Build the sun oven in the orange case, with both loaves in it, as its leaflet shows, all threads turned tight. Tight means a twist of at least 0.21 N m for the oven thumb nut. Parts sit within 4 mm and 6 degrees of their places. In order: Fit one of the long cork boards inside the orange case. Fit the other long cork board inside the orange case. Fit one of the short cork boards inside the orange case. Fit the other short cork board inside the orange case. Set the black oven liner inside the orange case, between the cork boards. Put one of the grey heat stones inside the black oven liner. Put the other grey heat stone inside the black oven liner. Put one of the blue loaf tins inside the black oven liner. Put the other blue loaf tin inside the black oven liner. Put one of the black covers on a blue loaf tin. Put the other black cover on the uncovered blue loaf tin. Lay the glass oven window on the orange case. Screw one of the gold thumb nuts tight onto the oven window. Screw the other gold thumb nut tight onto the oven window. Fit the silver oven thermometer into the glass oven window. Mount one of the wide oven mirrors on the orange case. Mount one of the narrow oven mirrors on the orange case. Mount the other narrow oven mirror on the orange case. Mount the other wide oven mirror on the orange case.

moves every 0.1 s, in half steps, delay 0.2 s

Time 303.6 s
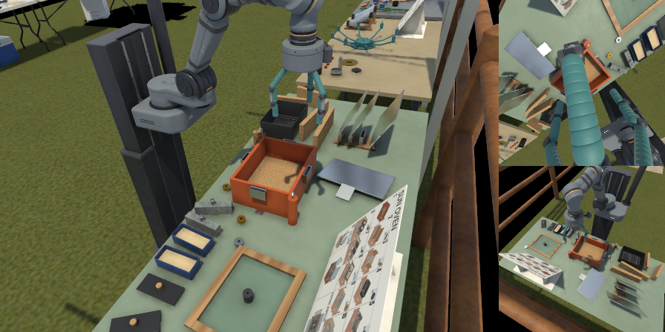C537 R527614459500600500456500410128e477544490

hold
B500505500
B500517500
B500533500
B500546500
B500553500
B499553500
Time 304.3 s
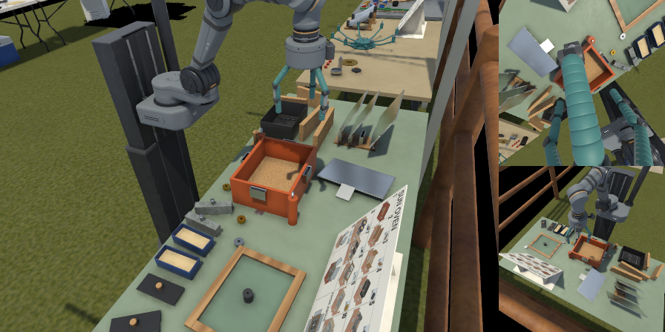C537 R531614467500600500456501410128e480544496

B499547500
B500536500
B500521500
hold
hold
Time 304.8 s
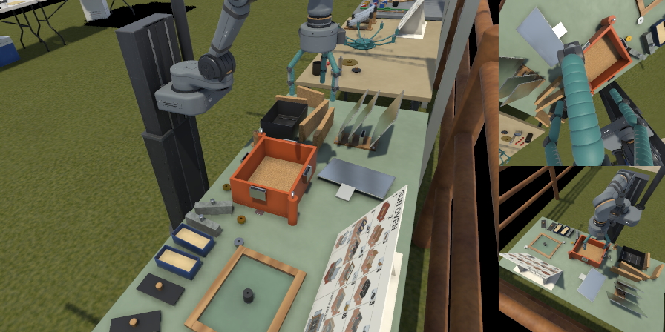C537 R543614490500600499456499410128e492544519

hold
hold
hold
hold
hold
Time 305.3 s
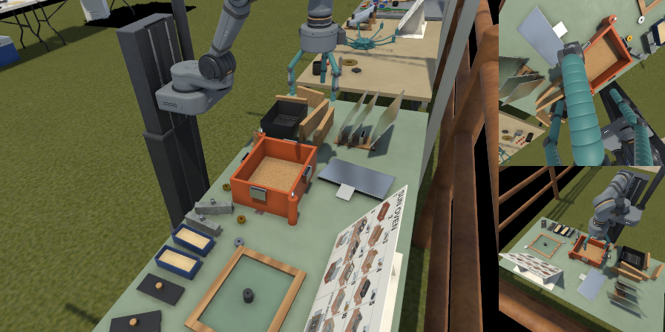C537 R542614489500600500456500410128e492544521

R505516518500496500460
R514534544500492500460
R522552572500488500460
R525562586500484500460
R526568592500482500460
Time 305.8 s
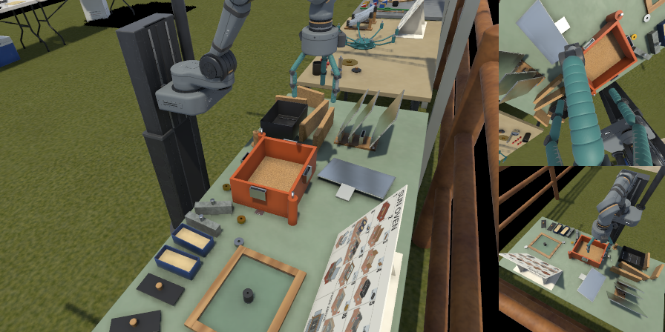C537 R544618494500600500458500409124e493543523

R527570590500482500460
R527570590500484500460
R526568592501484498460
R526568592501482498466
R526568592500482500500
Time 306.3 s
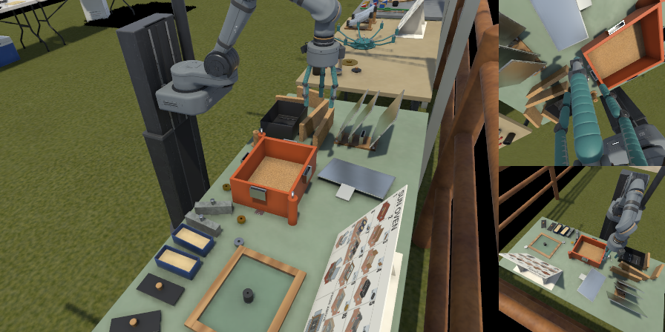C537 R551637519499600500473500404082e498543535

R527570593500484500500
R527570593501484498500
R527568590500482497500
R526568589500482497500
R526568592501484498500
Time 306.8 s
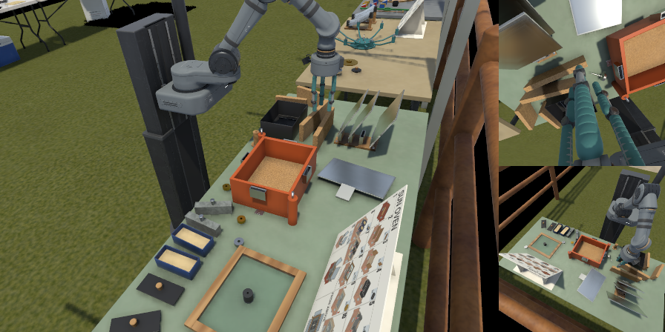C537 R559658546499600500491500400048e510548547

R527566588501484498500
R521550567501488498500
R514530542501492498500
R505512518
hold
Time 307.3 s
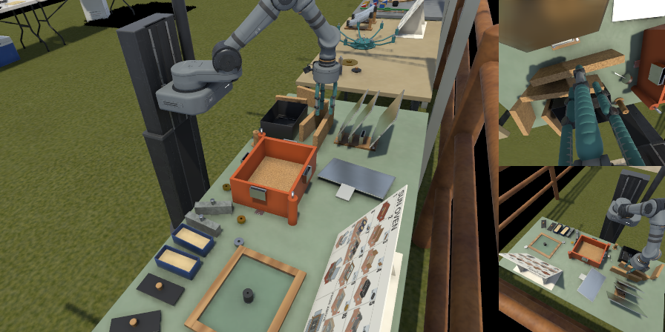C537 R565674567499600500504500400048e523559562

hold
R501500498
R501504498
R500524500
R500544500500498500500
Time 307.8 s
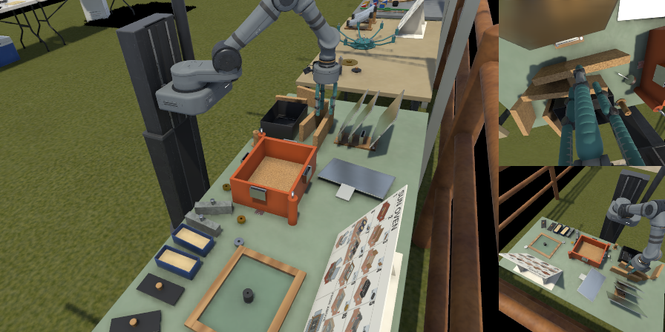C537 R565675570500600500505500400048e524560563

R500558500
R500558500
R500546500
R500528500498500499467
R500514500
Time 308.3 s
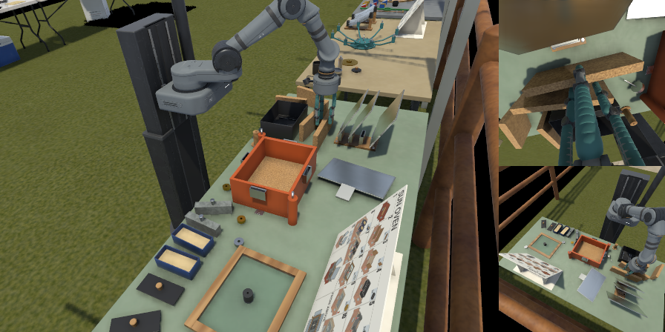C537 R565688570499600500506500400048e529567564

hold
hold
hold
hold
hold
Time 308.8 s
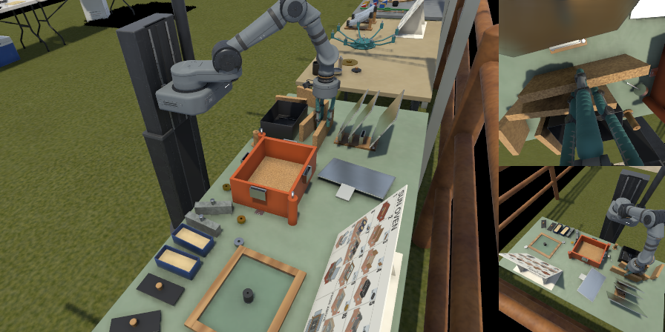C537 R565691570500600499506499400031e531569564

hold
R500494500
R500470500
R498442499
R497408497
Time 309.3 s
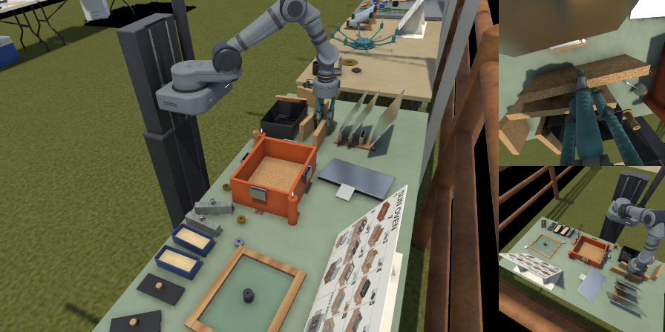C537 R565691570500600499506499400030e531569564

R491388492
R471392472502500501500
R447412451
R428444431
R414472416
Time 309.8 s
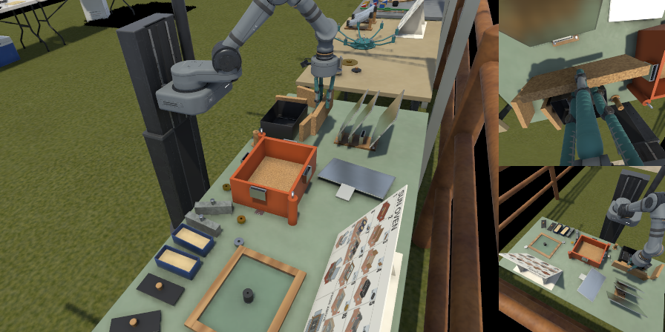C537 R563667567501600500506500400030e518554561

R409486412
R408490414
R408490414
R408490414
R408490414
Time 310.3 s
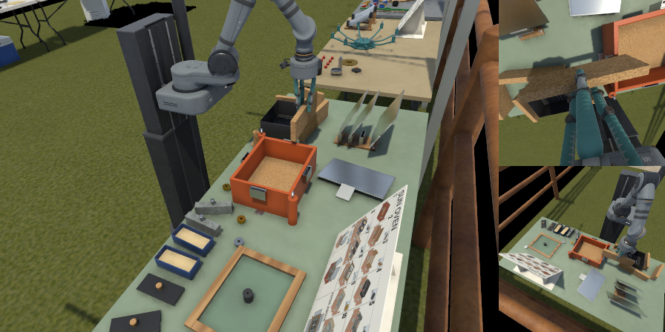C537 R538658543501600501507500400030e498542547

R409490412
R409490412499500502500
R408490414
R408488414
R411494416
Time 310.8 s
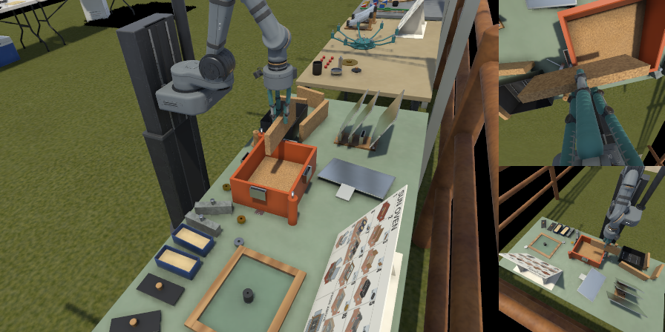C537 R516655522501600500507500400030e478537534

R426516430
R445540444e487510433
R464540463e494512437
R482520481e495506469
Re497502495
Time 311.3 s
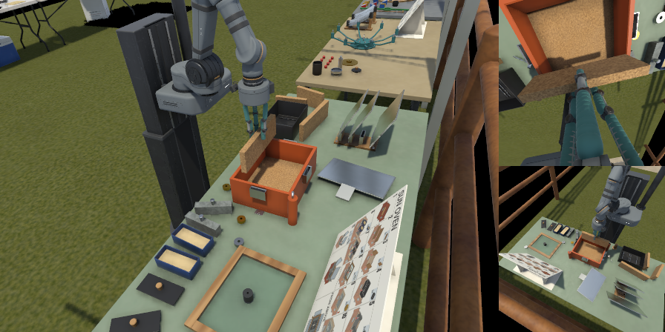C537 R495658502500600500507500400030e465537521

hold
hold
R501500498
R501502498
R503506500499498502500
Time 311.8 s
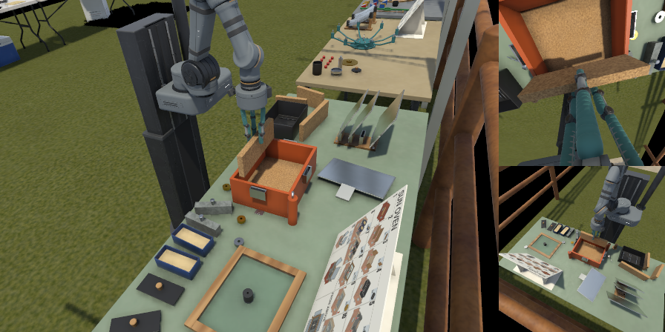C537 R492661500500600500507500400030e465538518

R503508500e504504490
R500514500500500500500
R497518500
R500512500
hold
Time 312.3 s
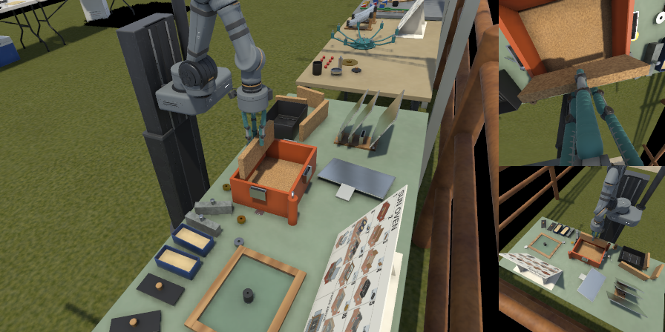C537 R493663500499600499507499400030e466539516

hold
hold
R498518499
R500540500e530520475
R500554500e539530468
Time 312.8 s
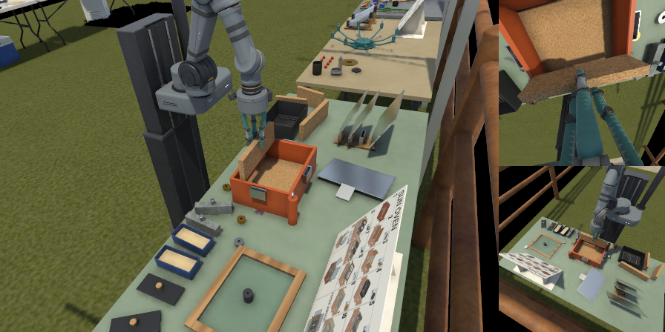C537 R493664500500600500507500400030e468539515

R500558500e543536469
R500560500e542542470
R500558500e534542474
R500542500e521534482
R499524502e509520489
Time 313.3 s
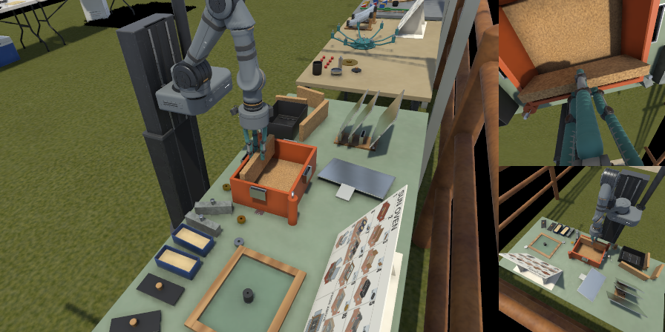C537 R493680500499600500507500400030e479548507

R499510502
hold
R500500500
hold
hold
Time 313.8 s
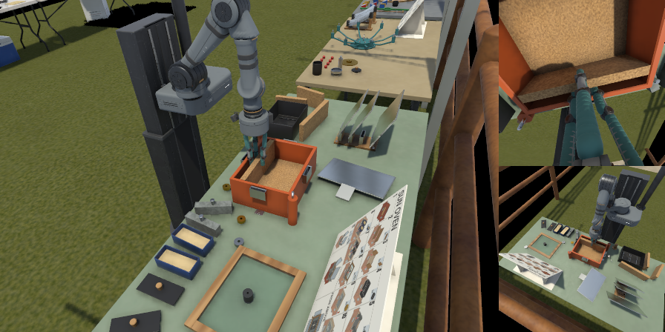C537 R493685500500600500507500400030e482553504

R500500500500500500510
R500500500500500500509
hold
hold
R499498502
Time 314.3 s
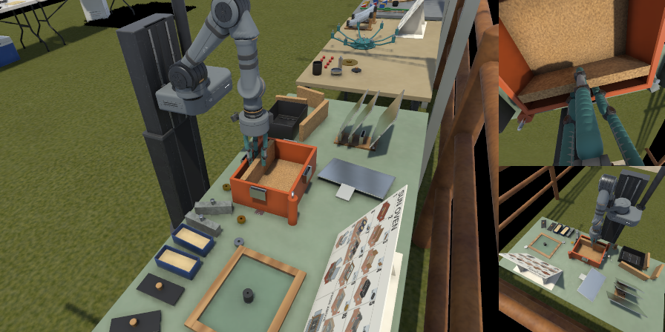C537 R493685500500600500507500400038e482553504

R499488502
R500478500
R501464498e464478514
R507458495502500501500e456474514
R540474479505500510500e503500497
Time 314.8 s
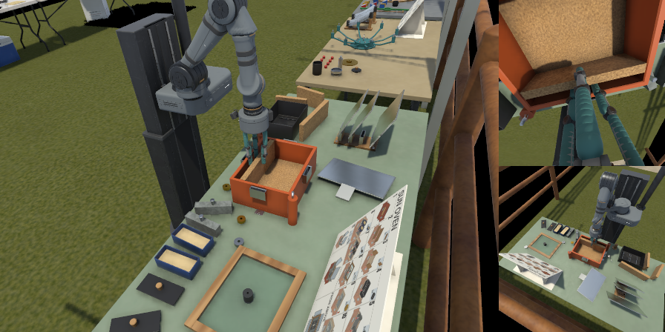C537 R493682500500600500507500400039e480551505

R572500467510500519500
R559540475508500515500
R522572490
R492578501
R485568505
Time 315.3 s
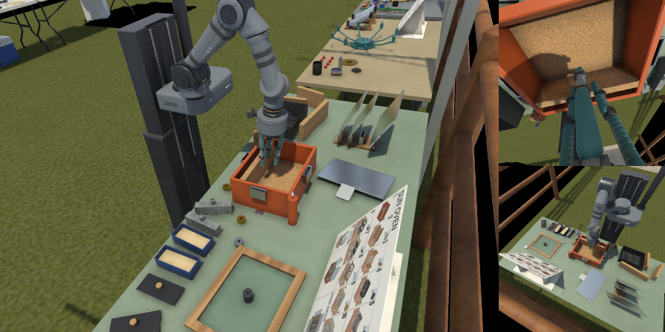C537 R504683495490599505507506400039e485555503

R481542510
R477514511
R477500511
R481500510
R486500507500500500503
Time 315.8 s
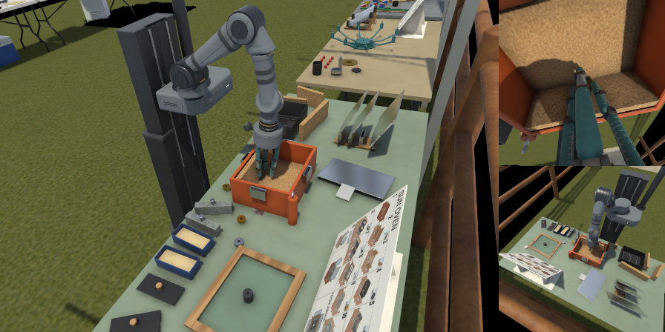C537 R499694497491599505507505400039e492564499

R488500505500500503503
R492500503
R497500503500500500500
R497500503500500500497
hold
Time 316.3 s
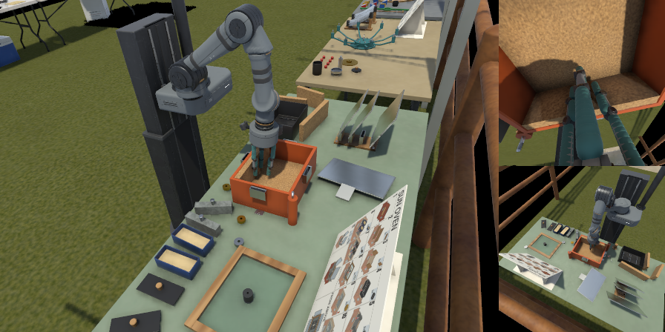C537 R497694498491599504507505400042e491564500

hold
hold
R507474498
R516444500
R530422524498502499503
R540418551498504499500
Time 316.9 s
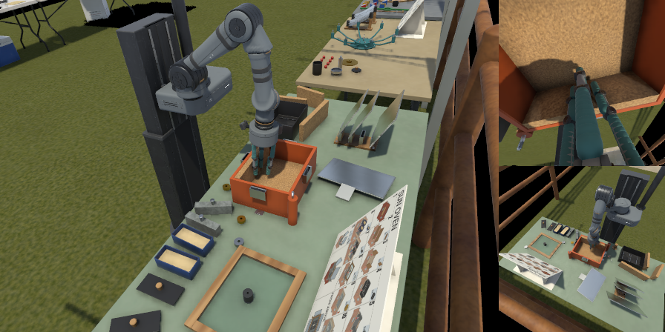C537 R497692498490599504507505400039e490562501

R553438579498504499500
R564466596500504497500
R568482605500504497500
R569486606500506497506
R568486605500506497500
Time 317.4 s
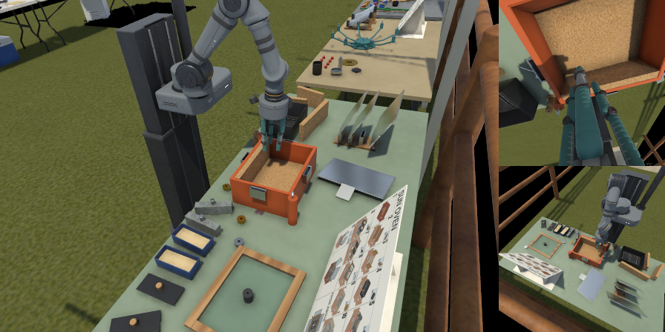C537 R507676511492600503505503400042e487549517

R568488605500504497500
R569488603500504497500
R569488603500504497500
R568486605498504496500e528514565
R566486603498506496500
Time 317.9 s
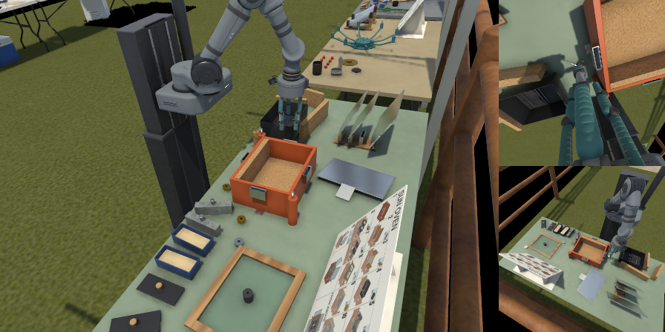C537 R525672539494600502500502400048e498549536

R565488602501506496500
R569488603501504496500
R569488603498504496500
R566496601498504496500
R554528584500504494500
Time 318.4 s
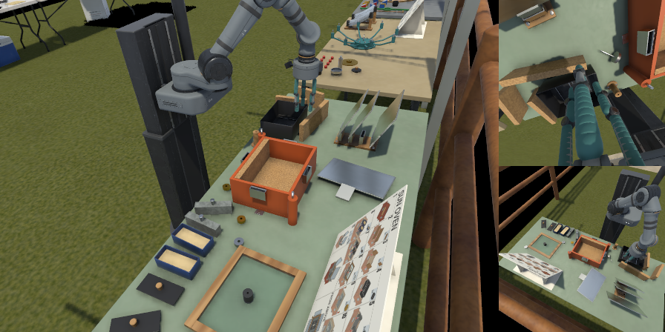C537 R545668570497600501495501400048e507554554

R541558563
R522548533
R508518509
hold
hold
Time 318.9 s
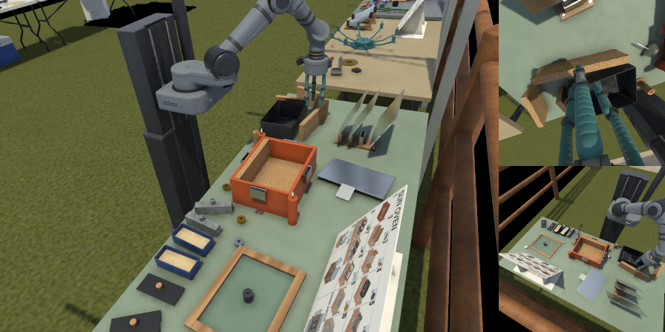C537 R558676591499600499492499400048e518564570

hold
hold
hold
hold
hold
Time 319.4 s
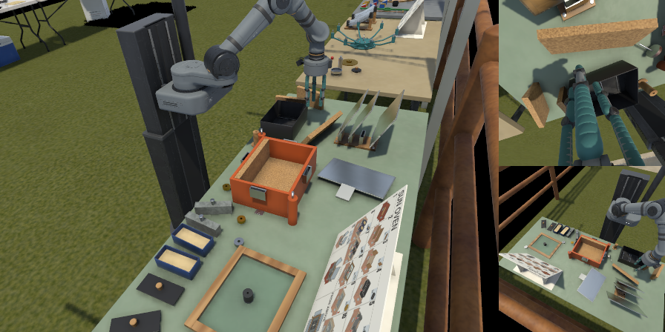C537 R558676590500600500492500400048e518564570

hold
R500492500
R500484500
R500488500
hold
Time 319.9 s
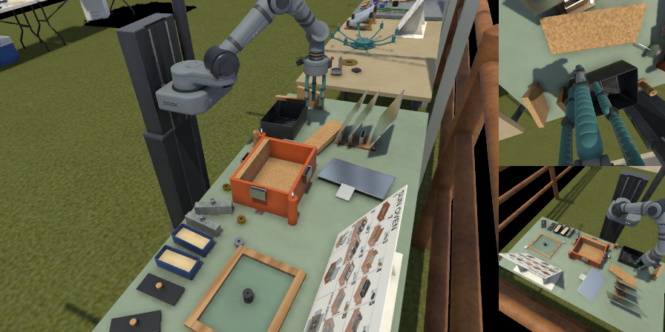C537 R558675590500600500492500400048e518563570

hold
hold
R500510500e500510500
R500526500e500526500
R500540500e500540500
R500550500e502546501
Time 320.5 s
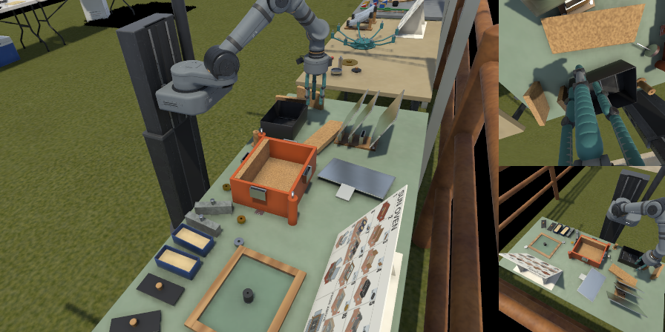C537 R558674590500600500492500400048e517563569

R500552500e503548503
R500548500e502548501
R500542500e498544499
R500532500e497538497
R500518500e496524499
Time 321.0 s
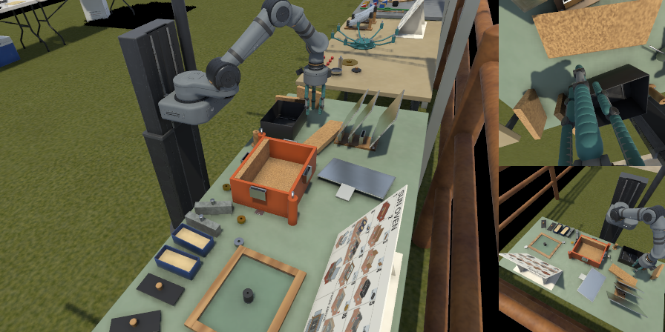C537 R558686590500600500492500400048e518576570

hold
hold
hold
hold
R505498483502516494500
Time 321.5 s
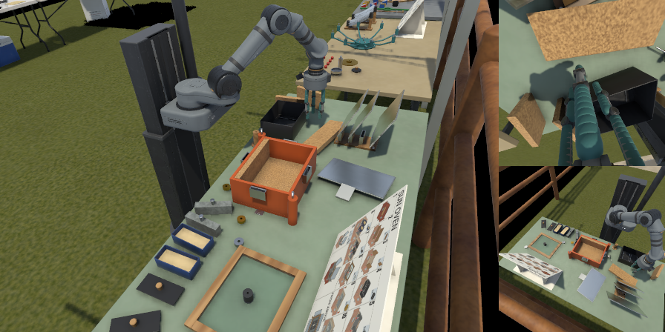C537 R558692590500600500492500400048e517581569

R512494462506532487500
R520490438512548481500
R528490426518558476500
R530498423521560476500
R525504429521554479500
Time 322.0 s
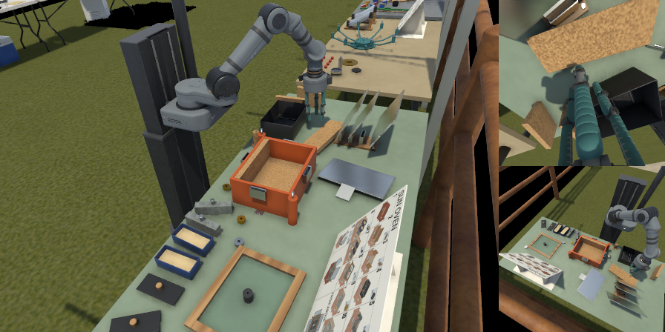C537 R560691585507600503476504403048e514578562

R517504456515534486500
R506502484
hold
hold
R500500500499500502540
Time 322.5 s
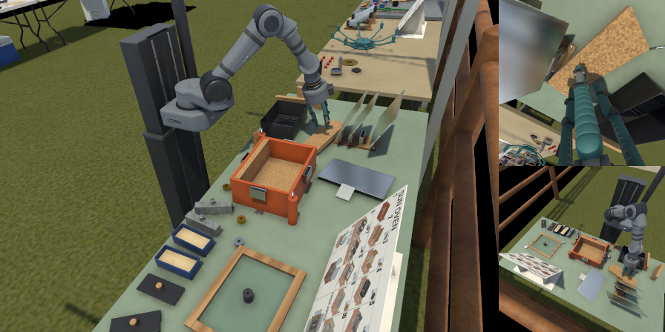C537 R566691569527596511440526425048e509576549

R500500500500500500540
R502500501500498500540
R500500500500500500540
R500500500500500500540
R500500500500500500540
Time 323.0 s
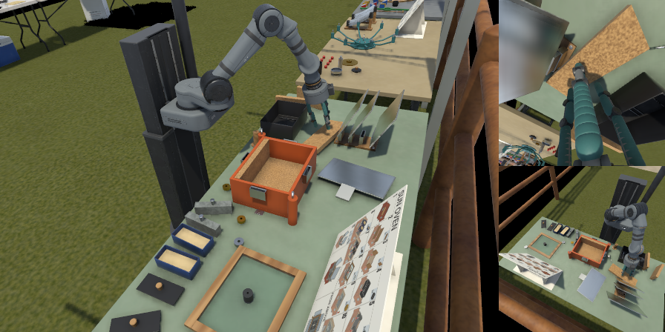C537 R566691569527596511440525424060e509576549

R500500500500500500540
R500500500500500500534
hold
hold
hold
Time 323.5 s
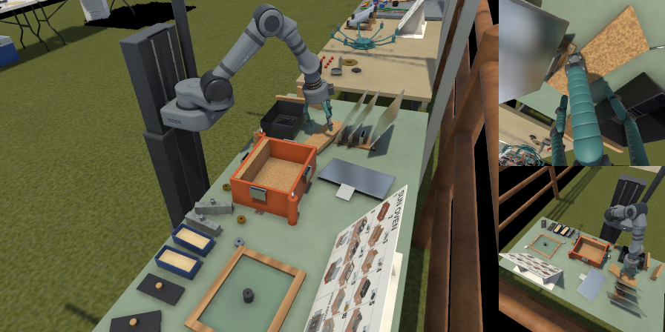C537 R566691569527596511440526424105e509576549

hold
R502504501
R506520505
R512538508
R515548508498498499500
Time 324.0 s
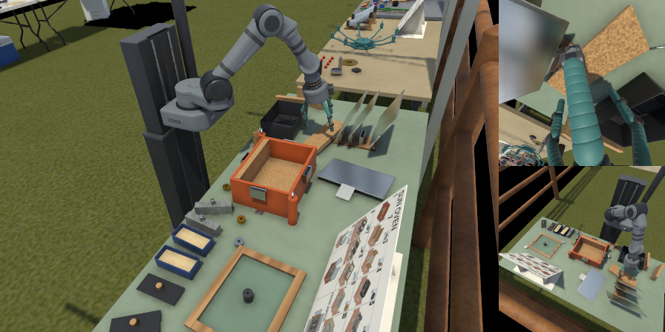C537 R566691569527596511440525424121e509576549

R515550508
R510538506
R507524504498500499460
R504512501
R500504500500500500500
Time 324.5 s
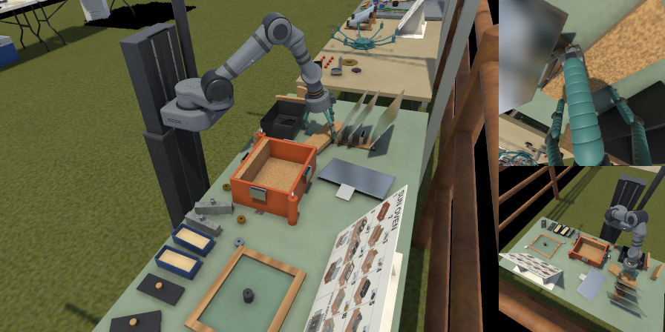C537 R569702571527596511441525423121e516584552

hold
hold
hold
hold
hold
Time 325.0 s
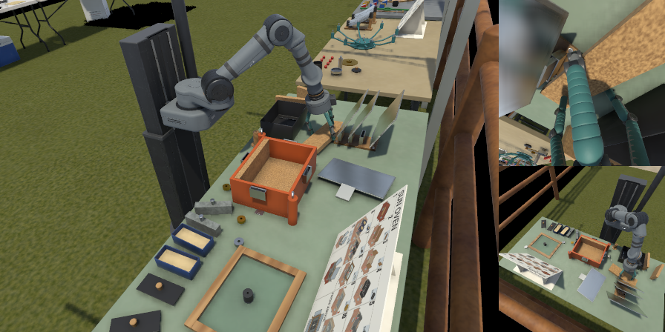C537 R570704571527596510441525423104e517585553

hold
hold
hold
hold
hold
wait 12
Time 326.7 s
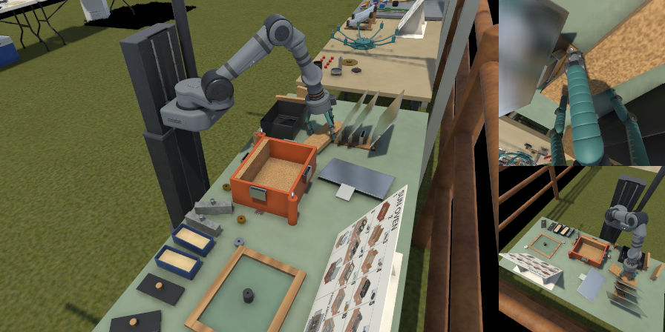C537 R570704571527596510441525423103e517585553

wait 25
R500498500
R497482503
R491462508
R482440514
R477426514500502500500
R474410493500514503500
R471402464503528505500
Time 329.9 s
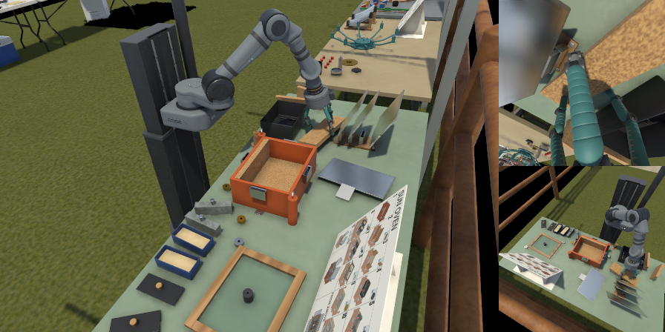C537 R569698572527596510441525423103e513579553

R459416432505546507500
R447438408508560507500
R441454398508568507500e431464445
R438458395506570505500
R438458395505570504500
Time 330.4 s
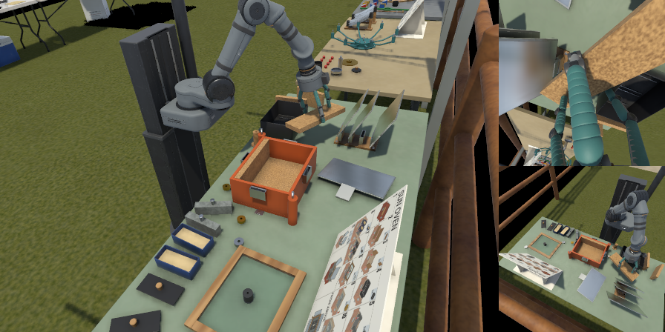C537 R558674561527596505419526448103e496563546

R438460395506572502500
R439464393506572502500
R441476395504570501500
R451514414503558500500
R465550440501542498500
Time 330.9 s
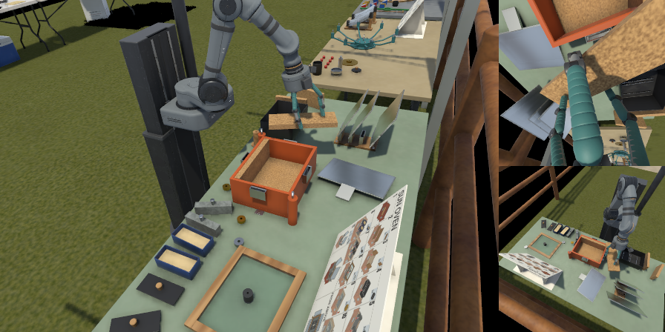C537 R543664535525597495403525504103e476556534

R481560467500524500500
R492548488
R498524499
R500506500
R500500500
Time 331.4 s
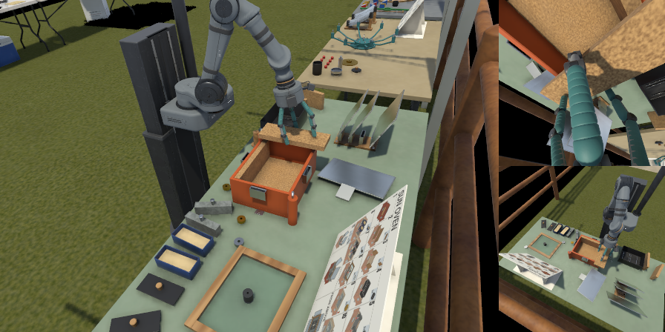C537 R534673518522597488413525542103e478557530

hold
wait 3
R499500502
R500502503501500498500
R500506503
R499510502502500501500
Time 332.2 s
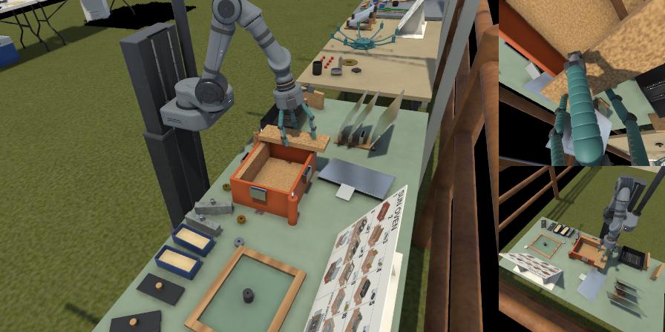C537 R533673518523597488413525542103e479557530

R499514502
R500516500
hold
R500502500
hold
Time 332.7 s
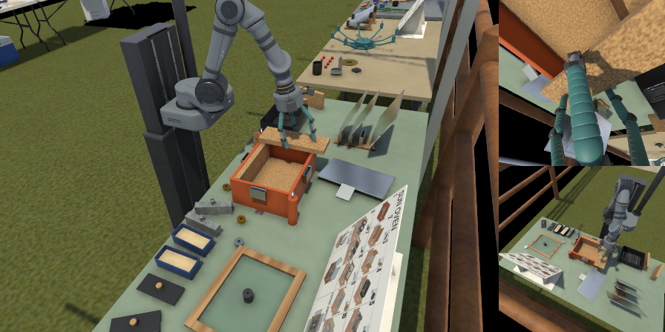C537 R534676519523597489413525542103e481558530

hold
hold
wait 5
R500500500500500500515
hold
hold
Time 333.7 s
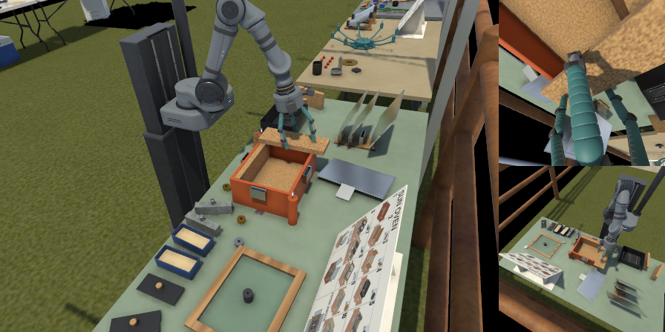C537 R533677519523597489413525542104e481558530

hold
hold
R499492502
R495480503
R495474503
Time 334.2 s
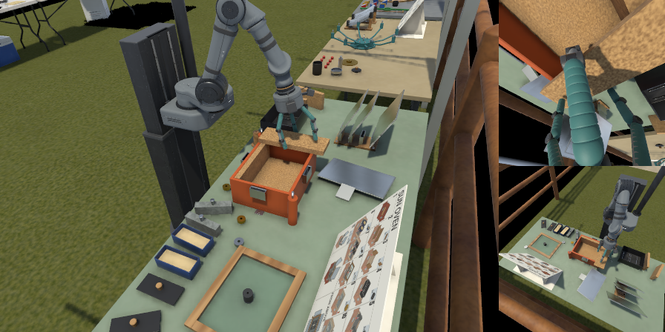C537 R533677519523597489413525542119e481558530

R495478503
R496488502
hold
R500500500
hold
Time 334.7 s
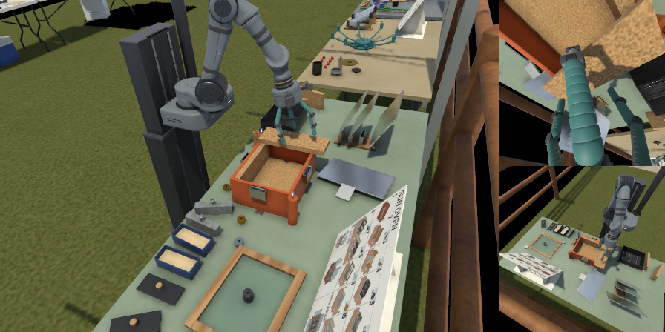C537 R532672519523597489413525542118e476556530

hold
R500500506492496506500
R504500514481492515500
R507500525468490528500
R511498533456486538500
R514494536448484544500
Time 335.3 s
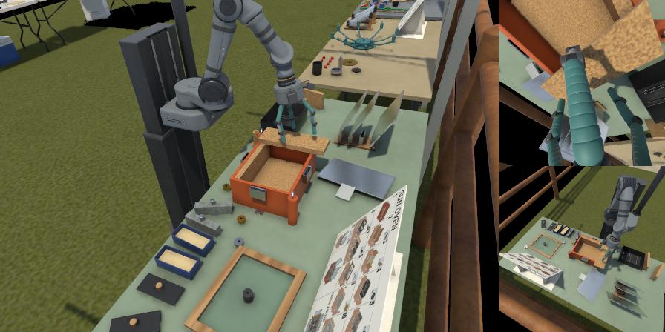C537 R532672521515597481409522536119e479557534

R512494537448482547500
R512494537451484550500
R512494537452486551500
R513494540454488553500
R513498540455488554460
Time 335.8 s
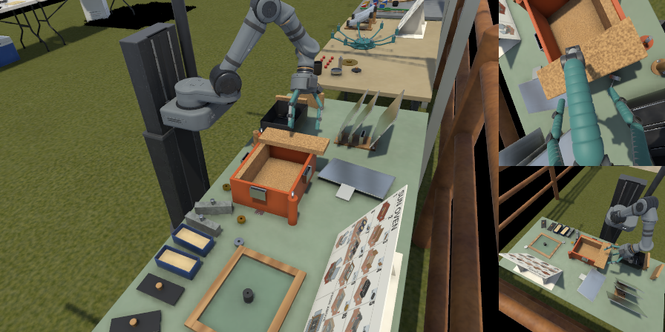C537 R536670531482579441402492519118e508567559

R511516539459490552460
R509542535462494549460
R506540524475496534460
R502520510490498515460
R497502500499498502462
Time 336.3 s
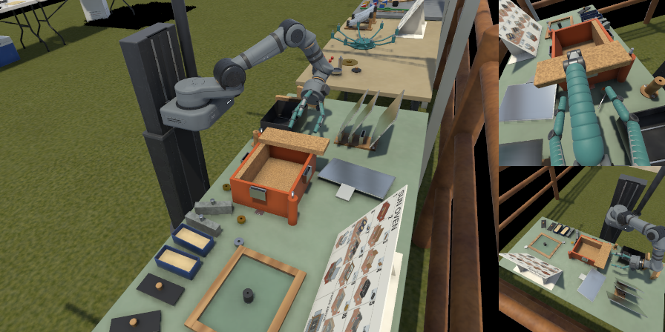C537 R539675541459537417414454522104e533599586

hold
hold
hold
hold
hold
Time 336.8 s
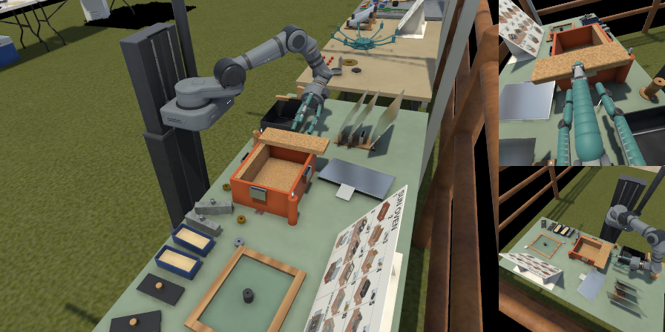C537 R539676542459534415415453522062e535605589

hold
R501500498500500500493
hold
R500500500
hold
hold
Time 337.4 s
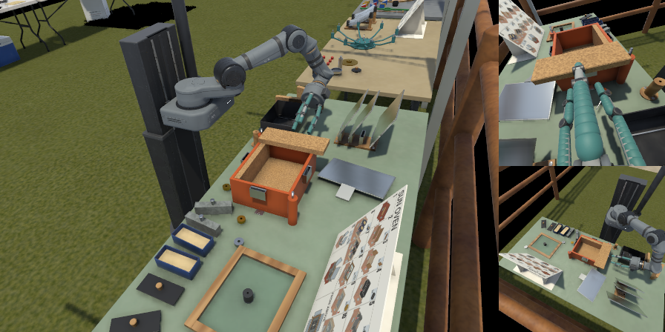C537 R539676541459535415415453522056e535605589

R493506486
R484514467498500499500
R477518453
R477518450500502497500
R480516459
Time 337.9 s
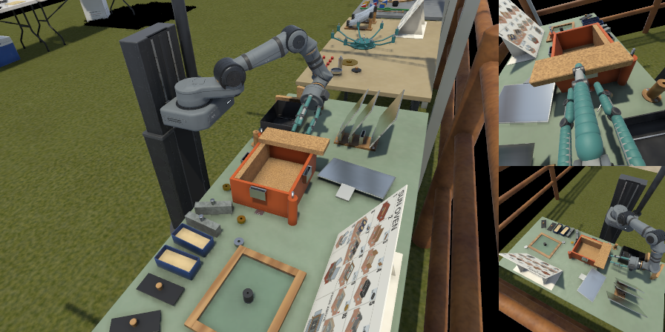C537 R538677539459534415415453522055e535605587

R485512471501500498460
R492506485
hold
hold
hold
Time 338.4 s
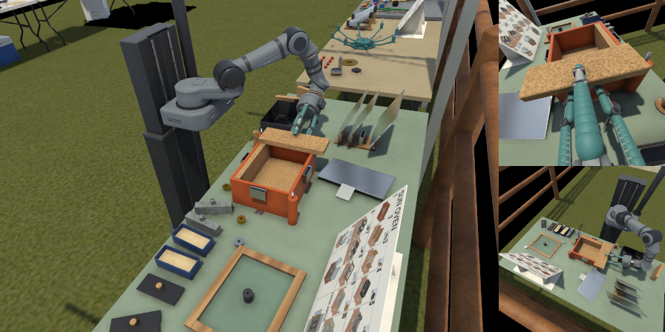C537 R533681528460535415414454522051e535604580

hold
hold
hold
hold
R502484501
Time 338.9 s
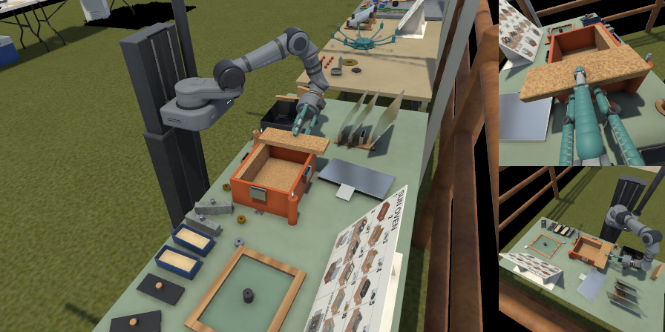C537 R532681528459533415414454523042e536605580

R502456501
R503430503
R503416503
R498400496504504493500
R496388486505506483500
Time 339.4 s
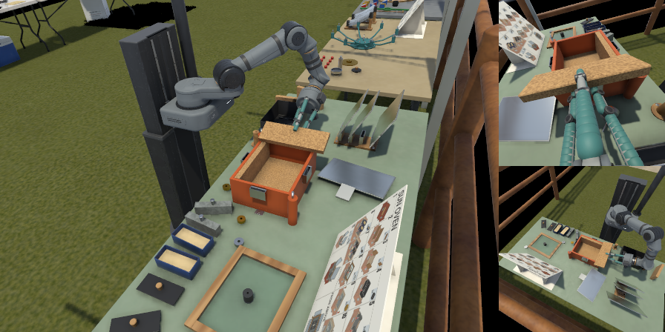C537 R533672528460534415414454522031e533597580

R494404468508514464500
R491436450512524447500
R491468441516532439500
R491488441519536439500
R492498442520538443500
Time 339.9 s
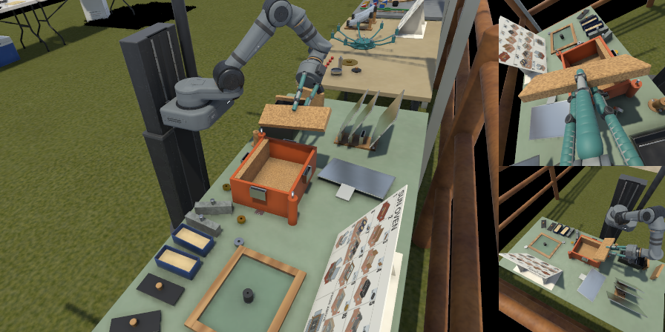C537 R532648522463551423407476528030e516572567

R492502442522542445500
R492504442525546447500
R492502442525548450500
R492502442527550454500
R492502445530552460500
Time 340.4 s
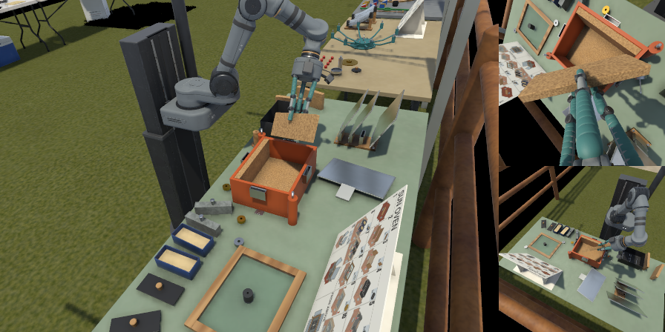C537 R529647506475582449423514562030e495560544

R494506444532556464500
R494516444533556468500e464504423
R494544449531550474500
R493574457528544480500
R497564473518528489500
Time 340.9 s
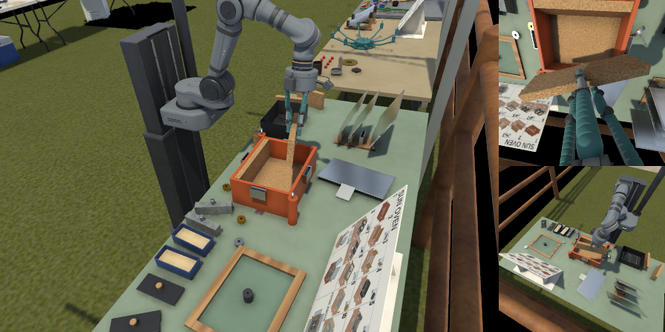C537 R527649491491599485471512595030e482558525

R499530492507510495500
hold
hold
R499500502
hold
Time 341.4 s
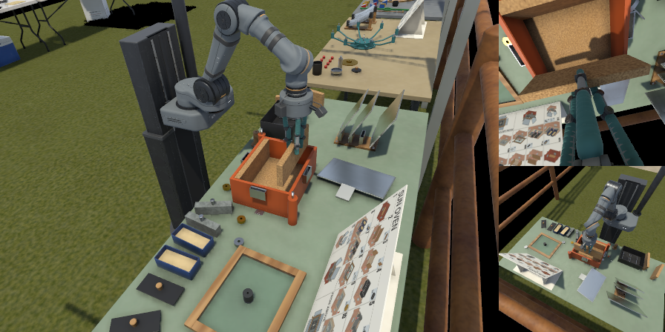C537 R526660484500600501493499600030e482561514

hold
R498502499
R500504497
R500508497
R498512499
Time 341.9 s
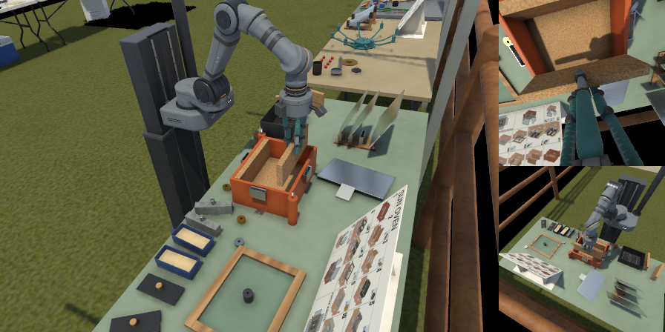C537 R526660484500600500493500600030e482561514

R500516500
R500518500
R500510500498500499500
hold
hold
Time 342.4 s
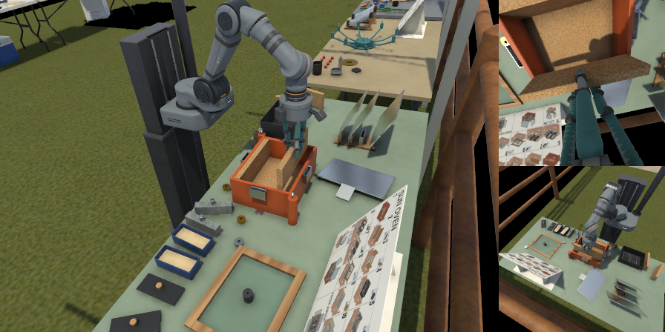C537 R526664484500600501492499600030e484562512

hold
R500520500
R500540500
R501552498
R500558500
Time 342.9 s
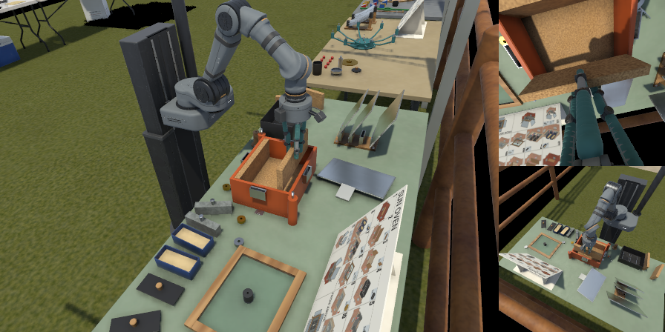C537 R526665484500600500493500600030e484562512

R500562500
R500558500
R500542500
R500524500
R499510502
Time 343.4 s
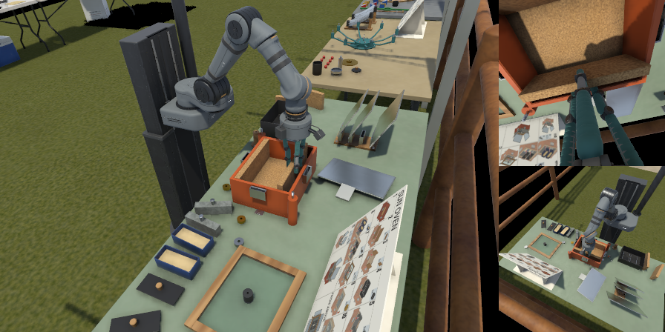C537 R526682484500600500492500600030e491567508

hold
hold
hold
R500498500500500500510
R500500500500500500509
R500500500
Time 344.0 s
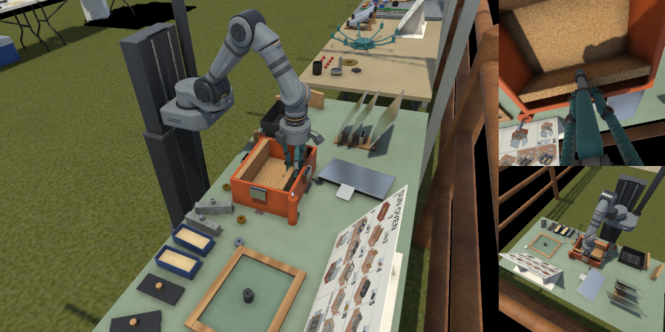C537 R526685484500600500493500600030e492569507

hold
R500494500
R500482500
R500470500
R500458500
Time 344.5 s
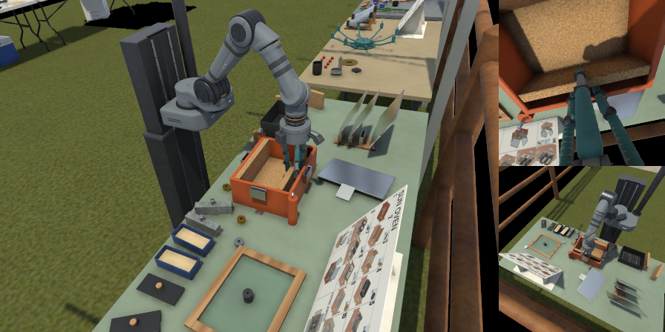C537 R526685484500600500493500600039e492568507

R477464511498500496500
R440484529492500485500
R431518533492502482500
R463554518
R496578502
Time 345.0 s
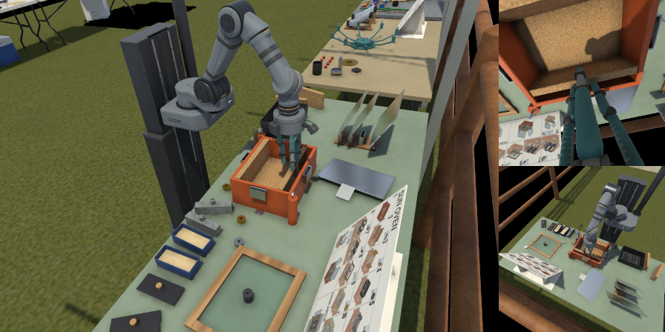C537 R523677486503600498492502600039e482561513

R511580496
R514556493
R519524490
R523504489
R522500490
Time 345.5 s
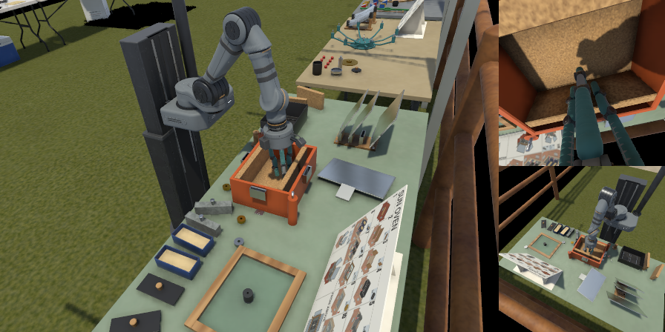C537 R517693489509600496494505600039e489567506

R517500493
R514500493
R511500494498500499503
R505500497498500499503
hold
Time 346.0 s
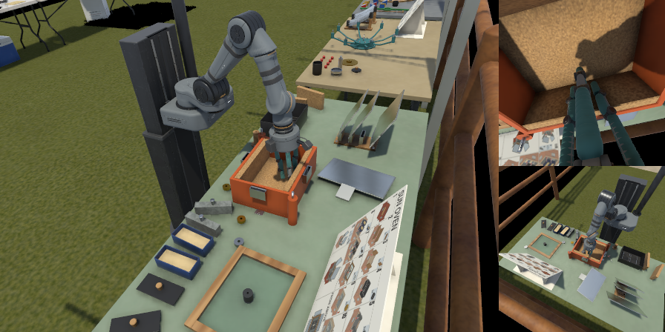C537 R522695486509599496494505600039e492569505

R503500497500500500497
hold
hold
R503500497498500499500
hold
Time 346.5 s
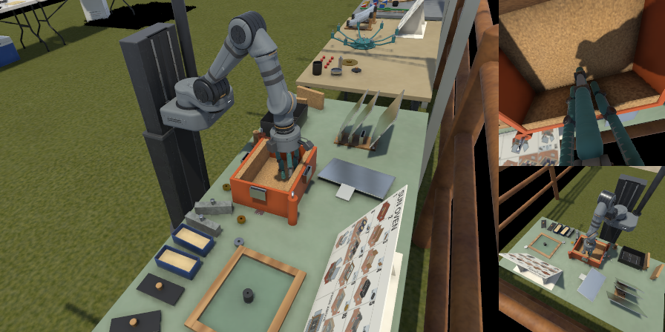C537 R522695486509600496493505600039e492570505

hold
R496472502
R491442508
R490414523500494500503e441452546
R499404544499486502503e437454559
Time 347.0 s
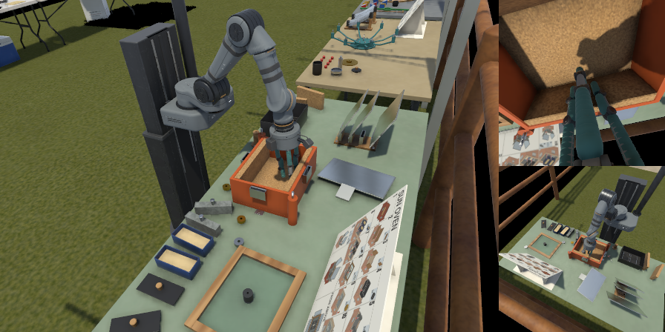C537 R522693486509599496493505600039e491568506

R506426575499476504503
R512460604499466504500
R516486621499462504500
R515500625499460504500
R512504625500460506500
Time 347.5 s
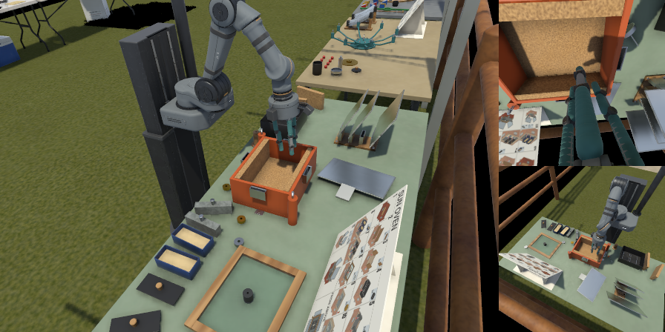C537 R523673505509599495473507596042e479557523

R514504624500460506500
R514502624500460506500
R514502624500460503500
R514504624500460503500
R514504624502460504500
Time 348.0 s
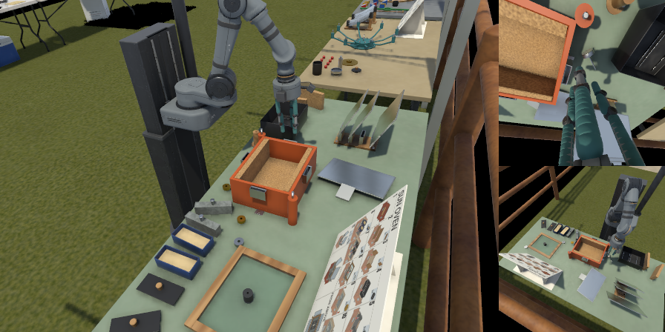C537 R527673539506600496439507579042e482556540

R515502622502460504500
R515502622502460504500
R513502621500460503500
R515502622500460503500
R515504622503460503500
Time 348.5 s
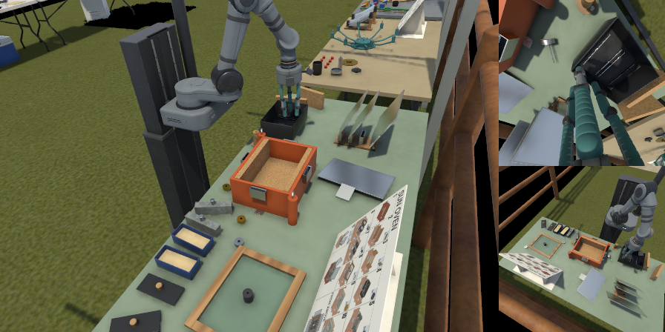C537 R531674572504600497414504550042e490557558

R514504624503460503500
R513502621503460503500
R513502621502460501500
R515502622502462501500
R513502618503462503500
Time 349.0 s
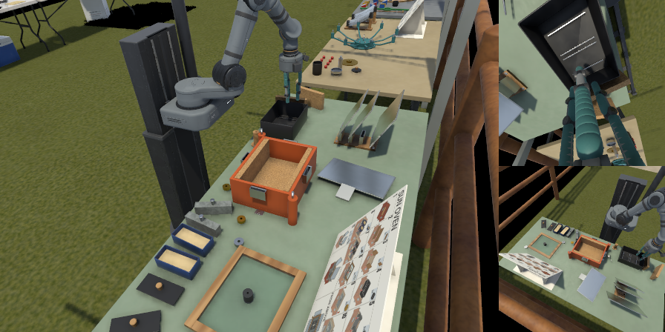C537 R534675606501600499401501514042e497561578

R510502589503472503500
R508502555503482500500
R504500522
hold
hold
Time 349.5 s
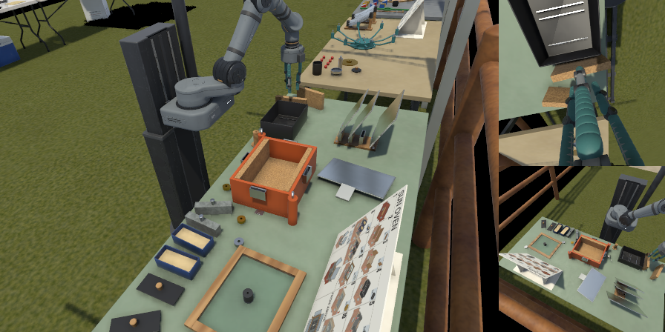C537 R537676630500600499401500488042e502568596

hold
R502500501
hold
R500512500
R498534499
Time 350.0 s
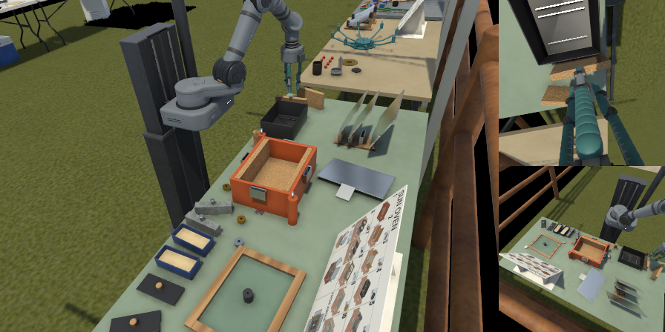C537 R537675630500600500401500488042e502568596

R500552500
R501560498
R501554498
R498538499
R500522500500498500473
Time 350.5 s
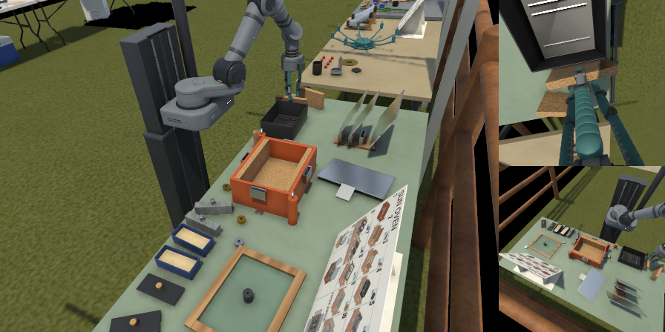C537 R537687630500600500401500488042e506572599

hold
hold
hold
hold
hold
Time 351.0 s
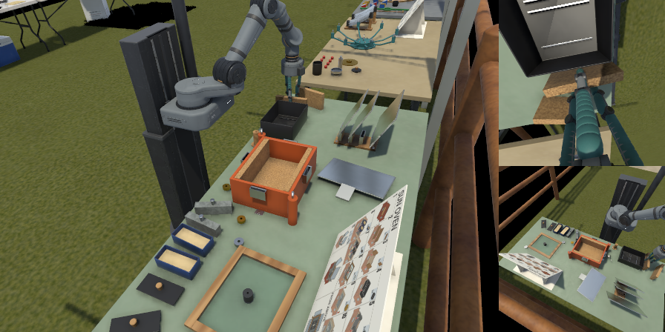C537 R537691630500600500401500487032e508575601

hold
hold
R500484500
R500458500
R498424499
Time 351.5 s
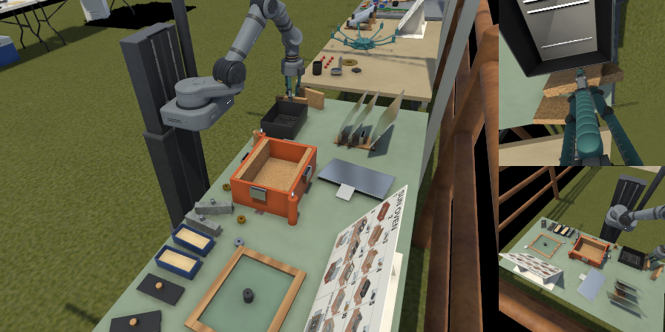C537 R537691630500600500401500487030e508575601

R498396496
R496388478500502500500
R491402444
R489430410e465466416
R484462388
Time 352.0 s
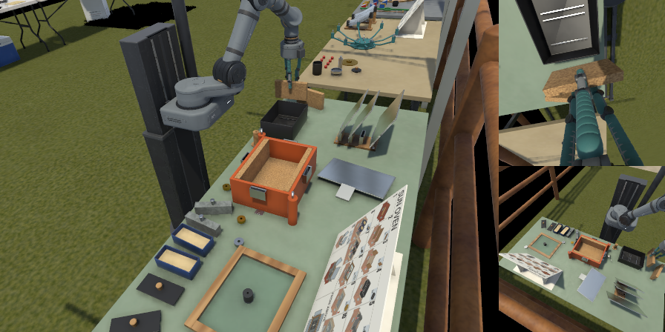C537 R537670628501600500401501488030e500565593

R484484376499502502500
R482492375
R482494375499502502500
R482494375
R482494375499502502500
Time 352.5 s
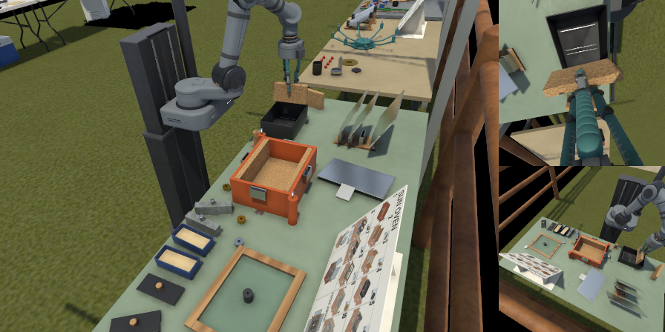C537 R532659595501600501401501489030e489557569

R482492375
R482492375
R482494375499502502500
R484494376
R484492376497502500500
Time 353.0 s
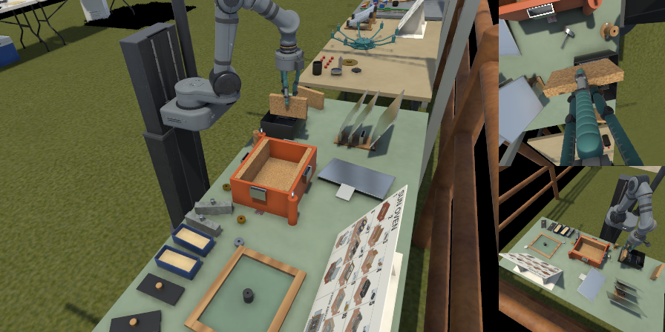C537 R527657561501600501401501490030e478554550

R482492378497502500500
R482492378
R483506384499502502500
R485530396
R490534427498502499500
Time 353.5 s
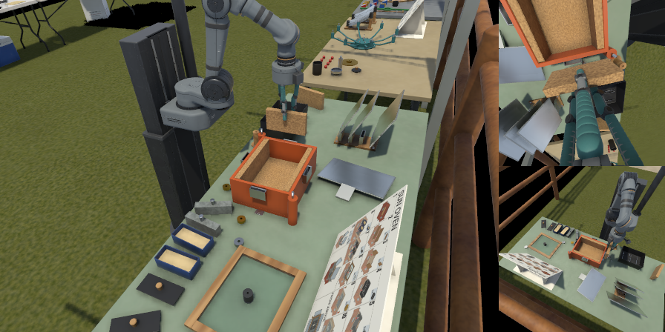C537 R523655528500600501400500492030e471554536

R496518468
hold
hold
hold
hold
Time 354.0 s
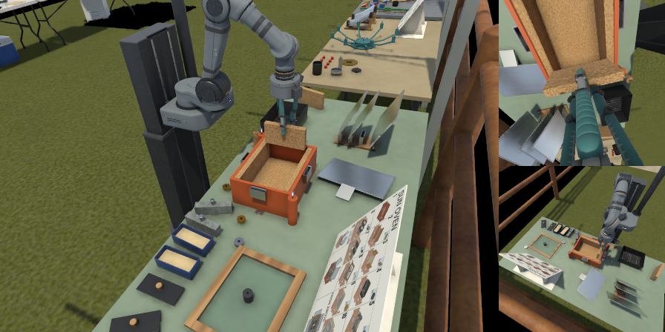C537 R521660515501600501400501493030e473555529

R500502500499500502500
R499504502
R499506502
R500510500
R500516500
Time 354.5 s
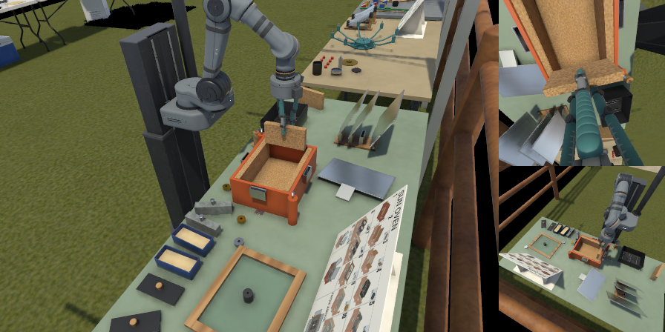C537 R521661515500600500400500493030e473555529

R500518500
R500512500
hold
hold
hold
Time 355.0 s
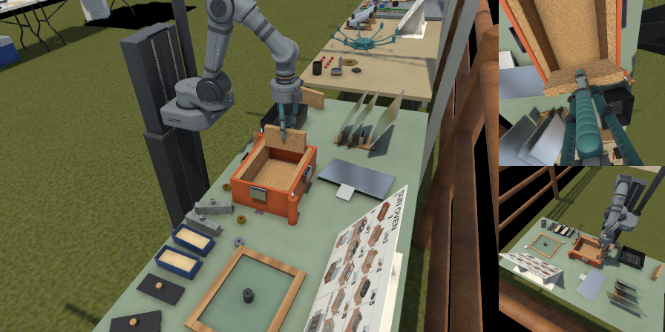C537 R521665515500600500400500493030e475556528

R500518500
R500538500
R500554500
R500560500
R500560500
R500556500
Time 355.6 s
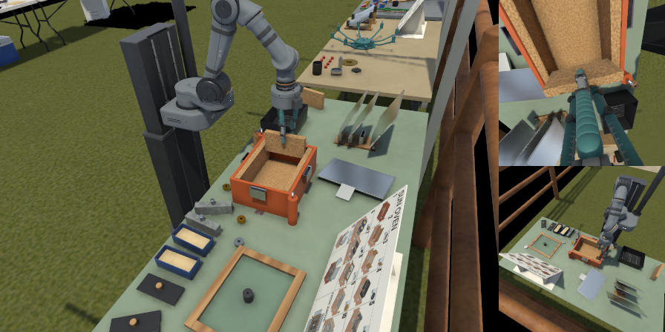C537 R521670515500600500400500493030e480557527

R500542500
R500526500
R500510500
hold
hold
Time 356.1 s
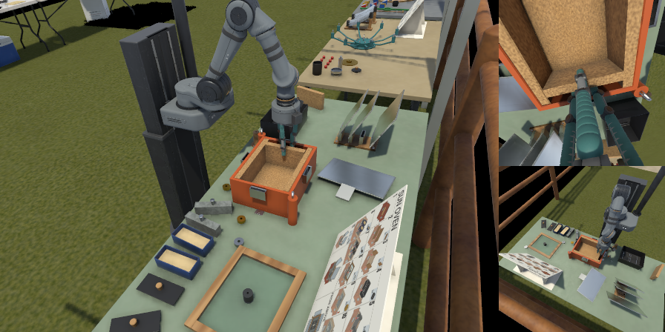C537 R521685515500600500400500493030e490562524

R500502500500500500510
R500502500500500500509
hold
hold
R500492500
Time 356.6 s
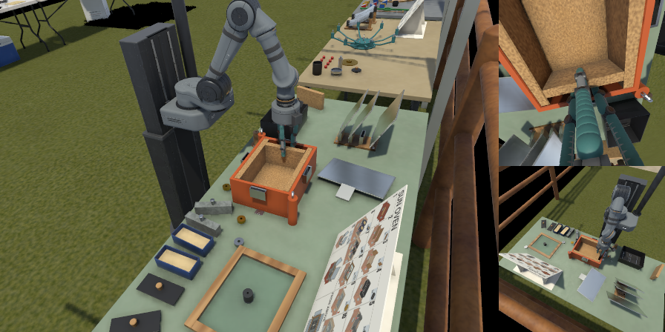C537 R521685515500600500400500493038e490562524

R500482500
R500470500
R500460500
R489466477505500497503
R469486438517500493503
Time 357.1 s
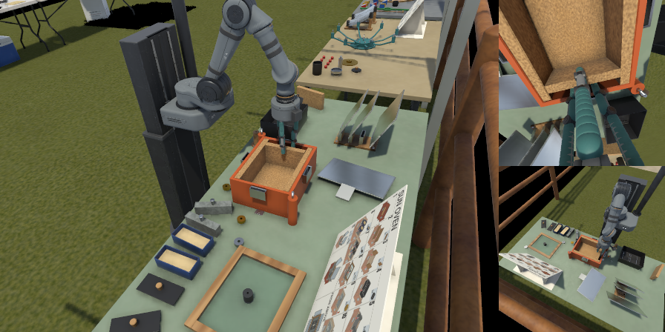C537 R521681515500600500400500493039e487560525

R464518431518500492500
R481556462
R498576496
R506578511500500500500
R507556514
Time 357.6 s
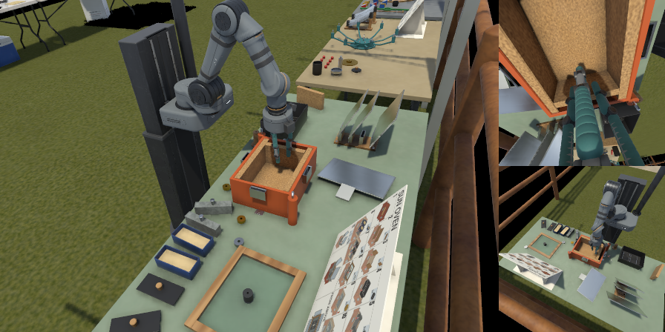C537 R515685505504599510400505493042e481562514

R507526519
R510504525
R510500522
R508500515500500500497
R506500511
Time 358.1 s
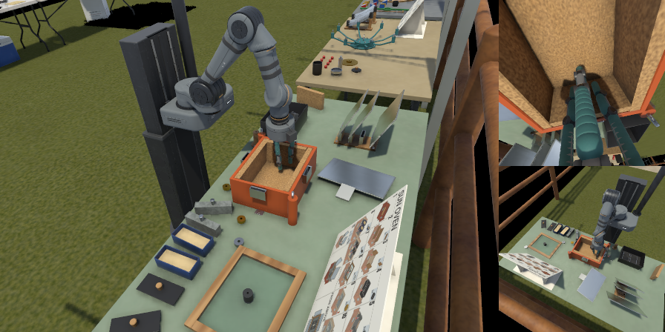C537 R518695510504599510400505493042e491568512

R505500510
hold
hold
hold
hold
R497474495500500500503
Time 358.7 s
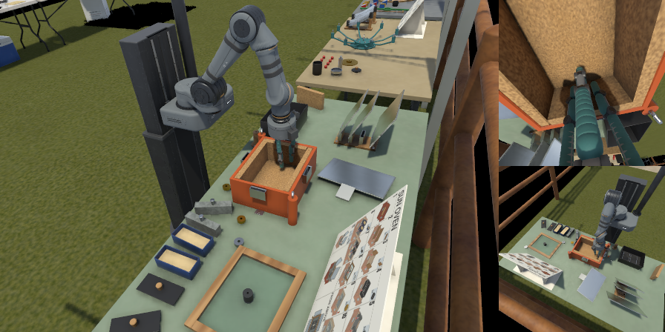C537 R519695512504599509400505493039e493567514

R494442489e447470509
R497410495
R502394510500502500500
R517408547499504502500
R529434582500506503506
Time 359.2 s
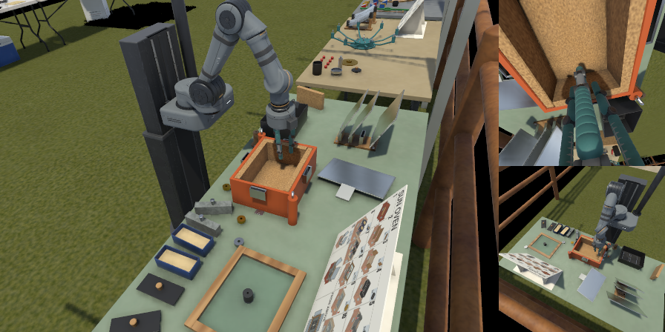C537 R518680511505599509400506493042e483562516

R536466604499506504500
R537490612497506503500
R539504617499508502500
R540506618499508502500
R539504617500508503500
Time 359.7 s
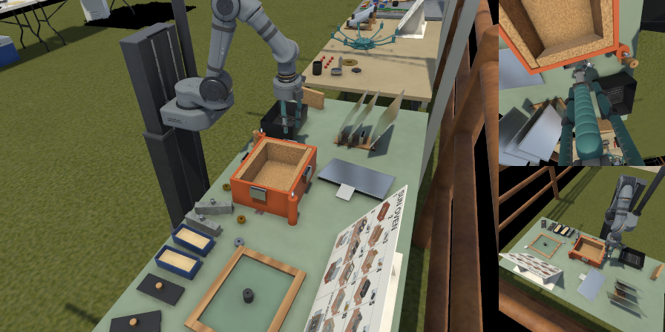C537 R526668535504600507400504499048e478556533

R539504617499508502500
R540504615500508500500
R540504615500508500500
R539504614499508502500
R540504615499506502500
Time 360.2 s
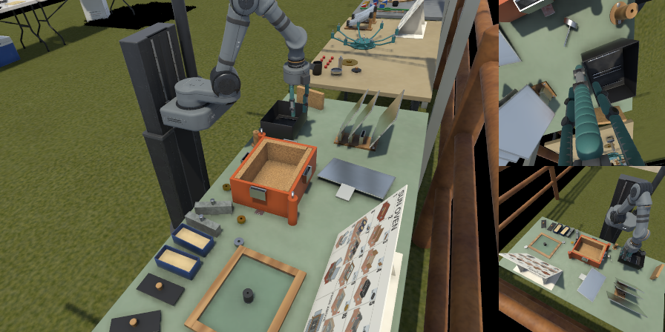C537 R536670564503600505400502506048e490557551

R539504617500506500500
R537504615500508500500
R539504614500508500500
R540504615498508499500
R540506615498508499500
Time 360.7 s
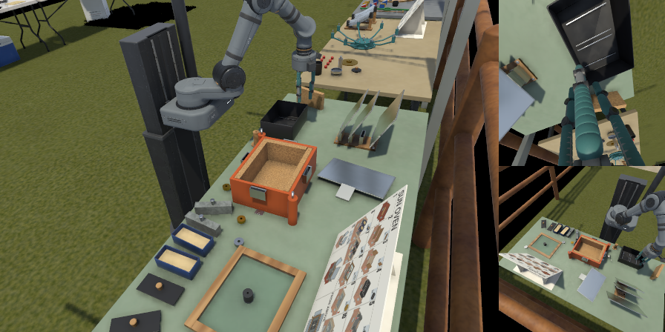C537 R547671598501600503401500513048e502563572

R540506615498506499500
R540504615500506500500
R539506614500508500500
R538514608498508499500
R535522597498506499500
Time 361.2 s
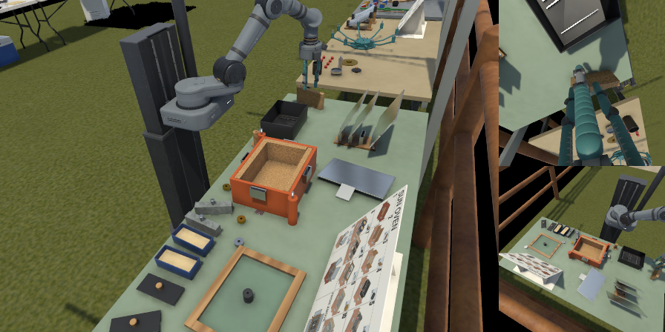C537 R558672630500600501402499520048e513574596

R521516558
R508506518
hold
R503498497
hold
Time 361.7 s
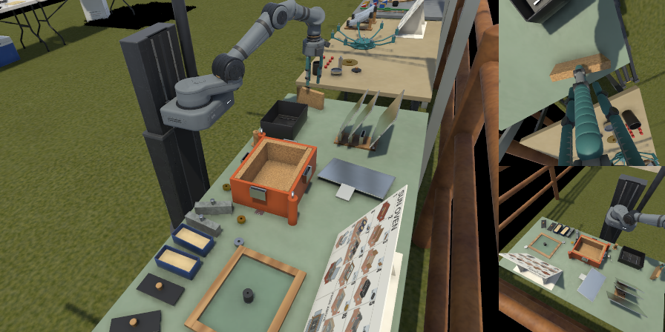C537 R563676646499600499403500524048e518588612

R502504501
R500522500
R500542500
R502556501
R502560501
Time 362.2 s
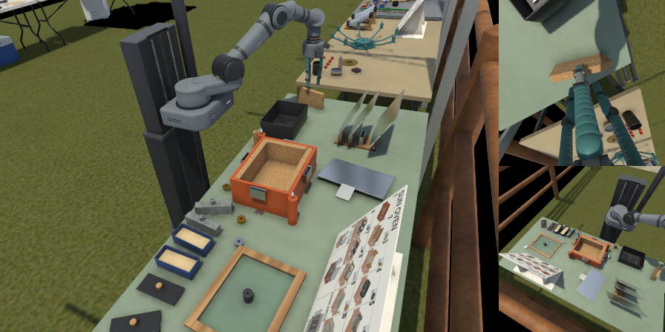C537 R563679646500600500403500524048e519588612

R502546501
R499530502501500498467
R499514502
hold
hold
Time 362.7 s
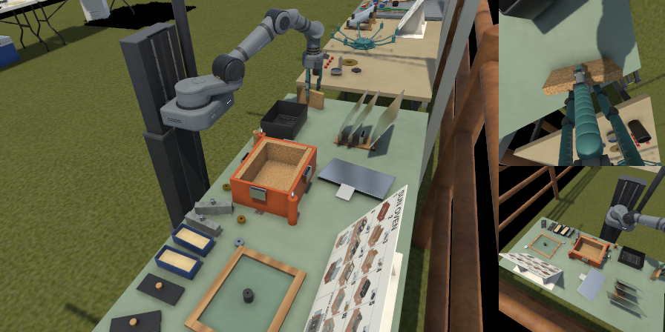C537 R564691647500600500403500524047e521594613

hold
hold
hold
hold
R500496500
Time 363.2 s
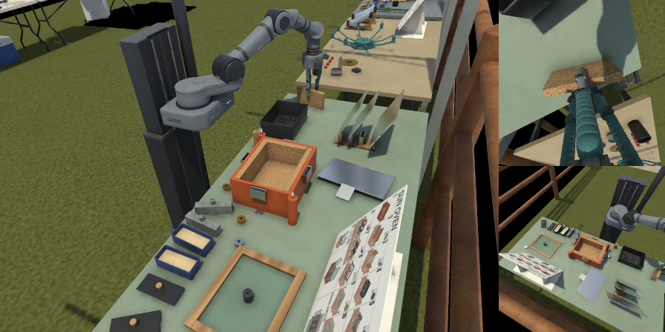C537 R564691647500600500403500524030e521594613

R500472500
R500442500
R498410499
R497390497
R492384482
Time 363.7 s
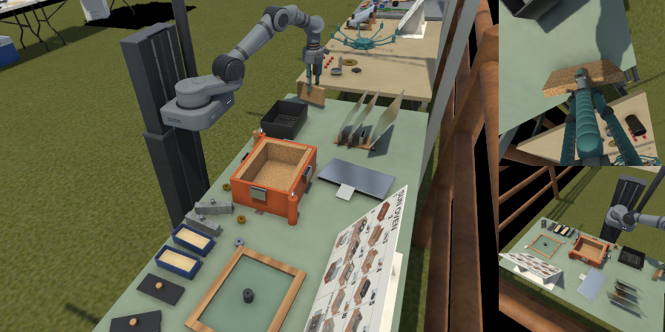C537 R564685647501600500403500524030e520591612

R485394460499498502500
R474426427499496502500
R464460399499494502500
R459482386499494502500
R457492385499494502500
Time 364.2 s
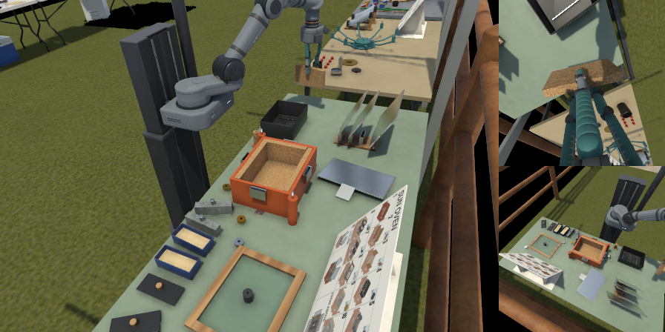C537 R560657635501600500402501522030e512576603

R456498387497494503500e462460413
R456498384497494503500
R457498382500494503500
R457498385500494503500
R456498387499494502500
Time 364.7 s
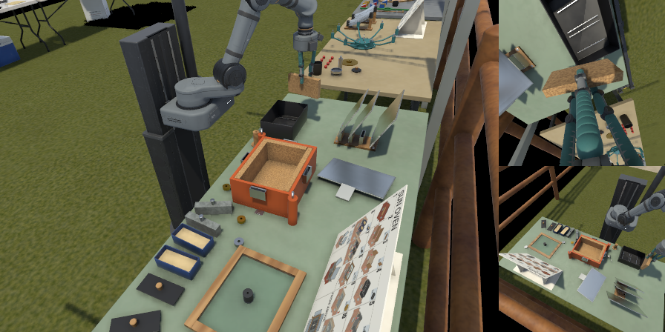C537 R548655604501600500401501516030e500562579

R457498385499494502500
R457498385499494502500
R457498385499494502500
R459496386
R459496386499496502500
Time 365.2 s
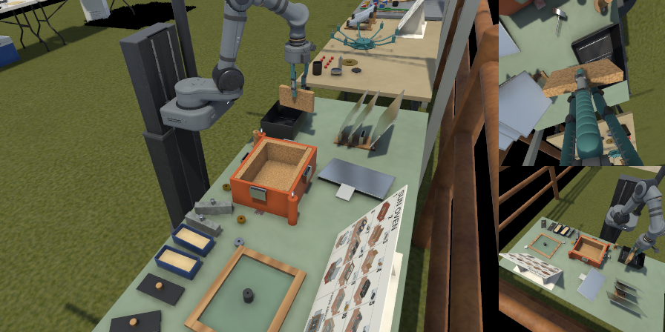C537 R538655576501600501401501511030e486555559

R458498384499494502500
R458498384497494500500
R459498386497494500500
R457498388499494502500
R459496386499494502500
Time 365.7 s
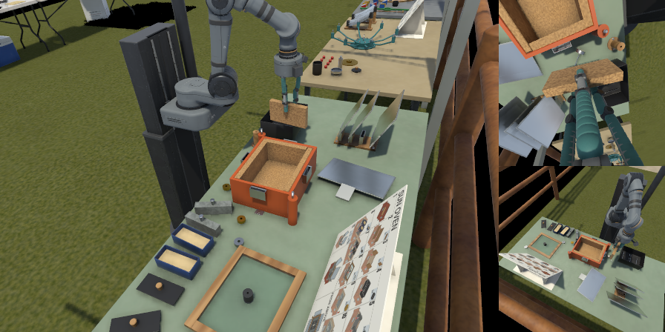C537 R526654544501600501400501506030e472554544

R458496384499494502500
R457498385497494500500
R457498385497494500500
R459498386497494500500
R459498386499494502500
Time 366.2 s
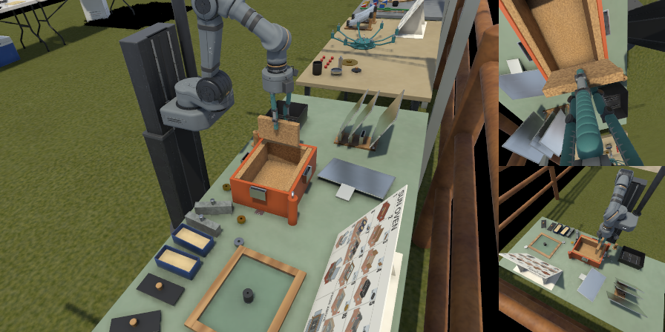C537 R514653513501600501400501500030e464554532

R457498385497494500500
R459502386498494499500
R465528403
R472552425497496500500
R486540458
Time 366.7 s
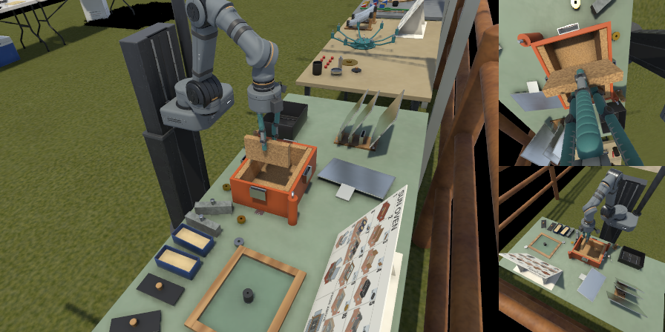C537 R502654479501600501400501494030e462555517

R496514489
hold
hold
hold
hold
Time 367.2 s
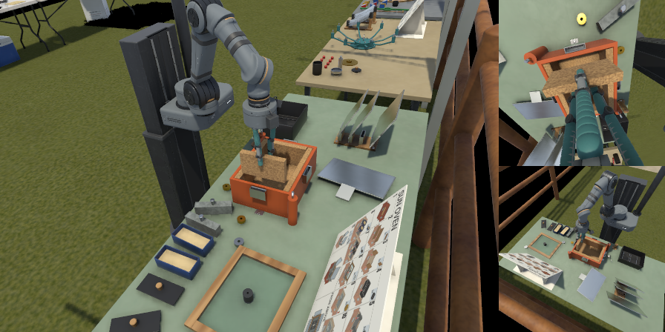C537 R499660471501600499400501493030e463557509

R502500501
R503502500502500501500
R501506498
R501510498
R500514500
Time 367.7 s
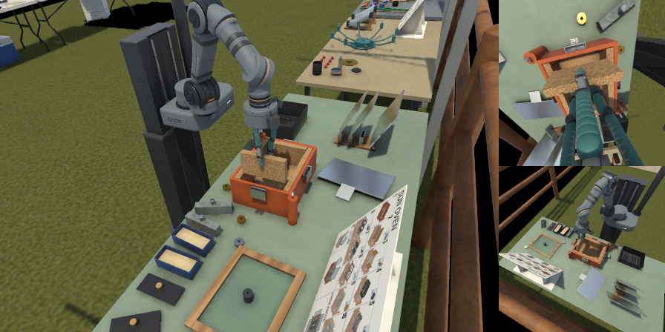C537 R500661471500600500400500492030e464558509

R499516502
R499512502
hold
hold
hold
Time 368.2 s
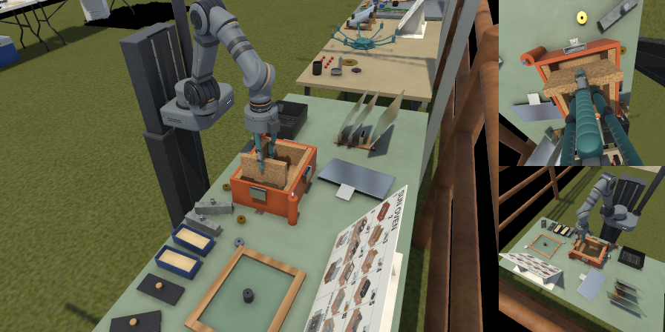C537 R499664471500600500400500492030e465558507

R501518498
R501540498
R500554500
R500558500e515518474
R499560502
R497558500
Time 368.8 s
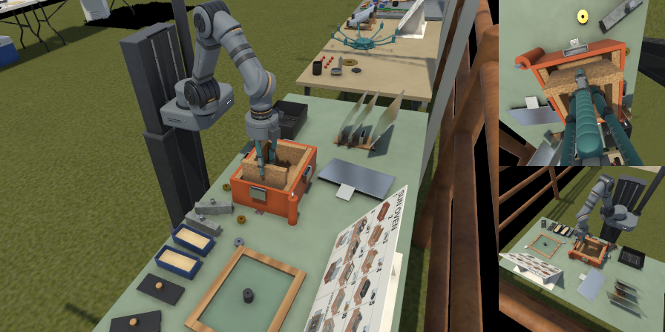C537 R500670471500600500400500492030e468560504

R500544500
R500524500
R499510502
hold
hold
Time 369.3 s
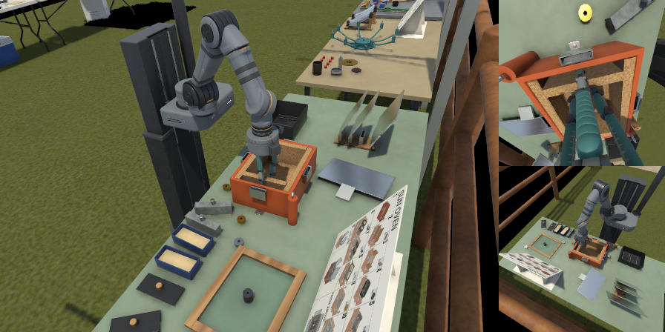C537 R500685471500600500400500492030e473565498

hold
R501500498500500500510
R501500498500500500509
hold
hold
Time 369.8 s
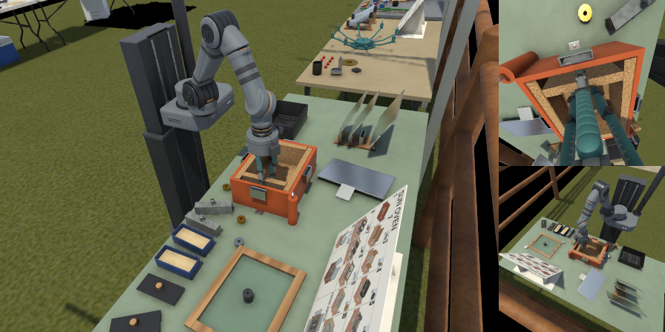C537 R499685471500600500400500492034e473565498

R499494502
R499484502
R500470500
R501458498
R503464505499480502503
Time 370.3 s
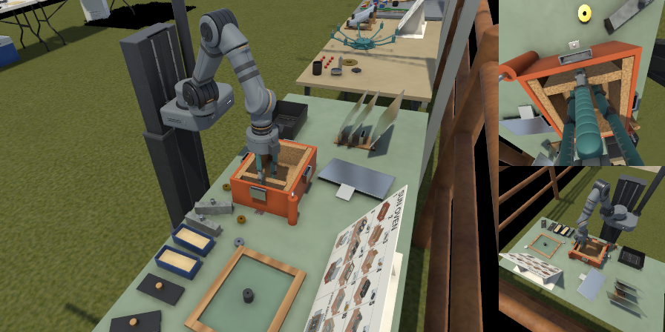C537 R499684471500600500400500492039e472565499

R508484515495442503503
R511498523495416506503
R513502525493410508500
R511502523495408509500
R513502525496408510500
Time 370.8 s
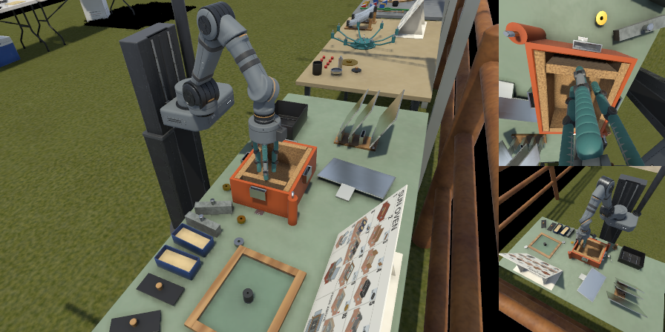C537 R501677475498600496414496449042e471561504

R510520519498430509500
R503554508499468504500
R498576499
R497578492500500500500
R493556486
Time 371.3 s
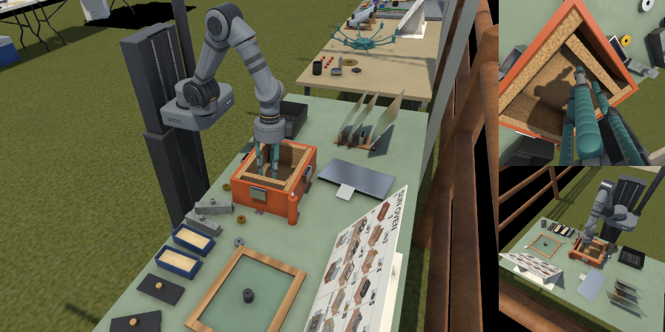C537 R503685479495599491457490410042e476563506

R487526478
R487504475
R489498479
R493498486
R495500488
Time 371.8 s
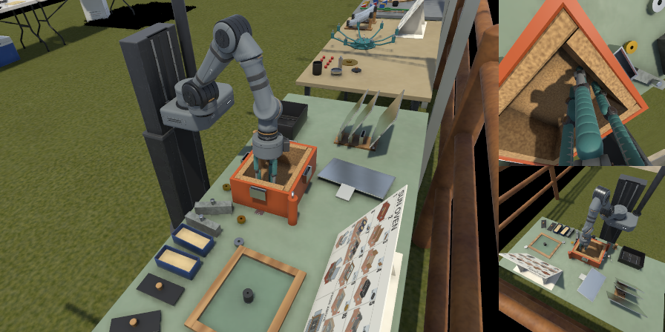C537 R501695474495599491457490410042e482570499

R496500489
hold
hold
R503474505
R507446514
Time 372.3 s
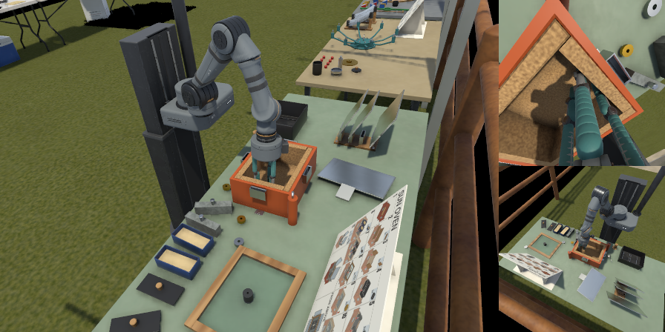C537 R500695472495599491457490410042e480570497

R507418528500496500500
R508404539502492501500
R516424567502484501500
R522456596504478501506
R526480613506474502500
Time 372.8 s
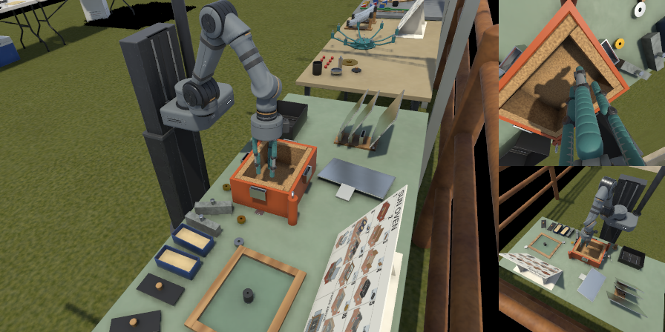C537 R502676479496599491461490409042e472561507

R526494619506472502500
R525502620504470501500
R525502620504470501500
R525500620506472502500
R525500620506472502500e518498540
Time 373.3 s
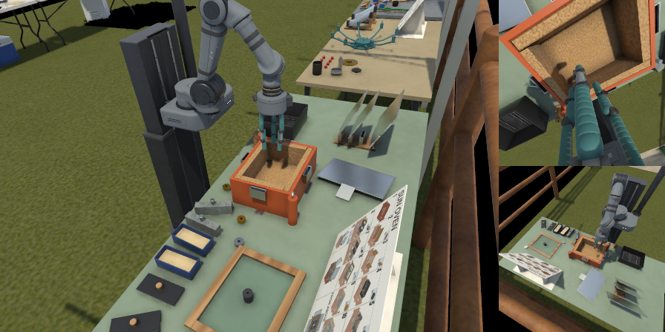C537 R508672510498600492485492401048e471556524

R525502620504470501500
R523502619506470500500
R526500619507472501500
R528500620507472501500
R526500619506470500500
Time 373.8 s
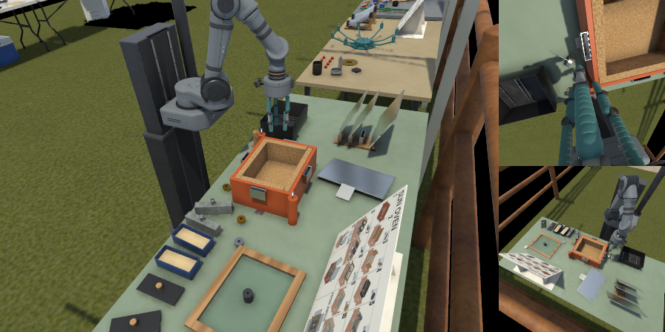C537 R515672541498600495512495401048e476555537

R523502619506470500500
R525500620504472498500
R525502617504472498500
R524510615504472498500
R524526609504474498500
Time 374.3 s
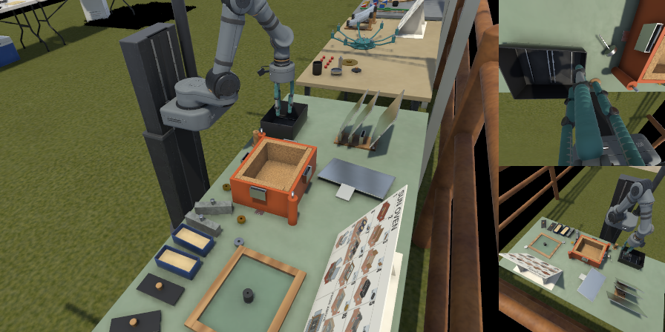C537 R522672574499600497539498408048e485557553

R520560584504480498500
R512586553503486500500
R506576524503494500500
R503552505
R500526497
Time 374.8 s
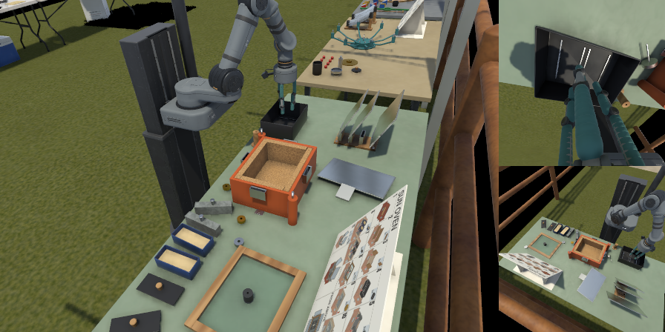C537 R527686596499600499555499417048e498564573

hold
hold
hold
R498522499
R498544499500498500500
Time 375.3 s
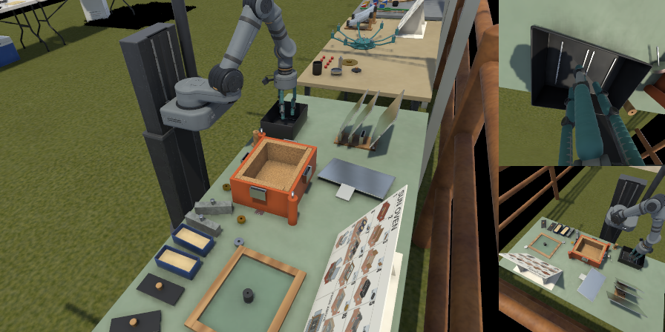C537 R527691596500600500555500417048e502568576

R500556497
R500554497
R498542499
R500528500501500498462
R500514500
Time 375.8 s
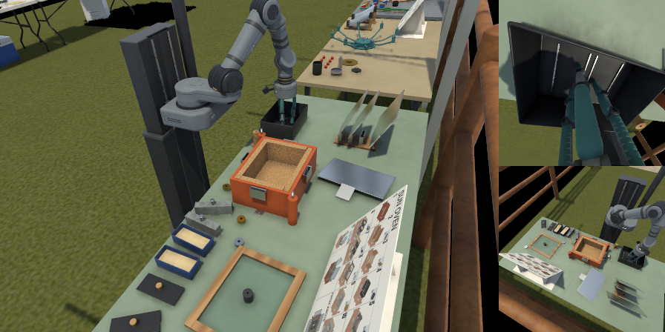C537 R526703596500600500556500417048e508575580

hold
hold
hold
hold
hold
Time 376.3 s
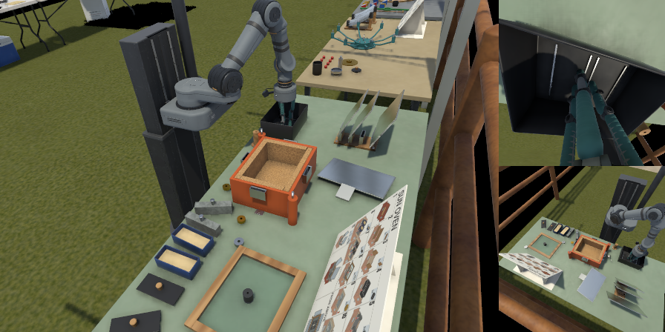C537 R526706596500600500556500417029e509577581

hold
R500496503
R500470503
R500438500
R498402499
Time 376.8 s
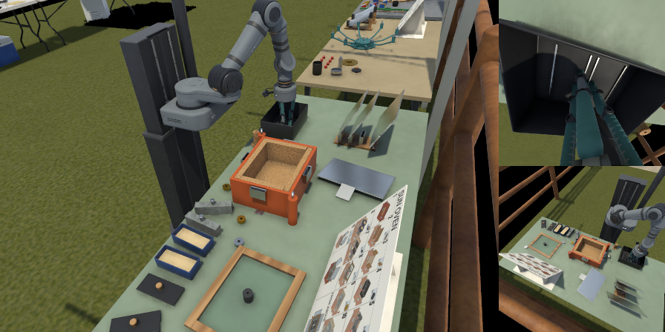C537 R526706596500600500556500417028e509577581

R497382497
R498374490
R497380479
R491404444
R486436407
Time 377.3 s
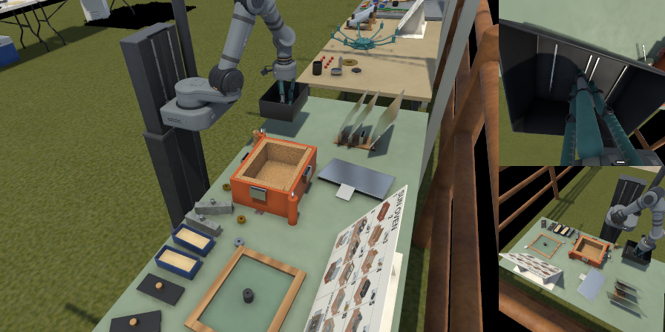C537 R526680595501600501556500417028e495562570

R481470382
R481492374
R480502371
R480502371
R479502372
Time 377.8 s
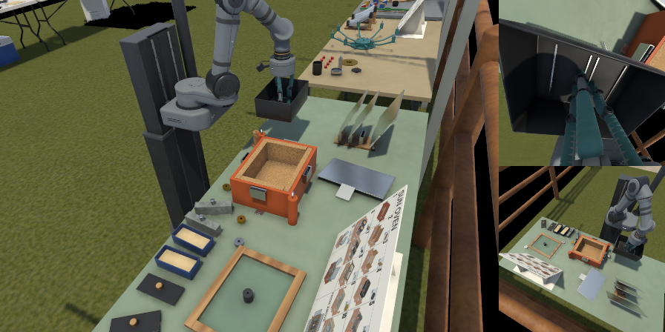C537 R522665567501600501556501417028e480555550

R479502372
R481502374
R481502374
R480502371
R480502371
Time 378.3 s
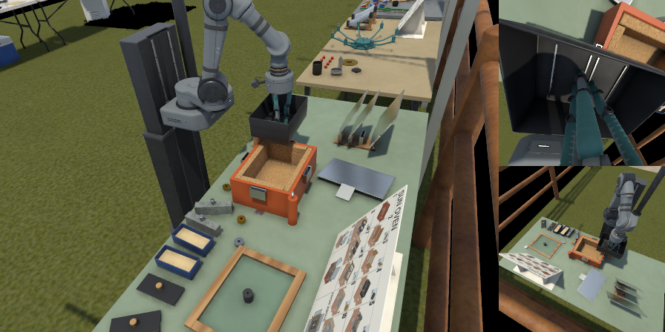C537 R517666536500600501556501417028e471555534

R479502372
R482508378
R487534403
R491558434
R496542468
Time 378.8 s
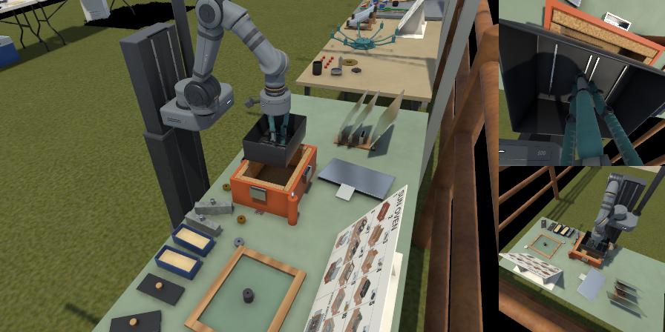C537 R511668499500600501556501417028e469557519

R499514492
hold
hold
hold
hold
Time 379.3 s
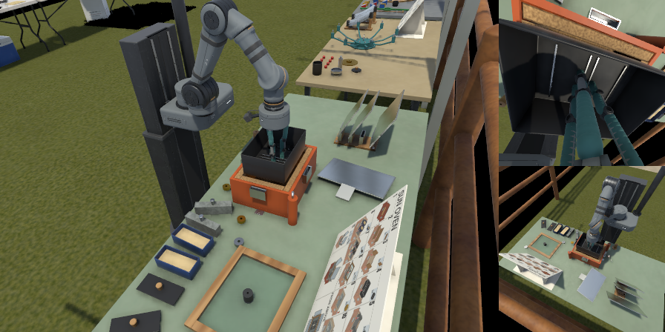C537 R510676493500600500556500417028e473560512

R500502503
R500508503
R499516502
R499528502502500501500
R500548500
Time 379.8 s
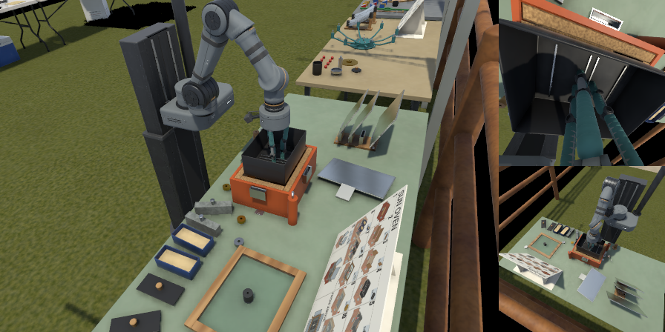C537 R510677493500600500556500417028e474560512

R500568500
R500576500
R500572500
R497552500
R497530500
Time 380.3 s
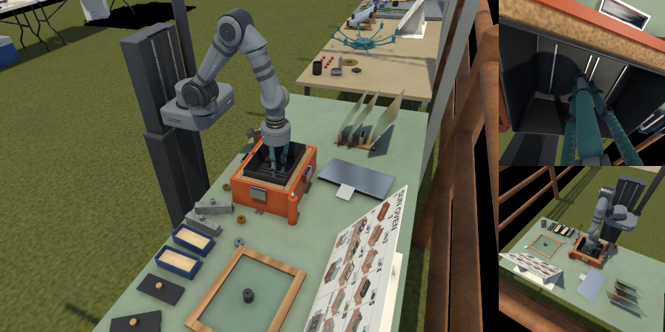C537 R510694493499600501556501417028e484567506

R500510500
hold
hold
R500502500500500500516
hold
hold
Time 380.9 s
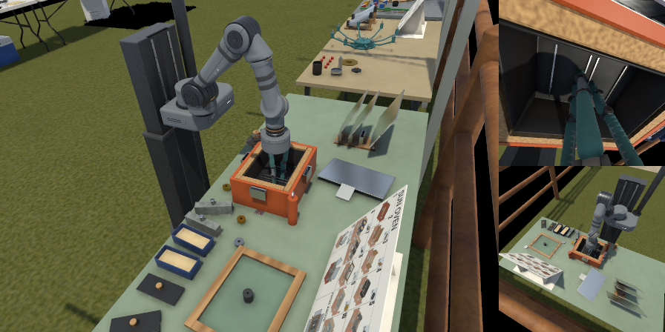C537 R510700493500600501556501417028e489572503

hold
hold
hold
R500490500
R500466500
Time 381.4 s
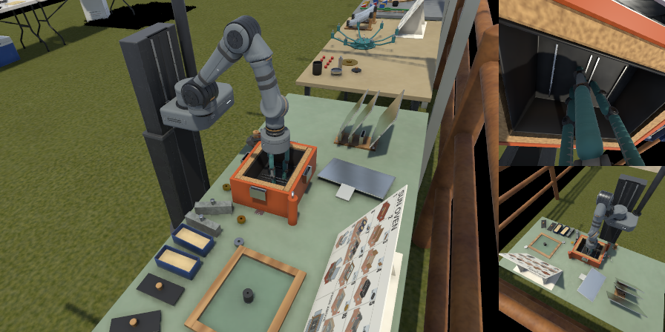C537 R510700493500600500556500417044e489572504

R497434497
R491408495500502500500
R472406486500508500492
R446422471500516503500
R424448457500524503500
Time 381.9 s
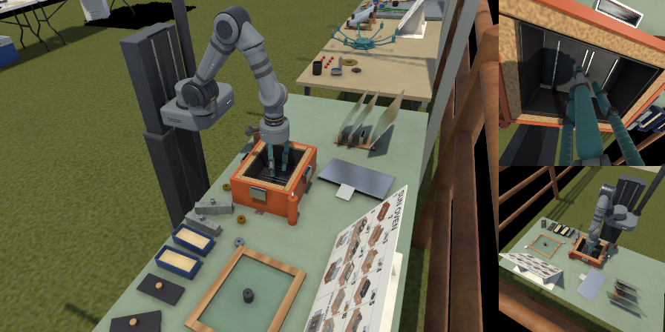C537 R509687493500600500556500417044e479564508

R409474449502528501500
R402488445500530500500
R400494447500530500500
R400494447500530503500
R402494445500530503500
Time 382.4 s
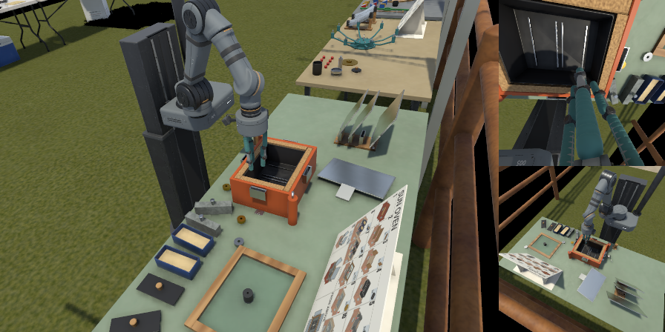C537 R489674481501600500536500407036e458557508

R404496445499530502500e438502480
R403498447499530502500e439504478
R412518455499526502500e460508467
R434552463500520500500e482518447
R460560476499512502500
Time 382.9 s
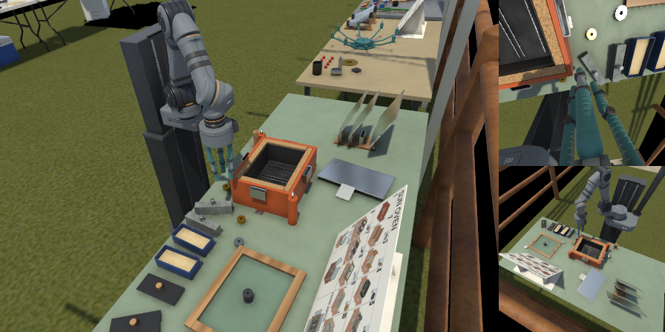C537 R465673468500600500512500401036e441557503

R484532488499506502500
hold
hold
R502500501
R501512498
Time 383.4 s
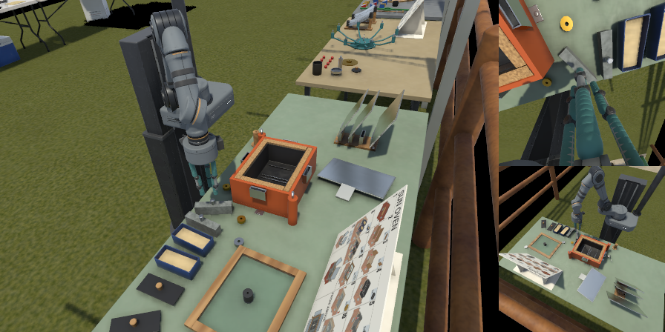C537 R452682461500600501498501400036e439561494

R501530498
R504542498
R504548498
R503542497
R501530498
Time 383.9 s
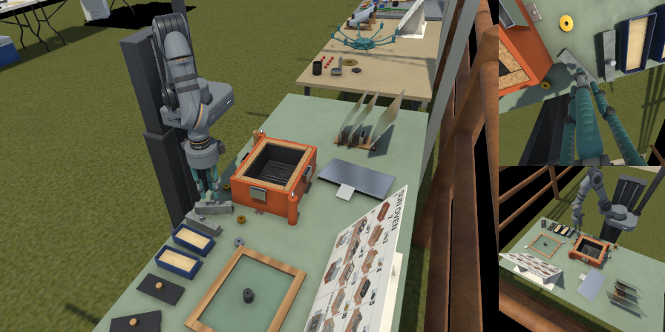C537 R453687461500600500498500400036e441563489

R500518500498500499464
hold
hold
hold
hold
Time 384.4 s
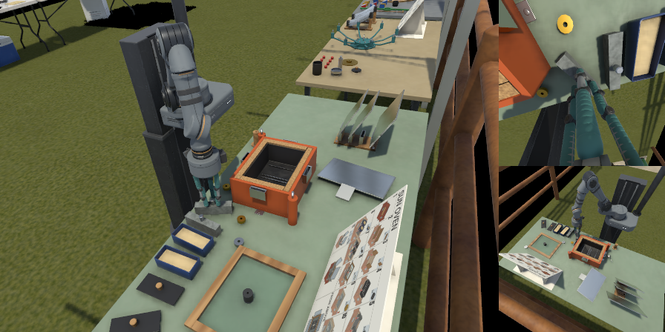C537 R453695461500600500498500400029e443567484

hold
hold
hold
R500484500
R500456500
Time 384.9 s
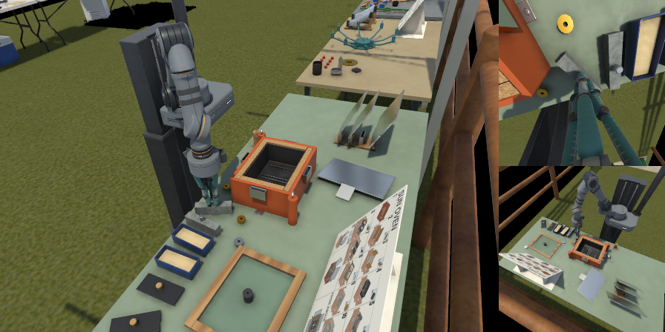C537 R453695461500600500498500400015e443567484

R500422500
R502390501
R517378505500504500500
R542384510500510500500
R572410518500518500500
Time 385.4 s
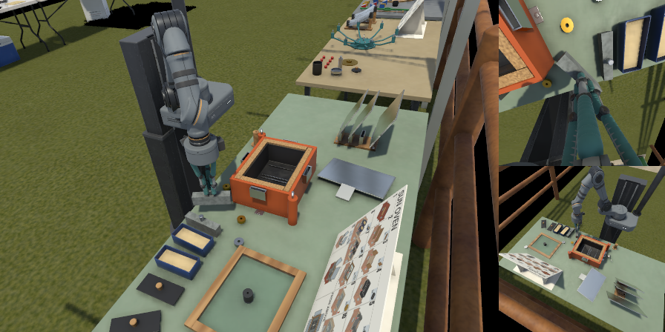C537 R453679461500600500498500400015e439560496

R599442526500526500500
R617464531500530500500
R623472533500530500500
R618486532500530500500
R614506531500530497500
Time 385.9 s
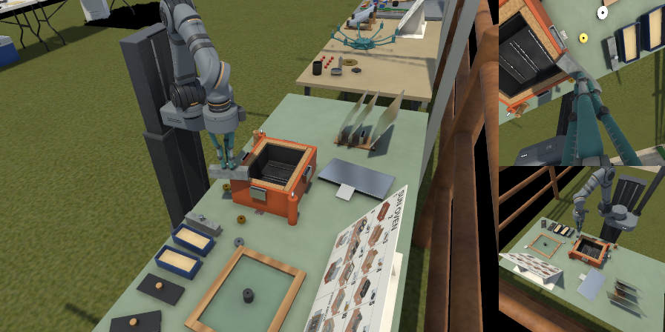C537 R474658466500600500479500402015e446555509

R592536525500524497500
R555566516498514499500
R523584507
R504590501501502498500
R497580500
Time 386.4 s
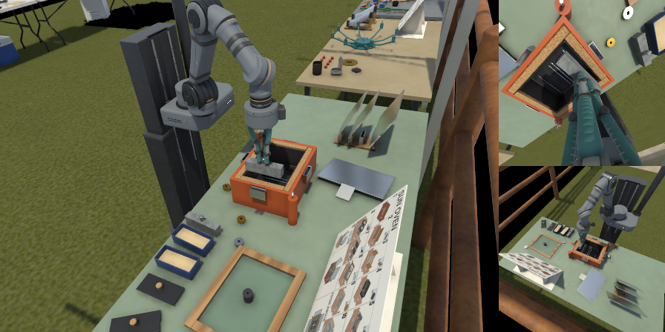C537 R499662473499600500458499409015e465558508

R496560499
R497536500
hold
hold
hold
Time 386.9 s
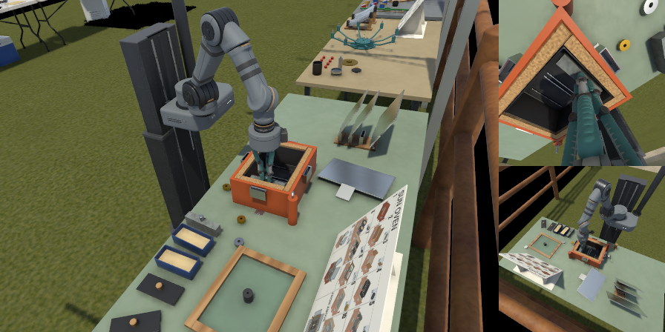C537 R501683474500600500456500410015e473564500

hold
R497500495
R494502489500502500500
R495504490
R497506497
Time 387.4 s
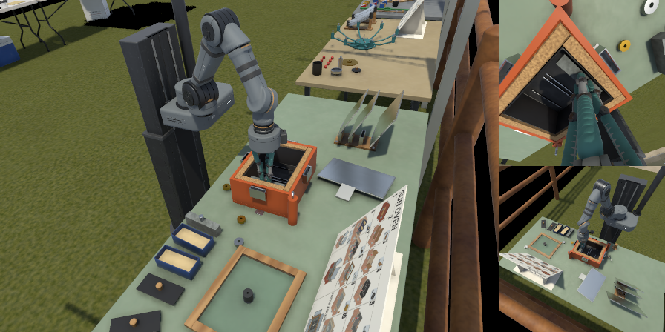C537 R500684473500600500456500410015e473565499

R499508502
R499510502
R500510500
R500508500
hold
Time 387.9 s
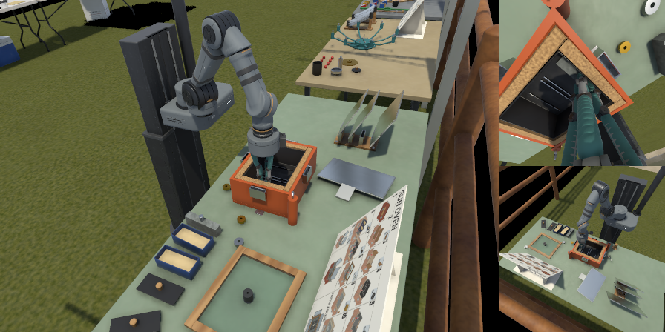C537 R500687472500600500456500410015e474566497

R500500500
hold
hold
R500502500500500500510
R500502500500500500506
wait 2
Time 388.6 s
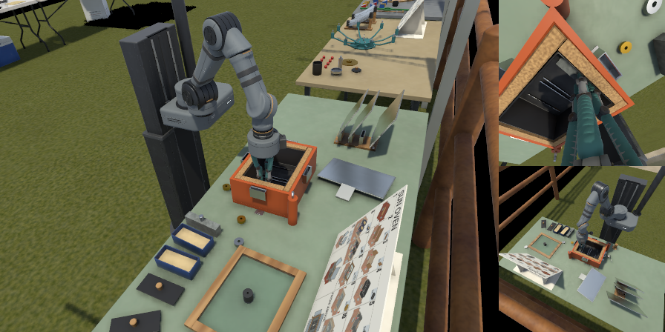C537 R500688472500600500456500410018e475567497

R502498501
R503494503
R499466502500498500500
R491422498500496500500
R469406484500486500500
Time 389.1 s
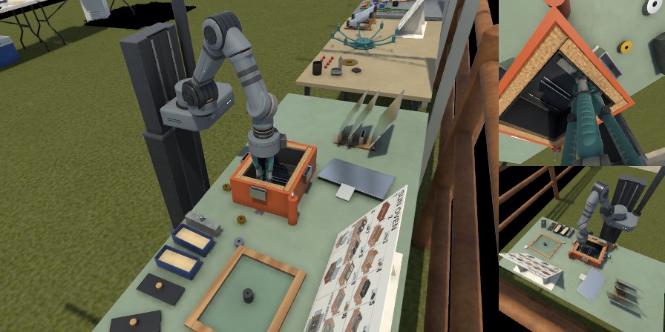C537 R500687473499600500456500410021e475566497

R434428466500468500500
R407466448500456500515
R394498442502450501500
R393516440502448501500
R394520442500446500500
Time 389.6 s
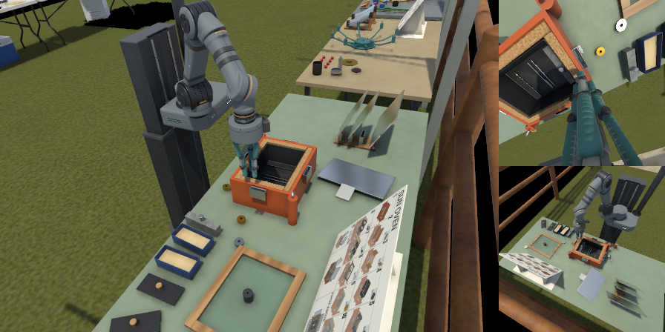C537 R488670466500600499476499403022e458559502

R394518442500446500500
R394518442499446502500
R400528444499450502500
R412546452499456502500
R437544466499468502500
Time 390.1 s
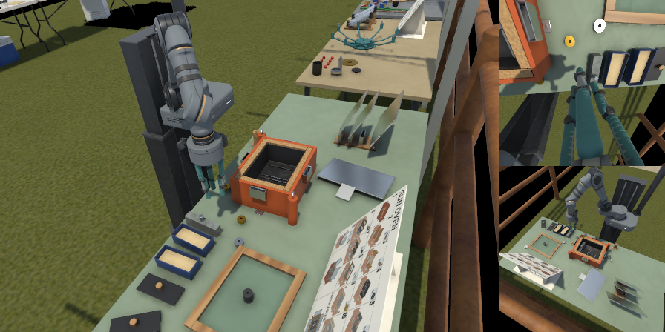C537 R456675448501600500530500405036e442562491

R472522483
R497504497
hold
hold
R500520500
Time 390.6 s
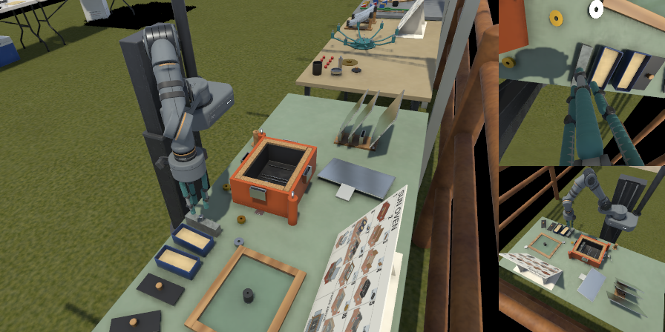C537 R445682442500600500547500412036e434567483

R502540501
R502548501
R500544500
R500534500
R500524500498500499464
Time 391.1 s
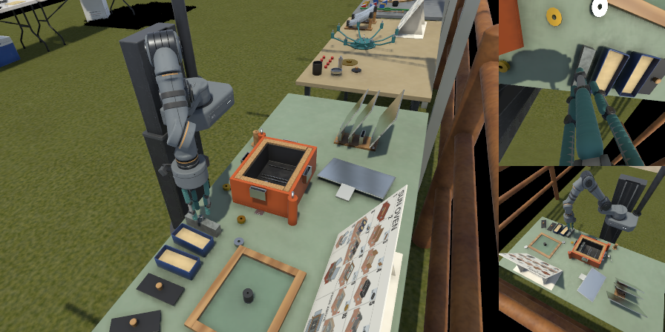C537 R445690442500600500547500412036e436570479

R500512500
hold
R500500500
hold
hold
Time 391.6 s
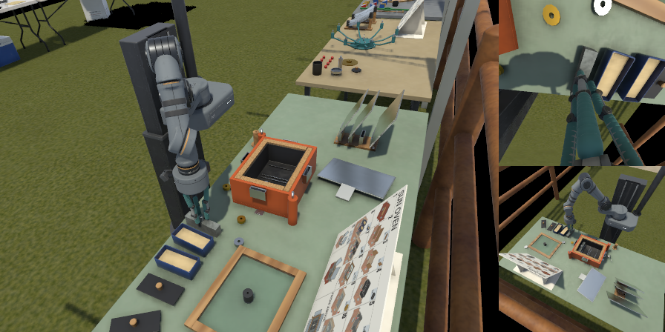C537 R445695442500600500547500412019e436573476

hold
hold
R500496500
R500472500
R500440500
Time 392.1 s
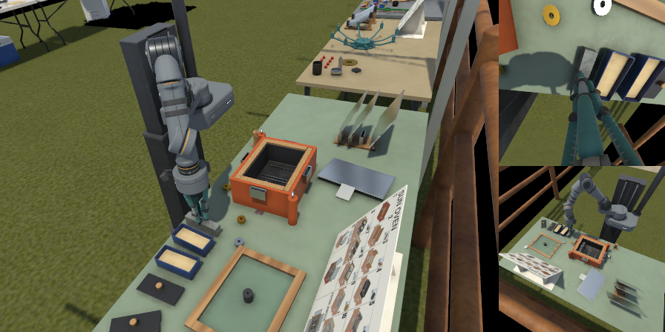C537 R445695442500600500547500412015e436573476

R500406500
R505384504e481456564
R520382517
R538396536500498500500
R565430560
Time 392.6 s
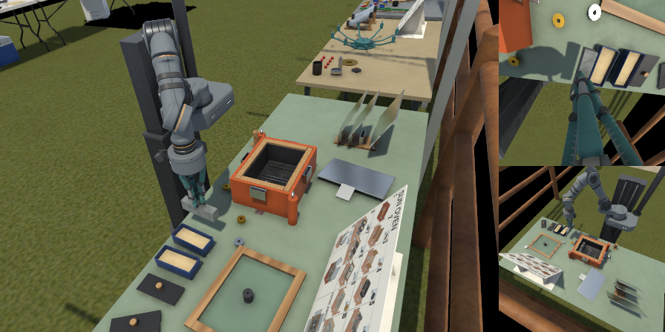C537 R446673443500600500547500412015e434565487

R583460575502496501500
R592478583502496501500
R592486583500496500500
R591488585501496498500
R591488585503496500500
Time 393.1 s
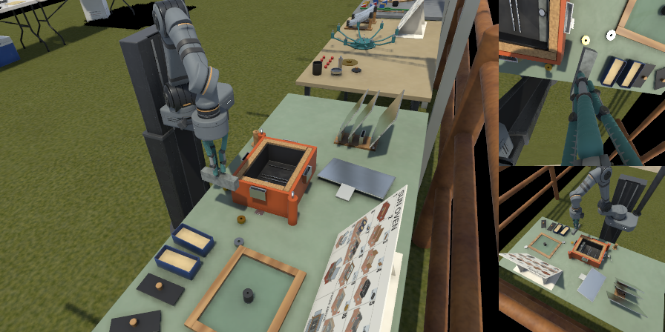C537 R466659461499600499549499413015e439557505

R592488583503496500500
R592490583501496498500
R589488584501496498500
R589486584501496498500
R590488582500496500500
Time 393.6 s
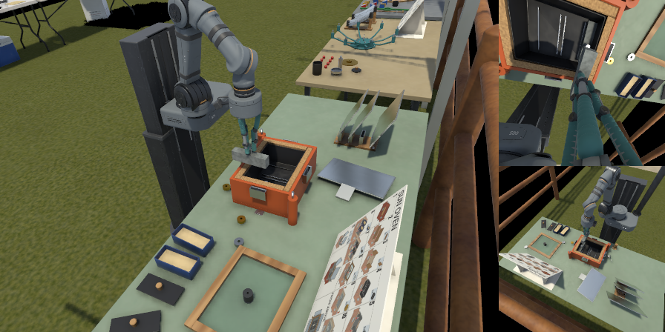C537 R490657484500600499552500415015e449554516

R589494584502496501500
R583514578501496498500
R571536565501496498500
R545560542
R523578520
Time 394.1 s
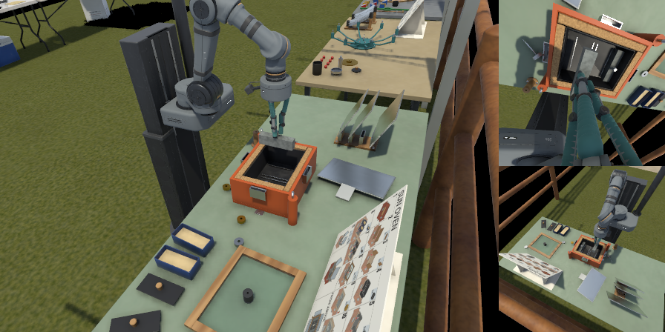C537 R512656504499600499555500416015e464555523

R506588505
R498586499
R497570497
R496548499
R496522499
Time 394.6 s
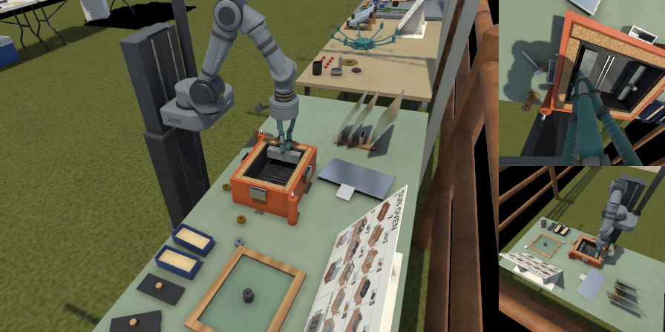C537 R519680510499600500556500417015e481560521

hold
hold
hold
hold
hold
R505500507499500507500
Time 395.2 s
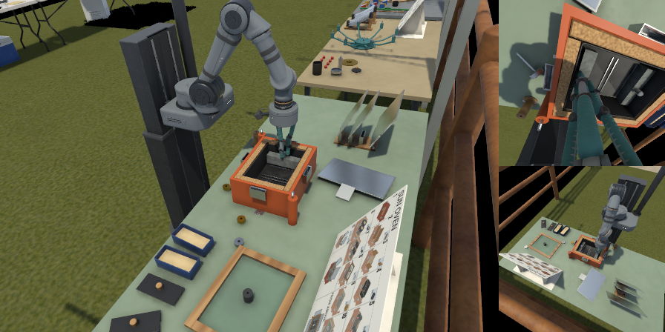C537 R518684510499600500556500417015e486563519

R508500515497498513500
R508504512
R502506504497500503500
R499508502
R500508500
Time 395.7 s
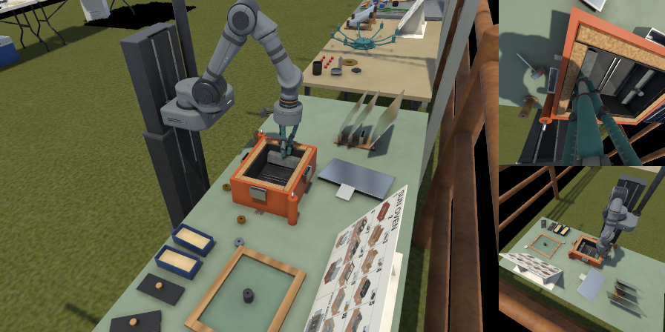C537 R520685512493600498556502417015e490564521

R500510500
R500510500
hold
hold
R499506502502500501510
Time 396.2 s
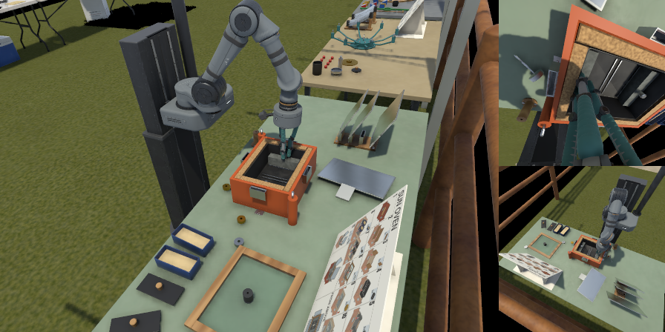C537 R520688512493600498556502417015e492565521

R499506502502500501506
hold
hold
hold
R500496500
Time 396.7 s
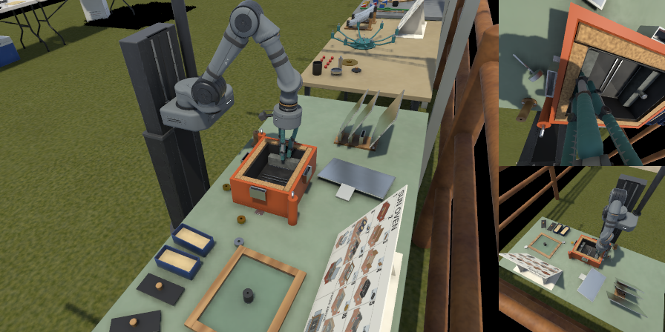C537 R519688512493600498556503417020e493566521

R497486495500502500500
R482450481498514499500
R462422461497530497511
R436438436497550497500
R418472417497566497500
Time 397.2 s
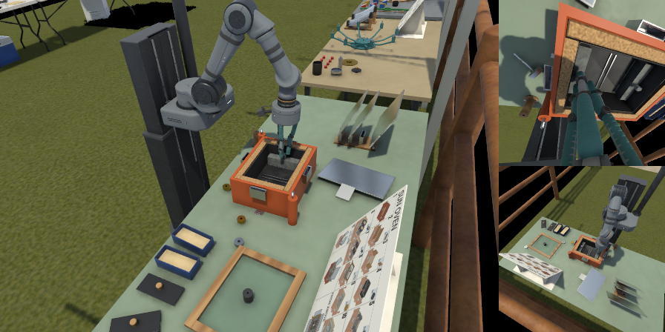C537 R518684510493600498553502415021e488563521

R413492408498574499500
R412496406498574499500
R410496408496574499500
R409496410496574499500e439500457
R410496408496574499500
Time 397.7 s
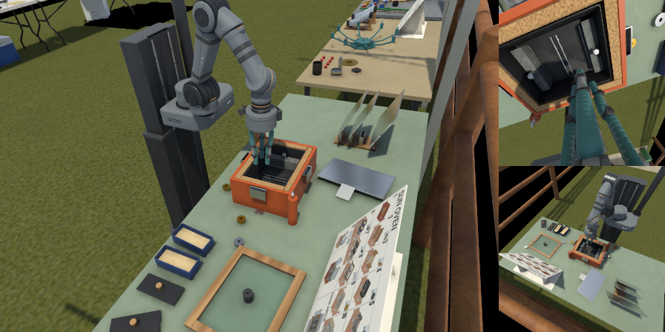C537 R495674486496600500489499401032e467558512

R412498406497574497500
R413498408497572497500
R412496409497572497500
R410496408498574499500
R410498408498574499500
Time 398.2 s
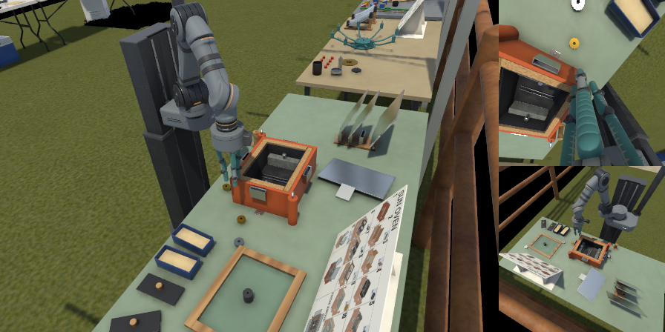C537 R471674461498600500427499432032e452559500

R415506409497572500500
R418522415497566500500
R438560435498552499500
R459588456498534499500
R483564477497516500500
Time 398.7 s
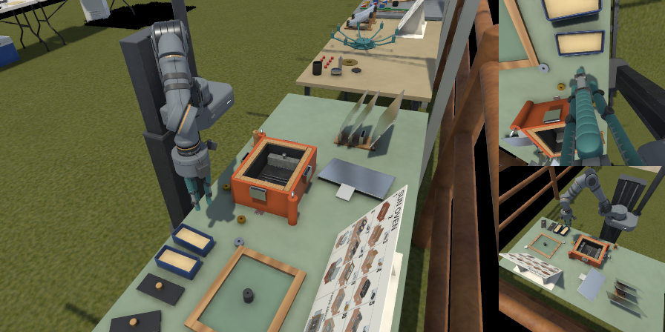C537 R447677437500600501400500492032e440565484

hold
hold
R503500503
R503502500
hold
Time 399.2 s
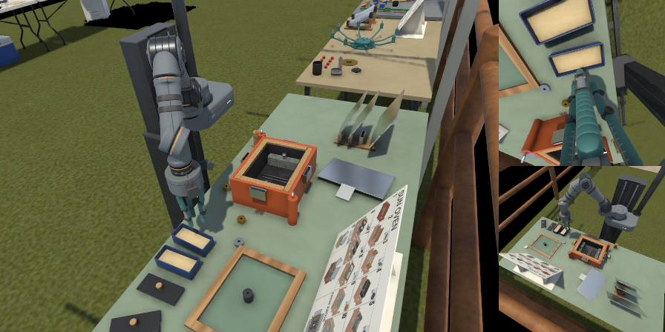C537 R444687433501600500400501503032e438573475

hold
hold
R503500500
hold
hold
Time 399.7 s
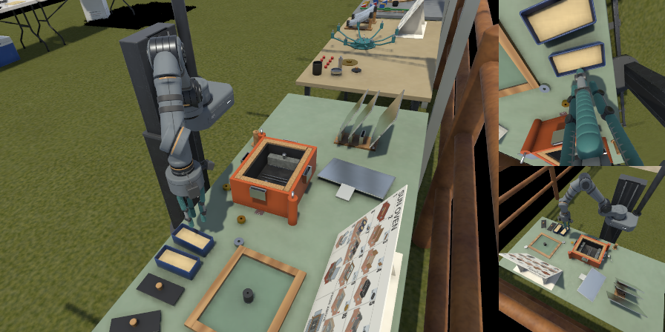C537 R444687433500600500400500503032e438573475

hold
R497518500
R497538500
R498548499
R500546500
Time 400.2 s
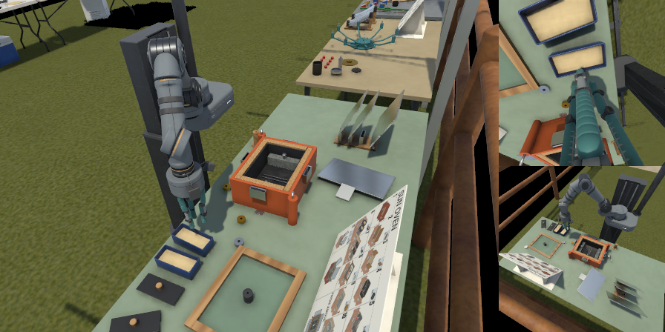C537 R444689433500600500400500502032e438573474

R500536500
R500524500499500502468
R498512499
hold
hold
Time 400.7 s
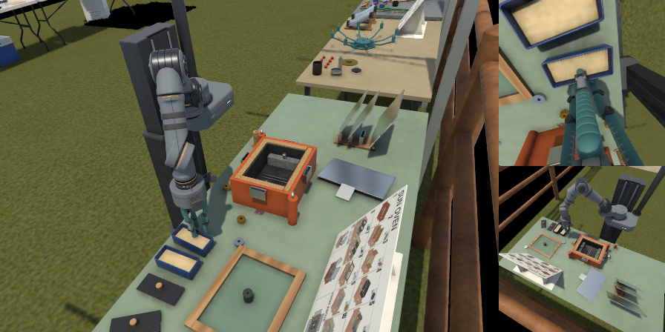C537 R444700433500600500400500502030e439579469

hold
hold
hold
hold
R500496500
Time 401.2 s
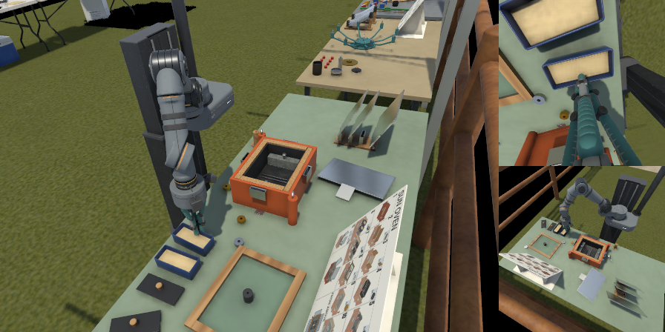C537 R444700433500600500400500502009e439579469

R500472500
R500444500
R499412502
R502392501
R512386511
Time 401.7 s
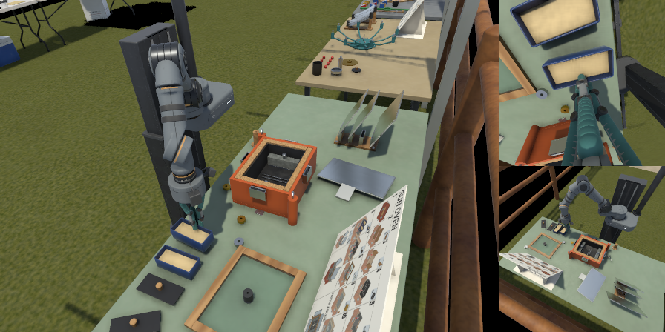C537 R444694433500600500400500502008e439576472

R527394524
R554424545502498501500
R576456565502496501500
R587482574502496501500
R589494578501496498500e537482551
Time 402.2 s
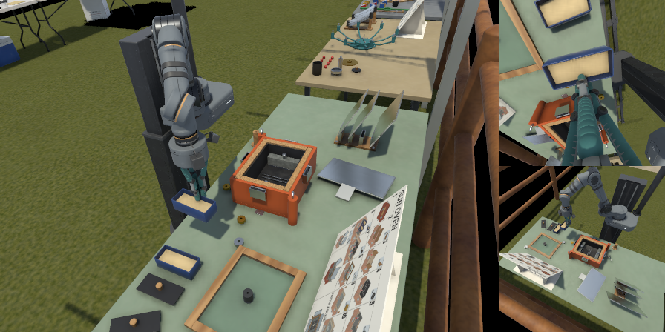C537 R450667438500600499400500502008e441563488

R589498578501496498500e536486547
R587498579500496500500e538488547
R590500579502496501500
R590500579501496498500
R589500578501496498500
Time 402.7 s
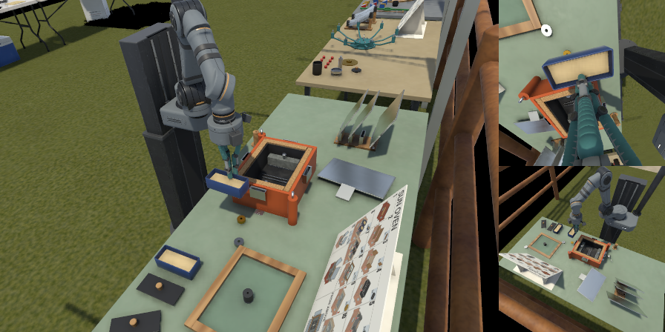C537 R473665459500600499400500498008e452558503

R586500578500496500500
R587506577500496500500
R583516573501496498500
R566542558
R545564540500498500500
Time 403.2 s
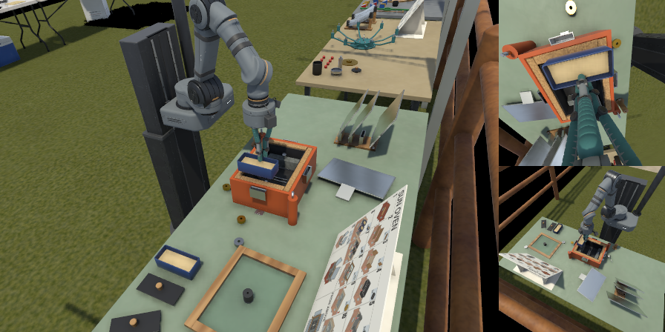C537 R498666480499600499400499495008e465556514

R523578520
R508580507
R500566500
R497546497
R497524497
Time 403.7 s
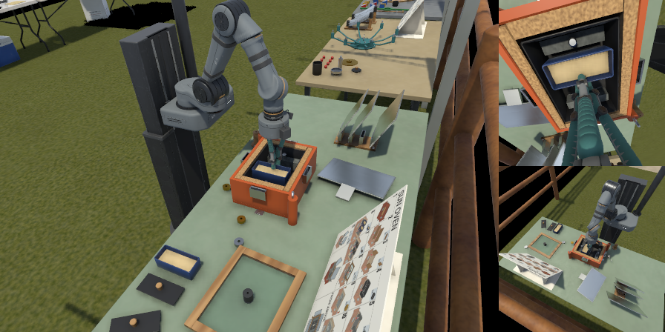C537 R509685491499600500400499493008e481561511

hold
hold
hold
hold
hold
hold
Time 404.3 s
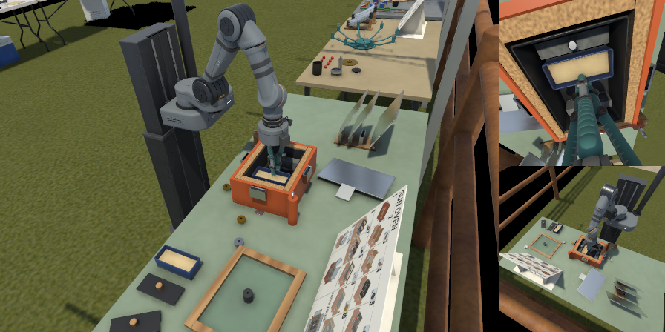C537 R508689490500600500400500493008e485564508

hold
R498500499
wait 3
R502502501497500500500
R503506503494498500500
R502508501
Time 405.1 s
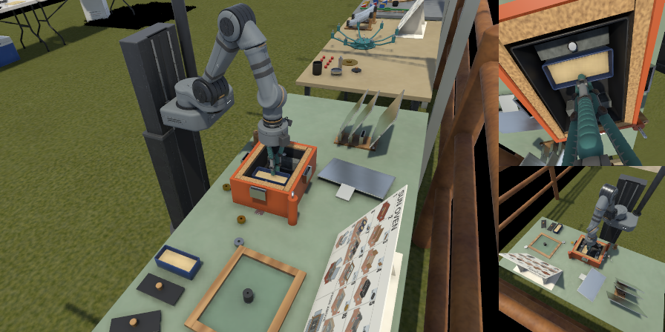C537 R508690490500600500400500493008e485564508

R500510500
R500512500
R500510500
hold
R500500500
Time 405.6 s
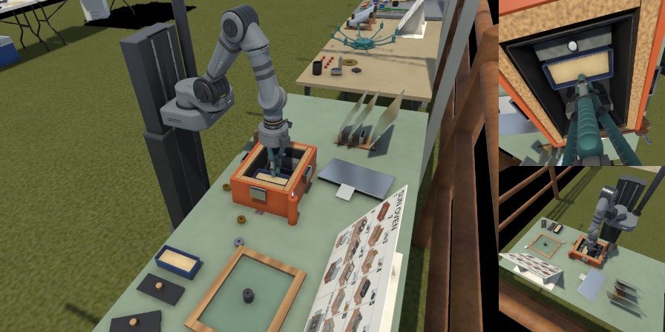C537 R508692490499600497400499492008e487566507

R500500500
hold
R500500500500500500510
R500500500500500500508
hold
hold
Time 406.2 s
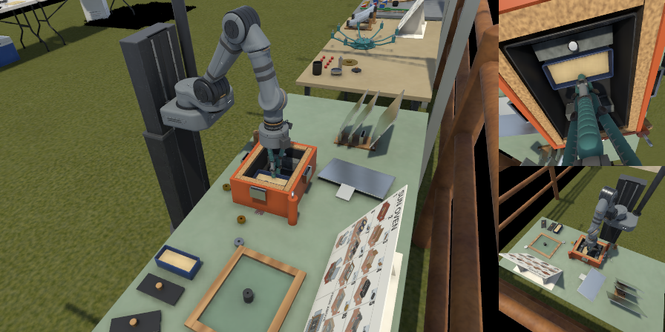C537 R509693490499600498400499492010e488566507

R500496500
R500478500
R500456500
R500430500
R500416500
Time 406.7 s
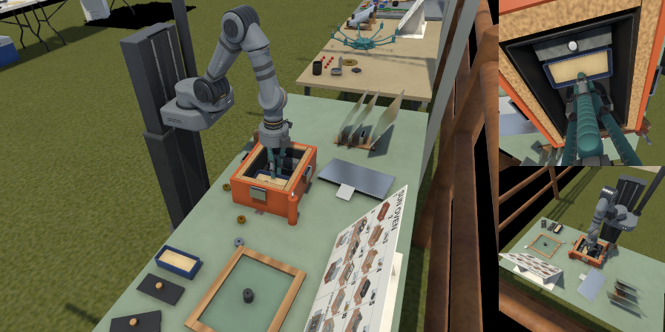C537 R509691490499600498400499492016e487565508

R499432502
R500458500
R501482498
R501494498
hold
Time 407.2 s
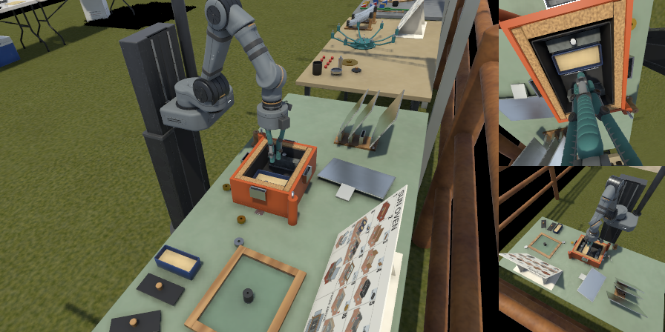C537 R508674490500600497400499492016e475558517

hold
B500499500
B500495500
B500487500
B501478500
B501468501
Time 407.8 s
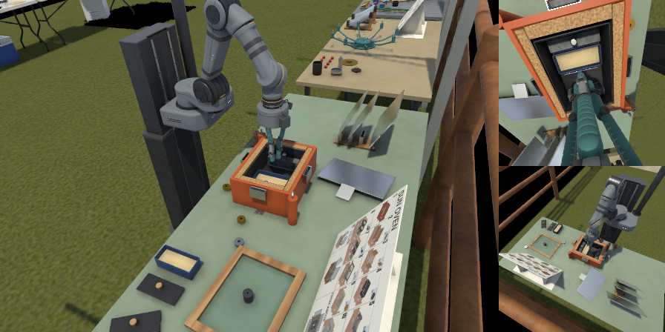C537 R508673490499600497400499492016e475558516

B500460501
B500453501
B500446500
B500441501
B500437501
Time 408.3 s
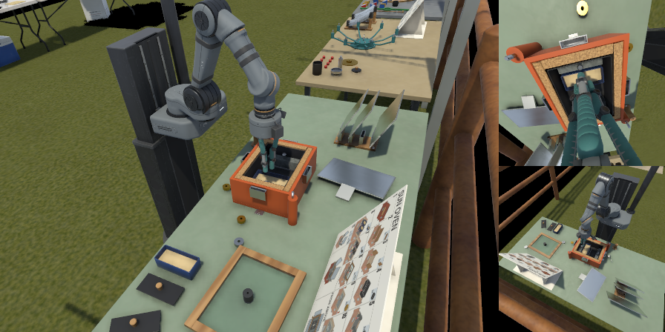C537 R500673473499600497400499492016e467558500

R500500500 B500434501
B500431501
B500431501
B500432501
B500434501
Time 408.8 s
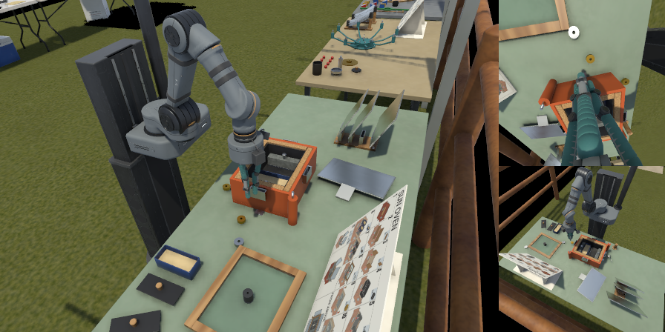C537 R485673442499600497400499492016e452558469

B500436501
B500441501
B500446500
B499453500
B499460501
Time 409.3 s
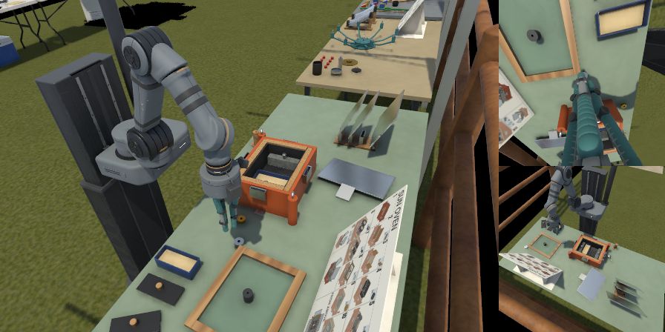C537 R471673413499600498400499491016e436558437

B500469501
B501477500
B500486500
hold
hold
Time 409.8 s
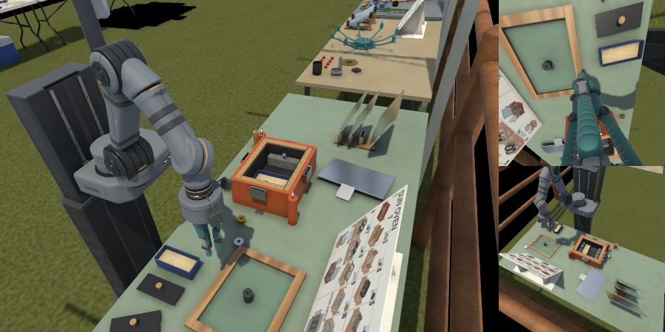C537 R461673392499600498400499491016e428558419

hold
hold
hold
hold
hold
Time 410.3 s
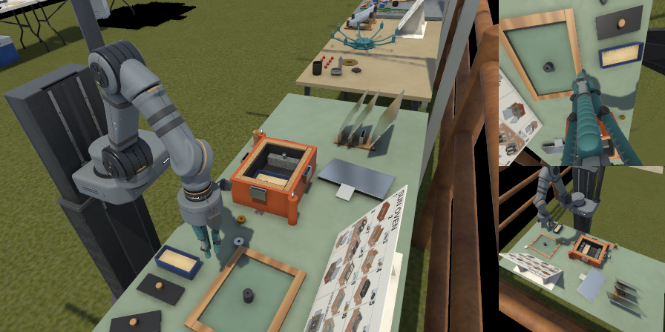C537 R461673392499600497400499491016e427558418

R497502500500498500516
R482508503500486500500
R464516508502470501500
R443524514502452501500
R431528514503440500500
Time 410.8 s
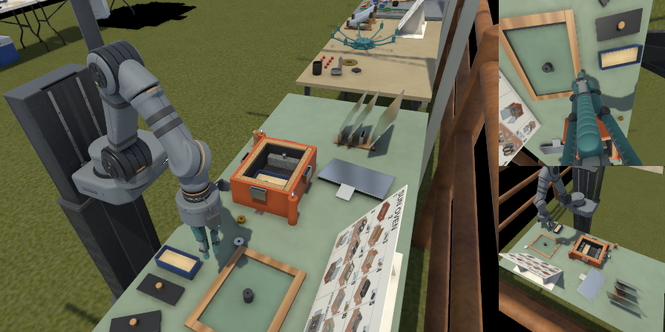C537 R459674392499600497401499487021e426558418

R437524511503444500500
R450520509502456501500
R458518508502462501500e475502483
R459518507502462501500e463506475
R451520507503456500500e456510475
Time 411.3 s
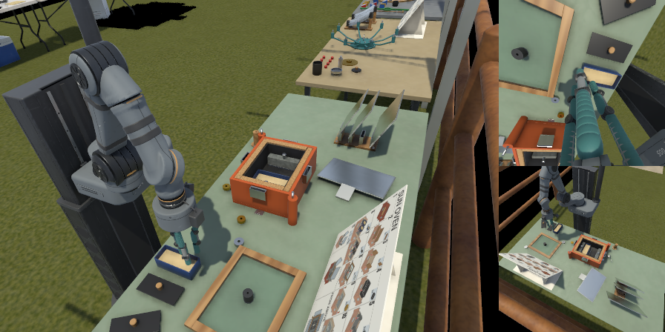C537 R445680394500600499416499446032e419557415

R445522511503452500500e455510479
R451522513503456500500e459510486
R462516510503466500500e471510491
R475510504501476498500e480506496
R489506504e491502498
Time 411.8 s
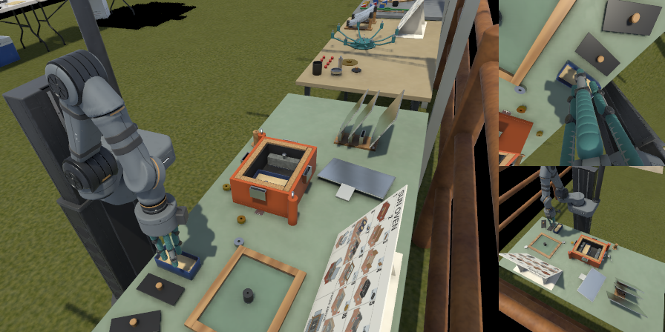C537 R432685397499600499444499417032e408559410

Re498502499
R500500500502500501500
hold
hold
R499518502
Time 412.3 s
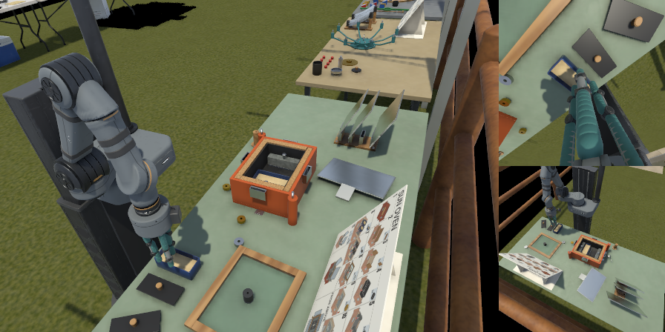C537 R427688398500600500457500410032e406560409

R499538502e526526483
R499546502e523534483
R497544503e523532486
R497534503e518528489
R500524500498500499468e511518494
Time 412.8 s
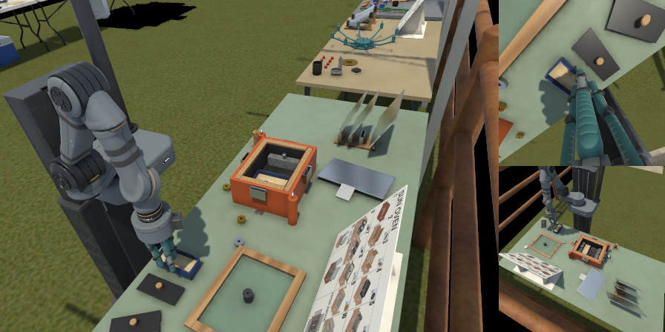C537 R427694398499600500457500410032e410564406

R500512500e507510498
R499504502500500500500e503504500
Re496500502
hold
hold
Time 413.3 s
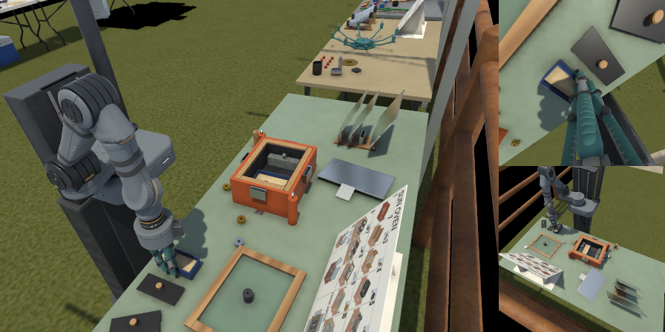C537 R426700399500600500457500410016e413569405

hold
hold
R500494500
R500472500e468482515
R502442501e440468529
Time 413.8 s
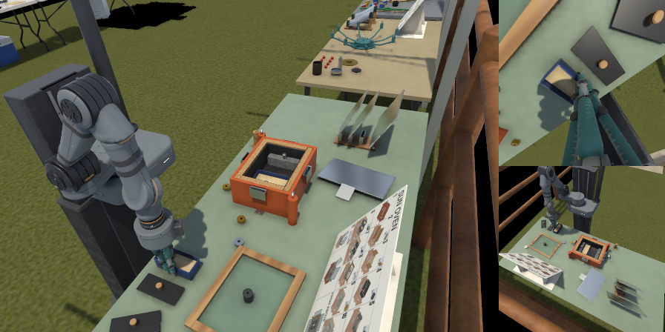C537 R426700399500600500457500410008e413569405

R508410507e416456544
R518394519e422454549
R540408546e452462548
R563434568
R576462583
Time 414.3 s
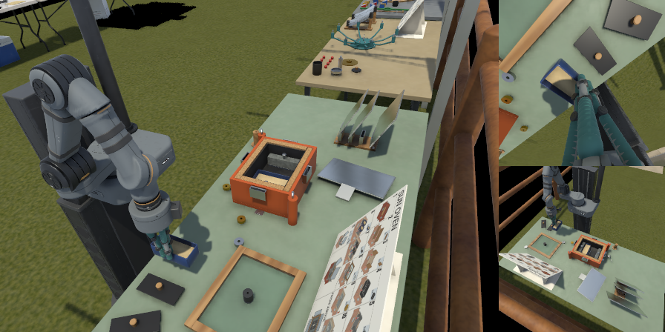C537 R428685400500600500457500410008e397560414

R582480591
R584486595
R583486594
R583486594
R584488592
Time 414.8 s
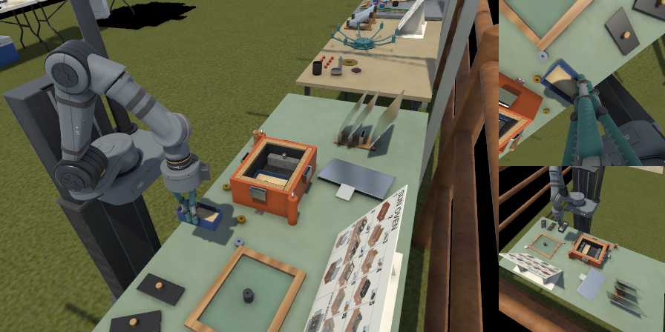C537 R448671422499600499457499410008e405558423

R582488591
R581486593
R581486593
R582486591
R582486591
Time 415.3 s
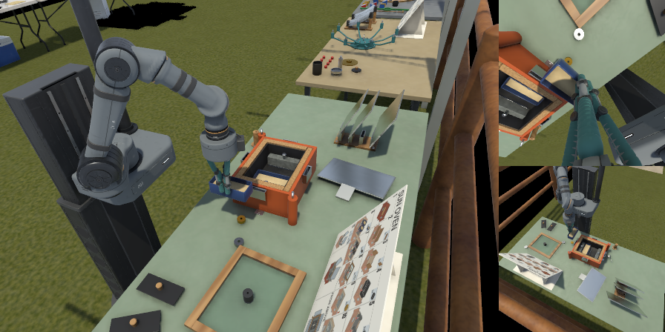C537 R470668448499600499457499410008e424561434

R581486593
R582486591
R582488591
R582490591501502498500
R579498588e569548564
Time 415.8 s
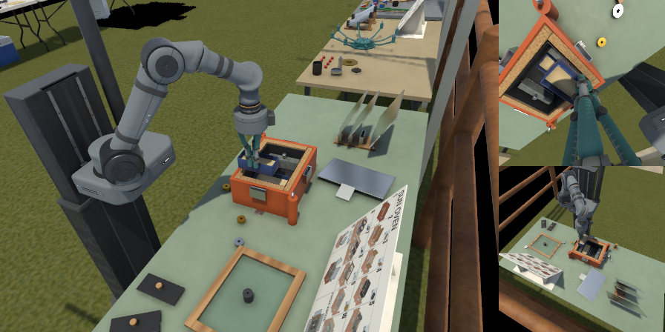C537 R490664470499600500457499410008e444568449

R560528568e556550552
R538556541
R520542517
R507514504
hold
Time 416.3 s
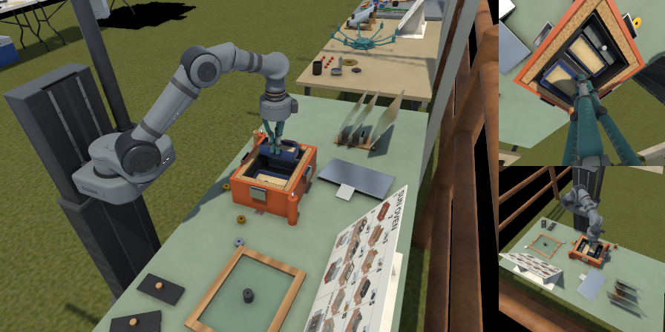C537 R510669493498600499456498410008e462580465

hold
R492520501
R486544504
R490560502
R497566500
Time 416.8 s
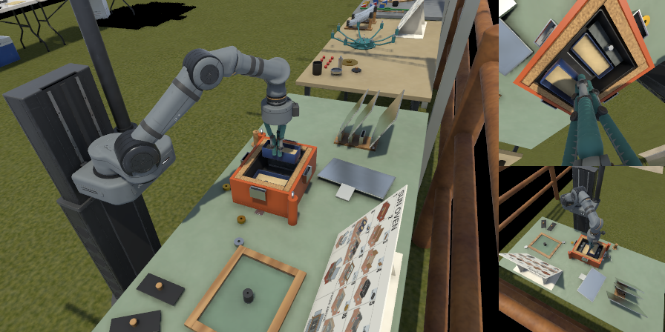C537 R510673494499600500456500410008e462581465

R500558500
R500542500
R500520500
hold
hold
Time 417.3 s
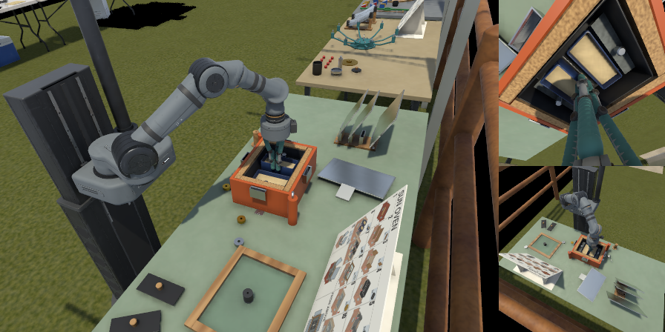C537 R509688494499600500456499410008e464588467

hold
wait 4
R500500503501500498500
R502504504
R502508501501498498500
R500510500
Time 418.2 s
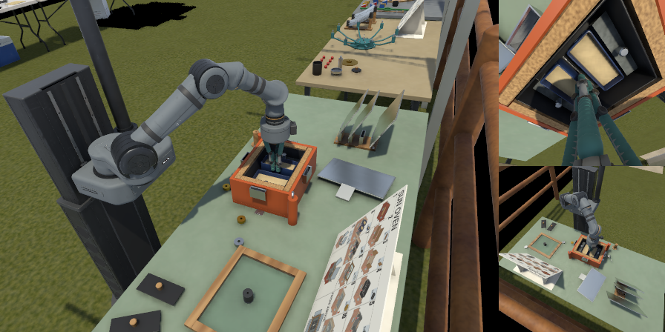C537 R509689495500600500456500410008e464588467

R498512499
R500510500
R500506500
hold
hold
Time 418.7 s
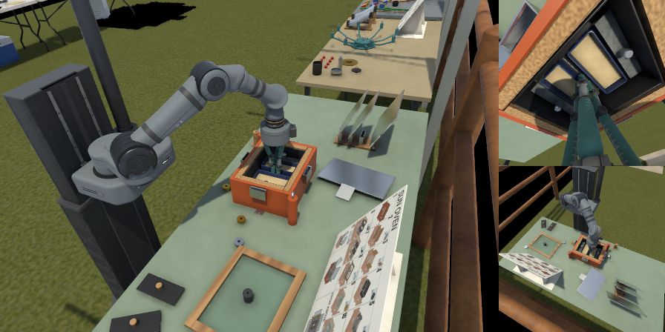C537 R509692495500600501457501410008e465590467

hold
R500500500500500500510
R500500500500500500508
hold
hold
R500486500
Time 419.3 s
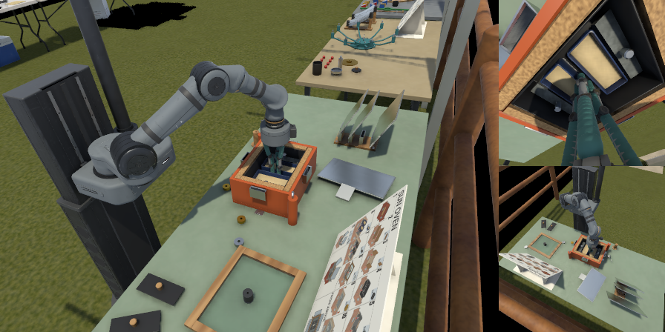C537 R509693495500600501457501410016e465590467

R500460500
R491432489
R476412473
R457422449499500502524
R438454425
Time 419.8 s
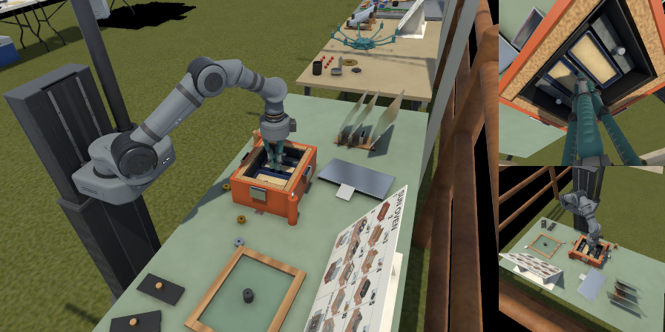C537 R509684494500600501457501410016e462585466

R429484411
R425498407
R422502407
R422504407
R422504407
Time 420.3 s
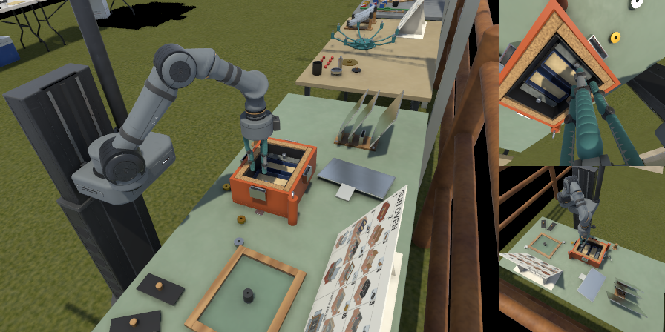C537 R493673474501600501457501410039e446571450

R425504407e431482448
R425502407
R423502409499498502500
R425504410
R423504409
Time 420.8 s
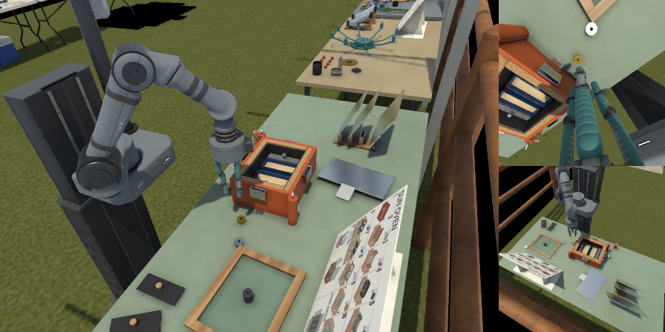C537 R472674449501600500457501410040e426564435

R423502406
R423502406
R423504409
R425504410
R425504407
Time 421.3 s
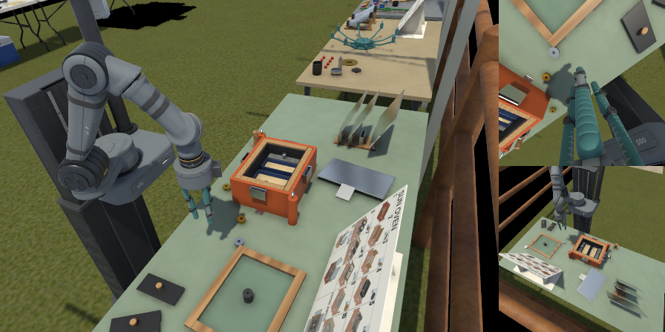C537 R451675423501600501458501409040e408559423

R425504407
R425510410
R429520411
R438546425
R458582447499498502500e522540445
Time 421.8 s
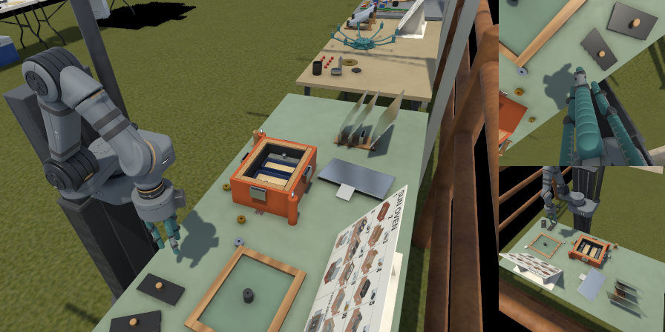C537 R432676401501600501457501409040e394558414

R478580470e531542453
R492540488497500500500e514524481
Re503504500
hold
hold
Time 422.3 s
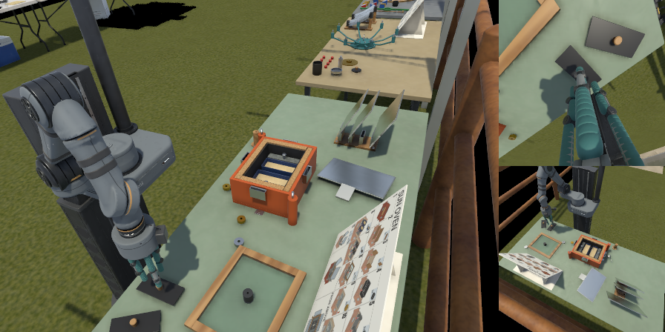C537 R420691386500600501458501409040e397566403

R503520500
R502540504
R500548503
R499544502500502500500
R499534502
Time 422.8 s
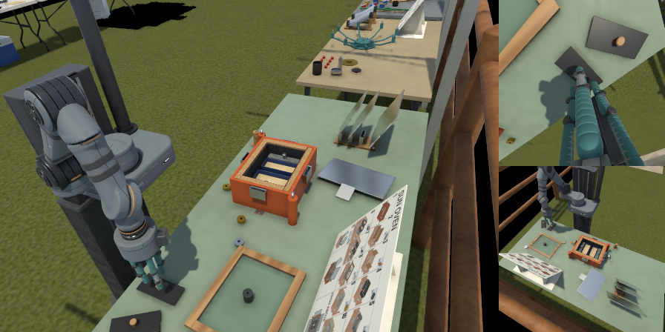C537 R420695386500600500458500409040e399568401

R500522500500500500460
R501510498
R500504500
hold
hold
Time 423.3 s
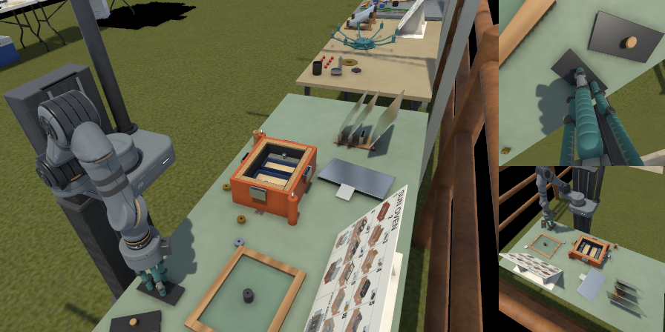C537 R420704386500600500457500409033e404574397

hold
hold
hold
R503492503
R511452512
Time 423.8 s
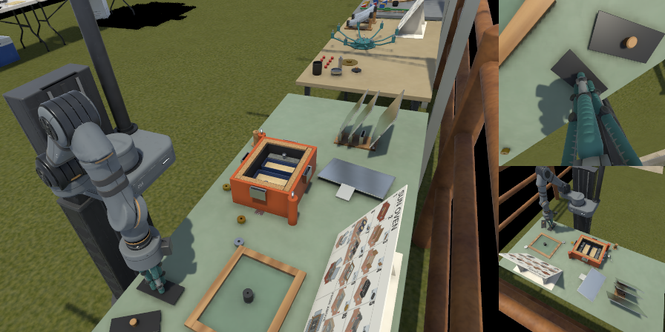C537 R420704386500600500457500409016e404574397

R523414525
R543416551500500500500
R561438573
R573460583
R577472589
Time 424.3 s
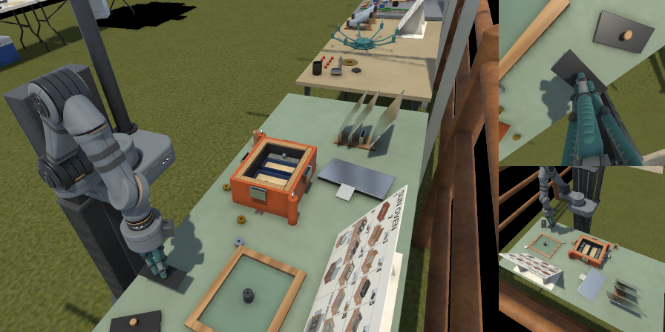C537 R425690392501600500457500410016e400564407

R578476590
R578476590e534500540
R578476590
R578476590
R578476590
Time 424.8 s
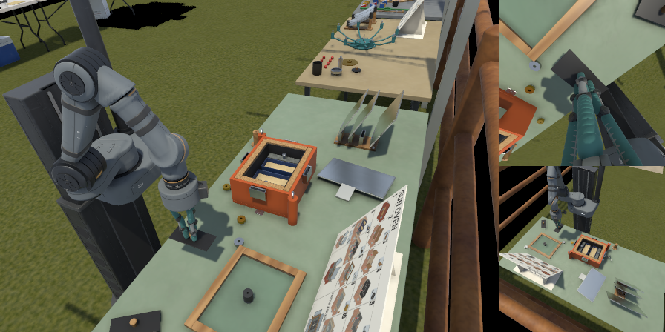C537 R445681416500600499457499410016e409561420

R577476589
R577476589
R577476589
R578476587
R578476587
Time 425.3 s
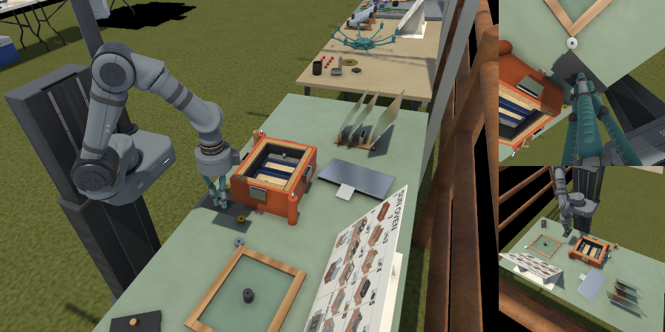C537 R464675438500600500457500410016e422562431

R575476587501502498500
R577476589e557528547
R577478589e559526551
R575484587e563526555
R572508579
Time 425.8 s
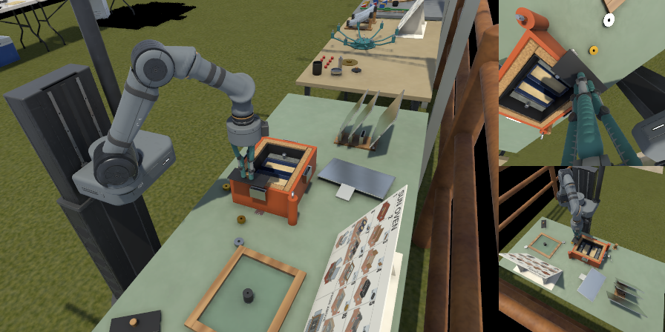C537 R485668462499600500456500410016e439567444

R558538564
R537564540
R517576517
R505568504
R500550497
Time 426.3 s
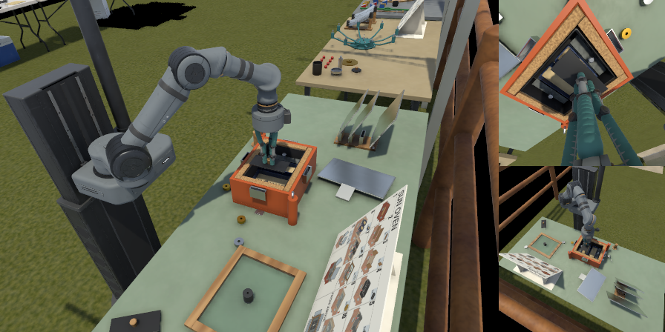C537 R504673483499600500456499410016e456577458

R500526497
hold
hold
R497504500
R496508499499500502500
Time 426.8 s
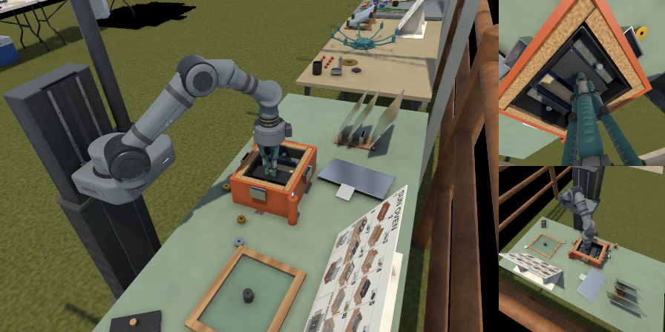C537 R504684484500600500456500410016e459582459

R498510499
R500512500
R500512500
R498510499
R500506500
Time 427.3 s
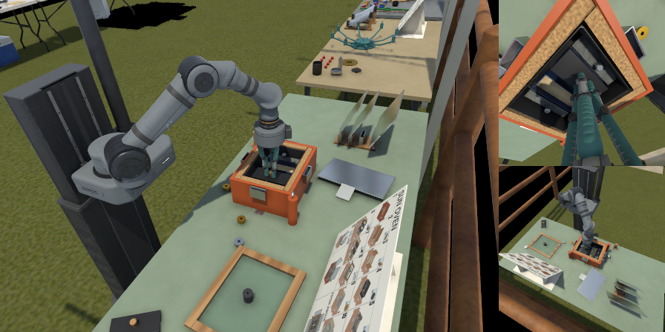C537 R504687484500600500456500410016e459583459

R500502500
hold
hold
R500500500500500500512
hold
hold
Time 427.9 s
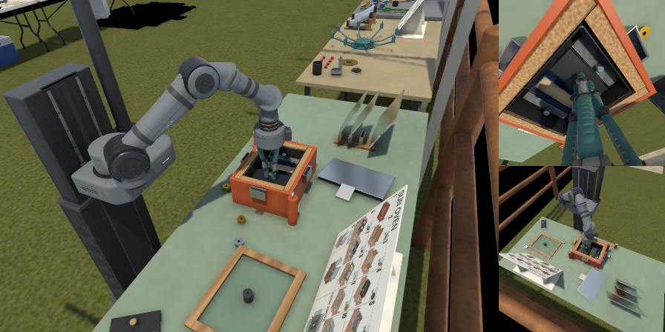C537 R504688484500600500456500410016e460584460

hold
hold
hold
R498484499500500500512
R497458497
R486436482
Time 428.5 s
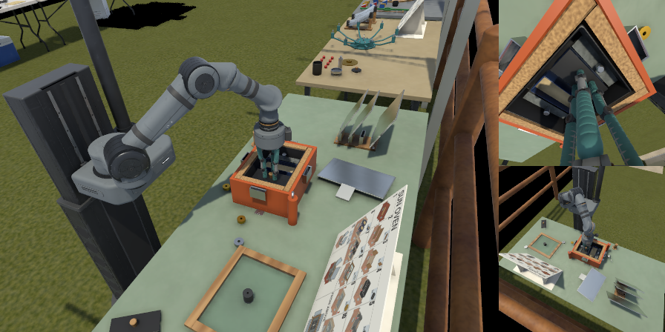C537 R504688484500600500456500410028e459584459

R465426456
R446442428500498500500
R430476410
R424500401
R424510401499498502500e434478439
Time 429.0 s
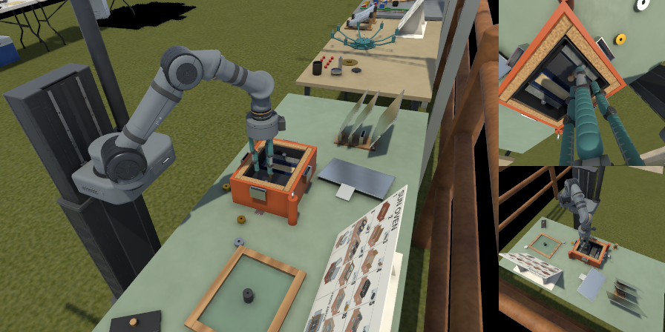C537 R497673475501600500457500410040e449573451

R423510403e435480443
R421510402499498502500e434480448
R424510401
R424510401500498503500
R424510401
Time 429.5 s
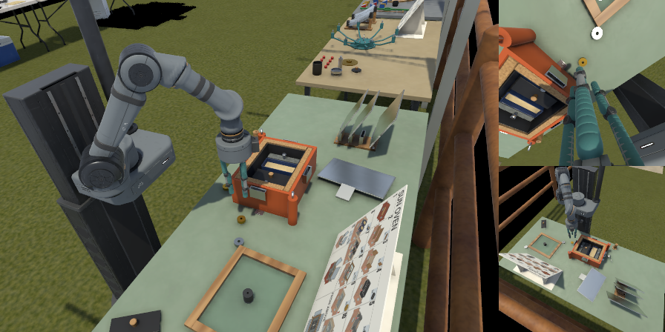C537 R478674451501600500458500409040e430565435

R423512400499498502500
R423510400
R423510403
R423510403499498502500
R424510401
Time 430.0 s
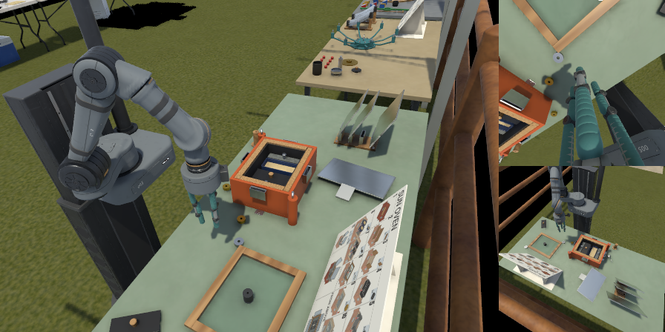C537 R455678421501600500460500408040e413561422

R424510401499498502500
R424510401
R424510401499498502500
R424510401e452514458
R424510401497498500500e453518456
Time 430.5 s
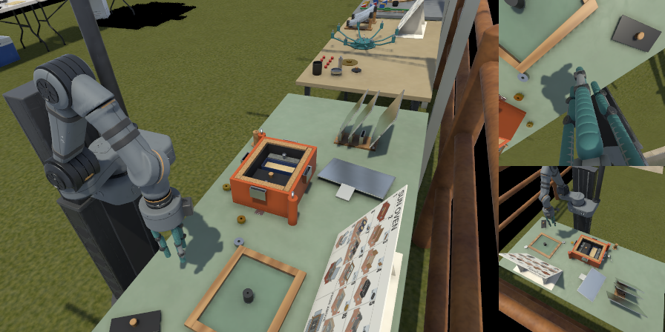C537 R434680394500600501462501408040e400561410

R423510400
R432524408499498502500
R441550422499498502500
R460550446
R481526476
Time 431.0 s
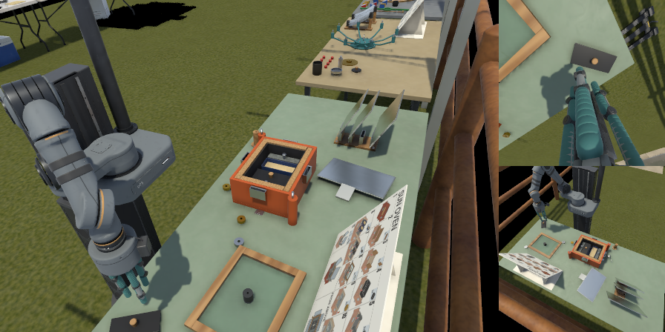C537 R415683370501600501463501407040e389566397

hold
hold
R503500500
hold
hold
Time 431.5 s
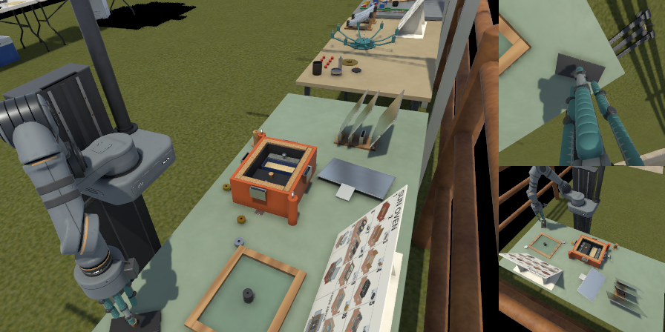C537 R408691361500600500464500407040e388570390

R503500500
hold
R501502498
hold
hold
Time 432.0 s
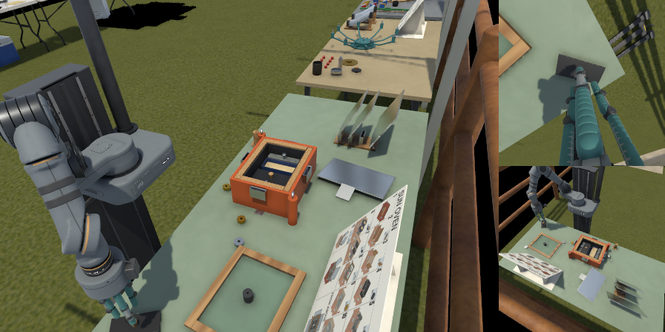C537 R409691360500600500464500407040e388570390

R500518500
R500538500500498500500
R500546500500496500500
R500544500
R500536503
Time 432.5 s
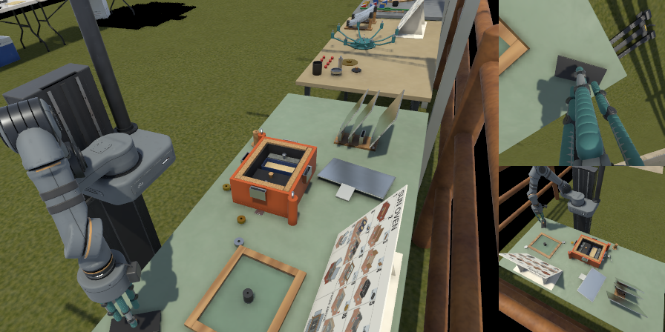C537 R409694360500600500464500407040e390573388

R499524502500500500460
R500512500
hold
hold
hold
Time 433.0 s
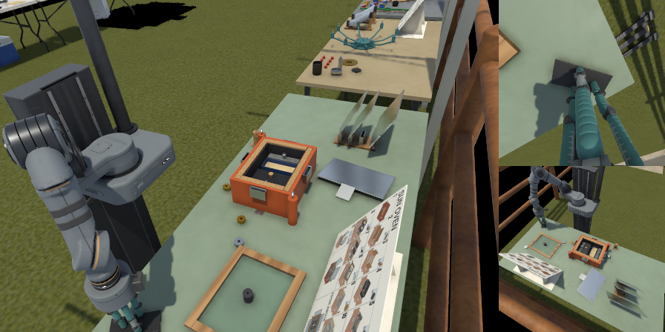C537 R409703361500600500466500406038e392578384

hold
hold
hold
R500492503
R511452515500502500500
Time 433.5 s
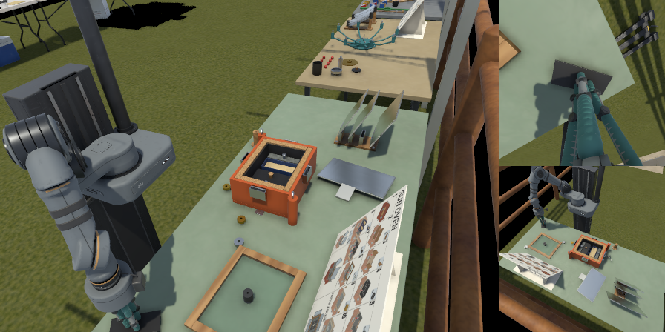C537 R409704360500600500466500406016e392578384

R523412531500504500500
R544416560500506500500
R561444583500510500500
R571468595502512501500e530474563
R574478597502512501500e535482557
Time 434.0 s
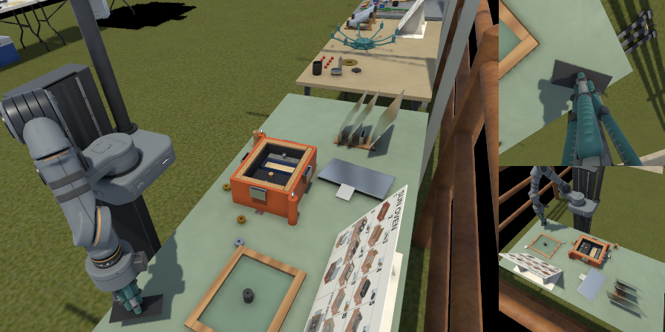C537 R414690367501600499463500407016e391568394

R572480600503514500500e537484551
R574480600503514500500e536486550
R574482600503512500500e538492547
R574482600501512498500e540496546
R574482600501512498500e537494546
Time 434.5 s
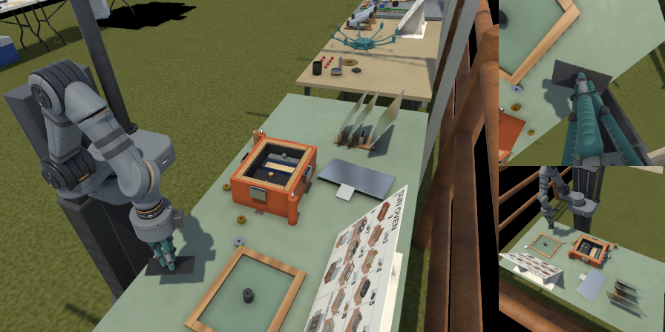C537 R431683391500600499453499412016e401562410

R573482602503512500500e542500543
R574482600503514500500
R574482600501514498500
R573482599501512498500
R573480599501512498500
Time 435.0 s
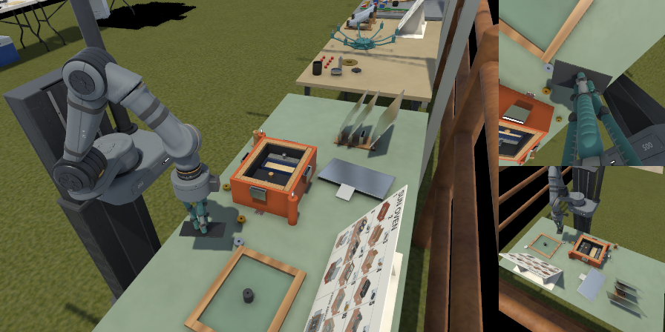C537 R451678418499600499443499418016e412561422

R573480599501512498500
R573482599500512500500
R573482596500512500500
R574482597501512498500
R573482599501512498500
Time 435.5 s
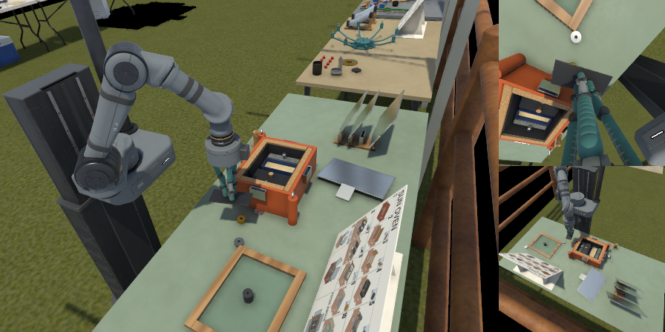C537 R473672447499600499433499426016e428564435

R571482597501512498500e559530554
R573482596500512497500
R573482596500512497500
R574484597501512498500
R571490597501512498500
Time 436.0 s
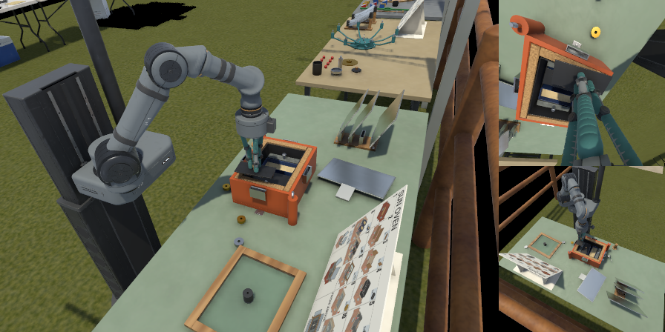C537 R493667474499600499424499435016e445571450

R565514586500510497500
R554542572500508497500
R535568544501506498500
R515580519
R504570501
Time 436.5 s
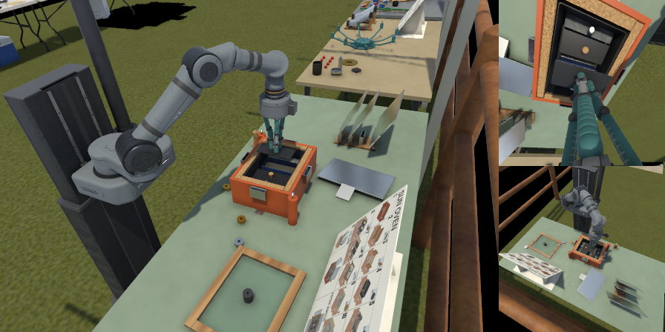C537 R509668497499600499418498442016e463581469

R500550497
R500526497
hold
R498500499
hold
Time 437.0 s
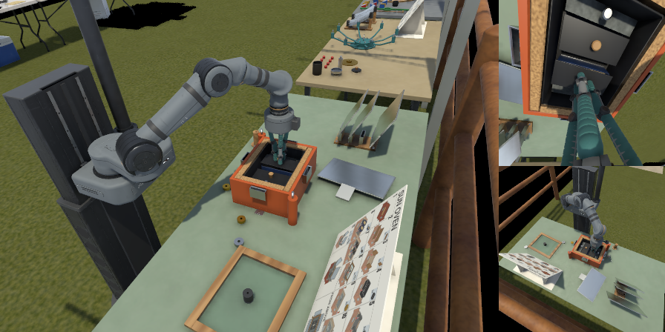C537 R513685501499600500417499444016e467590472

hold
hold
hold
R499500502
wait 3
R500502500500498500500
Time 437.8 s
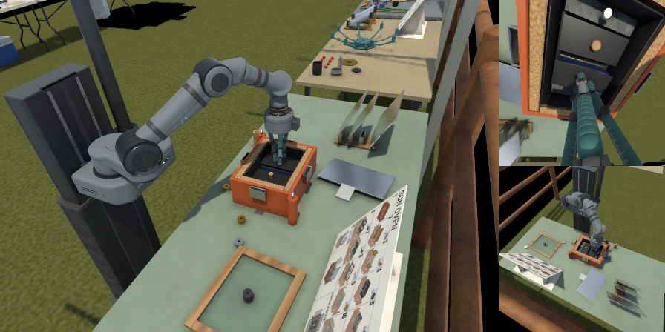C537 R513685501499600500417499444016e467590472

R500504503501494498500
R500506503
R500508500
R500512500
R502510501
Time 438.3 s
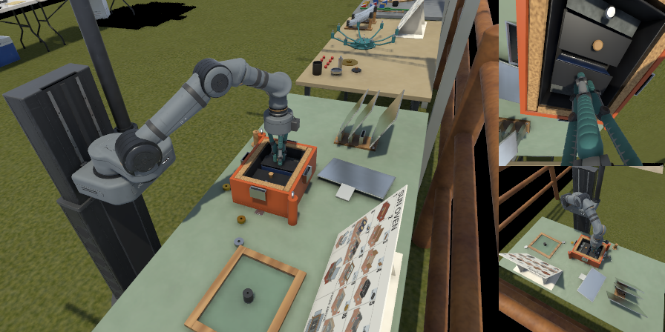C537 R513686501500600500419500442016e467590472

R500506500
R500502500
hold
hold
R500500500500500500512
hold
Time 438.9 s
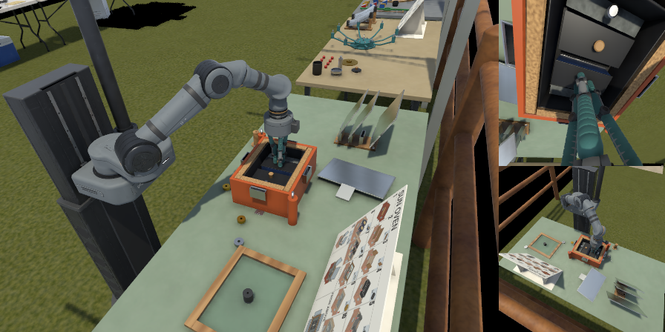C537 R513688501500600500419500442016e467591472

hold
hold
hold
hold
R498486499500500500522
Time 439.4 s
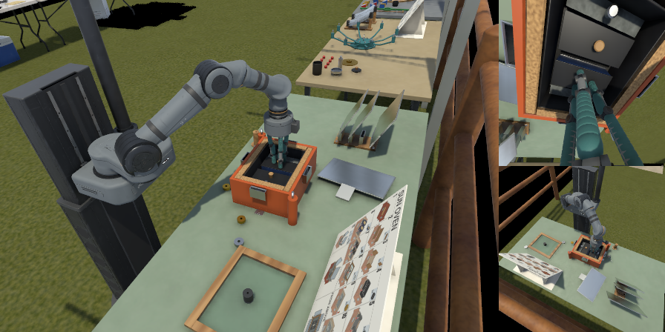C537 R513688501500600500419500442028e467591472

R498458496
R496436475500506500500
R486426443499516502500
R479442409499524502500e465460434
R473472388500528500500
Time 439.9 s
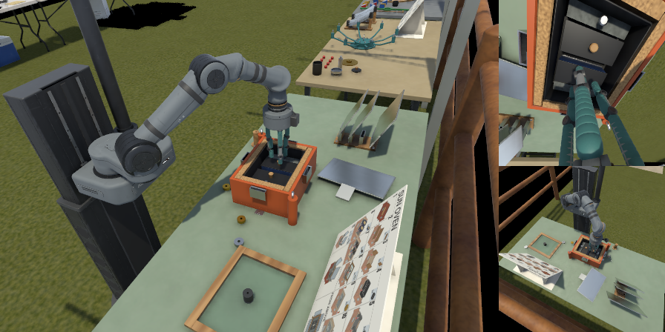C537 R512678498500600500417500444047e465586469

R469496377500532500500
R469504377499532502500
R471504379499532502500
R471504379499532502500
R471504379499532502500
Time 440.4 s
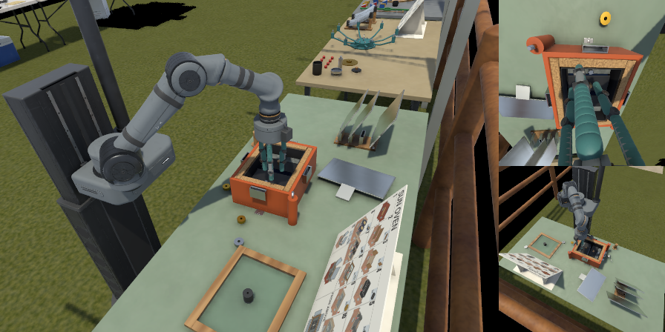C537 R505673470501600500406501467050e454577449

R472504377500532500500
R472504377500532500500
R471502379500532500500
R471504379499532502500
R471504379499532502500e475510438
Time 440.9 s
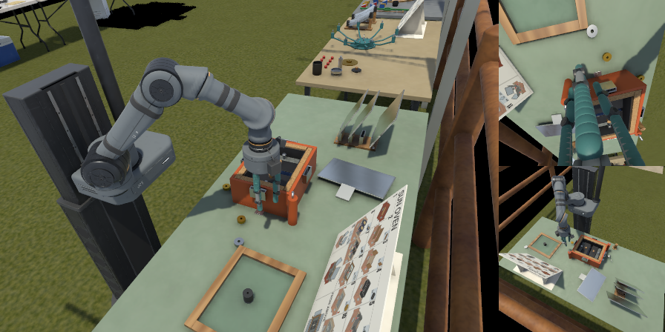C537 R498674437501600500400501497050e445573431

R471504379500532500500e473512437
R469504377500532500500
R472506377500532500500
R472510380497532500500
R473530391497528500500
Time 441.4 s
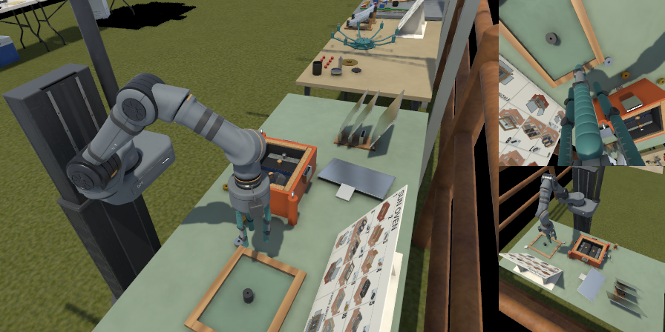C537 R489675400500600501405500530050e438574413

R479564412498522499500
R488578441500516500500
R495564472
R500538494
R500514503
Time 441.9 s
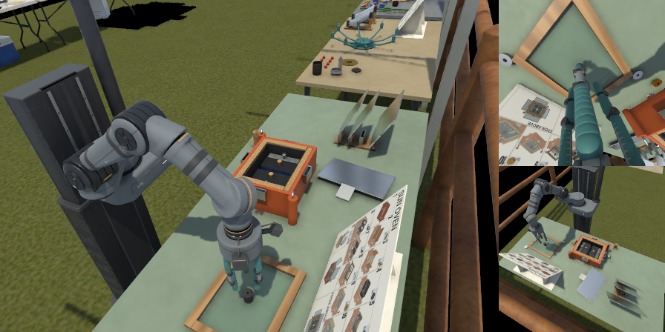C537 R483686377500600501413499549050e437582398

hold
hold
hold
R500520503
R500538503
R500548503
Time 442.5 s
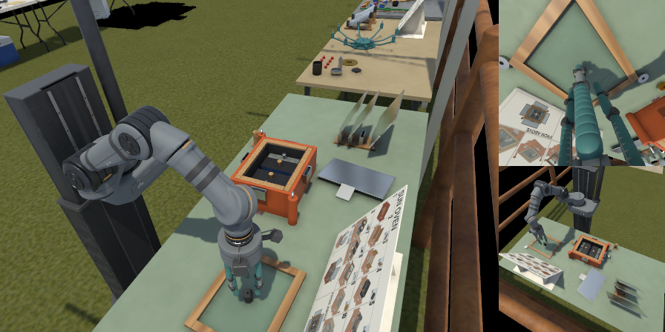C537 R483691376500600500413500549050e439585397

R499544502
R499534502
R500524500498500499460
R500512500498500499460
R500504500500502500460
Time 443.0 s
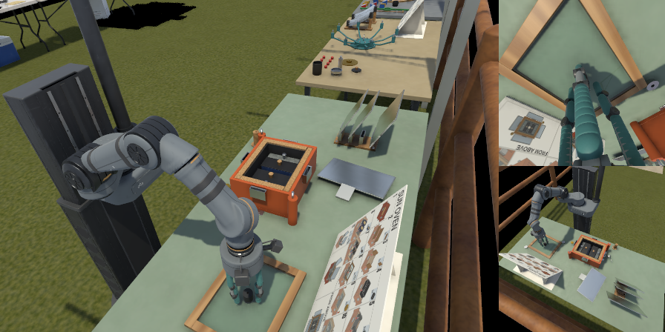C537 R483702377500600500413500549050e442591396

R500498500500500500460
R500498500500500500461
hold
R500500500
hold
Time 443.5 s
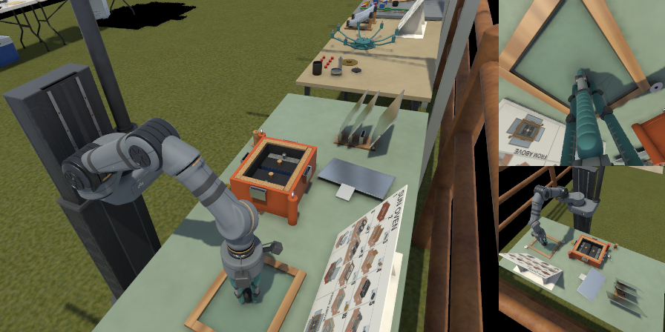C537 R483704377500600500413500549027e442592396

R500496500
R500470500
R500438500e479468508
R500400500e473450513
R499374502e466440518
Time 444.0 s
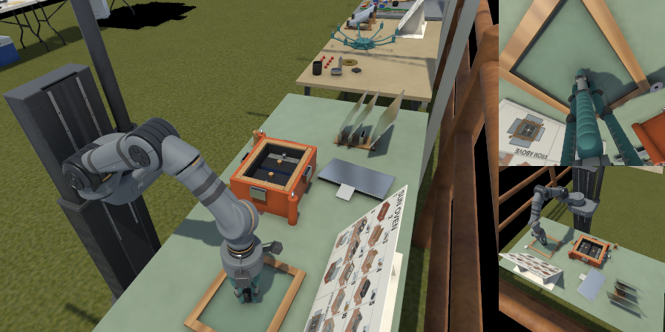C537 R483702377500600500413500550026e442590396

R503368508e469438523
R506374521
R513398554500498500500
R520428589
R526462616
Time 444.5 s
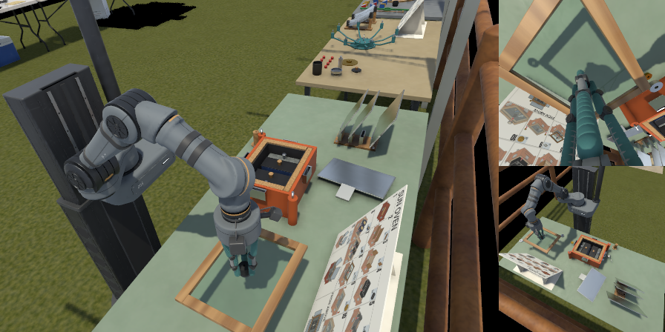C537 R483675378500600500413500550026e433575402

R528482626500498500500
R528492626502496501500
R526494624502496501500
R528494626
R527492627500496500500e524504558
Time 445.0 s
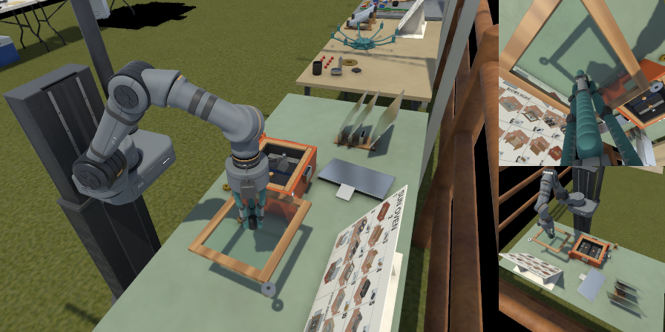C537 R490662408500600499413500548026e435568417

R526492624
R526494624
R528494626503498500500
R527494627503496500500
R526492624501496498500
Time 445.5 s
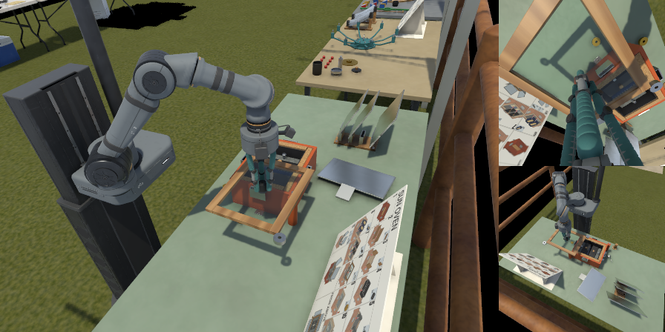C537 R497661442500600499412500547026e442569434

R525492623
R528492623501496498500
R528498620
R520524598
R514548569500498500500e527540545
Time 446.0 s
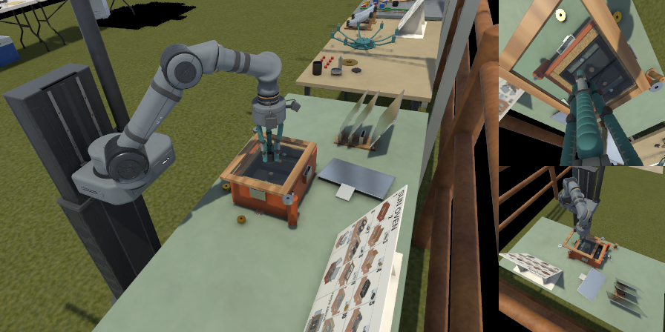C537 R504660473499600499411500545026e453573453

R508536534
R502512507
R500496497
R497494497501500498500
hold
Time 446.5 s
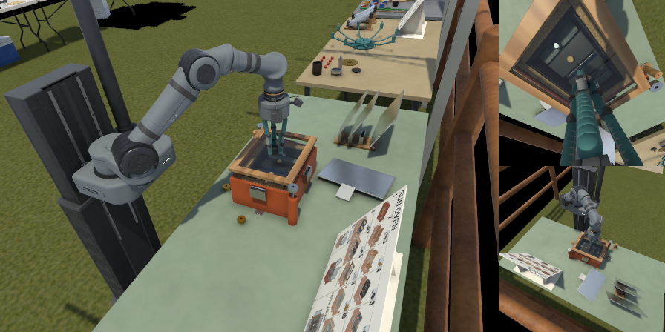C537 R508667493499600499410500544026e459580464

hold
R500498497
R503498497
R501500498
R500502500
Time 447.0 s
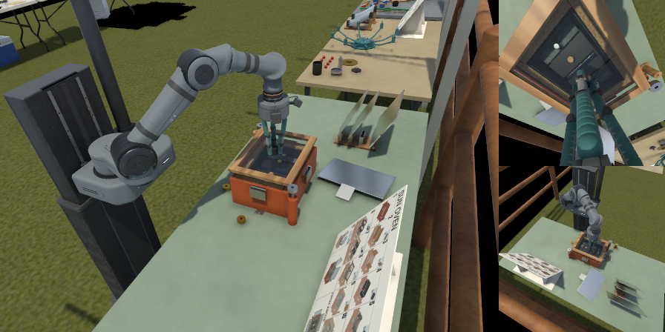C537 R508667493500600500410500544026e459580463

R497506500
R498508499
R500506500
R500500500498500499500
hold
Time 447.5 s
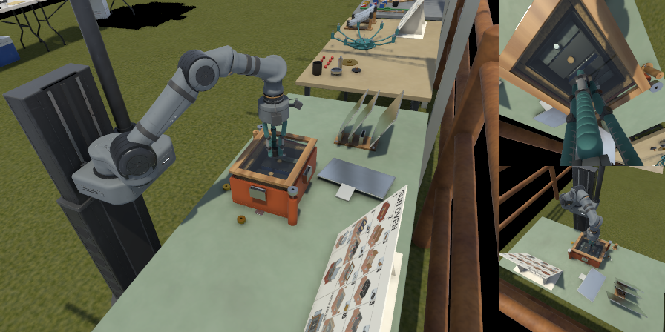C537 R509669492500600500410500544026e459581463

R498494499
R498498499
R500512500
R500524500
R498522499
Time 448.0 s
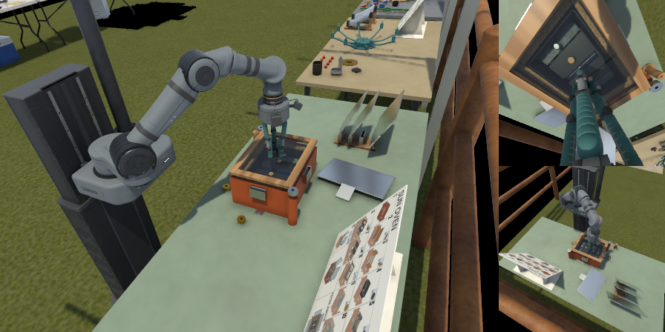C537 R509670492500600499410501544026e459581463

R499512502
R499502502
hold
hold
R498500499500500500514
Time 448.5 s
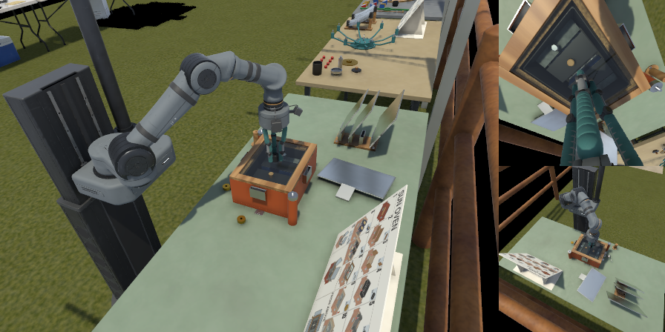C537 R509675492500600500410500544026e460583464

hold
hold
hold
R500502500
hold
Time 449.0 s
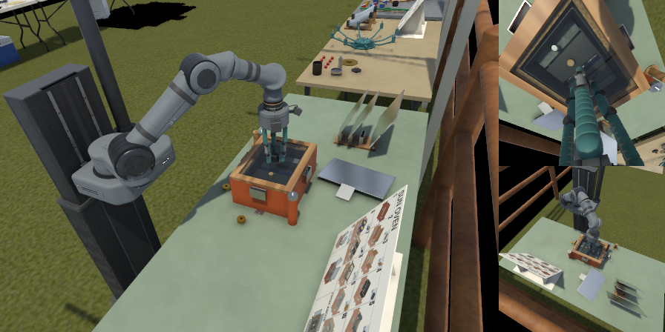C537 R508675492500600500410500544040e460583464

R500484500500500500508
R497456500500498500500
R474438499500484500500
R438432498500460500500
R406450495500442500500
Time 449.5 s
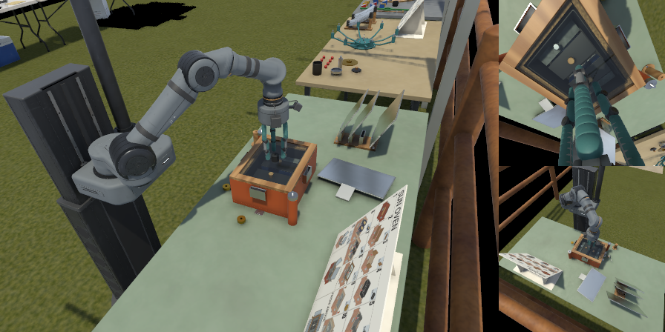C537 R508669492501600500409501542048e459581463

R389484493499430502500
R385510495499424502500
R384522496500424503500
R389538496500430503500
R403566495499438502500
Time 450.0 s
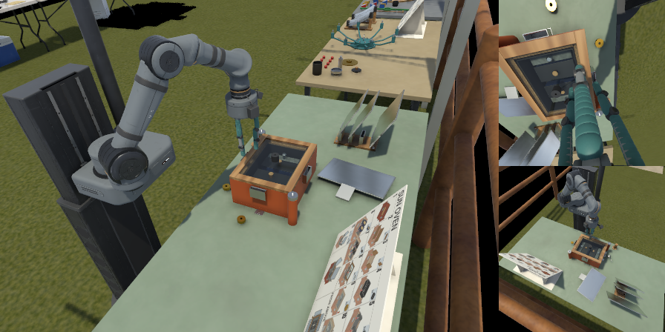C537 R484662491502600500401502490048e439568457

R432594496497456503500
R467614498499478504500
R490606499
R498576499e520540520
R500540500e508528509
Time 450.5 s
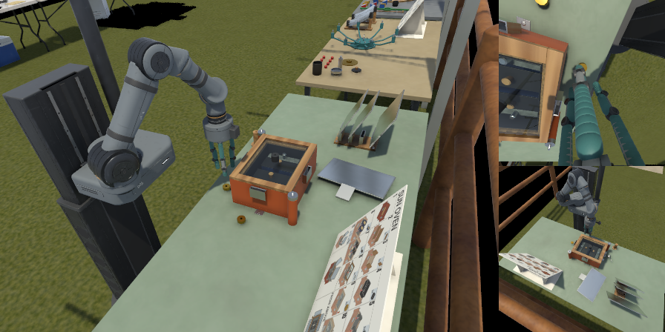C537 R462686490500600499417499444048e432569459

R500514500
hold
hold
R500500500
R499510502
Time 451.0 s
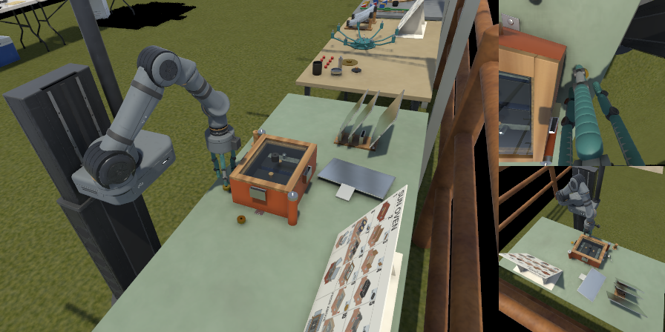C537 R462694490500600499417500445048e435576463

R496528502
R495542503
R495546503
R495540503501500498500
R497530500
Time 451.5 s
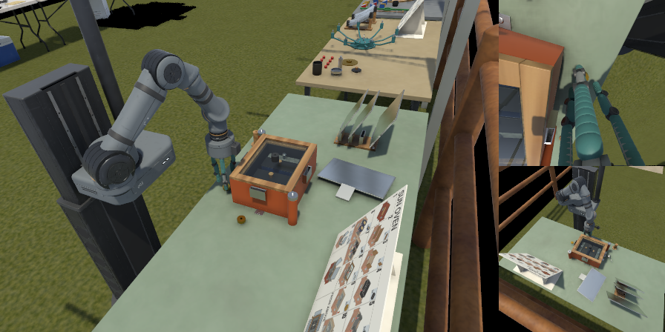C537 R462699490500600499417499445048e436579465

R500518500501500498471
R500506500
hold
hold
hold
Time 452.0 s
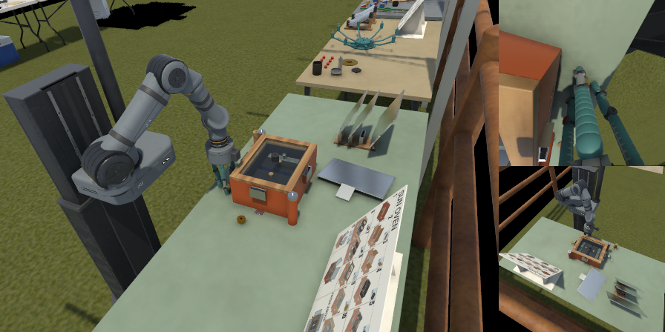C537 R461706491501600500417501445038e438583467

hold
hold
hold
R500486500
R500460500
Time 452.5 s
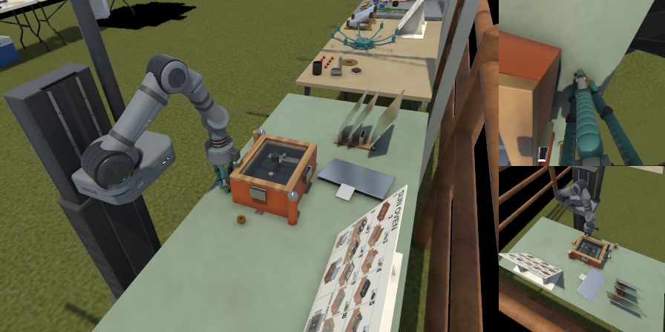C537 R461706491501600500417501445027e438583467

R500428500
R500400500
R503386500499498502500
R504382498499494502500
R518394486499480502500
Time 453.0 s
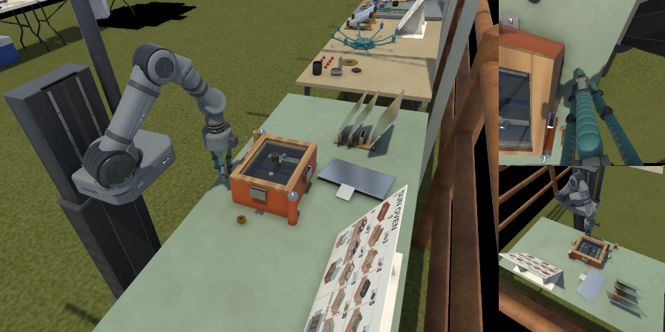C537 R461688491501600501417501445027e433573462

R539414468499458502500
R558442455499442502500
R569474449499434502500
R570494447497430500500
R569500446498428499500
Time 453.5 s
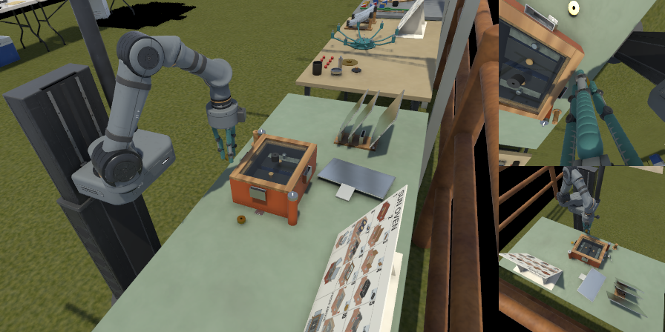C537 R470665483500600501440501420027e429563451

R567502445500428497500
R569502446500428497500
R569502446498428499500
R569502446498428499500
R569504446500430500500
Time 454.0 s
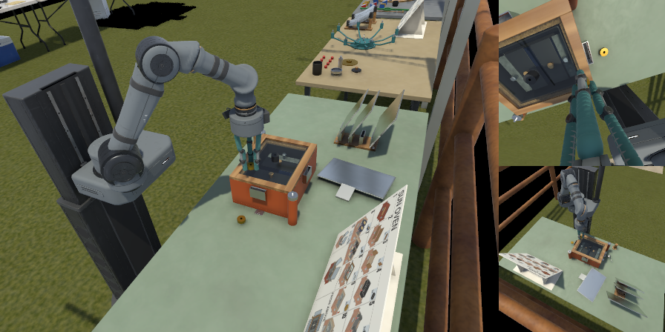C537 R487665470500600501497501400027e440565447

R569502446500430497500
R569502446500428497500
R566502446498428499500
R566508449498432499500
R562520453500436497500
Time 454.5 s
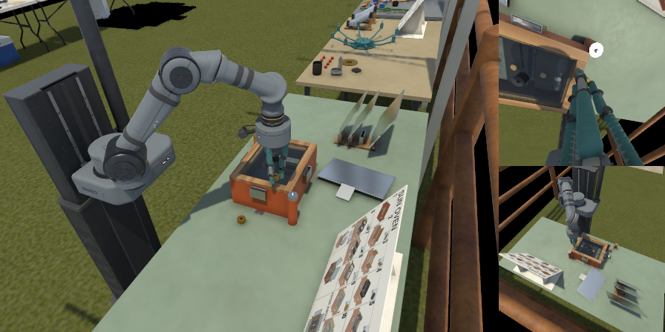C537 R508666454499600500565501424027e453571442

R544520465500452497500
R520510483498478499500
hold
hold
R499500502
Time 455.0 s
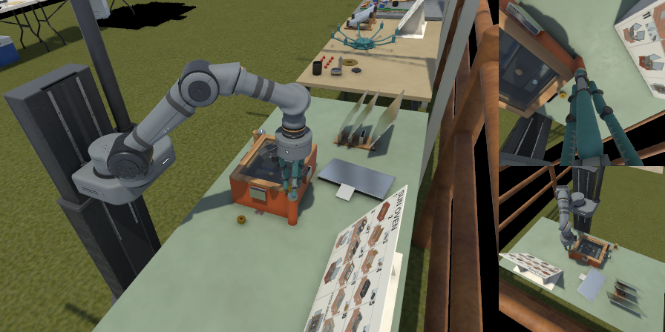C537 R519670445499600500590501456027e463578439

hold
hold
R500502500
R503506500
R503512500
R500516500
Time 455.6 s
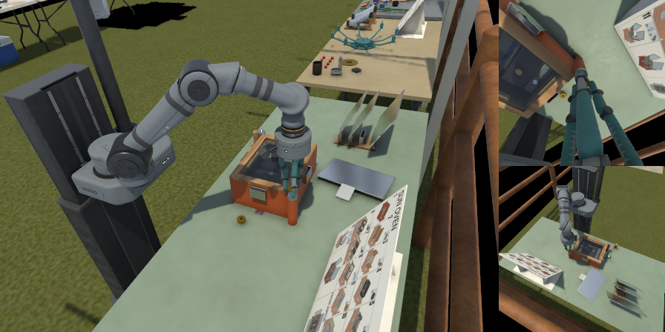C537 R519670445500600500590500455027e463578439

R500514500e498512496
R500510500
R500504500501500498500
hold
R500502500
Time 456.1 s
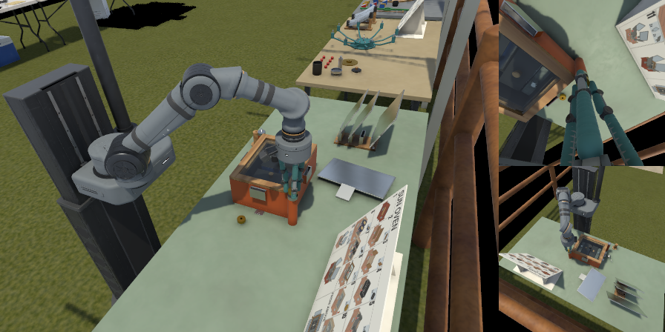C537 R519673445499600500590500455027e464581438

hold
R500502500501504498505
R500502500501534498500
R500502500500566500500
R500502500500588500500
R500502500500602500500
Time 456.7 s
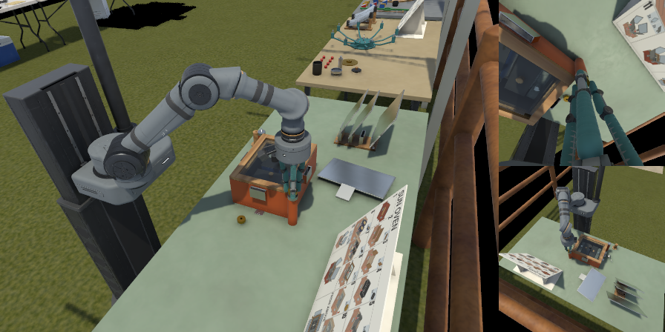C537 R519673445500600500580500440027e464581438

R501502498500608500500
R501502498500608500500
R501502498502606501500
R501502498502606501500e501508496
R501502498500608500500
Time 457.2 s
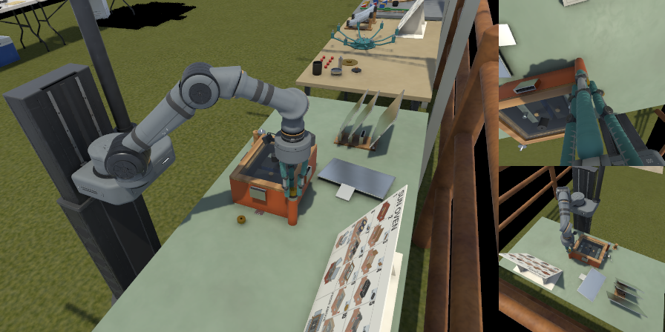C537 R519673445500600500497500400028e464580439

R500502497500608500500
R500502497500608500500
R498502499500608500500
R498502499500608500500
R498502499500608500500
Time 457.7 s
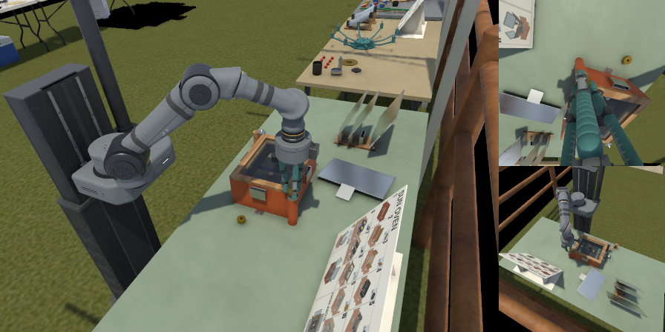C537 R520673445500600500414500450028e464581438

R498500499500608500500
R498500499502608501500e498506496
R498500499502608501500
R498500499500608500500
R498500499500608500500
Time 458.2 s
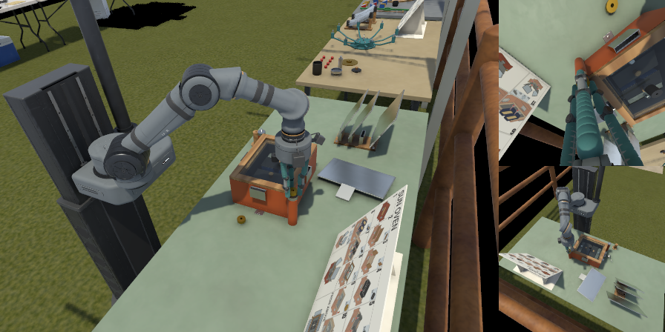C537 R520673445500600500412500547027e464581438

R498500499502604501500
R498500499502596501500
R498500499502582501500
R500500500500548500500e501508498
hold
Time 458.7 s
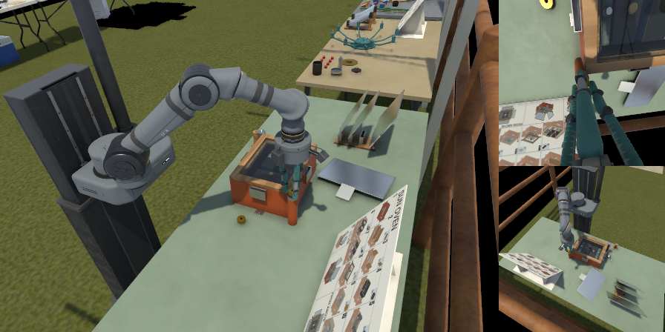C537 R520673445501600500487500599028e463581438

R500500500500502500500
hold
hold
R500500500500500500510
hold
hold
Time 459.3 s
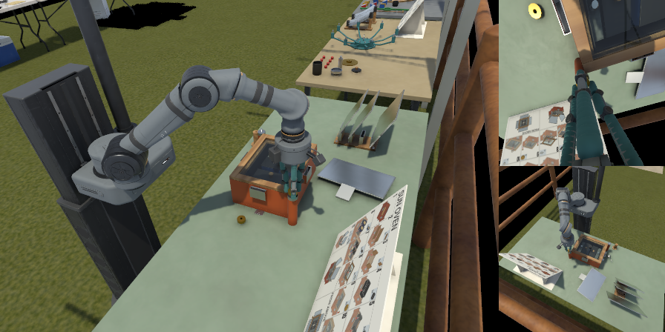C537 R520673445501600500501500600028e463582438

hold
R500500500500494500500
R500500500500466500500
R500500500500436500500
R500500500500414500500
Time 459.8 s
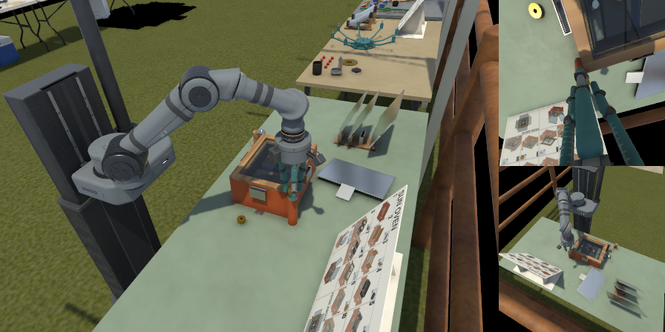C537 R520673445501600500499500600038e463582438

R500500500500402500500
R500500500500398500500
R500500500500398500500
R500500500500396500500
R500500500498396499500
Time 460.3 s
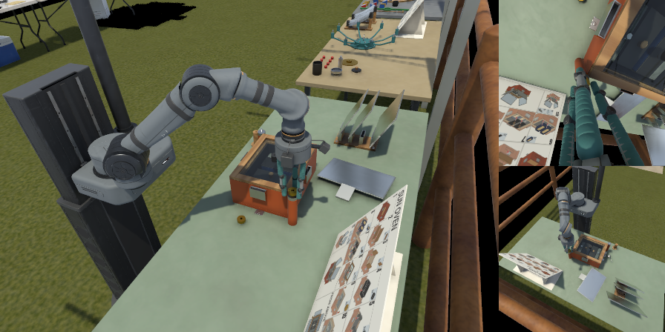C537 R520673445500600500428500570038e464581438

R500500500498396499500
R499500502500396500500
R500500500500396500500
R500500500500398500500e500508497
R500500500500398500500
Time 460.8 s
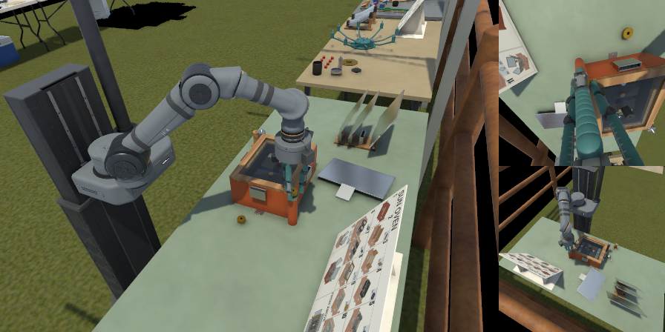C537 R519673445500600500401500489038e464580438

R498500499500396500500
R500500500500396500500
R502500501500396500500
R500500500500396500500
R500500500500398500500
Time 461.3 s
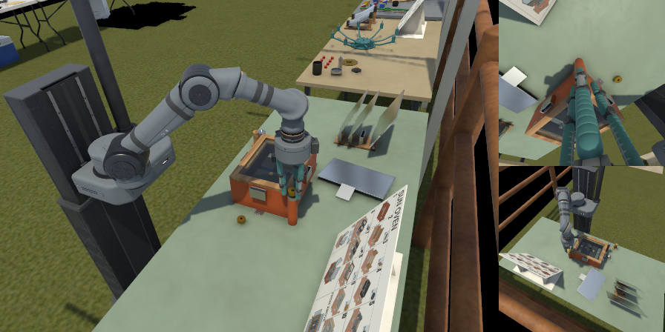C537 R519673445500600500462500407038e464581438

R500500500500398500500
R500500500500396500500
R500500500500396500500
R500500500500396500500
R500500500500396500500
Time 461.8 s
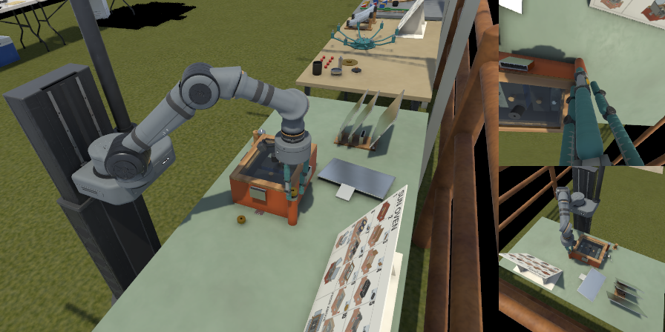C537 R519673445500600500547500412038e464580438

R500500500500396500500
R500500500498398499500
R500500500498398499500e498506499
R500500500500396500500
R498502499500398500500
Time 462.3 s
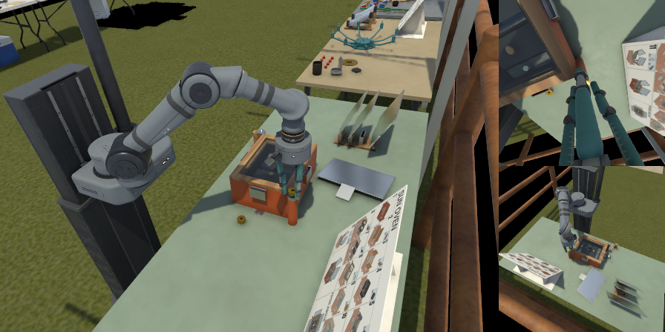C537 R520673445500600500600500500038e464580438

R500500500500408500500
R502500501500422500500
R500500500500454500500
R500500500
R500498500498498499500
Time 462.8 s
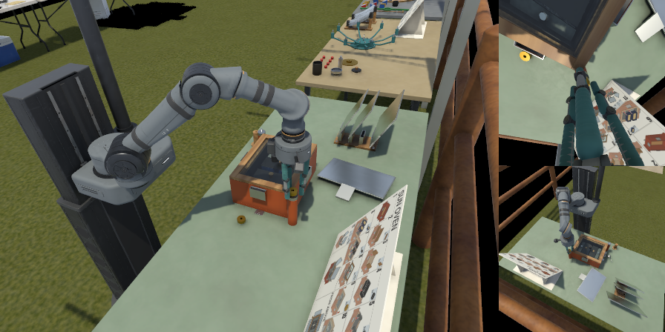C537 R520673445500600501563500578038e464580438

R500500500498500499486
hold
hold
R500500500
hold
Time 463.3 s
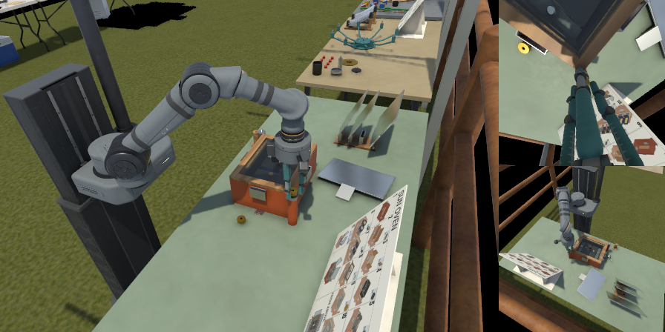C537 R519673445500600500558500582032e464580438

hold
R498500499502500501495
hold
hold
hold
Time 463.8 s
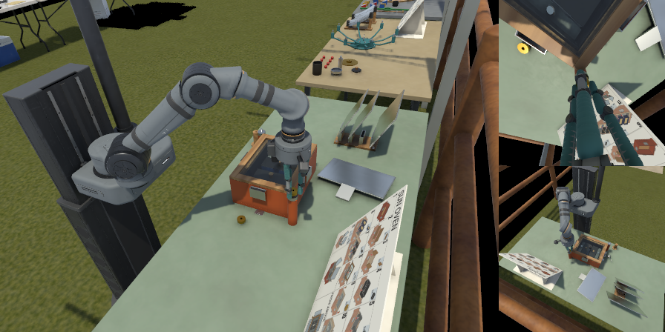C537 R520673445500600500558499582028e464580438

hold
R498500499500534500500
R498500499499568502500
R498500499499588502500
R498500499500598500500
R497500500502602501500
R497500500502604501500e500506497
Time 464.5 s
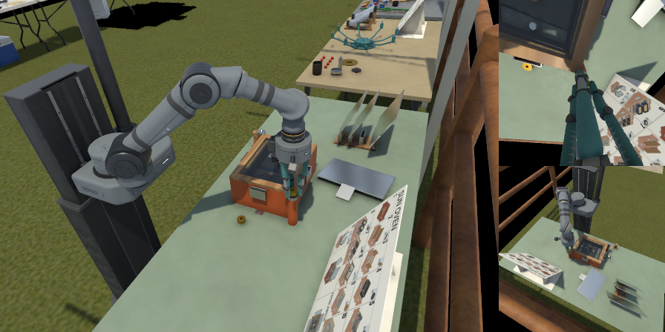C537 R520673445500600500586500551028e464580439

R499500502502604501500
R499500502502604501500
R500498500502604501500
R500498500500604500500
R500498500500604500500
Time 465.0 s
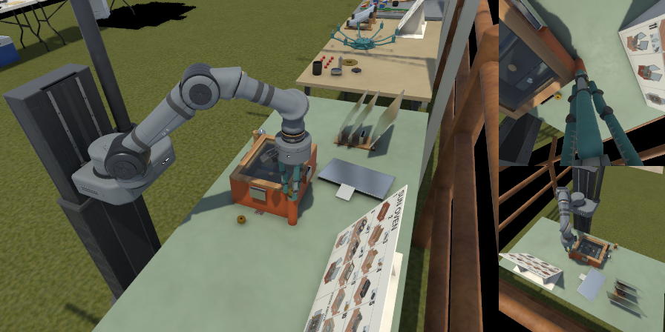C537 R520674445500600500590500457028e464580438

R500498500500602500500
R500498500500602500500e500508497
R500498500500604500500
R500498500501604498500
R500498500500604500500
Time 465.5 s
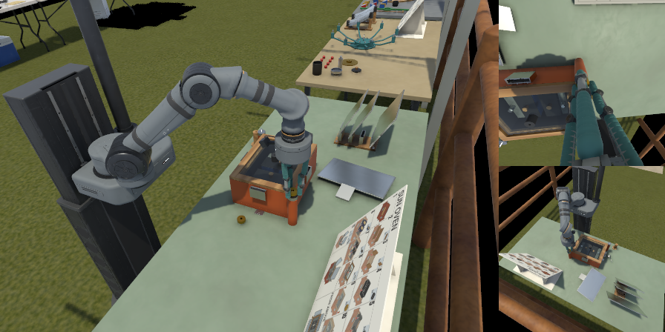C537 R519674445500600500525500403028e464581438

R500498500500604500500
R500498500500604500500
R501498498500604500500
R501498498500604500500
R501498498500604500500
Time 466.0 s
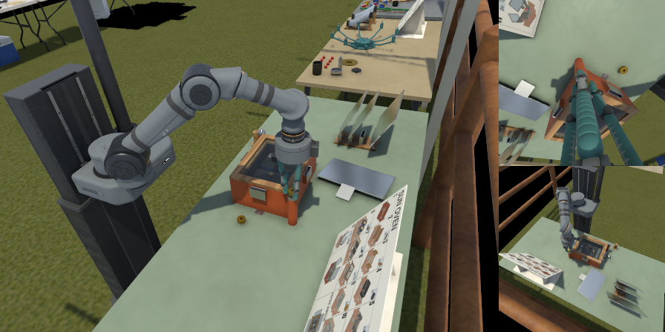C537 R519674445500600500426500432028e464581438

R501498498500604500500e497504497
R501498498500602500500
R501498498500604500500
R500498497500604500500
R500498497500604500500
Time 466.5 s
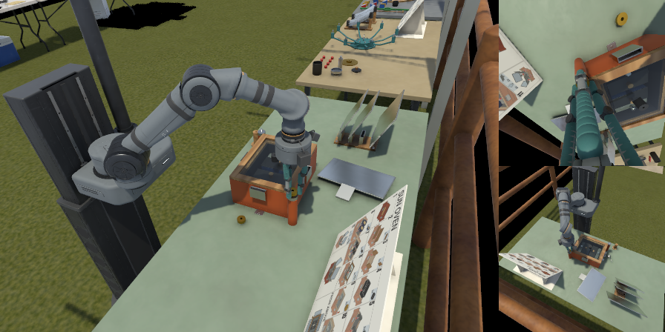C537 R519674445500600500403500523028e464581438

R500498497500604500500
R500498497500602500500e500504497
R498498499500592500500
R498498499500578500500
R498498499499546502500
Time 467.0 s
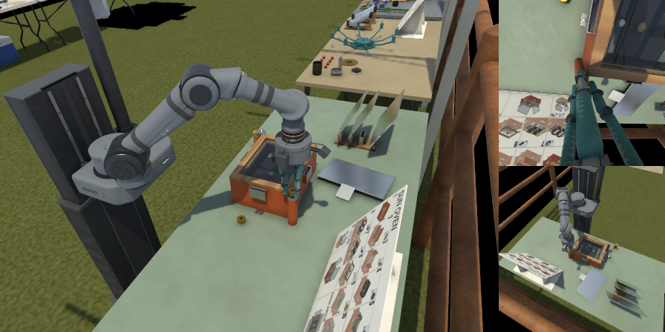C537 R520674445500600500456500590028e464581438

R498498499499516502500
hold
hold
R498498499500500500510
hold
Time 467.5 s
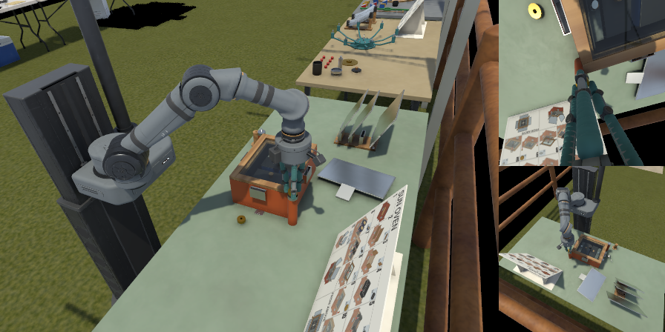C537 R520674445500600500501500600028e464581438

hold
R500500500
R502500501500482500500
R500500500500450500500
R499500502500424500500
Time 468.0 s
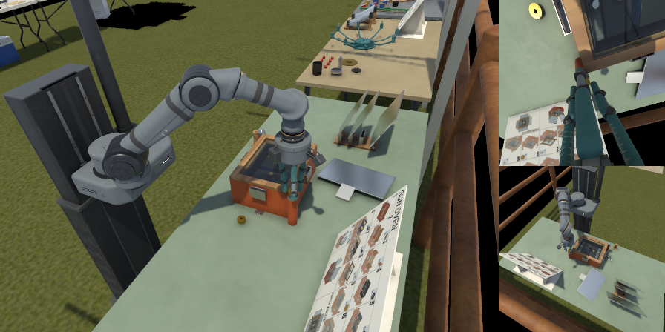C537 R520673445500600500499500600038e463581438

R500500500500408500500
R500500500500400500500
R500500500500396500500
R499500502500396500500
R500500500500396500500e498504499
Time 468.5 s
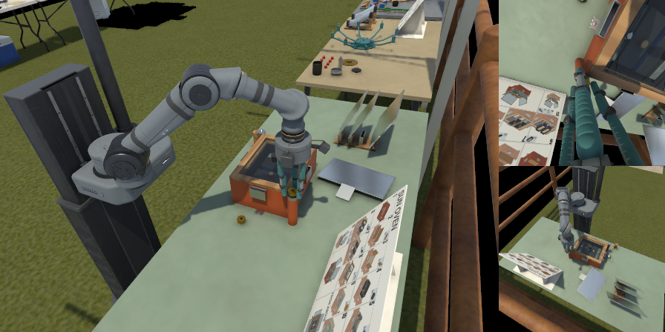C537 R520673445500600500428500570038e464581438

R500500500500396500500
R500500500500396500500
R500500500500398500500
R500500500500398500500
R500500500500396500500
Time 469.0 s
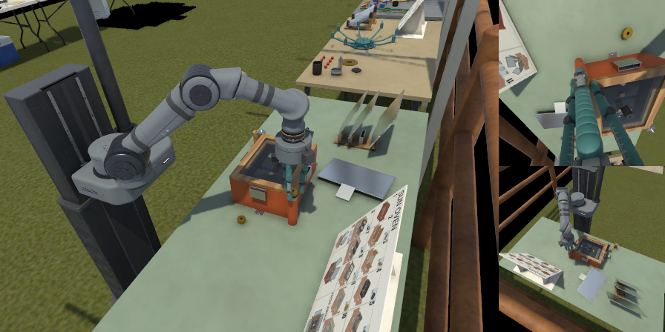C537 R520673445500600500402500479038e464581438

R500500500500396500500
R500500500500396500500
R500500500500396500500
R500500500500396500500
R500500500500398500500e497504497
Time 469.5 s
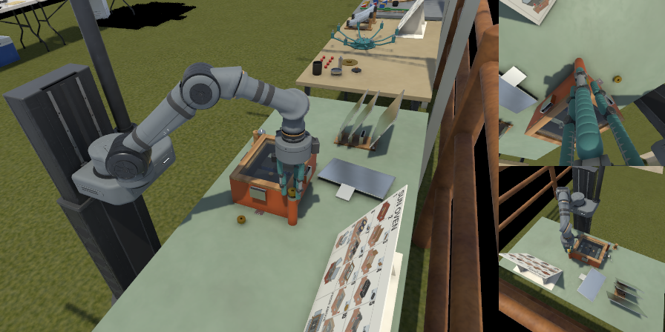C537 R520673445500600500463500407038e464580439

R500500500500398500500
R498500499500396500500
R500500500500396500500
R502500501500396500500
R500500500500396500500
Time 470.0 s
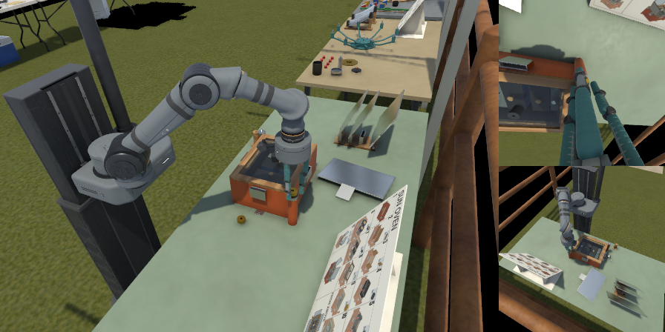C537 R519673445500600500548500412038e464580438

R500500500500398500500
R500500500500398500500
R500500500500396500500
R500500500500396500500
R500500500500396500500e498504499
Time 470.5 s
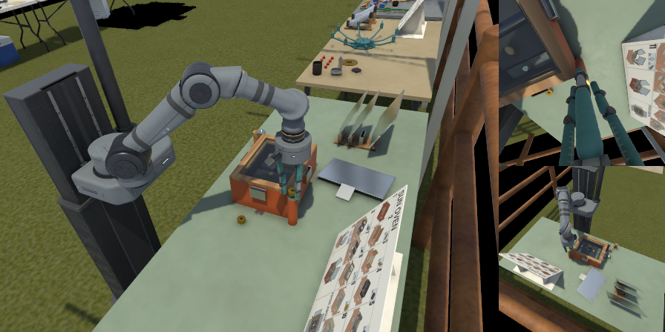C537 R520673445500600500600500500038e464580438

R500500500500402500500
R498500499500414500500
R500500500500438500500
R502500501500470500500
hold
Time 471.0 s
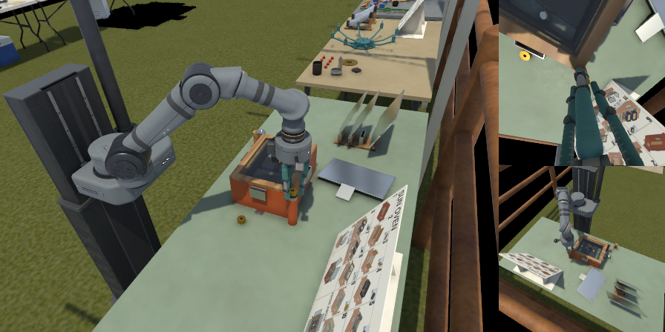C537 R519673445500600500568500574038e464580438

R500500500
R498500499498502499486
hold
R500500500500500500500
hold
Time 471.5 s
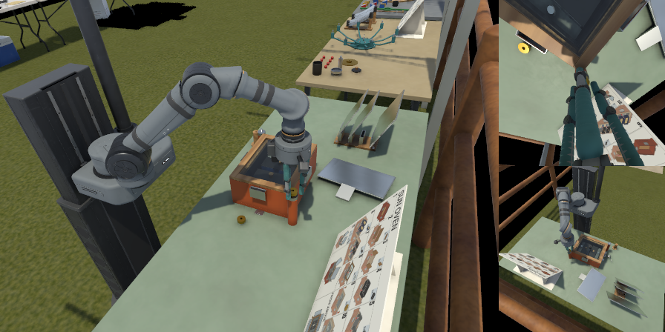C537 R519673445500600500558500582038e464580438

hold
hold
hold
hold
hold
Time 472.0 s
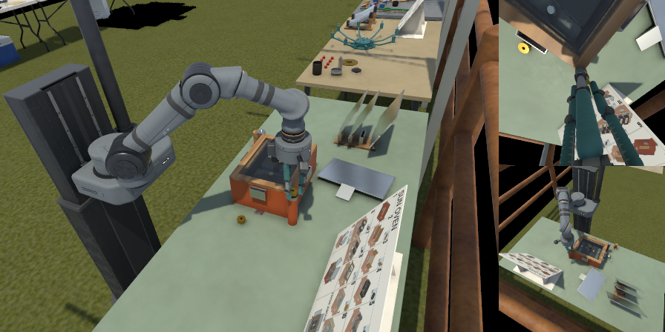C537 R519673445500600500558500582030e464580438

hold
R500500497500500500495
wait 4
R500500497500532500500
R500500497500566500500
R500500497500588500500
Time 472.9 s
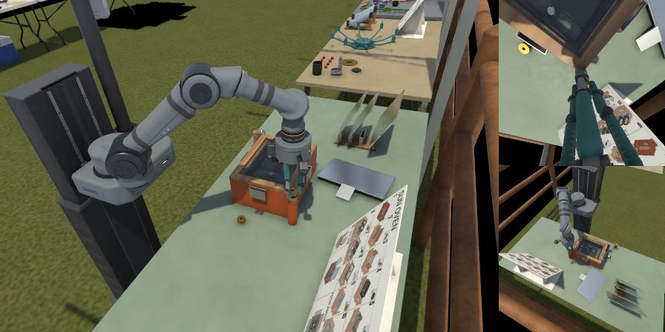C537 R519673445500600500558500582028e464580438

R500500497500600500500
R500500497500606500500e500506497
R500500497500606500500
R498500499500604500500
R498500499502604501500
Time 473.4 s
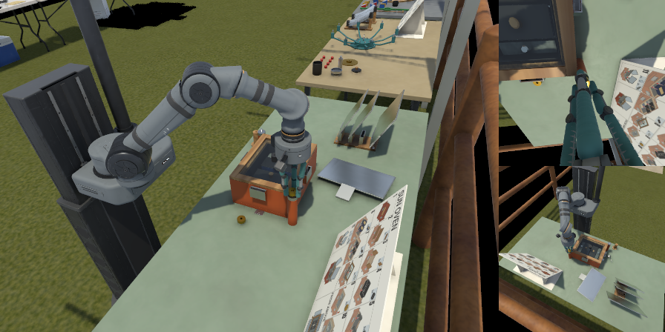C537 R520673445500600500599500515028e464580438

R498500499502604501500
R498500499500604500500
R498500499500604500500
R498500499502604501500e501508496
R498498499502604501500
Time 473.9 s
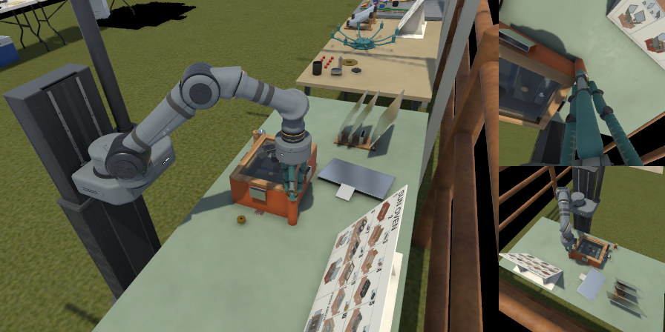C537 R520674445501600500568500427028e464580439

R498498499500604500500
R497498500500604500500
R497498500500604500500
R499498502502604501500
R499498502502604501500
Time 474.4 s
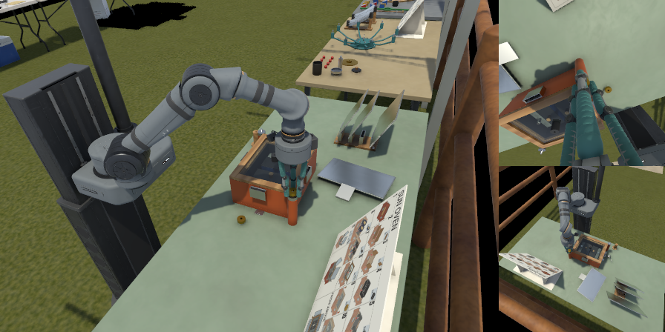C537 R520674445501600500477500403028e464581438

R499498502500604500500
R500498500500604500500
R500498500502602501500e498506496
R500498500500604500500
R500498500500604500500
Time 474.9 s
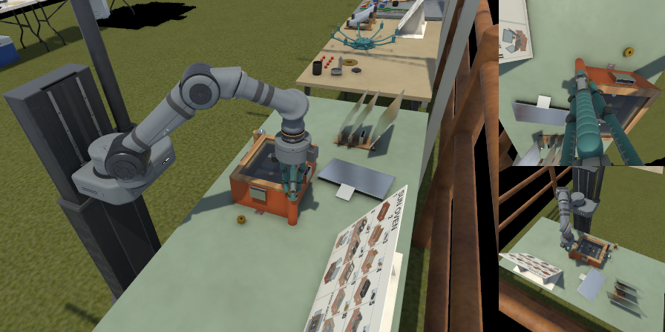C537 R520674445500600500406500465028e464580438

R500498500500604500500
R500498500500604500500
R500498500500602500500
R500498500500602500500
R501498498500602500500e500506497
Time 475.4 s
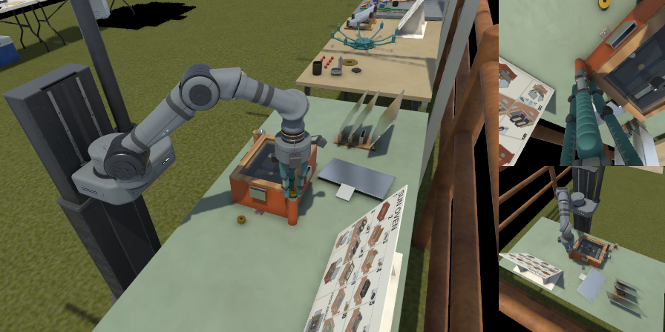C537 R519674445500600500414500550028e464581438

R501498498500594500500
R501498498500578500500
R501498498500546500500
R501498498500516500500
hold
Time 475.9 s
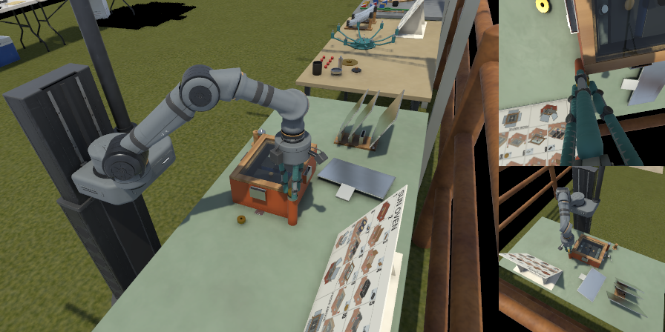C537 R519674445500600500493500600028e464581438

hold
R501498498500500500510
hold
hold
hold
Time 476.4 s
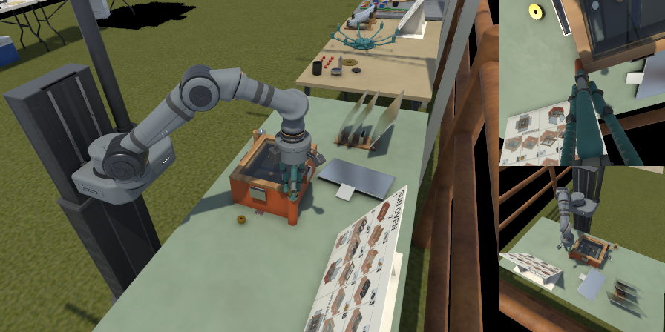C537 R519674445500600500501500600030e464581438

R499500502500482500500
R499500502500450500500
R500500500500424500500
R500500500500406500500
R500500500500398500500
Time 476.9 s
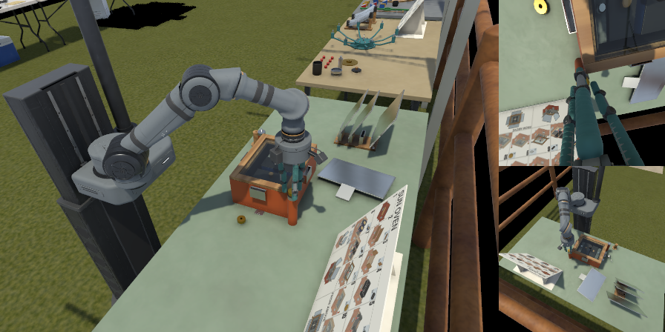C537 R520673445500600500491500600038e464581438

R500500500500396500500
R500500500500398500500
R500500500500398500500
R500500500500396500500e498504499
R500500500500396500500
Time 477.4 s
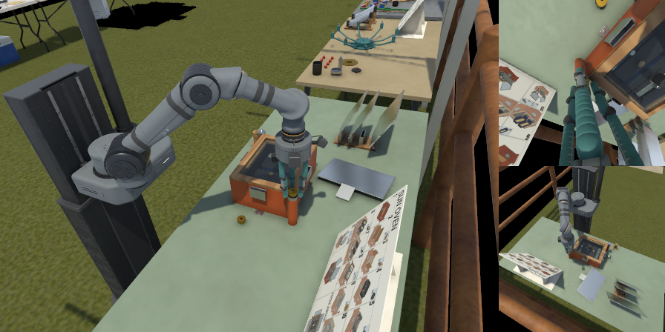C537 R520673445500600500416500554038e464581438

R498500499500396500500
R500500500500396500500
R500500500500396500500
R500500500500398500500
R500500500500398500500
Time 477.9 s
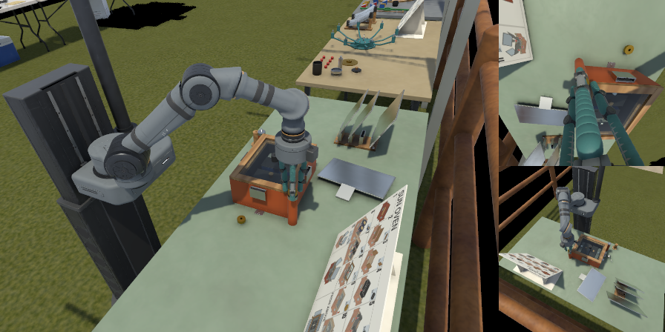C537 R519673445500600500408500460038e464581438

R500500500500396500500
R500500500500396500500
R500500500500398500500e500508497
R500500500500398500500
R498500499500396500500
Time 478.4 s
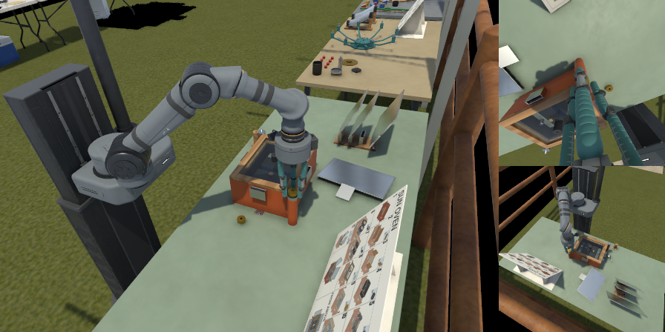C537 R519673445500600500491500400038e464580439

R500500500500396500500
R502500501500396500500
R500500500500396500500
R500500500500396500500
R500500500500398500500
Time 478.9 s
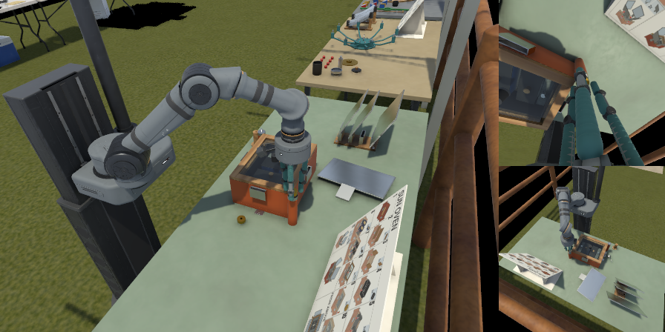C537 R520673445500600500578500437038e464580438

R500500500500398500500
R500500500500396500500
R500500500498396499500
R500500500498402499500
R500500500500412500500
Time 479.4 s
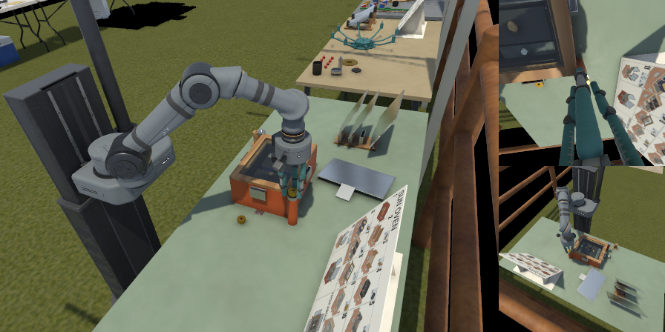C537 R520673445500600501596500529038e464580438

R500500500500438500500
R500500500500472500500
R500500500
hold
R500500500500502500486
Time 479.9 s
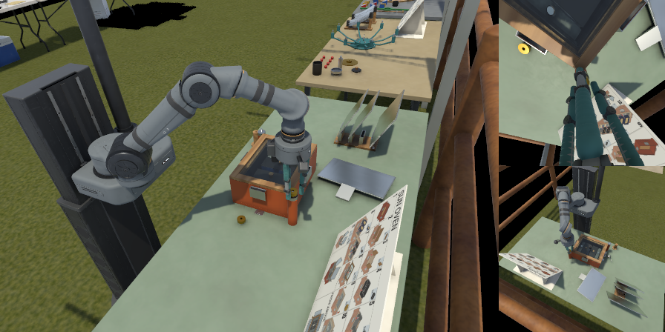C537 R519673445500600500557500582038e464580439

R500500500
hold
hold
hold
hold
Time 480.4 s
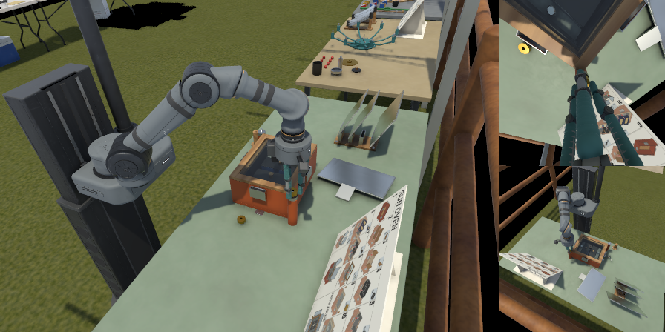C537 R519673445500600500558500582028e464580439

R500500500500500500495
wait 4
R500500500500532500500e500508497
R500500500500566500500
R500500500500586500500
R501500498500598500500
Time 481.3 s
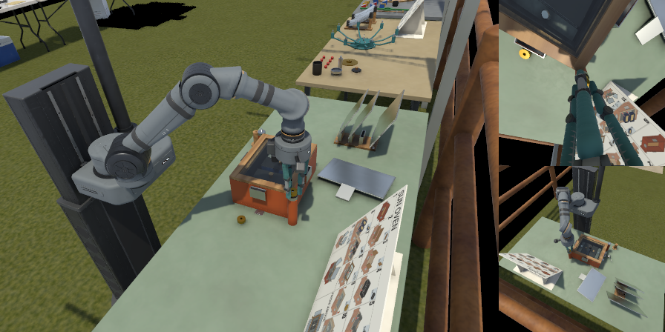C537 R519673445500600500570500571028e464580438

R501500498500604500500
R501500498500604500500
R501500498500604500500
R501500498502604501500
R501500498502604501500
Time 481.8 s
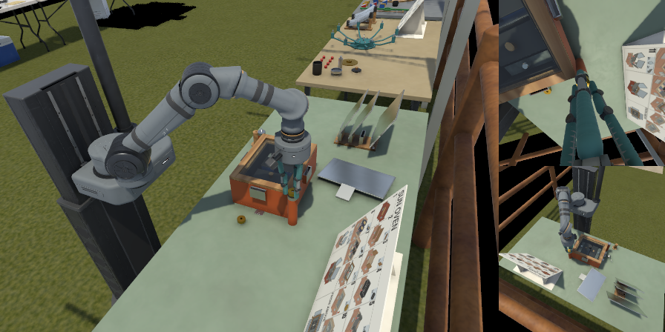C537 R519673445501600500599499486028e464580438

R500500497500602500500e500506497
R500500497500602500500
R500500497500604500500
R498500499500604500500
R498500499500604500500
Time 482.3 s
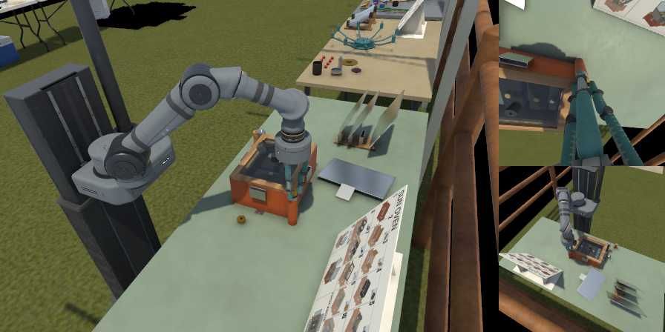C537 R520673445500600500553500415028e464581438

R498500499502604501500
R498500499502604501500
R498500499500604500500e500508497
R498500499500604500500
R498500499500604500500
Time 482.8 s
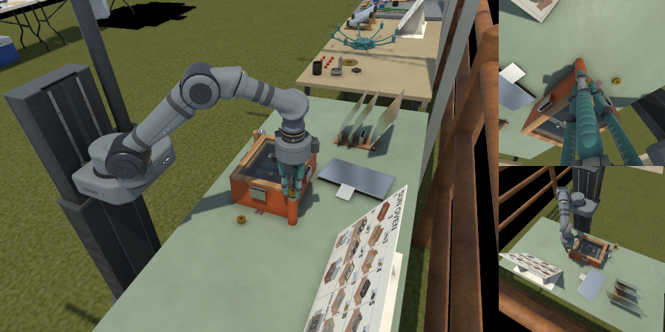C537 R520673445500600500450500414028e464580438

R498500499500604500500
R498498499502604501500
R498498499502604501500
R500498500500604500500
R500498500500604500500
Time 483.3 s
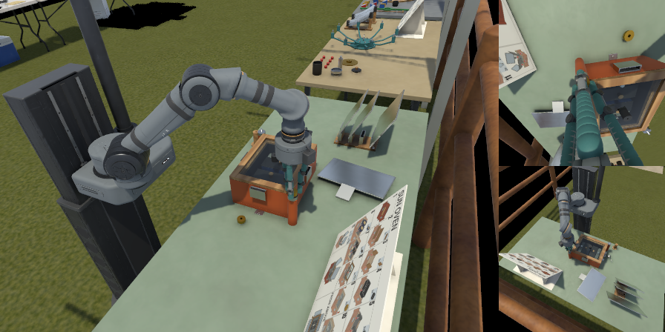C537 R520674445500600500400500494028e464581438

R500498500500604500500
R500498500500604500500e498506499
R500498500502602501500
R500498500502600501500
R500498500500594500500
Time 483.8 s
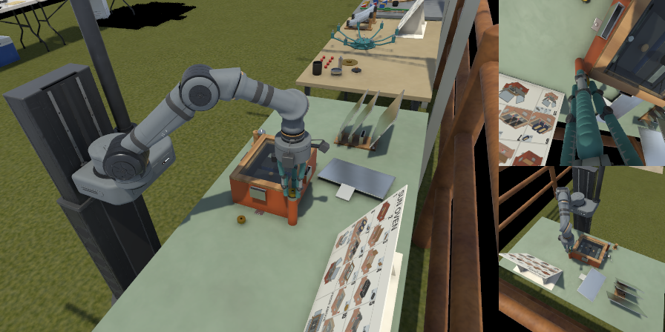C537 R519674445500600500439500579028e463581438

R500498500500578500500
R500498500500546500500
hold
hold
hold
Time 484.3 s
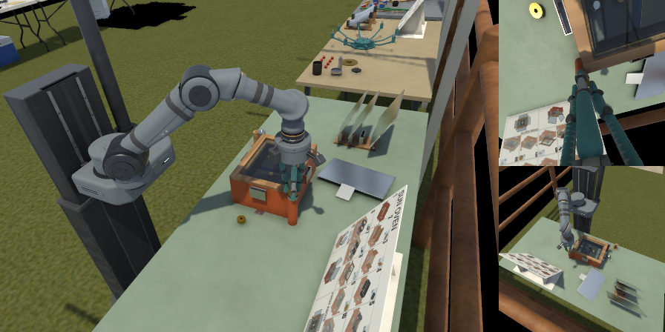C537 R519674445500600500500500600028e463581438

hold
hold
R500496500
hold
hold
R500496500500500500510
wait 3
R500502500500482500500
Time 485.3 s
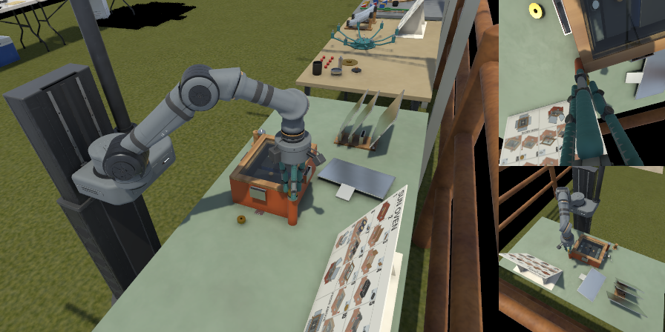C537 R520673445501600500500500600034e463581438

R500500500500452500500
R500500500500424500500
R500500500500406500500
R500500500500400500500
R500500500500398500500
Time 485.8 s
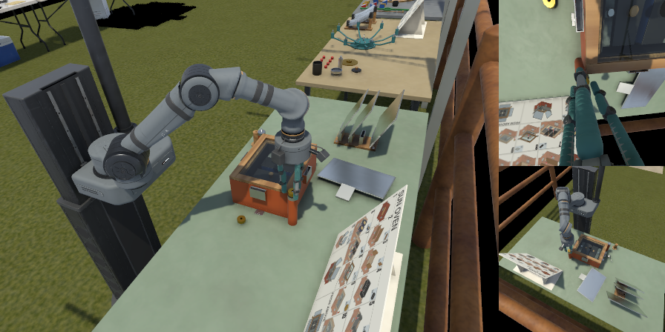C537 R520673445500600500476500597038e464581438

R500500500500396500500
R500500500498396499500
R500500500498396499500e500504500
R499500502500396500500
R498500499500398500500
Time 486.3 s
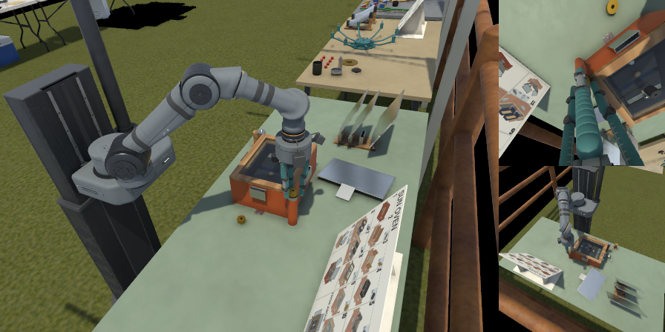C537 R520673445500600500404500527038e464580438

R500500500500398500500
R500500500500396500500
R500500500500396500500
R500500500500396500500
R500500500500396500500
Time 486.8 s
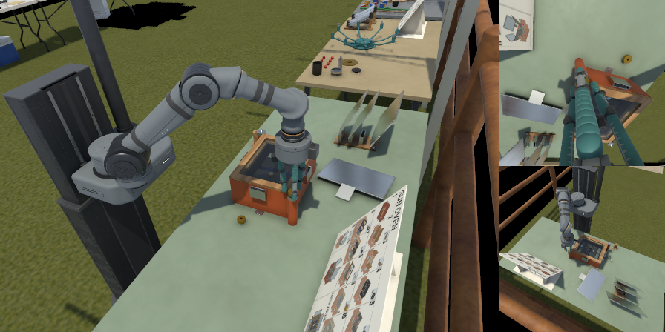C537 R519673445500600500424500436038e464580438

R500500500500396500500
R500500500500398500500
R500500500500398500500e501506498
R500500500500396500500
R500500500500396500500
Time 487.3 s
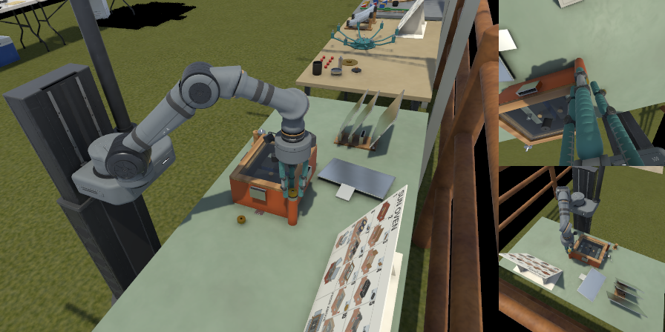C537 R520673445500600500511500401038e464580438

R500500500500396500500
R500502500500396500500
R500500500500398500500
R500500500498398499500
R499500502498396499500
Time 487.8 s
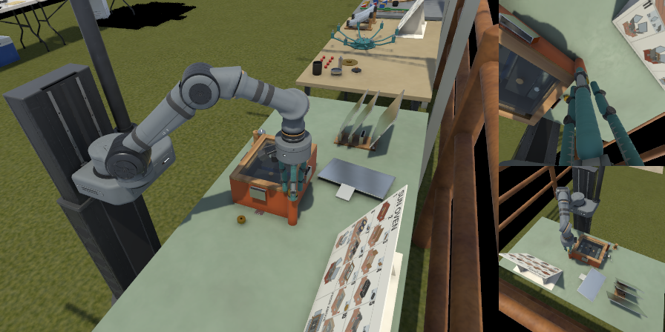C537 R520673445500600501589500454038e464580438

R499500502500396500500
R500500500500396500500
R501500498500402500500
R501500498500412500500
R500500500500438500500
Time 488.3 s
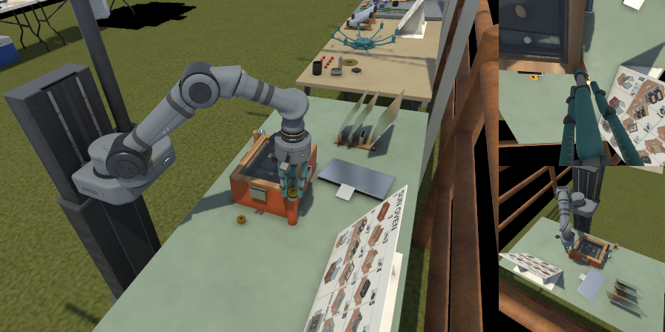C537 R519673445500600500588500548038e464580439

R500500500500472500500
hold
hold
R502500501498500499480
Re498508499
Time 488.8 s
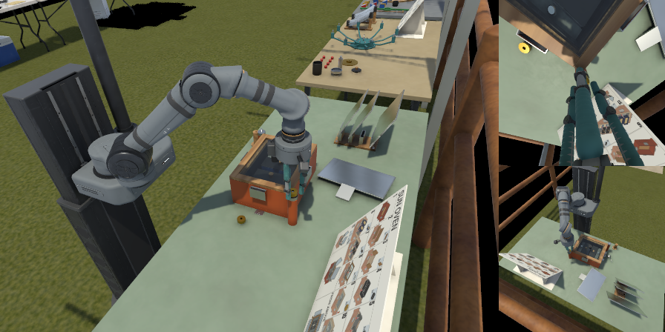C537 R519673445500600501557500582038e464580439

R500500500500500500500
hold
R500500500
hold
hold
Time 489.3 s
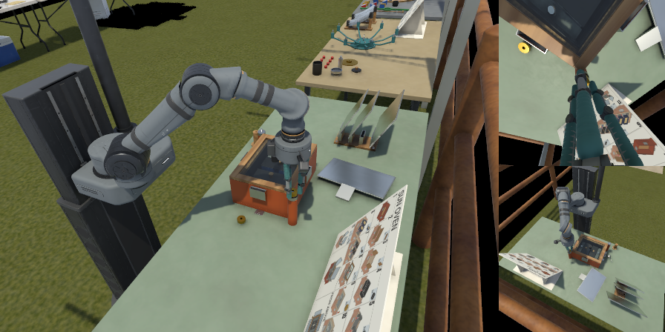C537 R520673445500600500557500582028e464581438

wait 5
R500502500
hold
hold
R500502500500534500500
R500502500500568500500
R500502500500588500500
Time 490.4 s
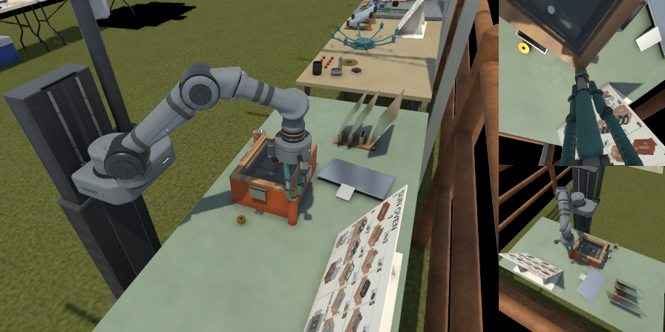C537 R520673445500600500557500582027e464581438

R500502500500598500500
R500502500500602500500
R500502500500602500500
R500502500500604500500
R500502500500604500500
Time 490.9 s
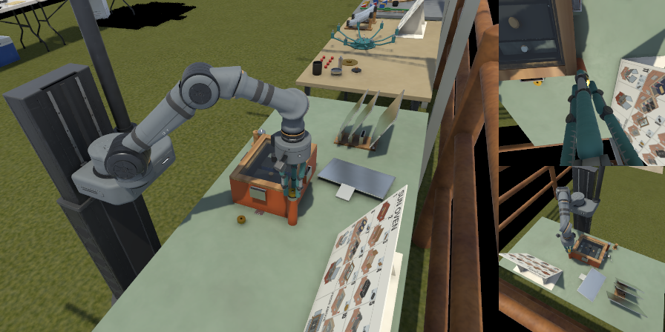C537 R519673445500600500599500515027e464580438

R500502500502604501500
R500502500502604501500e498506496
R500502500500604500500
R500502500500604500500
R500500500500604500500
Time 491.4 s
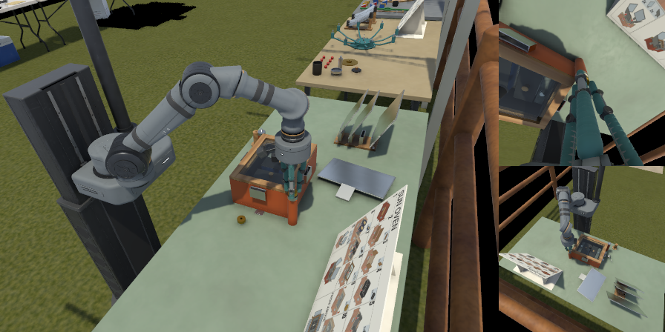C537 R519673445500600500568500426027e464580438

R501500498500602500500
R501500498500602500500
R501500498500604500500
R498500499500604500500e497504497
R498500499500604500500
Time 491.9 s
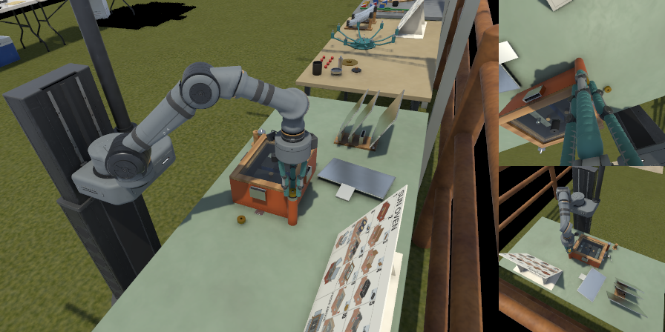C537 R519673445500600500477500403027e464580439

R498500499500604500500
R498500499500604500500
R498500499500604500500
R498500499500604500500
R498500499500606500500e497504497
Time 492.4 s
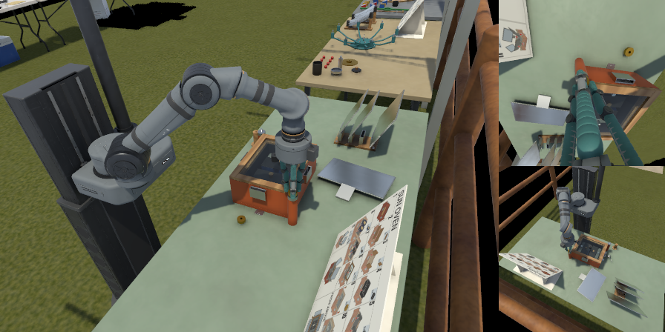C537 R520673445500600500410500456027e464581439

R498500499502608501500
R497500500502608501500
R499500502500612500500
R500500500500614500500
R503500500500610500500
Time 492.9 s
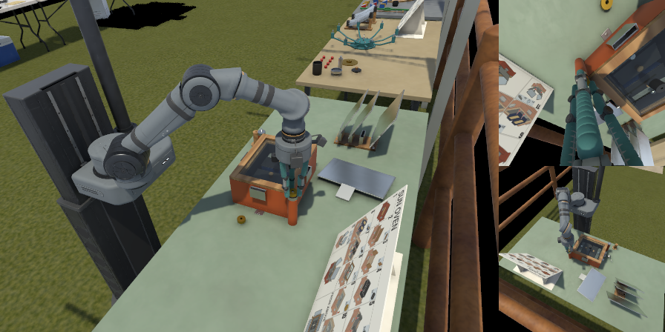C537 R519673445500600500416500555028e464581438

R501500498499602502500e500506500
R497500497500586500500
R499500502501556498500
hold
hold
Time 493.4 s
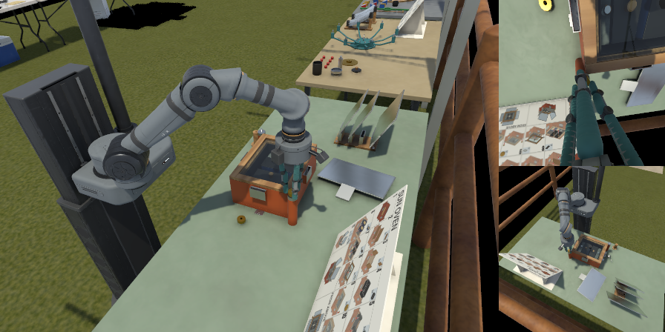C537 R519673445500600500489500599028e464581438

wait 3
R501500498
hold
hold
R503500497500500500511
hold
hold
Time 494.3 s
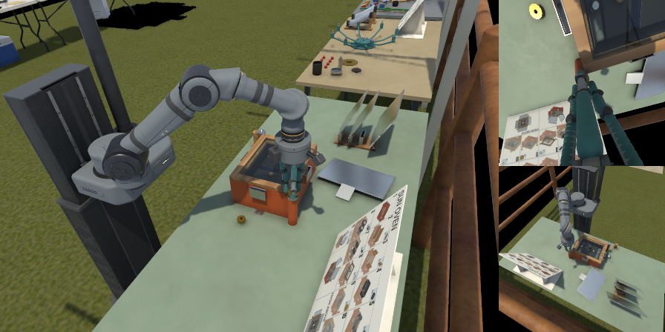C537 R519673445500600500500500600027e463581438

hold
hold
hold
R499500502500484500500
R499500502500454500500
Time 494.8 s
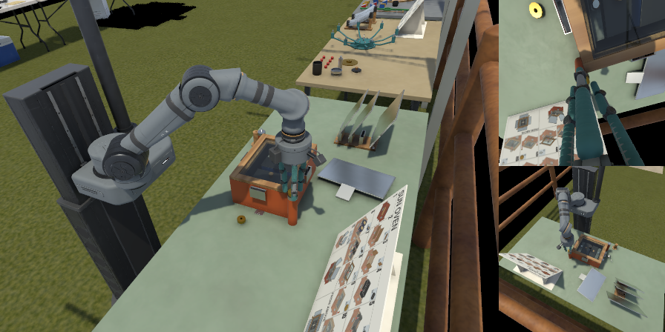C537 R520673445500600500500500600038e464582438

R500500500500426500500
R502500501500410500500
R502500501500402500500
R500500500500400500500
R500500500500400500500
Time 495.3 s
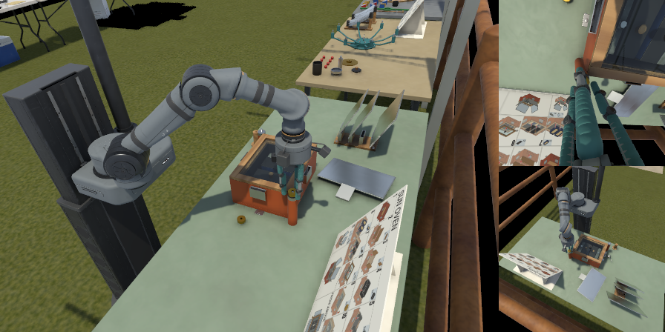C537 R520673445500600500453500588038e464581438

R500500500500400500500
R500500500500400500500
R500500500500402500500
R500498500501406498500e498504496
R500500500501416498500
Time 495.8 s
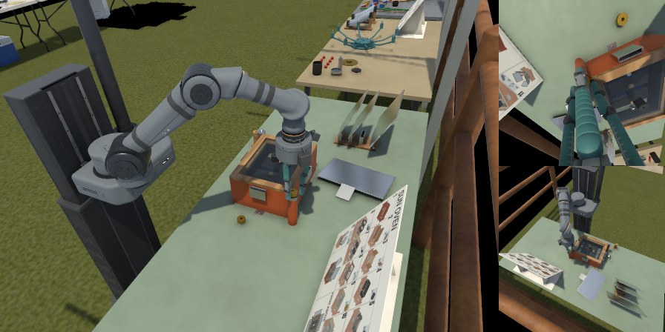C537 R520673445500600500400500504038e464581438

R498500499500440500500
R500500500500472500500
hold
hold
R500500500500500500480
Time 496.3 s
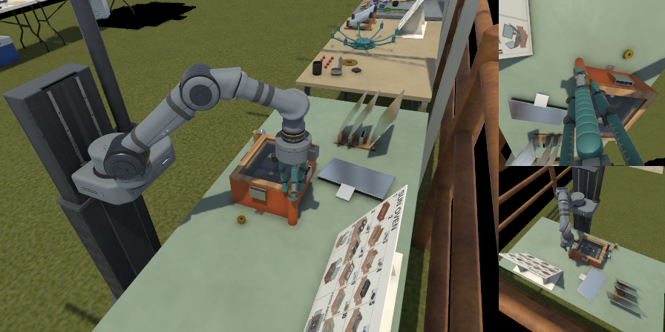C537 R520673445500600500412500452038e464581438

hold
hold
hold
hold
hold
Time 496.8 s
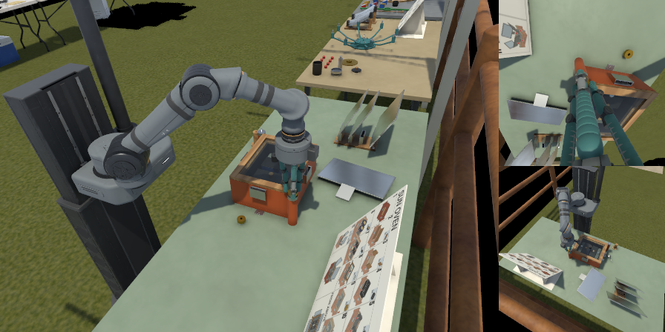C537 R519673445500600500412500452028e464581438

hold
hold
R501500498500518500500
R501500498500548500500
R501500498500576500500
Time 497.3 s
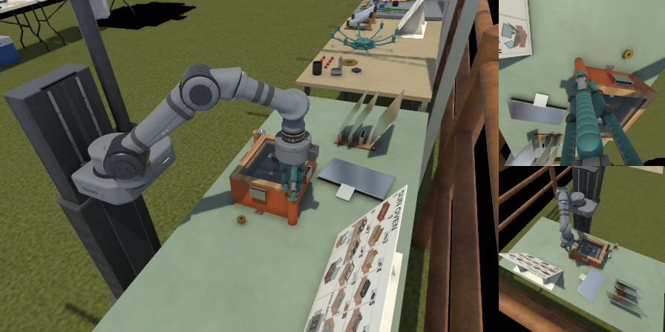C537 R519673445500600501412500452027e464581438

R500500497500596500500
R498500499502606501500
R497500500500610500500
R503500500500610500500e500508497
R504500498499612502500
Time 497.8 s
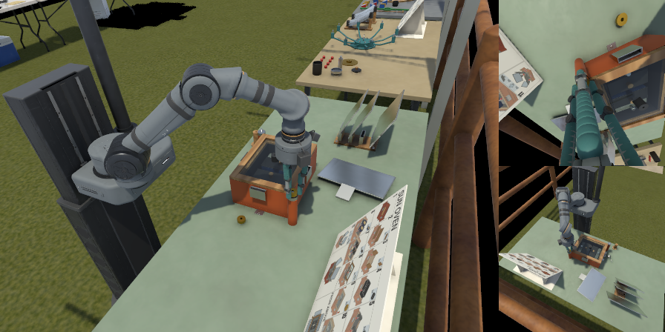C537 R519673445500600501403500523029e464581438

R501500496499612502500
R500500500500610500500
R500500503501604498500
R504500498500594500500
R500500497502570501500
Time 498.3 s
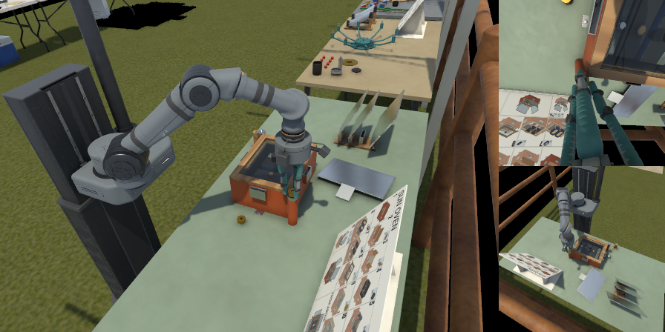C537 R519673445500600500461500592029e464581438

R498500499500538500500
hold
hold
hold
hold
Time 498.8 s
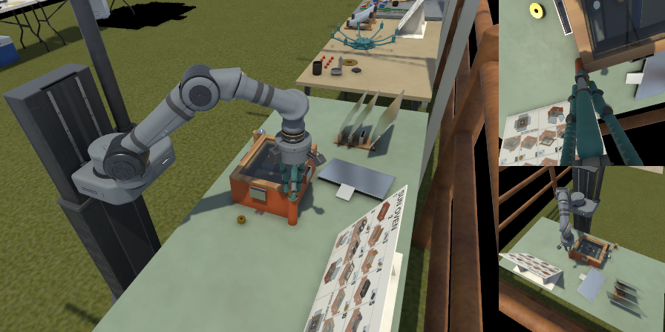C537 R519673445500600500500500600027e464581438

R503500500500502500511
hold
hold
R499500502
hold
hold
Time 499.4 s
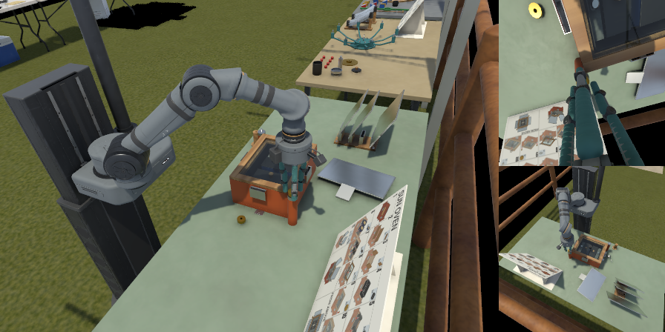C537 R520673445500600500501500600039e464581438

R500500500500482500500
R500500500500452500500
R500500500500426500500
R500500500500410500500
R500500500500404500500
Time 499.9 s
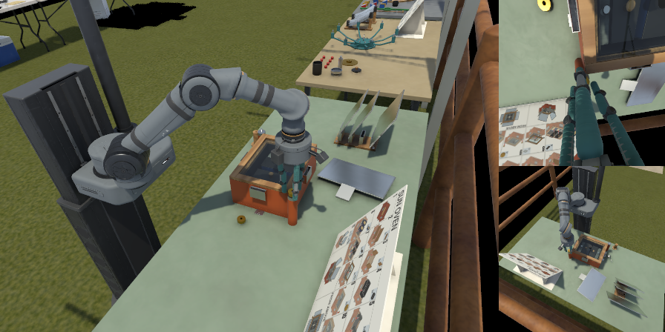C537 R520673445500600500477500597038e464581438

R500500500500402500500
R500500500500400500500e498504499
R500500500500400500500
R501500498501400498500
R500500500501400498500
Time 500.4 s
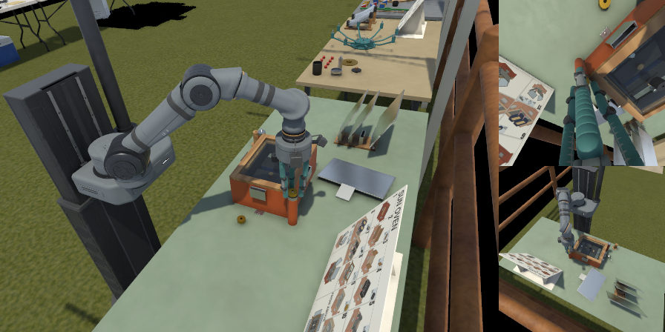C537 R520673445500600500409500541038e464581438

R500500500498406499500
R500500500500416500500
R500500500500440500500
R500500500500472500500
hold
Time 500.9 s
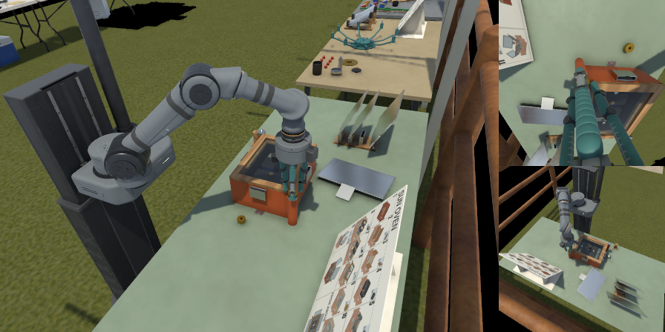C537 R520673445500600500409500458038e464581438

hold
R500500500500500500480
hold
hold
hold
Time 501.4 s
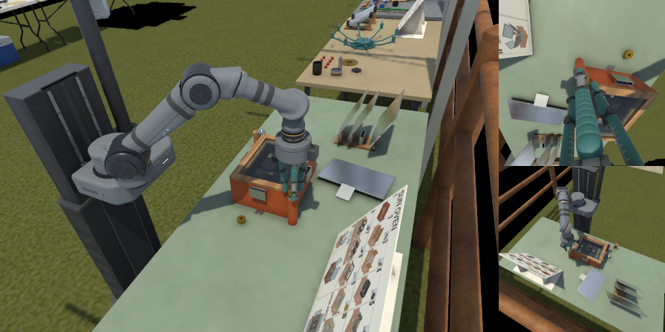C537 R520673445500600500413500452037e464580438

hold
hold
hold
R501500498500502500500
R501500498500518500500
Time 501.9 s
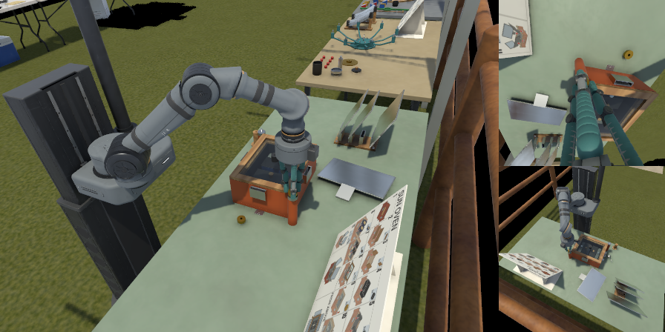C537 R519673445500600500413500451027e464580438

R501500498500548500500
R503500500500578500500
R503500500500598500500e497506497
R503500497500606500500
R498500499502608501500
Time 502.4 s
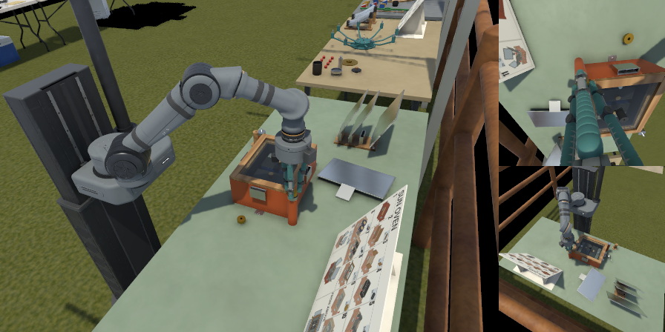C537 R520673445500600500401500486029e464580439

R500500500500608500500
R503500500498608499500
R501500496499610502500
R498500499502610501500
R502500501500602500500
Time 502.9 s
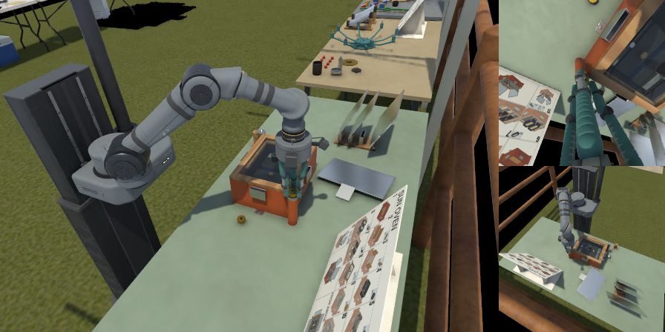C537 R520673445500600500424500565029e464581438

R504500498498594499500e497506497
R501500496500572500500
R497500497500536500500
hold
hold
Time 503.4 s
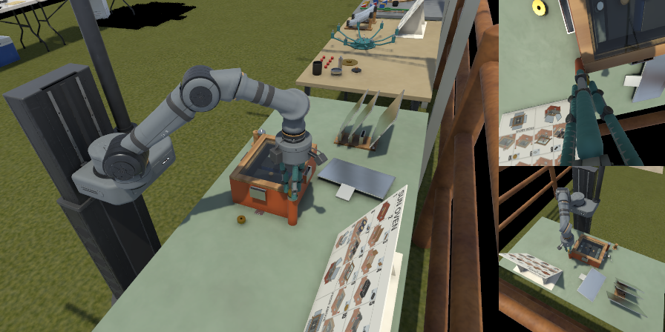C537 R520673445500600500497500600028e464582438

R502500501500502500511
hold
hold
R500500500500502500500
R497494500500498500510
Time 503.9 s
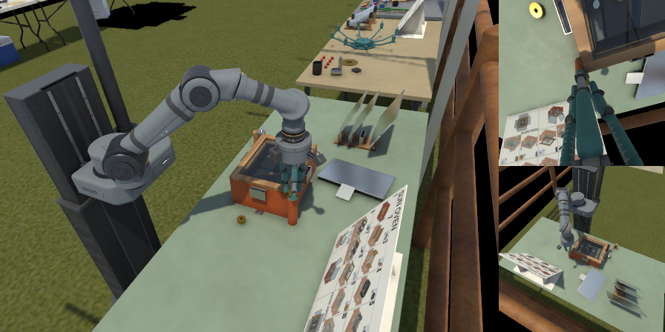C537 R520673445500600500500500600032e464582438

R489462501500478500500
R479432500500454500500
R472436502500438500500
R468460504500432500500
R468478504499430502500
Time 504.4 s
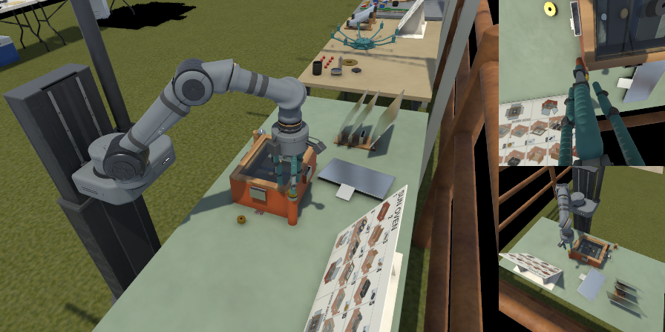C537 R517664445501600500477500597049e460577438

R466484502499430502500
R466488502500428500500
R467490501502428501500
R467492501500430503500
R468494504500430500500
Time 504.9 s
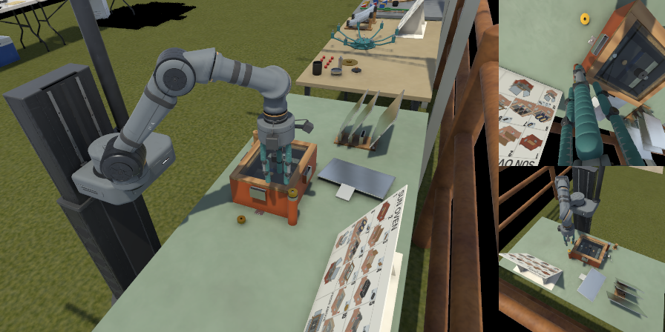C537 R508658446501600500422501562048e451570437

R468494504500430500500
R466492502500428500500
R468494504500428500500
R468494504499430502500
R466494502500430503500
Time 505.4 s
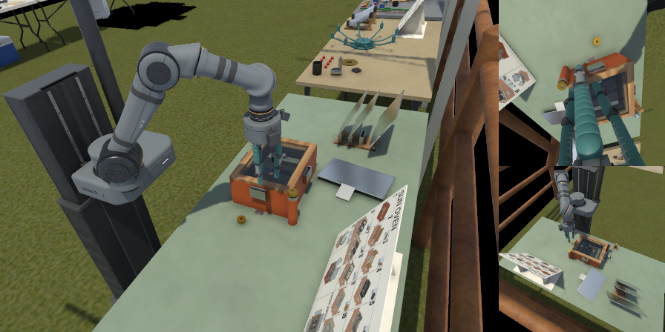C537 R499656446501600500400501506048e443566436

R467494501502430501500
R467494501500430500500
R468494504500428500500
R468498504499428502500
R468504504499430502500
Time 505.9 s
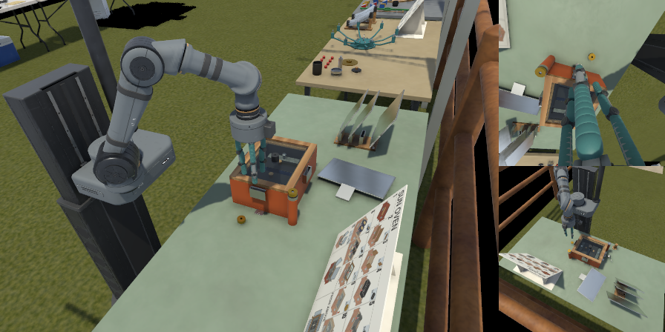C537 R489655447501600500422501437048e435562435

R467508501502430501500
R466514502502430501500
R467530501500430500500e483504495
R470552503500434500500
R479582503500456500500
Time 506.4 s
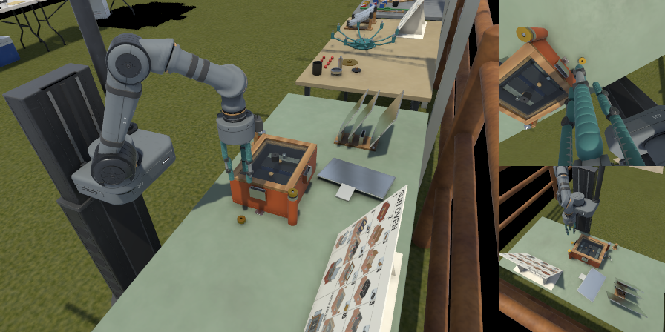C537 R481657447501600500479500402049e428559434

R492608501500480500500
R500618500
R500614500500500500500
R498586499
R500552500
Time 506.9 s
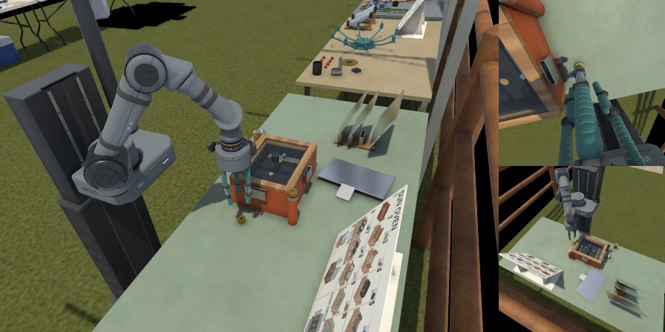C537 R477683448500600500507500400048e435566436

R500524500
hold
hold
hold
R500518500e504518498
R499538502
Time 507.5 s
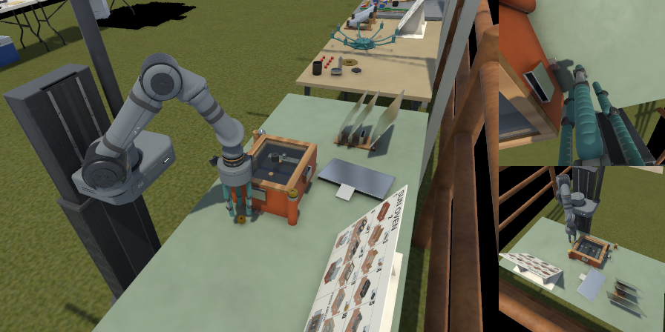C537 R477693448500600500507500400049e442573438

R499548502
R500546503
R500536503
R500522500500500500471
R498510499
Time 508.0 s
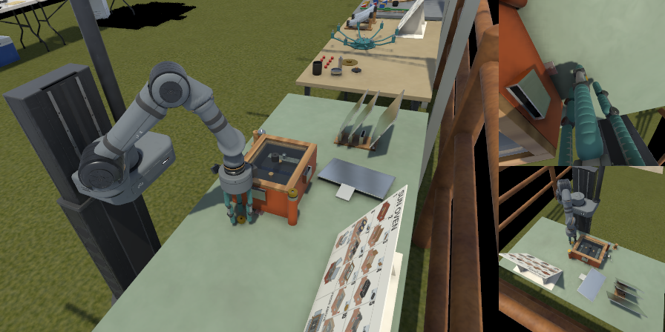C537 R477701448500600500506500400049e446579439

R500504500
hold
hold
hold
hold
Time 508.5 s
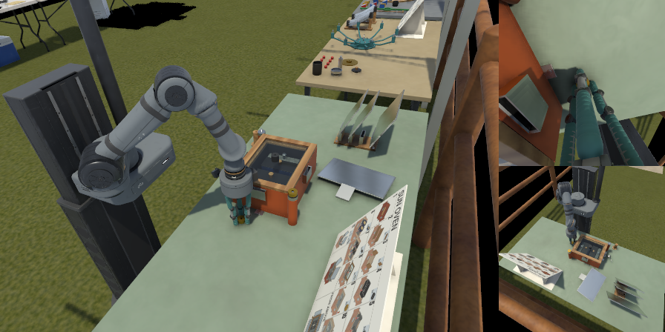C537 R476706448500600500507500400028e448581440

hold
R500494500
R500472500
R500444500
R500414500
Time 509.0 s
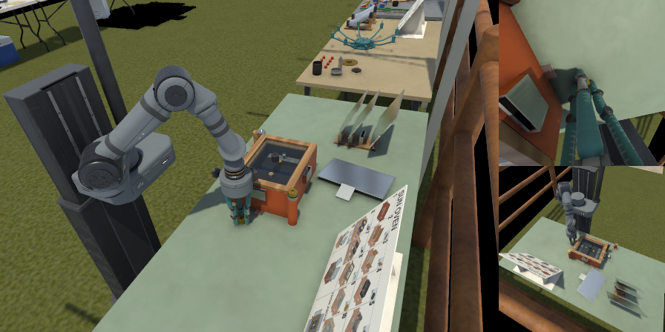C537 R476705448500600500506500400027e447581440

R500394503502498501500
R504388514502490501500
R508394534499478502500
R515418564499458502500
R523446592499442502500
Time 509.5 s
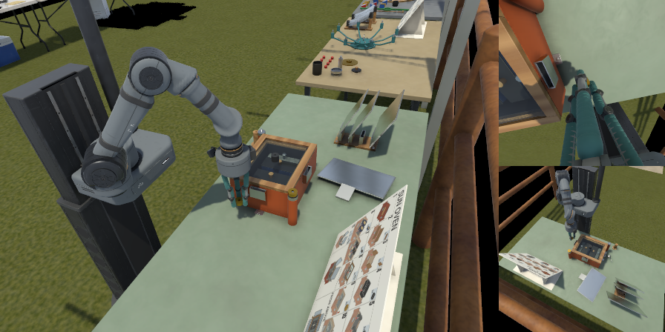C537 R477685449501600501508501400027e436567437

R527472606499432502500
R526486610500428500500
R526490610500428500500
R525490607501430498490
R525490607501430498500
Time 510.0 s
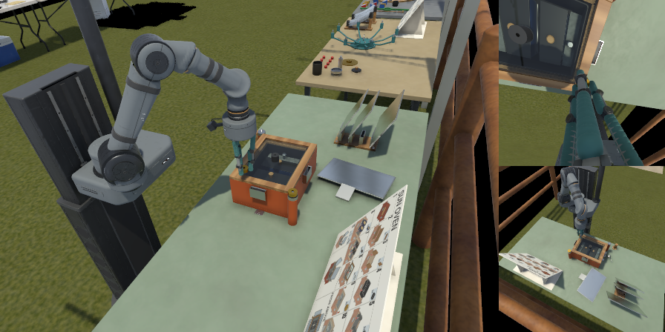C537 R482668470500600500553500415027e438564448

R525490607501430498500
R525490607500430500500
R525490607501430498500
R527488609501430498500
R525488607501430498500e530536575
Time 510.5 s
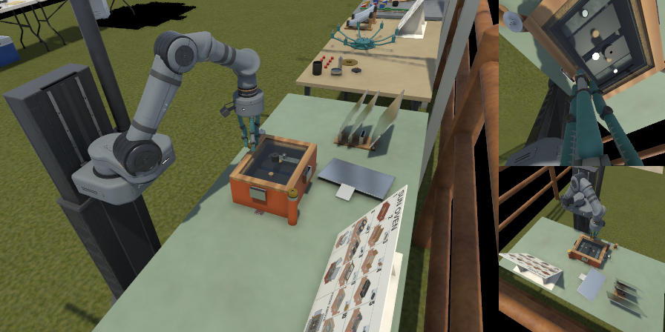C537 R489665502499600500596500473027e448569467

R525490607501428498500e529534579
R525496602501432498500e529532582
R521524585501444498500
R515548561501460498500
R509536529501478498500
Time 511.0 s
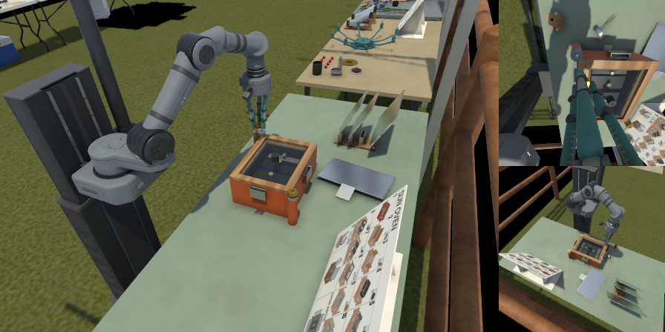C537 R496663531499600500592501539027e457577489

R503512508
R500500497
hold
hold
R497502500
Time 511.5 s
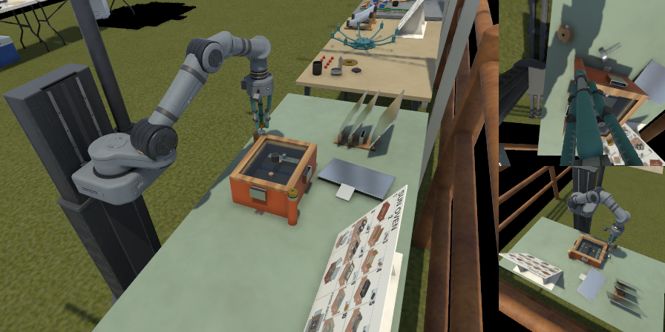C537 R498669540500600500583500556027e460583497

R496502499
R496504499
R498506499
R500510500
R500514500
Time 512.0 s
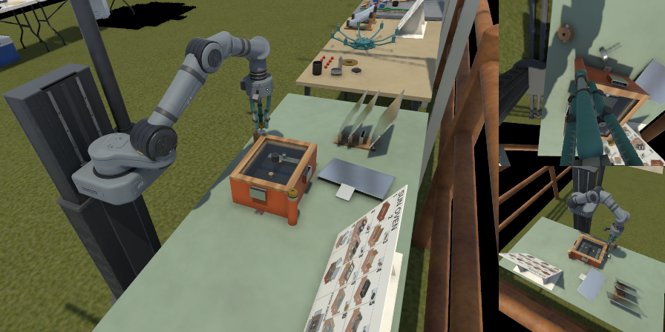C537 R497670540500600500583500556027e460583496

R500514500
R500512500
hold
hold
R501502498500532500505
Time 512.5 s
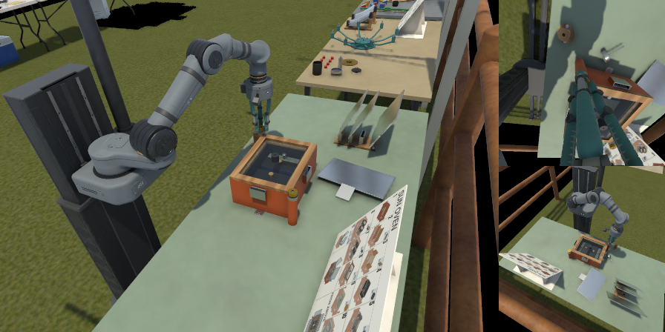C537 R497673540500600500583500556027e460584497

R501502498500568500500
R501502498500590500500
R501502498500600500500
R498502499500604500500
R498502499500606500500e500510497
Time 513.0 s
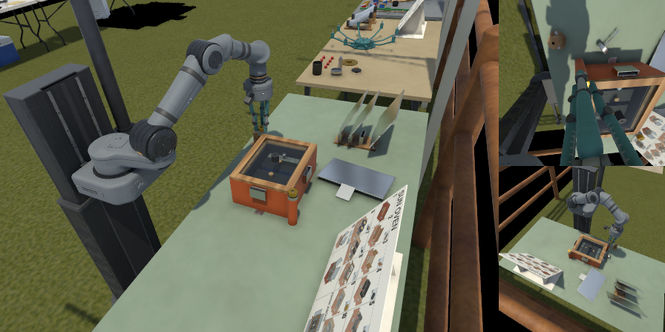C537 R497673540500600500599500516027e460584497

R498502499500606500500
R500502500500606500500
R500502500502606501500
R500502500502606501500
R500502500500606500500
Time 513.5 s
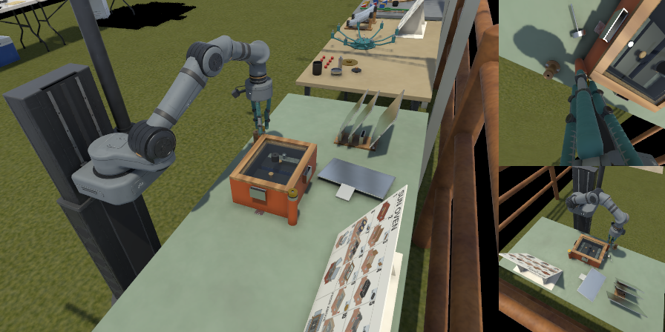C537 R497673540500600500568500426028e460585496

R500502500500606500500
R500502500500606500500
R500502500500606500500e498512496
R500502500502606501500
R500502500502606501500
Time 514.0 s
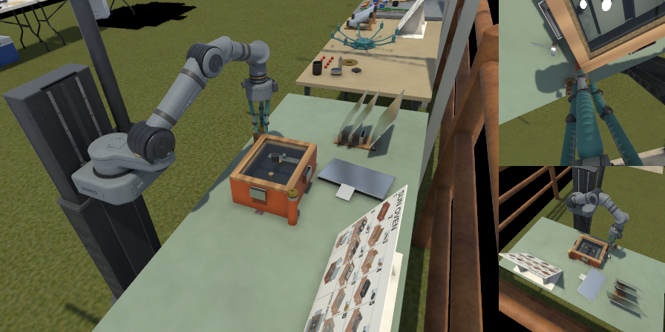C537 R497673540500600500474500403028e460586496

R502502501500606500500
R502502501500606500500
R502502501500606500500
R502502501500606500500
R502502501500606500500e498514496
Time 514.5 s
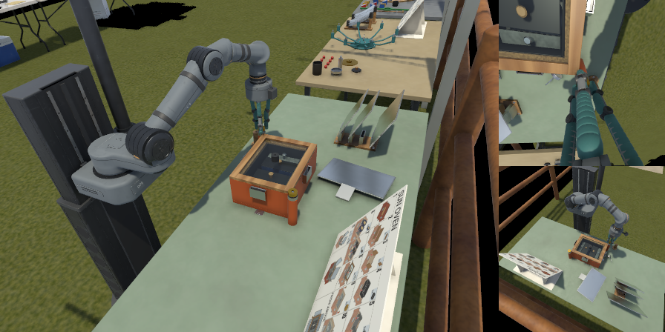C537 R497673540500600500408500460028e460588495

R503502500500604500500
R503502500500594500500
R503502500500580500500
R503502500500548500500
hold
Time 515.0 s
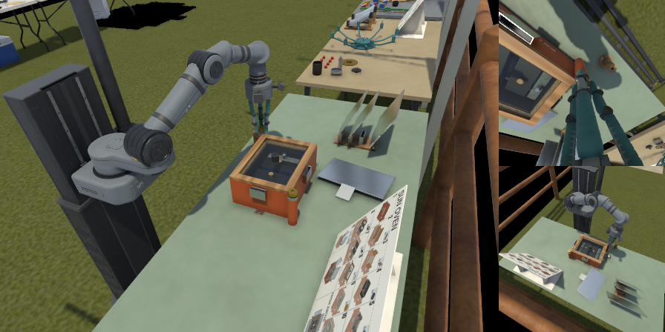C537 R497673540500600500420500561028e460591495

hold
hold
R503502500500500500510
hold
hold
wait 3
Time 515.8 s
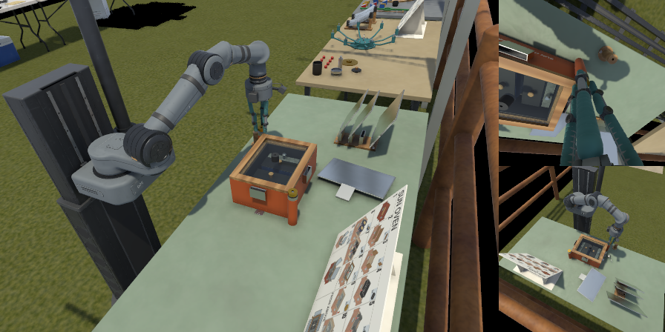C537 R497673540500600500435500576028e460591495

hold
hold
R499498502500482500500
R500500500500448500500
R500500500500418500500
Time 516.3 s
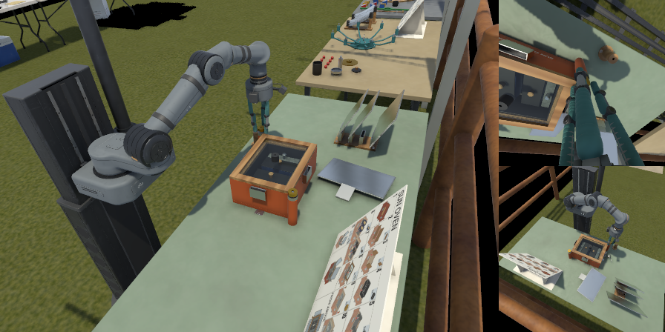C537 R497674540500600500435500576038e460592495

R500500500500402500500
R500500500500394500500
R500500500500390500500
R500500500500390500500
R500500500500390500500e498498499
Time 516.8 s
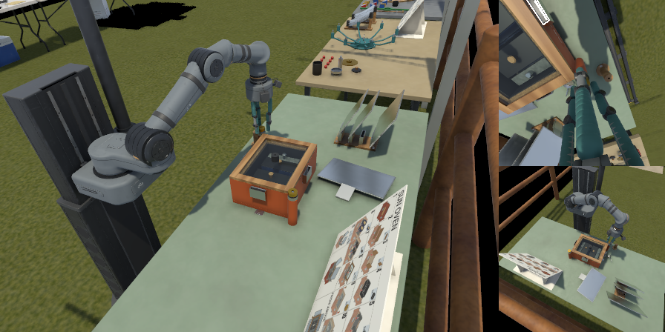C537 R497674540500600500401500511038e460589495

R500500500500392500500
R500500500500390500500
R500500500500390500500
R500500500500390500500
R500500500500390500500
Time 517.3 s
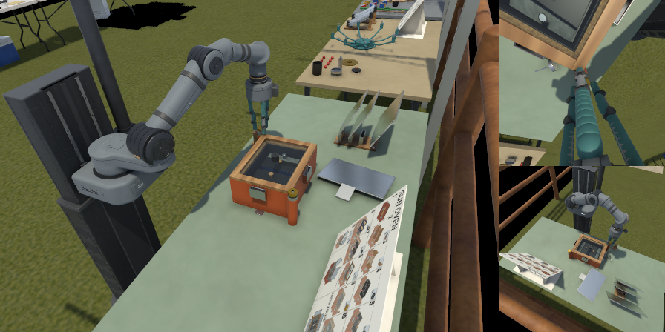C537 R497674540500600500440500420038e460588496

R500500500500390500500
R500500500500392500500
R500500500500392500500
R498500499500390500500
R500500500500390500500e502500501
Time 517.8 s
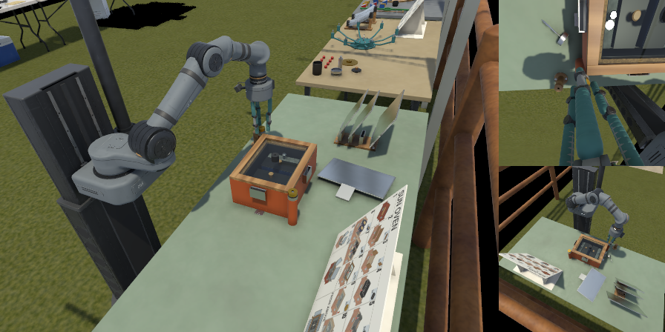C537 R497674540500600500528500404038e460585496

R500500500500390500500
R500500500500390500500
R500500500500390500500
R500500500498392499500
R500500500498390499500
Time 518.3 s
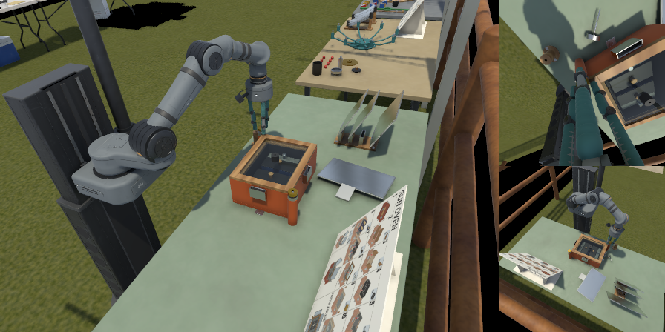C537 R497674540500600501599500486038e460584496

R499500502500390500500
R500500500500390500500
R501500498500390500500e501502498
R500500500500398500500
R500500500500408500500
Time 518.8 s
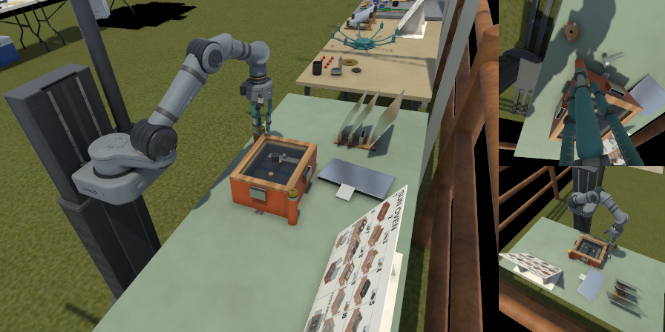C537 R497674540500600500563500578038e460583497

R500500500500434500500
R500500500500470500500
hold
hold
R500500500500500500486
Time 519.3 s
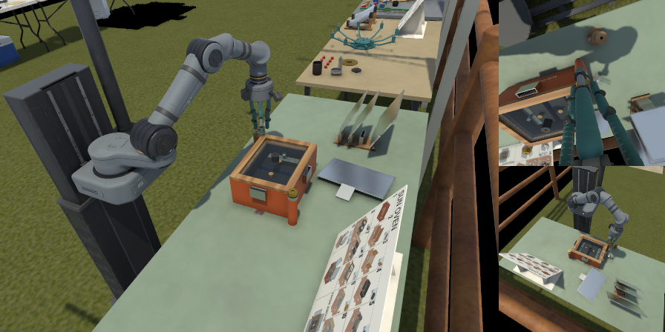C537 R497674540500600500499500600038e460583497

hold
hold
hold
hold
hold
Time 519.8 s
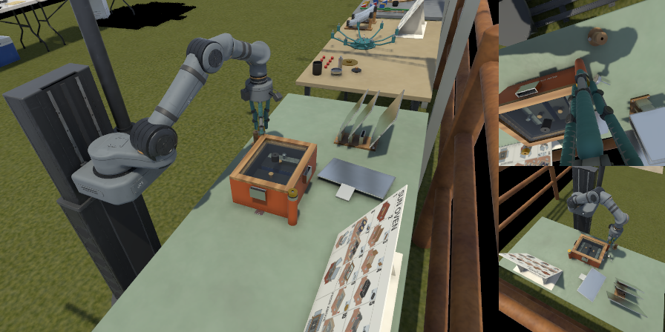C537 R497674540500600500498500600028e460583497

R501500498500520500495
R501500498500552500500
R501500498498580499500
R501500498500598500500
R501500498500606500500e501508498
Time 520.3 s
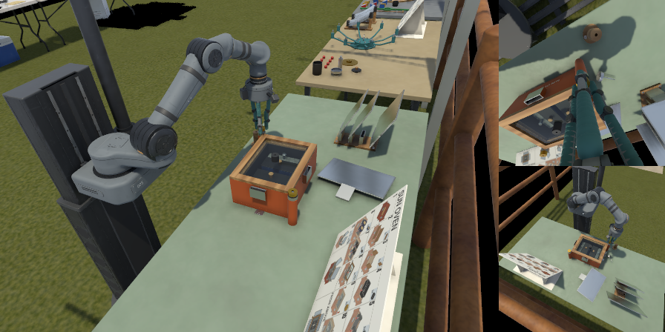C537 R497674540500600500524500597028e460583497

R501500498500610500500
R501500498500610500500
R501498498500610500500
R501498498500610500500
R501498498500610500500
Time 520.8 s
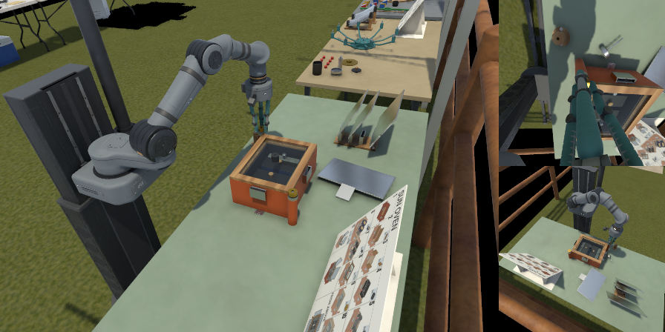C537 R497674540500600500591500541028e460584496

R501498498500610500500e501508498
R501498498500610500500
R501498498502610501500
R500498500502610501500
R498498499500610500500
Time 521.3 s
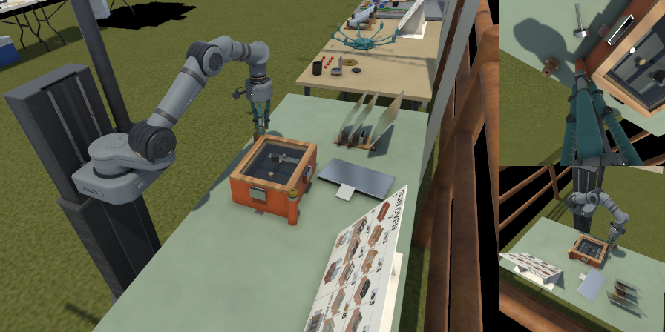C537 R497674540500600500575500434027e460585496

R500498500500610500500
R500498500500610500500e500510497
R500498500500608500500
R500498500502608501500
R500498500500610500500
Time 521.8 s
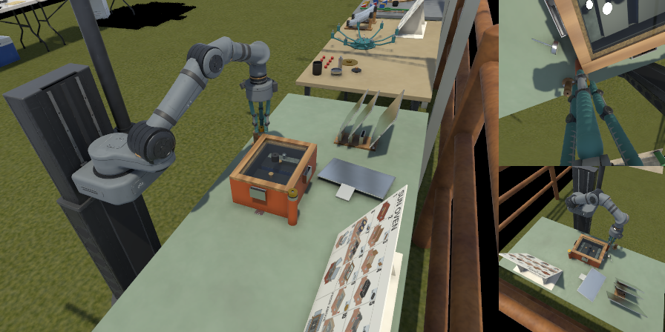C537 R497674540500600500482500402027e460586496

R500498500500610500500
R500498500500610500500
R500498500500610500500e500514497
R500498500500610500500
R502498501500610500500
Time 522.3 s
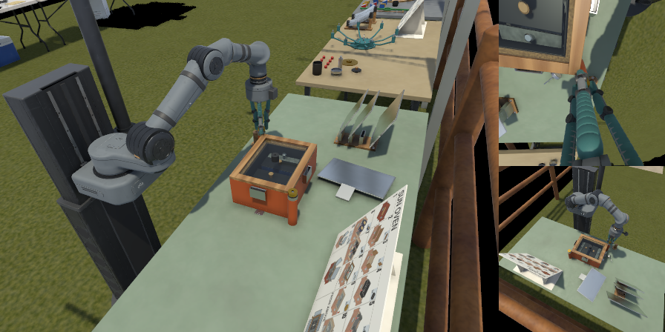C537 R497674540500600500410500456027e460588495

R502498501500610500500
R502498501500604500500
R502498501500592500500
R502498501500566500500
R503498500500530500500
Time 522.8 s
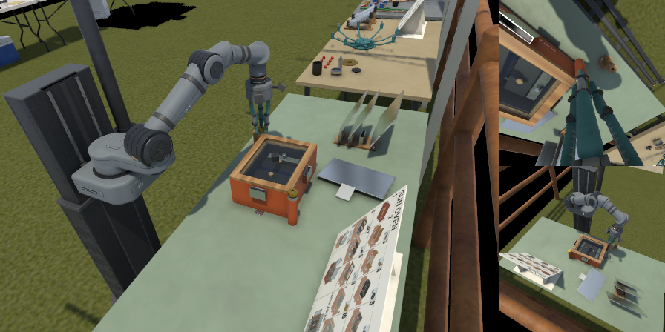C537 R497674540500600500420500560027e460591495

hold
hold
R503498500500500500510
hold
hold
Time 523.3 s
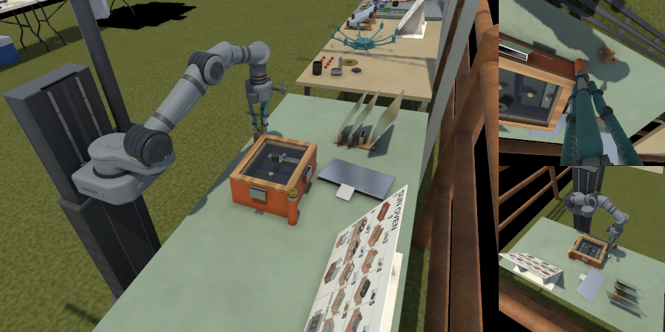C537 R497674540500600500435500576027e460591495

hold
R497500500500494500500
R497500500500464500500
R500500500500432500500
R500500500500410500500
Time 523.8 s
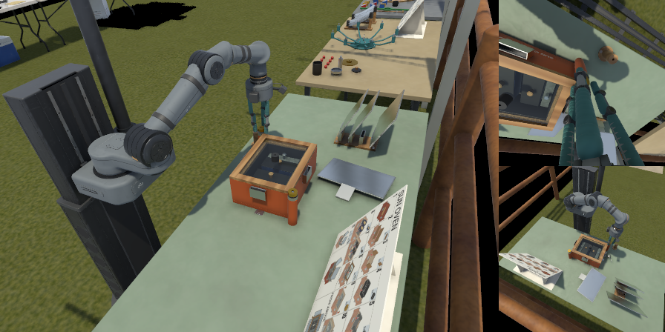C537 R497673540500600500431500573038e460591495

R500500500500396500500
R500500500500390500500
R500500500500390500500
R500500500500392500500e498498499
R500500500500392500500
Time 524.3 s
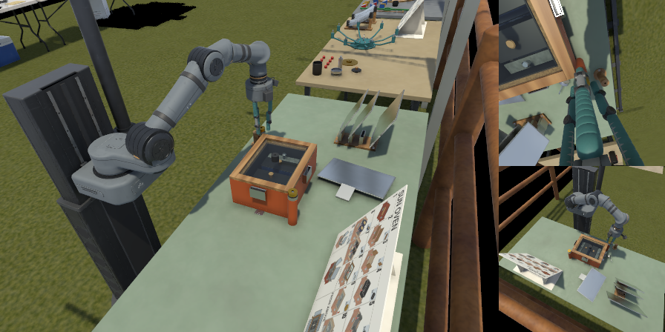C537 R497674540500600500400500490038e460589495

R500500500500390500500
R500500500500390500500
R500500500500390500500
R500500500500390500500
R500500500500390500500
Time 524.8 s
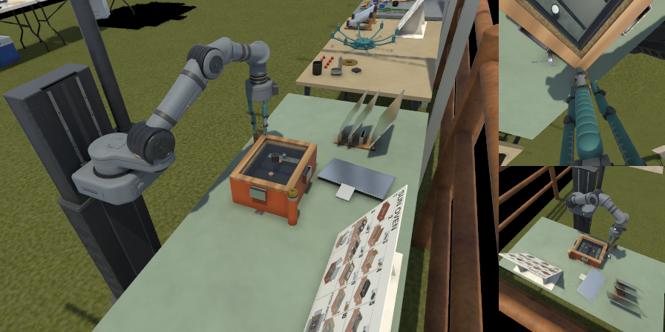C537 R497674540500600500457500410038e460587496

R500500500500392500500
R500500500500392500500
R500500500500390500500
R500500500500390500500e502502501
R500500500500390500500
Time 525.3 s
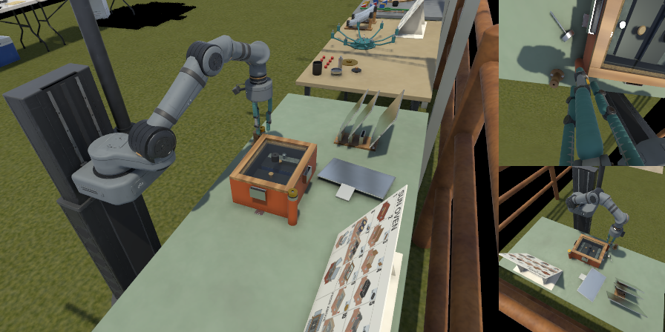C537 R497674540500600500556500417038e460585496

R500500500500390500500
R500498500500390500500
R500500500500392500500
R500500500500392500500
R500500500500390500500
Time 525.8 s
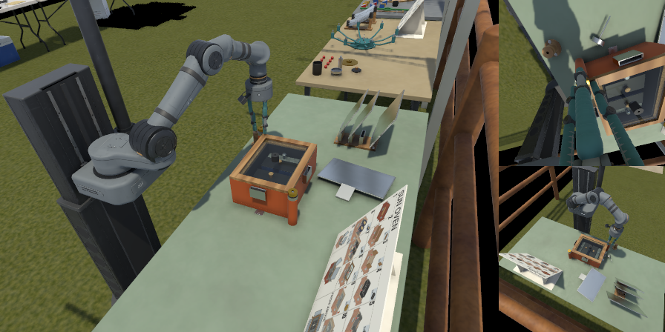C537 R497674540500600500600500496038e460584496

R500500500498390499500
R500500500498390499500
R500500500500392500500
R500500500500402500500
R500500500500418500500
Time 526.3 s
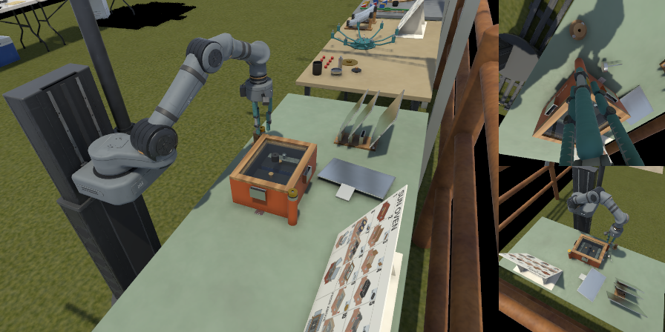C537 R497674540500600500546500589038e460583497

R500500500500452500500
R500500500500484500500
hold
R500500500500500500486
Re500504497
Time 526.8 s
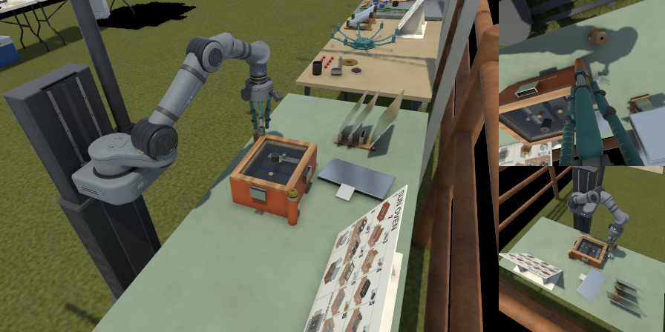C537 R497674540500600500498500600038e460582497

hold
hold
hold
hold
R502500501500506500495
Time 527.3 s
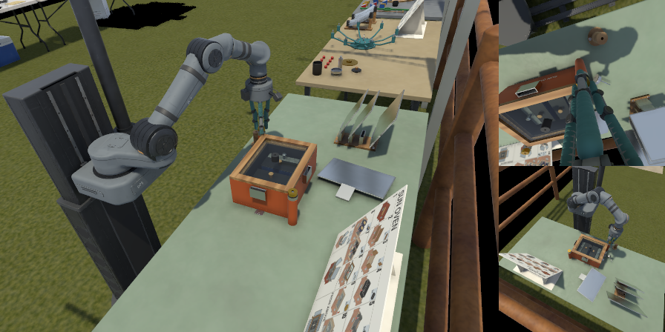C537 R497674540500600500498500600028e460583497

R502500501500536500500
R502500501500568500500
R502500501500590500500
R502500501500604500500
R502500501500610500500e500506497
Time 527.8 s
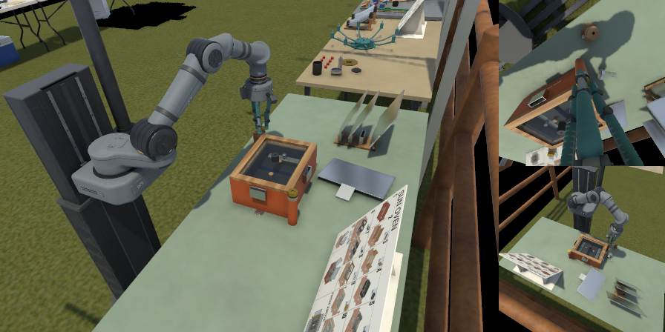C537 R497674540500600500532500595028e460583497

R503500500500610500500
R501500498500610500500
R501498498500612500500
R501498498500612500500
R501498498500610500500e501510498
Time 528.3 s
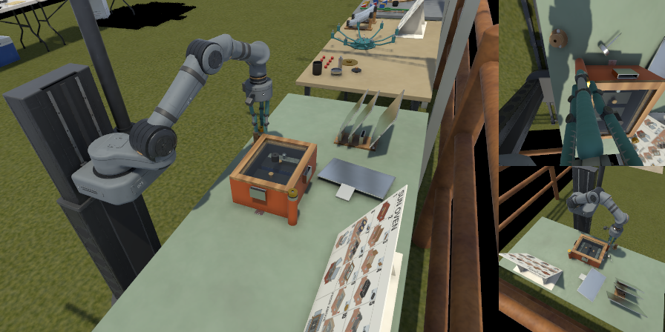C537 R497674540500600500595500532028e460584497

R501498498500610500500
R501498498500610500500
R501498498500610500500
R501498498500610500500
R501498498502610501500
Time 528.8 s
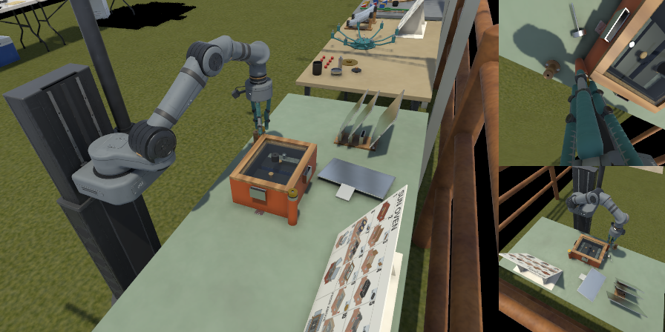C537 R497674540500600500568500427028e460585496

R501498498500608500500
R501498498500610500500e501510498
R500498500500610500500
R500498500500610500500
R500498500500610500500
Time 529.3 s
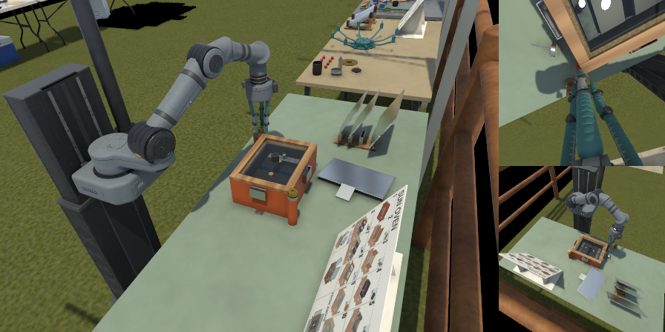C537 R497674540500600500472500404028e460586496

R500498500500610500500
R500498500500608500500
R500498500500610500500e498510496
R500498500500610500500
R500498500500610500500
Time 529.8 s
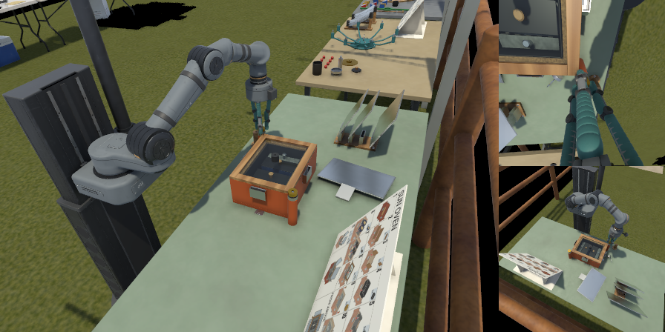C537 R497674540500600500403500475028e460588495

R500498500500608500500
R500498500500598500500
R500498500500582500500
R500498500500548500500
R502498501500516500500
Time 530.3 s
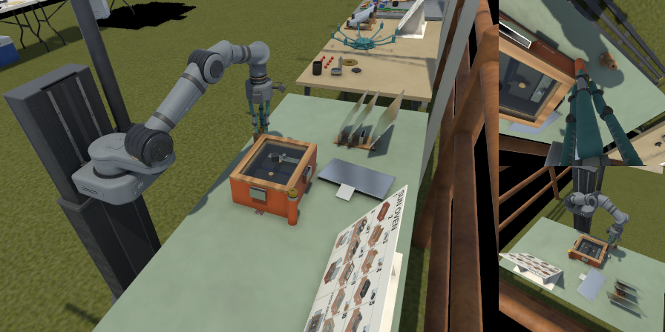C537 R497674540500600500425500566028e460590495

hold
hold
R502498501500500500510
hold
R500498500
hold
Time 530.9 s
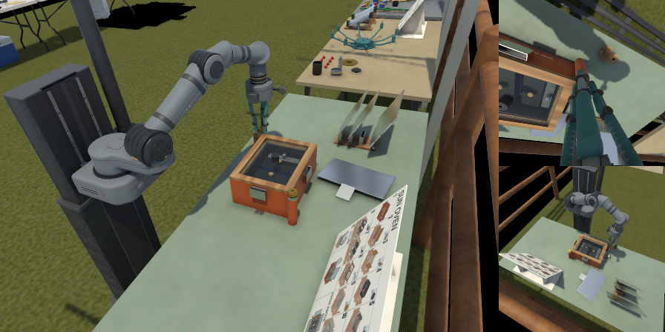C537 R497674540500600500435500576029e460591495

R498500499500482500500
R500500500500448500500e500502500
R500500500500418500500
R500500500500402500500
R499500502500394500500
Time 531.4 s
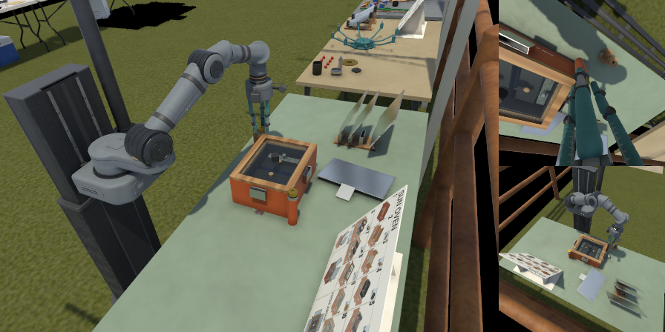C537 R497673540500600500423500563038e460590495

R500502500500390500500
R500500500500390500500
R500498500500390500500
R500500500500390500500
R500502500500390500500
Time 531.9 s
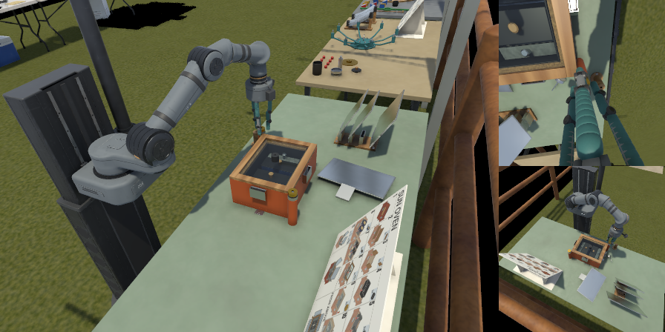C537 R497674540500600500405500470038e460588495

R500500500500392500500
R500498500500392500500e500498500
R500500500500390500500
R500500500500390500500
R500500500500390500500
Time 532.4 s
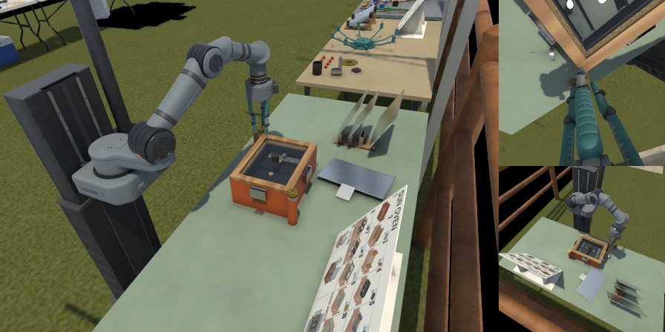C537 R497673540500600500477500403038e460586496

R500500500500390500500
R500500497500392500500
R500500500500392500500
R499500502500390500500
R500500500500390500500
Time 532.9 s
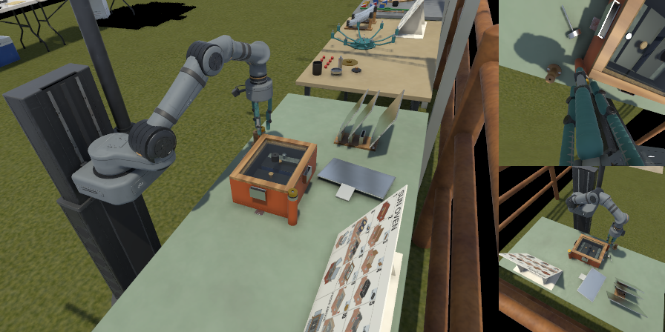C537 R497674540500600500564500424038e460585496

R500500500500390500500e500500500
R500500500500390500500
R500500500500390500500
R500500500500390500500
R500500500498390499500
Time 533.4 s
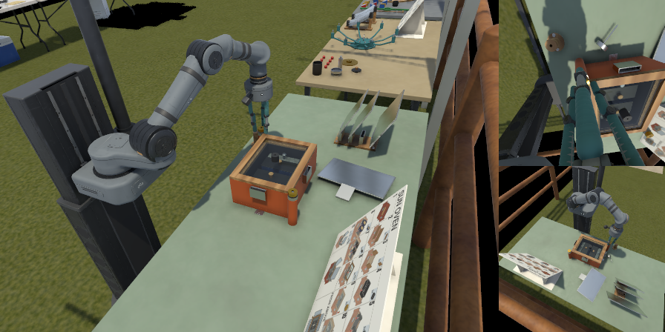C537 R497674540500600500596500526038e460584496

R500500500498392499500
R500500500500398500500
R500500500500408500500
R500500500500434500500
R500500500500468500500
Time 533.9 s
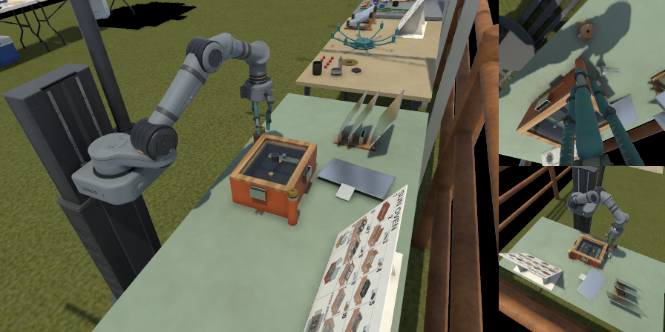C537 R497674540500600500529500596038e460583497

hold
hold
R500500500500502500486
hold
hold
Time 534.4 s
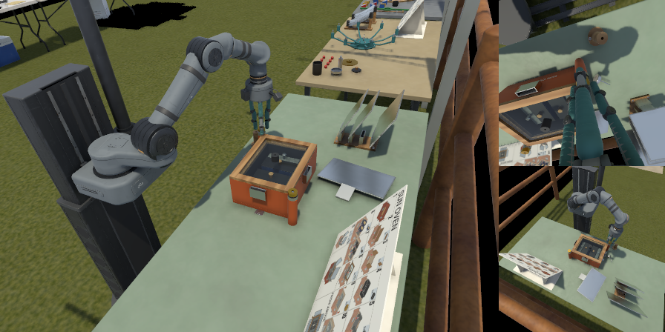C537 R497674540500600500498500600038e460582497

hold
hold
hold
R502500501500518500495e498504496
R502500501500552500500
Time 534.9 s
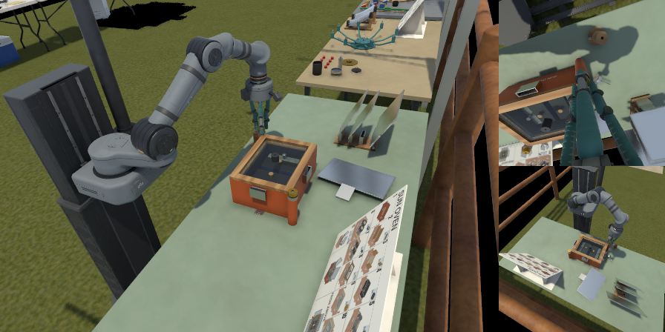C537 R497674540500600500499500600028e460582497

R502500501500580500500
R502500501500598500500
R502500501500608500500
R502498501500610500500e498508493
R502498501500610500500
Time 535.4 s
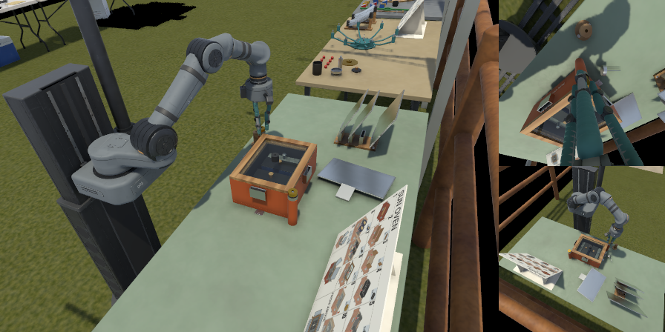C537 R497674540500600500550500586028e460583497

R502498501500610500500
R503498500500610500500
R503498500500610500500
R503498500500610500500
R501498498500610500500
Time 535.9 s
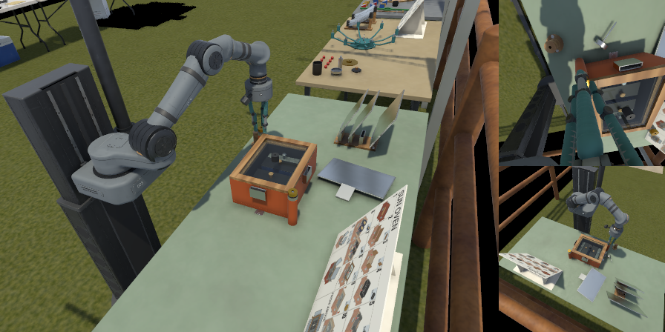C537 R497674540500600500600500501028e460584497

R501498498500610500500
R501498498500610500500e501508498
R501498498500610500500
R501498498500610500500
R501498498500610500500
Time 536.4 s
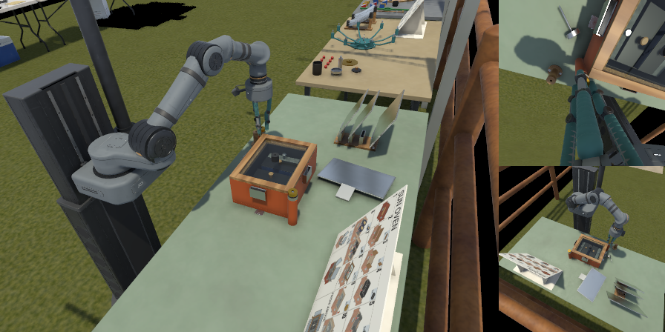C537 R497674540500600500552500414028e460585496

R501498498500610500500
R501498498500610500500e501510498
R501498498500610500500
R500498497500608500500
R498498499500608500500
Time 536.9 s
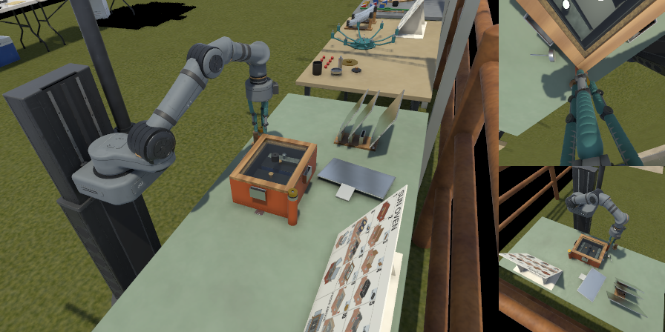C537 R497674540500600500452500412028e460587496

R498498499500610500500
R500498500500610500500
R500498500500610500500e502512501
R500498500502610501500
R500498500502604501500
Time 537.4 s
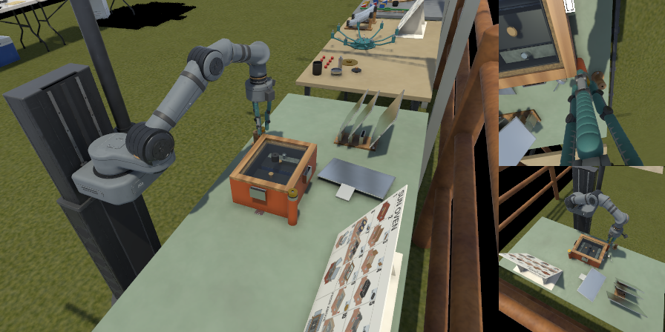C537 R497674540500600500400500495028e460588495

R500498500500592500500
R500498500500566500500
R500498500500532500500
hold
hold
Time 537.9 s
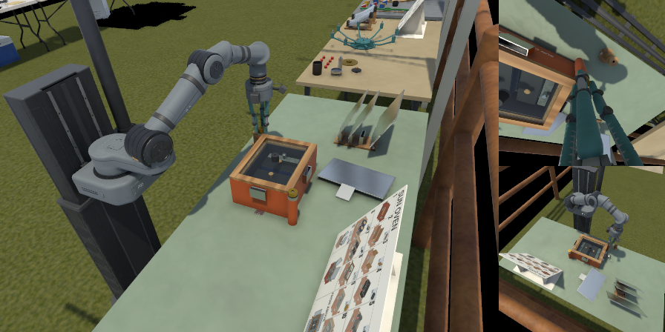C537 R497674540500600500432500574028e460591495

R500498500500500500510
hold
hold
hold
R499500502499494502500
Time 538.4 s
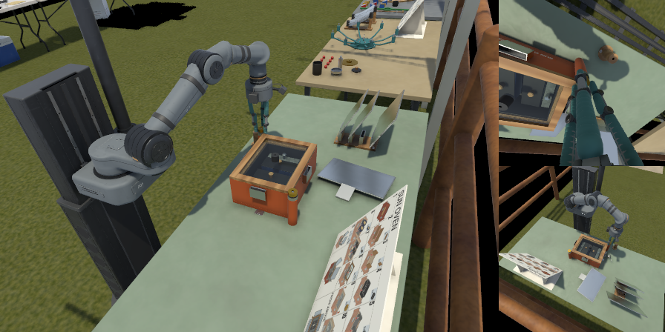C537 R497674540500600500435500576029e460591495

R499500502500464500500
R500500500500432500500
R500500497500410500500
R500500500500396500500
R500500500500390500500
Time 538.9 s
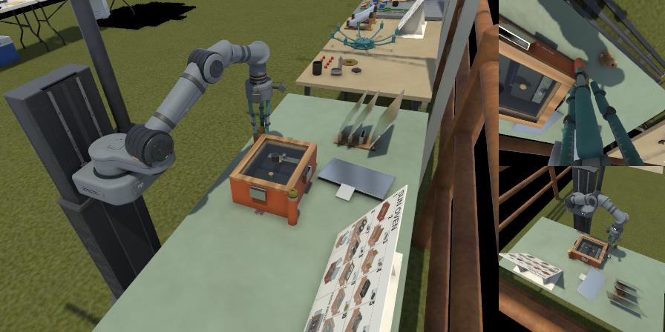C537 R497673540500600500418500557038e460590495

R500500500500390500500e502498501
R500500500500392500500
R500500500500390500500
R500500500500390500500
R500500500500390500500
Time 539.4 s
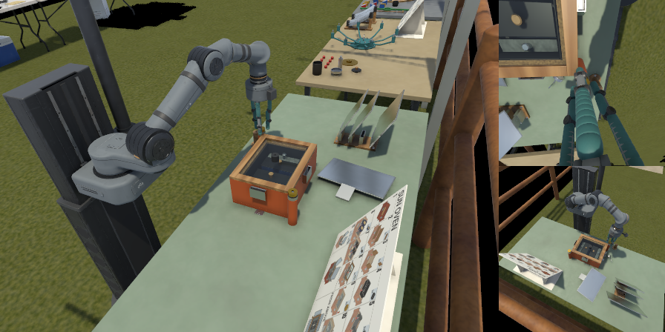C537 R497673540500600500408500461038e460588495

R500500500500390500500
R500500500500392500500
R499500502500392500500
R500500500500390500500
R501500498500390500500e500502497
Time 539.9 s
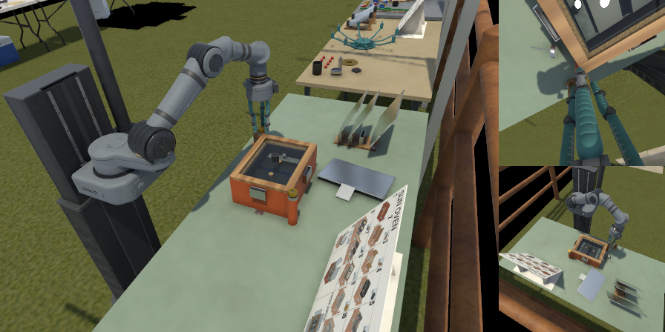C537 R497673540500600500477500403038e460586496

R500500500500390500500
R500500500500390500500
R500500500500390500500
R500500500500390500500
R500500500500390500500
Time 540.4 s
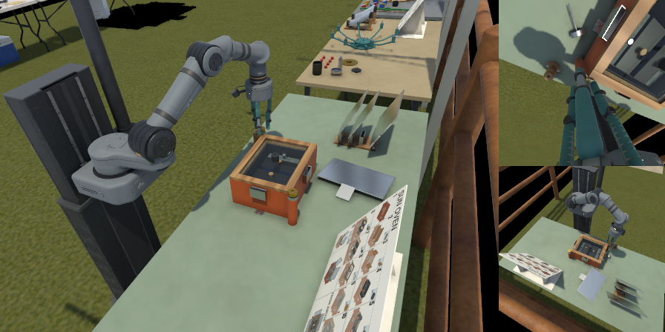C537 R497673540500600500579500438038e460585496

R500500500500392500500
R500500500500392500500
R499500502500390500500
R500500500500390500500
R500500500498390499500
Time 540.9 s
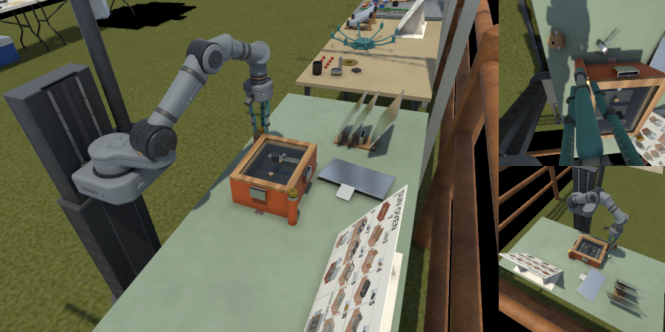C537 R497674540500600501593500536038e460583497

R500500500498392499500
R500500500500402500500e498504496
R501500498500418500500
R501500498500452500500
R499500502500484500500
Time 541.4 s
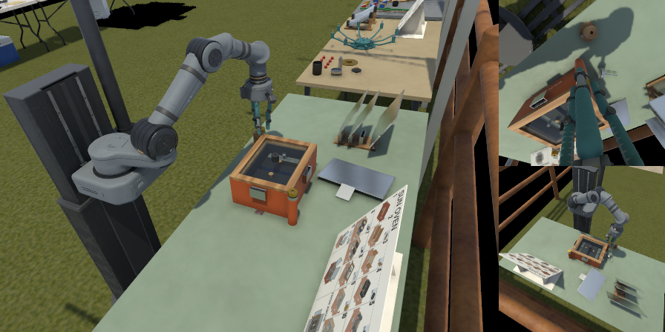C537 R497674540500600500520500598038e460583497

R499500502
R500500500500500500480
hold
hold
hold
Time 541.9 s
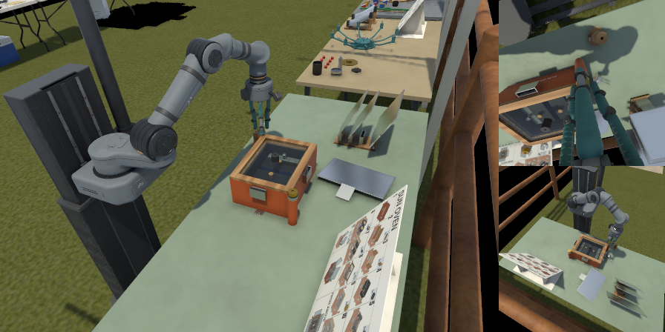C537 R497674540500600500498500600038e460583497

hold
hold
hold
hold
R500500500500506500500
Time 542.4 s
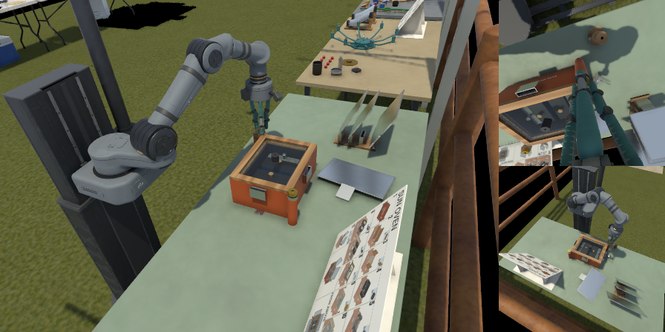C537 R497674540500600500498500600027e460583497

R500500500500534500500
R500500500500568500500
R500500500500592500500
R500500500500604500500
R500500500500608500500
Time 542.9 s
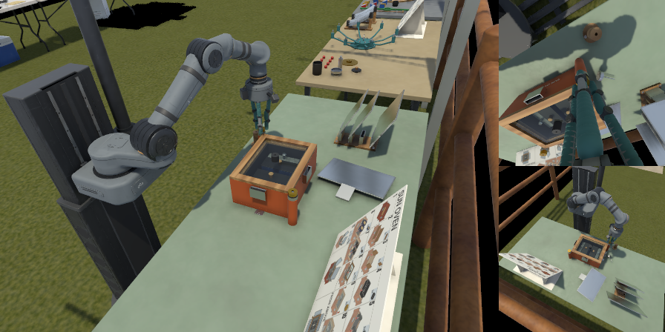C537 R497674540500600500524500597027e460583497

R500498500500608500500
R502498501500610500500
R502498501500610500500e500508497
R502498501500610500500
R502498501500610500500
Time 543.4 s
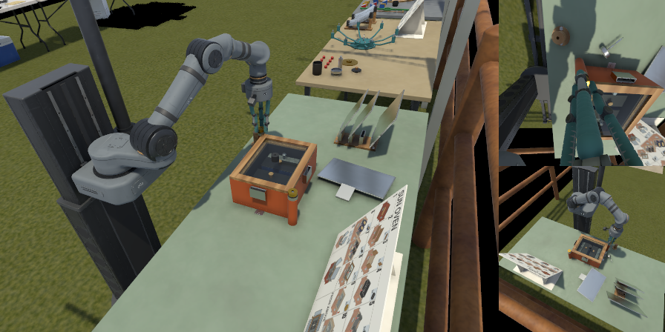C537 R497674540500600500591500541027e460583497

R502498501500610500500
R503498500500610500500
R503498500500610500500
R503498500500610500500e500510494
R501498498500610500500
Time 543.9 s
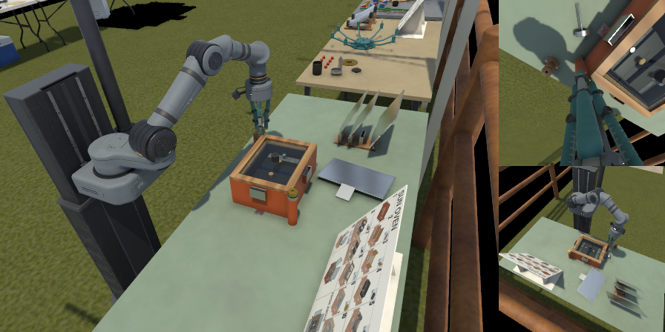C537 R497674540500600500575500434027e460585496

R501498498500610500500
R501498498500610500500
R501498498500610500500
R501498498500610500500
R501498498500610500500
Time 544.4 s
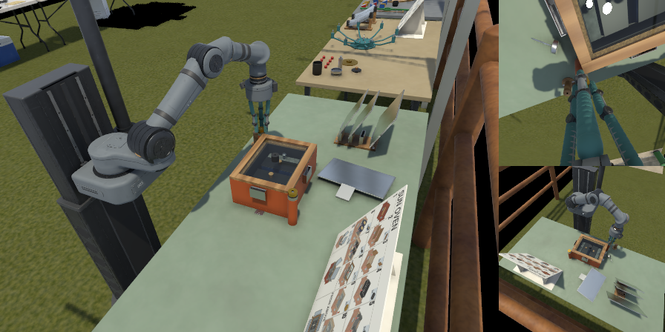C537 R497674540500600500482500402027e460587496

R501498498500610500500
R501498498500612500500
R500498497500614500500e498512493
R498498499500616500500
R500498500500618500500
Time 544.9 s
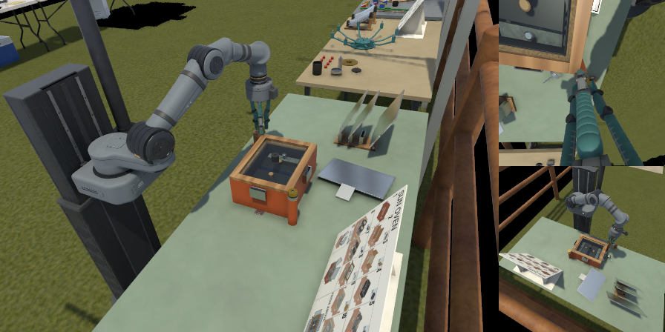C537 R498674540500600500407500463028e460588496

R502498501500616500500
R504498501500606500500
R503498500500594500500
R500498497500558500500
hold
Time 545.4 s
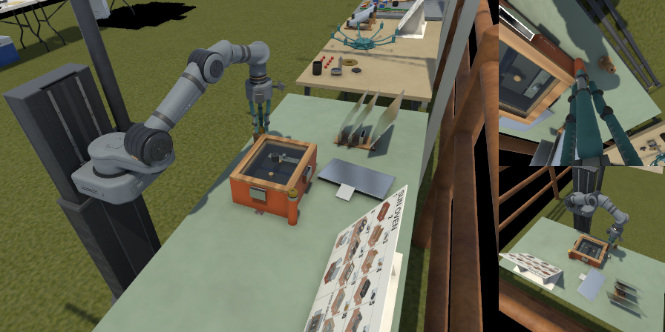C537 R497674540500600500418500557029e460590495

hold
hold
R502498501500504500511
hold
hold
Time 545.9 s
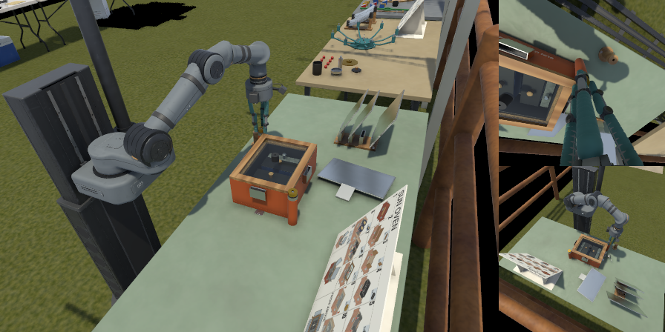C537 R497674540500600500434500575027e460591495

hold
hold
hold
R498496499
R498486499
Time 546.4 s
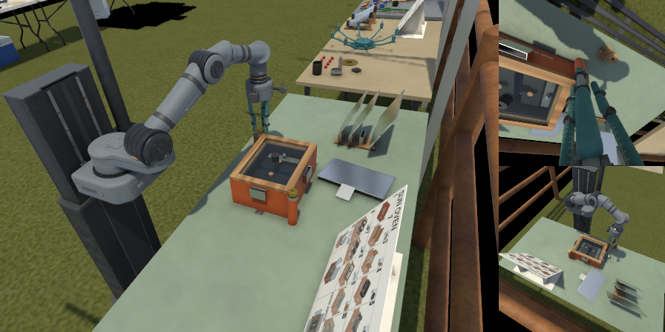C537 R497673540500600500435500576038e460591495

R500482500
hold
R500498500
hold
hold
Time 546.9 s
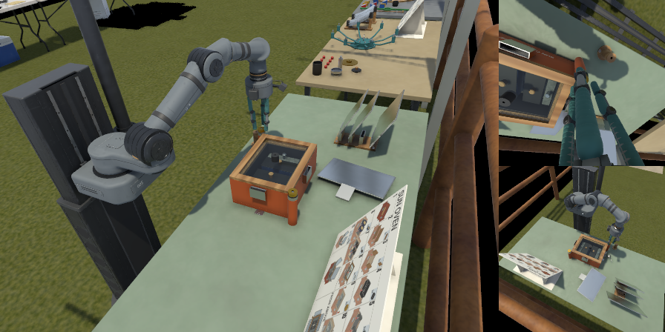C537 R497671540500600500435500576039e460589495

hold
B500501500
B500510500
B500525500
B501539500
B501545500
B500541499
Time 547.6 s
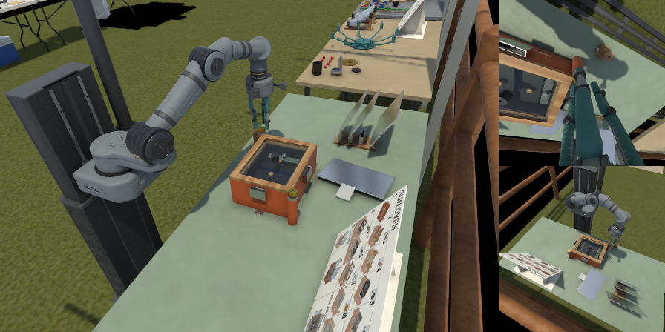C537 R499670543500600501435500576038e462589499

B500528499
hold
hold
hold
hold
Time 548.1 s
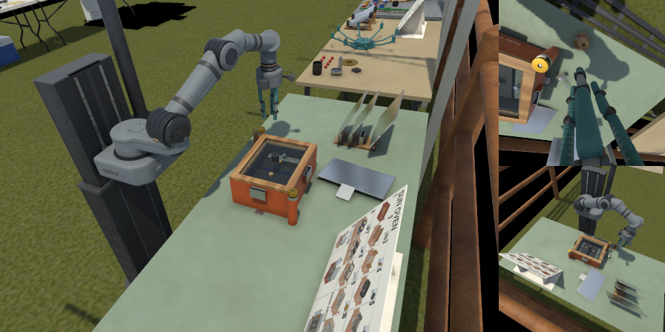C537 R507671560500600499435500576038e470589515

hold
hold
hold
R500500497500484500522
R501500498500466500500
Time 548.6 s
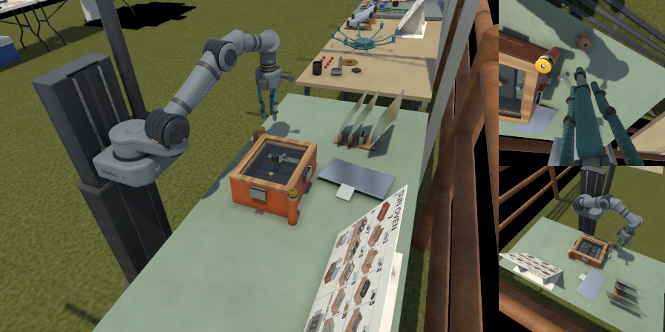C537 R507671559500600500435500576038e469589514

R504500495500446503500
R505500491499432504500
R508500488499426504500
R506500490502424504500
R508500491502424504500
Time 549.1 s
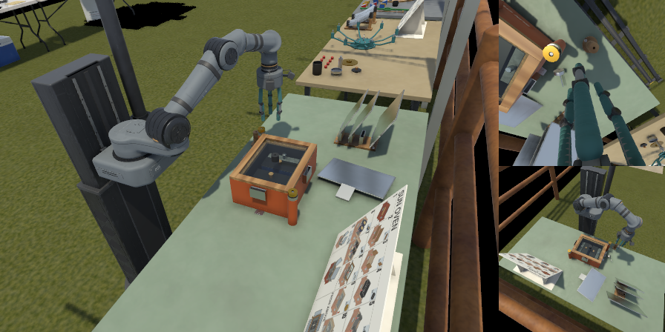C537 R508671558499600500415499553056e471588514

R508500491502426504500
R508500491502426504500
R506500490502424504500
R508500488503424503500
R509500489505426504500
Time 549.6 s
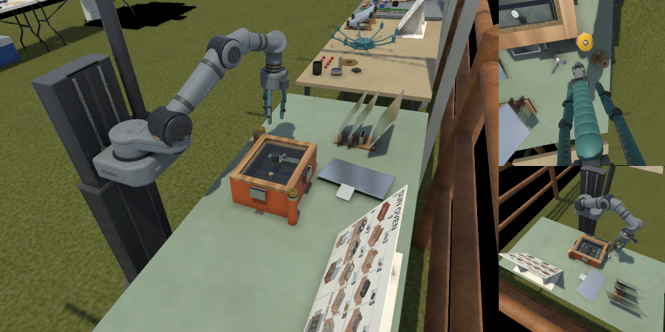C537 R510671555495600498403495478060e473587514

R509500489503426505500
R506500490503426505500
R505500491505426507500
R506500490505426507500
R509500489506424505500
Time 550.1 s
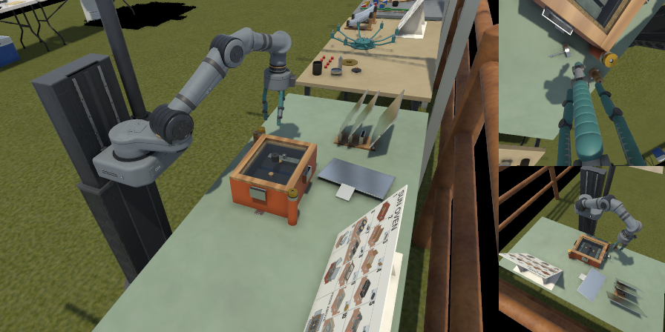C537 R512671552492600497441493419060e475587514

R509500489506424505500
R506500490508426507500e511508499
R506502490508426507500e510508498
R509504489508426507500e511506502
R508504491508426507500e509504502
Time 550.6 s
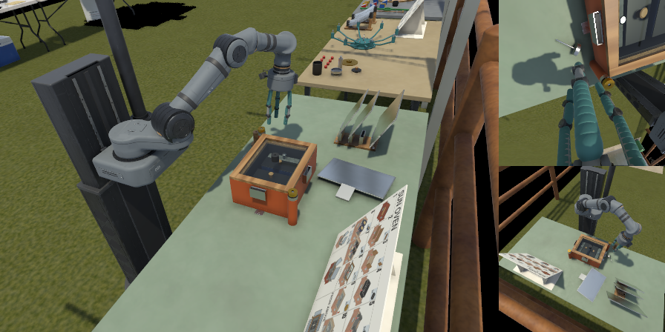C537 R514671549489599496508497400060e478587514

R507504492508426507500e509508502
R506504490508426507500
R508508488510426506500
R509510489512426508500
R508510491509426508500
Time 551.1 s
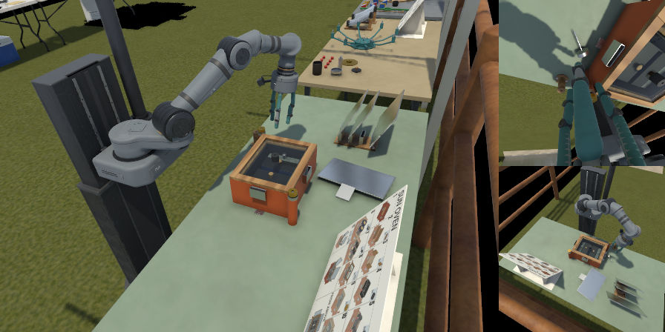C537 R516672546486599494571506430060e481589514

R508512491510426506500
R506520490512426508500
R506528490512426508500
R508548491512430508500
R507566492510440506500
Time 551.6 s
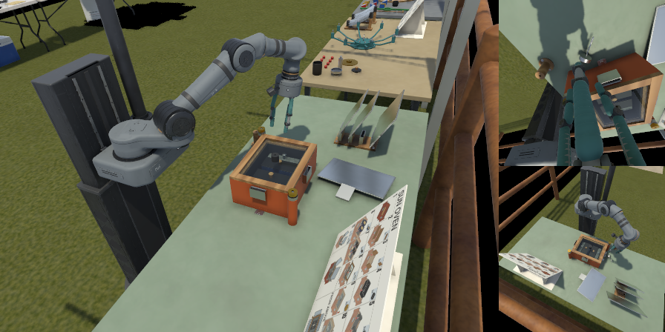C537 R518675544483598494598517493060e484591514

R504564493505464504500
R501548498502488501500
R500524500
hold
hold
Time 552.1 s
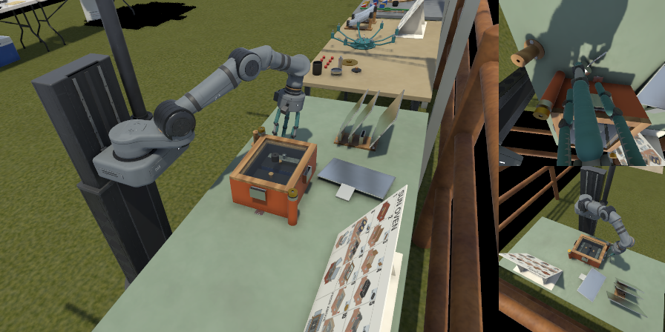C537 R519689542480598492591521536060e488599516

hold
R500500503
hold
R497510500
R494528498500498500500
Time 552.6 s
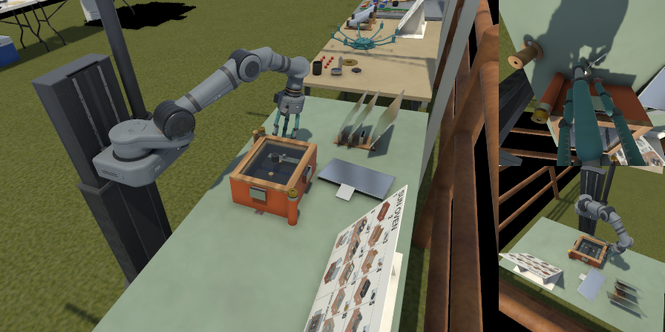C537 R519691542481598492591521536060e488600516

R493542496
R493546496
R493540496
R494530498
R497518500501498498480e497512495
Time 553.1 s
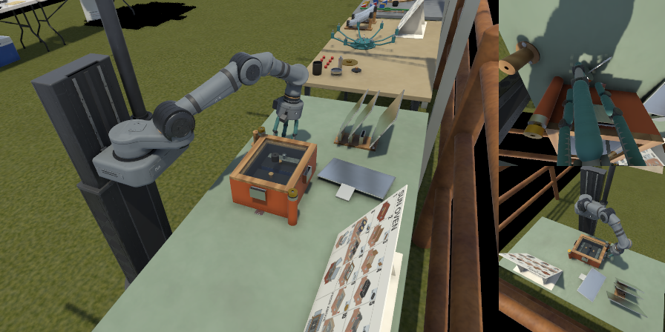C537 R518699541481598492591521536060e488603516

hold
hold
hold
R500500500
hold
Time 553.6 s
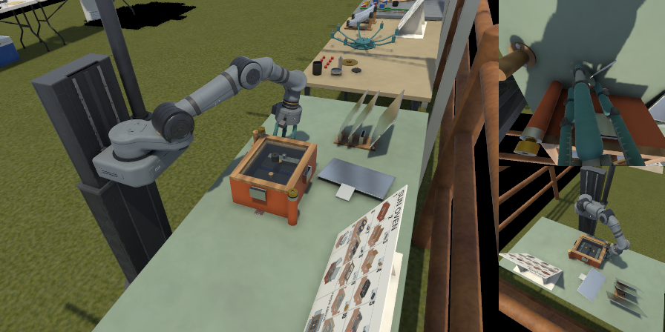C537 R517703541481598493591520537048e488606515

hold
hold
R500500500500500500504
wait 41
R500484500
R500458500
R498426499
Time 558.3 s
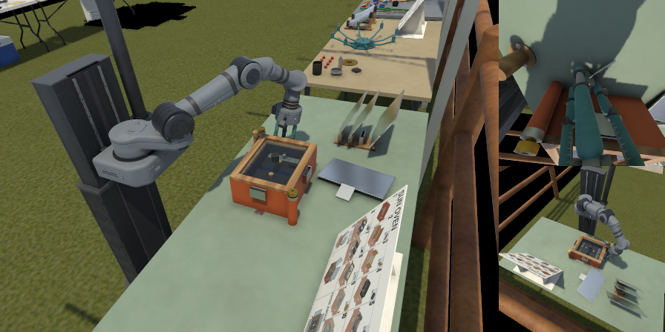C537 R517703541481598492591520537046e488606515

R498396499
R488382495500508506500
R471382488504518514500
R449394479509532526500
R424412471512544537500
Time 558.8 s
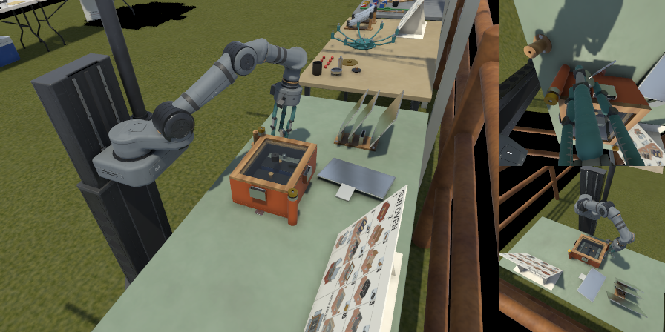C537 R515678541479598495592521534046e484593512

R410430463510552546500
R403440462508554552500
R403446465504552556500
R404454464500548561500
R414484467496542555500
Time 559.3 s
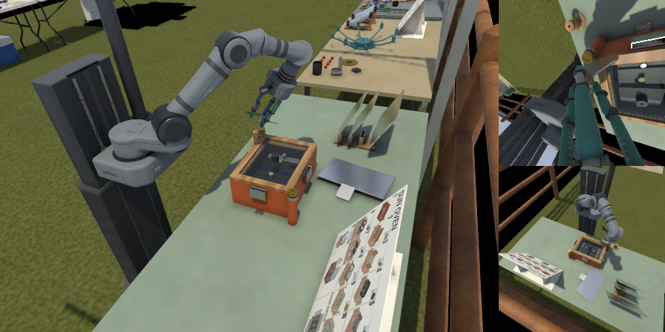C537 R494657532448583519585553497046e481580496

R435530474496530544500
R458566484496518531500
R484586494e532558494
R498582499e526552501
R498562499
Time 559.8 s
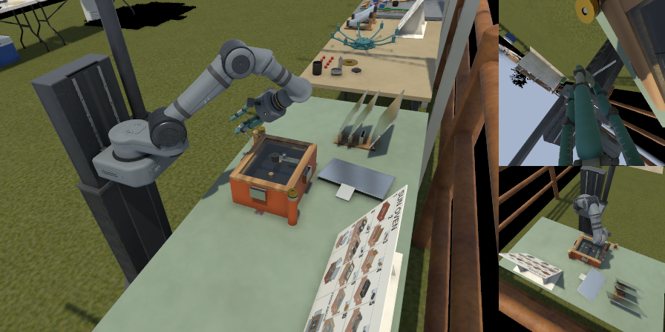C537 R476662525427559535553581475046e484583484

R500538500500502497500
R500516500
hold
hold
hold
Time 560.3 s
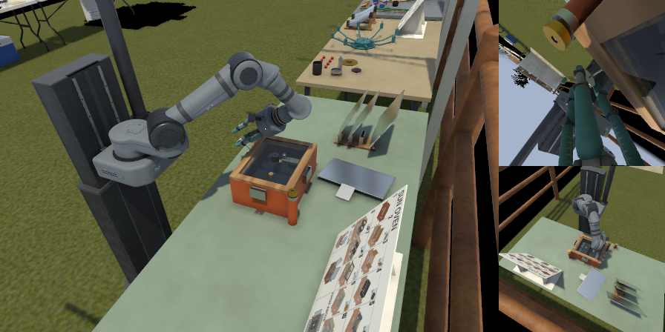C537 R476674525427559535553581475046e488592484

hold
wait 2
R507488495
R515476489
R518470489497498495500
R518472492493498486500
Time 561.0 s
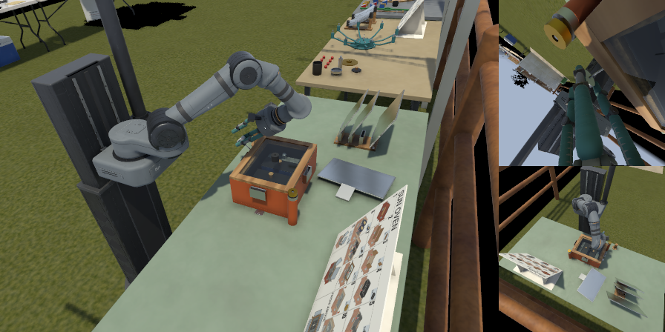C537 R476674525427559535553581474046e488591484

R519478493487500475500
R518484492484500467500
R515488492482500463500
R512490492482500463500
R511494494482500463500
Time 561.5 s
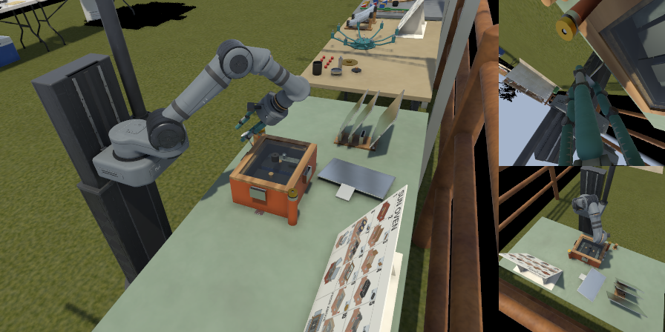C537 R481667523436571531564571469046e481580483

R510496495482500463500
R507498495481500464500
R507498495481500464490
R508498497482498463500
R511496496482500463500
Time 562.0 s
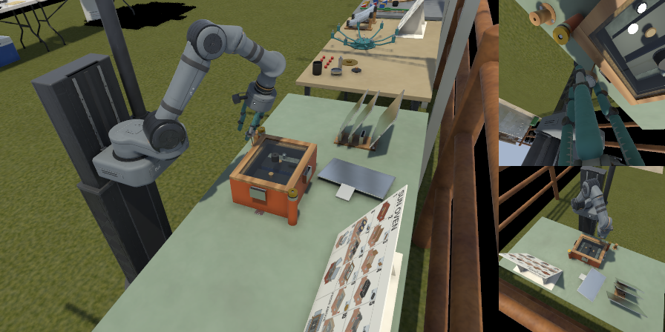C537 R484665521469594515584535459046e463566484

R514494493485500468500
R514494493489500477504
R510498495493500486500
hold
hold
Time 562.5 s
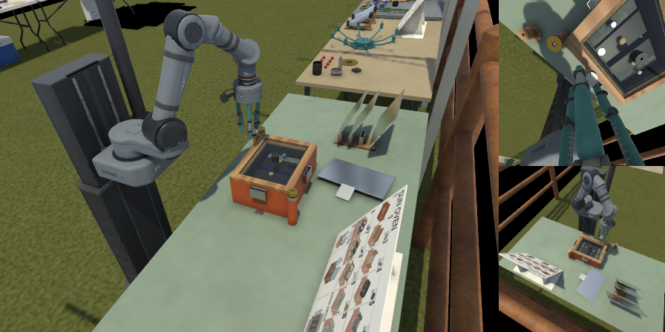C537 R486664520496600502590505457046e451560485

hold
hold
R500480497
R505460488498502499500
R527456460497508497500
R549462432497514495500
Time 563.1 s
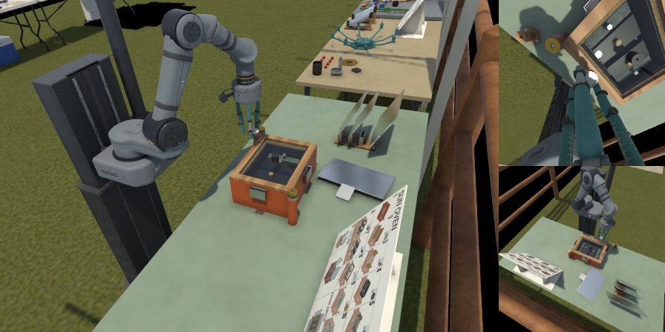C537 R487663519500600501590500457046e449559484

R561466415498518493500
R560472414495518493500
R553494427495514493500
R543518445497510495500
R525520469498506496500
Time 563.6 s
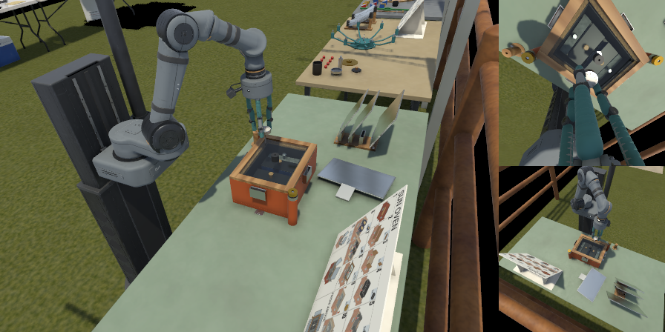C537 R499652502505600498584495446046e448558475

hold
hold
hold
hold
hold
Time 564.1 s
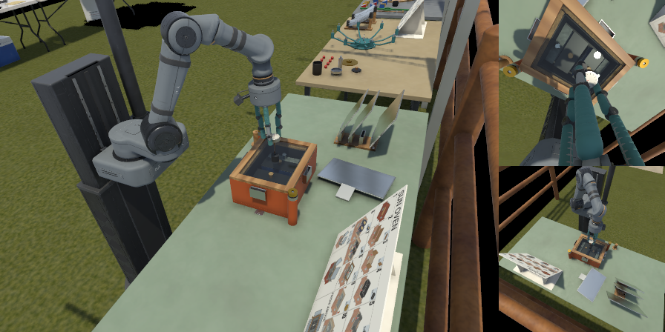C537 R505655494507600497581492442046e451559473

hold
hold
hold
R500504500
R499508502
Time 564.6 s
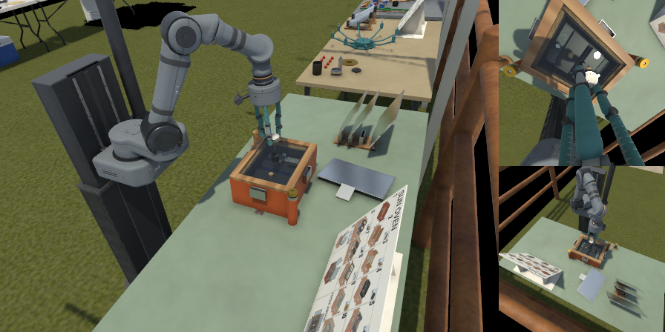C537 R505655494507600497581492442046e451559473

R499514502
R500516500
R500510500
hold
hold
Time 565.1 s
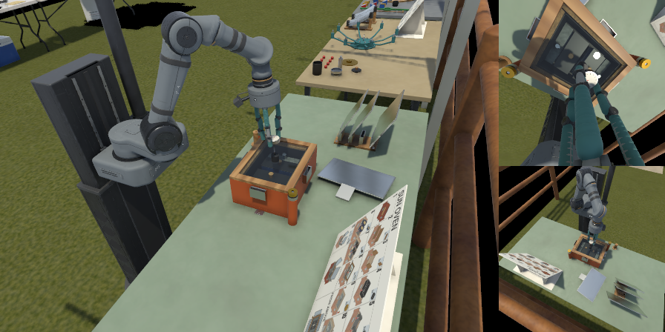C537 R505657494508600496581491442046e451559473

R500496500
R500484500
R503482500
hold
hold
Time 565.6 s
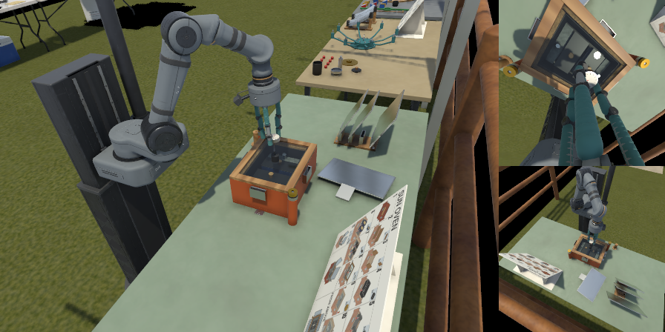C537 R505655494507600497581492442046e451559473

hold
R487498478
R476496455
R475494449
R482496460
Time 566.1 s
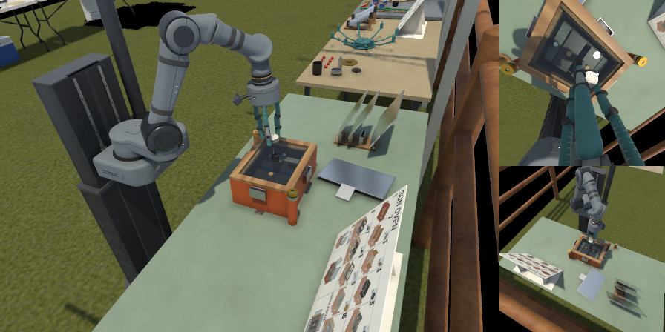C537 R504654491507600496581492442046e450558472

R490500481
R497500495
hold
hold
R493500486
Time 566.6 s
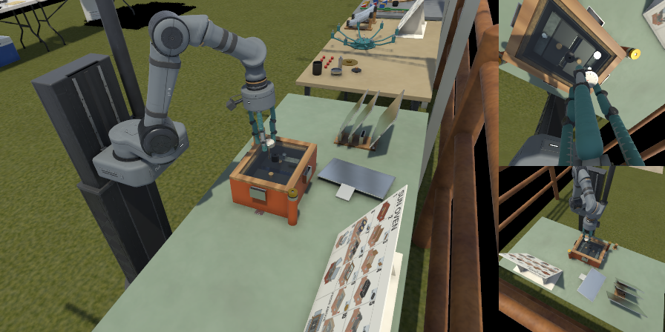C537 R500654484507600497581492442046e445557466

R485500471
R477498456
R474498448
R479500457
R487500473
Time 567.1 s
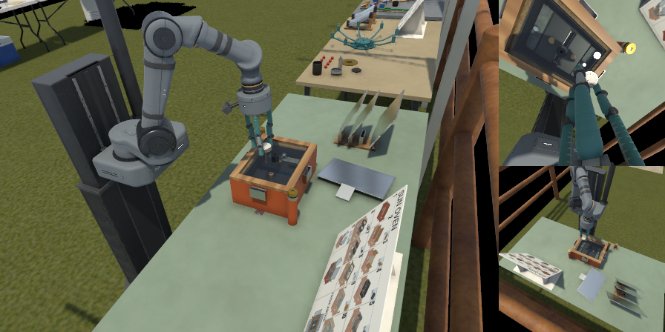C537 R497653477508600497581492442046e441556463

R495500488
hold
hold
hold
R513500525
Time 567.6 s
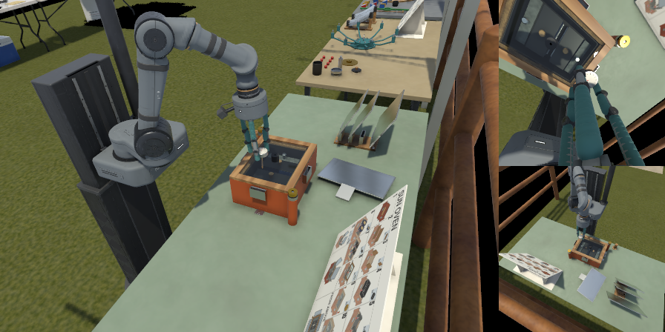C537 R494654472507600497581492442046e437555460

R526502552
R539504582
R547504595
R538504578
R525502551
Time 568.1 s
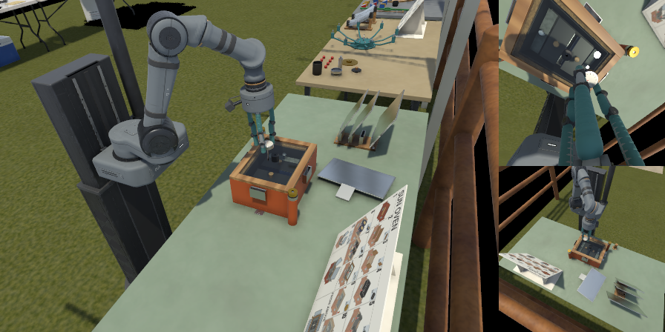C537 R501654485507600496581492442046e444556466

R510500522
R503498505
hold
hold
hold
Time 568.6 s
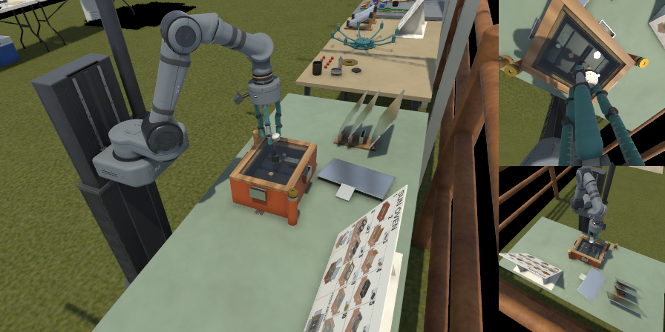C537 R505654494507600497581492442046e451558473

R498502499500494500500
R498502499501488498500
R498506499501490498500
R500508500
R500514500
R500516500
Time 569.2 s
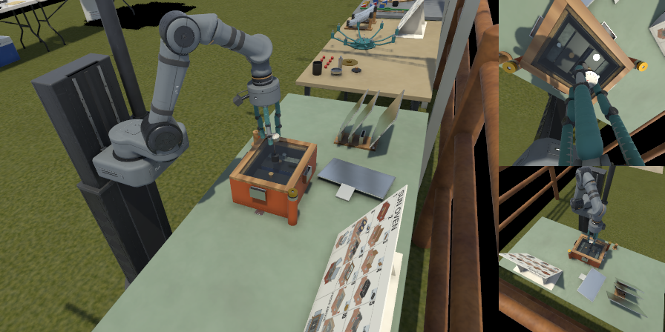C537 R505655494508600498584492447046e450558472

R498512499
hold
hold
hold
R500522500
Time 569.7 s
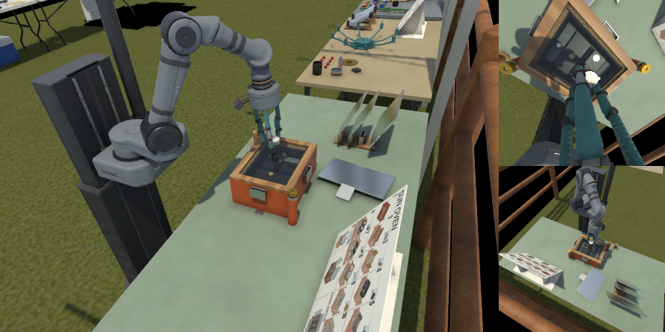C537 R505658494509600498584492447046e451559473

R500544500
R500554500
R498550499
R498538499
R498522499
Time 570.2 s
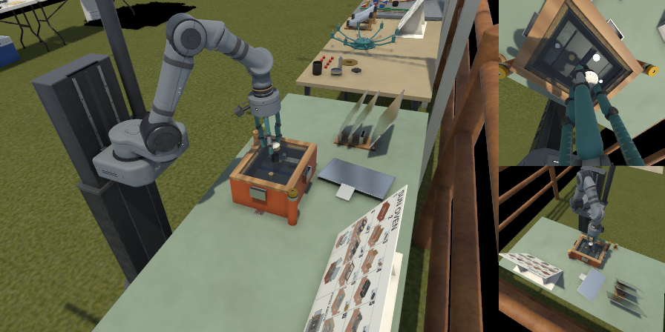C537 R505666494508600498584492447046e454561474

R498510499
hold
hold
R500498500500508500500
R502498501500516500514
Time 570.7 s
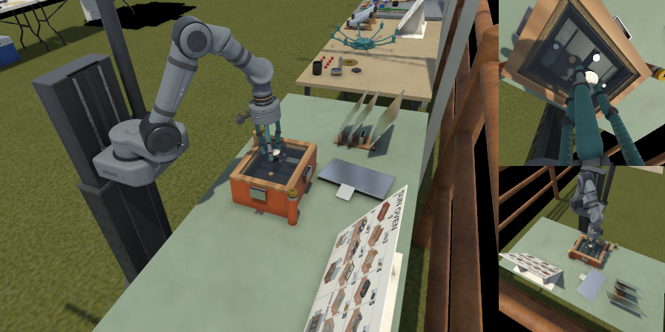C537 R505672494508600498585492447046e457562475

R500498500500512500500
hold
R500500500
hold
hold
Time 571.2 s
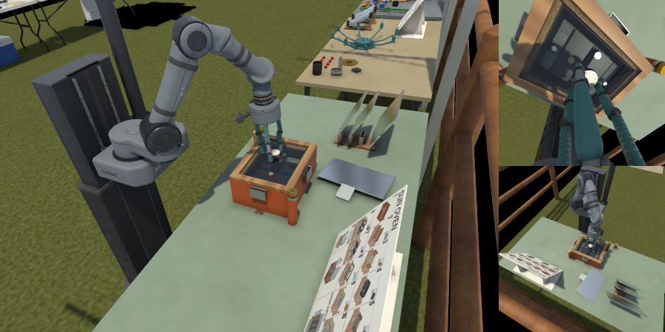C537 R505671494508600497580492441060e457562475

hold
R525468496504516498516
R554442487510536498500
R579462479513552498500
R593502476515560498500
R603520476518566497500
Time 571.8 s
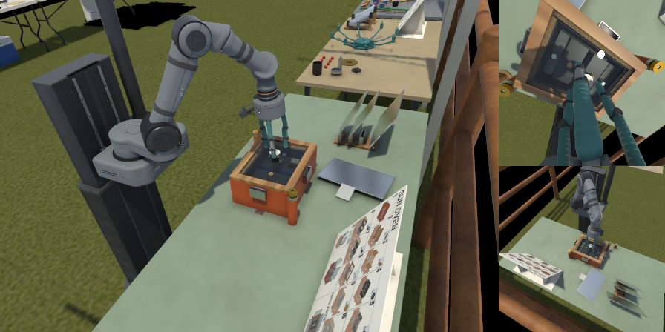C537 R511665493509600500572493431064e457562473

R605522475520566499500e568550480
R603520473520566499500e568556477
R602522472520566502500
R602522475520566502500
R603524476520566502500
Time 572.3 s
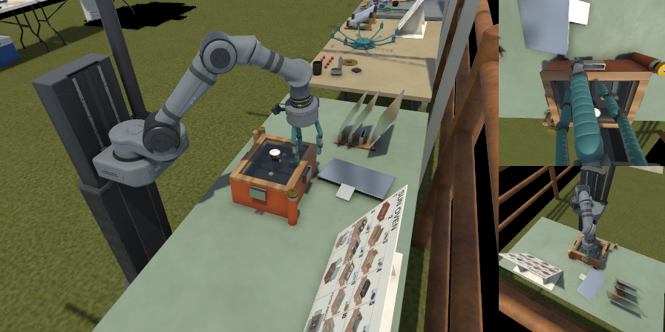C537 R537668487511599510520508402076e475574469

R601528476520564504500
R596536475520560504500
R582562479517550505500
R564584485513538503500
R538578493507524501500
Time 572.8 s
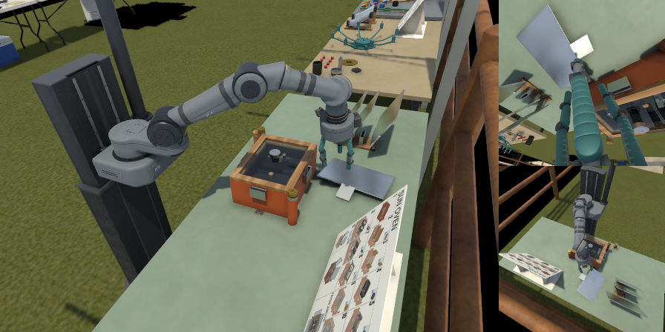C537 R564675480514597521461525411076e495596466

R517554496e509540505
R507524498
R503508500500500497500
hold
hold
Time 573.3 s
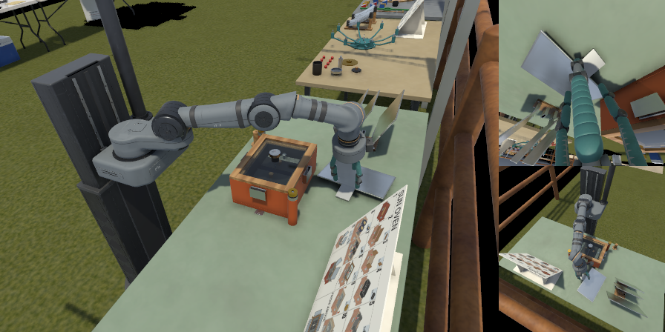C537 R572691478516596524445529422076e502616466

R502518501
R503538503
R505548504
R503546503
R502536501
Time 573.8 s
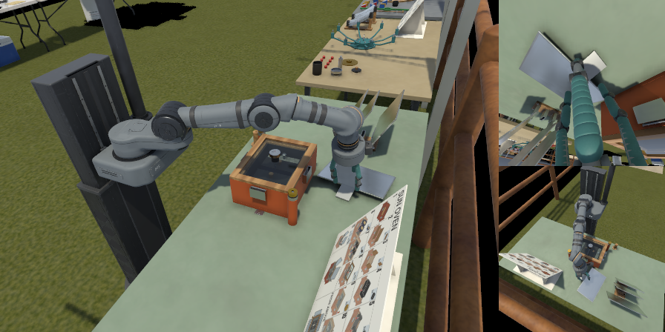C537 R573695478517596524445529422076e502618466

R502524501
R500512500
hold
hold
R500500500500500500469
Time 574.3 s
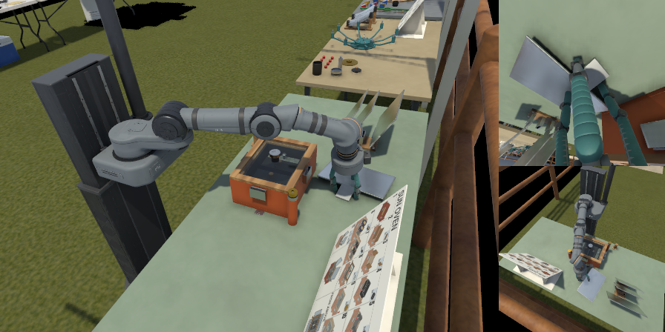C537 R573704479517596524445529422076e502624467

hold
hold
hold
hold
hold
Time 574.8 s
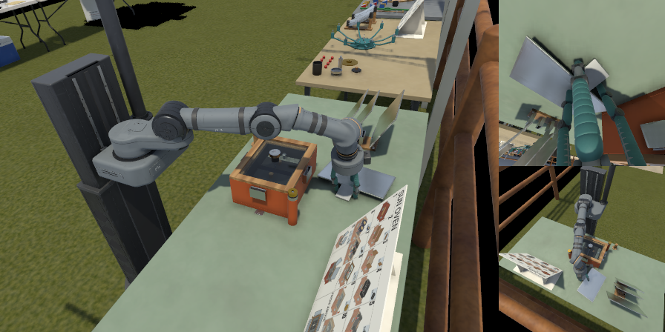C537 R573704479517596524445529422066e502624467

hold
hold
hold
hold
hold
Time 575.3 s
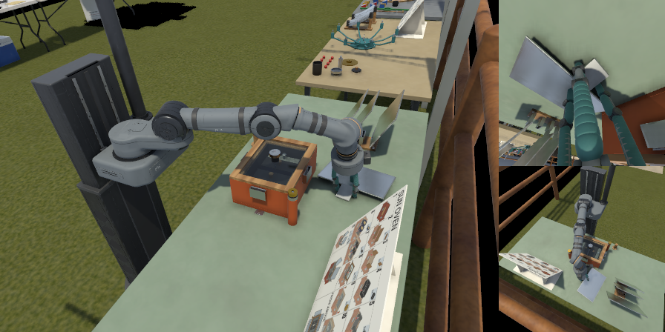C537 R573704479517596524445529422058e502624467

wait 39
R500496500
R500478500
R502454501
R500438500
R500434500
R498444499
R500458500
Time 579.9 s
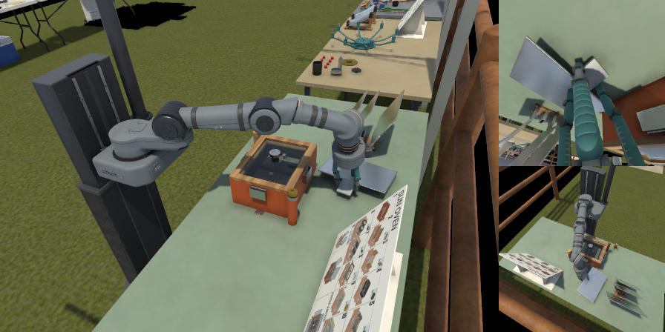C537 R573696479517596524445529422058e502619467

R499480502
R499494502
R500500500
hold
hold
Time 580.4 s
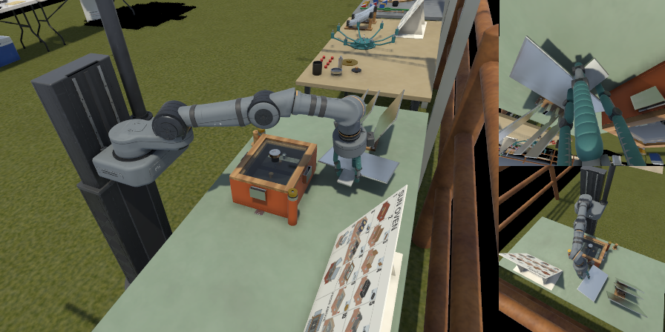C537 R573686479517596524445529422058e502614467

hold
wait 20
R500480500
R499462502
R497470500
hold
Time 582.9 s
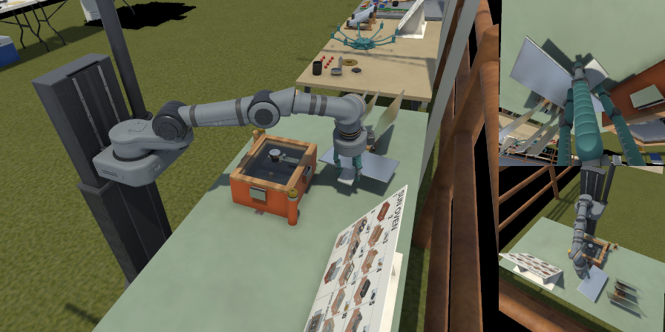C537 R573684479517596524445529422058e502614467

hold
hold
hold
hold
R501492498
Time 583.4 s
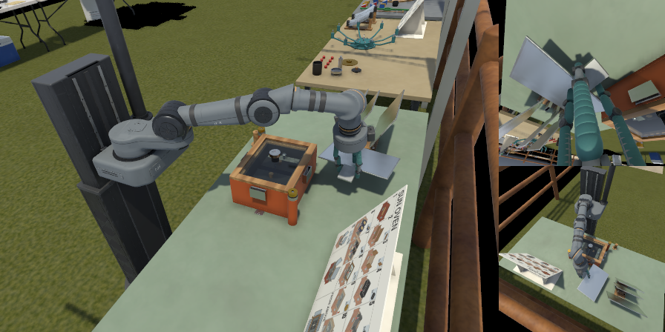C537 R573682479517596524445529422058e501613467

R500478500e500480500
R500462500e500464500
R500450500e500456500
R500450500e500458500
R503456500e498458499
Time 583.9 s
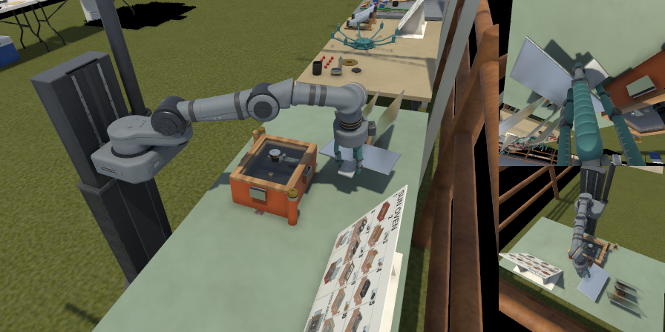C537 R573677479517596524445529422058e501609467

R500470500e500460497
Re500476497
hold
hold
hold
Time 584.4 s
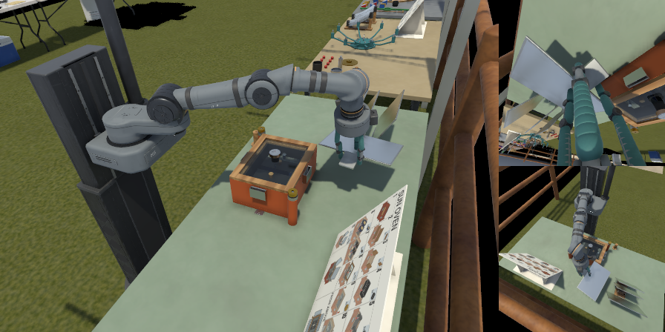C537 R572668479517596524445529422058e501599467

R500496500
hold
hold
R492496503
R472492507500496500500e474426485
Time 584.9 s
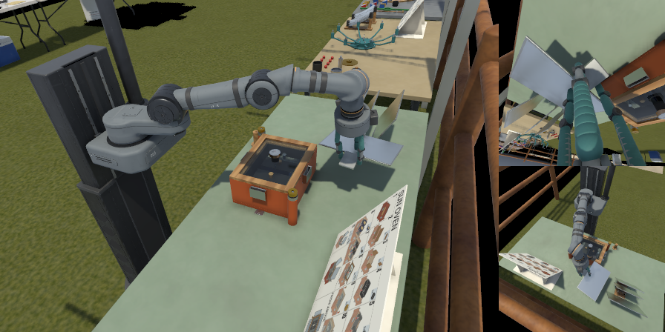C537 R573667479517596524445529422058e501599467

R453486512500494500500e459412483
R430482516500494500500e447406485
R412482521499492502500e438406491
R401484525499490502500
R400484526499490504500
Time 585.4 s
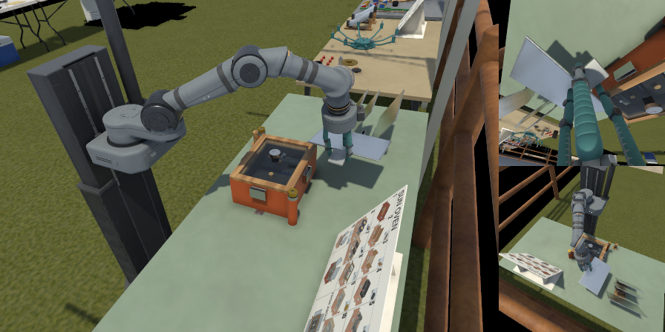C537 R561665482517596523448529420058e493581464

R400484526498488506500
R404488525498488506500
R414502523499490504500
R429514517499492504500
R460514510
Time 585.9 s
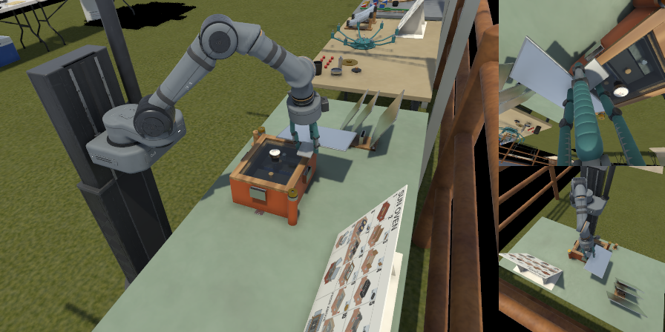C537 R535661489514596523456526414058e475561465

hold
hold
hold
hold
hold
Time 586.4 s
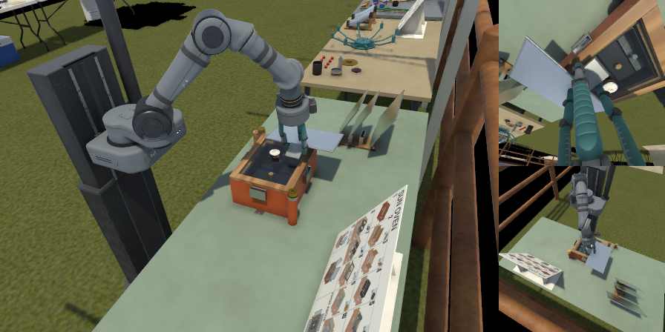C537 R528663490512597522458525413058e471557465

R500512500
R500524500
R500530500
R500528500501500498500
R497516500505500497500
R495506496507500498500
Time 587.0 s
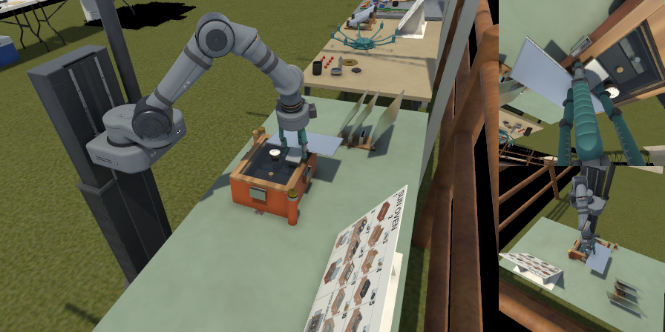C537 R528668490512597522458525413058e473559466

R497504495504500498500
R498508499
R499514502
R500514500
R500508500
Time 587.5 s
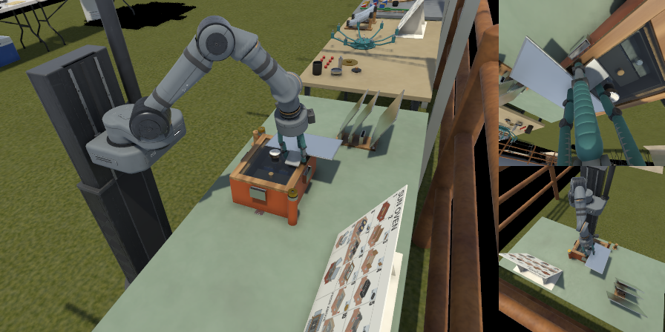C537 R527671490513596525458528414058e473561464

R500502500
hold
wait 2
R500500500501500498511
hold
hold
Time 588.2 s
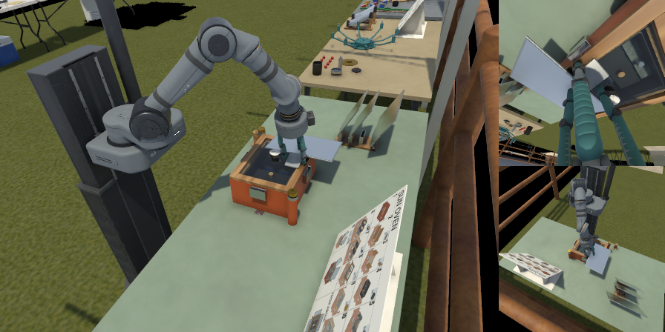C537 R527673490513596525458528414058e474562464

hold
R500496500
R498484496
R497474492
R497474492
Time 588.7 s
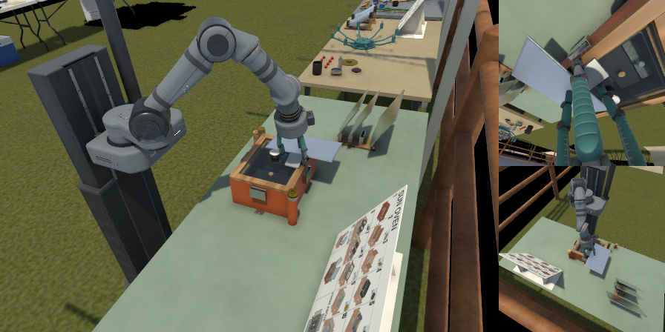C537 R527672490514596526458529414069e474562464

R497480495
R497490497
hold
hold
R502498501
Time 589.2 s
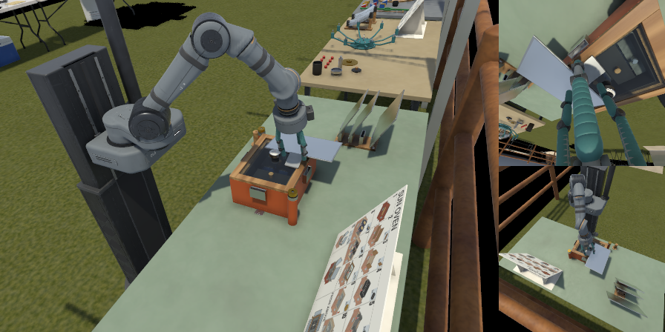C537 R526667488514596526458529414069e471559462

R502486501
R500476500
R498482499
R500494500
hold
hold
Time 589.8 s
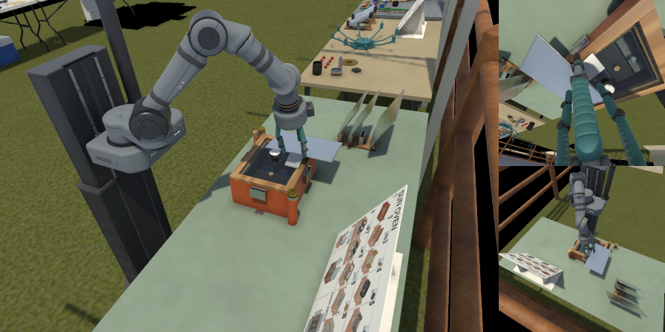C537 R526663488514596526458529414069e469557462

hold
B500505500
B500516500
B500528500
B500539500
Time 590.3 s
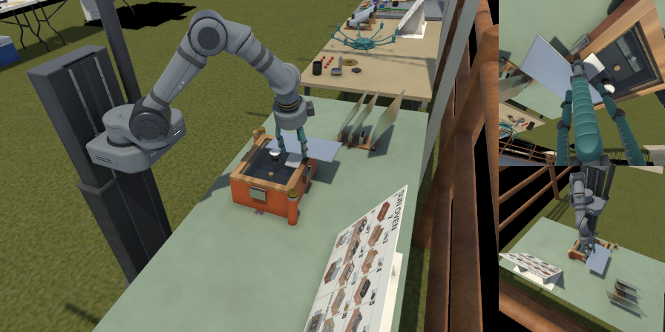C537 R526663488514596526458529414069e470557463

B500548501
B500556501
B501561500
B501564500
B500565501
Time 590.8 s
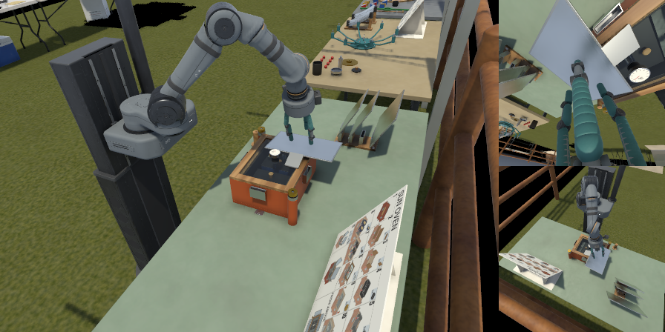C537 R536663509514596526458529414069e479557483

B500564501
B500561500
B501556500
B501549500
B500540500
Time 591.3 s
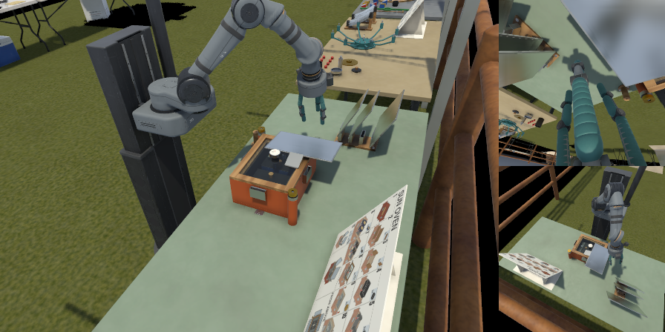C537 R552663541513596526459529414069e495557515

B500530500
B500519500
B500508500
hold
hold
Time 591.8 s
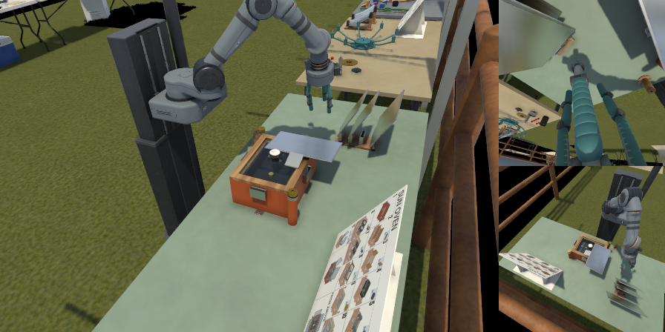C537 R561663559513596525459529414069e504557533

hold
hold
hold
hold
hold
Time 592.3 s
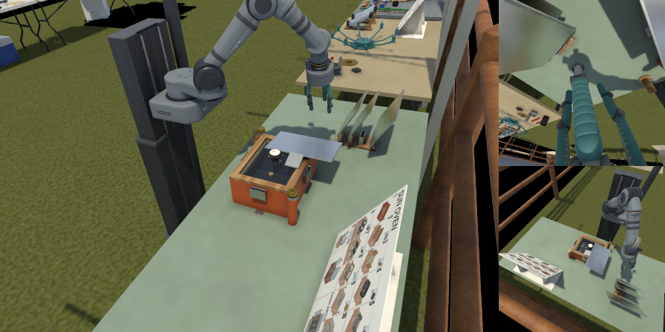C537 R561663559514596526459529414069e504557533

R497504495485500508479
R493510486469500518500
R489516477453500526500
R482518463440500529500
R479516455433500531500
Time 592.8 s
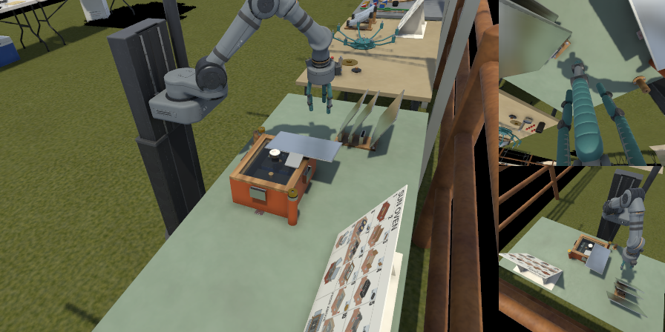C537 R560664557507599515457517411063e507558538

R479512455430500531500
R480512456430500531500
R480510456430498531500
R479510457431498533500
R479512457431498533500
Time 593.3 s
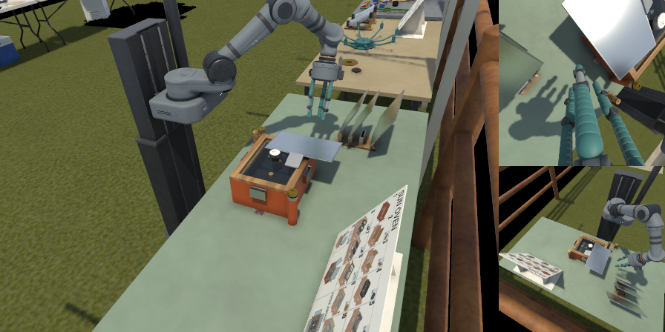C537 R554668546479589459461454420048e522571561

R480522459433498531500
R482530466439498527500
R487522481461500517500
hold
hold
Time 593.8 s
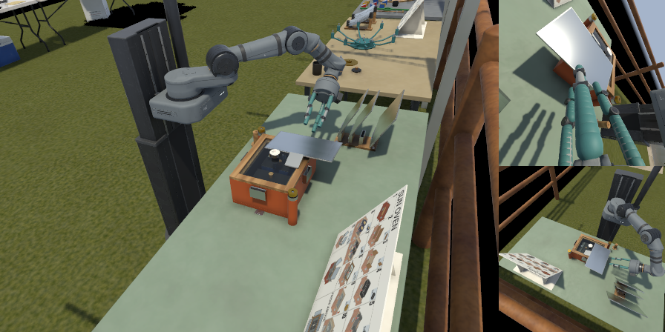C537 R549673535460542418482409462048e534607579

hold
R496508480
R492512464500498497500
R489514455
R489512461
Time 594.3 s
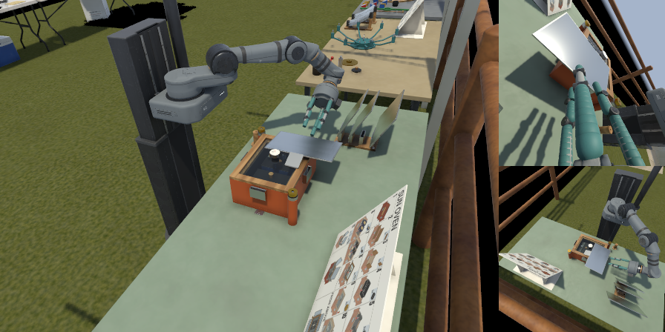C537 R548675533459535416485406468048e534613580

R491510471
R493508481
R494504489
hold
hold
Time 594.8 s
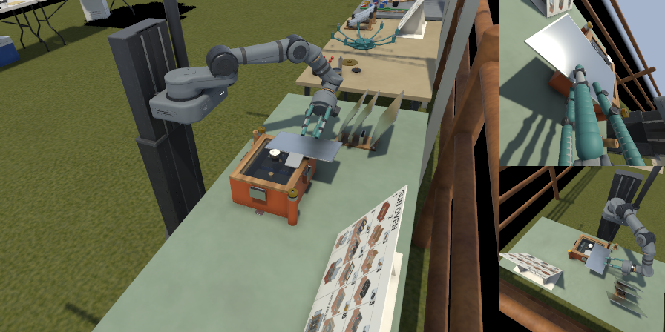C537 R546678524460536416484407468048e535610574

R502500501500500500460
R502500501500500500460
R500500500500500500460
R500500500500500500460
hold
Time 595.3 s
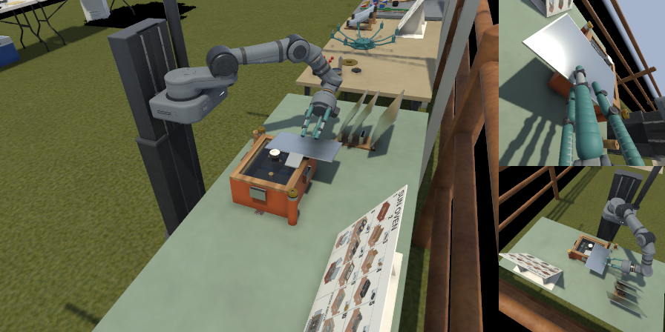C537 R545678523460536416484407468041e535609573

hold
hold
hold
R501498498
R500474497
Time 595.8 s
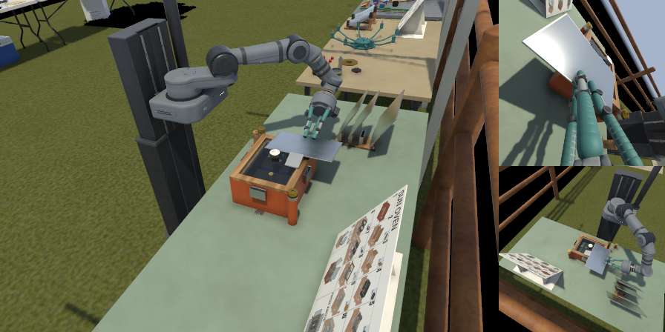C537 R545678523460535415484406469024e535610573

R500446494
R498424493
R498412493
R498406493
R498408493
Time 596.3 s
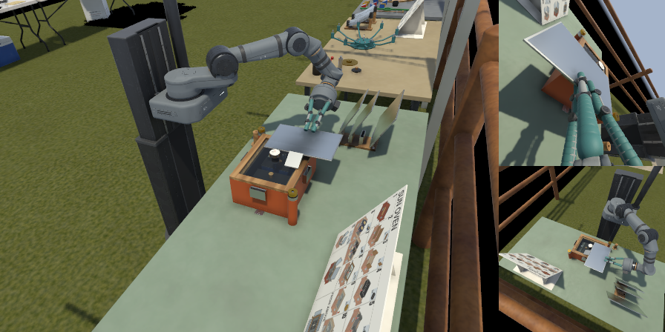C537 R545667522460534415484406470016e534600573

R497426495
R497446495
R498472499
R500490500
hold
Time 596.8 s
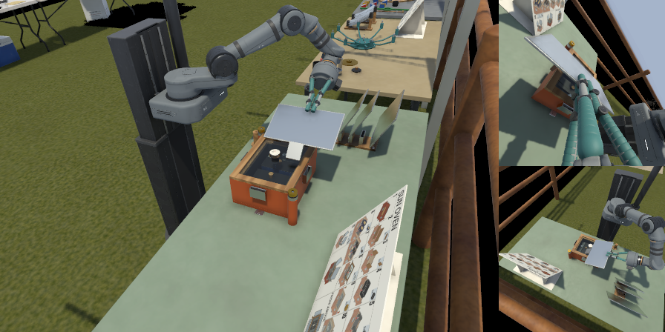C537 R544646521461537416483407467009e530582570

hold
hold
R500492500e498492499
R500480500e498480499
R500466500e498466499
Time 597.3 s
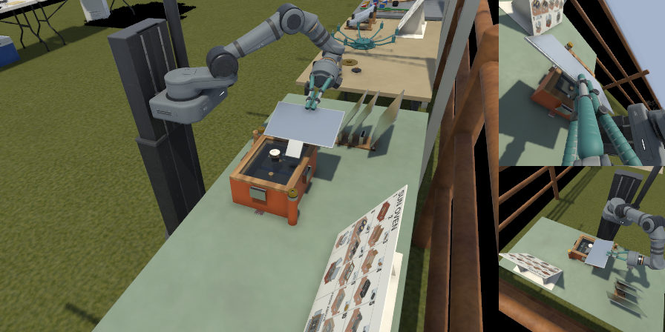C537 R544645521460536416484407468009e529581570

R500454500e498456499
R500446500e497448500
R500448500e497450500
R499454502e499456502
R500458500e500460500
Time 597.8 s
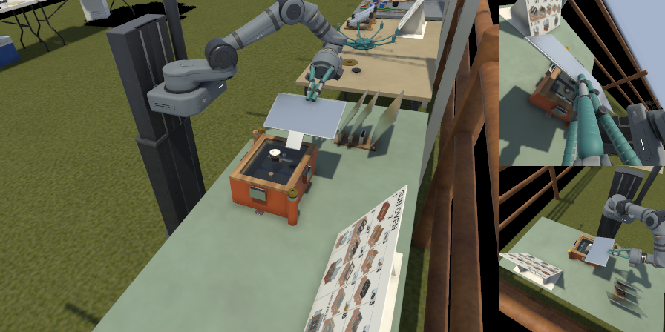C537 R544636521460536416483407468009e529571569

R500460500e500460500
R500458500e500458500
R500456500e499456502
R500460500e500460500
R500460500e500460500
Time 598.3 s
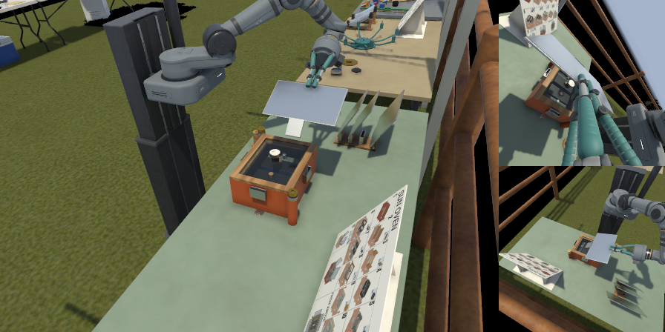C537 R544622521460536416484407468009e529559569

R500464500e502462501
R500476500e503470503
R499490502e502488501
hold
hold
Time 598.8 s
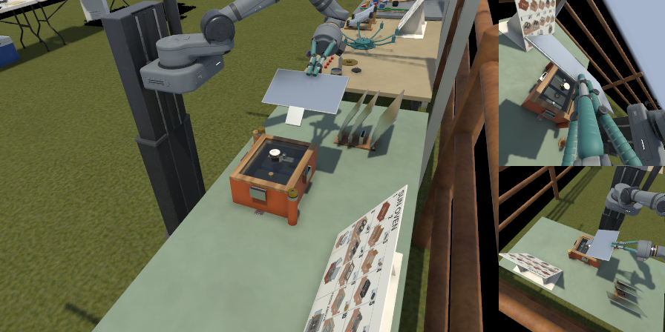C537 R544612521460536416483407468009e529549570

hold
R500498500
R501500498500500497500
R501502487503506487500
R500504473508514475500
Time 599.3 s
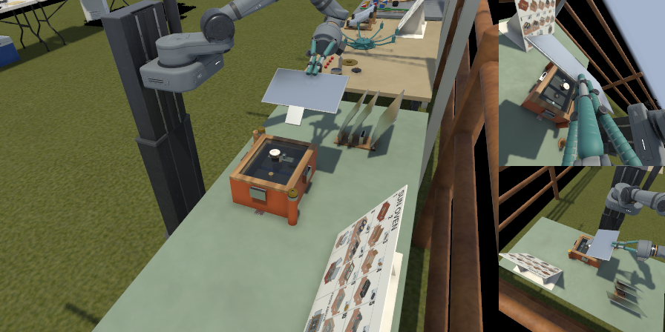C537 R544612521460536416483407468009e529549570

R500508455515524462500
R499510443518532455500
R499512441521538452500
R500514442521542452500
R499512443520546456500
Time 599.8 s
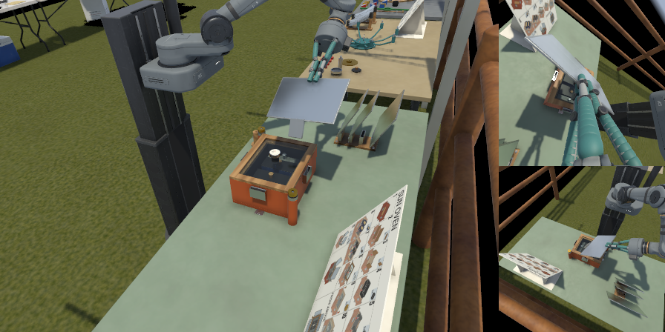C537 R544614510459558430449422465009e526541557

R499510443519548461500
R500510442519550463500
R500512442521552467500
R500512442521554473500
R502510443523556477500
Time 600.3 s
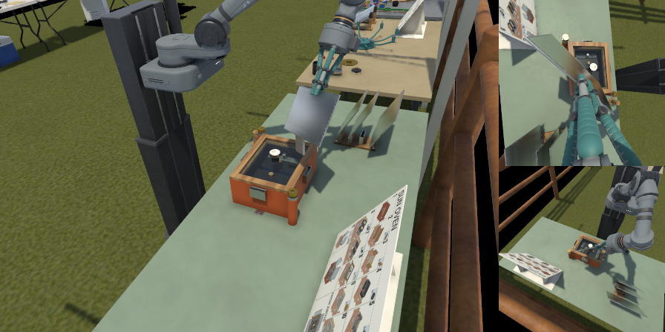C537 R544618495462585462412455486009e519533532

R502510443523558483500
R502512443522558487500
R501524448521554492500
R500532457520546496500
R500524476513528498500
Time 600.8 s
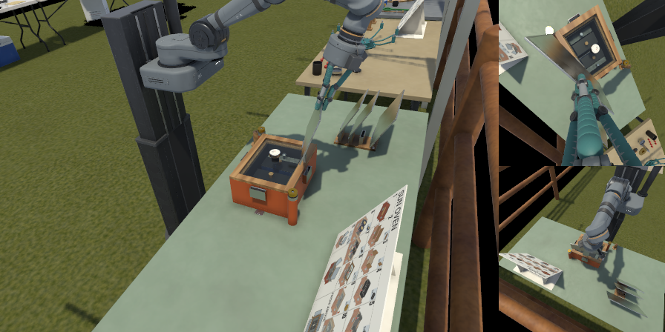C537 R545621481467594498408469524009e516541506

hold
hold
R500498503
hold
hold
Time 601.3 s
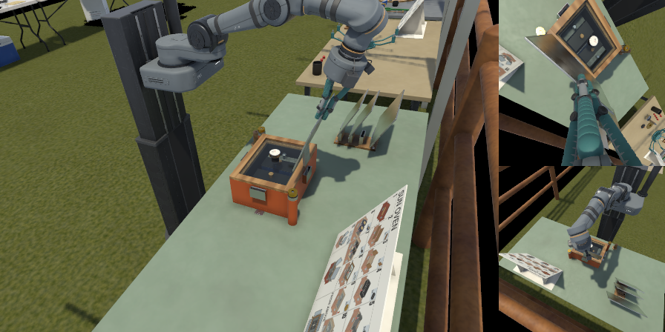C537 R545625475471595515415468541009e516552495

R501506496499500502500
R502514494497500500500
R503524497
R501530498
R500528500
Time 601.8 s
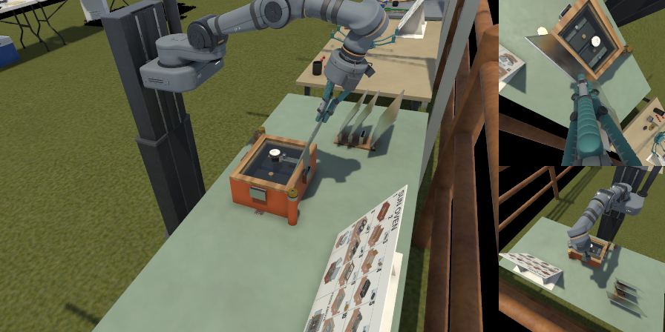C537 R545627474471595513415468541009e516554495

R500520500
R500512500
R503510500498500499500
R514510493497500495500
R527510487495500490500
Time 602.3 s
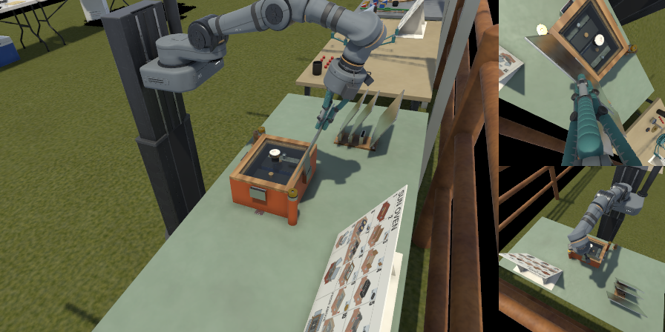C537 R545634474471595513415468541009e517555495

R536514481493498486500
R540520479492498482500
R533526481
R524528484
R522524487
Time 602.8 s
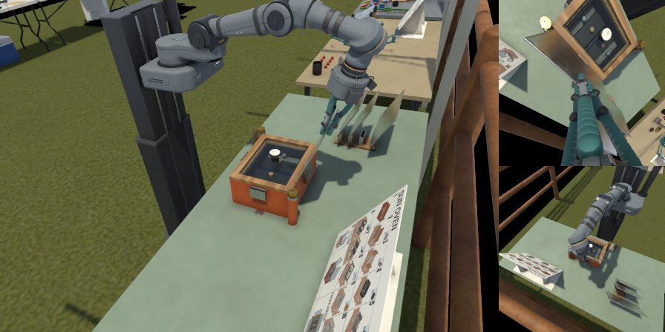C537 R549639472474596511414472542012e518559494

R519518487
hold
R518506489
hold
hold
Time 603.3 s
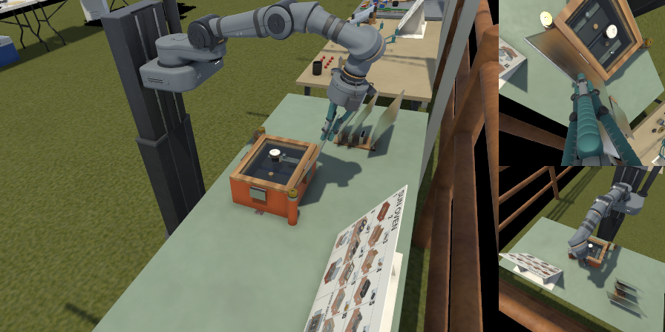C537 R549643472475596511413473542012e519561494

R516506490495500490520
hold
hold
hold
hold
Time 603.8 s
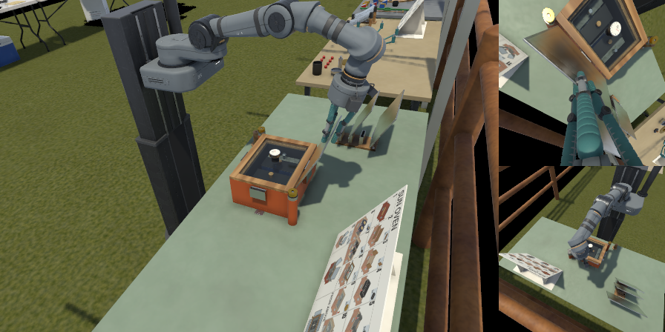C537 R551644471478597510413476542025e518560494

hold
R501496498
R505476497498498499500
R510456495497498497500
R511452496497500497500
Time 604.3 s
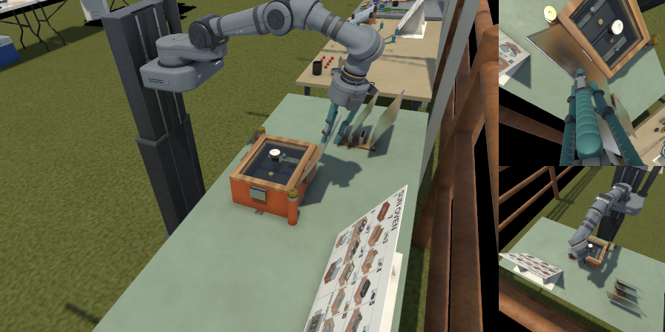C537 R552643471479597509412478542032e518559495

R508462497
R504480498
R501496498500500500500
hold
hold
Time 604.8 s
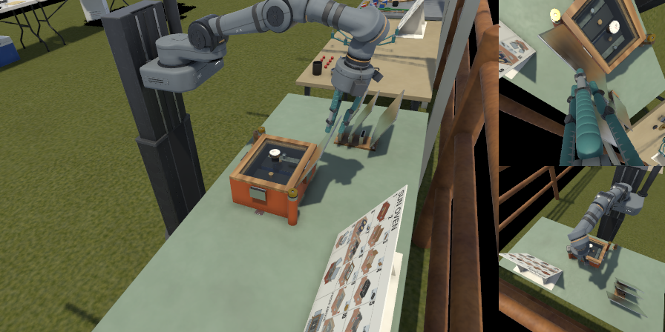C537 R554633470481598507412480543032e518557495

hold
R500500500 B500506500
B500517500
B500530501
B500541501
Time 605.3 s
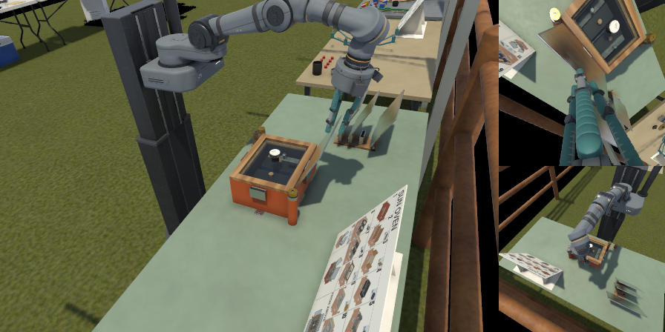C537 R554634470481598507412480542032e518556496

B501550501
B501557501
R501500498500500500500 B500562501
B501564501
B501564501
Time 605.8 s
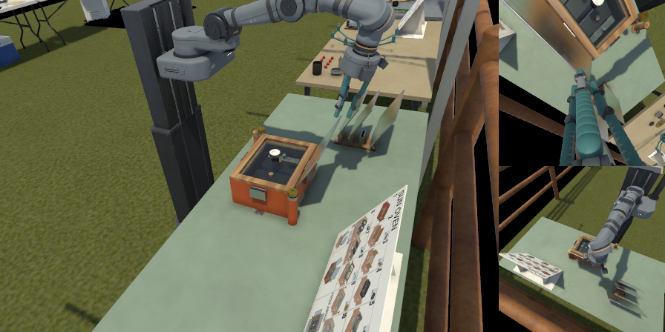C537 R565634491481598507412480542032e528556517

B500561501
B501556501
B501548500
B500538500
B501527501
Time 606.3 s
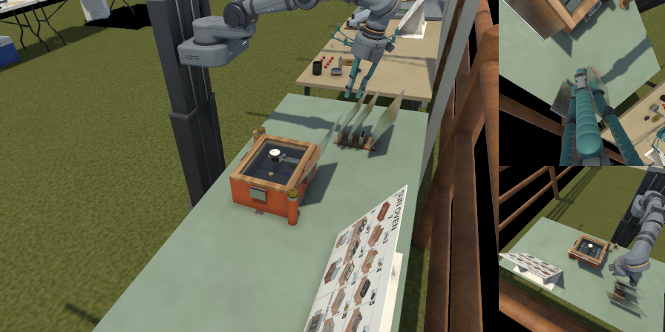C537 R581633525481598507411480542032e544556548

B501516501
R498502496
hold
hold
hold
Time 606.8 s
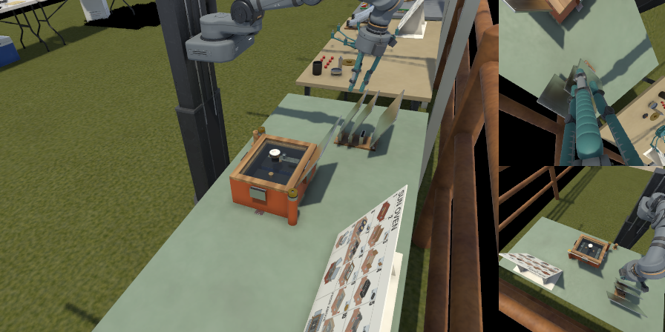C537 R586633535481598507411480542032e549556560

hold
hold
hold
hold
R509510514500502497507
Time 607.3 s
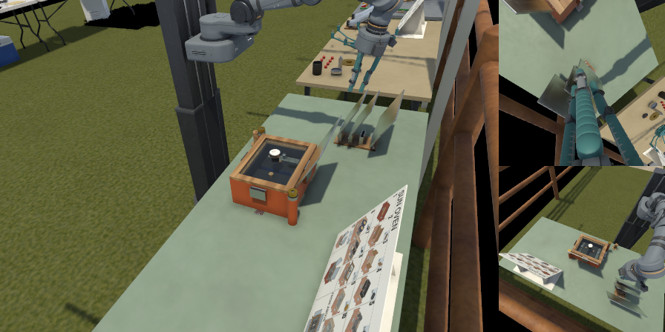C537 R586633535481598507411480542032e549556559

R522522530498502496500
R536534550497502495500
R546542559497502495500
R552544565498500493500
R549544562498500493500
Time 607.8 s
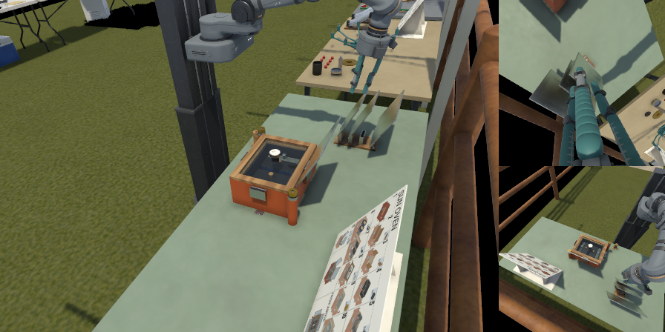C537 R591639543484599506411483543039e551555564

R536534547498500493500
R525520530
R512506511
R503502503
hold
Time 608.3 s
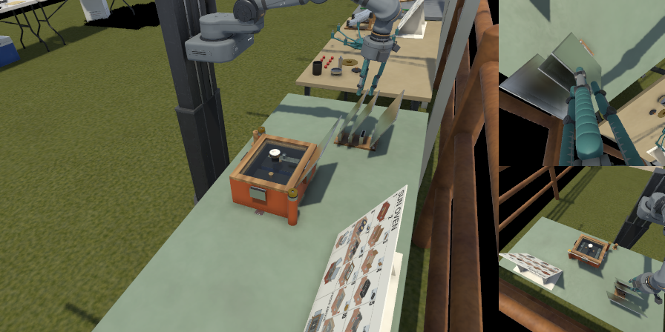C537 R601648555488599505411487543039e557558573

hold
R499520504
R498540506
R495546506
R496538505
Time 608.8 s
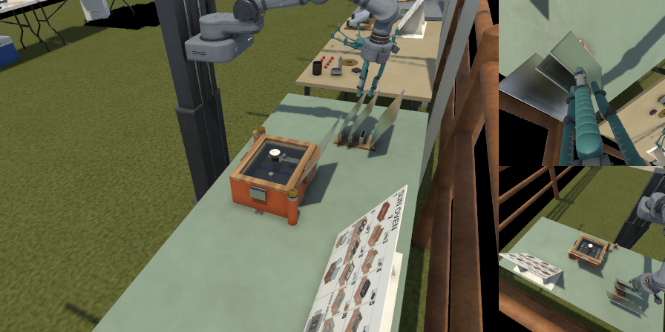C537 R601651556489599505411488543039e557559573

R497530503
R499524502500502500461
R500512500
hold
hold
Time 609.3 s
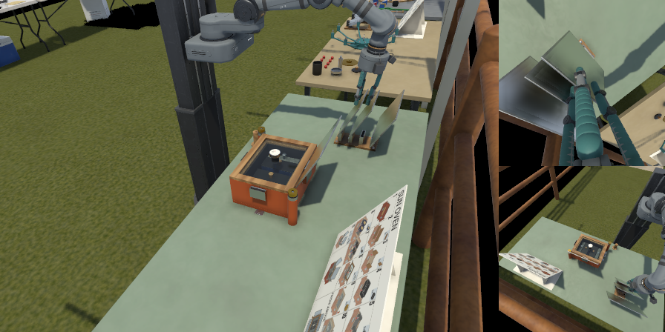C537 R600660557489599505411487544038e559563573

hold
hold
hold
hold
R505500497
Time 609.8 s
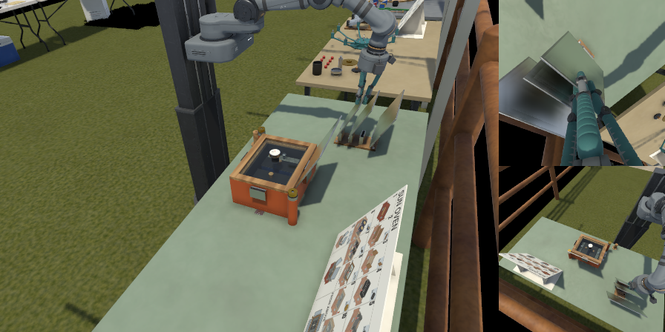C537 R600660557488599506411486544019e559563573

R508488494
R514476491500500497500
R511466494498500499500
R501466498498500499500
R496466502500500500500
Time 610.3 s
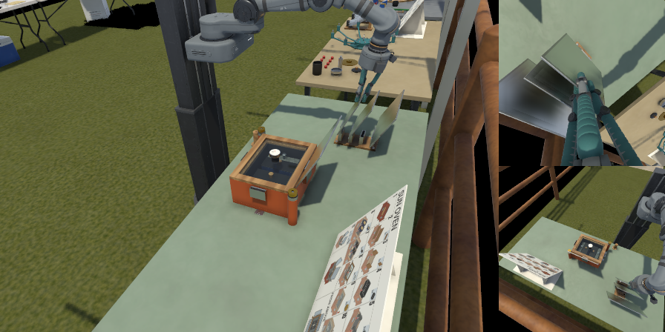C537 R599657557485598508412483543017e559565573

R489468504502500501500
R483476507502500504500
R478480510502500504500
R483468507
R482454503498496499500
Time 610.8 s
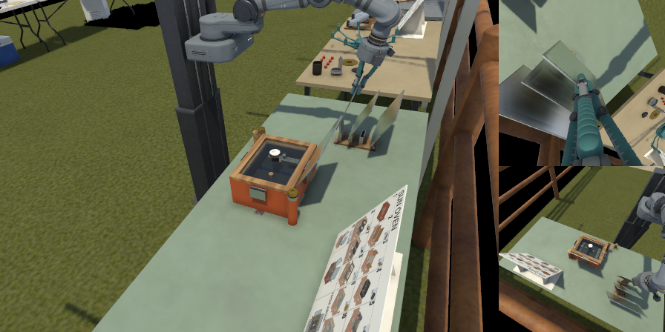C537 R593650560477597511413474543010e558562573

R461452493497476497500
R435462480495452496500
R414468470494436498500
R404472467494430500500
R401474467493426505500
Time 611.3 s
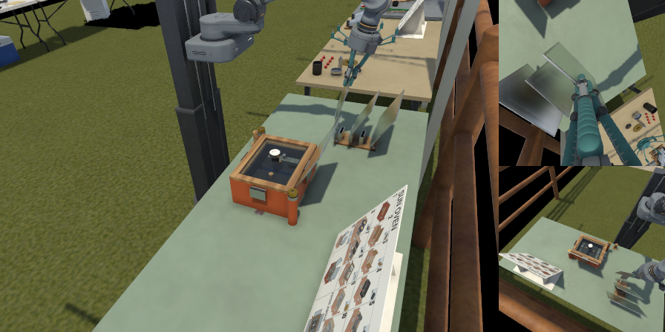C537 R582639558479598503405479521009e551543575

R403476468493426508500
R403476468492426512500
R403474465492428515500
R403474465493428517500
R403476465493430520500
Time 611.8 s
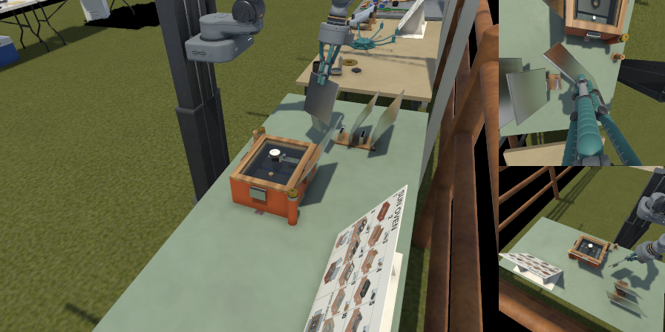C537 R557632548481596481414474457009e533522580

R407484466490434523500
R417494470491442522500
R451498483494464516500
R483500493
hold
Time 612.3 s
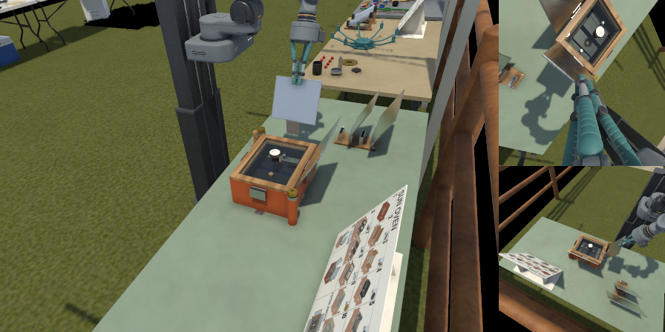C537 R533628540483591463458459419009e517512583

hold
R500508497
R500516494502500501500
R500528494
R501538496
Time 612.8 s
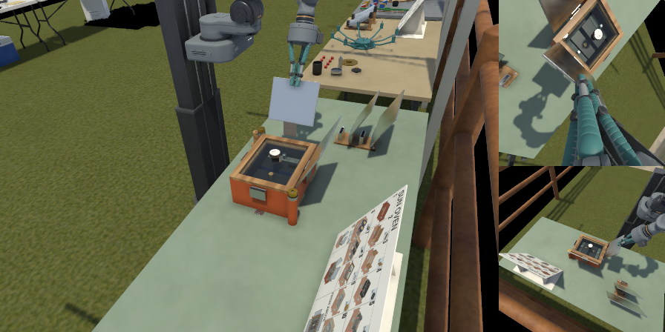C537 R532629539482591462460458419009e517512582

R500534500
R500526503
R499532502
R498540499
R500534500
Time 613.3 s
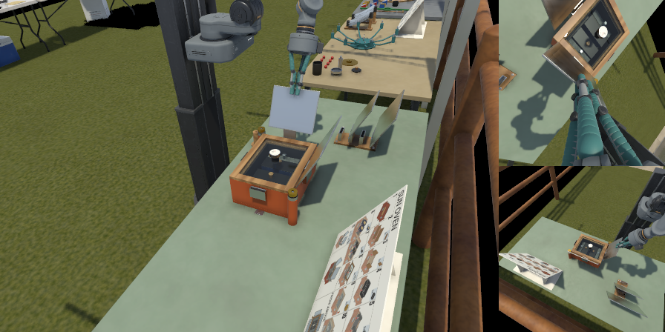C537 R532637539481591462460458418009e524517578

R499522502
R499510502
R500504500
hold
hold
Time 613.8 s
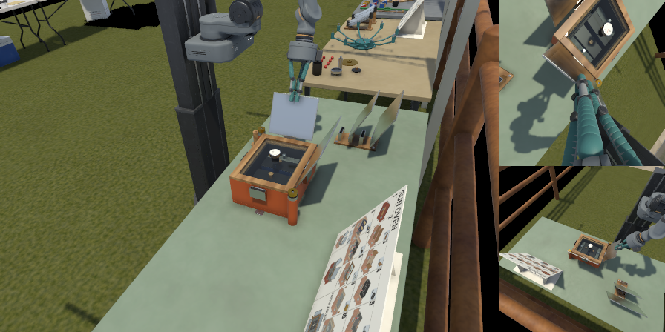C537 R532644539481591462460458419009e530521574

R498504499501500498520
hold
R500504497500500500500
hold
hold
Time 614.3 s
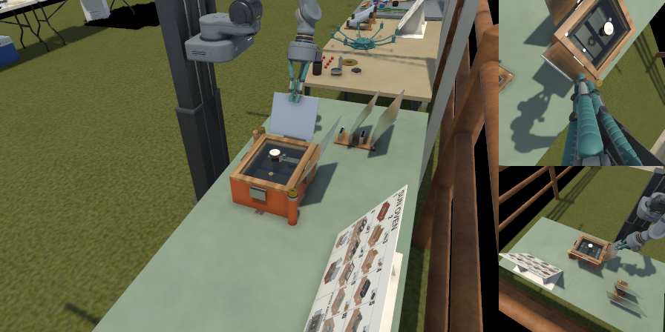C537 R532644539481591463460458418013e530521574

hold
R500494503
R505476510
R517458517500504497500
R548462524502522489500
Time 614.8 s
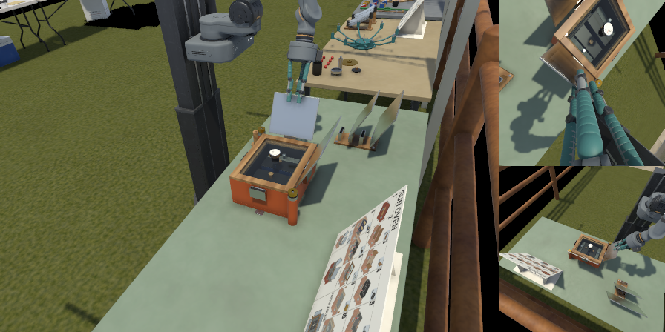C537 R532644539481591462460458418029e530521574

R581480523503542479515
R603504519504554474500
R611518513505560473500
R613522511508564473500
R611522513508564473500
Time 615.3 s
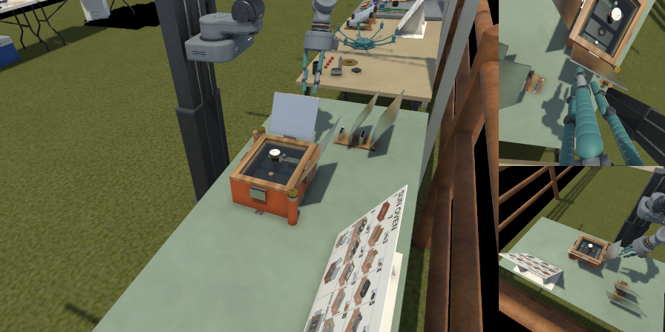C537 R551638545485594470430468436041e530519580

R611522513508564475500
R613522511510566477500
R614522510511566478500
R611522510510566480500
R610520511512566481500
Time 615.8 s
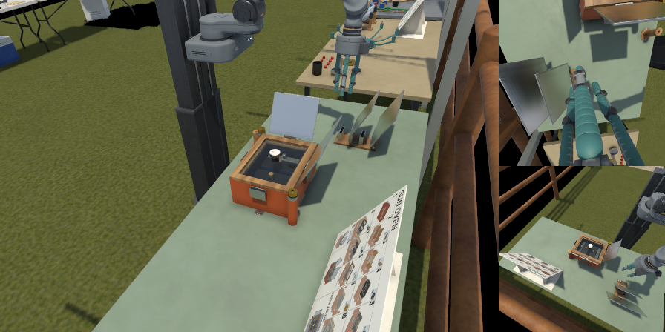C537 R582644548492599486401491489044e544532577

R607520512513564485500
R583516506511550488500
R551512502507530492500
R523504499504514495500
R505502497500504497500
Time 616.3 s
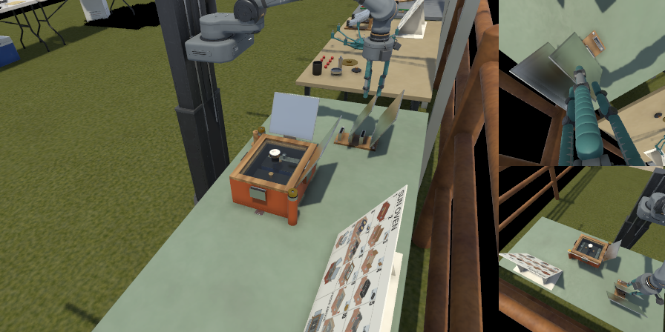C537 R608649552500600499409501541044e556553574

hold
hold
R500500500
R500500500
R500510500
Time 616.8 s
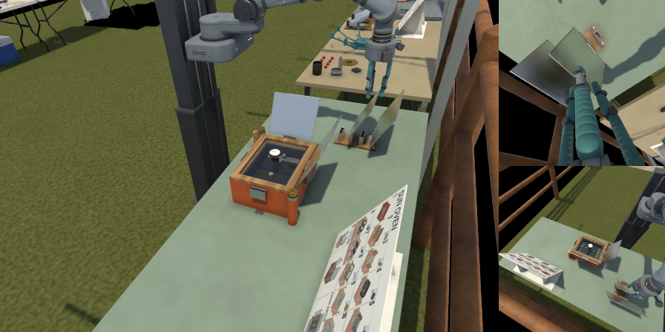C537 R609649552502600499410502544044e557556574

R501530498
R501542498
R503542500
R503536500
R500528500
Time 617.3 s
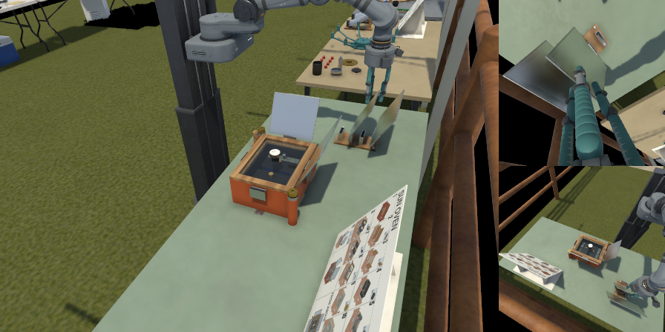C537 R609656551501600499410501544044e558560573

R500518500500500500460
R500508500500500500460
R501500498500500500460
R500498500500500500461
R500500497498500499500
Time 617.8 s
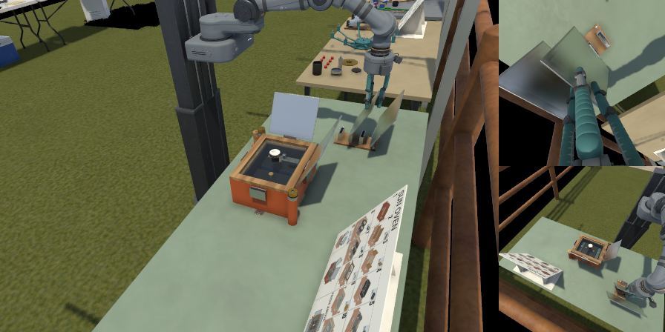C537 R610661552501600499410501544036e559564573

hold
hold
R505502497
R510496495
R515484492500500497500
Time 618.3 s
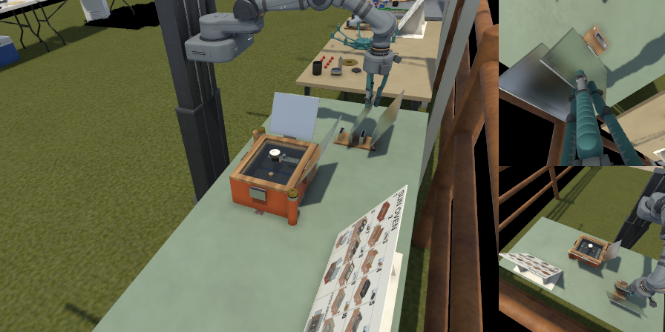C537 R608660552500600500410500544026e559564573

R516470490500500497500
R509464492498500499500
R501464498498500499500
R496468502498500499500
R490472502502500501500
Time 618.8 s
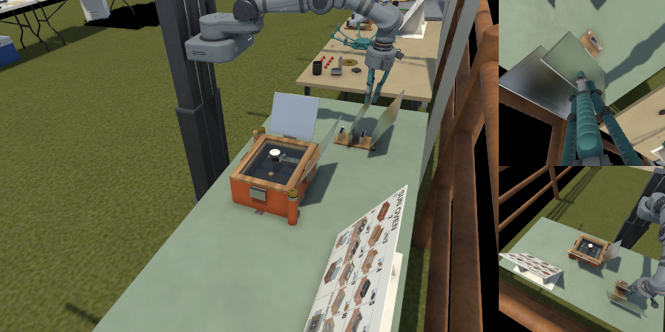C537 R607656553494600503410494544022e559567572

R483476507503500505500
R476480509503500505500
R471482515502500504500
R477470511500500503500
R488446508
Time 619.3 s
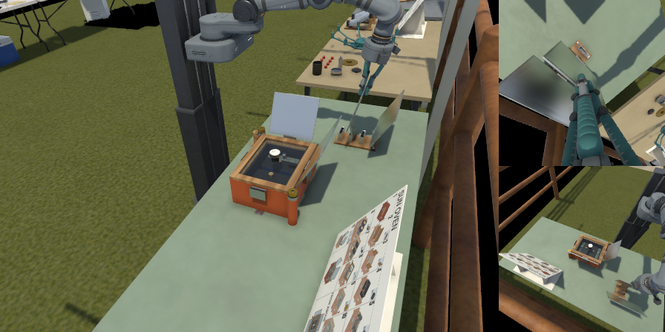C537 R600649556485599508411483543009e558563572

R496416502
R497392500
R496380502
R488378505
R478378510
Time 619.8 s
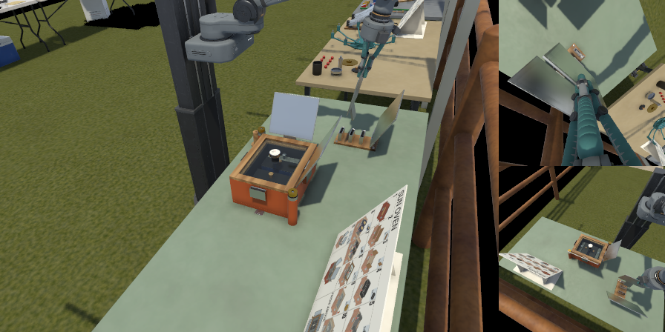C537 R597628557485599507411484543009e554550574

R467378516
R463396518
R468428515
R481462510
hold
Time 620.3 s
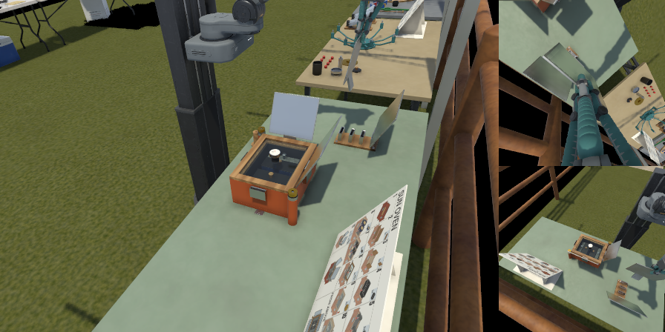C537 R591599560486599507411484544009e548538576

hold
hold
hold
B500497500
B500488500
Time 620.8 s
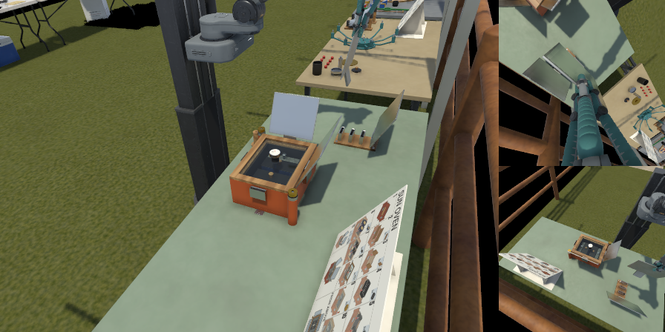C537 R589595561484598508412483544009e547536577

B499476500
B499464500
B500454500
B499446500
B498440501
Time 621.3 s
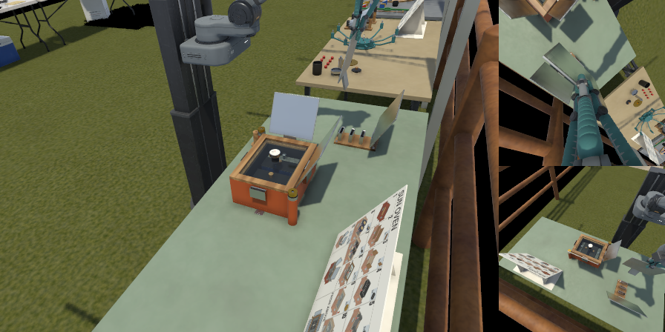C537 R585595554484599507412483543009e543536569

B499437501
B500437500
B499438500
B498442500
B499449500
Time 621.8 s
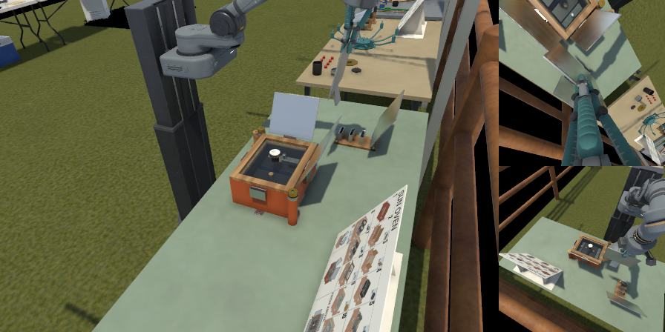C537 R569595520485599508412483543009e529536539

B500459500
B499469501
B499480501
hold
hold
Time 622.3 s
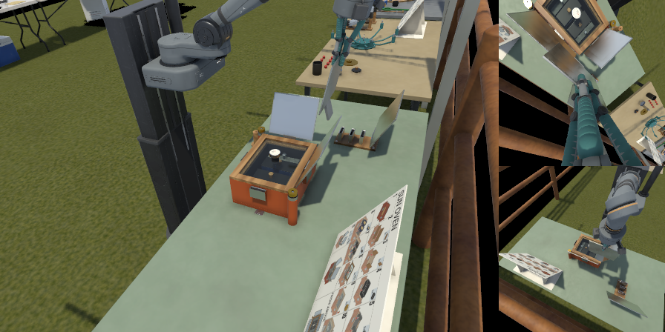C537 R558595499485598508412483543009e517536516

hold
hold
hold
hold
hold
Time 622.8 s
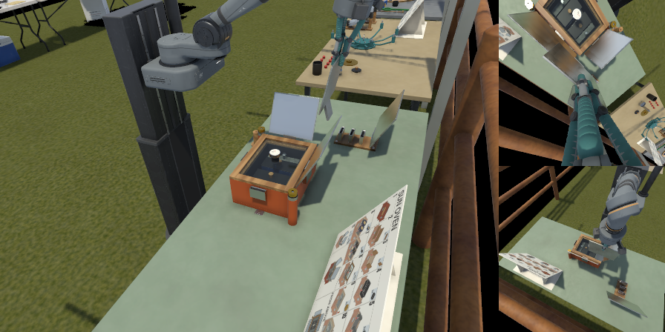C537 R559595500484599507411483543009e517536515

hold
R481506486501512498500
R458512466503526497500
R433516446504540495500
R418520436504550495500
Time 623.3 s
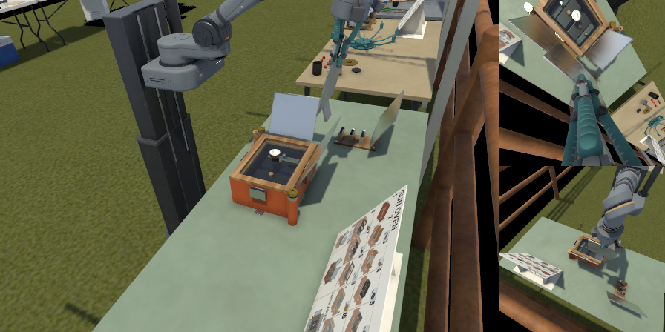C537 R556596497485599509414483548009e515534514

R412522436505556494500
R414524438505554497500
R412524436508554499500
R412526433510554501500
R412526433510554501500
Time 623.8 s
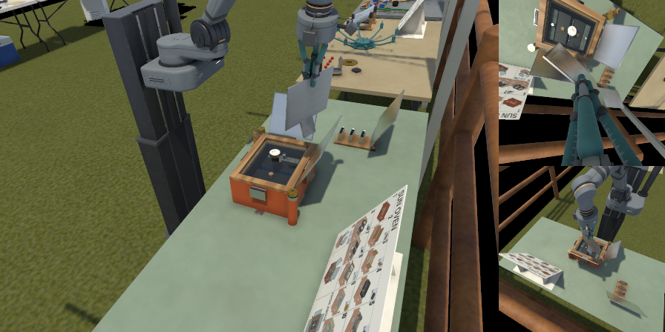C537 R536601482496598518441483579009e494521506

R412524433511552502500
R414524435513552503500
R414524435514552505500
R414524435514552505500
R414526435516552506500
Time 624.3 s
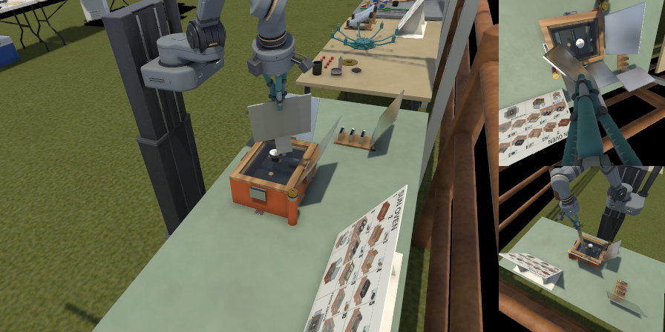C537 R510609462508595529493472596009e479521492

R418536439516548506500
R427548444513542506500
R451564462509530505500
R475570480505516504500
R491544495502506501500
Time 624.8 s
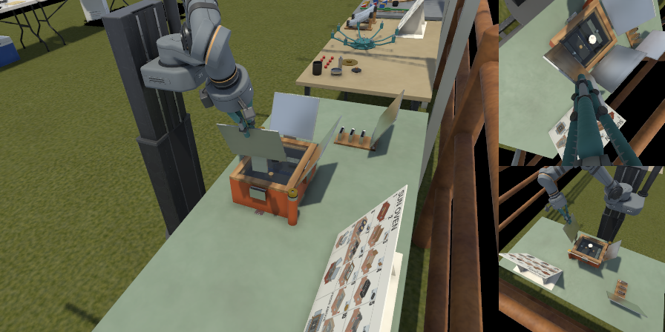C537 R490618447517592537532460586009e465529473

R500514500
hold
hold
R502506504
R503518508500500503500
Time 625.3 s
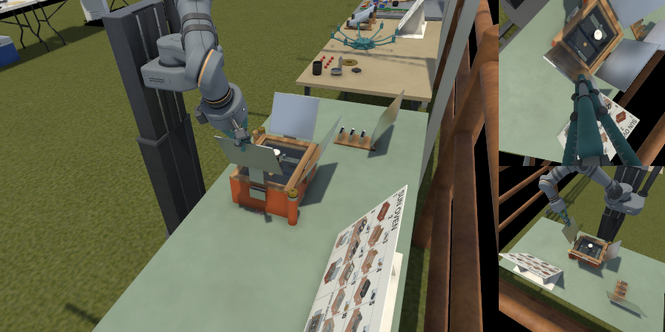C537 R486627444519591537539458582009e463534468

R502532507
R502540501
R500536500
R500528500
R500532500
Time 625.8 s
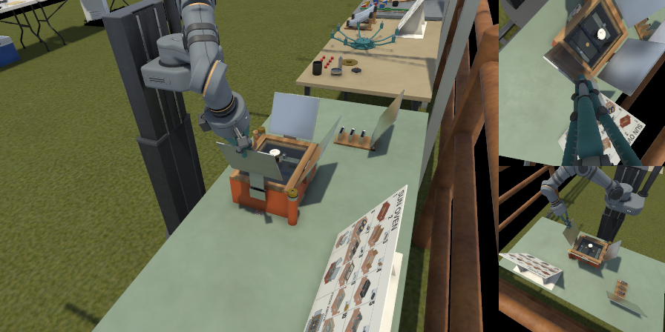C537 R487635445518591538540458582009e464537467

R499540502
R500534500
R500524500
R500512500
hold
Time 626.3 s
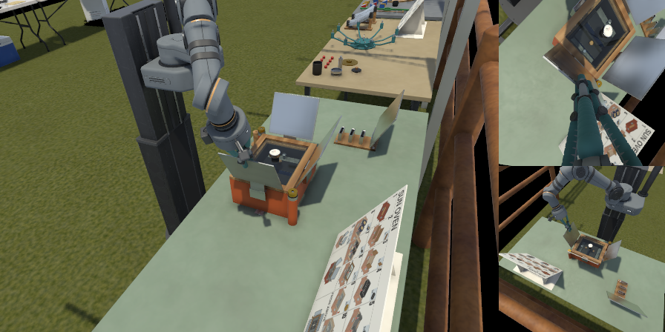C537 R487644445518591537540459582009e465542465

hold
R500500500500500500520
hold
hold
hold
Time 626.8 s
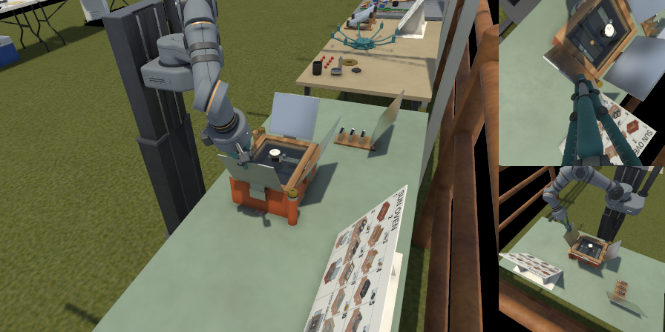C537 R487645445518591537540459582013e465543464

hold
hold
R500498500
R498484493
R493466486
R492446482
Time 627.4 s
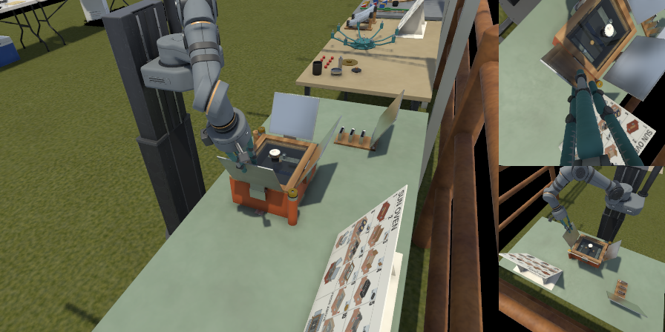C537 R487644445518591537540459582029e465542464

R489436482
R494446489
R498464496
R503484500
hold
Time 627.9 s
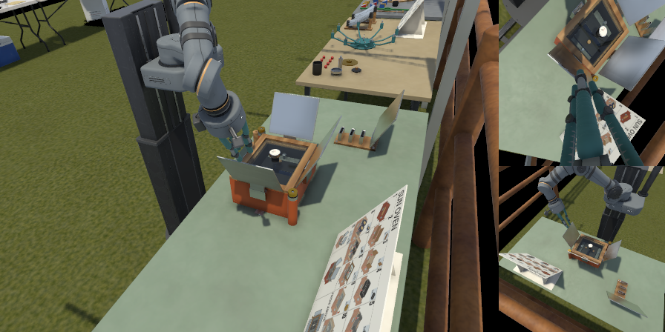C537 R485630441518591537540459582029e462537466

hold
hold
R499500502 B500501500
B500506500
B501516500
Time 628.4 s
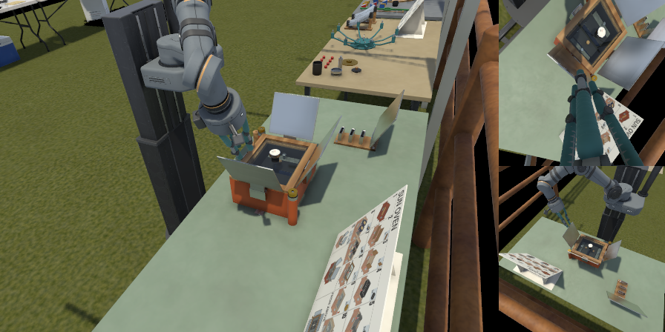C537 R485629441518591537540459582029e462537466

B501528500
B500539500
B501548500
B502555500
B501560500
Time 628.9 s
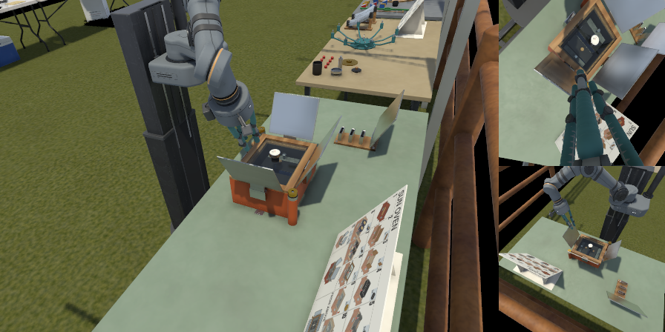C537 R491629454518591538540458582029e467537476

B501564500
B501566499
B501565499
B502562500
B501557500
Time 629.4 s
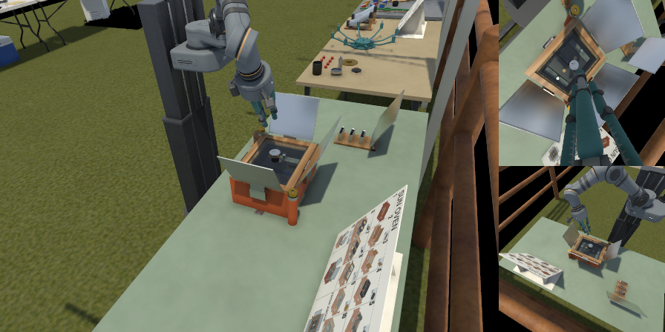C537 R504629481518591537540459582029e481537506

B500550500
B501542500
B501532500
B500522500
B500510500
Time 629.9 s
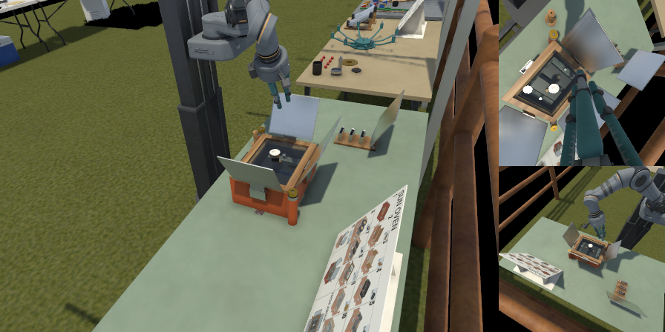C537 R518629510518591537540459582029e494536533

hold
hold
hold
hold
hold
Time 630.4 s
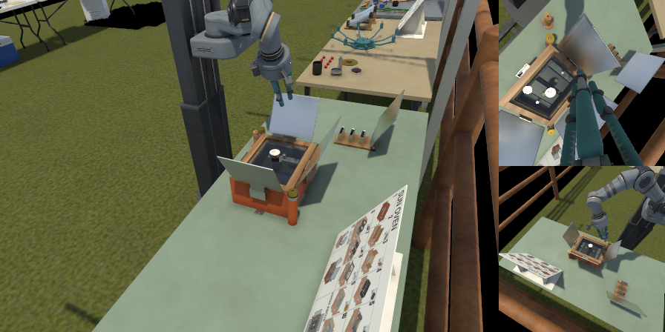C537 R520629513518591537540459582029e497536538

hold
hold
hold
hold
R529502512494490495521
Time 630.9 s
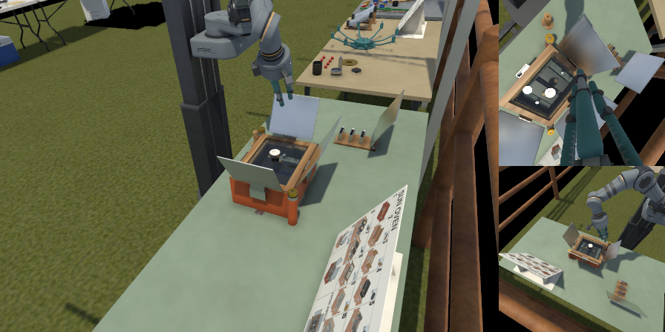C537 R520629513518591537540459582029e497536538

R562506523488478489500
R596510531479466487500
R614510534474458485500
R620510536472454483500
R618510535472454483500
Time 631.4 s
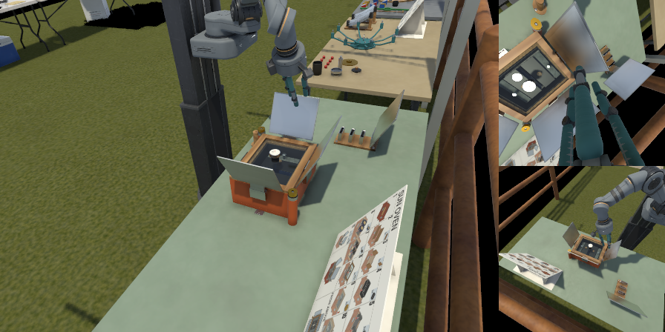C537 R535631518519593531520466592049e504534543

R618510532472454486500
R621510532472454486500
R621512535472454489500
R621512535471454491500
R620510533471452491500
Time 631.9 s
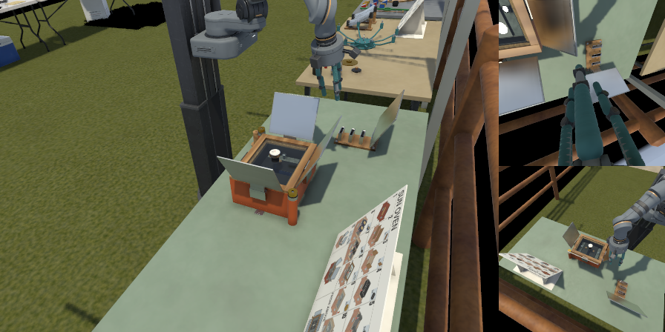C537 R568634528522596515474491596050e523532558

R620510533470452492500
R620510533470454495500
R621510535470454498500
R620512533470452498500
R617518531470454498500
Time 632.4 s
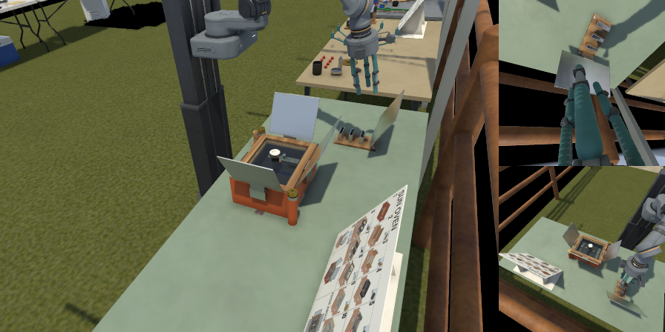C537 R601637537524597499435517574050e542537571

R596548524474464499500
R572572518482474500500
R539556507490486499500
hold
hold
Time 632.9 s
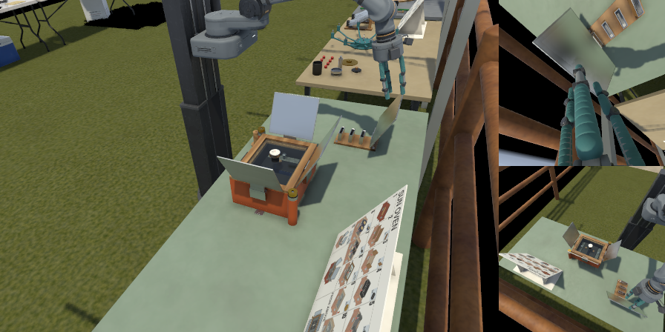C537 R626648545526596487414529542050e558554580

hold
hold
hold
R501502498
hold
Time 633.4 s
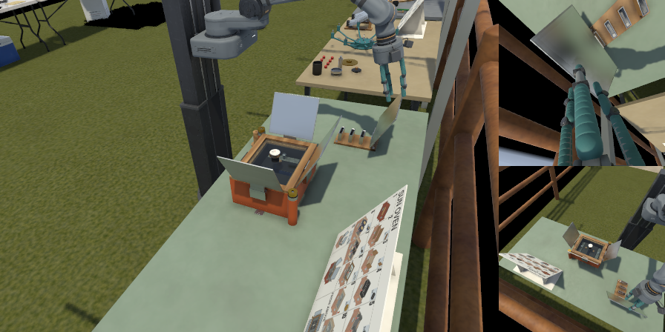C537 R627649545527595486414530542050e559556580

hold
R505520494500498500500
R509540489
R508546488
R509540489501500498500
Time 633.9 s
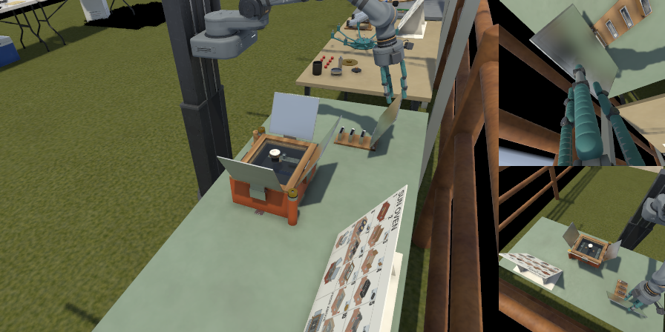C537 R627652544527595487414530541050e560557579

R508530494
R505522497501500498460
R506512500498500499460
R503504500498500499460
R502500501500500500460
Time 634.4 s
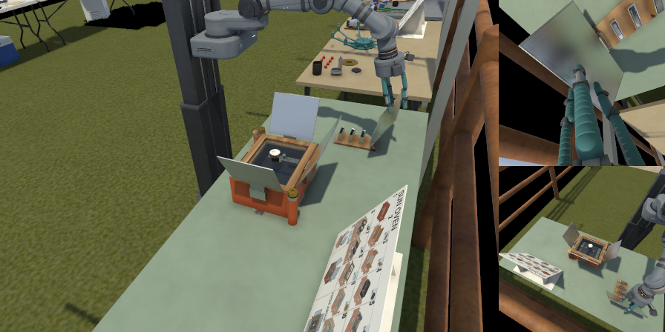C537 R629660542527596488414530542050e561568577

R504500498500500500460
hold
hold
hold
R507502495
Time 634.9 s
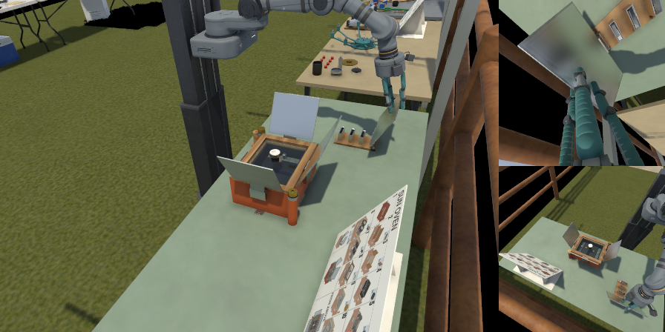C537 R629661542525596488414528542037e561569577

R514492493498500496500
R518480492497500497500
R517468493497500497500
R510460495498500496500
R501462498500500497500
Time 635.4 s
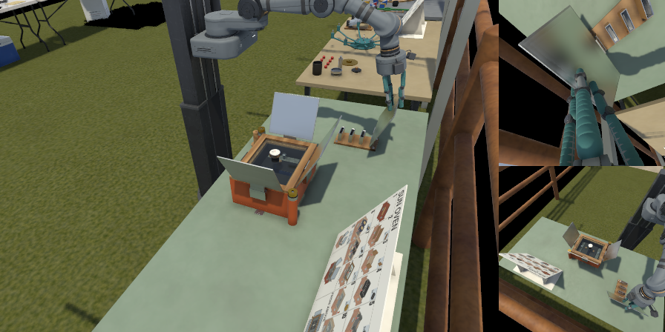C537 R628658543521597489413524542032e561571576

R494468500500498500500
R489472504500498503500
R482476508502500507500
R473478513503500508500
R467478513505500510500
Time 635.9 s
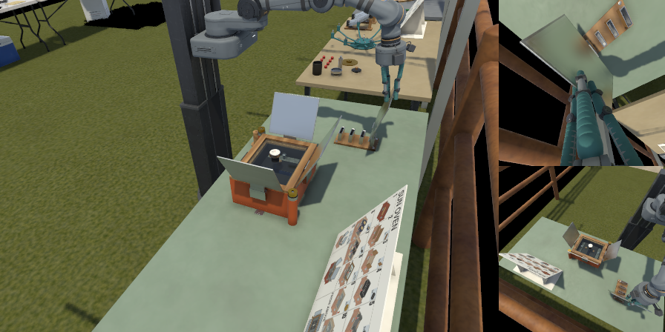C537 R623651545515599493411516543024e561567576

R464468516505500510500
R466454515505500510500
R475426513
R486394507502500501500
R485376508
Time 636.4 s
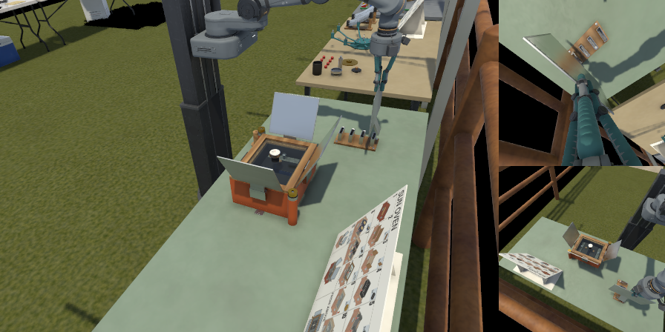C537 R612642550501600499410502544009e559559577

R478374510
R468372515
R460374518500502503500
R453380512500510500500
R449392498500524497500
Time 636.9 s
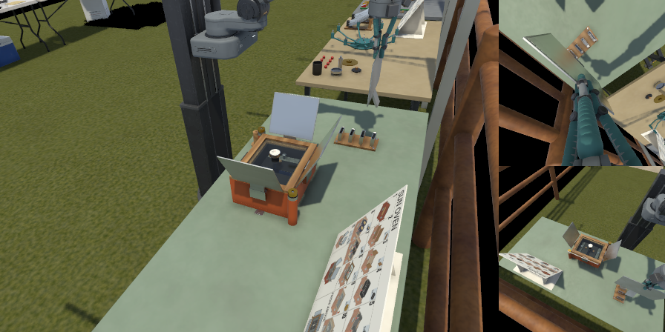C537 R607609553502600499410502544009e553543579

R448426468501546496500
R450464445500562494500
R437490447501564493500
R421500468499558492500e428434533
R408502480499558492500
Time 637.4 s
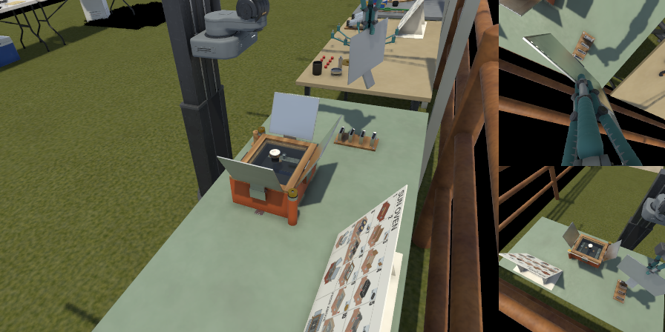C537 R594589546506600497433506574009e542530579

R395502480501564490500
R386504472504570490500
R380506467506574490500
R382506468508572488500
R383506469508572488500
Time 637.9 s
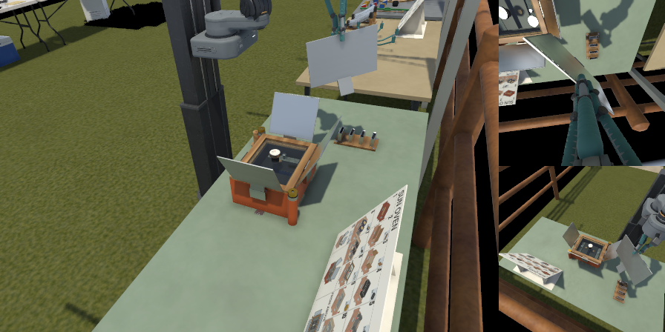C537 R566590538515599493488509599009e521514589

R385506471509572489500
R383506469511570488500
R382506468512570486500
R382506468513570485500
R385504468515570483500
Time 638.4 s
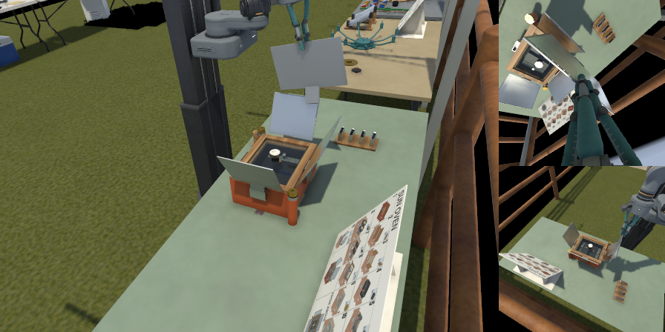C537 R535592530522597489554497584009e505509594

R386506469515570483500
R386506469517570483500
R383506469517568483500
R383506469517568480500
R383506469519568482500
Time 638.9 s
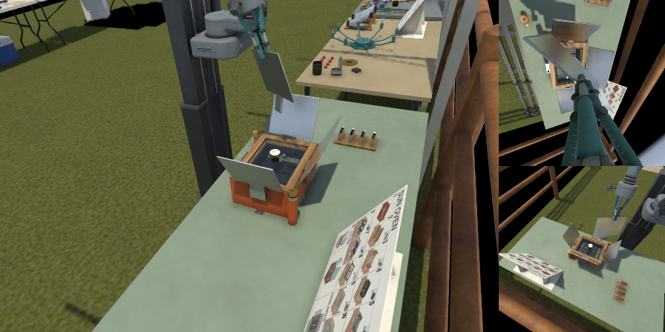C537 R503593521530594486592475530009e493508588

R389516469519564482500
R400538471519558482500
R421560478515546486500
R452576487508528494500
R481586497503512497500
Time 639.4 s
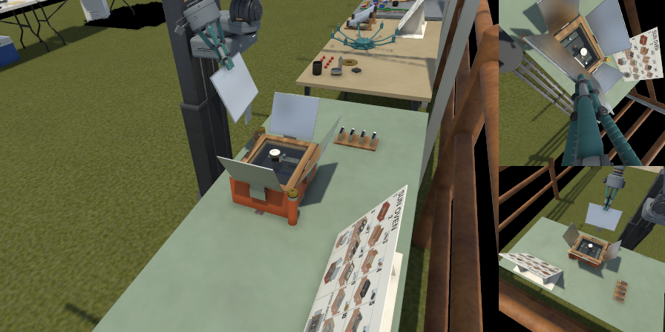C537 R476598514537591483588460474009e476512575

R497592500500504500500
R503584500
R503566500
R502542501
R502518501
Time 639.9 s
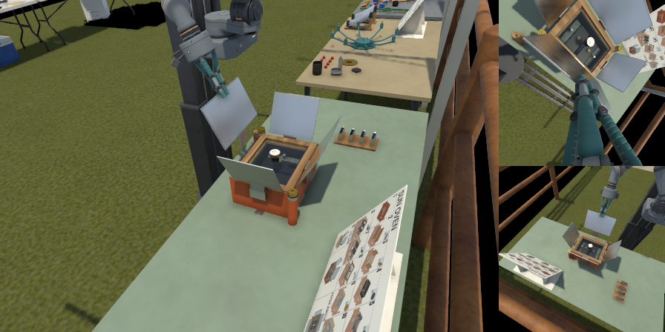C537 R469621512539590481581457460009e467519565

hold
R502500501
hold
R502502501
R504508498
R505520497
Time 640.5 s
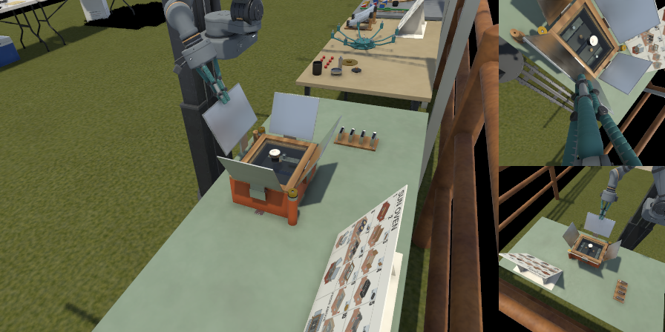C537 R469627512538591481582458461009e466522563

R504534498
R503540500
R500532500
R499528502
R499536502
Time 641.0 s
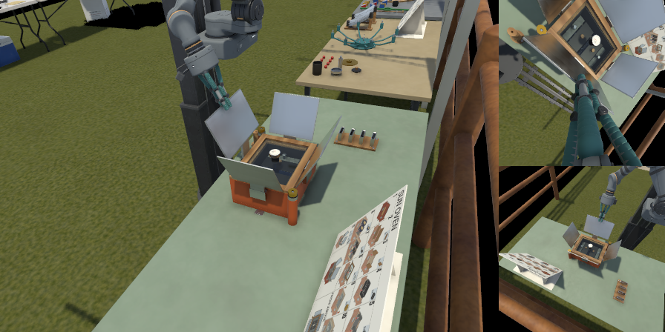C537 R470634511538591481582458461009e464525560

R503548500502500501500
R504538495
R501518498
hold
hold
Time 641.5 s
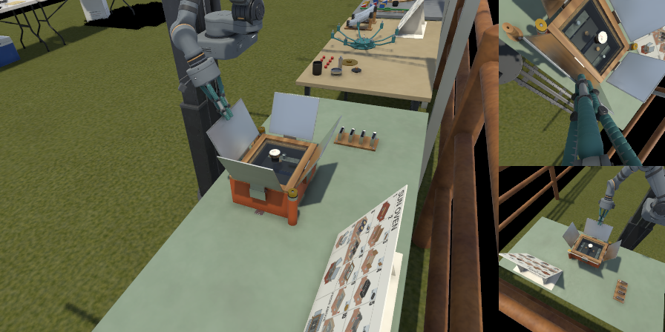C537 R470642511538591482582458460009e462530556

R501502498
hold
R500504500500500500519
hold
hold
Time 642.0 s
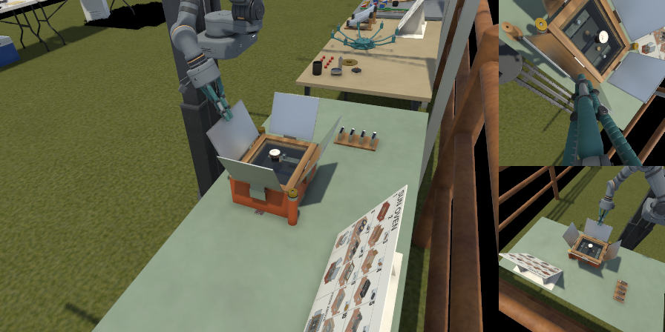C537 R470643511538591482582458460009e462530556

hold
hold
hold
R499492502
R490476505
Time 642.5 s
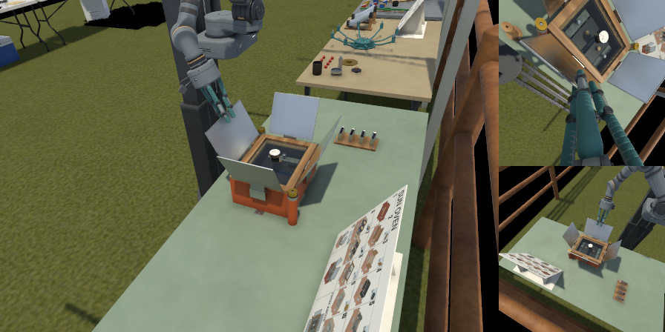C537 R470644511538591482582458460028e462531556

R483456507500500500540
R481434510500500500540
R485420508500500500540
R493414505500498500536
R499422502
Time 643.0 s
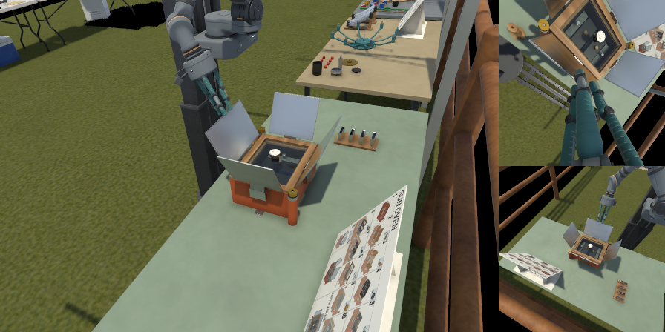C537 R467637513537591481582458460031e462525560

R501444498501500498500
R500466497
hold
hold
R500500500
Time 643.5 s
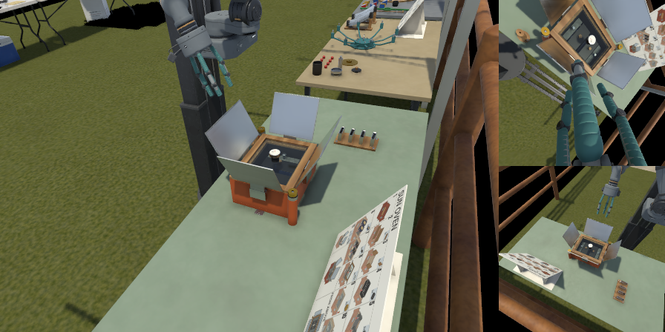C537 R466617513537591481582458460070e467517567

hold
hold
hold
R499500502
hold
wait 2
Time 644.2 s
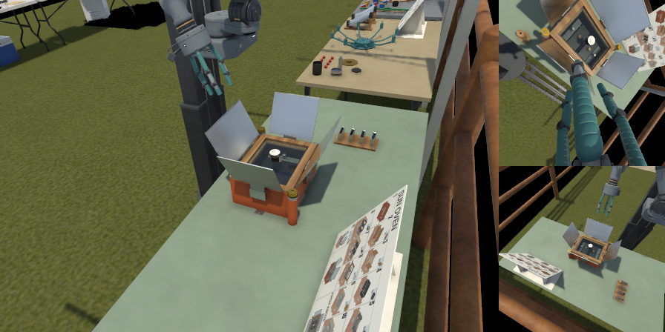C537 R466617513538591481582458461070e466517567

hold
hold
hold
hold
hold
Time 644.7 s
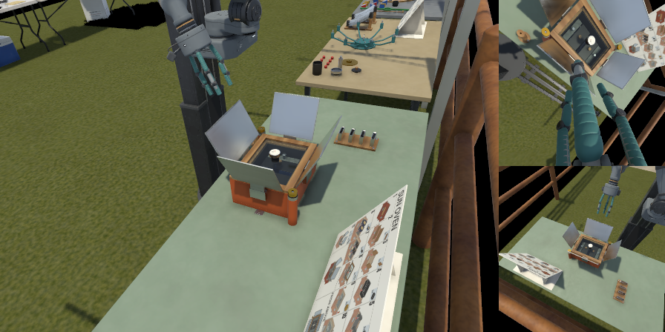C537 R466617514538591481582458460070e466517567

hold
hold
hold
hold
hold
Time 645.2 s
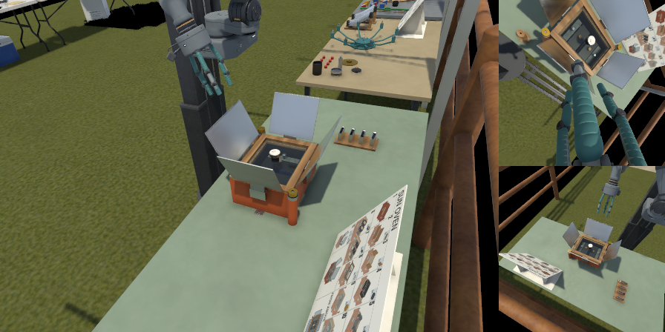C537 R466617514538591481582458460070e466517567

done
